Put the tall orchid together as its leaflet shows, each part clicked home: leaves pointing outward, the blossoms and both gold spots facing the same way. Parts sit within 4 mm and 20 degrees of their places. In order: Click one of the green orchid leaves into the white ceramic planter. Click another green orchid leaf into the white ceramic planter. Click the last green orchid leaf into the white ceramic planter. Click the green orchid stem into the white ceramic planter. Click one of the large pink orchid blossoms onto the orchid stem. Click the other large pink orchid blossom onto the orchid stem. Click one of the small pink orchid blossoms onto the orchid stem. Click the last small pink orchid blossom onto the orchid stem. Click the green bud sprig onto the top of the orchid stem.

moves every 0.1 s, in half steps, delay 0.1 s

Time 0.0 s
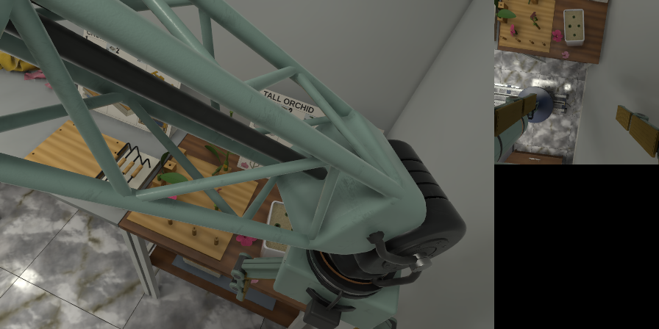C551 R535641285500600500592500461176e438493262

hold
R498492504500502500500
R497478510500506500500
R494474526498514502500
R490482543498526504500
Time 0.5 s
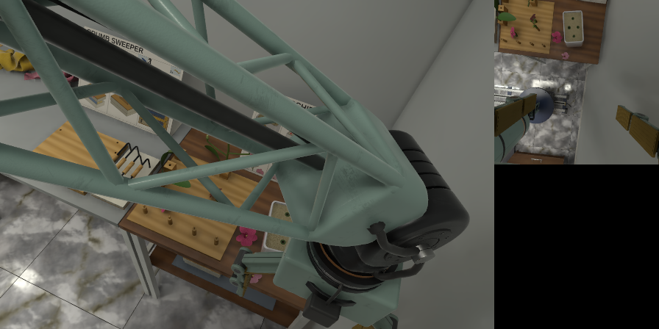C551 R534637287500600500590500457176e436492263

R486498569497538506500
R478510590497546508500
R474520608497548508500
R473526620497548508500
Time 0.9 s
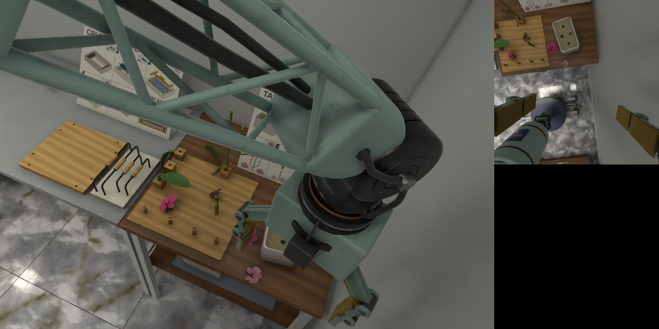C551 R530638305495600497572501431176e439494271

R471530624499548508500
R469532626501546508500
R471532624501546508500
R471530626501546506500
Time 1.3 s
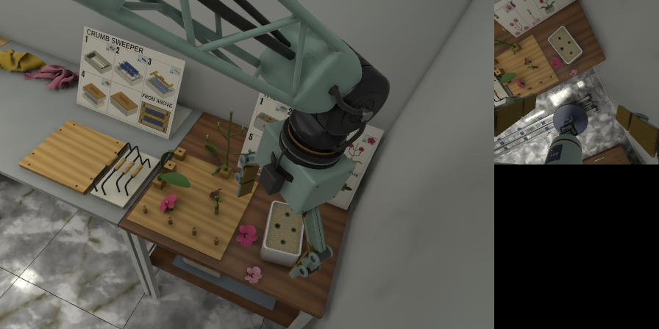C551 R524645330490599496544501410176e445499284

R471532626501548506500
R467530626503550508500
R471528622503550508500
R474526616503550508500
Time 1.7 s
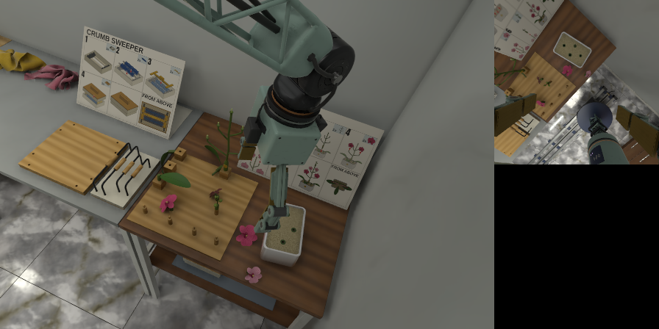C551 R518651356485599498509499400176e450505298

R477520600503544506500
R483514583504534504500
R485510561504522504500
R490506543506512503500
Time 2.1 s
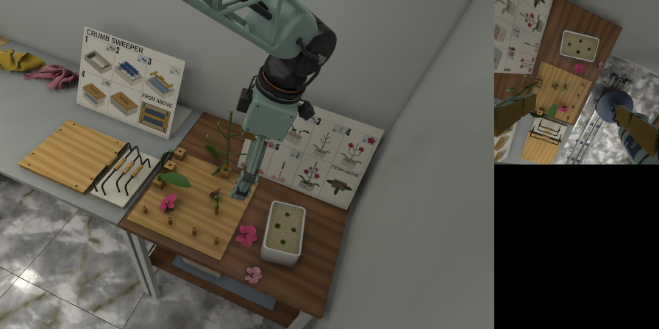C551 R514654374482598501483498402176e452510308

R496506524
R499502508
hold
hold
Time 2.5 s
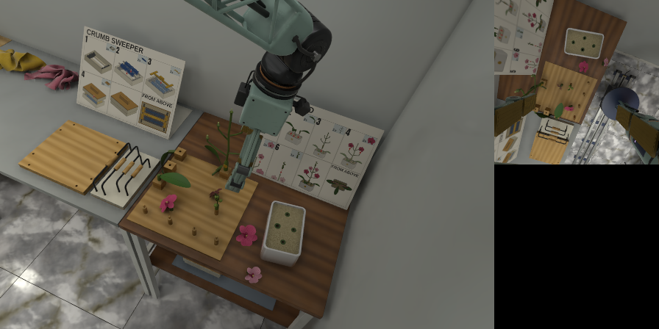C551 R513654377481598503481500402176e452510309

hold
R500498500500500500460
R498490504502502498460
R491484509503504494460
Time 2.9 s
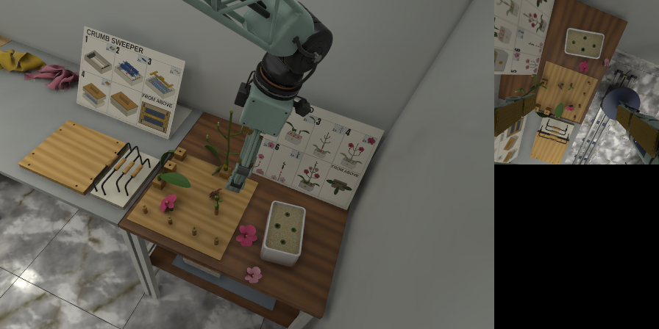C551 R513654378482598504480501402170e452509308

R476496516503508492460
R460518525501508494460
R445544533500508496460
R434560540498508498460
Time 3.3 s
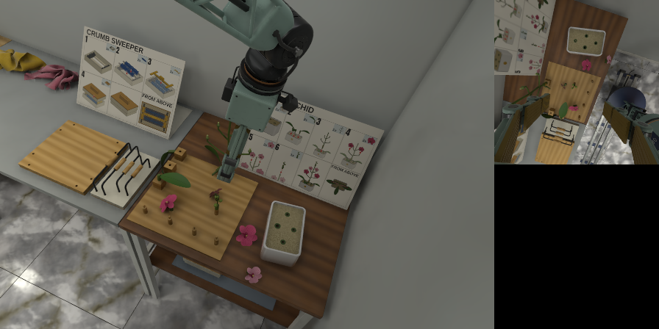C551 R505657382486599506475502403113e446508310

R422570545498508498460
R415576551498506498460
R411580550498506498460
R413582552498504498460
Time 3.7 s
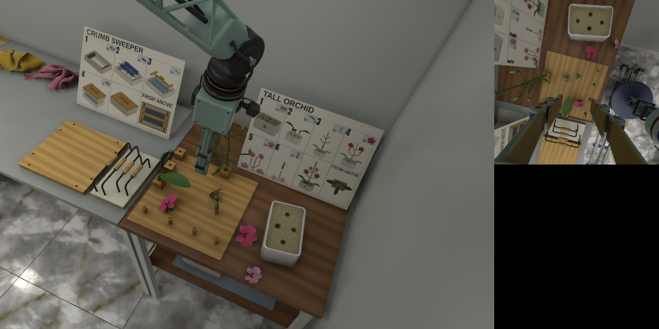C551 R488673392488599504470500405055e442511321

R411582552498504500471
R409580550500504500500
R411580550502504498500
R413580548502504496500
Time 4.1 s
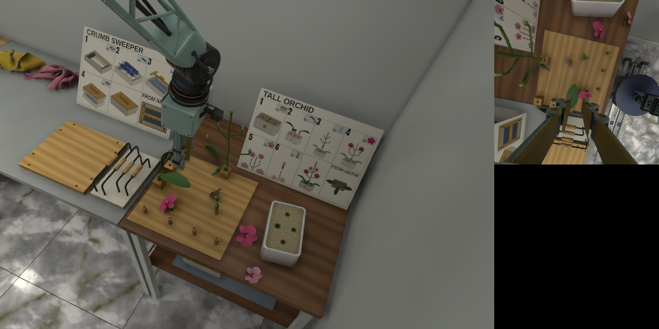C551 R470690403490599502467498405026e437518335

R417578549504506496500
R426576544504508496500
R443566535504508498500
R458558524504508500500
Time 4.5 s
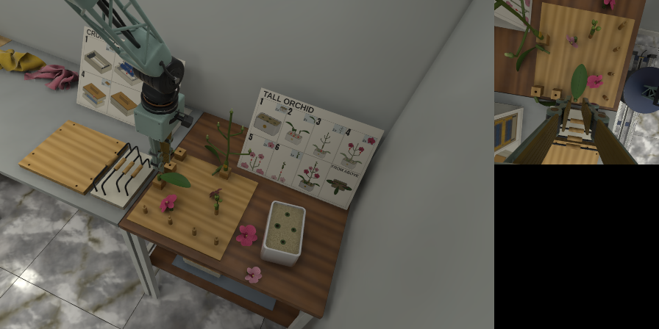C551 R454706412493600502463500407026e431525349

R477544512
R490530505502502502500
R498516502
hold
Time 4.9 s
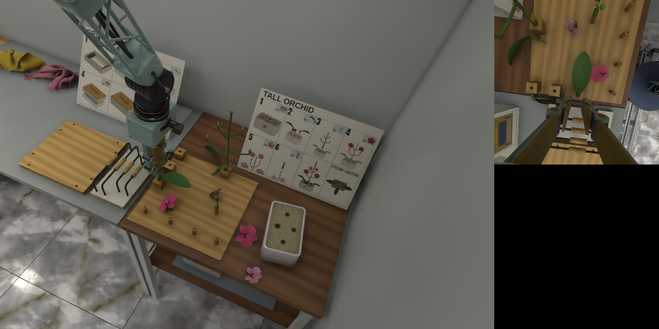C551 R451713414493600503461500408026e431529354

hold
hold
hold
R498512500
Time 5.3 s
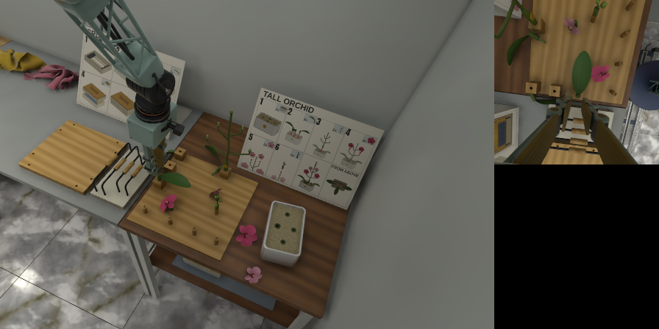C551 R451713414493600503460500408026e431529353

R498524500
R498528500498498498500
R498522500
R498518500
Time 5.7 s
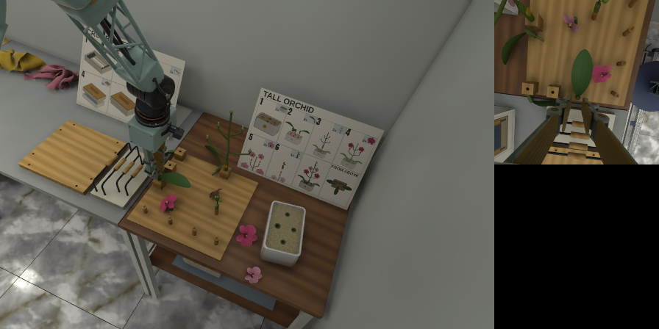C551 R450718414493600502461500408026e431532356

R500518500
R498516500
R498514500
R500508500
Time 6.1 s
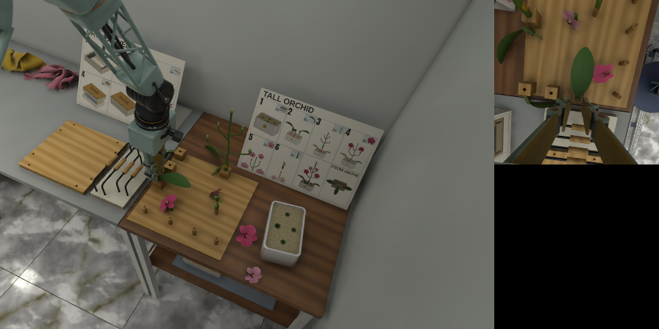C551 R450722414493600502461500408026e432534359

hold
R500498500502500500474
R500500500
R500500500500500500500
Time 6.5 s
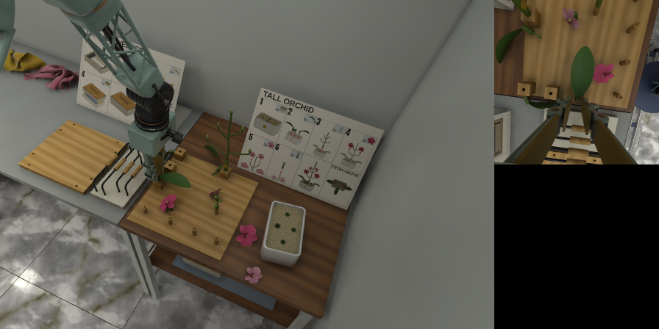C551 R450722414493600503461500408013e432534358

hold
hold
hold
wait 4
R500486500
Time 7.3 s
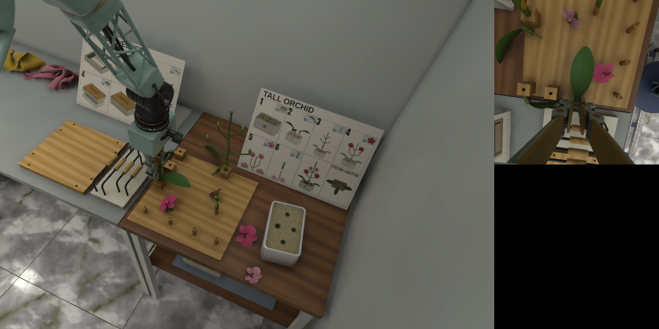C551 R450722414493600503461500408011e432535359

R500470500
R502456500
R506454499
R523458492500498500500
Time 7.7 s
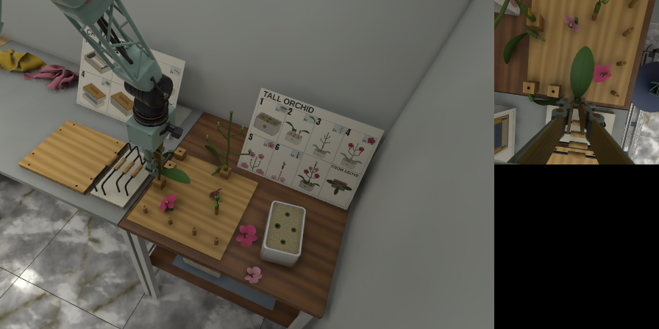C551 R451714414494600503461501408011e430529354

R543462486500496500500
R570474480500494500500
R592480476498494500500
R611488470498494498500
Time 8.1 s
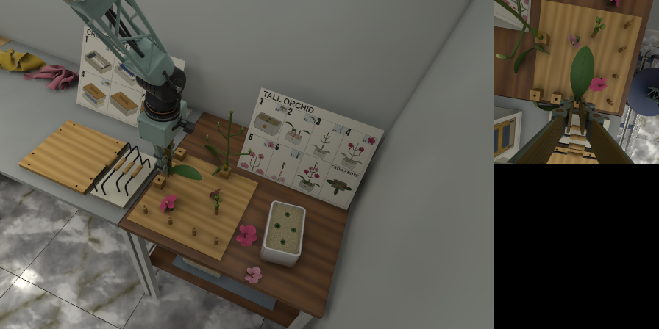C551 R464708410493600503465501406011e437527347

R621490467500494496500
R624490465501496494500
R624490463501498492500
R624492461501498492500
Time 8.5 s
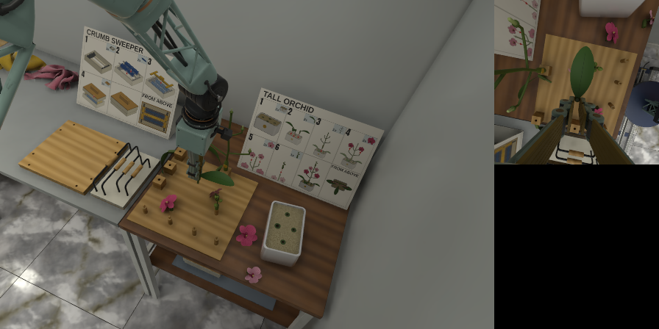C551 R490705403494600504468502405011e451528340

R624490459
R623490453499498494500
R621490451499498492500
R617492446
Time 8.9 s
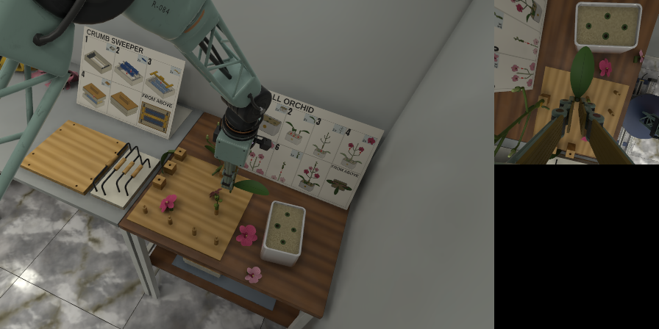C551 R512703394496600504470503405011e461530335

R616490442499498492500
R616490438497498492500
R612490436497496494500
R602494435494494495500
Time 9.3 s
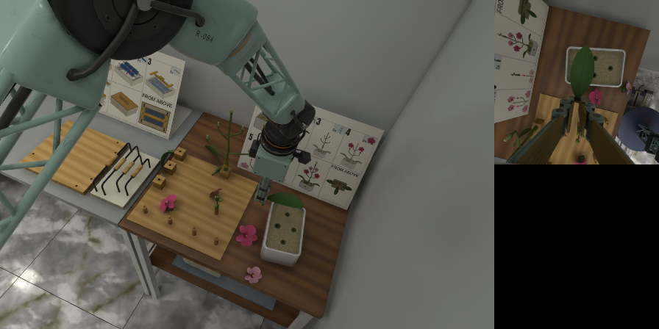C551 R539701380498600504472503404011e475533324

R592500438494492495500
R575508450494492495500
R556518461494494495500
R532526477496496496500
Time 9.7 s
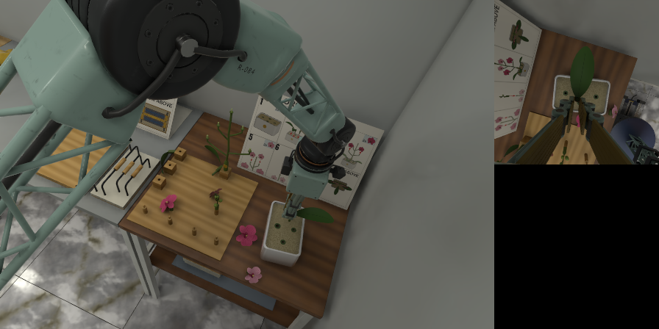C551 R555702369498600501477501403011e484538319

R515524489
R502514496
R500506500
hold
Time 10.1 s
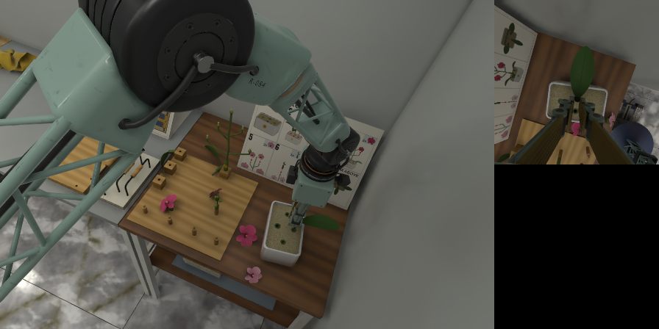C551 R557705368500600501478501402011e486540319

hold
hold
R498500500500498500500
hold
R498502498500498500500
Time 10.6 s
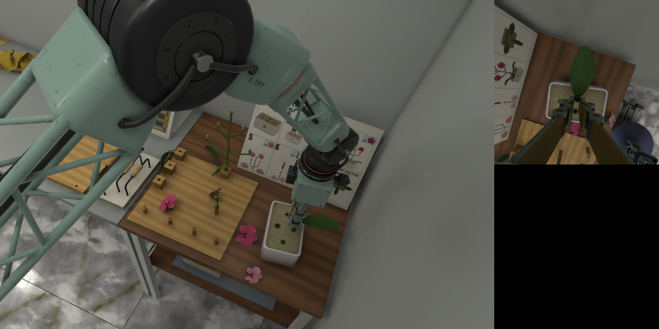C551 R557705368500600500479500402011e486540319

R500508498
R500510500
R500512500
R500510500
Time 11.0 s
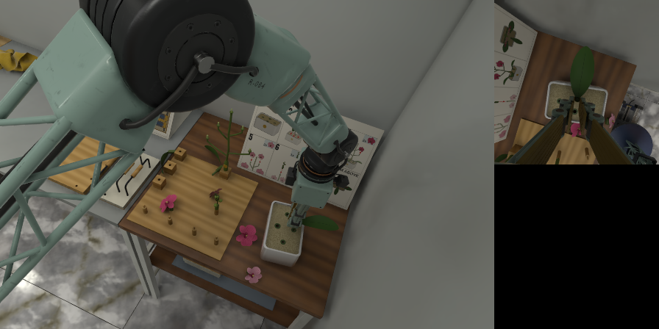C551 R557707367500600500479500402011e486540319

R500512500
R500510500
R500510500
R500510500
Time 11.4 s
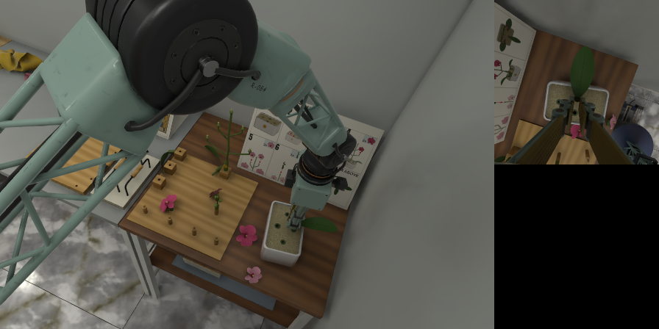C551 R557709367500600500479500402011e487541320

R500510500
R500510500
R500510500
R500512500
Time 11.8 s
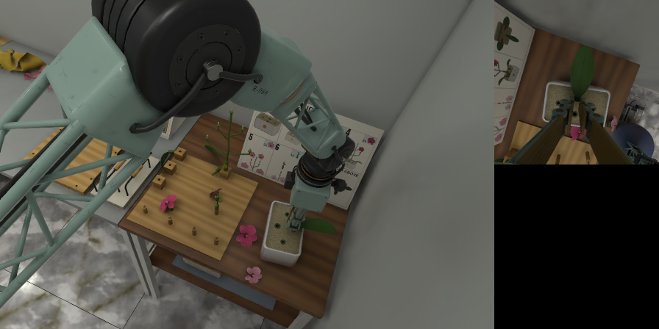C551 R557711367500600500479500402011e488543321

R500512500
R500510500
R500510500
R500514500
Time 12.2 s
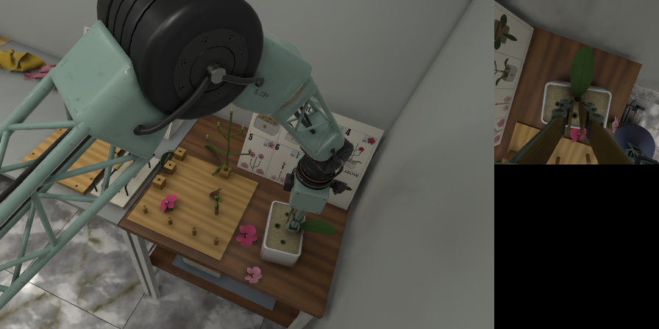C551 R557713367500600500479501402011e489544321

R500518500
R500500500
hold
hold
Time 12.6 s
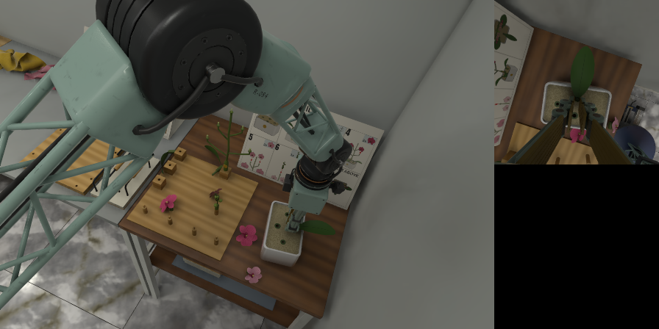C551 R557713367501600500479501402011e489544321

hold
hold
hold
R500500500500500500515
hold
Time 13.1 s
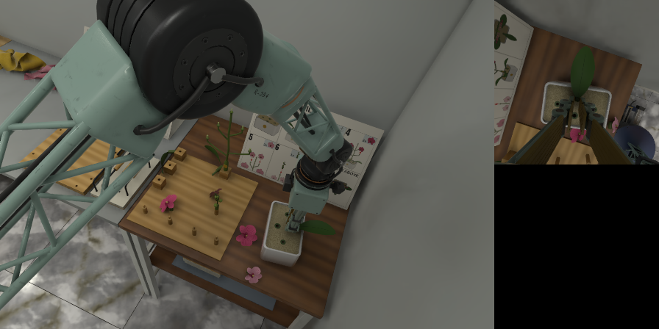C551 R557713367501600501479501402011e489543321

hold
hold
hold
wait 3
R500484500
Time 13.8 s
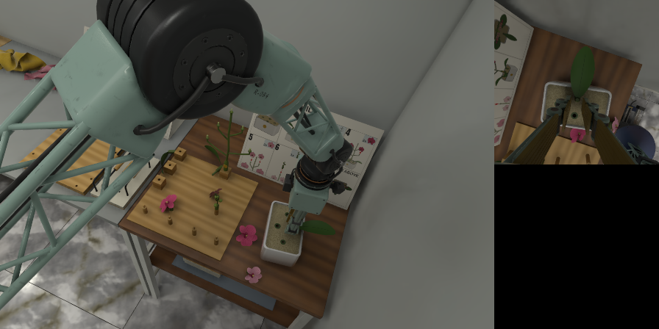C551 R557713367500600501479501402026e489544321

R500466500
R502442502500498500500
R503428506500496500500
R507412517500488496500
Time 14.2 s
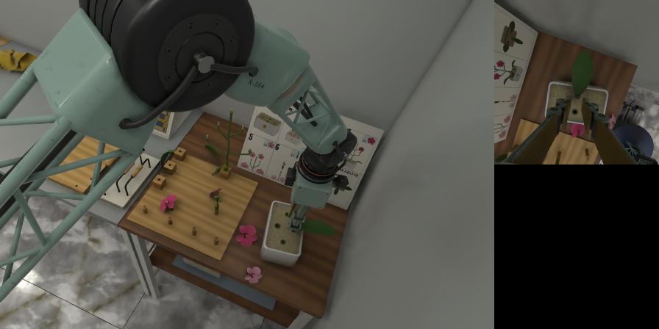C551 R557703368501600501481501402026e485538318

R509398529501480494500
R508396549499468490500
R504402565495458488497
R493420582493450487500
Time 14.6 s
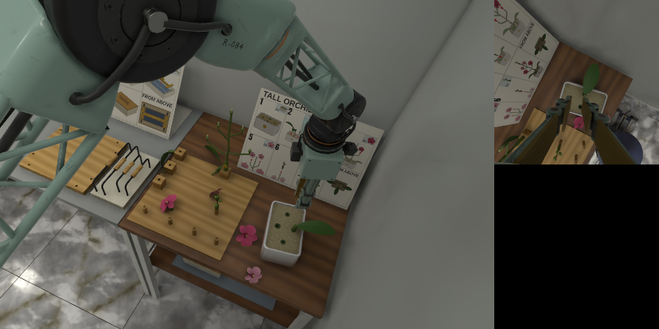C551 R559681377508600502502501400024e475529318

R482440593491448489500
R467468603489446491500
R454488610489444491500
R440508609487444493500
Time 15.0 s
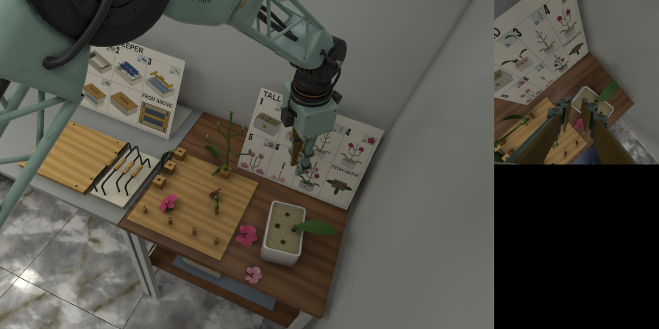C551 R553672398514599498540493409023e466530328

R434522605486448497500
R429532600484450499500
R423538594484452499500
R420542587484454499500
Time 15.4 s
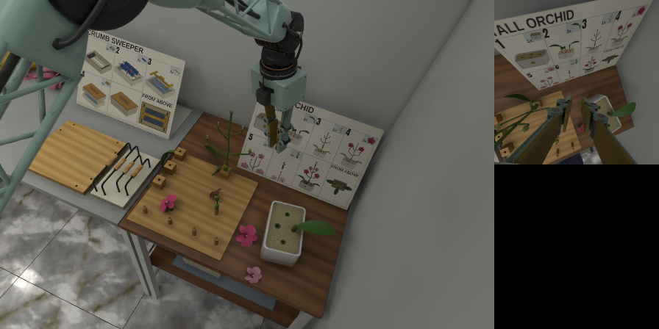C551 R538678419517598492570482431023e459537345

R418546583484456501500
R417548579484456503500
R413552575482454502500
R409554570480454502500
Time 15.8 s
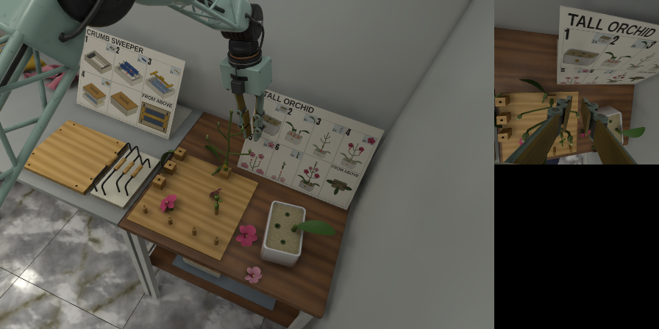C551 R520688435520597485589476461023e451547361

R410556566478452502500
R408556560476450502500
R413556552474448502500
R424552539472450501500
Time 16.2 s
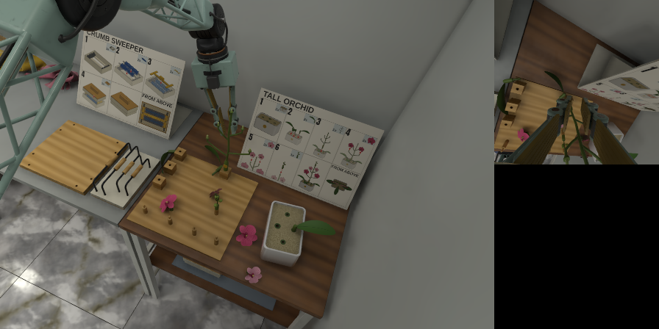C551 R502699448526594476596473500023e439559376

R441550527472456501500
R463548511476464504500
R482550500480470504500
R501554488484478503500
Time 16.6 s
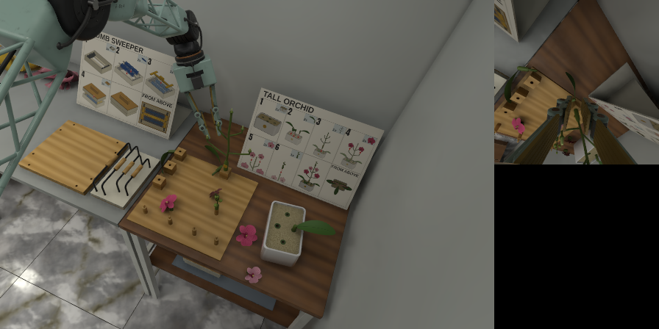C551 R493710451532589467592478531023e432571386

R510554483490486501500
R511544485496494500500
R509530487
R505514494
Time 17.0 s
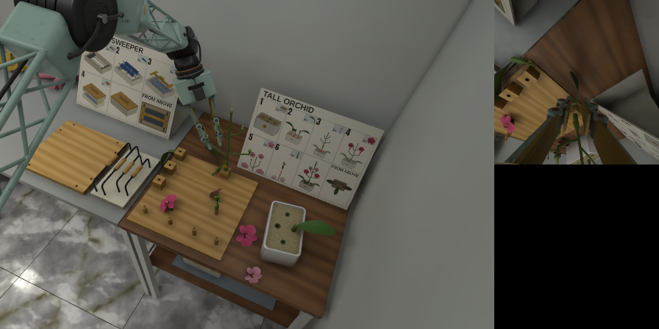C551 R495719448534587464590481538023e434576388

hold
hold
hold
hold
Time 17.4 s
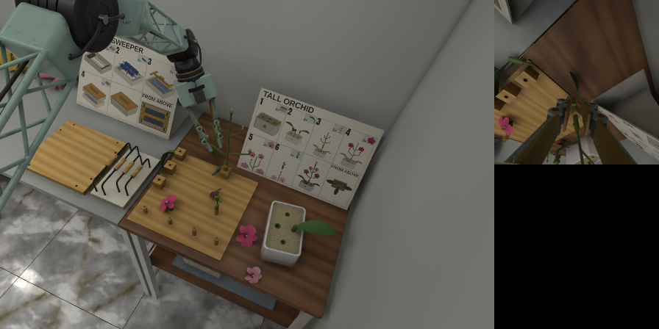C551 R495720448534587464590480538023e434576388

R505512494
R509524489
R511536485
R513536485
R513530487500498498500
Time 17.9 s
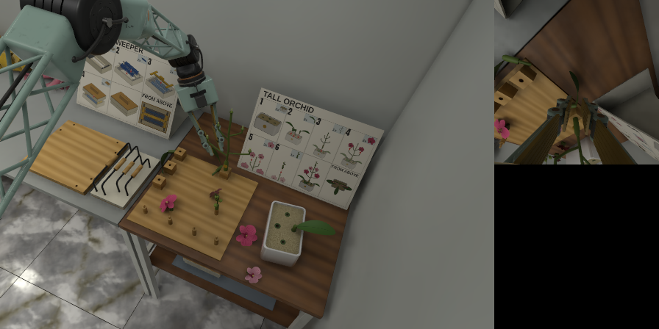C551 R497725446534587464590480538023e436579389

R511526489
R505518490
R505516492
R505512494
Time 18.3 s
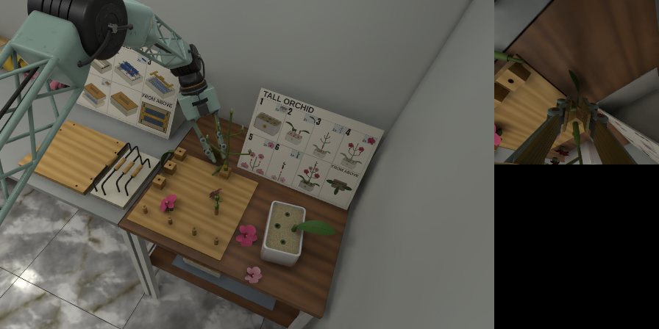C551 R499730443535587464590480539023e437580389

R504512496
hold
R502502500
R500498500500500500476
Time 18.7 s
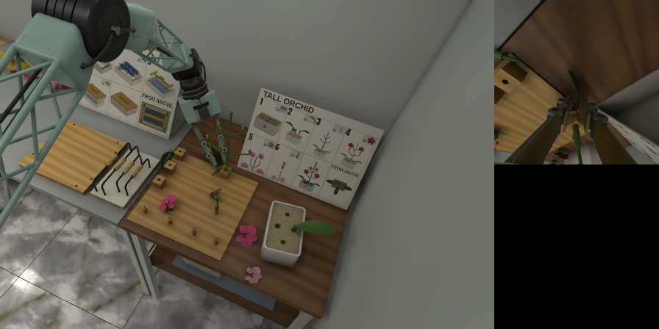C551 R499732443535587465590480539023e438581389

R500500500
hold
hold
hold
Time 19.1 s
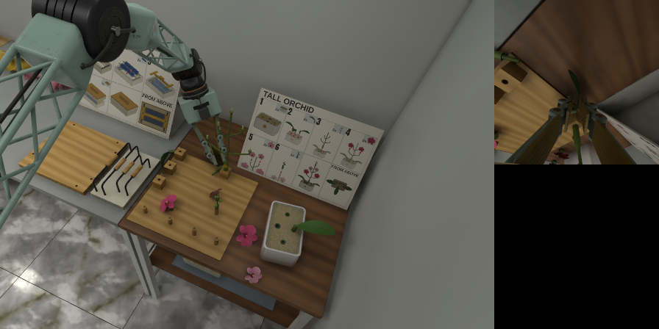C551 R500732443535587465590480539007e438581389

hold
hold
hold
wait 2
R498486502
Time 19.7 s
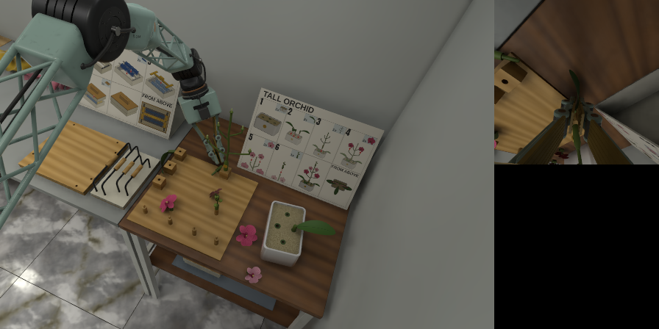C551 R500732443535587464590480539005e438582389

R495472506
R489458509502502498500
R487456509505504494500
R481462508507508485500
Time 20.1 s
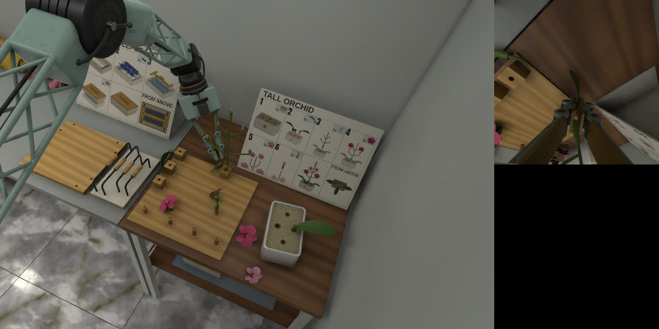C551 R498726444535587465590478538005e435576388

R479468508510510477500
R471478509513514467500
R465480511517516461500
R457480512520516456500
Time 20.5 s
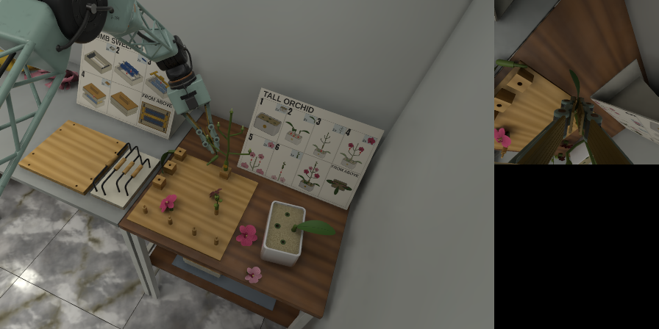C551 R493720446548582470587459527005e425570388

R453482510520518454500
R445480511523520450500
R439478513523522448500
R434476514523522446500
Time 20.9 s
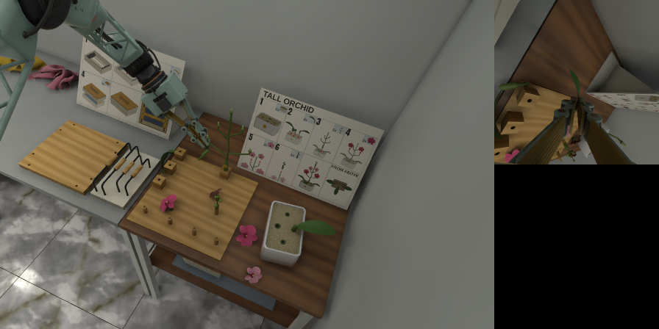C551 R483715448569568475572430506005e408571392

R434478514523524446500
R438478515525524444500
R443480513523522444500
R451486512521520448500
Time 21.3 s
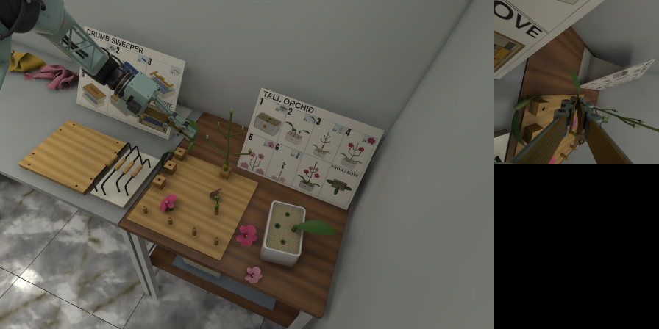C551 R470710451585545473541411481005e392583400

R459492508518518451500
R471504505516516459500
R480516504513512467500
R488524501508508479500
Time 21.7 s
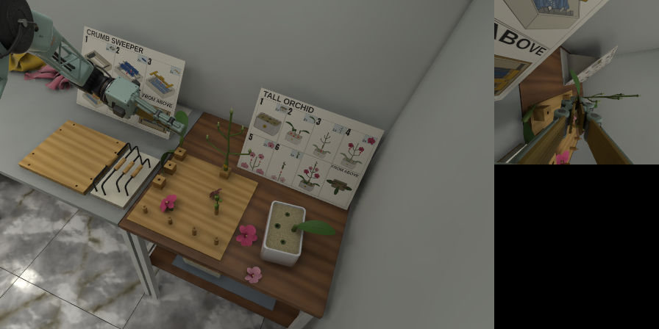C551 R462709453591524466511407465005e384601406

R494526499503504488500
R498518498
hold
hold
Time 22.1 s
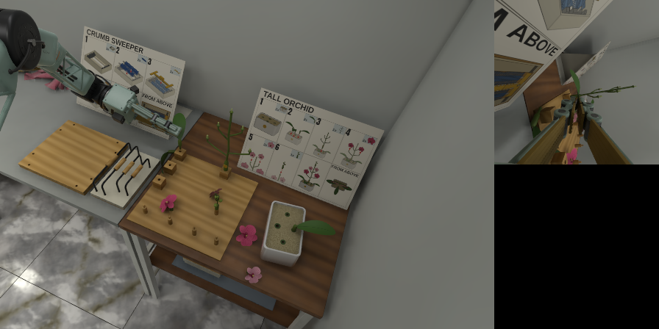C551 R461713453592517464502407463005e383608408

hold
hold
R500500500498498500500
R500502500494496499500
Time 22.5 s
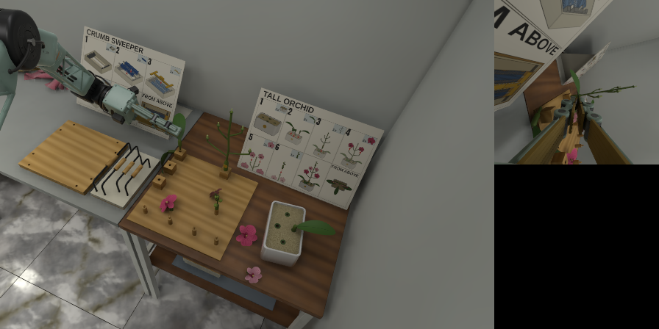C551 R461713453592517464503407462005e383607408

R500504498492496501500
R500508500
R500510500498498500500
R500512500
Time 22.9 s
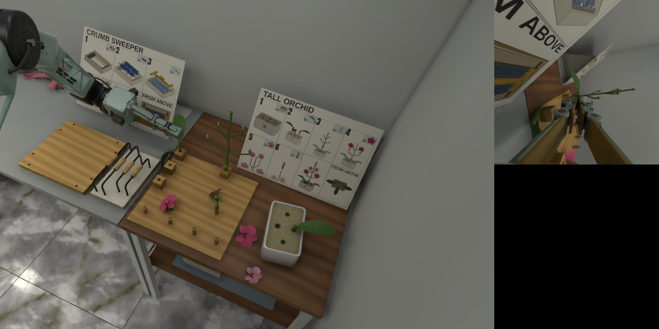C551 R461714453592517465504406466005e383608408

R500512500
R500512500
R500512500
R502512500
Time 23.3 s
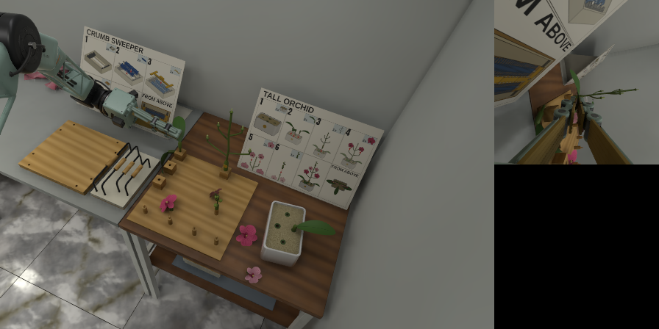C551 R461717453593516466504406467005e383611409

R502512500
R502512500
R500510500
R500512500
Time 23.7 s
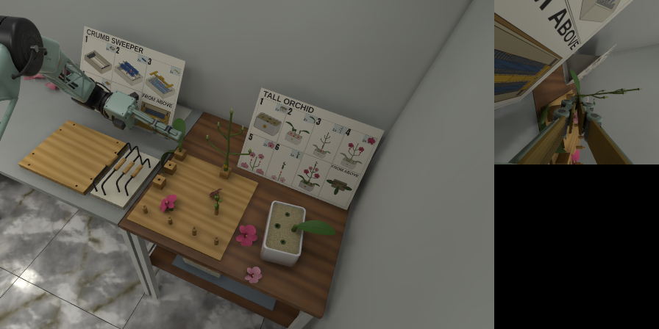C551 R461719453593516466504406467005e383613409

R500510500
hold
hold
hold
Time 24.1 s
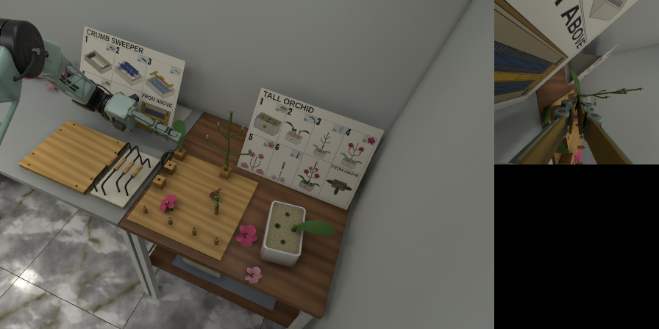C551 R461721453593516466504406467005e383614409

R502500500500500500517
hold
hold
hold
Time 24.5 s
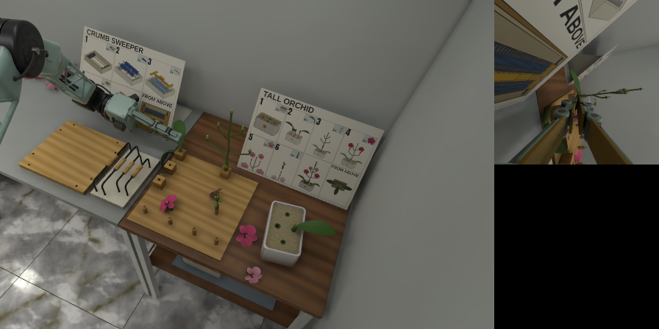C551 R461721453593516466504406466010e383614409

hold
hold
hold
hold
R484498505
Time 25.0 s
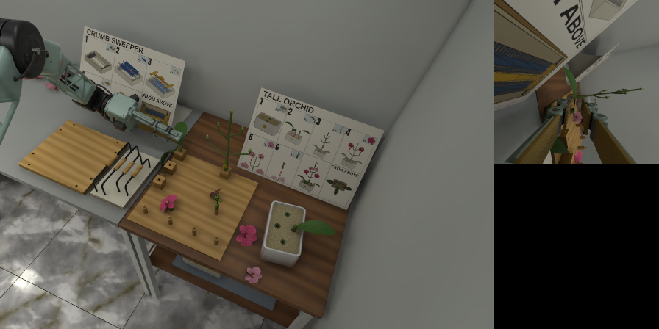C551 R461721453593516466504406466023e383614409

R467494511
R454488516498500504500
R459484514497500510500
R471478507494500522500
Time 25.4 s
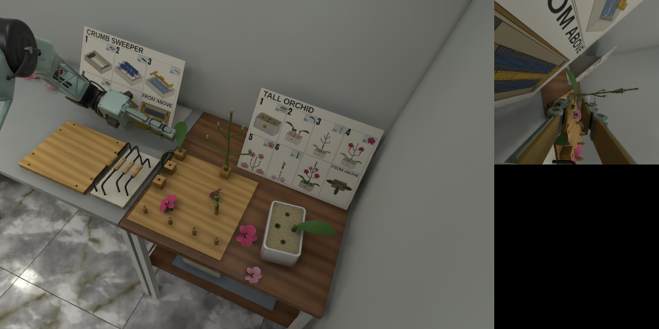C551 R453719455592518466507406468023e378612409

R484474503491502533503
R496468498488504545500
R505466492487504555500
R515464487488502563500
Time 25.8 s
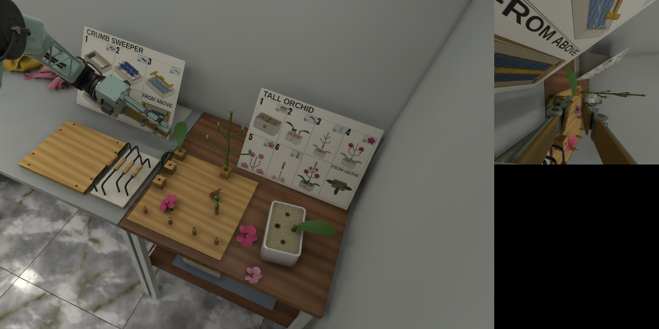C551 R451713455584540463533409476026e382594404

R522462484490500567500
R526466482494496570500
R528470480498494572500
R532474479504490571500
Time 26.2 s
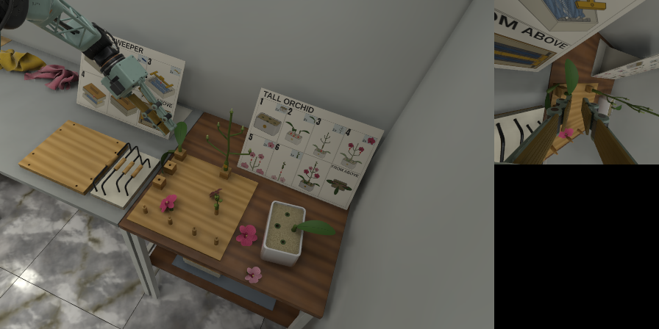C551 R456706451559571462571432484026e397571394

R534480479508486571500
R532486477514482568500
R532494479520480566500
R530508479525480558500
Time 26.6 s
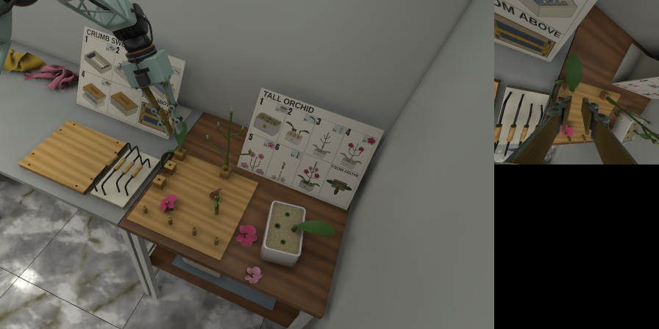C551 R462704447526593473595471492026e417553379

R526520482526480550500
R517536487525482540500
R513542489519486530500
R509542493512492519500
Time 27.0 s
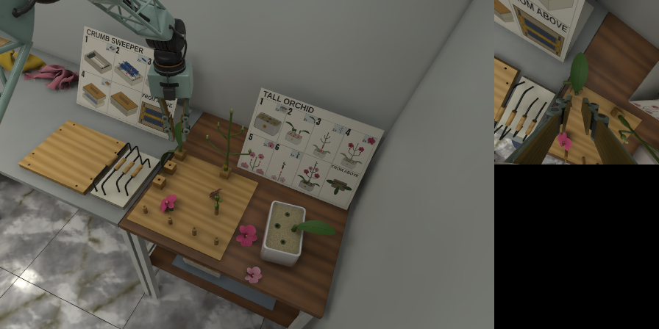C551 R466710444502599490600498503026e431547371

R505532494
R500518496
hold
R500500500
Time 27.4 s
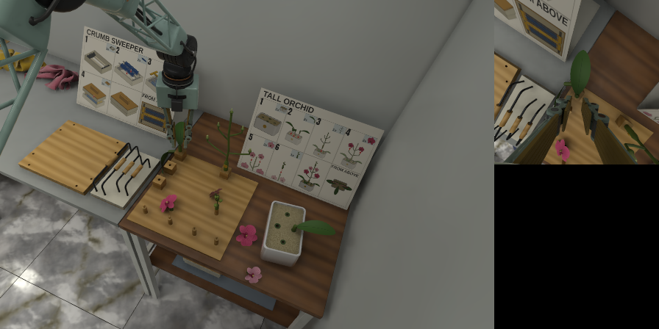C551 R466714443498600492600502504026e434549371

hold
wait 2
R498512500498500498500
R496524500498500496500
R496530502499498494500
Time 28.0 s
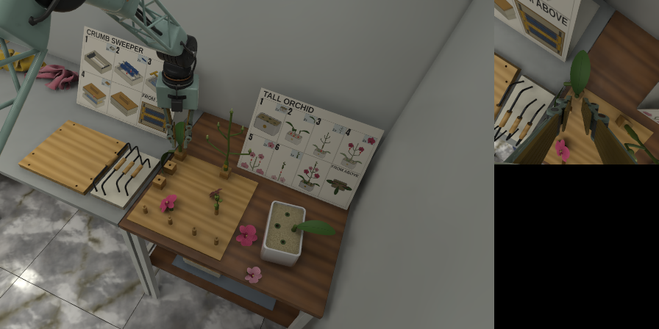C551 R466716443499600492600501504026e434550372

R498524500499498494500
R500518498499500494500
R500518498
R500516498
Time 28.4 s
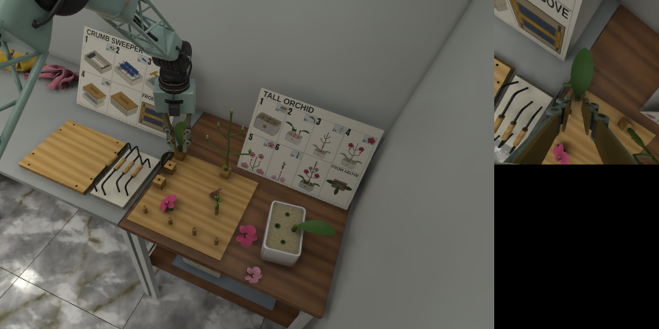C551 R466721443503600491600498505026e433553374

R500514500
R500508500
hold
R500500500500500500474
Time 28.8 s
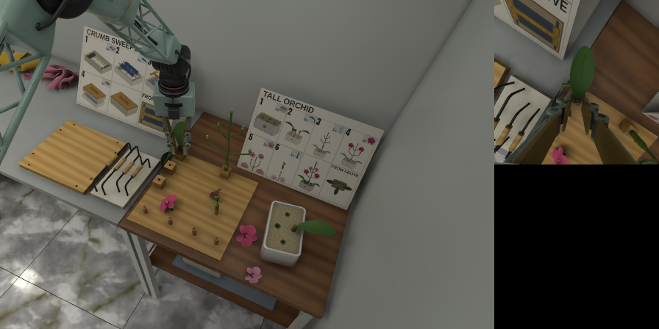C551 R466723443503600491600497505026e433554375

hold
hold
hold
hold
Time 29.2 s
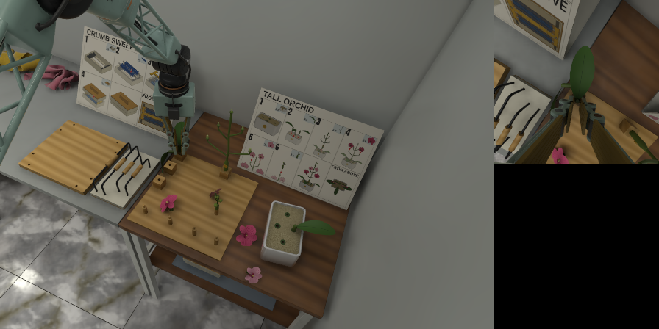C551 R466723443503600491600497505012e433554375

hold
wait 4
R500484500
R500470500
R502456500
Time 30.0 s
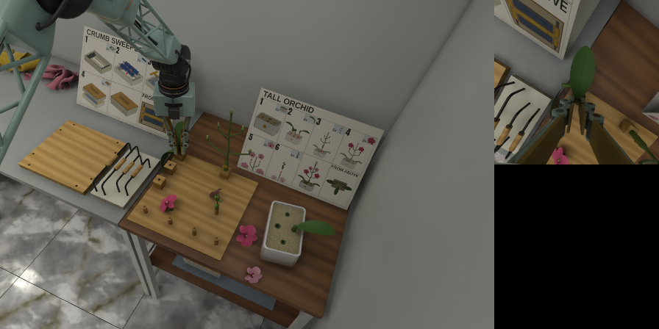C551 R466721443503600491600497505011e433552374

R504454502
R513444507502500500500
R525432512506502499500
R541418518510504497500
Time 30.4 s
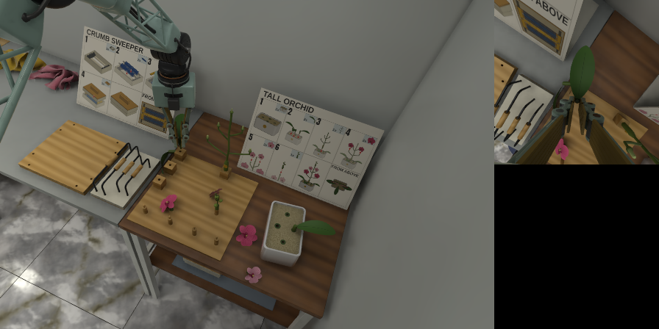C551 R468710444504600492600497505011e432545369

R552408521512504495500
R565402518514504495500
R573402513515504493500
R584404503515506493500
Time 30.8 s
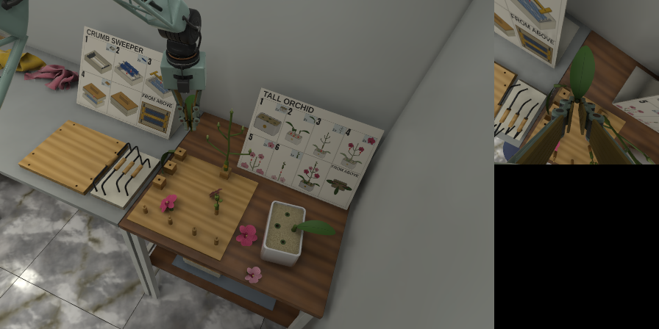C551 R479691448506600501600494501011e434536359

R587408494515506493500
R594420482513506493500
R599428473511506493500
R604440465509506493500
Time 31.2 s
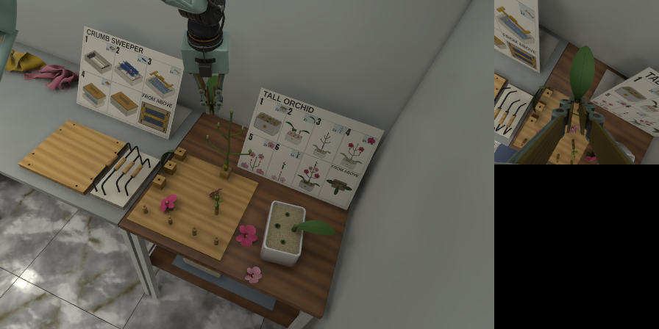C551 R498672446511599511599490496011e440528347

R607448453507506493500
R605460443507506495500
R604472435505506494500
R603486429502508496500
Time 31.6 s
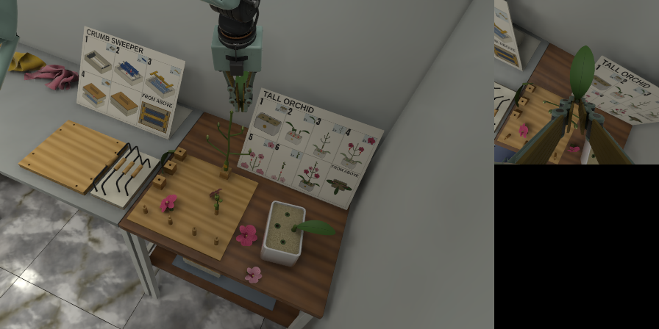C551 R520663435514598516599487491011e448524337

R599494423498508496500
R594508416498506498500
R588522411496506500500
R578536409494508501500
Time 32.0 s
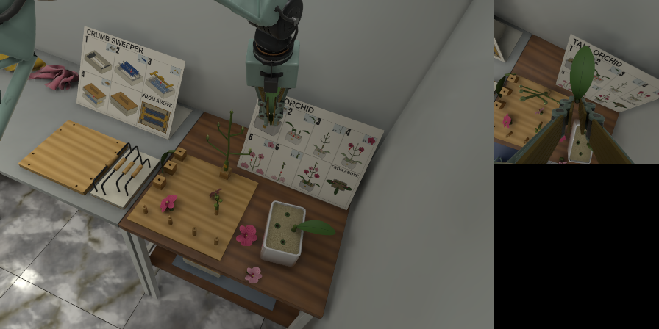C551 R540663419515598515598487487011e458524328

R568550408494508503500
R554566408491508505500
R542578411489506507500
R528588416489506509500
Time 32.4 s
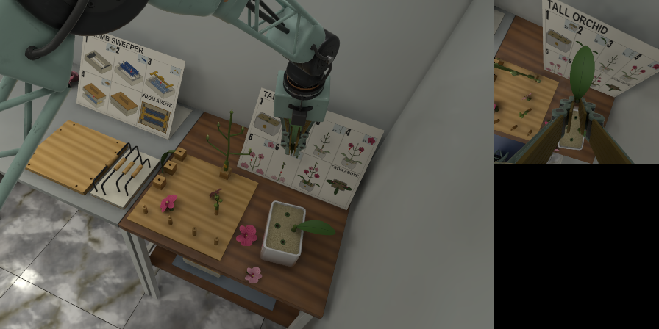C551 R554674399512599511598491482011e470529324

R517594419487506511500
R508596428489504511500
R501592440489504509500
R496578455491504507500
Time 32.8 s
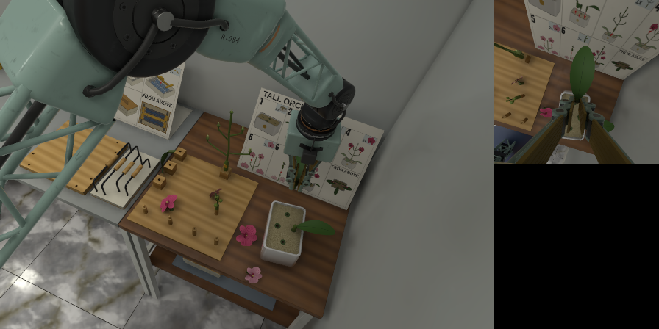C551 R557693383503600504598497480011e481538324

R493564467493502505500
R494546479
R497532490498500502500
R498514498
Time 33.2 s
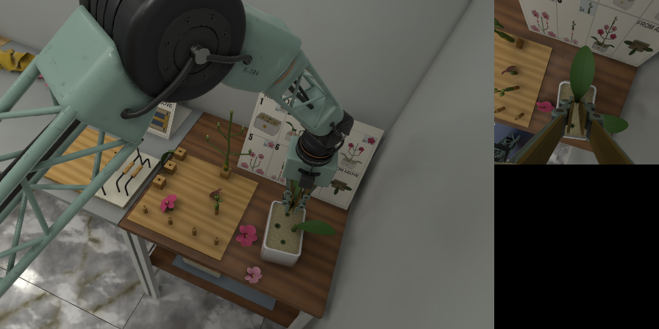C551 R556706377500600500598500478011e485543325

hold
R498500500
hold
hold
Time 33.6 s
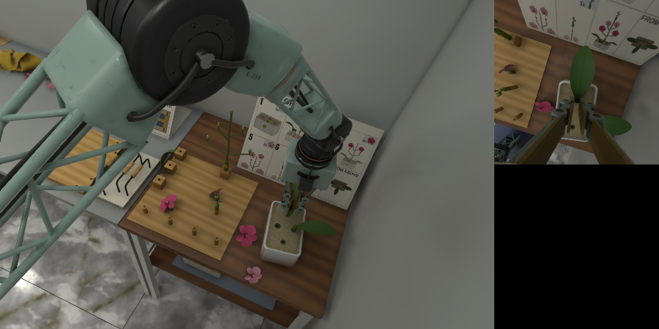C551 R556707377500600500598500478011e485543325

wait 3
R500502500
R500508500
R500512500
R500512500
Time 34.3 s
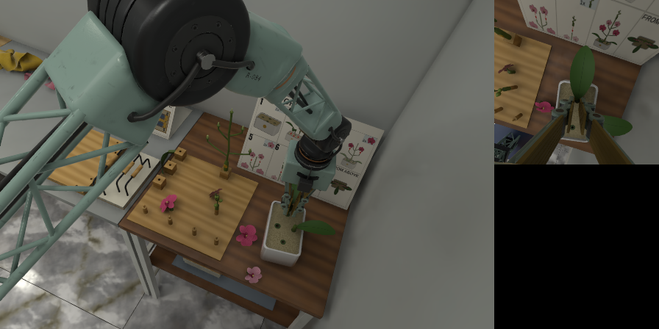C551 R556708377499600499598500478011e486544326

R500510500
R500512500502500500500
R500512500
R500512500
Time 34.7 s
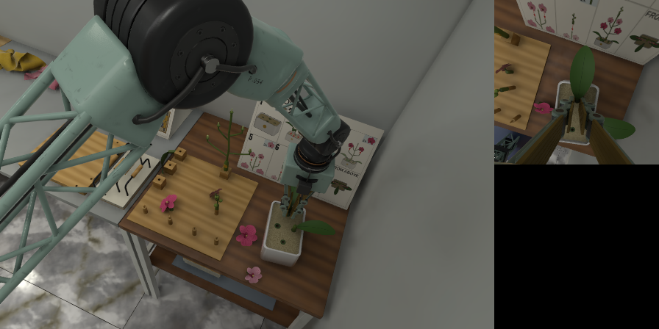C551 R556711377499600500598501478011e487545326

R500510500
R500512500
R500510500
R500512500
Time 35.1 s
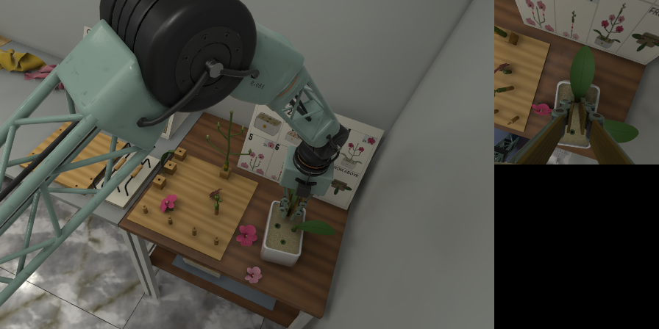C551 R556713377499600500598501478011e488547326

R500512500
R500512500
R500510500
R500514500
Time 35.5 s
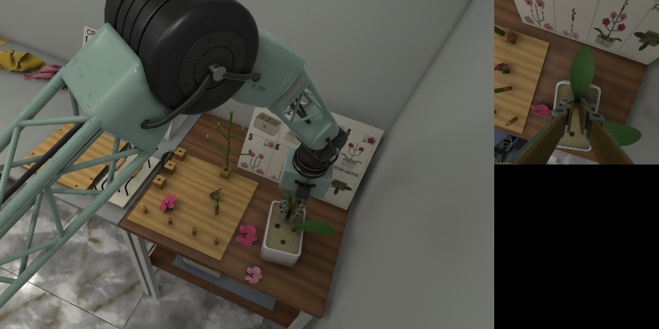C551 R556715377499600500598501478011e488548327

R500516500
R502502500
R500502500
hold
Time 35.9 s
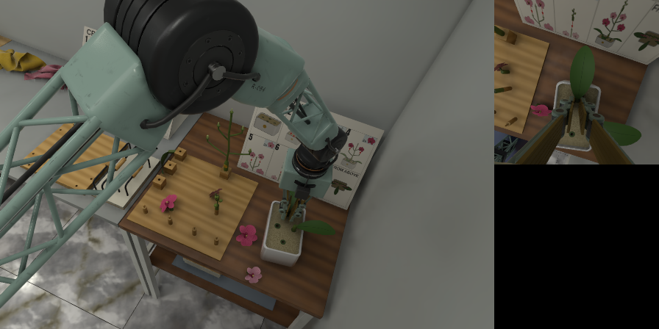C551 R556715377499600500598501478011e488547327

hold
hold
hold
R500502500500500500515
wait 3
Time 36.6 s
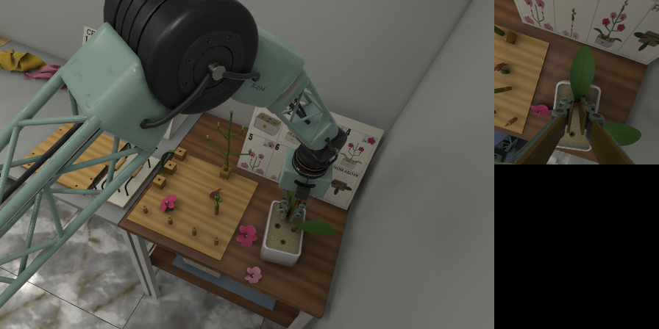C551 R556715377499600500598501478016e488547327

hold
R500498500
hold
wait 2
R500484500
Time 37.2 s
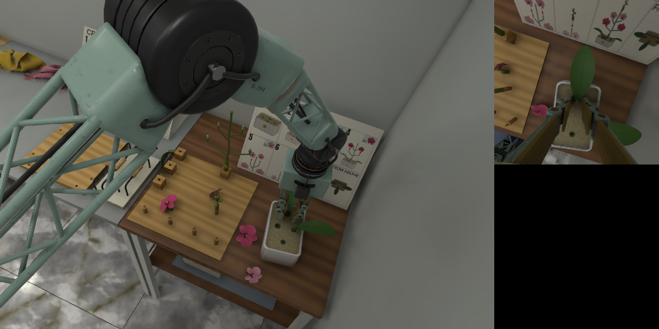C551 R556715377499600500598501478026e488547327

R500464502
R501442508
R504428518502500498500
R505416537505498492500
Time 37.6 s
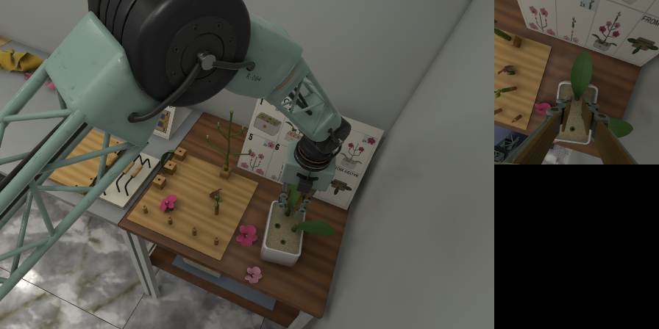C551 R556704379500600501598500478026e484542325

R503404554507498489500
R496400570509498489500
R491400580511498489497
R480406587511498487500
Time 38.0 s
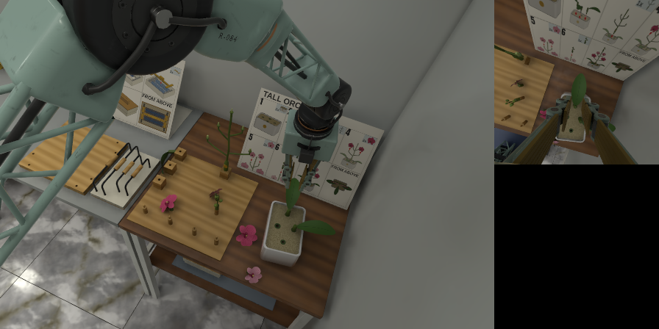C551 R556684392509599508598493480026e474532324

R468412591511500489500
R455422594513500491500
R447432596513500491500
R435444597513502493500
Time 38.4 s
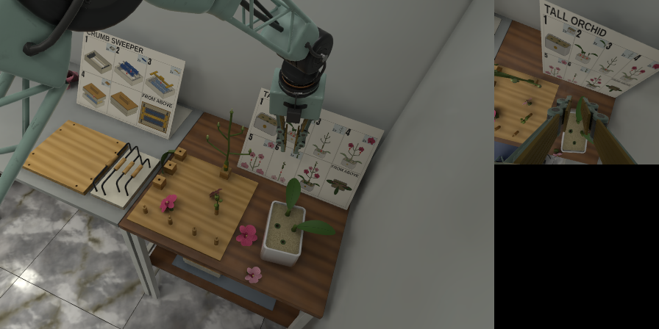C551 R547667412516598515597487479023e461525327

R425458598512502495500
R415470593512502497500
R410478590512502499500
R402490588510502503500
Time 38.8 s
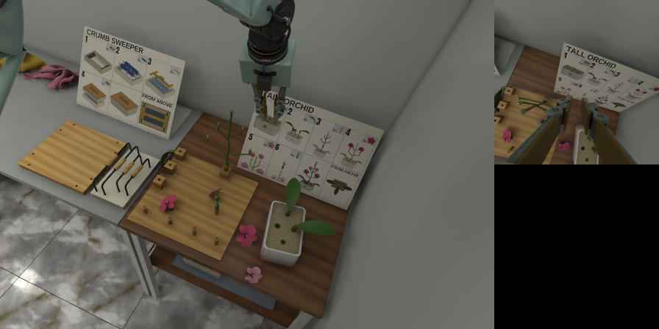C551 R530659431520596522596486476023e449521332

R398502583508502505500
R395514577508502505500
R391522569505502507500
R390534560503500508500
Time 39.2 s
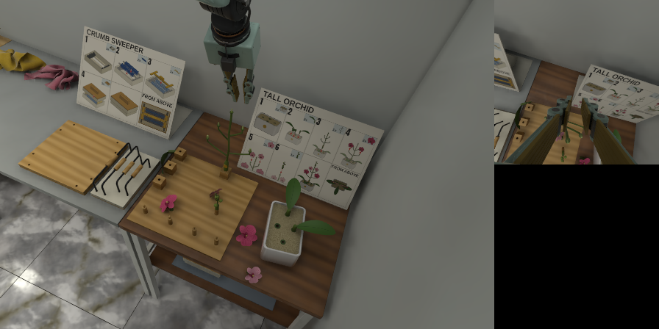C551 R508661448518595525596489473023e439522340

R391544555501500508500
R392558545499500508500
R393568535497500510500
R400578521495500510500
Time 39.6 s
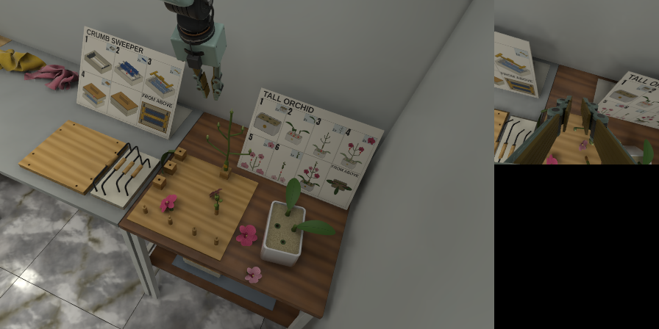C551 R486672458514596523596493472023e431526349

R405590512491498509500
R412596500489498509500
R418600493489498509500
R429598484489498509500
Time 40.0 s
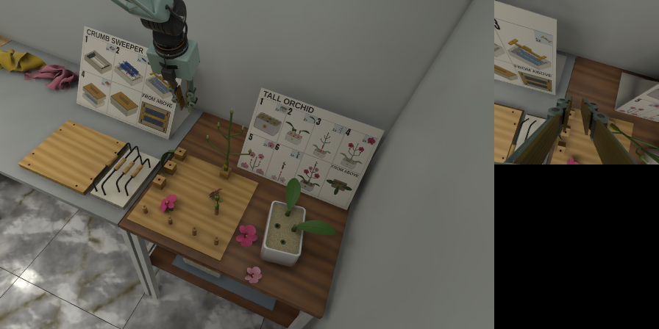C551 R467692459509598516596495473023e426534360

R438592478489496509500
R454580478489496507500
R466566477491498505500
R480546480
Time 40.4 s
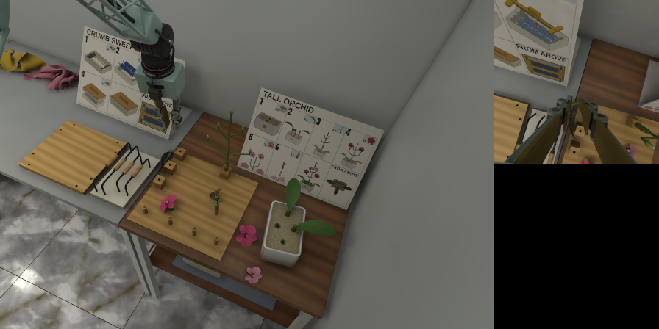C551 R456709454505599509597497475023e424541368

R489532485498500504500
R497514494
R498504498
hold
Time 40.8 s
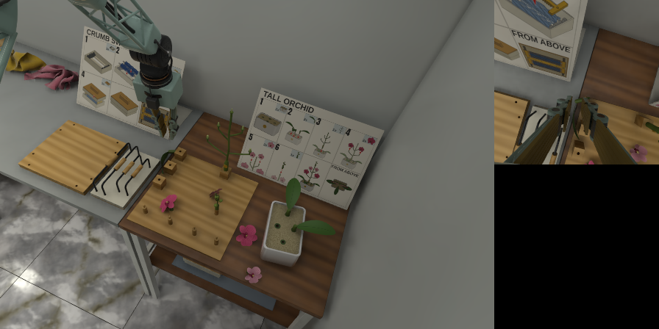C551 R455713452504600508597498475023e425543369

hold
hold
hold
R497510490
R496520478
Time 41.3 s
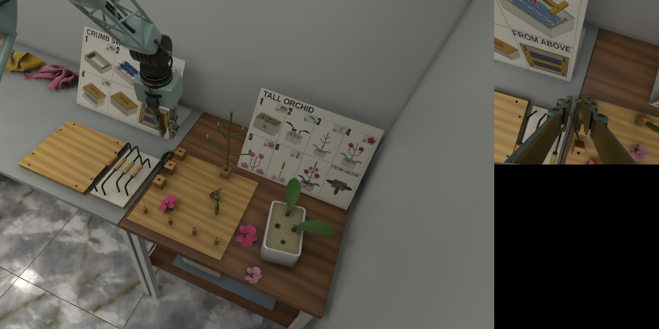C551 R455713452504600508597498475023e425543369

R493534465
R491540463
R493546465500500498500
R494546475
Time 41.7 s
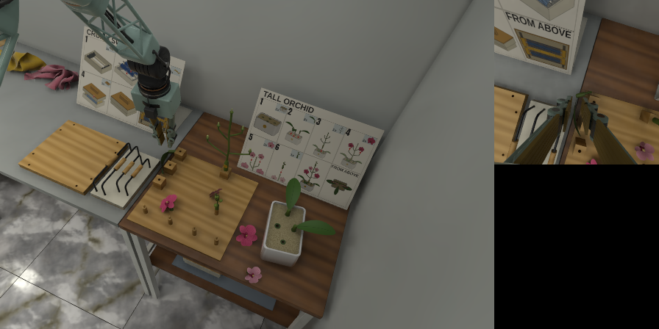C551 R453721445504600508597498475023e426544370

R497540486
R499532494
R500522498
R500518500
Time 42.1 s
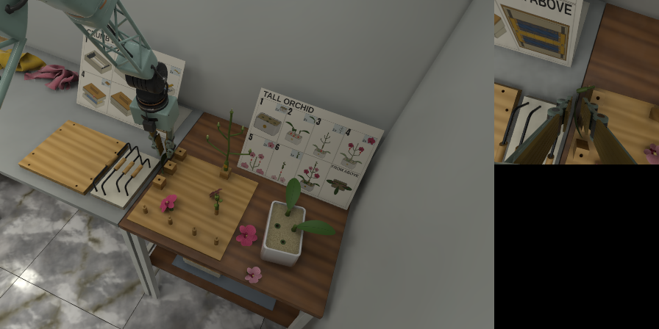C551 R453728442505600508597498475023e427548372

R500518500
R500514502
R500508502
R500502500
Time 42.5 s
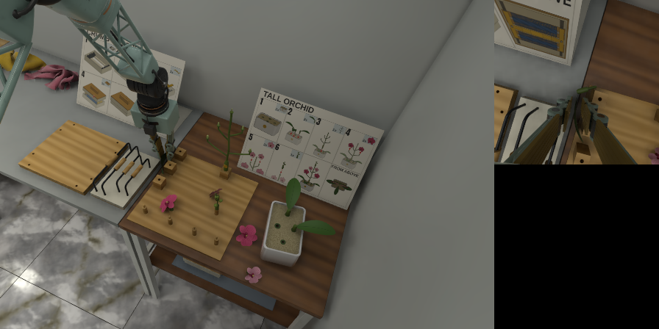C551 R453732443505600508597498475023e427549374

hold
R500500500500500500476
hold
hold
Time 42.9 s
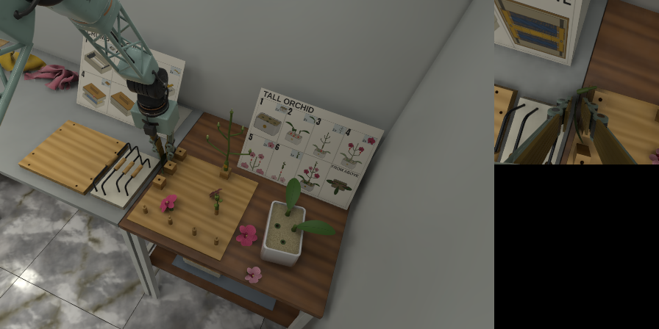C551 R453732443505600508597498475019e427550374

hold
hold
hold
hold
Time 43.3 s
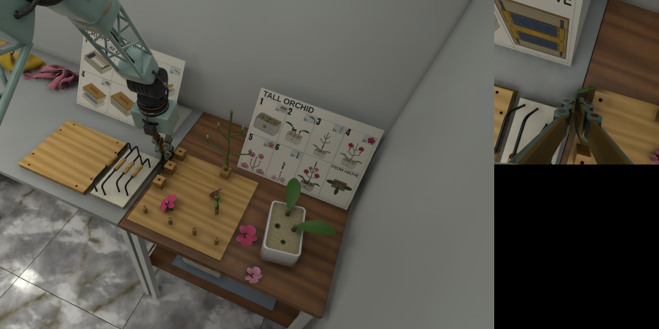C551 R453732443505600508597498475005e427550374

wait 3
R499486506
R497472510
R499456510502500500500
R506452505502502502500
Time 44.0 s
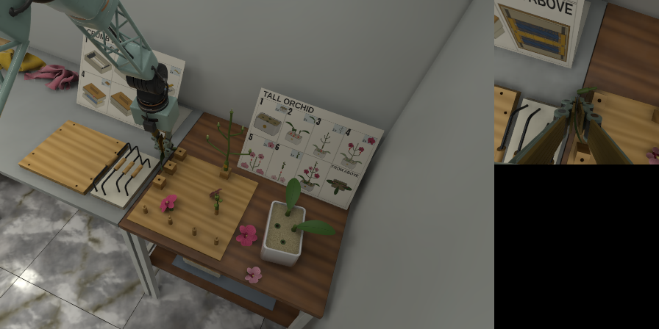C551 R453727444505600509597498475005e426547372

R524446484501508506500
R542444462499516512500
R562448437498522520500
R575450422498528528500
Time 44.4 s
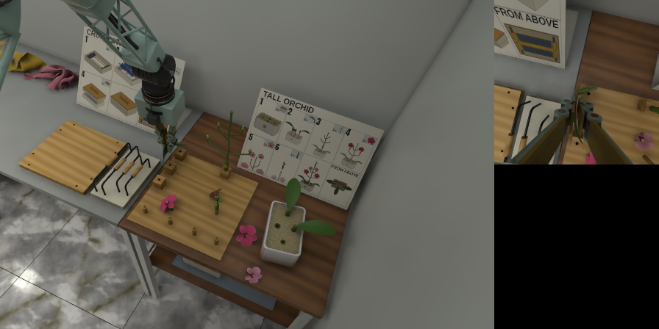C551 R460715437499600509594504465005e432538363

R582458417499532536500
R580464417498534542500
R575472422502534544500
R571474428508534545500
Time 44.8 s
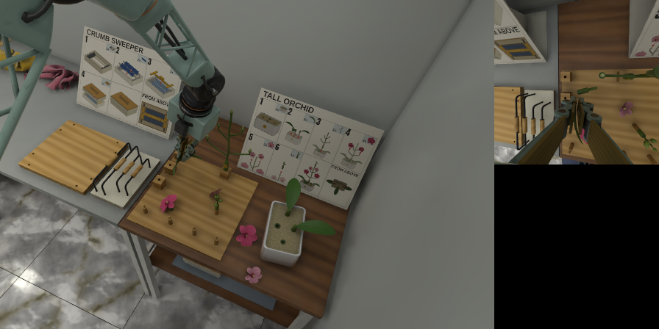C551 R476708420476596513579527444005e453535348

R567478430512532543500
R564482431516532544500
R564482435520534542500
R564482435524536542500
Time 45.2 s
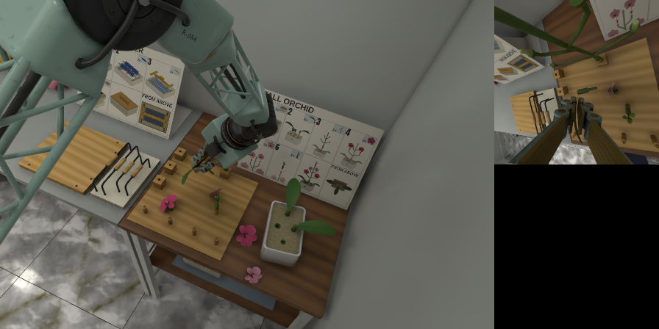C551 R489703406455584531552553433005e474538332

R562484437527536541500
R562486437531538539500
R564488435533542539500
R568486432537544535500
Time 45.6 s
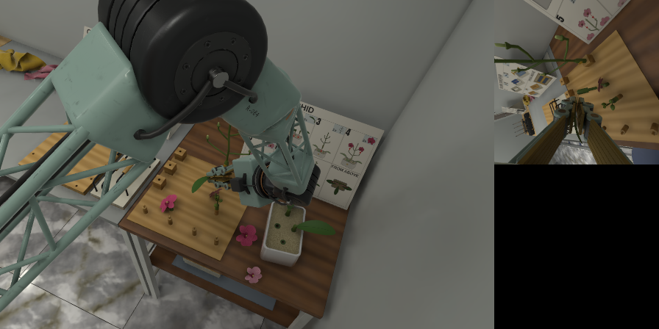C551 R502699393448562559517575436005e494545314

R570488430539548534500
R570488430540550530500
R575490426538554525500
R577492423536556521500
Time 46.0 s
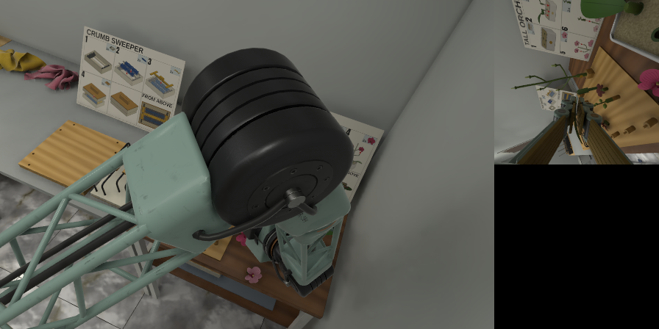C551 R516697379464533587481589458005e512556293

R582496417535560515500
R586502415529560509500
R586512413524556504500
R577522423518548502500
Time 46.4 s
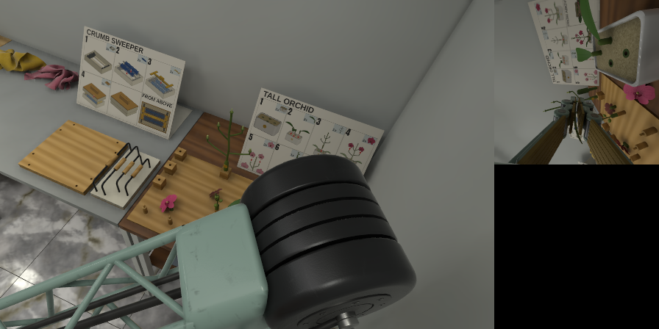C551 R533697361501513599464592488005e524568276

R564532437512538499500
R544538458506526501500
R524536476
R509526491500506502500
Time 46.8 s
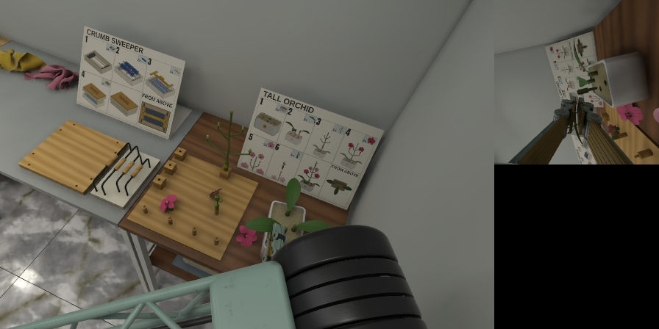C551 R543703351520507598463593501005e531579269

R502514498
hold
hold
hold
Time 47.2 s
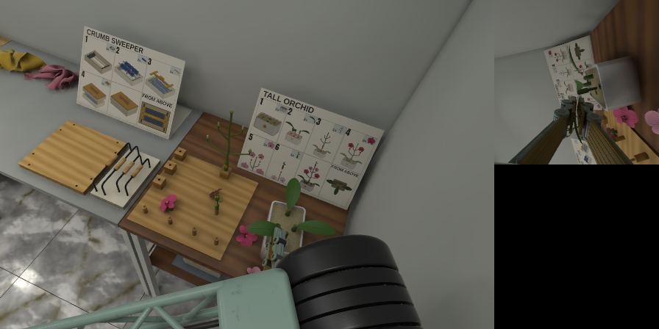C551 R543705351521508597462592501005e531580270

hold
R500500500498500498500
R500502500497504494500
R500504500497504492500
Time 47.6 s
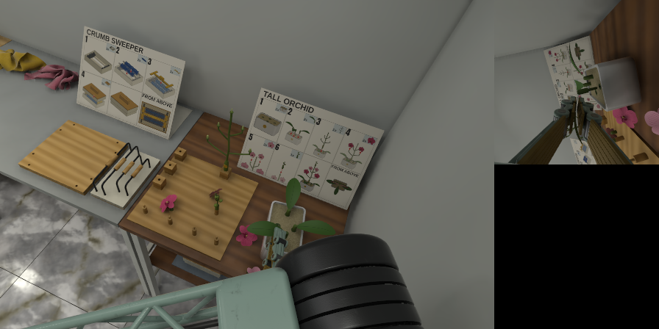C551 R544705351522509597464593500005e531580270

R500506500
R500508500
R500510500
R500512500
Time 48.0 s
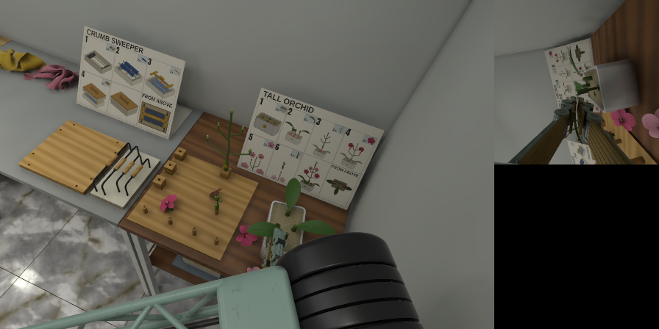C551 R543707351523509597466594500005e532581270

R500510500
R500510500
R500510500
R500512500
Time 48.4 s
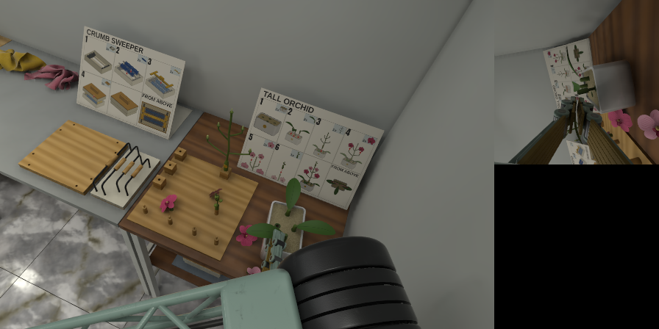C551 R543709351523509597466594500005e533584271

R500512500
R500510500
R500510500
R500508500
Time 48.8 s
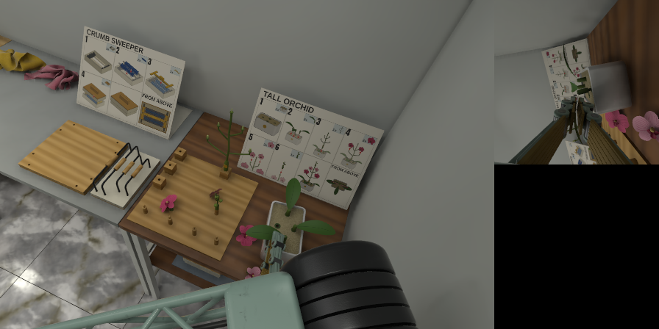C551 R543711351523509597466594500005e534586271

hold
hold
hold
R500500500500500500517
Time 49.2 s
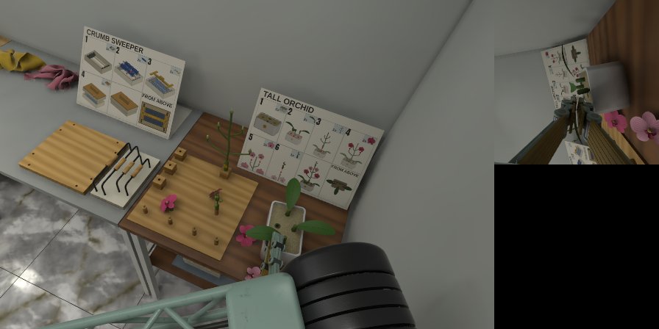C551 R543711351523509597466594500005e534586271

hold
hold
hold
hold
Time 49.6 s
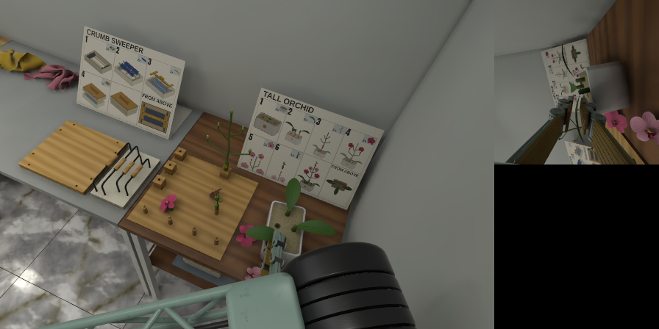C551 R543712351523509597466594500023e534586271

hold
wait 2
R497498484
R493496467498500500500
R490492453496500500500
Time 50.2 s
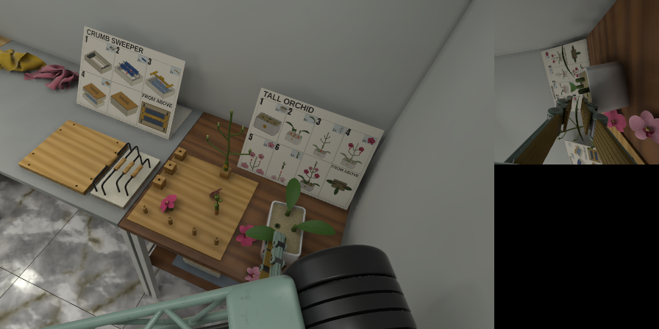C551 R543711348523509597466594499023e534586267

R490488455492498499500
R493482467484494501500
R499476484476490500503
R502472498468488499500
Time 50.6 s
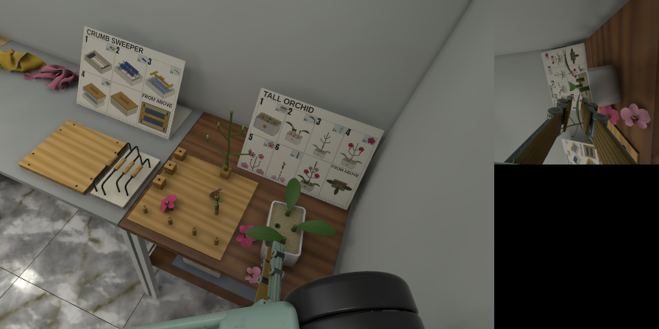C551 R541708341521518596467594489023e530574260

R506470503464488499500
R507470509460488498500
R513470513456488498500
R512470519452488498500
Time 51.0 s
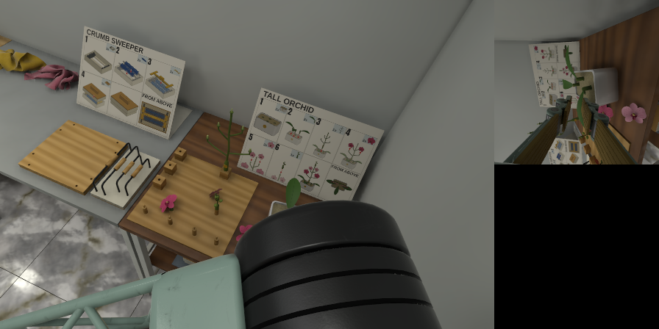C551 R543702342513542590470588463026e514550265

R514470523448486497500
R518470528444486497500
R522474528442486497500
R520480526448488495500
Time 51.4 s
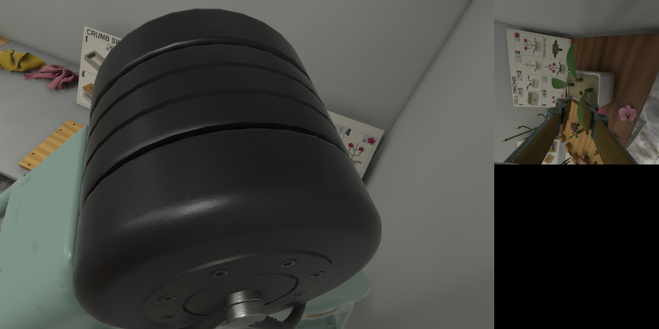C551 R546696348505570571477570432026e494529276

R516486522454490496500
R512492519460492496500
R512496519464492497500
R511500515468492497500
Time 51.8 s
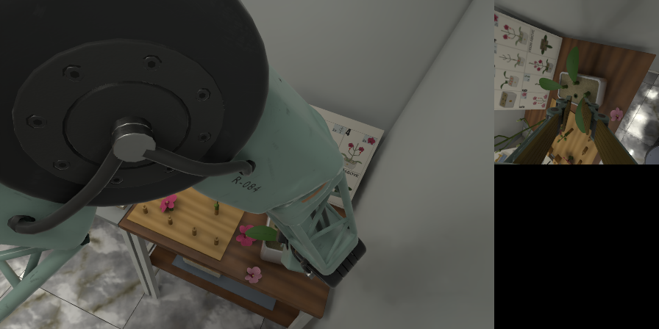C551 R550694351502587549484549414026e485523287

R509504513468492497500
R507508513468492497500
R507512515466492497500
R507516511466492497500
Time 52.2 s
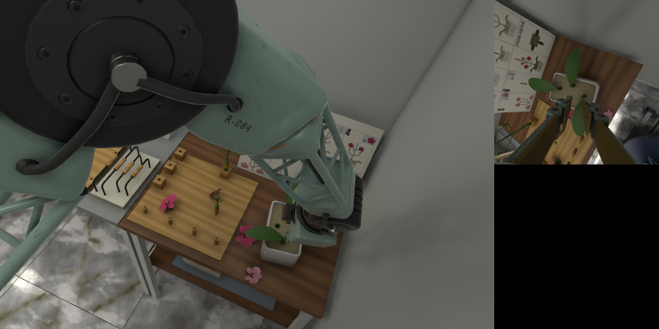C551 R552694354501595532490532406026e482524294

R505522509466490497500
R505532507468490497500
R503540506470492497500
R502540504476496498500
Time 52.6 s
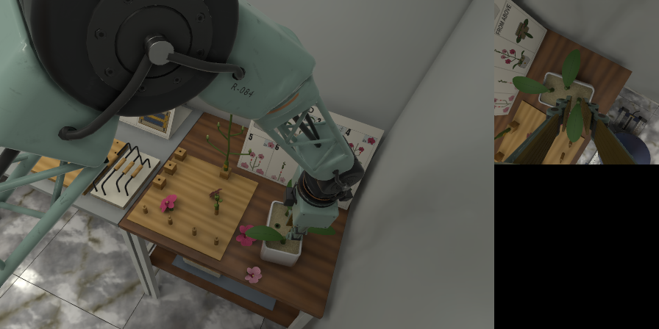C551 R554700356501600509497509400026e483530307

R500538500486498499500
R498528498492498497500
hold
hold
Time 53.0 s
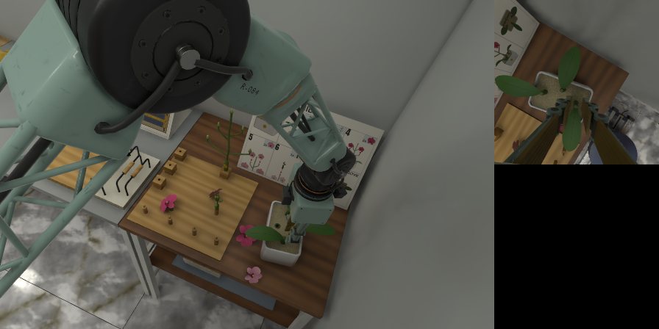C551 R554705356502600502499502400026e484534312

R500500500500500500500
hold
hold
hold
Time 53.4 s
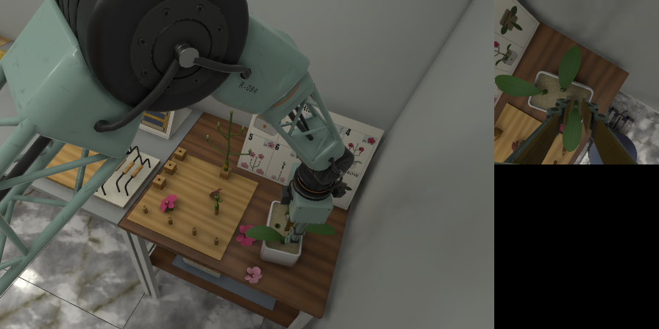C551 R554705356502600502499502400026e484534312

R500512500
R498524500500502500500
R498528500
R500524500500502498500
R500520500
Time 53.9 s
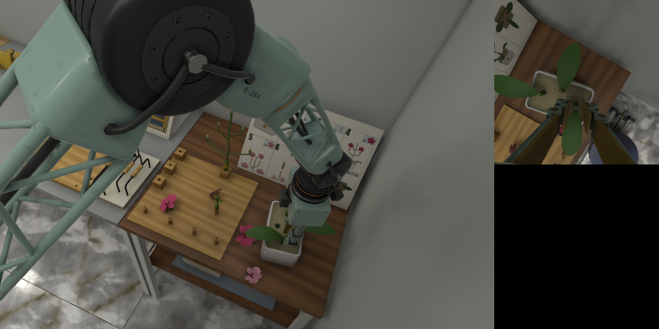C551 R554710356502600502498502400026e486536314

R500520500
R500516500
R500512500
R500508500
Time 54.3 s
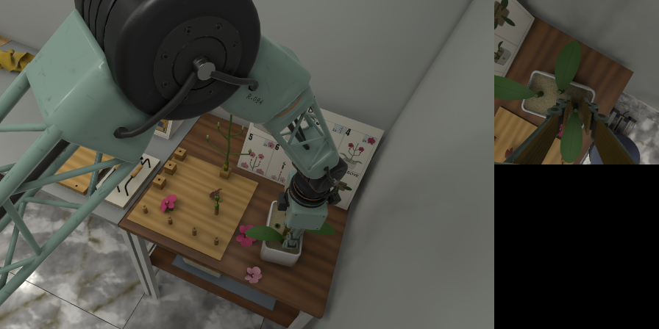C551 R554714356503600502497502400026e487538315

hold
hold
R500498500500500500474
hold
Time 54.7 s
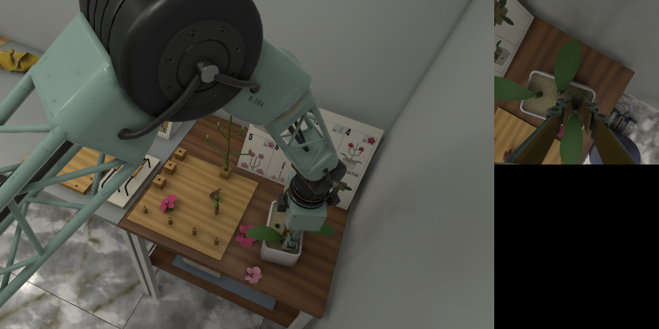C551 R554714356503600502497502400026e488538315

R500500500
hold
hold
hold
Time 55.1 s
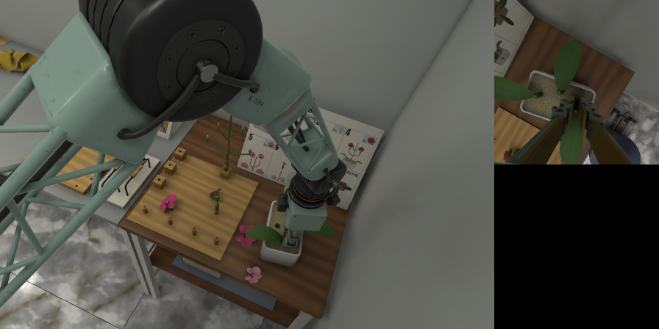C551 R554714356503600502497502400011e488538315

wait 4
R500498500500492500500
R500498502500484500500
R500496502500474500500
R500494502500468500500
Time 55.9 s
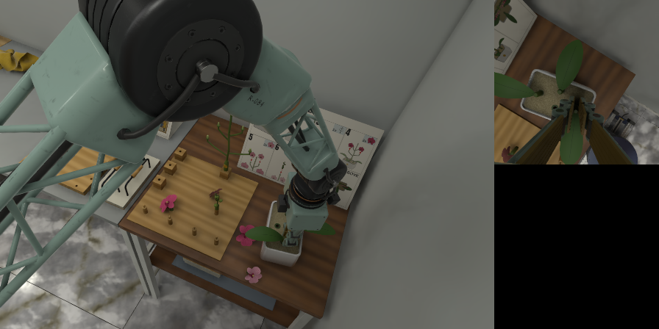C551 R554714356503600502505502400011e487538315

R500496504500460500500
R499498506500452500500
R497500506500444500500
R497500506502442500500
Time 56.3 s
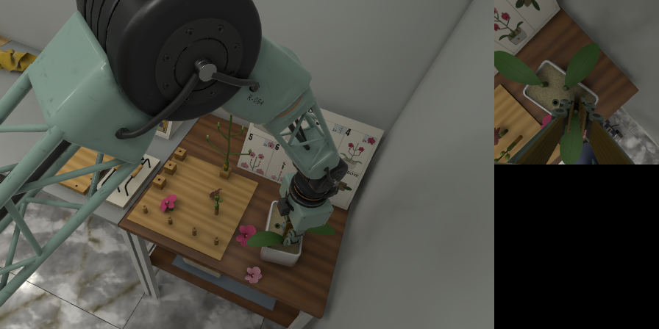C551 R553713357502600503536502407011e487538315

R497500506502442500500
R498500504500442500500
R498500504500440500500
R496500504500442500500
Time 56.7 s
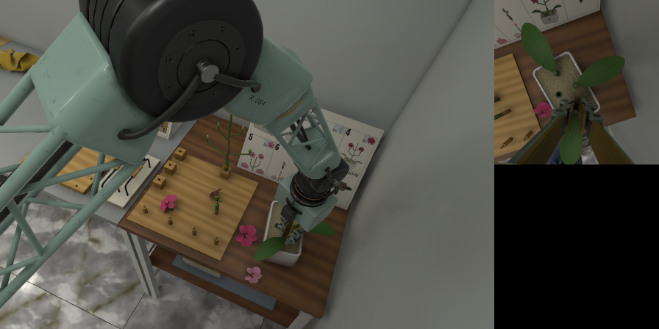C551 R553713358501600504572502431011e488539315

R496500504500446500500
R496500504500452500500
R496500502500462500500
R498500502500470500500
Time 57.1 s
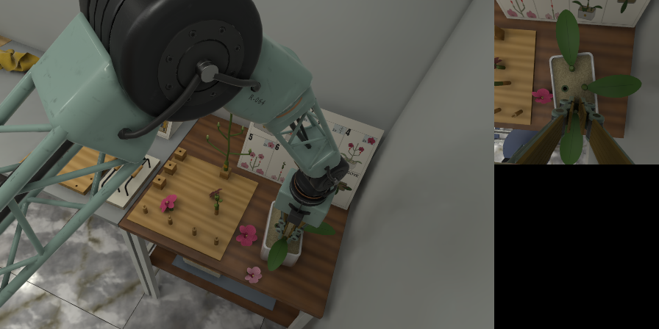C551 R552713359499600503593502463011e488539315

R498500502502478500500
R498500500500484502500
R498500500500490500500
R500500500500496500500
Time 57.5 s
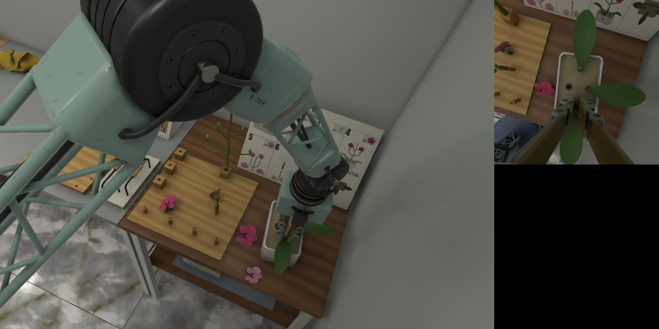C551 R552713359499600503597502477011e488539315

hold
R500500500
hold
hold
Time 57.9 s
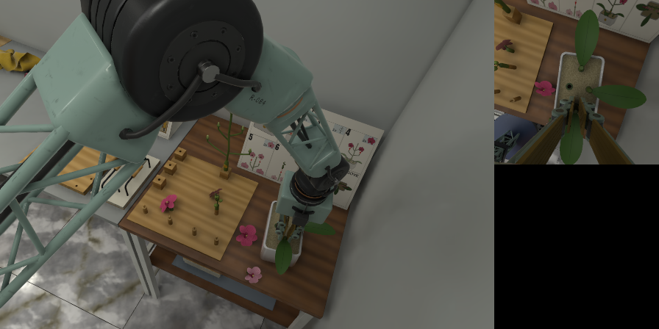C551 R552713359499600504598502478011e488539315

R500500502498500500500
R500500502494498497500
R500504502
R498508502496500498500
R500510502
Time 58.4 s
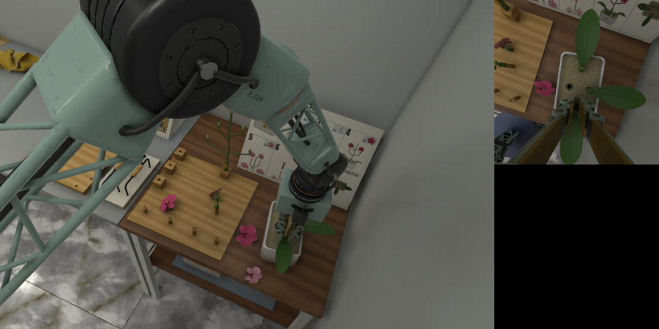C551 R552714359500600501598500479011e487540317

R500512502
R500512500
R500516500
R500500500500500500500
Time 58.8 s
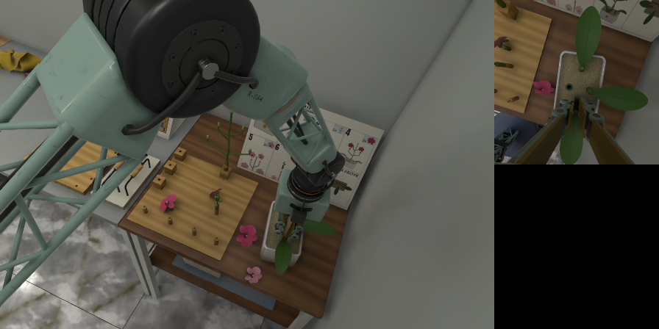C551 R552715359500600500598500478011e488540318

hold
hold
hold
hold
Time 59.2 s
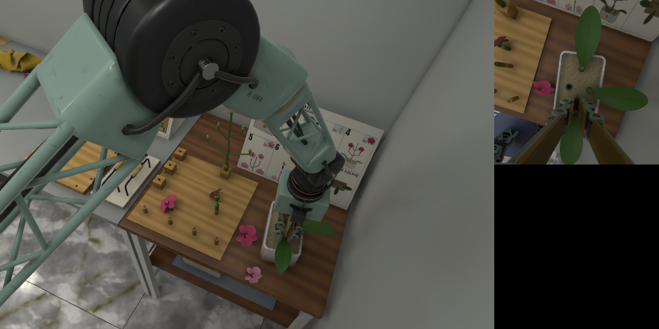C551 R552715359500600500598500478011e487540318

hold
R500500500502500500515
hold
hold
hold
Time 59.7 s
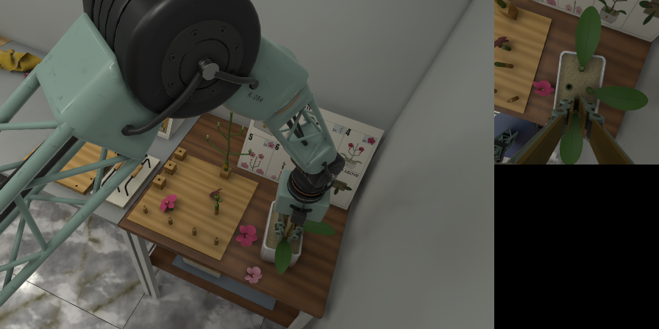C551 R552715359500600501598500478017e487540317

hold
hold
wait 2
R500484500
R500466500
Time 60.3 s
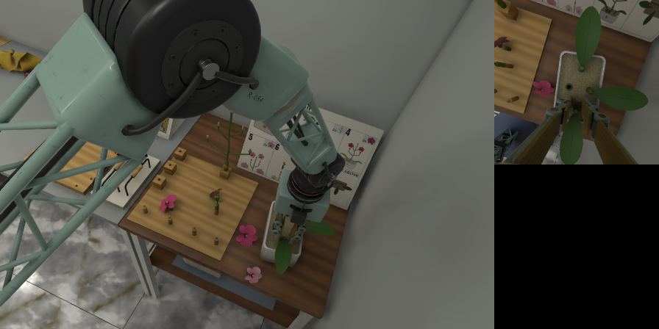C551 R552714359500600500598500478026e487539317

R498444500
R500432500
R500424500
R500422500
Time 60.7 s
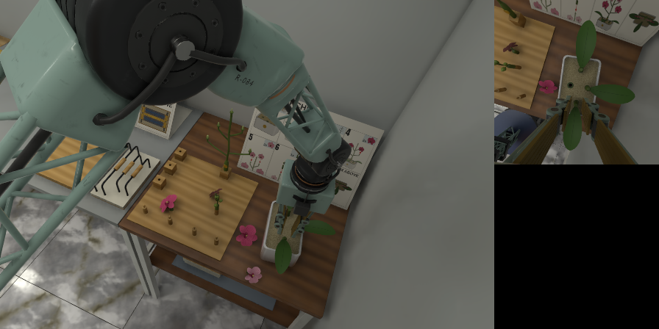C551 R552700359501600501598499478026e481532313

R500422500
R500420500
R500422500
R500424500
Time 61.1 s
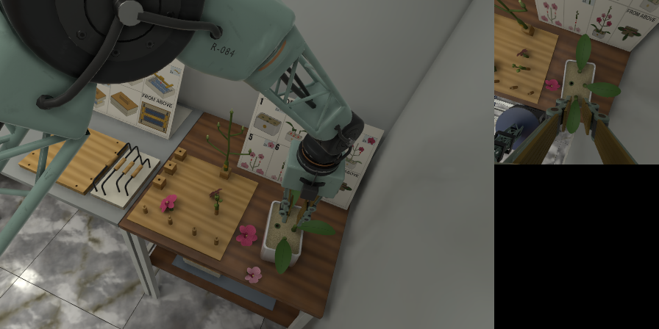C551 R551684359501600501598499478026e474524309

R500432502498502502500
R498442504498506504500
R495462512495514508500
R492480519495524512500
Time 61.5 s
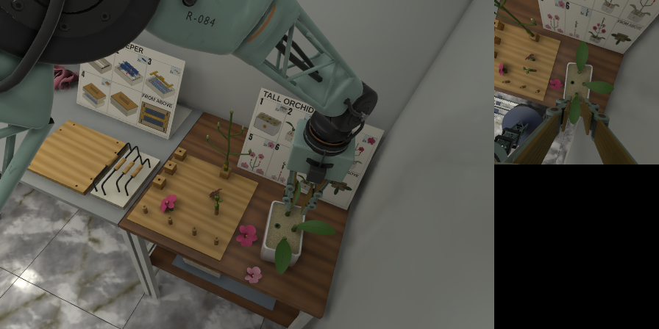C551 R551671360499600500596501474026e470520307

R491496533493534515500
R488508541490540519500
R483520553488548523500
R480528564488554525500
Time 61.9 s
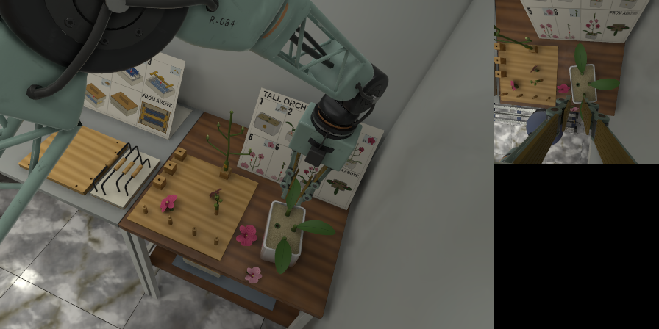C551 R548671368486599495585509447026e476528314

R477532572488558527500
R475534578490558527500
R475536580490558527500
R474538584492558527500
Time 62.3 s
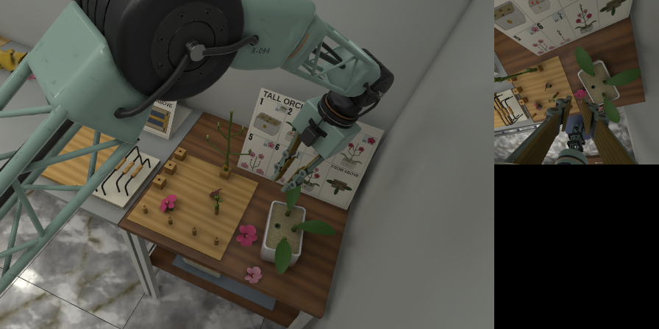C551 R543677384467594496554515417026e486544325

R474538584492560527500
R475538582492560527500
R475534578492560527500
R475532574492560527500
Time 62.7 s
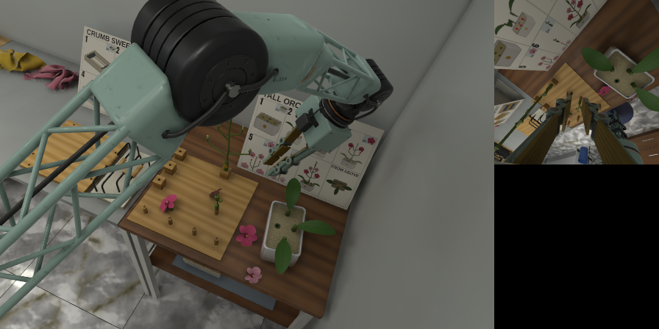C551 R539683399453588503518513402026e492556331

R478530566494558526500
R479528558494554524500
R480528548496548520500
R476532540496540518500
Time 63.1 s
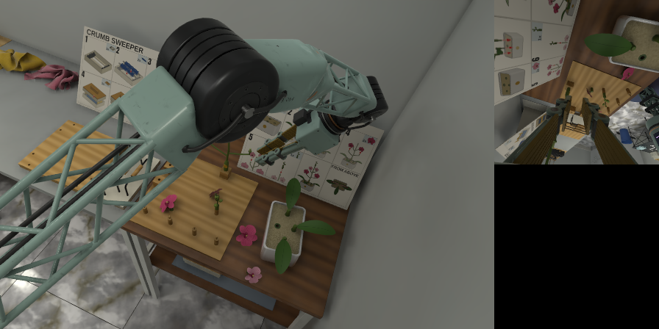C551 R534690413442580518474503403026e498568335

R467542531499528512500
R459556528501516506500
R447568527502508502500
R446574525
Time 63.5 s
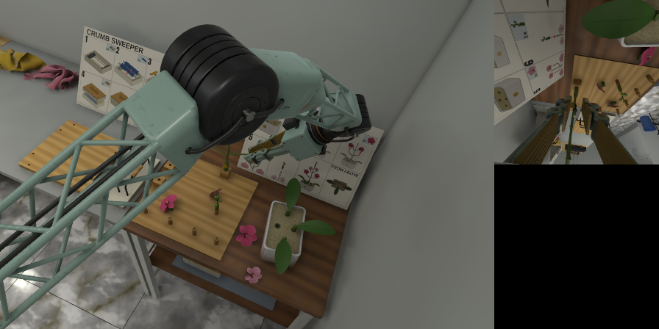C551 R525700420440576525462500408026e498571338

R448568521
R456554518
R471538511
R481526508
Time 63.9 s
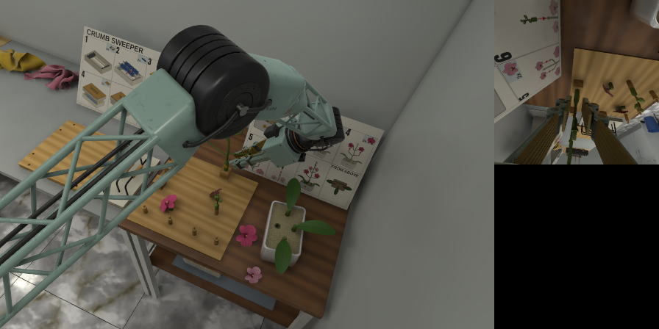C551 R516712423440576526461501408026e496574343

R490514505
hold
hold
hold
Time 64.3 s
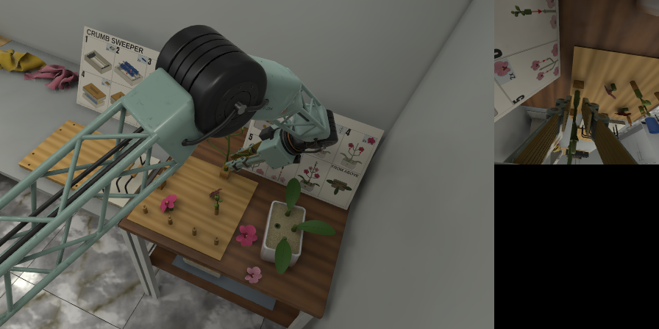C551 R515714424441576526461501408026e495574344

hold
R494510501
R488518505
R485524507498500500500
R487520507
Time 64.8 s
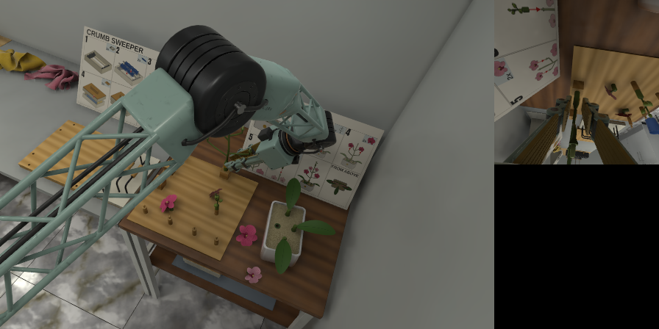C551 R513717425441576526461501408026e495575345

R490518505
R490514503500500500500
R490512503
R492510503
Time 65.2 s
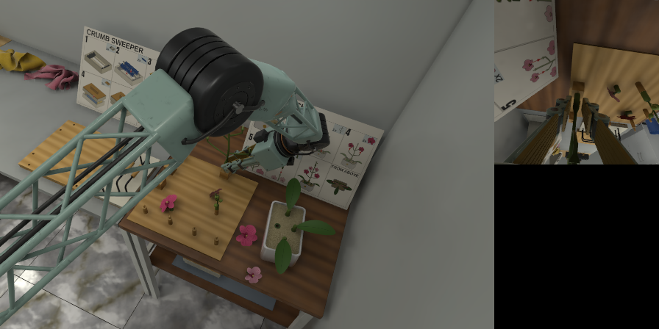C551 R511720426441577525461500408026e495577347

hold
hold
R500498500500500500473
hold
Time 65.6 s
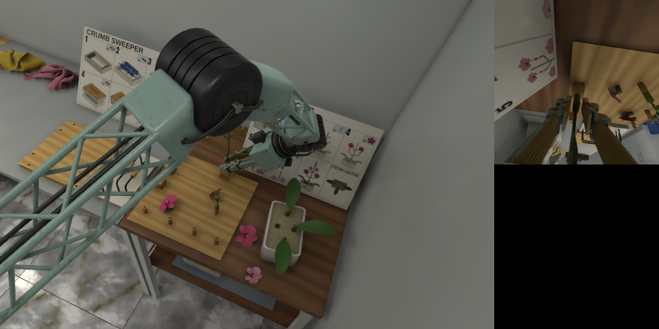C551 R510721426441577525461500408026e494577347

hold
hold
hold
hold
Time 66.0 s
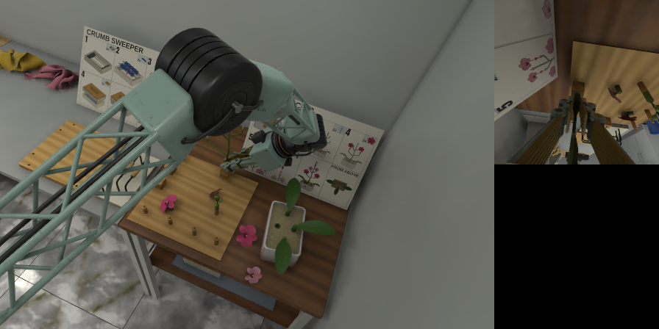C551 R510721426441577525461500408014e494577347

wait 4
R500486500
R500470500
R500456500
R500454500500498500500
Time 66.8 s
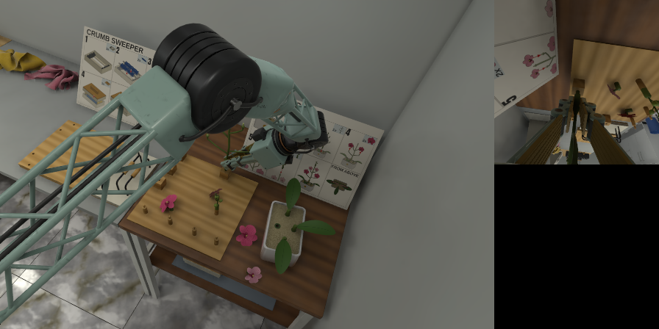C551 R510716426441577525461500408014e493573346

R505456494500490502500
R509456487500480502500
R518466476498468502500
R523476466498458502500
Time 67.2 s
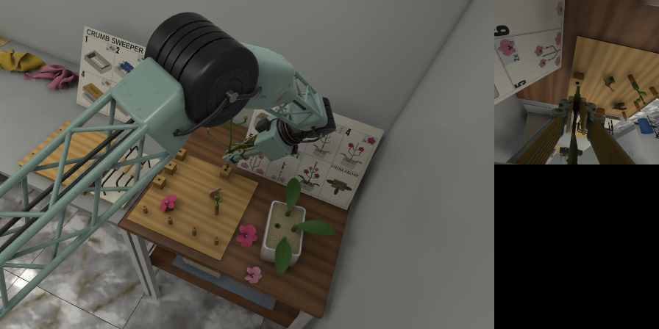C551 R512707423439577518473501404014e492571346

R532486453498448502500
R539488441498440504500
R548490430498436502500
R555490423496434502500
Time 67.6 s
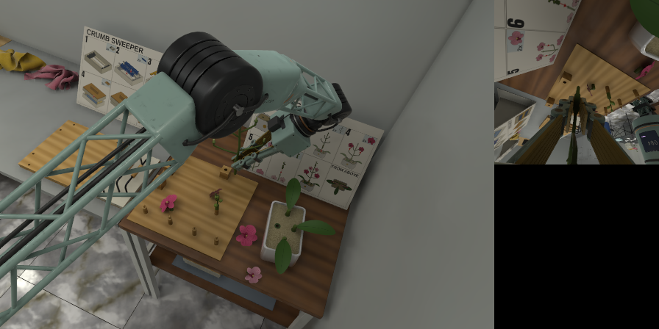C551 R520704412437577494512502401014e496582349

R558488415496432502500
R560488413494430499500
R560486413494430499500
R560486415494430497500
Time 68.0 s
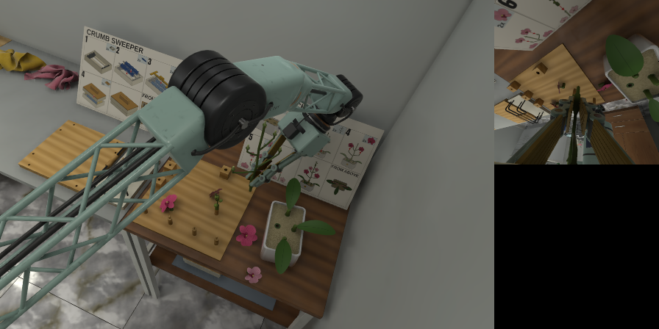C551 R532700394446577466555502417014e497588351

R557488421494430497500
R553488426494432497500
R546492438494434495500
R539498447496440496500
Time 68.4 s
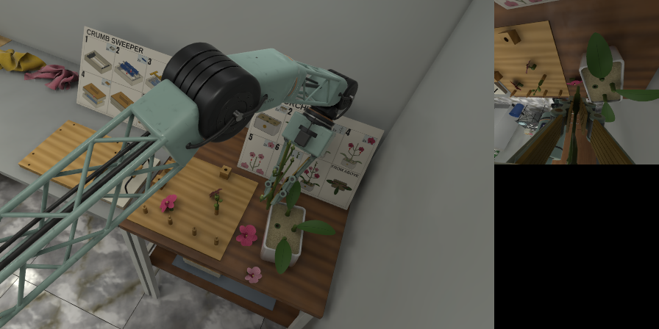C551 R543698379466577445586502450014e494583352

R530506460496450496500
R521514472498460496500
R511522485500474496500
R507526493500486498500
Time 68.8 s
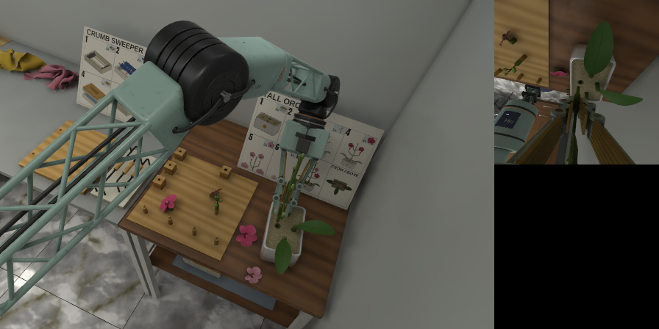C551 R548700372483576438597501474014e490578353

R504518498
R500508498500498500500
hold
R500500500
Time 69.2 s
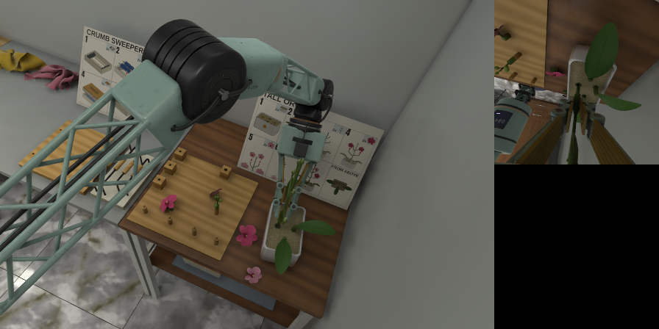C551 R548703372486576437598500478014e489577354

hold
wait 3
R498500500
R498502500
R500506500
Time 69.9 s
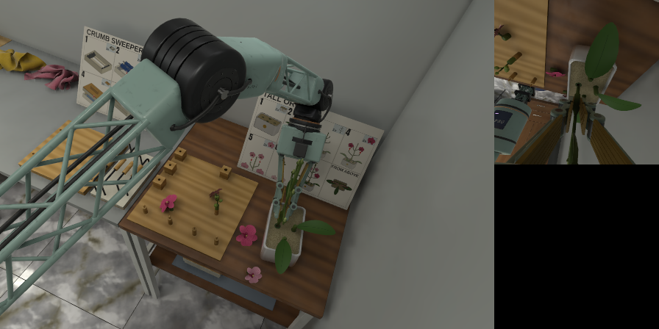C551 R548703372486576437598500478014e488577354

R500510500500500502500
R500510500
R500510500
R500512500
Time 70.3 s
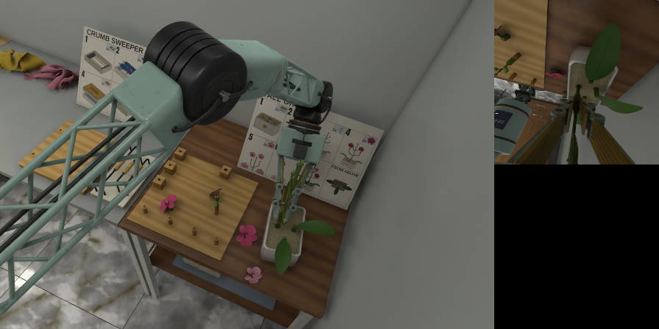C551 R548705372485576437598501478014e489579354

R500512500
R500512500
R500510500
R500510500
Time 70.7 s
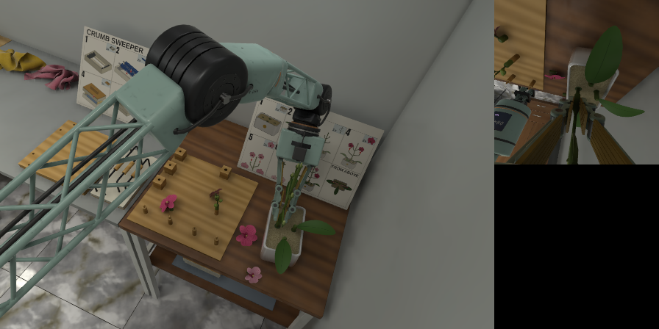C551 R548708372485576437598501478014e490581355

R498510500
R500510500
R500510500
R500510500
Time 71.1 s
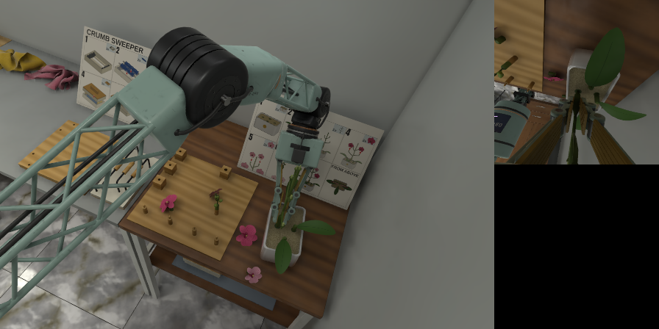C551 R548710372485576437598501478014e490582355

R498510500
R500510500
R500512500
R500512500
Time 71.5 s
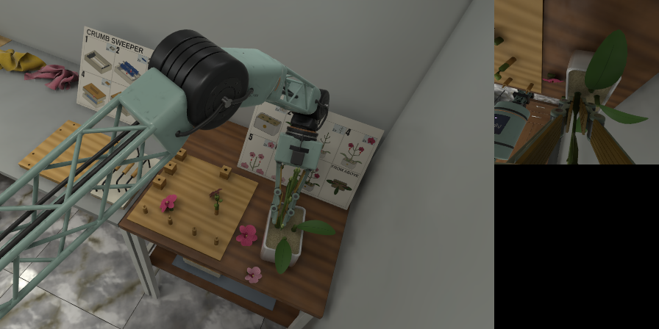C551 R548712372485576437598501478014e490583356

R498512500
R500516500
R500500500500500500500
hold
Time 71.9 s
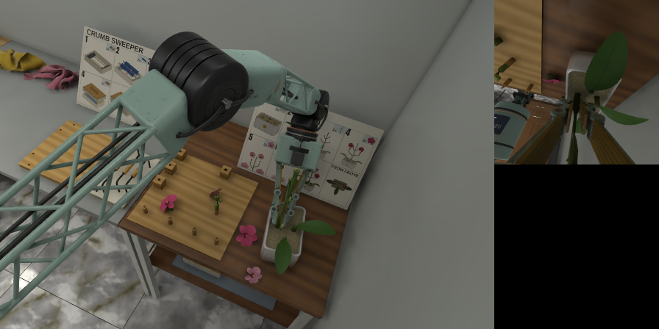C551 R548712372485576436598501478014e490584356

hold
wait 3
R500498500500500500515
R498498500
hold
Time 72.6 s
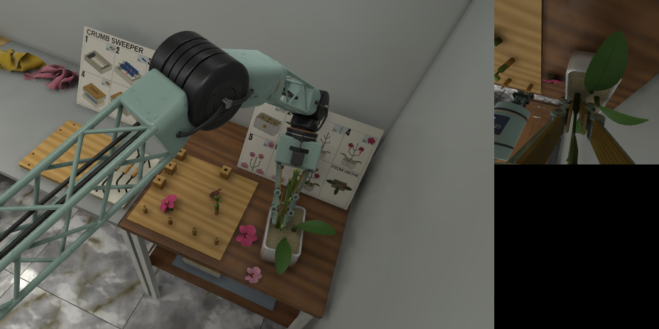C551 R548712372486576437598500478014e490583356

hold
hold
hold
R502498502
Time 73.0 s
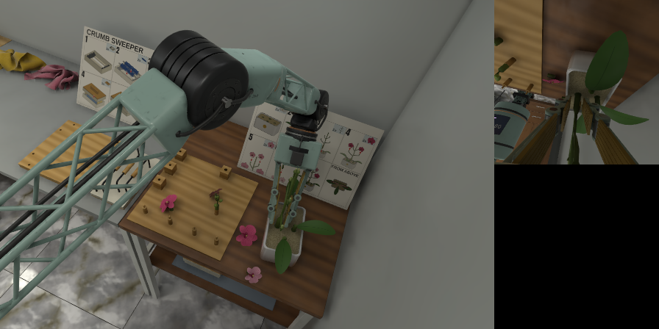C551 R548712372486576437598500478029e490583356

R503488510
R504476520
R507460533
R510450541
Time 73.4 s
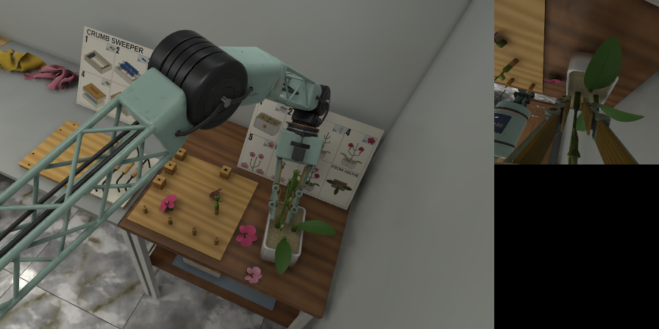C551 R549708375486576437598500478029e490583356

R510444547500500500500
R510442549
R510440549
R512442549
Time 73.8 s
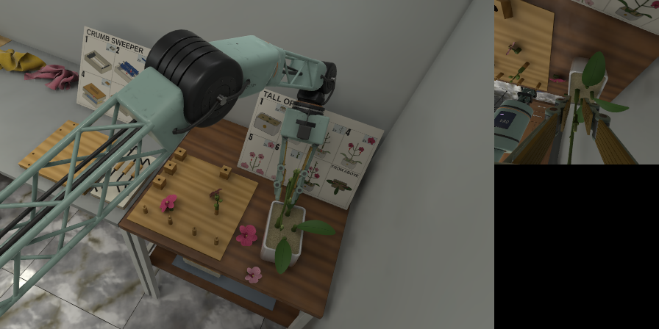C551 R551695386486577438598500478029e488585359

R512446549
R510452551500498502500
R499460552504496504500
R487468557507494507500
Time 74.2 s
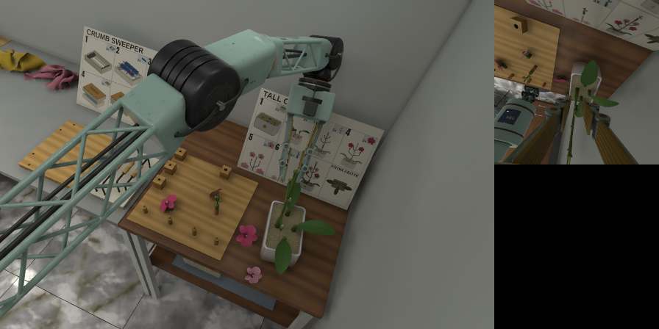C551 R553684397485578439598502479029e487592363

R468488561513492511500
R450510566519490516488
R428532560524490524500
R409548552529490533500
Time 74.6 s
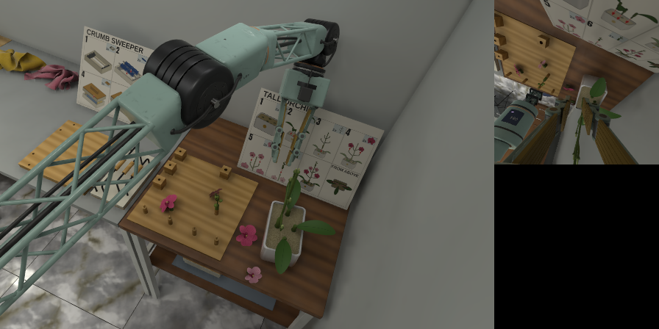C551 R546684408482582446598512486029e485593366

R398560539529494539500
R391562524526498543500
R390564512520500546500
R389564502514502547500
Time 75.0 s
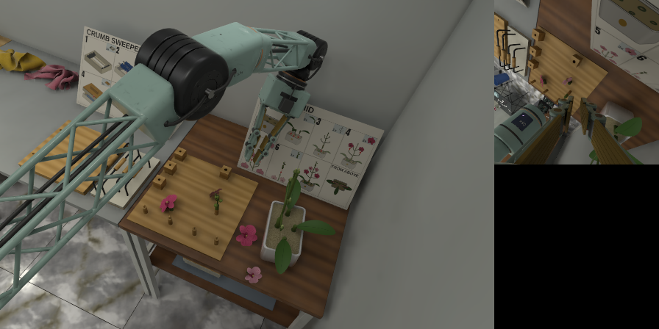C551 R521698415460582459591542497017e483589366

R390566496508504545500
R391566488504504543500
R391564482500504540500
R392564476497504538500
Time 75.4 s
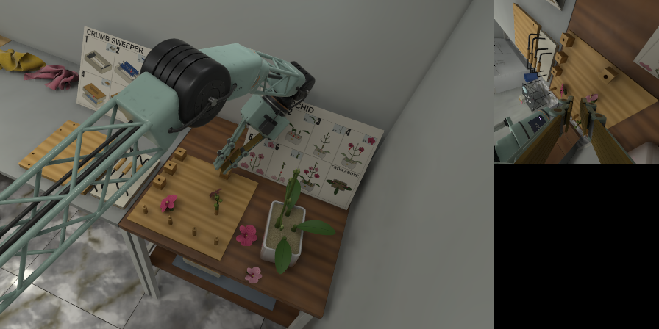C551 R499711414438569461575566497017e484596368

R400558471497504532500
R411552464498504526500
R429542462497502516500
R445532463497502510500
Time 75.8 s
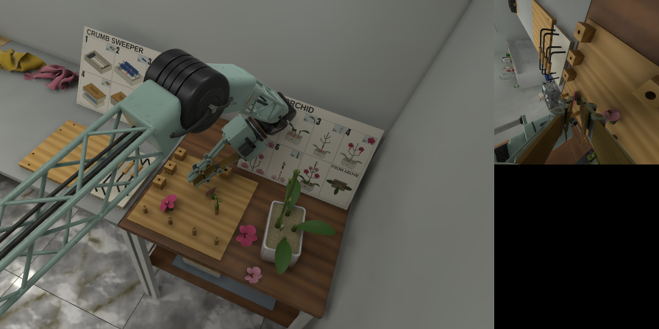C551 R480722407427555460562578495017e483601370

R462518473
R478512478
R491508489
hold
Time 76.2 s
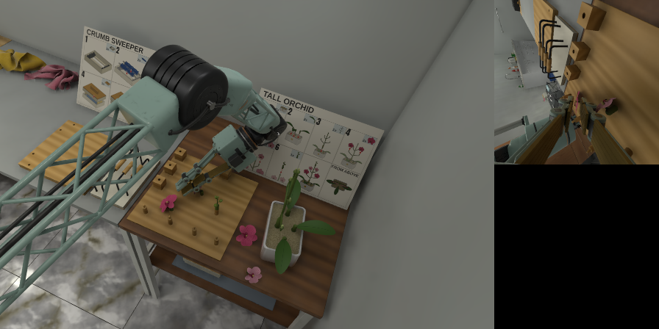C551 R474725402426554461561579494017e483598370

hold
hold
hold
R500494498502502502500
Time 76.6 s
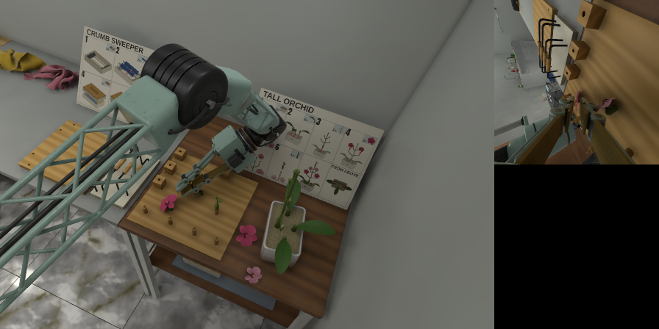C551 R475725402426554461561579494017e483598370

R502484496504504500500
R509480491506508501500
R515480489510514499500
R520490484512516499500
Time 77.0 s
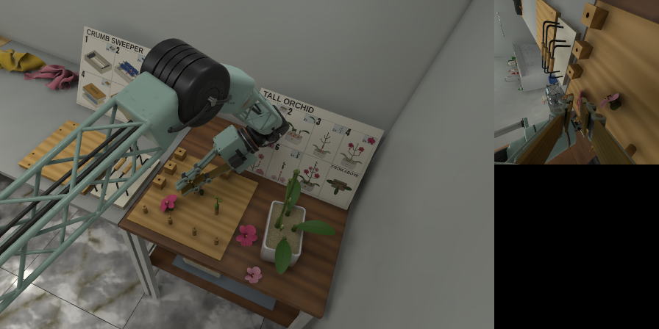C551 R476722401424556467561579494017e485592365

R518496481512516499500
R513506485508512501500
R509510487504508500500
hold
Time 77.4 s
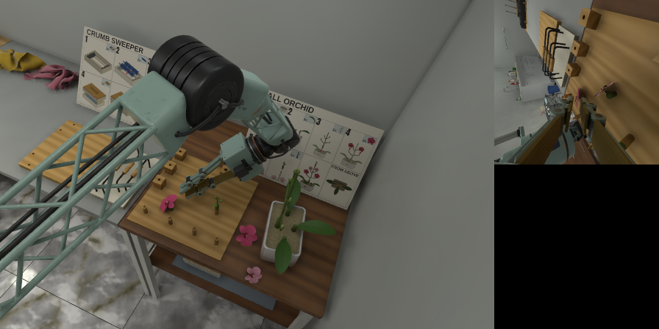C551 R479722398421557478560580493017e489587359

hold
R500500500
hold
hold
hold
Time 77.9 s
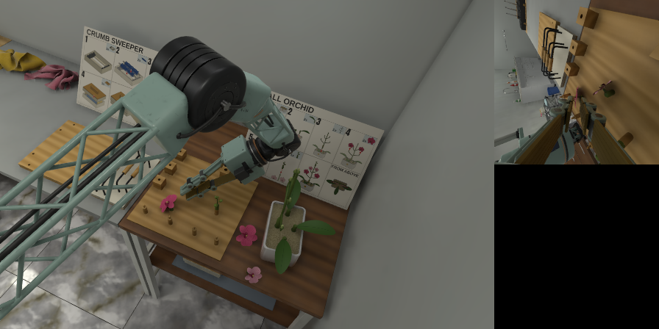C551 R479722397421558478560580493017e490587358

R490506497
R478514494
R468520493502500498500
R468522493
R475518492
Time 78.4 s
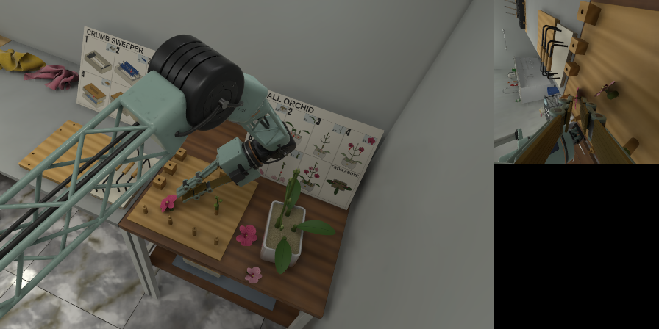C551 R474726396421558478560580494017e488586360

R480516494
R484510497
R486510497
R488508497
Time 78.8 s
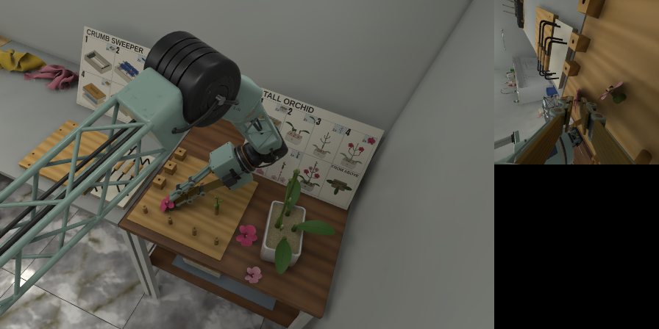C551 R470729395422558479561579494017e487586360

R488508497
hold
hold
hold
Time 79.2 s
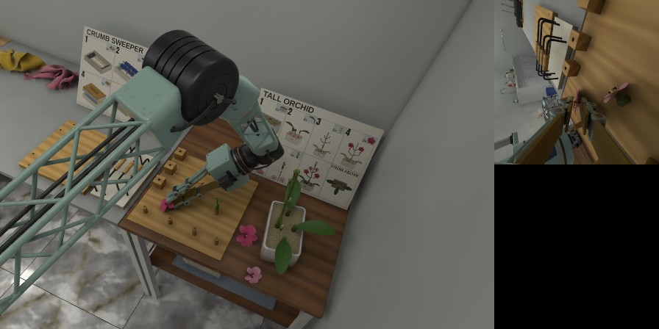C551 R468730394422558479561579494017e487586361

R500500500500502500482
hold
hold
hold
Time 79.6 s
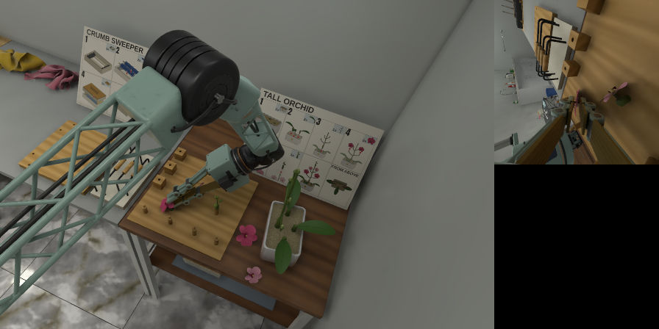C551 R468730395421558479561579493003e487586360

hold
hold
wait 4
R500484500
R500468500498500498500
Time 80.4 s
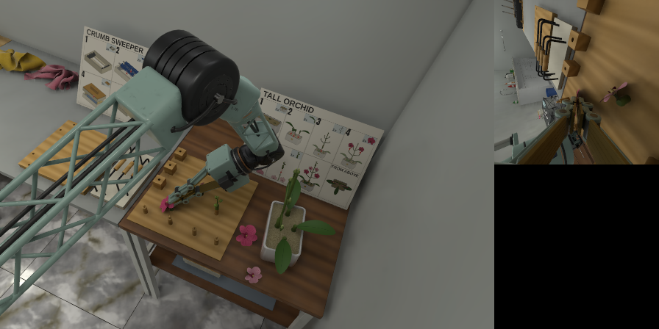C551 R468730394421558479561579493002e487585360

R504454498493500493500
R510450499487500489500
R520446502476500482500
R526448500464502475500
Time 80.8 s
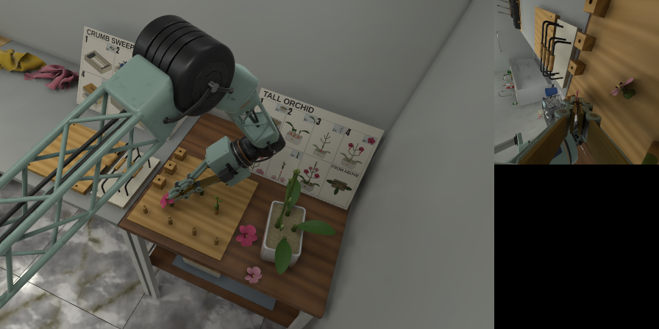C551 R470720394425562477565575488002e482576359

R534450501457506466500
R540452500453508460500
R542454502454512456500
R544456502456512452500
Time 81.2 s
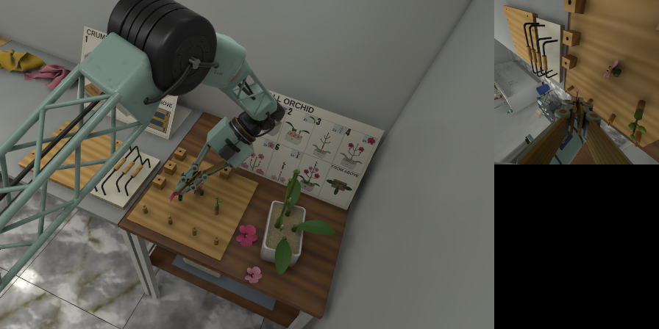C551 R476711394437569464578554467002e476570361

R546458500458514450500
R550458500460516448500
R552462501462518448500
R552462503465518447500
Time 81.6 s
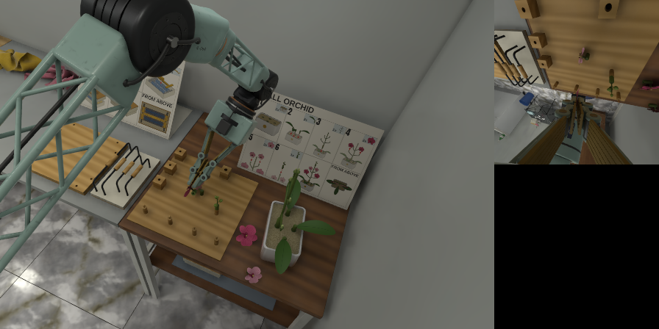C551 R487701395459575448583507445002e467565364

R554464501467520445500
R554464501471520443500
R558464501473520441500
R556464501475520440500
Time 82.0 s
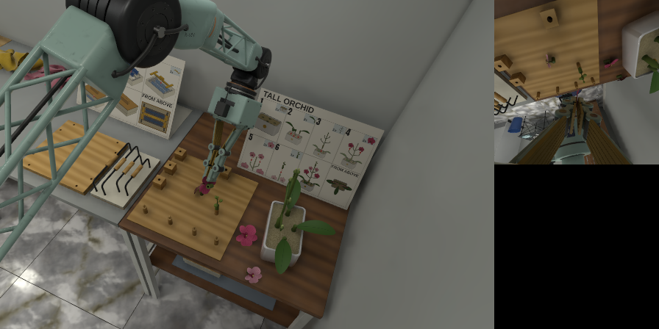C551 R499693395478574437567465435002e462564367

R556466503477520440500
R556468501479520440500
R558468501483522438500
R556470501485522438500
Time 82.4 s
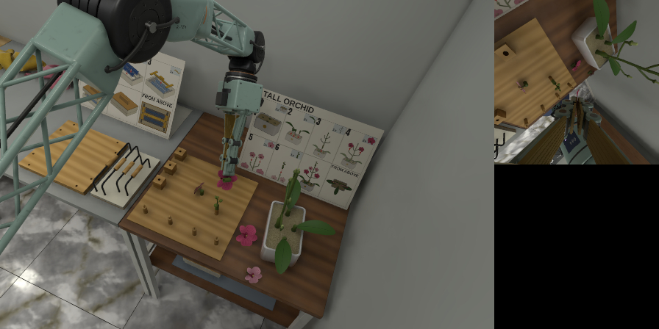C551 R509686395494571430539437433002e459565369

R554470503488520437500
R554474503488518437500
R554474503488518435500
R554476501490518435500
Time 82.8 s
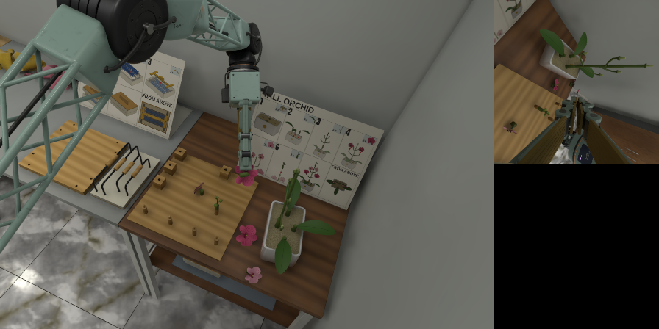C551 R520680395511564424496424436002e458568372

R552478501492516435500
R550480500494514435500
R548482502496512435500
R544484502496510433500
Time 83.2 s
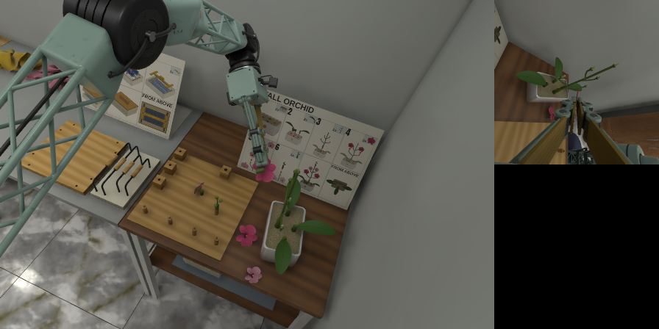C551 R532674396528550418449435443002e457575376

R542488502498508434500
R542492504498508434500
R542494502500506432500
R540500502500502434500
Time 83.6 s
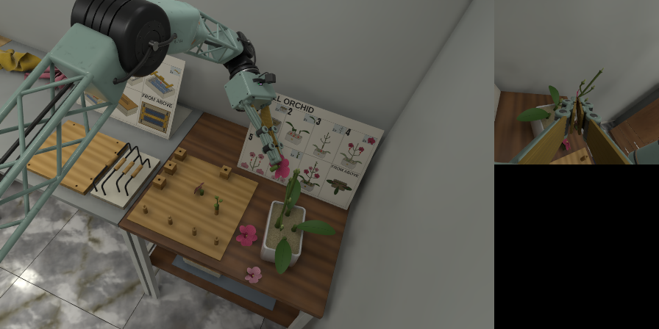C551 R541671396540534415421466449002e458582380

R534504501500498436500
R530510501501498442500
R526514500500496450500
R520520500501496462500
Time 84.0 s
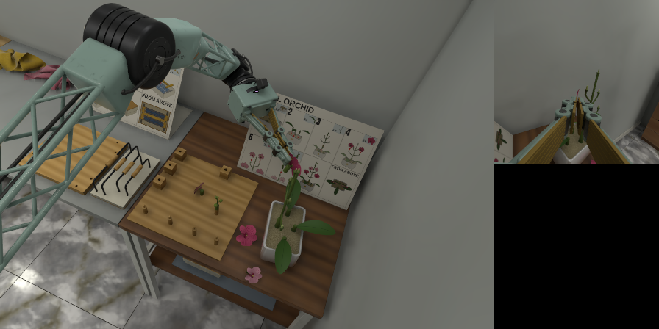C551 R548672396550516415414503450002e459592384

R512522499498496474500
R506524501499496486500
R504516500499498494500
hold
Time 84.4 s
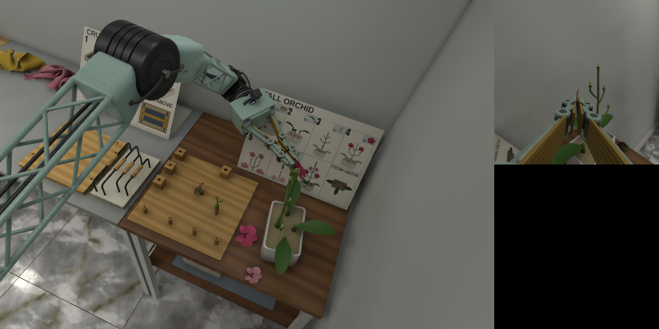C551 R551676396554507416417518448002e459599386

hold
hold
hold
hold
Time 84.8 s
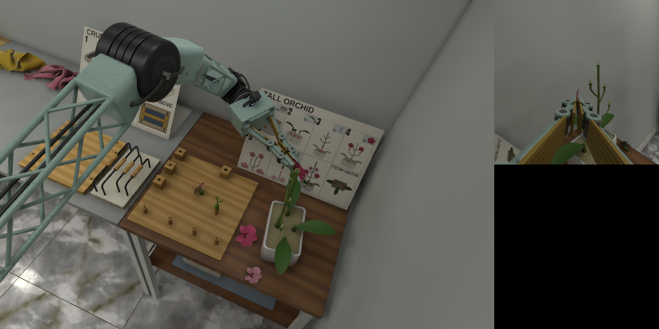C551 R551677396554507416417518448002e460598386

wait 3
R500502500498500500500
R500506500
R500510500
R500510500
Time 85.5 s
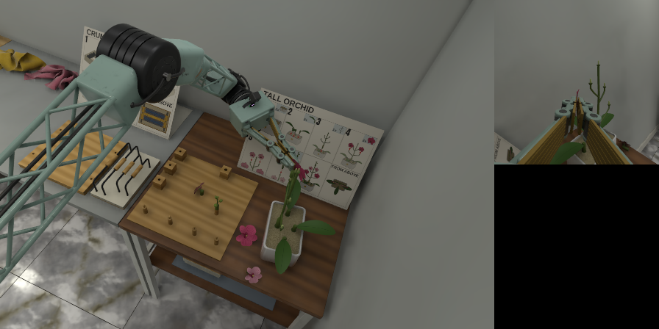C551 R551678396554506416417517448002e460600386

R500508500
R500508500
R500508500
R500510500
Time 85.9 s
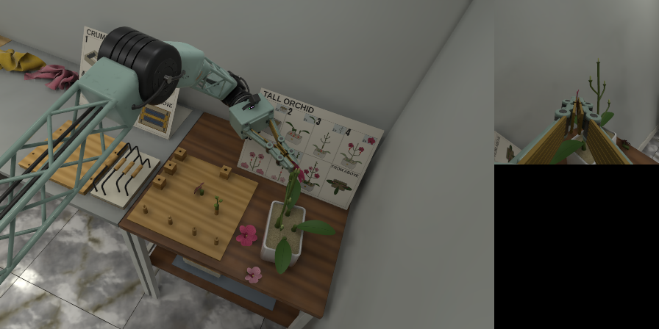C551 R551680396554506416417517448002e460601386

R500508500
hold
hold
hold
R500500500500500500514
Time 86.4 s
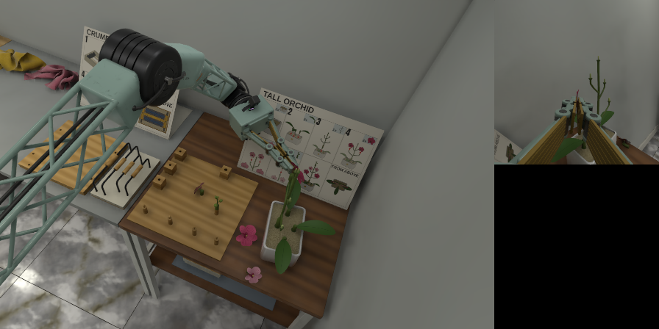C551 R551681396554506416417517448002e460602387

R500500500500500500511
hold
hold
hold
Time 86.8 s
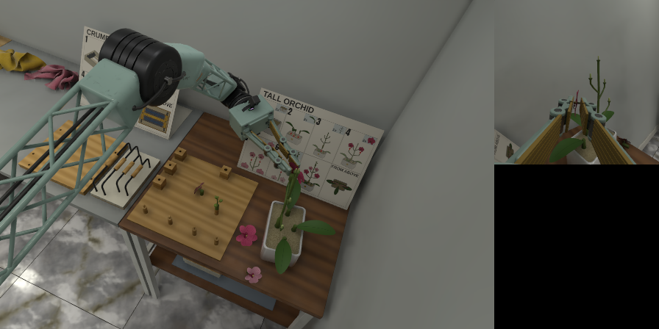C551 R551681396554506416417517448017e460602387

hold
R493498513
R484498527
R474498540502498500500
R472496542506494503500
R477490532511492511500
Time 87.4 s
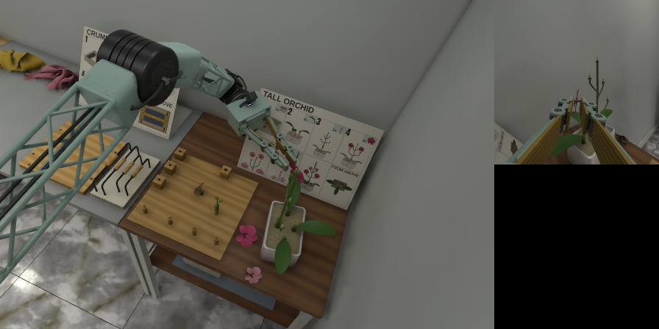C551 R547680402555507417417518447017e456603389

R484486517517492518500
R496478500524492524500
R501474490529492531500
R504464480535492531500
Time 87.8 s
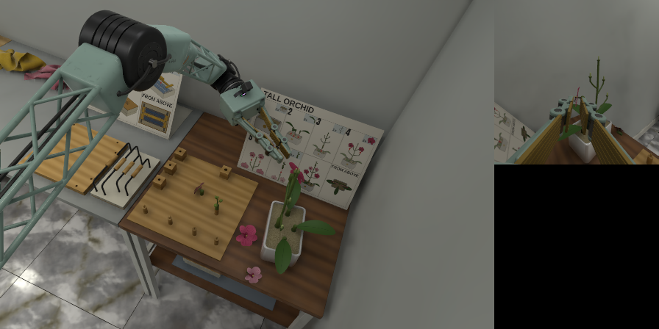C551 R545678405558520421418514444017e453591387

R504460478539494532500
R504458476540496530500
R506456476542496528500
R506458476544496526500
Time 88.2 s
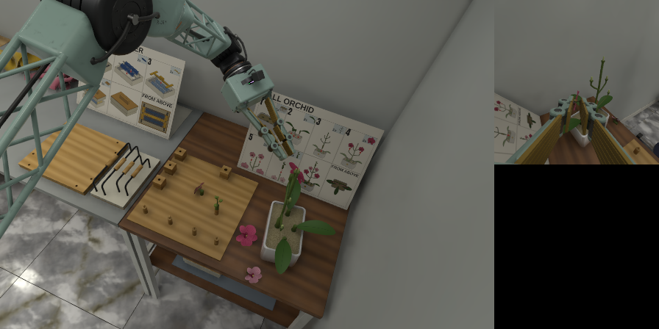C551 R546669400555552434419512442017e451556368

R506458476544498524500
R506466480544498522500
R507482485538498519500
R507498485531500515500
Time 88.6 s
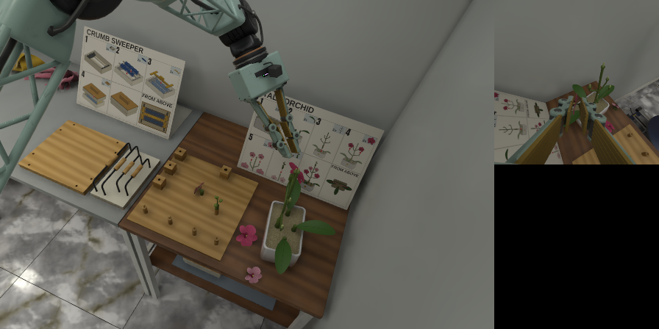C551 R547662396547576454419517444017e451535349

R509516491521500512500
R510522495
R506518497504500504500
hold
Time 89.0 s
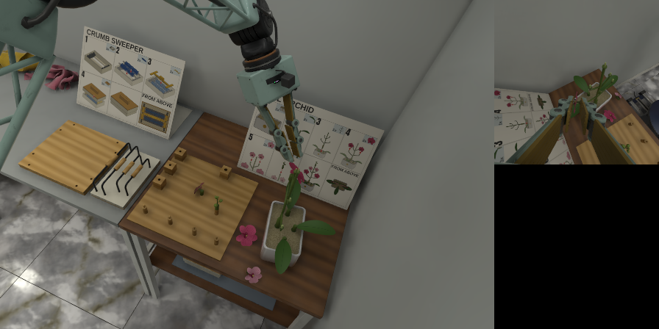C551 R548664394542583464418518446017e453532344

hold
hold
hold
hold
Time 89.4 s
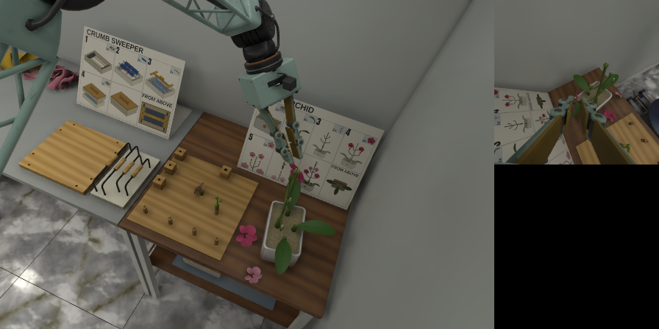C551 R549665394542584464418518446017e453532344

R504514500
R506528501
R508536499500500502500
R508530497
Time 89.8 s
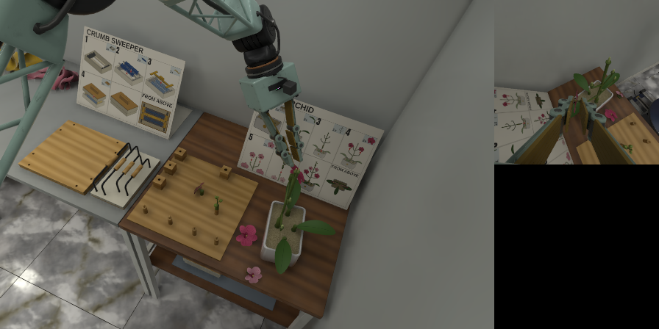C551 R550669394541584464418518446017e454534345

R509522495
R507518495502500500500
R507516495
R507514495
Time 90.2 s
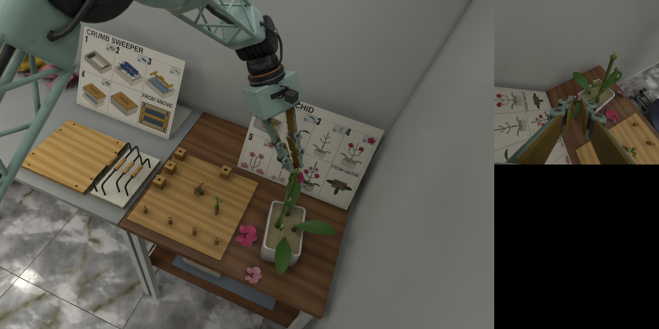C551 R551674393541584464417517446017e457536346

hold
hold
R500498500500500500483
hold
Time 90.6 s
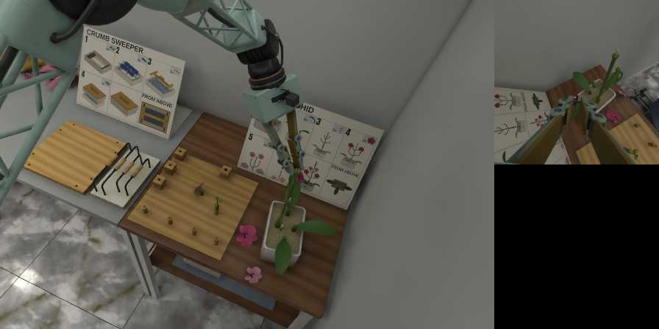C551 R552675392541584465417517446017e458537346

hold
hold
hold
hold
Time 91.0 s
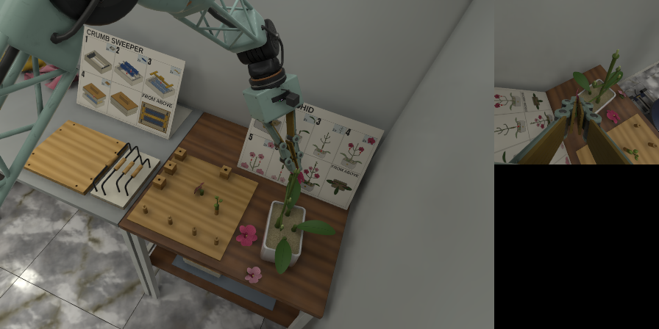C551 R552675392541584464417517446003e458537346

hold
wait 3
R502500500500508500500
R504498500500518500500
R506496501500528500500
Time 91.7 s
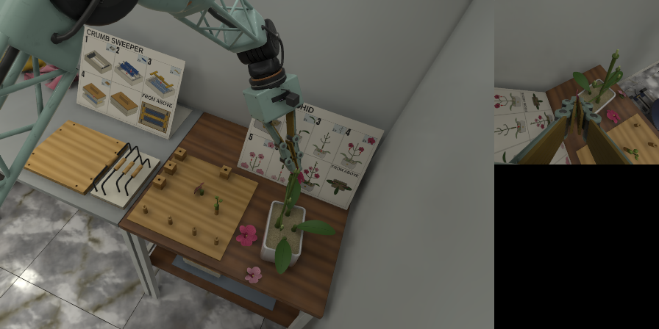C551 R552675392539584463415518450002e459538346

R506494499500536500500
R508498497498546500500
R510502497498554500500
R508504497498556500500
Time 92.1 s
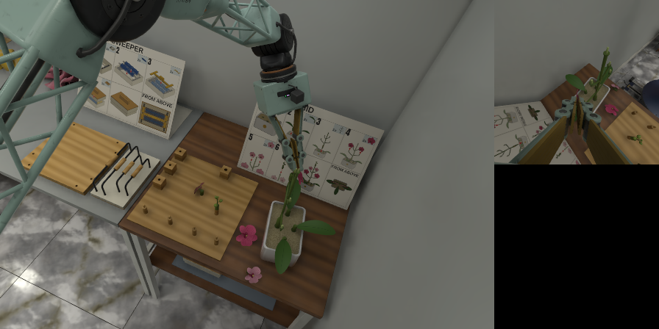C551 R553674392527585454405518476002e466548351

R509502495498554500500
R507502495498544500500
R504502496498534500500
R502502496500526500500
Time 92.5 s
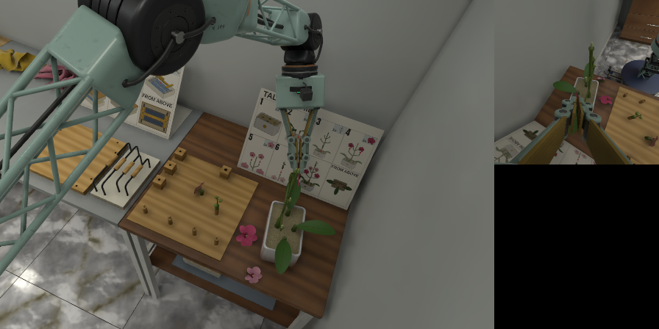C551 R555674391509584447402517510002e475560354

R502502498500520500500
R502502498
R500500500498504500500
hold
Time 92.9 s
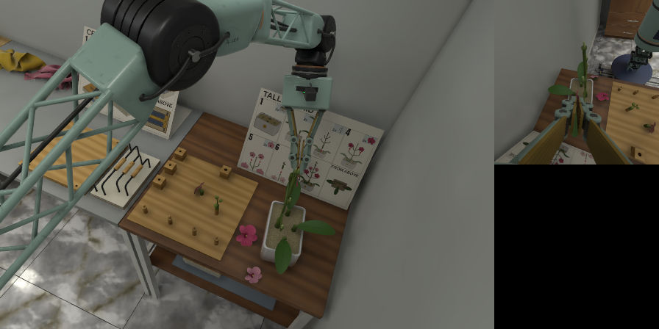C551 R555674391503584446404517521002e478563354

R500500500
hold
hold
R500500500502500500500
R502498498504500498500
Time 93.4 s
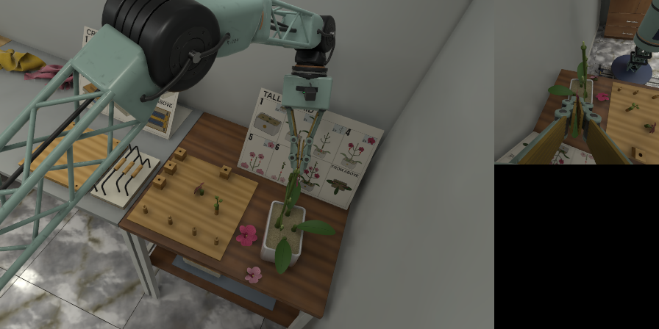C551 R555674391503584446404518522002e478564354

R502500498506500499500
R500504500
R500510500
R500512500
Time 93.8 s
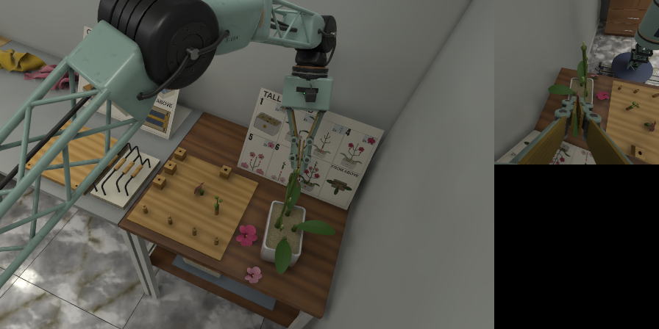C551 R555675391504585448404517522002e478562353

R502512500
R502514502
R500516500
R500500500
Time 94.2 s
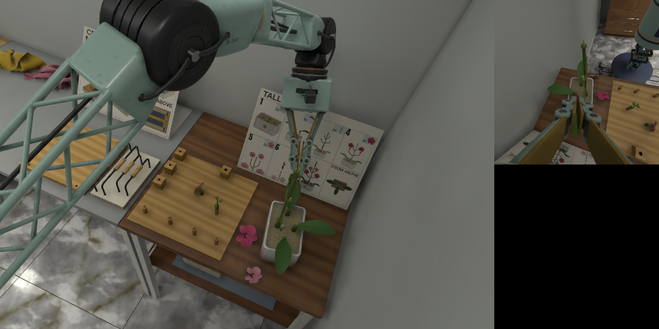C551 R555675391503585447404517522002e478563354

hold
hold
hold
hold
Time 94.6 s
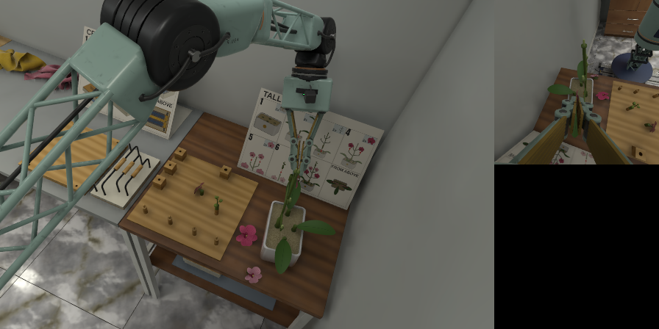C551 R555675391503585447404517522002e478563353

hold
R502500500502500498514
R500500500502500498511
hold
R500500500
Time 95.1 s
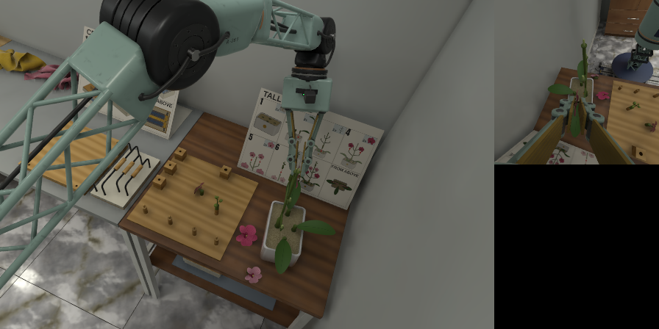C551 R555675391504585448404518522017e478562353

hold
hold
R499486508
R498470518500498500500
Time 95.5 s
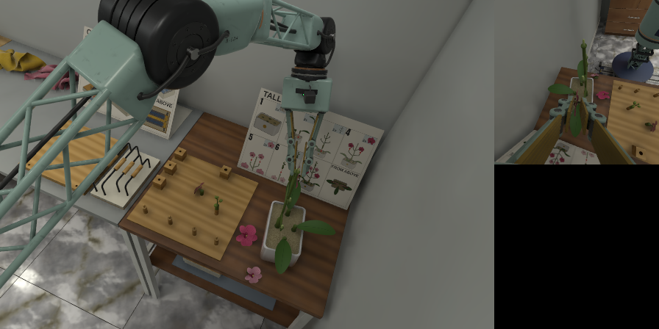C551 R556674391504585448404518522017e477562353

R496450526502494502500
R492442525502486504500
R487442515501476508500
R479452506499466516500
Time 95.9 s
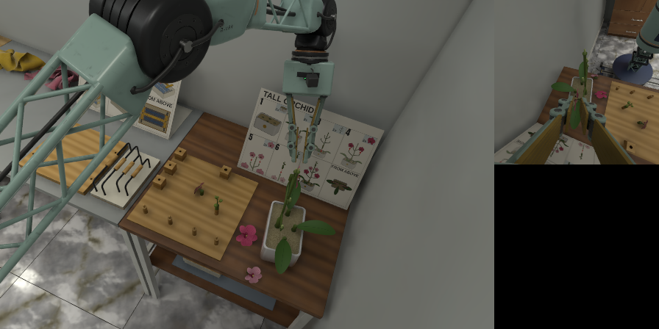C551 R554663396506586450402514513017e474558353

R474468496494456524500
R470488493490450527500
R463512489485448531500
R461532488483448535500
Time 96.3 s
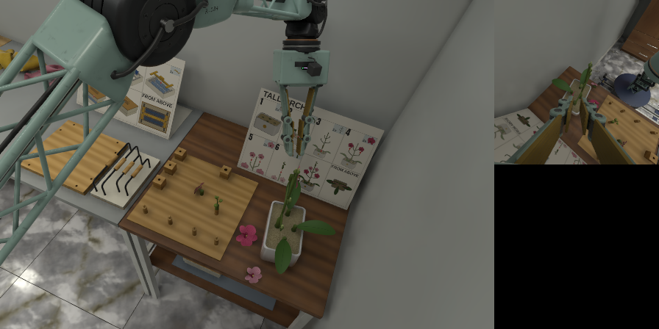C551 R549659395508585448402499482017e470553352

R461554488481450538500
R459568488480452540500
R459582488478454540500
R459590486478456540500
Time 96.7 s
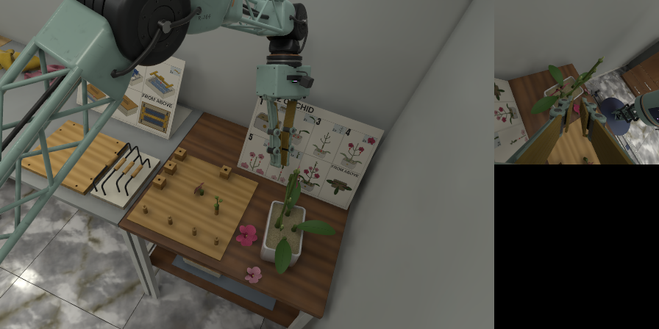C551 R539673392506579439422465447017e468559359

R461602488480456542500
R463608489480458544500
R467616489480458544500
R471624489482460545500
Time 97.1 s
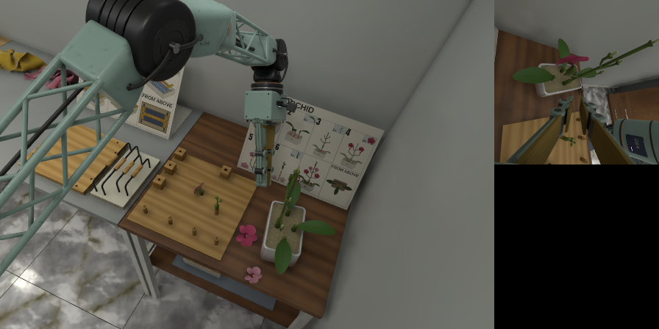C551 R531696389504570429458437435017e469574368

R473618486484466541500
R479610486487472537500
R483592482489478529500
R490572479492486521500
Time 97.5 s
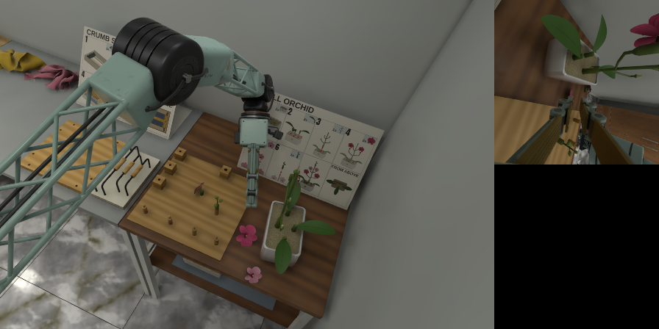C551 R527719386502562422491422438017e472594376

R494546479497492512500
R499530484499498506500
R499512490500500502500
hold
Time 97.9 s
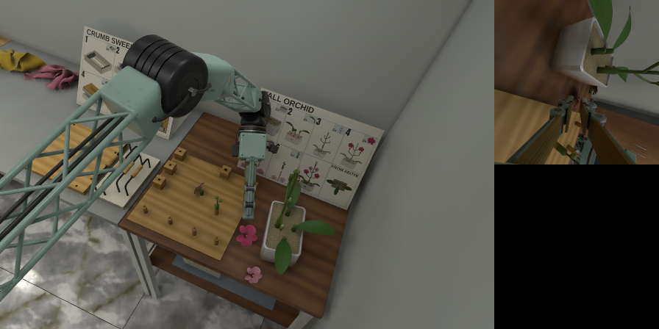C551 R526726383500560420498420440017e474599377

hold
hold
hold
hold
R499506490
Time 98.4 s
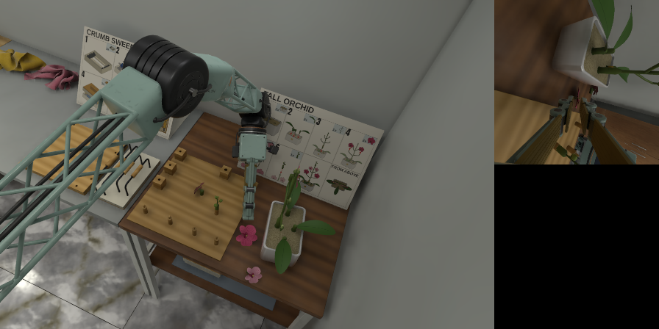C551 R526726383500560420498420440017e474599377

R500514478500500502500
R500516474
R500514480
R497510484
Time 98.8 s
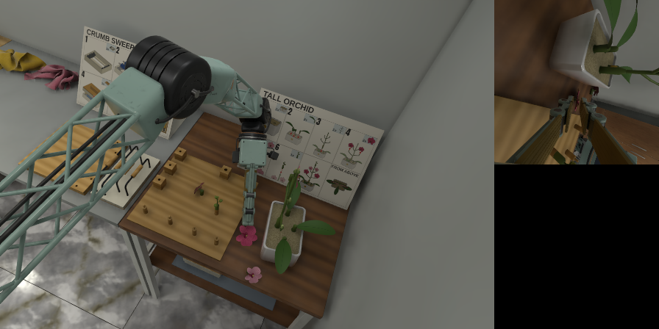C551 R526729378500560420499420440017e475598376

R499510486
R501510488
R501508488
hold
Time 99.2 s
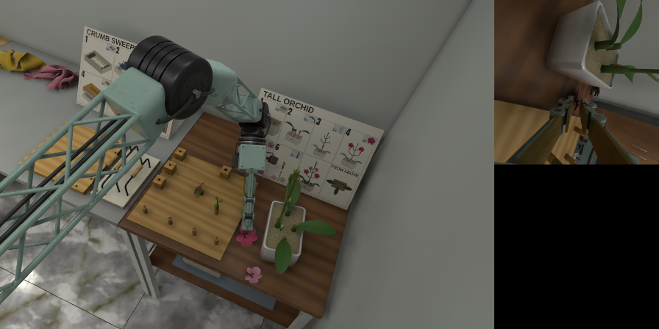C551 R526731376500560420499420440017e476598375

hold
hold
R500500500500500500483
hold
hold
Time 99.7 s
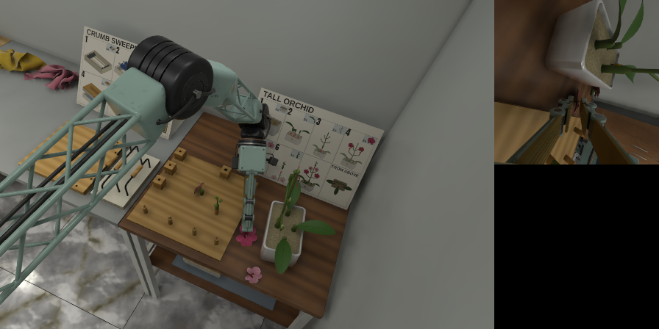C551 R526731375500560420499420440017e476598375

hold
hold
hold
hold
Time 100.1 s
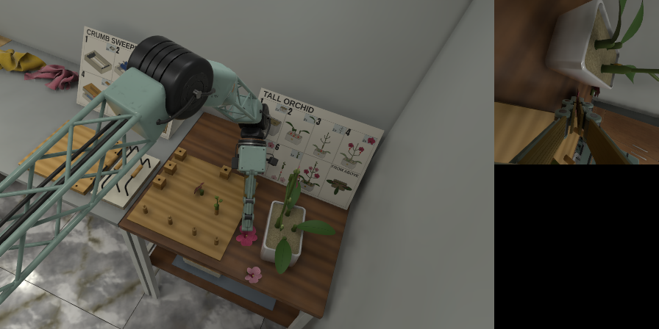C551 R526731375500560420499420440002e476598375

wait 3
R500486500
R500468500
R498448500502504498500
R496436500506508499500
R494418499508514497500
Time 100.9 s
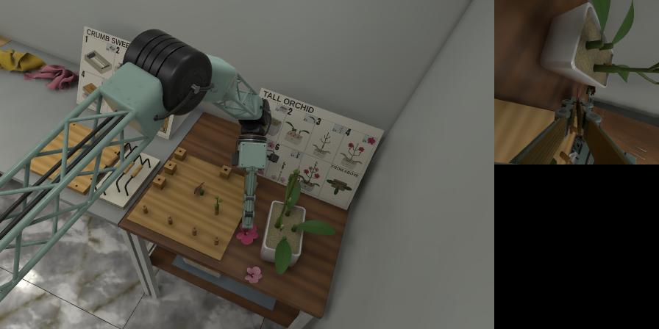C551 R526725375500561420498420439002e475593374

R492400499512520497500
R490384499516528497500
R486372497518532498500
R484368499518536498500
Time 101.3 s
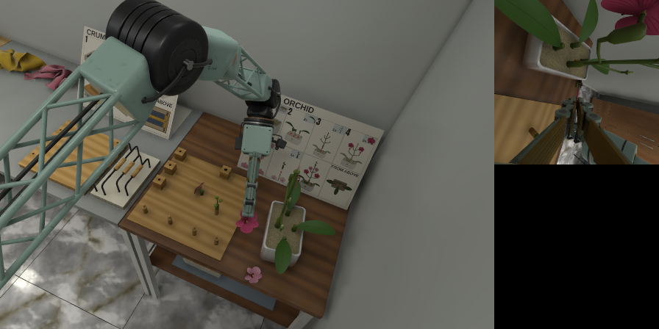C551 R524702375492569428485428432002e473567361

R482366498518540498500
R480368498520542500500
R478368496520542502500
R476368498522544504500
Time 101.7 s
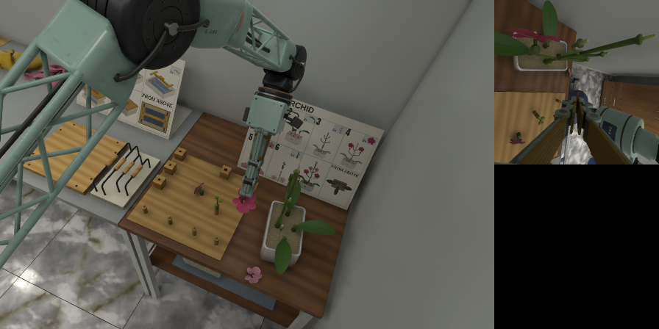C551 R520675375477580444464440429002e470545344

R472370498521548508500
R468372495521552512500
R462376497521556516500
R456386494520560524500
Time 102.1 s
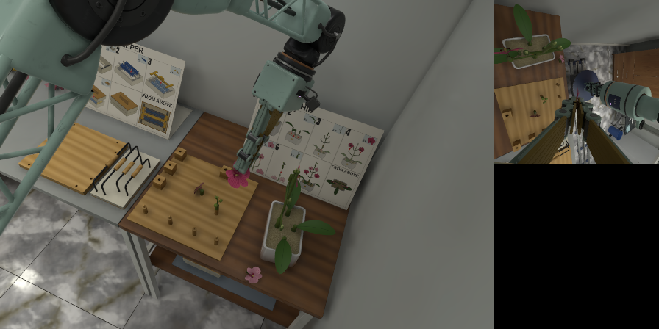C551 R513648374461586467443449436002e467527325

R452400494517560532500
R452424496515560539500
R452446496510558543500
R454470496504554549500
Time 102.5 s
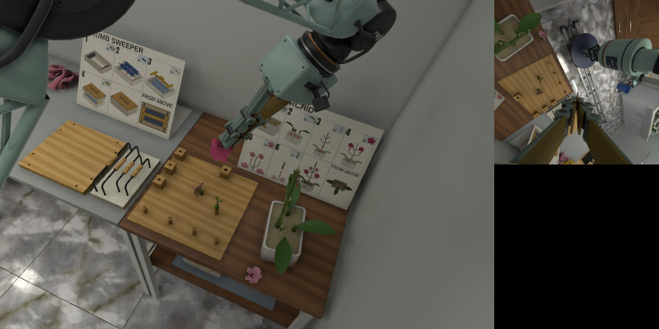C551 R503629373438578498430443457002e467519309

R456488494499550552500
R458506496497546556500
R460516494495544558500
R464528495493540558500
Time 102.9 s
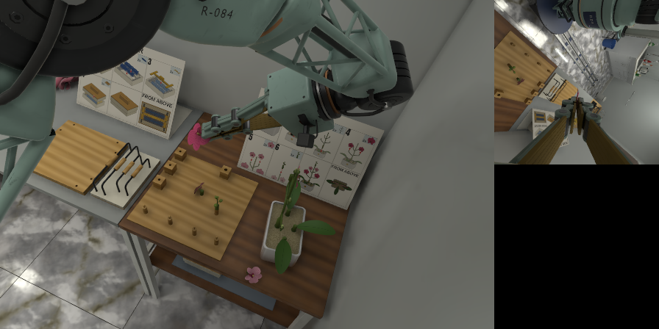C551 R494627372419553523443420481002e476522302

R466538495489538559500
R468546497487534559500
R470554495485532559500
R474562496483530557500
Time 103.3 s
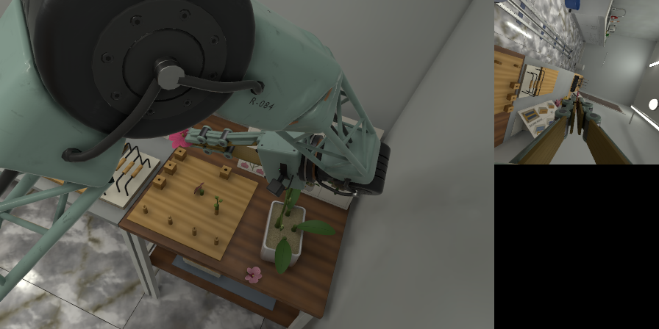C551 R486635371412520543477403499002e490533300

R476568496483530559500
R476574496481528559500
R478580496479526558500
R480584496477524556500
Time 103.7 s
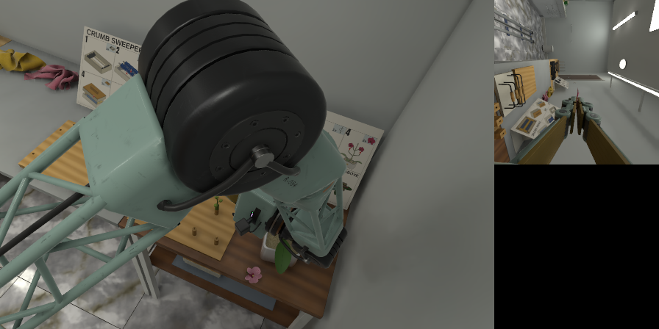C551 R482647370419494559516402511002e502547300

R480590496477522556500
R480596498477520554500
R482600500477520552500
R484604499475518550500
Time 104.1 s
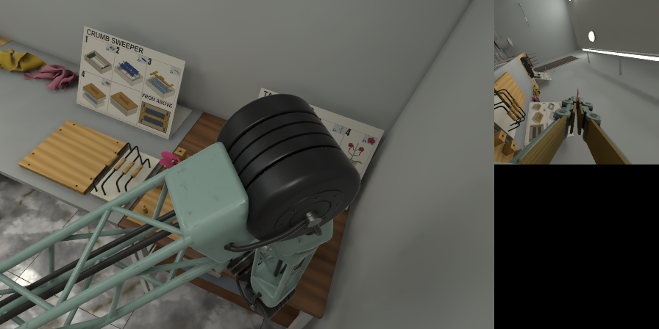C551 R477669370441471576561423519002e522579304

R486606497476518548500
R486612497476518544500
R486616499476516542500
R486618499476514540500
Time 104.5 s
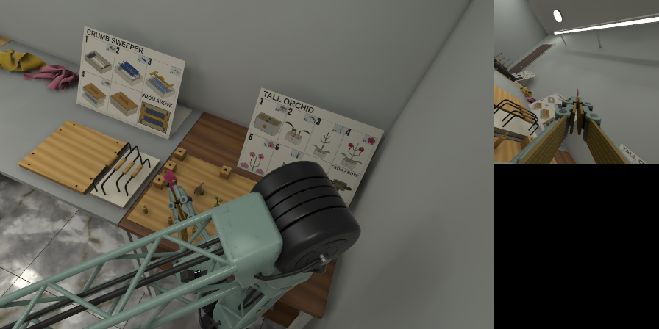C551 R474691369464466587586453518002e532609306

R488616499479514534500
R490606499482512526500
R494590501484508519500
R496570502487506513500
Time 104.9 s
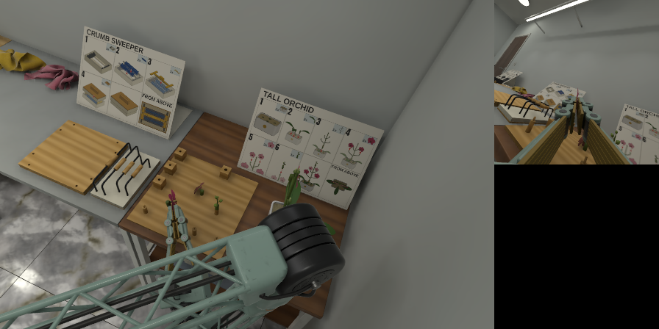C551 R472715369480470593596477513002e535635308

R496548500491504507500
R498528500494502503500
R500512500
hold
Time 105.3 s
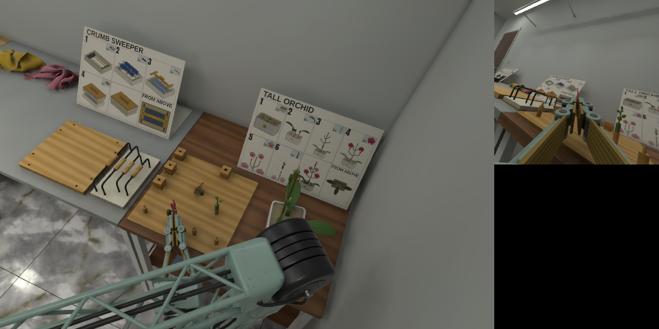C551 R471724369484473595598483512002e535641308

hold
hold
hold
hold
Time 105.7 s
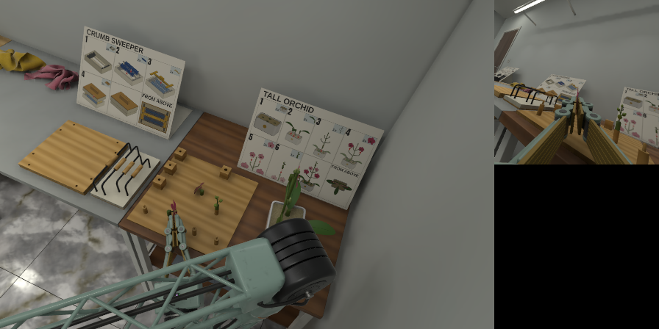C551 R471724369484474595598483512002e535640308

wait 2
R498500500
R498502500
R498506500
R500510500
R500510500
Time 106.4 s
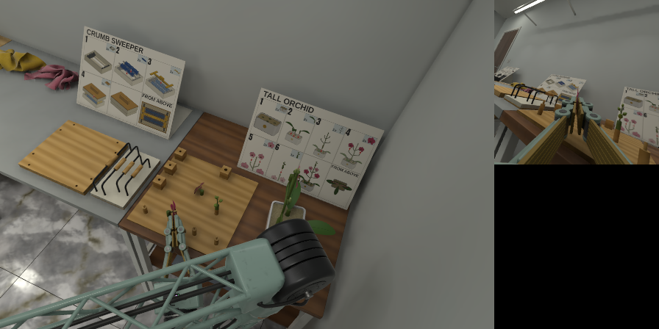C551 R471725369484474595598483512002e535642308

R500510500
R500510500498502500500
R500510500
R500510500
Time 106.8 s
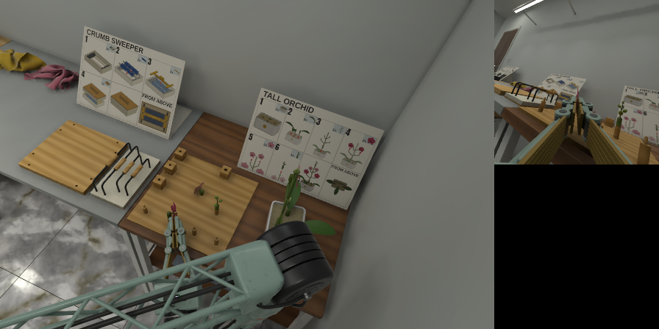C551 R471727369484474595598483512002e535644308

R500510500
hold
hold
hold
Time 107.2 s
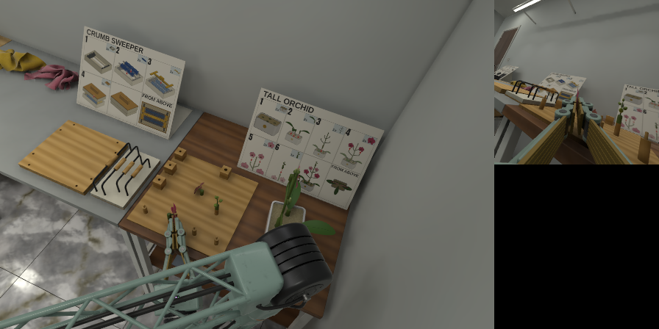C551 R471728369484474595598483512002e535645308

R500500500500500500514
R500500500500498500511
hold
hold
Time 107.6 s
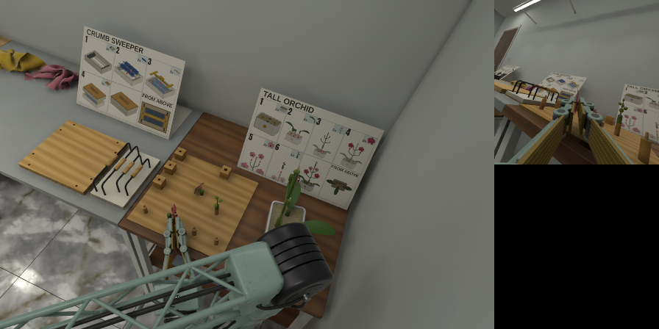C551 R471728369484475595598483512017e535644308

hold
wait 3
R503502486
R504506472
R508510459
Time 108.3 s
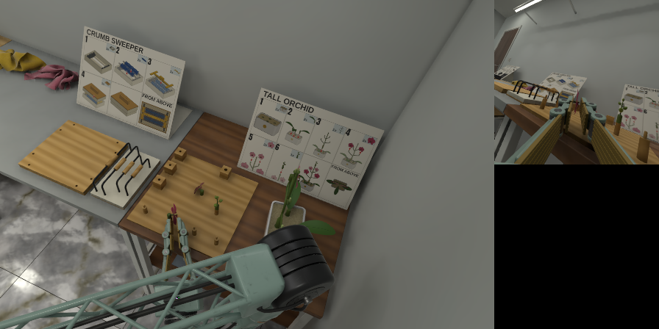C551 R471729366484475595598483512017e537645304

R508510459496502498500
R505498466490502497500
R500486480484502497500
R495474486478502498500
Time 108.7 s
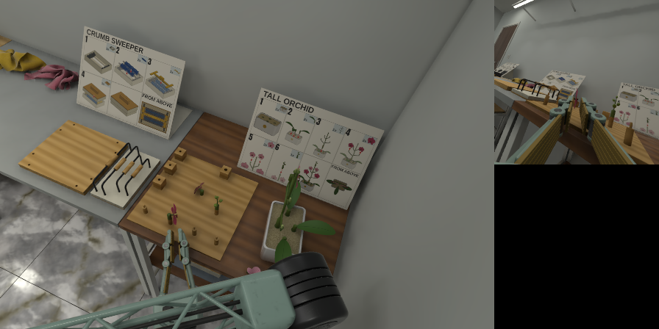C551 R472729360486479597598483511017e540645294

R495468486476502498500
R495470491476502496500
R496478500480500496500
R497490510486498499500
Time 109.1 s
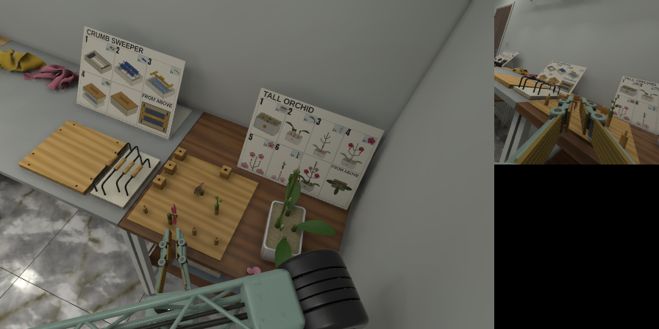C551 R471723357489495599598482510017e541629288

R499498516494498499500
R501502514
R499500506
R500500500500500500500
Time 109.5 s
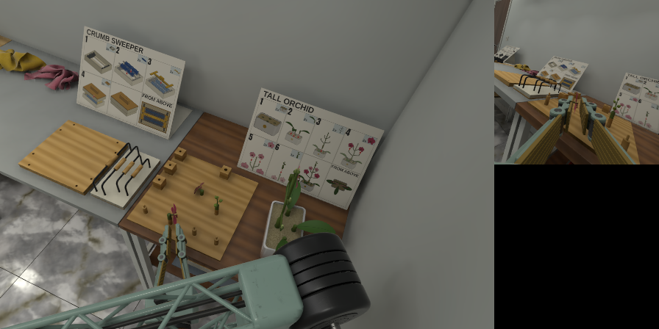C551 R471723360488499599598482512017e539621291

hold
hold
hold
R499508514498498498500
R500514526
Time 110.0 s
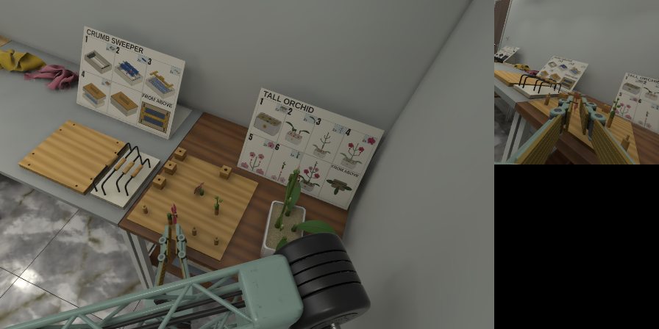C551 R471723360488500599598482512017e539621292

R499516534496498496500
R499512530496498496500
R498506528
R498504522
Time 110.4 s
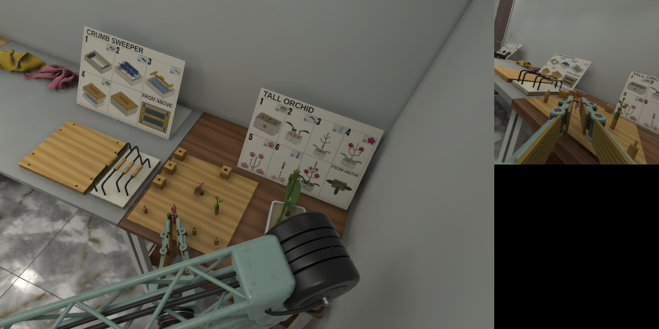C551 R471726367486502599597480515017e536620301

R496502518
R497500514
R499500508
hold
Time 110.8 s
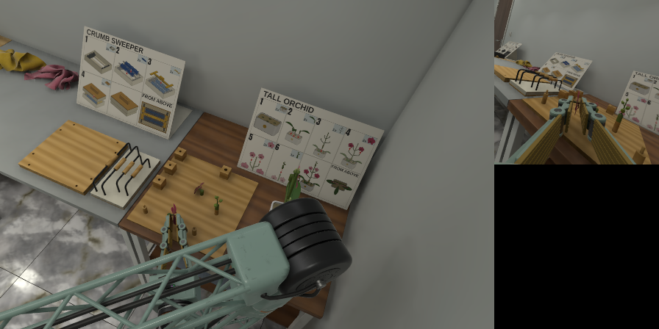C551 R470726370486502599597480514017e534620306

R500500500
R500500500500500500483
hold
hold
hold
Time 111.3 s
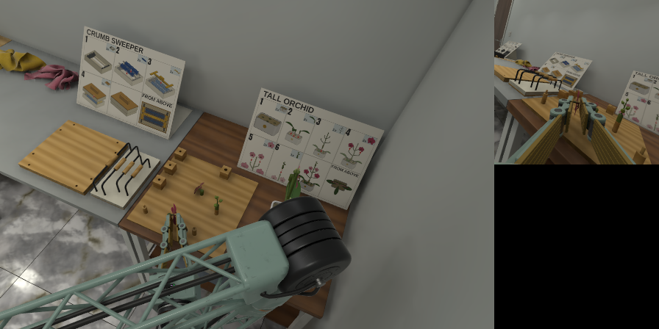C551 R470726370486502599597480514005e534620306

hold
hold
hold
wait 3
R500484500
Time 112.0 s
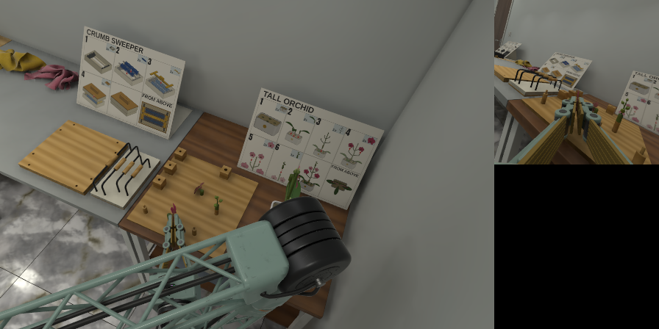C551 R471726370486502599597480514002e534620306

R500468500
R504450500500500498500
R510436503
R522416504503500494500
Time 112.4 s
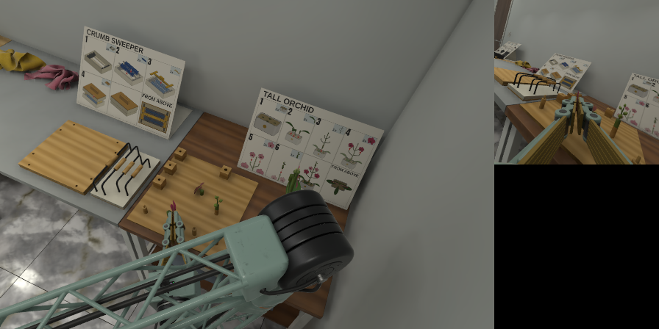C551 R471719370487503599597479514002e532609305

R530400505505502490500
R538388503507502487500
R542380504509502485500
R542376500510504483500
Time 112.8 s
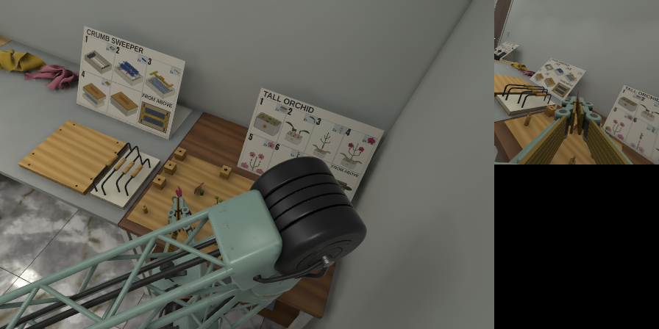C551 R478697371487502599595472513002e524581300

R542376498510506483500
R541374496510506483500
R541374496512506481500
R537374491512506481500
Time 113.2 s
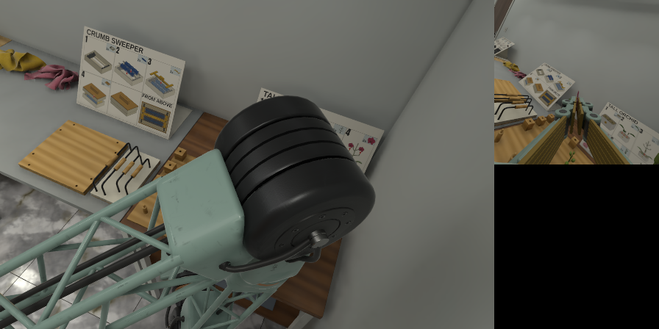C551 R486671371490499599591459509002e510552291

R537374489512506481500
R535374485510508481500
R538376481510508481500
R540376477510510481500
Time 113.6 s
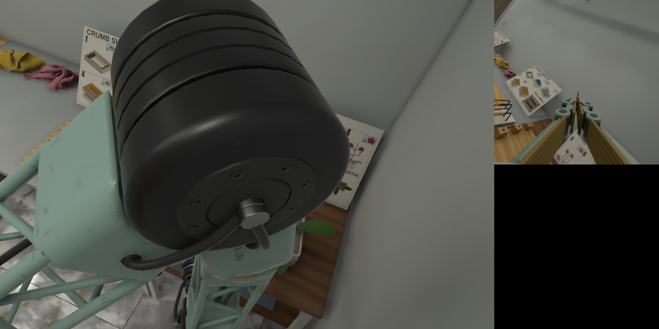C551 R494645368493496600584446504002e492528281

R544378474510510483500
R549384470509512485500
R559394465509514489500
R570416462509514493500
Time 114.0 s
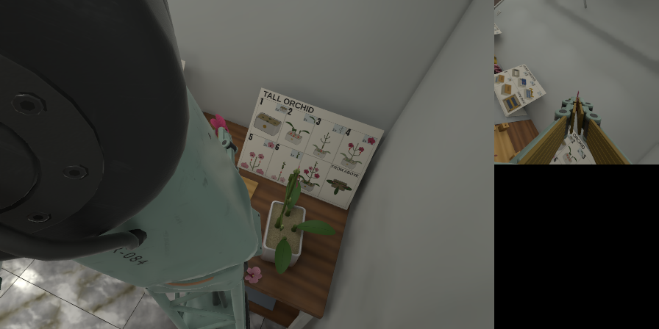C551 R503620362498492600577437496002e473511270

R578440461506514499500
R586476463505516507500
R585508465503514512500
R587548468502514520500
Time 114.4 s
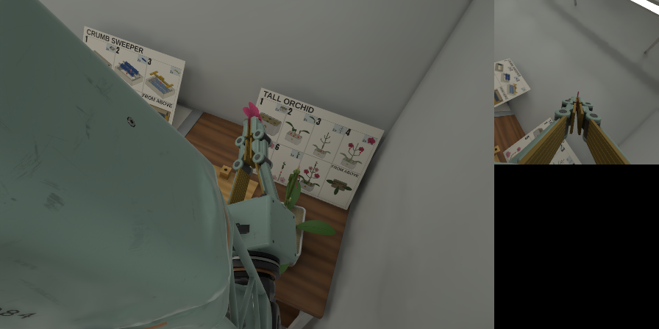C551 R519609354506490599577437489002e472509263

R585576469500512524500
R577602475500512528500
R564616478497510530500
R552624481497510532500
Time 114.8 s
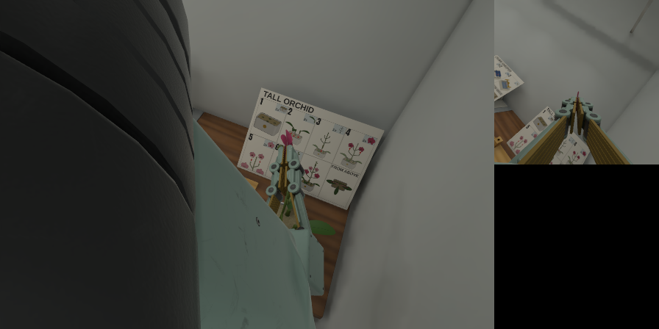C551 R536625348514491599586451483002e490523261

R542628484495508530500
R533630487496508528500
R525630486496506526500
R515624489494504524500
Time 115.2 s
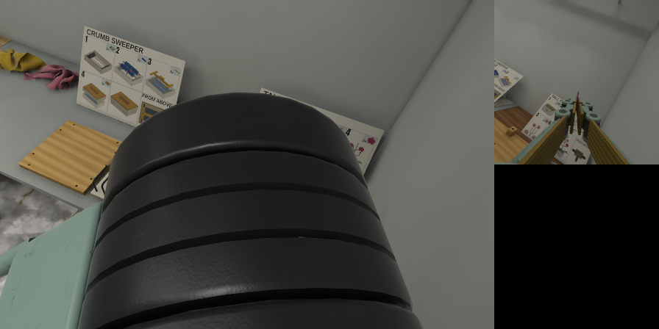C551 R544652345520495598593470479002e509543260

R509616493494502520500
R505596494495502514500
R502578496495502510500
R498554498495502506500
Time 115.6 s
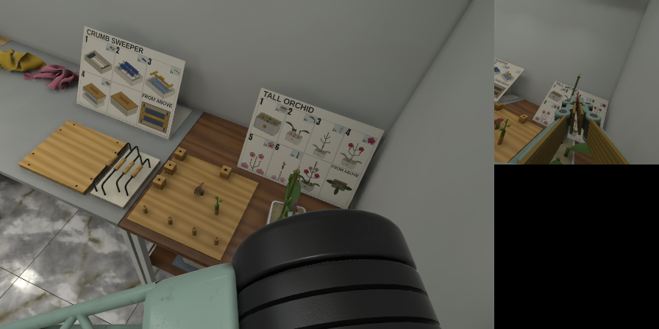C551 R546674343522498598596481479002e521559260

R498536500
R498518500
R498506500
hold
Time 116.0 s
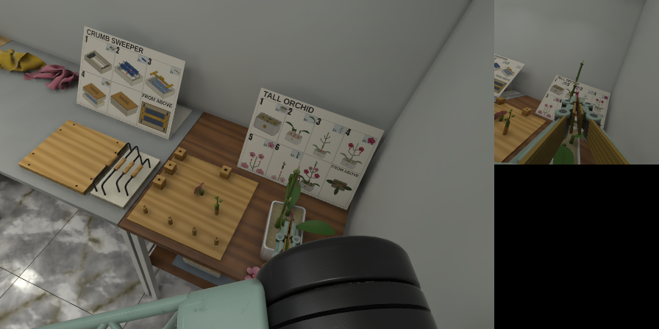C551 R546681343522500597596482478002e523563260

hold
hold
hold
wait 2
R502500498498502502500
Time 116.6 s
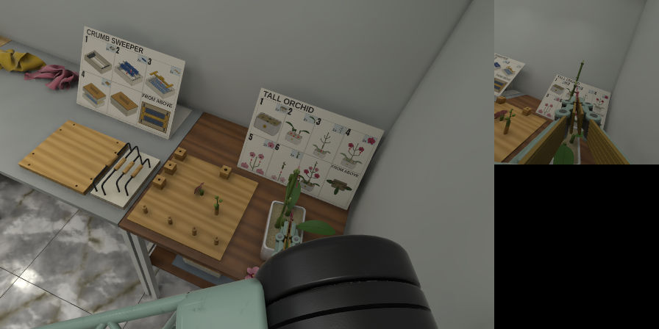C551 R546681343522500597596482478002e523563260

R502502498496502502500
R500506500
R500510500
R500512500
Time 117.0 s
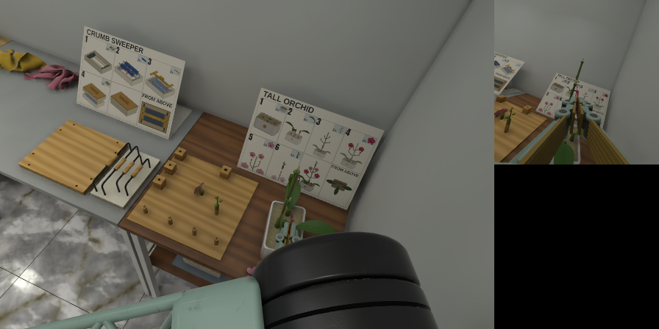C551 R546682343523502597596482478002e523562260

R500510500
R500512500
R500516500
R500500500498500500500
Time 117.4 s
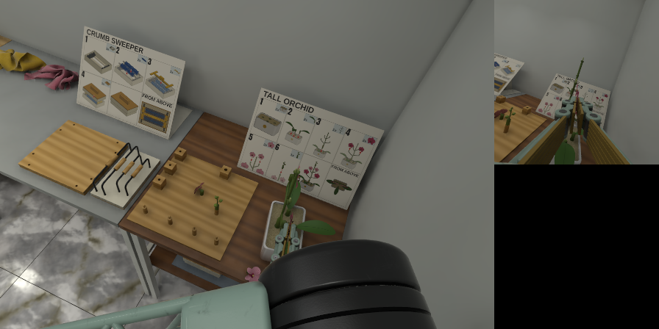C551 R546683343523500597596483477002e525565260

hold
R500500502494500499500
hold
hold
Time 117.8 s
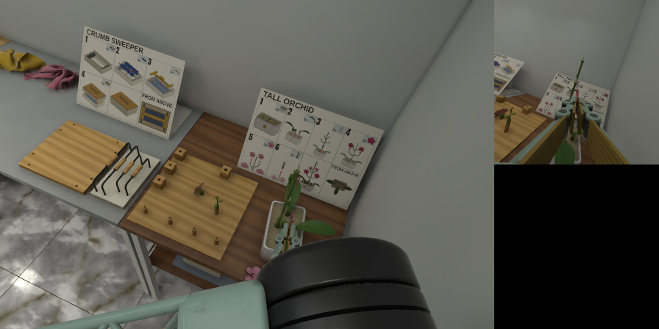C551 R546683343523502597596483478002e524563260

hold
R500498500498500500500
R500494500
R500492504494500499500
R501494506490502499500
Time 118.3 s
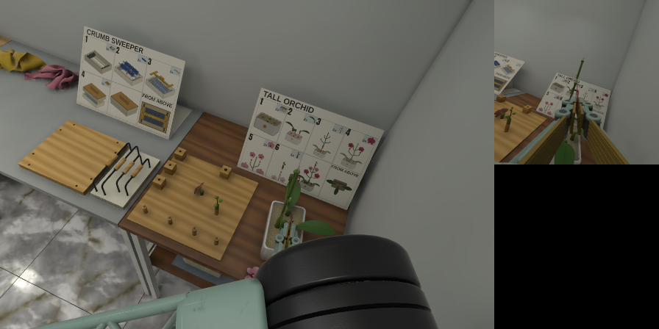C551 R546682343523503597596482478002e522561261

hold
hold
hold
R498502500
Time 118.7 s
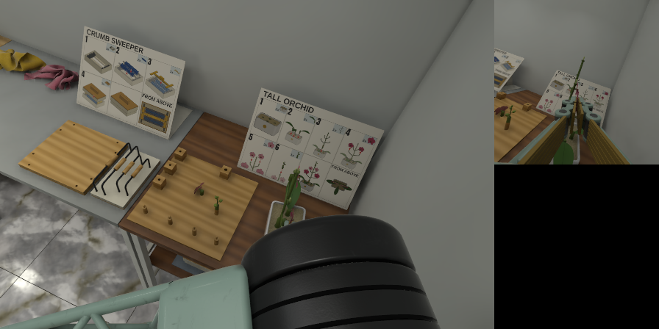C551 R546681344524506597596481478002e520558261

R500506500
R500508500
R500510500500498500500
R500510500
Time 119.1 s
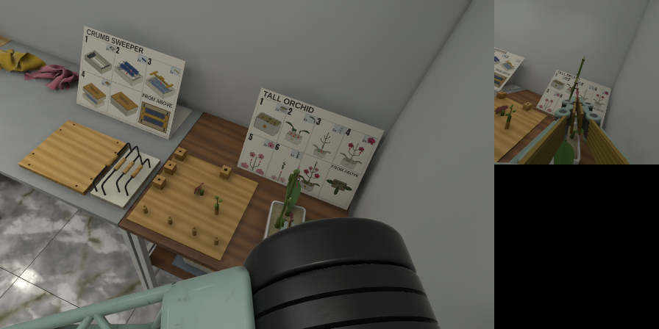C551 R546682344524506597596481478002e521559261

R500510500
R500510500
R500510500
R500512502
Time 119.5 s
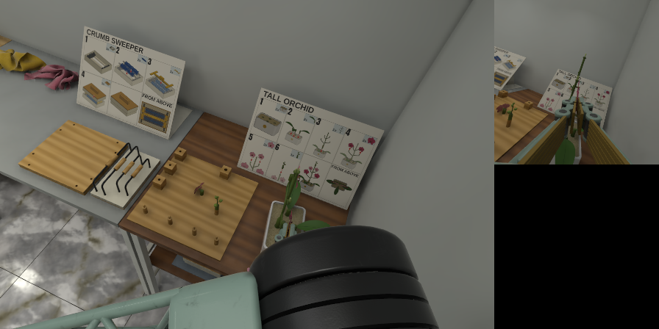C551 R546685343523506597596481478002e522561261

R500512500
R500514502
R500500500498500500500
R500500502
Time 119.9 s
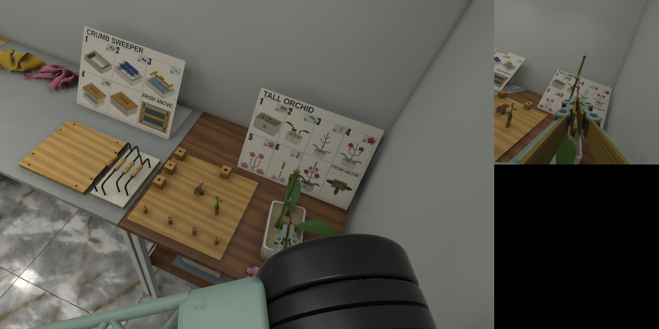C551 R546685343523504597596482478002e524564261

hold
hold
hold
hold
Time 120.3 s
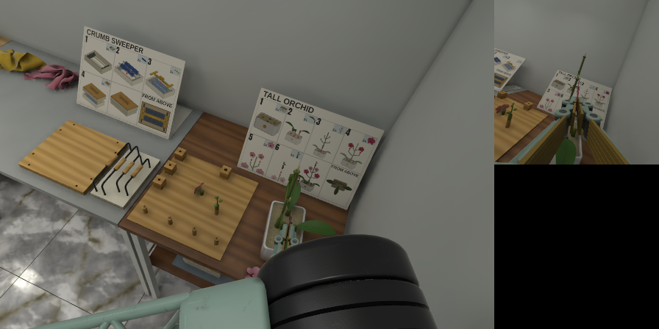C551 R546685343523504597596482478002e524564261

R500500502496500500514
R500500502494500499511
hold
hold
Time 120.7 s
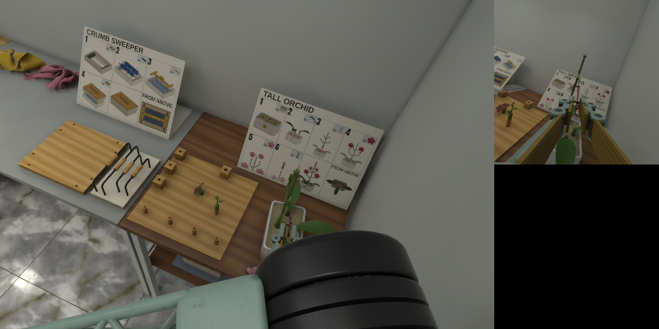C551 R546685343523506597596481478016e523562261

hold
hold
R497500486
R493498469
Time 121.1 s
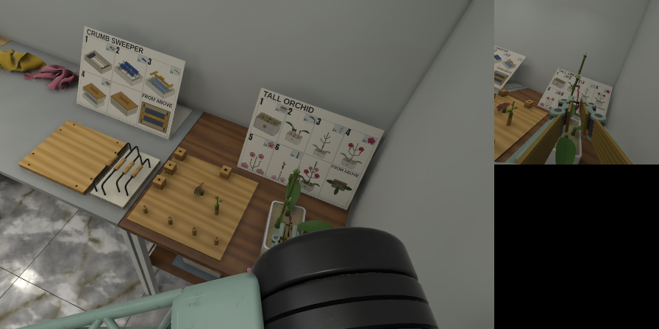C551 R545685343523507597596481479017e522561260

R485494461
R475490468498494500500
R459480484496488498500
R443470505493480493500
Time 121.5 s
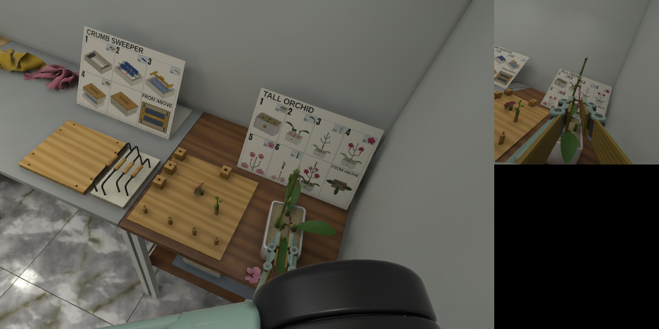C551 R540683336520508598596480481017e521558254

R423466529489470489500
R408464542487462487500
R395470557483456482500
R390476564482450478500
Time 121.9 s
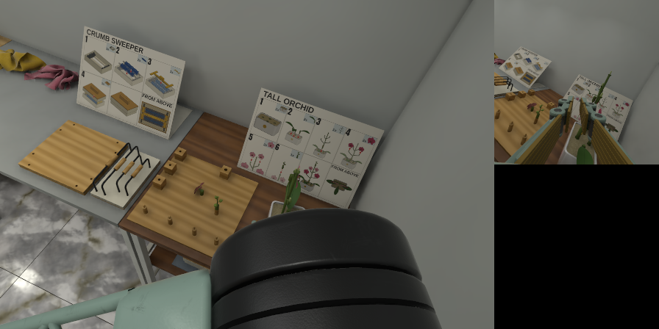C551 R522676344499516599595470505017e511545260

R391488571480444474500
R399500571480440472500
R413512575481440468500
R425520574483442466500
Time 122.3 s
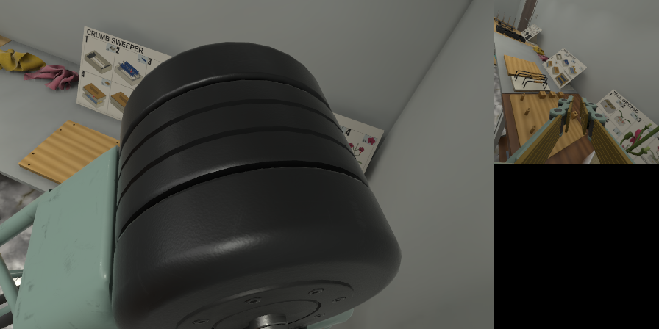C551 R502676359467532589578456545017e500535277

R437528573485444465500
R447532572485446463500
R457534573487446461500
R465536573487448461500
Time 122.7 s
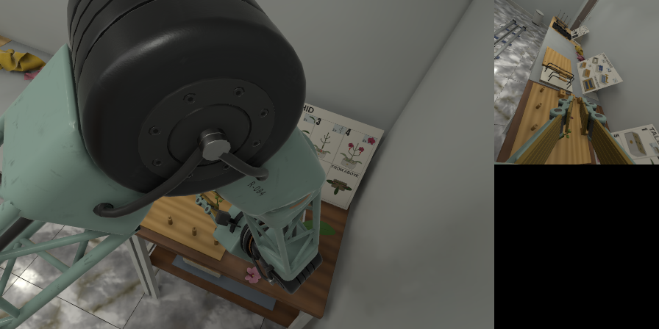C551 R490682374446551567539445574017e490532297

R473538574490450459500
R479538574492452457500
R485540573494452457500
R490544571494452457500
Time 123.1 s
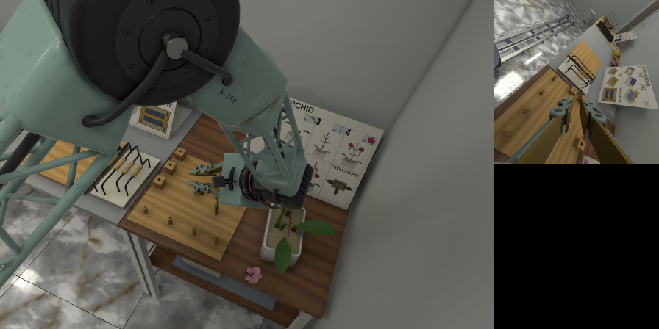C551 R486690389443571542493445584017e480532316

R496550566494452455500
R503554556496452455500
R510558543496454457500
R515562531495458461500
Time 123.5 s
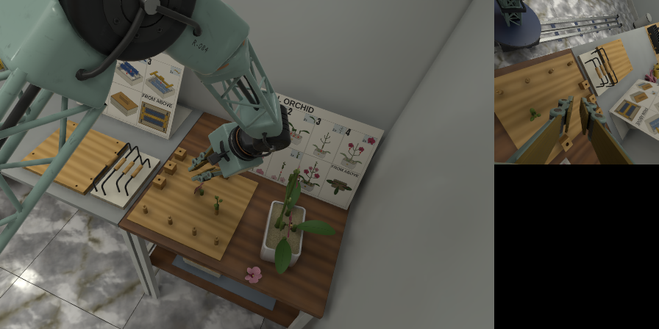C551 R486702401455587520449457575017e471536333

R514564519495466467500
R515562511496476474500
R508550505498486482500
R502534502499494490500
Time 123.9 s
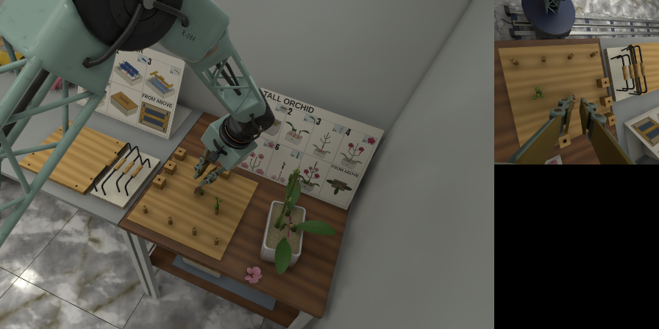C551 R489713405467594510430468564017e468540341

R500518500
R500506498
hold
hold
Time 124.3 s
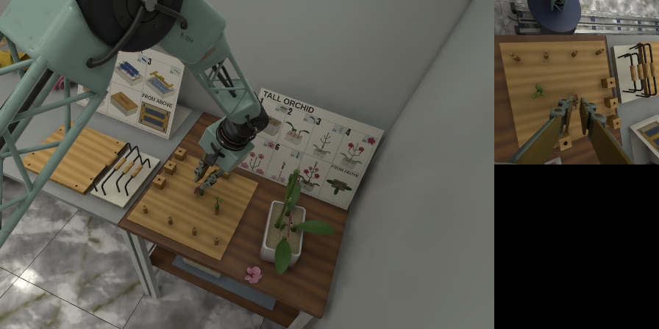C551 R489716405469595509428471563017e467542344

hold
R499512506498500500500
R499526512496500498500
R499534514
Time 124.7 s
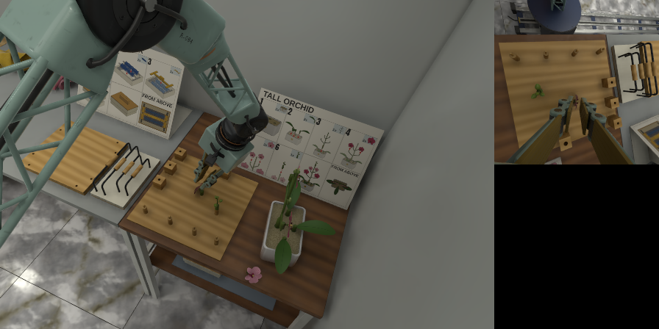C551 R489719406470595508428472563017e468544345

R495532510496498498500
R495526508
R495520506
R496516500
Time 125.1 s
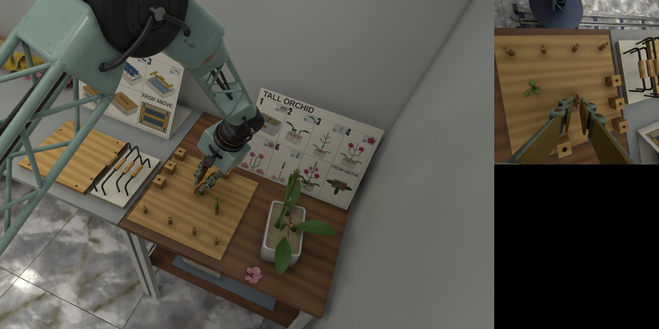C551 R488724408470595506427473563017e468548349

R496514500500502498500
R496510502
hold
R502500500
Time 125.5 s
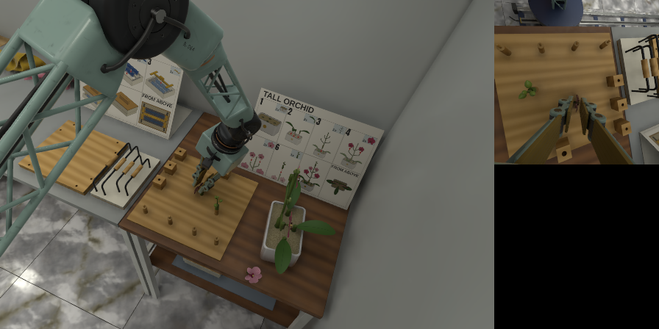C551 R487726408471596506427474564017e468549350

R502500500500500500483
hold
hold
hold
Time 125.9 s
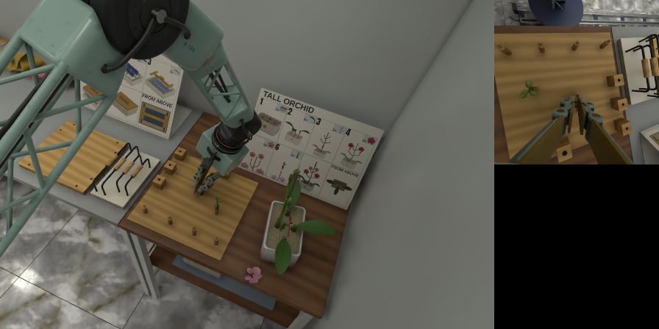C551 R488726408471596506427474564003e468549350

hold
hold
hold
hold
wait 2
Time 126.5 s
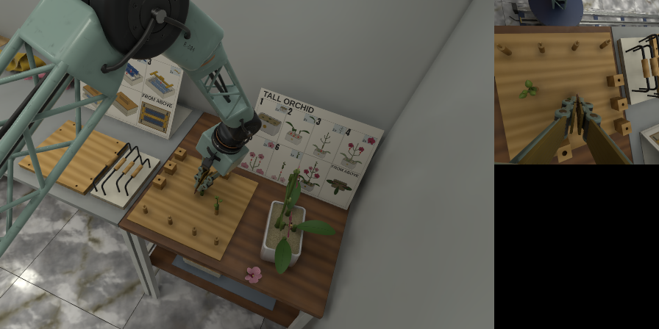C551 R488726408471596506427474564002e468549350

R500484500
R500468500502498500500
R506456499504492498500
R512458499504482496500
R522460498509470495500
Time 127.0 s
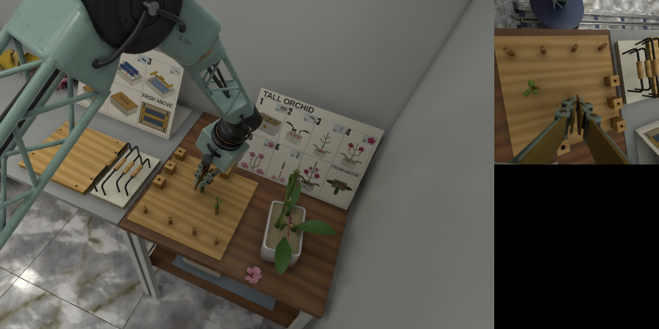C551 R489720408472596507425474560002e466544347

R530462497511460493500
R539464495515450491500
R543464496517444487500
R543464492517440485500
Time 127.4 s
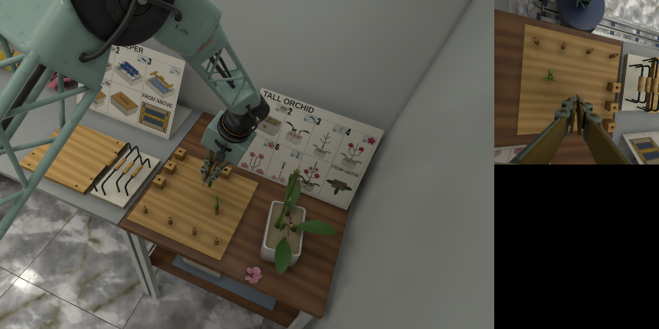C551 R495712407475597508408474531002e466539342

R543462490515440485500
R543460490513440485500
R543460490513440485500
R541458488512438483500
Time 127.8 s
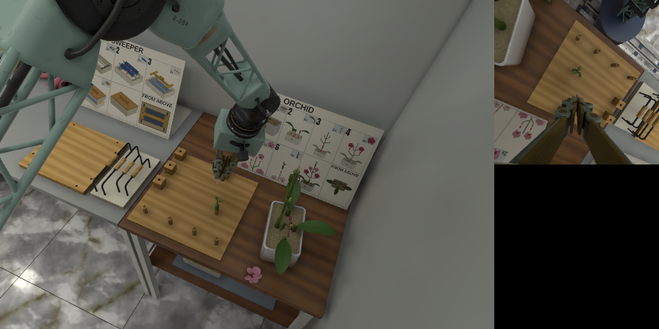C551 R503705405481598510402481491002e465536338

R541454486512438483500
R542452484510440483500
R542450484510440483500
R538448481508438483500
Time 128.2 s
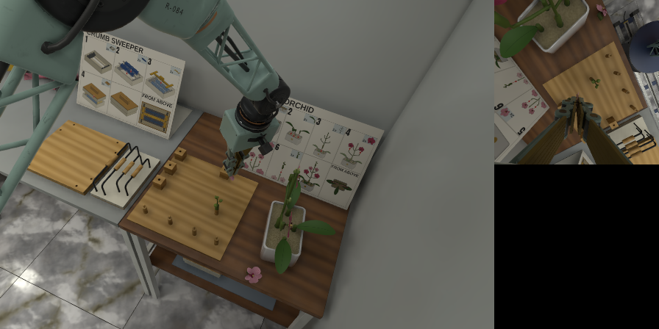C551 R513694402488599511418497443002e463528330

R536446481506438482500
R538446479506438482500
R536444477504440482500
R536444477504440482500
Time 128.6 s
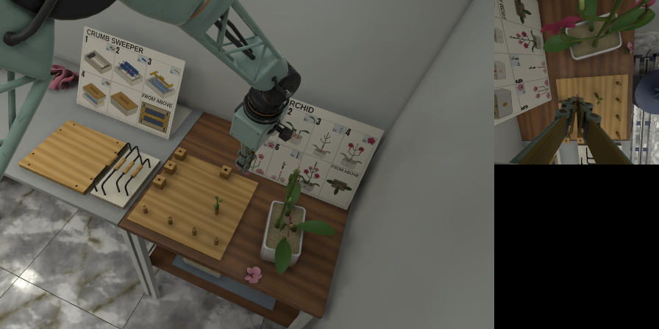C551 R521682397495599513452509413002e460522323

R534446477502438480500
R536446475500438480500
R534446475500438482500
R534446475498438482500
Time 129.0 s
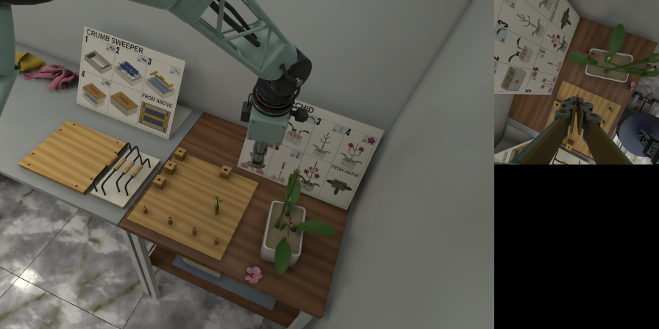C551 R528671392502599514496514401002e456516316

R534448475496438482500
R534450477496440482500
R536450475494440481500
R536454475492440481500
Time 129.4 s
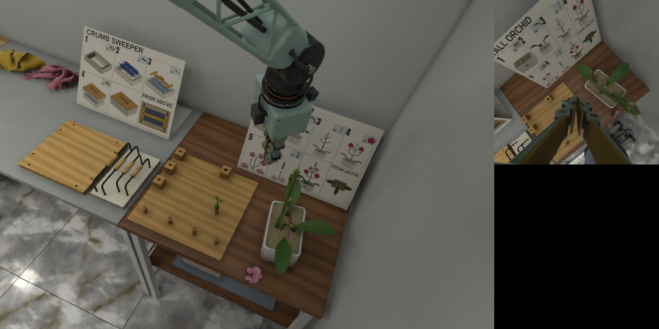C551 R535660387508599515542510410002e454511310

R538456475492438481500
R538460477490438481500
R538464477490440481500
R536470479489444483500
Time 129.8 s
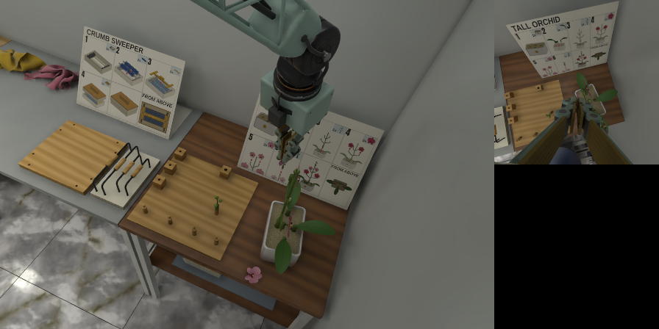C551 R542652383514598515575500433002e452509306

R534476481489448485500
R529486485489458487500
R523498488491466489500
R515510491493478491500
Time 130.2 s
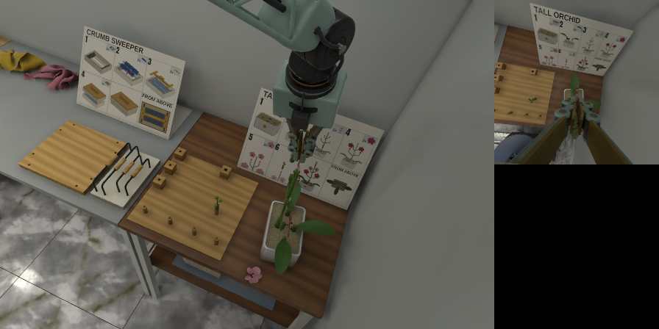C551 R550647379518597514593487466002e452508303

R509514495497486494500
R504512498
hold
hold
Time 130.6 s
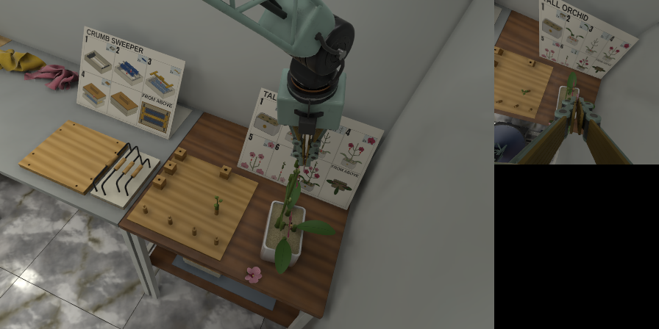C551 R552649377521597513596482478002e453508304

hold
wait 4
R502500500
R502502500
R502508500
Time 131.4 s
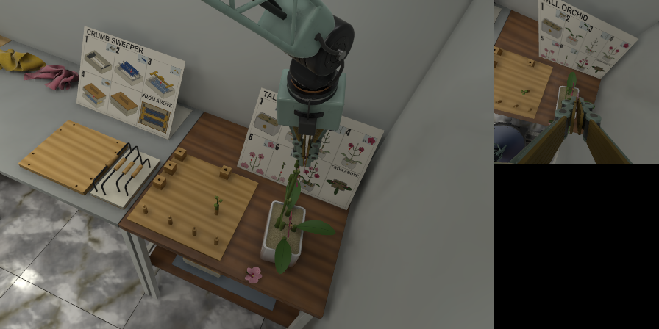C551 R552649377521597513596482478002e453509304

R502510500
R500512500
R500510500
R500512500
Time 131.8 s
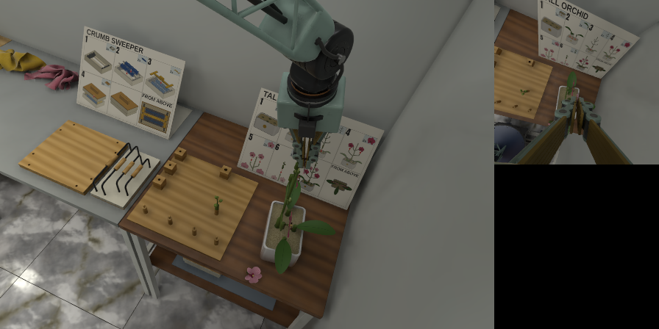C551 R552651377521597513596482478002e454509304

R500514500
R500518500
R500514502
R500512500
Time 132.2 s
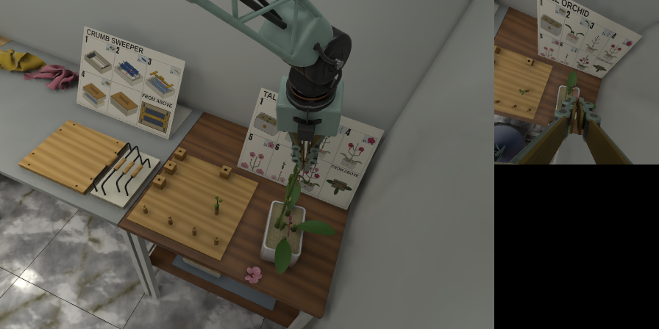C551 R552654377521597513596482478002e455510305

R500512500
R500514502
R500516502
R500500500500500500500
hold
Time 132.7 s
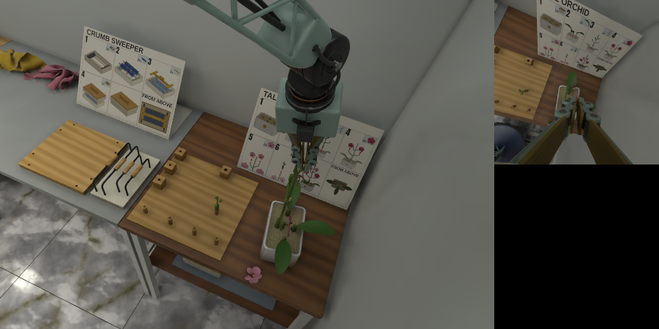C551 R552654377521597512596482478002e455510305

hold
hold
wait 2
R500502502502500500514
R500502502502500500511
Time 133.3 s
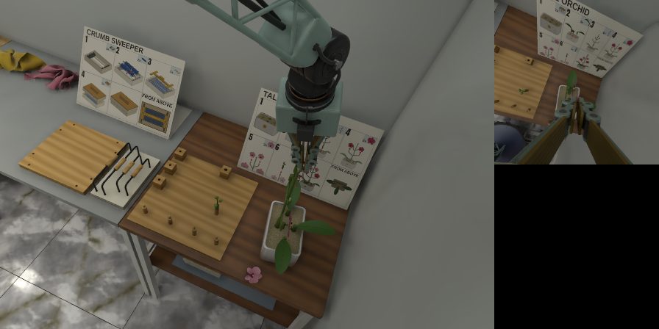C551 R552654377521597512596482478002e455510305

hold
hold
R500500500
hold
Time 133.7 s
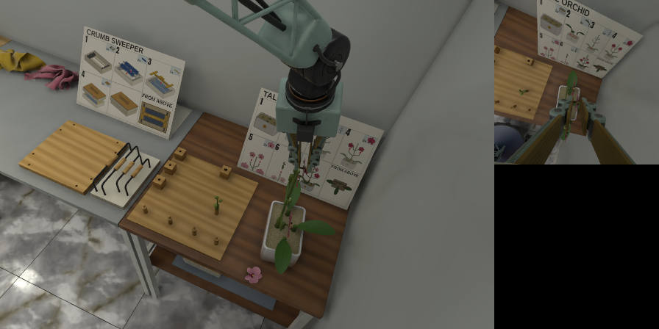C551 R552654377521597513596482478017e455510305

hold
R496484498
R492466495
R489442491502502498500
R487428489502508496500
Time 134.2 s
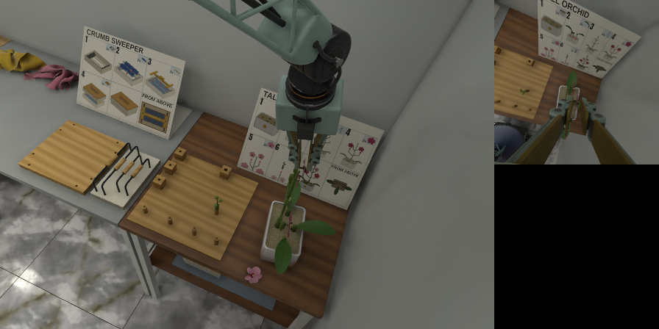C551 R551649377521597513596482478017e452507302

R483412484505522494500
R480406482505532494500
R478422480502540496500
R478446480498544498500
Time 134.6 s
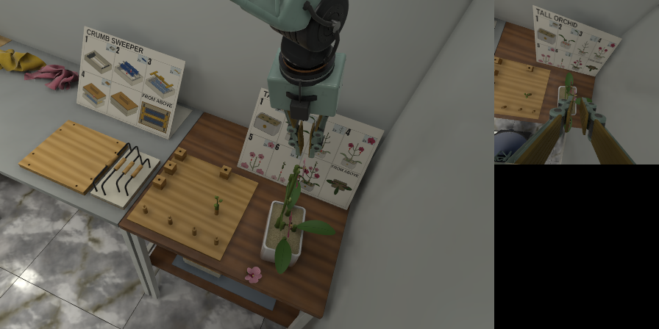C551 R547631373527595512590479461017e440500295

R478482478496546500500
R474510476492548501500
R468548473488550503500
R466580473484552503500
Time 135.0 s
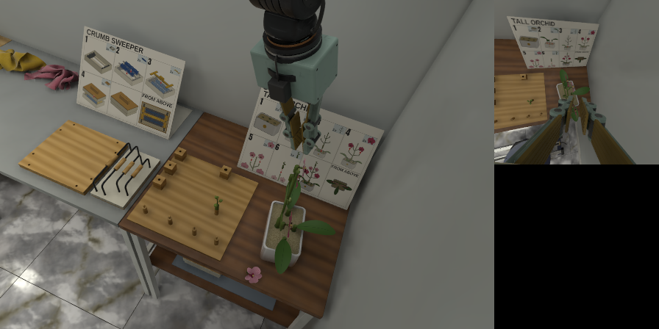C551 R542628368530595501572478434017e437499298

R466606471480550502500
R466620473476546502500
R470628475474540500500
R474630478474536498500
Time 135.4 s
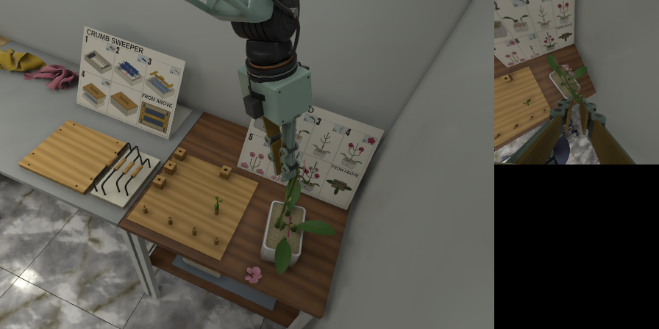C551 R535650362525594478546469417017e445508312

R476630480474532496500
R477628484476528494500
R481628484477524492500
R483628484477522492500
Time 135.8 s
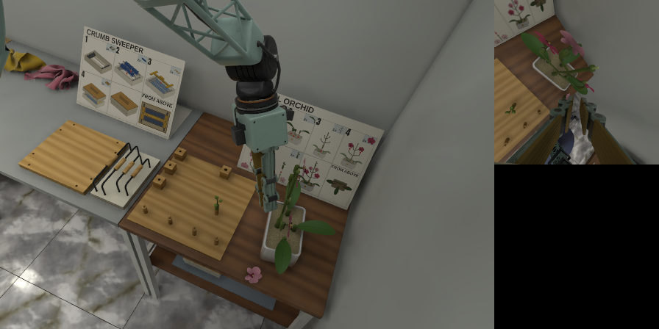C551 R530677358521588457525453415017e456525332

R485628485479520492500
R487626485481518490500
R489618485483514488500
R493610483485512489500
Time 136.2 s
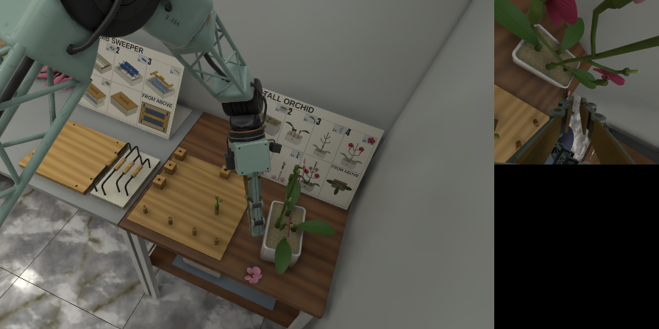C551 R528703355519579441509439421017e466547350

R495592484489508491500
R497574484492506495500
R499548484494504497500
R501530486
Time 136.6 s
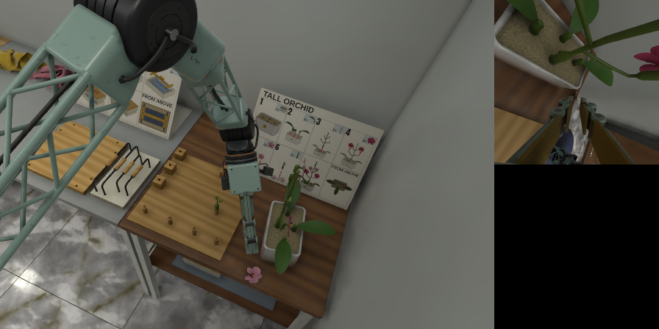C551 R527722352518572433501431427017e471563359

R501514492
R500504498502500500500
R500500500
hold
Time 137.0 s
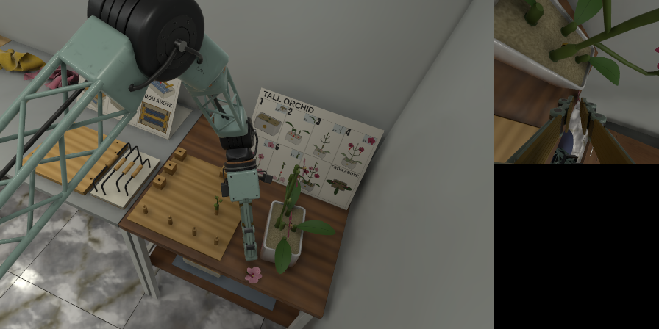C551 R527724350518571432500431428017e472564359

hold
R503508490
R504514480498500500500
R506518476
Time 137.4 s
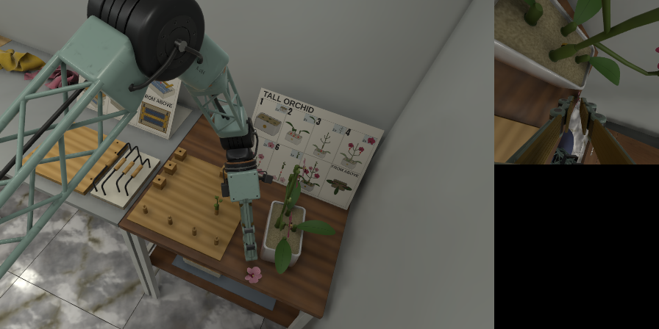C551 R527725349518571432500431428017e473565359

R506516482
R505514484
R503514488
R501512488
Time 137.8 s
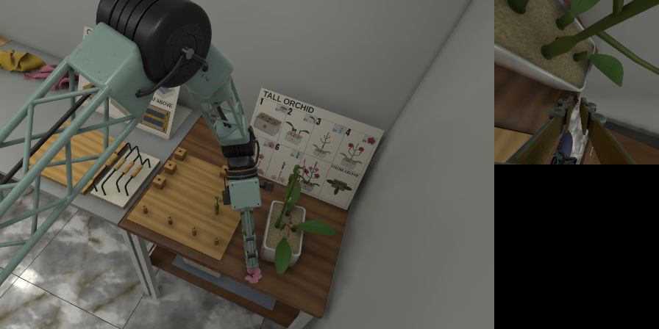C551 R528729345518571432500430428017e475566358

R501510490
hold
R502500498
R500500500500500500483
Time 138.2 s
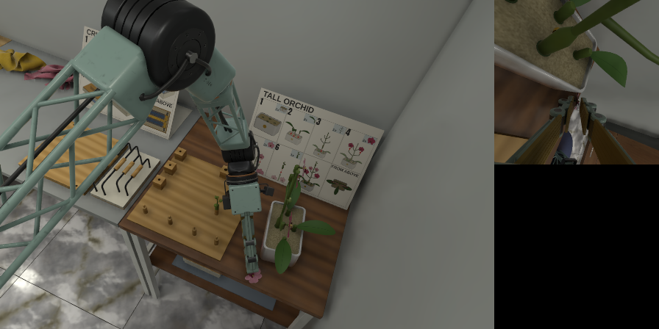C551 R529730343518571432500430428017e476567358

R500500500
hold
hold
hold
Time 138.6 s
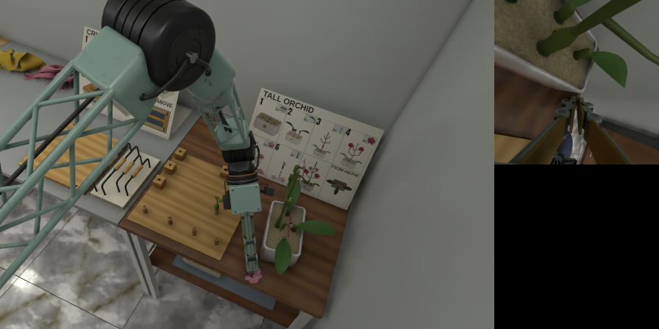C551 R529730343518571432500430428003e476567358

hold
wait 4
R500486500
R500468500500502498500
R492452501502508498500
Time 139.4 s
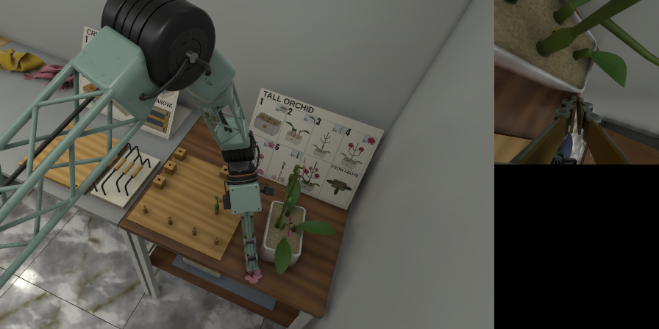C551 R529728343518571432500430428002e475565357

R484446503504514498500
R466438503506528497500
R450432502509544495500
R432430498509556495500
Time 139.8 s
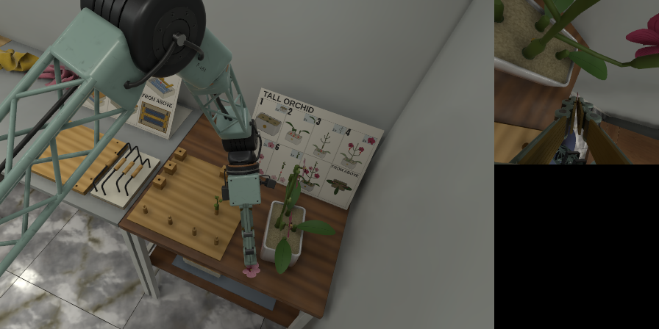C551 R524716344512573433487434426002e471553351

R422432497508562499500
R414438494506566503500
R412444494503568506500
R412450492501570508500
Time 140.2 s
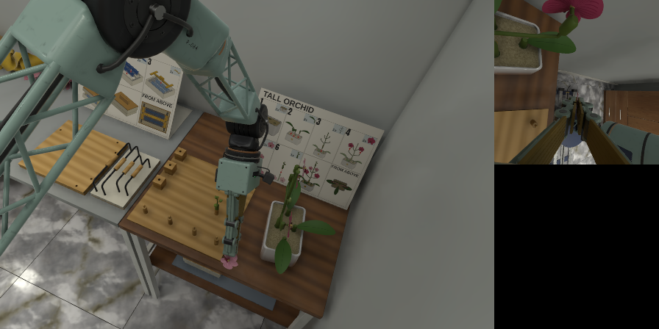C551 R507703343488578438454440434002e469542342

R412452494501570512500
R414456492499570516500
R420458495496568520500
R424458495494568524500
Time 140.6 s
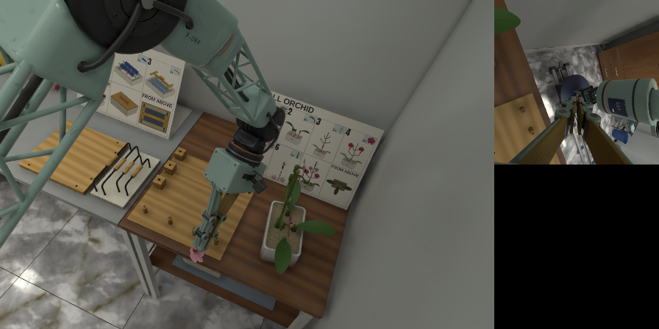C551 R489693342458577451432438461002e472535331

R428458498492566525500
R434458500492566525500
R441458505492564527500
R451456508489562529500
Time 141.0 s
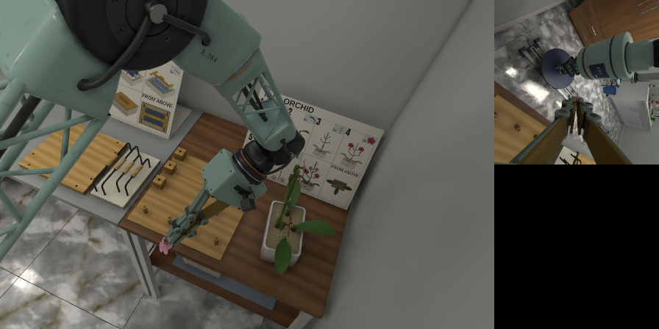C551 R474684342431567472431427496002e478533320

R459456512489562533500
R468456517489560535500
R476454518491560535500
R488452523491558535500
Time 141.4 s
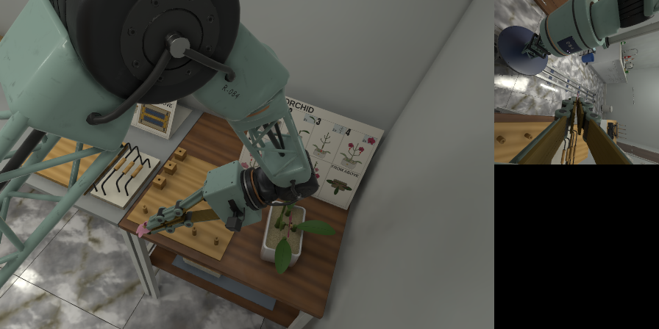C551 R466675344413550501452417528002e485533309

R500452524491558537500
R514454527490556539500
R524454526492556541500
R536456527492556541500
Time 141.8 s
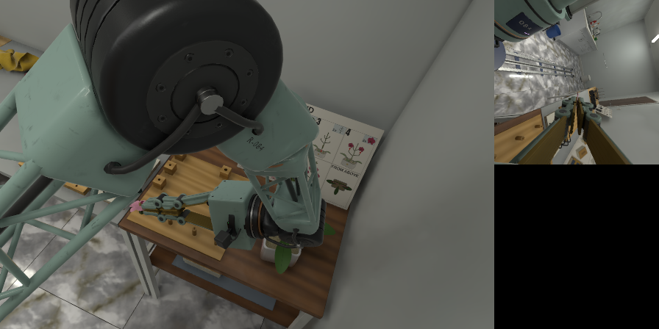C551 R466665350410530533488413547002e493535298

R550458527494554542500
R564462524496554542500
R574464521496552544500
R587468518498552546500
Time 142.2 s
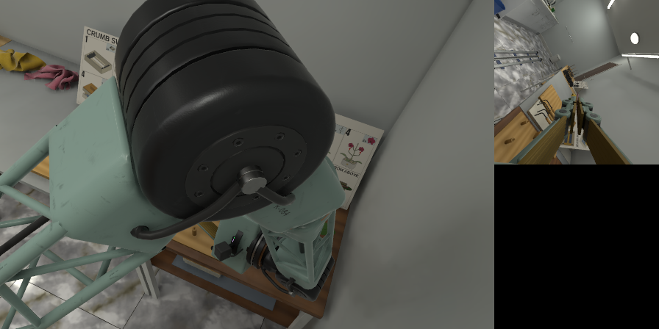C551 R477656355423508563531418548002e502540287

R599474517500552546500
R612482510502552546500
R620488505504552547500
R627498497506550545500
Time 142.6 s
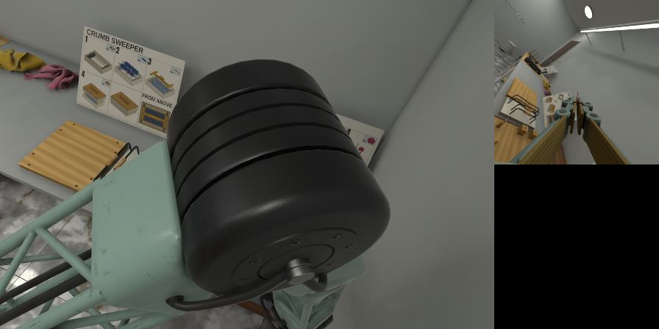C551 R498651358449489585568435533002e511548278

R629508491508550545500
R632518484510548543500
R628528479510544541500
R619536476511540535500
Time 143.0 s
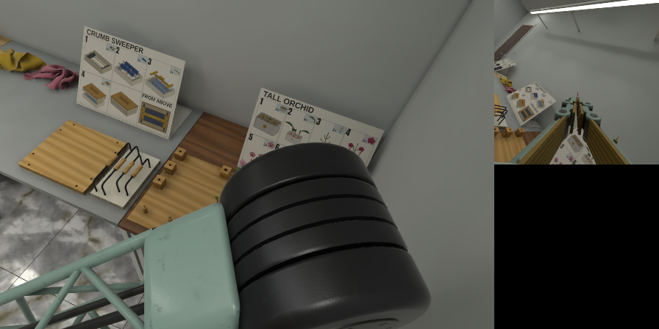C551 R524652356483474595591458505002e520560272

R604540477509536531500
R582544479508530525500
R562542483506524521500
R541538490505518514500
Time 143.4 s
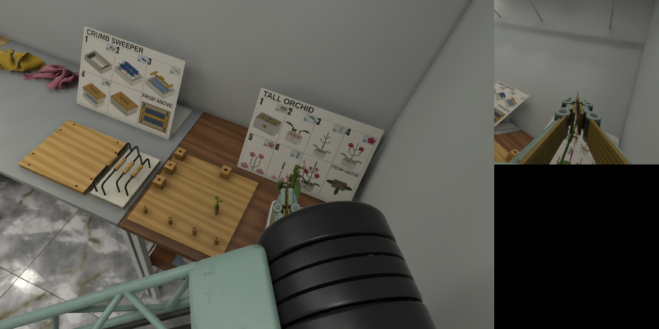C551 R544660351507467594596477484002e527572270

R521530494
R508518497
hold
hold
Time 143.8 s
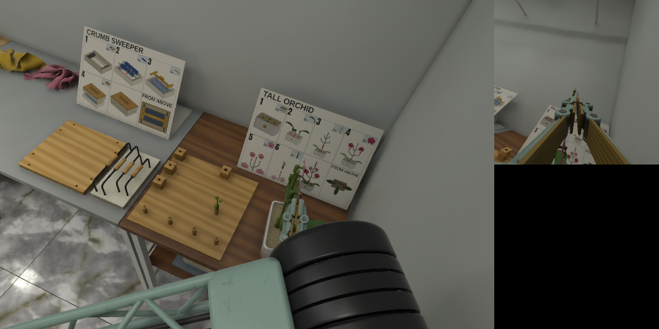C551 R548665350515466593596482478002e529576271

hold
hold
hold
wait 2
R502500502500502502500
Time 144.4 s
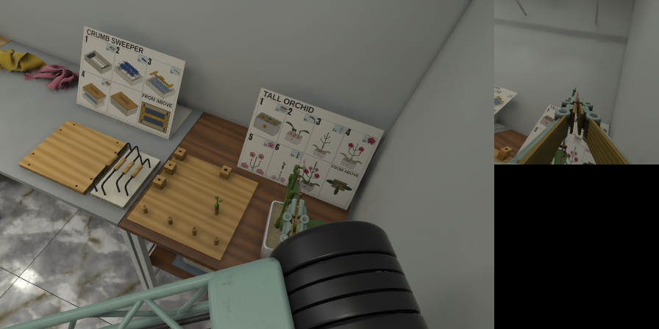C551 R548665350515466593596482478002e529576271

R502502504
R502506502
R500510500
R500512500
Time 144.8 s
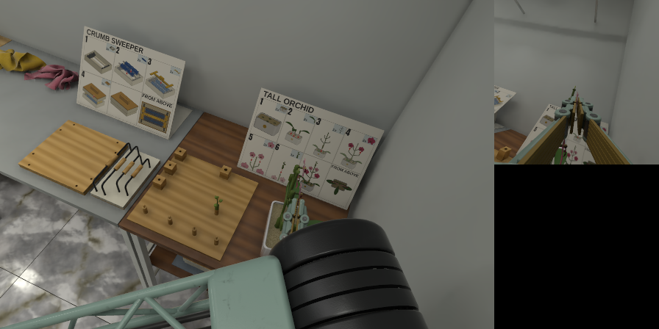C551 R548667351516467593596483478002e530577271

R500512500
R500510500
R500512500
R500512502
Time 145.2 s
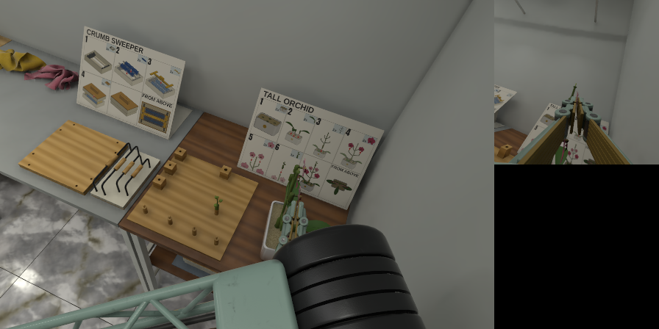C551 R548669351516467593596483478002e531579271

R500512500
R500510500
R500512500
R500500500500500500500
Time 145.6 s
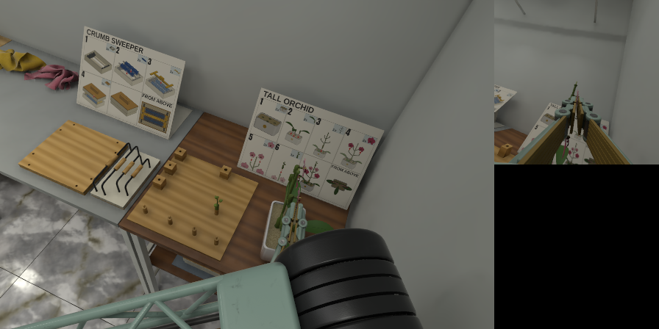C551 R548670350516466593596483477003e532581272

hold
hold
hold
hold
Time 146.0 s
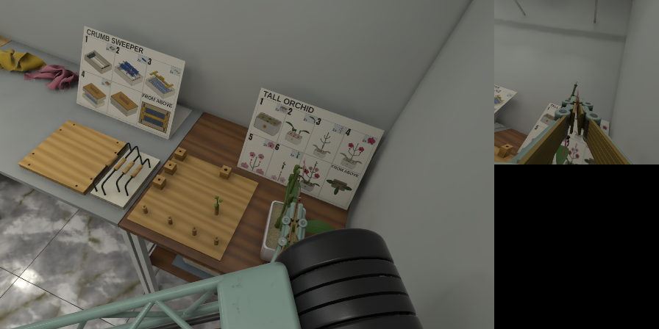C551 R548670350516465593596483478002e531581272

hold
R500500502498500500514
R500500502498500500511
hold
hold
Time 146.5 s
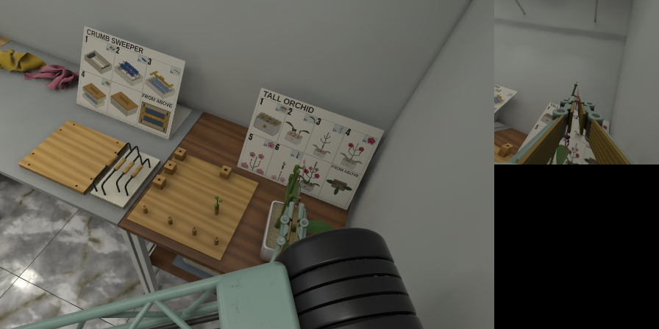C551 R548670351516466593596483478017e531581272

hold
hold
R497506484
R495512467
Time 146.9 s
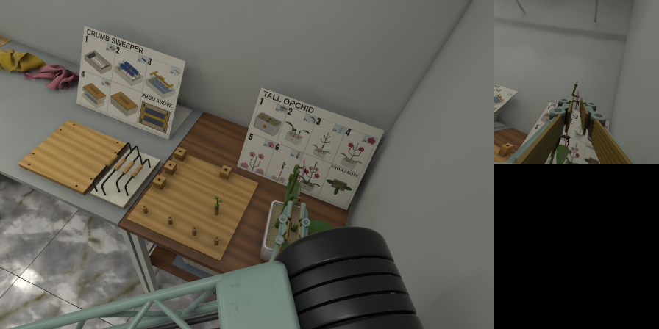C551 R548670350515466593596483478017e531581271

R488512455500498500500
R477508460498494498500
R460494470496488496500
R439480487497480494500
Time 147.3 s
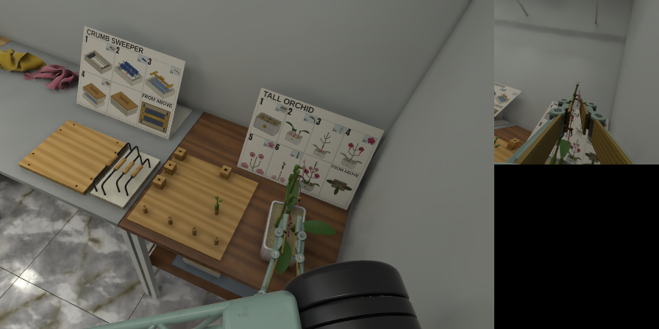C551 R543672341513467594596482481017e533581262

R417464505495472491500
R402456515493466489500
R387452524491460487500
R381452528491456485500
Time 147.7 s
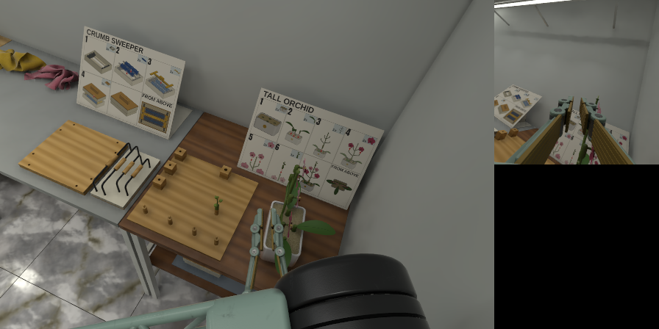C551 R524663344492472596597476501017e527569263

R377456529490454481500
R375460531490450477509
R371466531490446475500
R373474531489444471500
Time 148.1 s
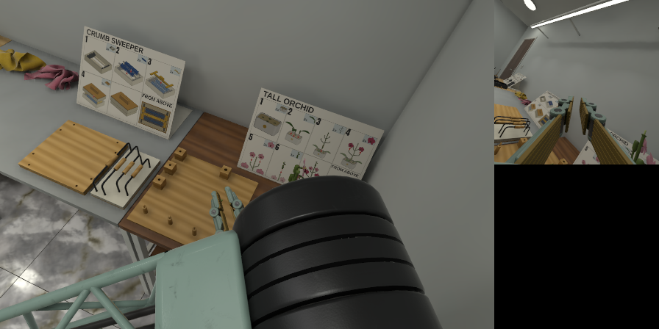C551 R498655350459482590587464532023e516554272

R377486529489442467500
R387496530491440463500
R406510538493440461500
R422516543494440459500
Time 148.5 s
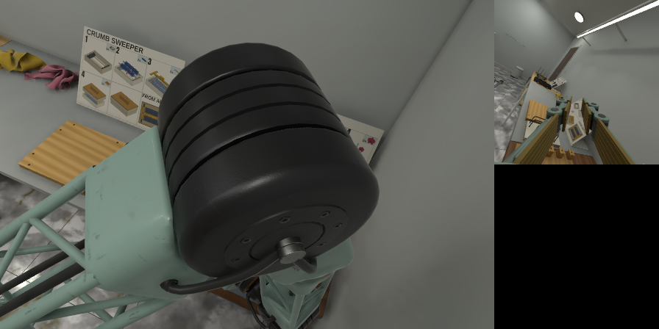C551 R475654356426501567557449564026e502541288

R441526553496442459500
R454530560500446460500
R468534569502448458500
R475538576504450456500
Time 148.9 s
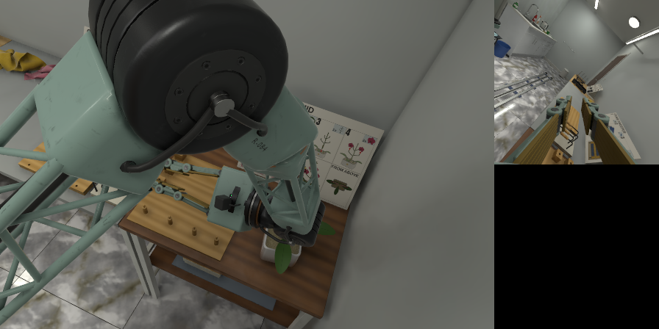C551 R465660368409527533511439579026e488537310

R480540589506450456500
R486542595508452459500
R489544601508452459500
R495548604510452457500
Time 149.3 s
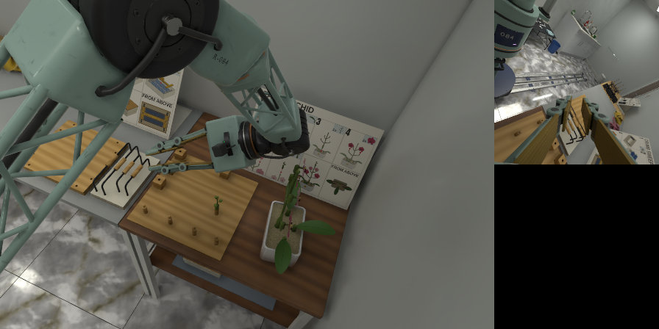C551 R462669388415552500464440571026e474539333

R499552602510452457500
R506556595508452457500
R521564584508452457500
R534570569506452456500
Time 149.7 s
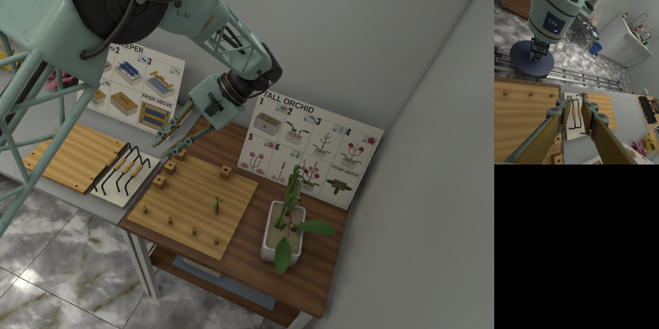C551 R464680408438574475425453547026e460546353

R556578547502450454500
R574584531498450454500
R591586512496452457500
R601584495496456459500
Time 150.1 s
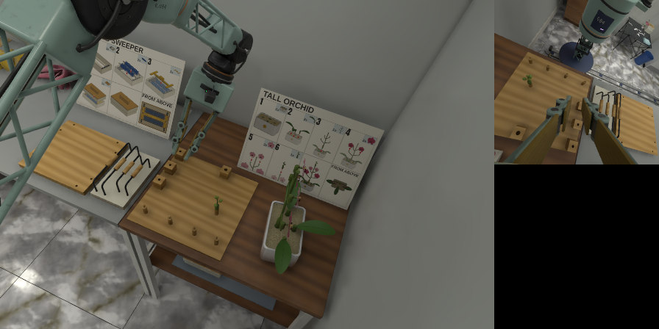C551 R476694415468586460405474520026e453553364

R598578477493460463500
R588570464493466469500
R568560458494474477500
R548550456497482484500
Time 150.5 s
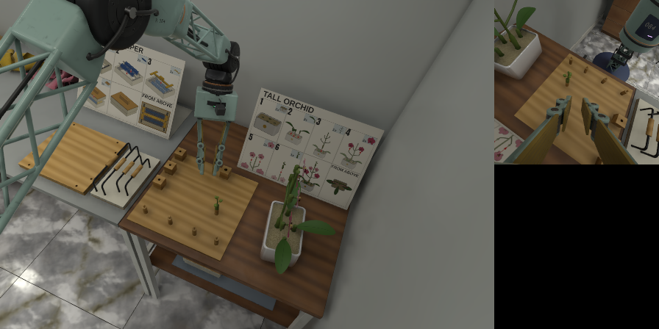C551 R496711409499587450400495494026e452563372

R527536462499488488500
R513524469
R504512480
hold
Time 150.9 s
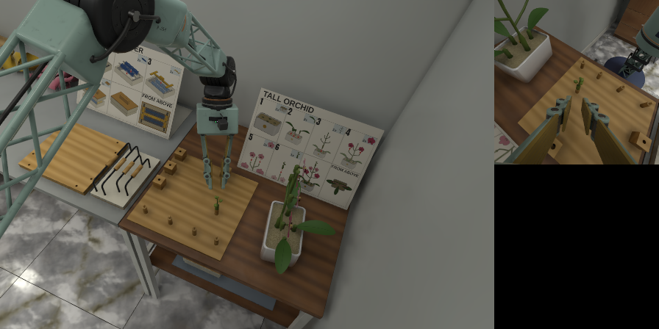C551 R500717404505586450401500489026e453563372

hold
hold
hold
hold
R501506486
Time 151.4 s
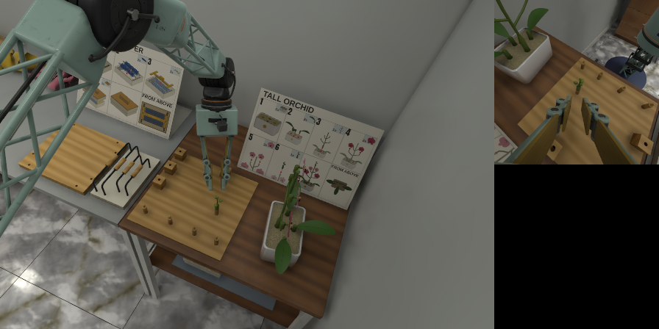C551 R500717404506586450401500489026e453563372

R502512472
R504522460500498500500
R502526460
R501528468502498500500
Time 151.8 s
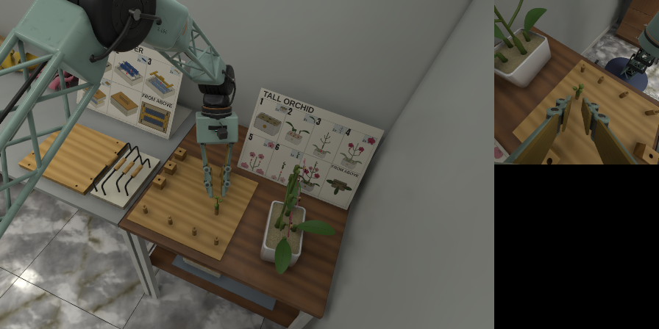C551 R501720397506586450401500488026e454562370

R502524478
R501518484
R503516488
R501514490
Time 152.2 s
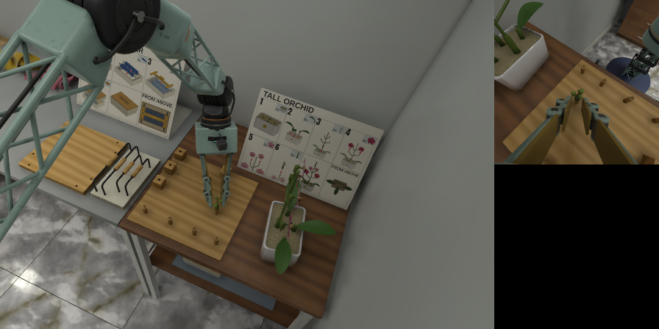C551 R501725393507587450401500487026e456562369

R501512492
R500508496
hold
hold
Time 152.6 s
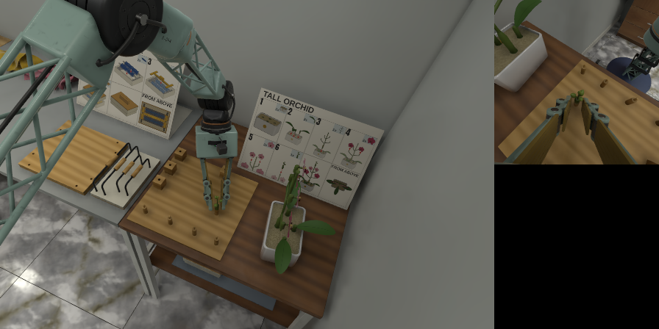C551 R501727392507586450401500487026e456563369

R500500500500500500474
hold
hold
hold
hold
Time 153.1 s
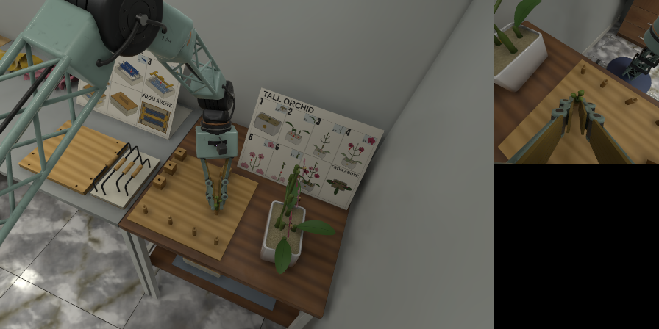C551 R501727392507586450401500487011e456563369

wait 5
R500484500
R500468500
R502452498502494502500
R506442497506488503500
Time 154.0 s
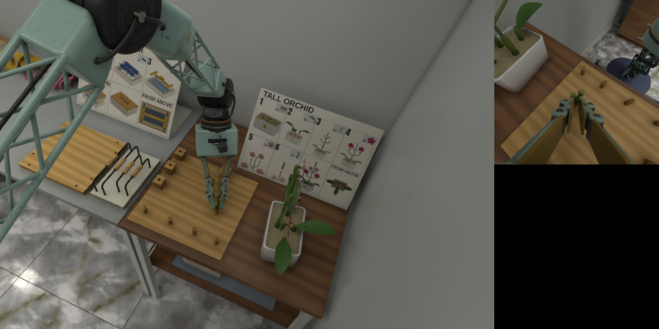C551 R501723392507587451401500487011e455558367

R517424491510476505500
R525408486513464509500
R534396481515452509500
R542388478515446507500
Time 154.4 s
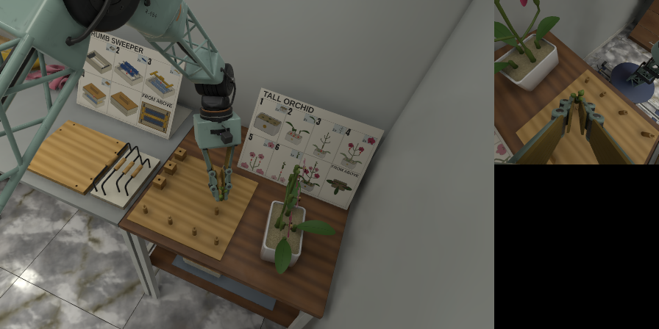C551 R504709390511590458405498470011e452545358

R546386474514444505500
R551390472512446503500
R555390471510448499500
R557390471509448495500
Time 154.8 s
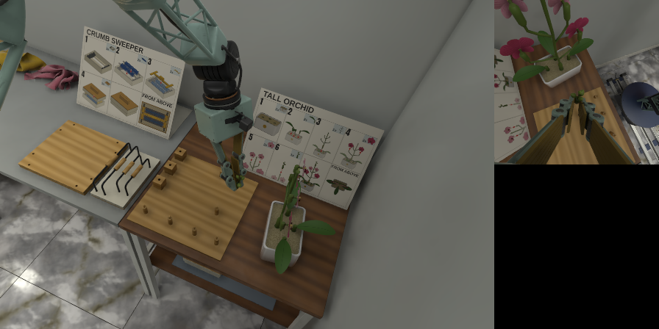C551 R515683384522595477427500431011e445519332

R557392469507448491500
R557396469505446488500
R559398467503444484500
R561402467502442482500
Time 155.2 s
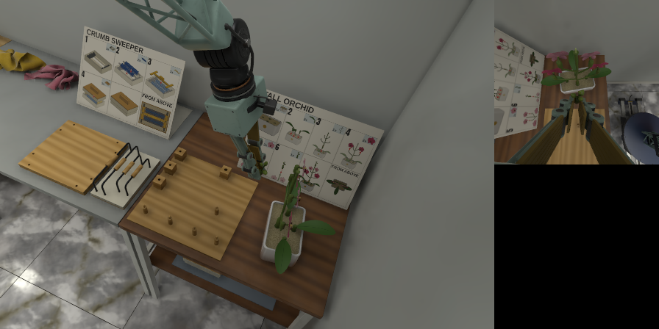C551 R527660378534594494460508409011e438505311

R557414469498444482500
R553430473494444481500
R544450478492448481500
R534468481491454483500
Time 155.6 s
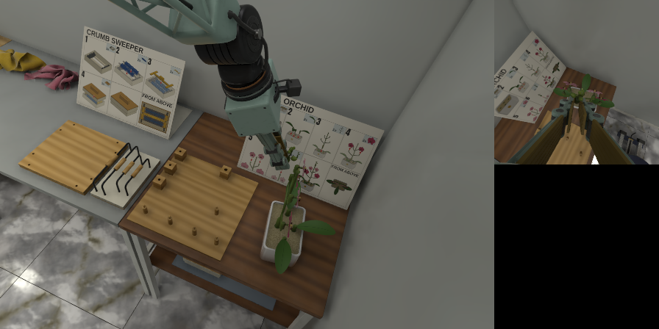C551 R537645372543590507496509401011e434499299

R525490486491464487500
R519506490491472491500
R513518493492482495500
R506520497494490497500
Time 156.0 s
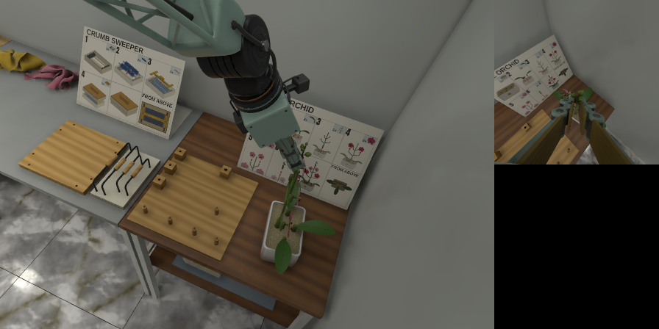C551 R544642368548587514527501404011e434497294

R502514500
hold
hold
hold
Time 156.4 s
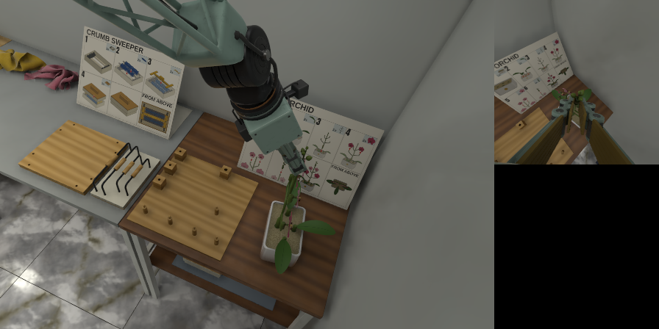C551 R544644368548586514529499404011e434497295

R500502500
hold
hold
R500500500502500502500
hold
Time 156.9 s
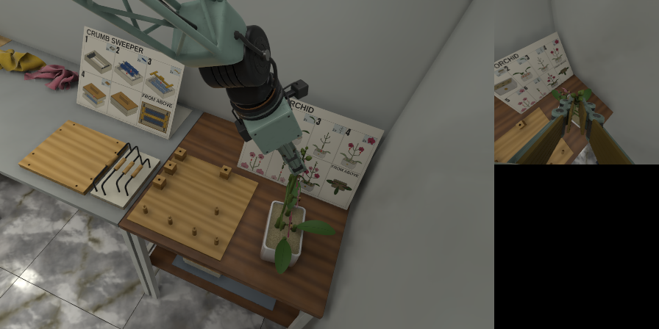C551 R544645368548587514529500404011e435498295

R500502500502498502500
R500506500
R500510500
R500512500
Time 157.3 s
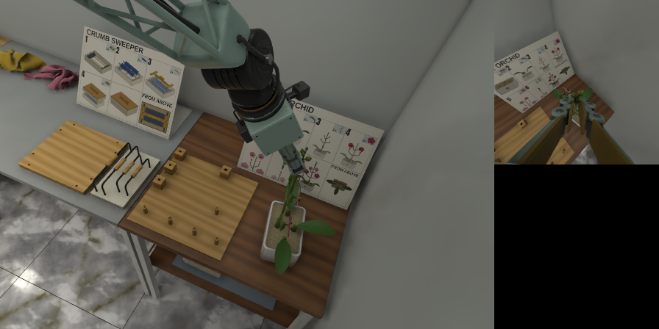C551 R544646368547587516530501405011e435498295

R500512500
R500510500
R498510500
R498510500
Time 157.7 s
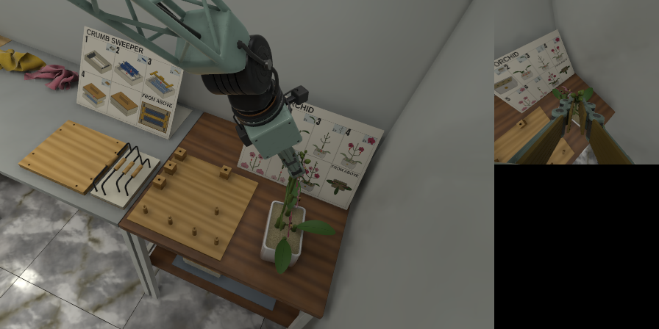C551 R544648368547587516530501405011e436498296

R500510500
R500512500
R500512500
R498514500
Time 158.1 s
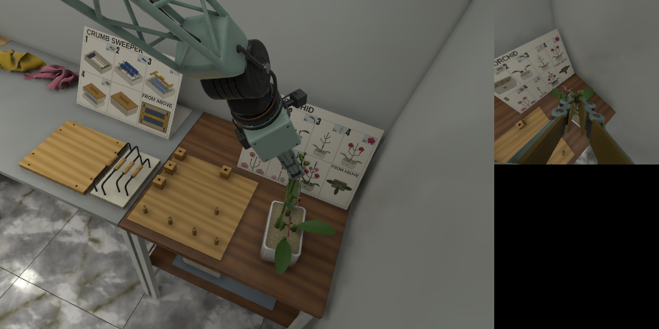C551 R544649368548586516530501405011e437499296

R498516500
R500500500
hold
hold
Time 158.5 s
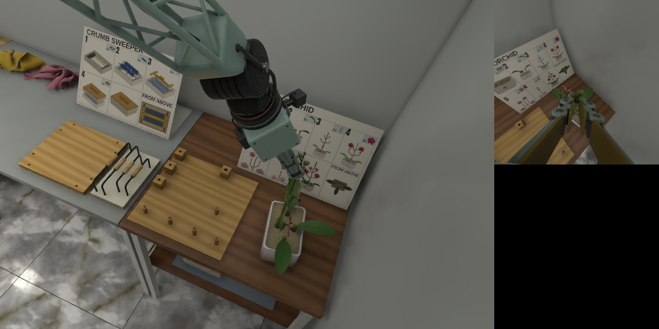C551 R544649368547587515530501405011e437499296

hold
hold
hold
R498494500
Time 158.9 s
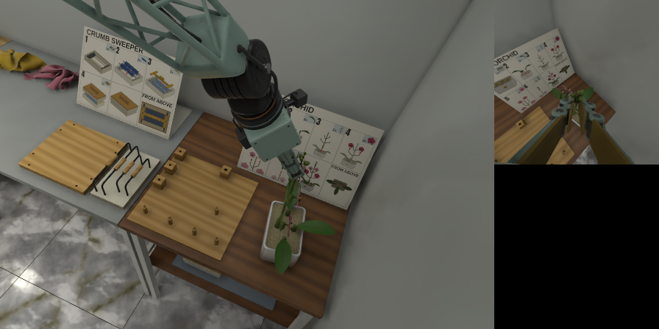C551 R544649368547587516530501405011e437499296

R500488500
R500490500500500496500
R500498500501500492500
R498500502501500492500
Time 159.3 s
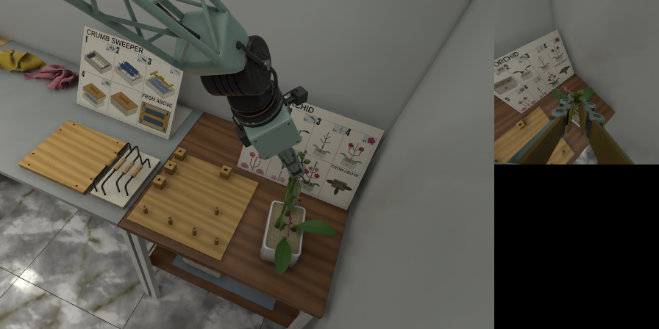C551 R544648368549586516530500405011e436498296

hold
hold
R500502500500500500500
hold
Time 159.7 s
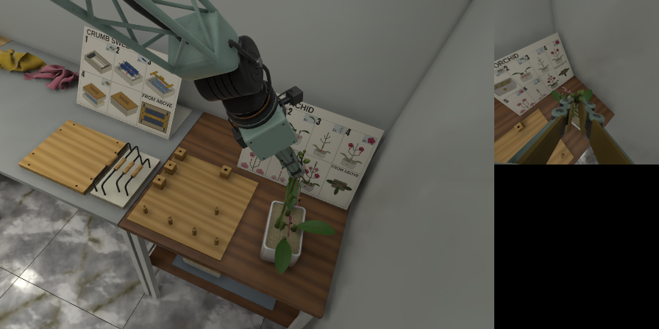C551 R544648368551585516530500405011e435498296

hold
hold
R500504500
R500508500502500500500
R500512500
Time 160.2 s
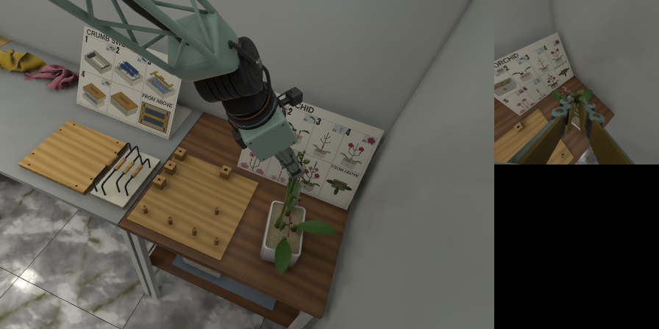C551 R544649368551585516530500405011e436498296

R500512500
R500512500
R500514502
hold
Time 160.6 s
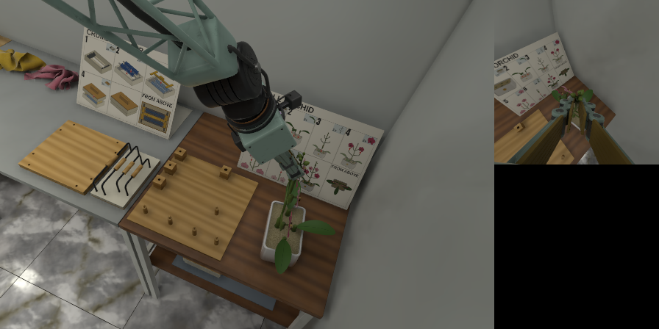C551 R544650368551584517530501404011e436498296

hold
R500500500
hold
hold
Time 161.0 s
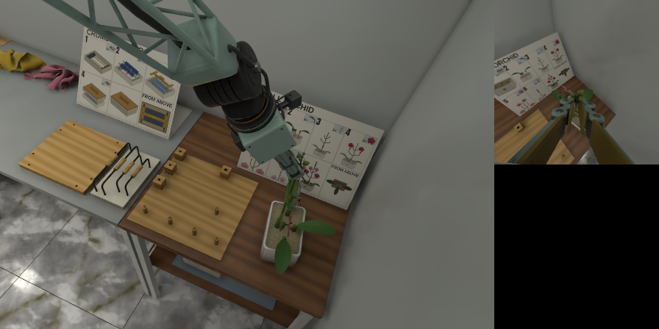C551 R544650368550585516530501404011e436498296

hold
hold
hold
R500502502500500498515
hold
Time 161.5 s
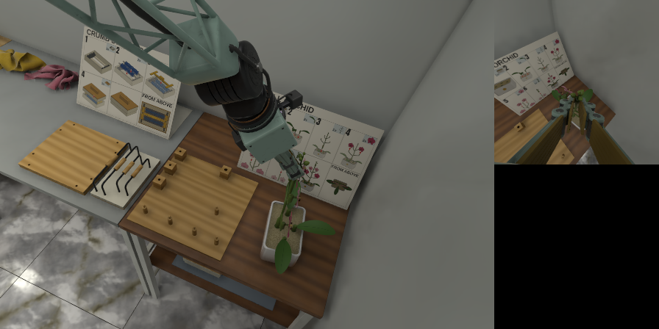C551 R544650368550585516529501404011e436498297

hold
hold
R500498498
hold
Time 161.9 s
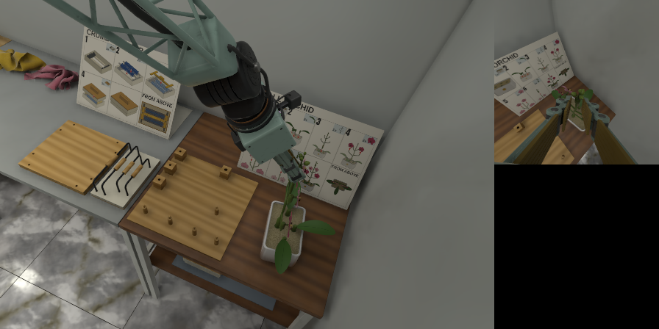C551 R544650368551584516530501404026e436499297

hold
hold
R492486499
R482470494
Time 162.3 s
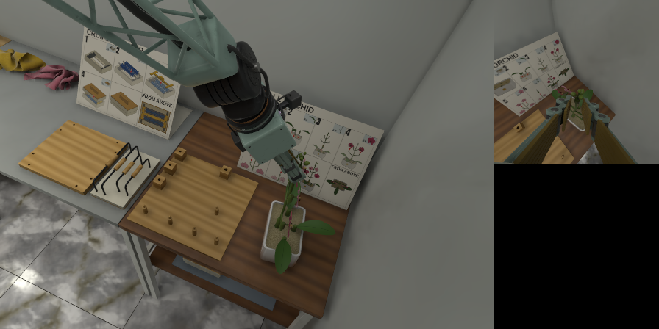C551 R544649368551584516530501404026e435498296

R469450489
R465442489500500502540
R463440489500500502540
R465444489498500502540
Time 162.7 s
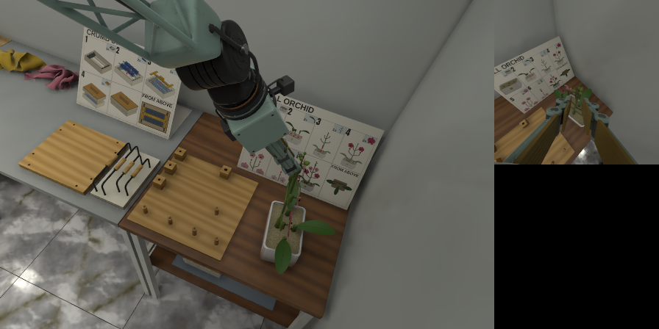C551 R538639367551584517530501405027e428494291

R473458492498500500540
R482472494500500502540
R492488497500500502540
R498496498500500502540
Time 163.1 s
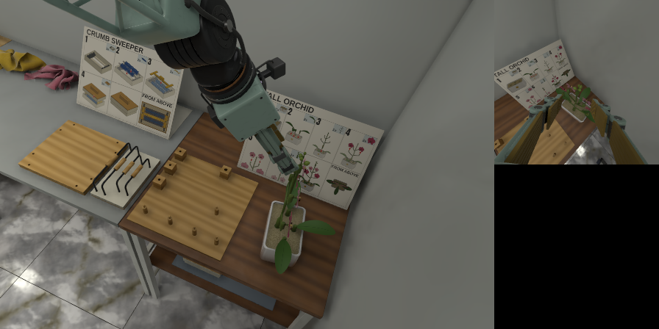C551 R533631365551584517530501405085e420490284

R498500500500500500540
R500500500500500500540
R500500500500500500540
R500502500500500500540
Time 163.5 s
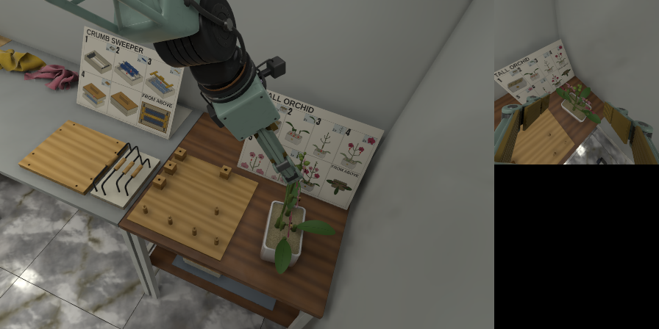C551 R532630365551584517530501405143e420490284

R500502500500500500533
R500500500
hold
hold
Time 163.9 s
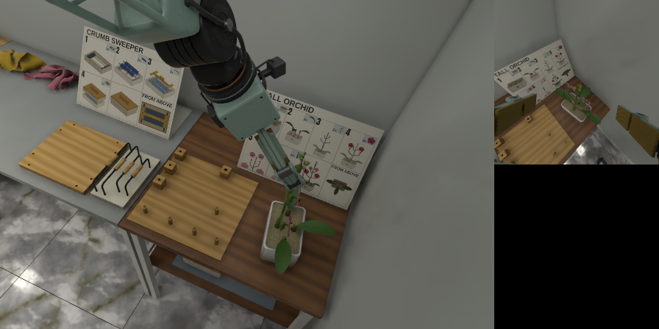C551 R532631365551584517530501405176e420490284

hold
hold
hold
hold
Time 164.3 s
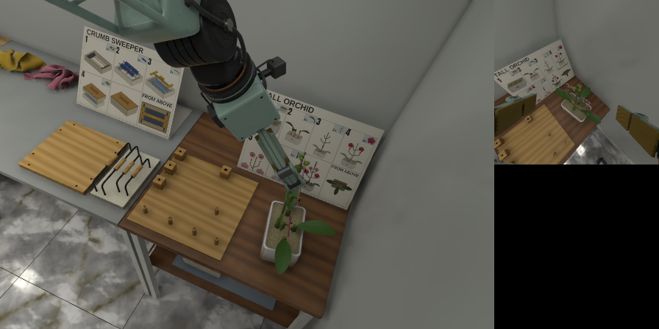C551 R532631365551584517530501405176e420490284

hold
hold
hold
hold
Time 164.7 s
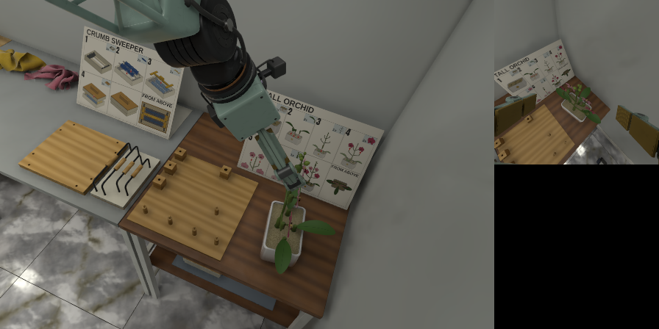C551 R532631365551584517530501405176e420490284

done
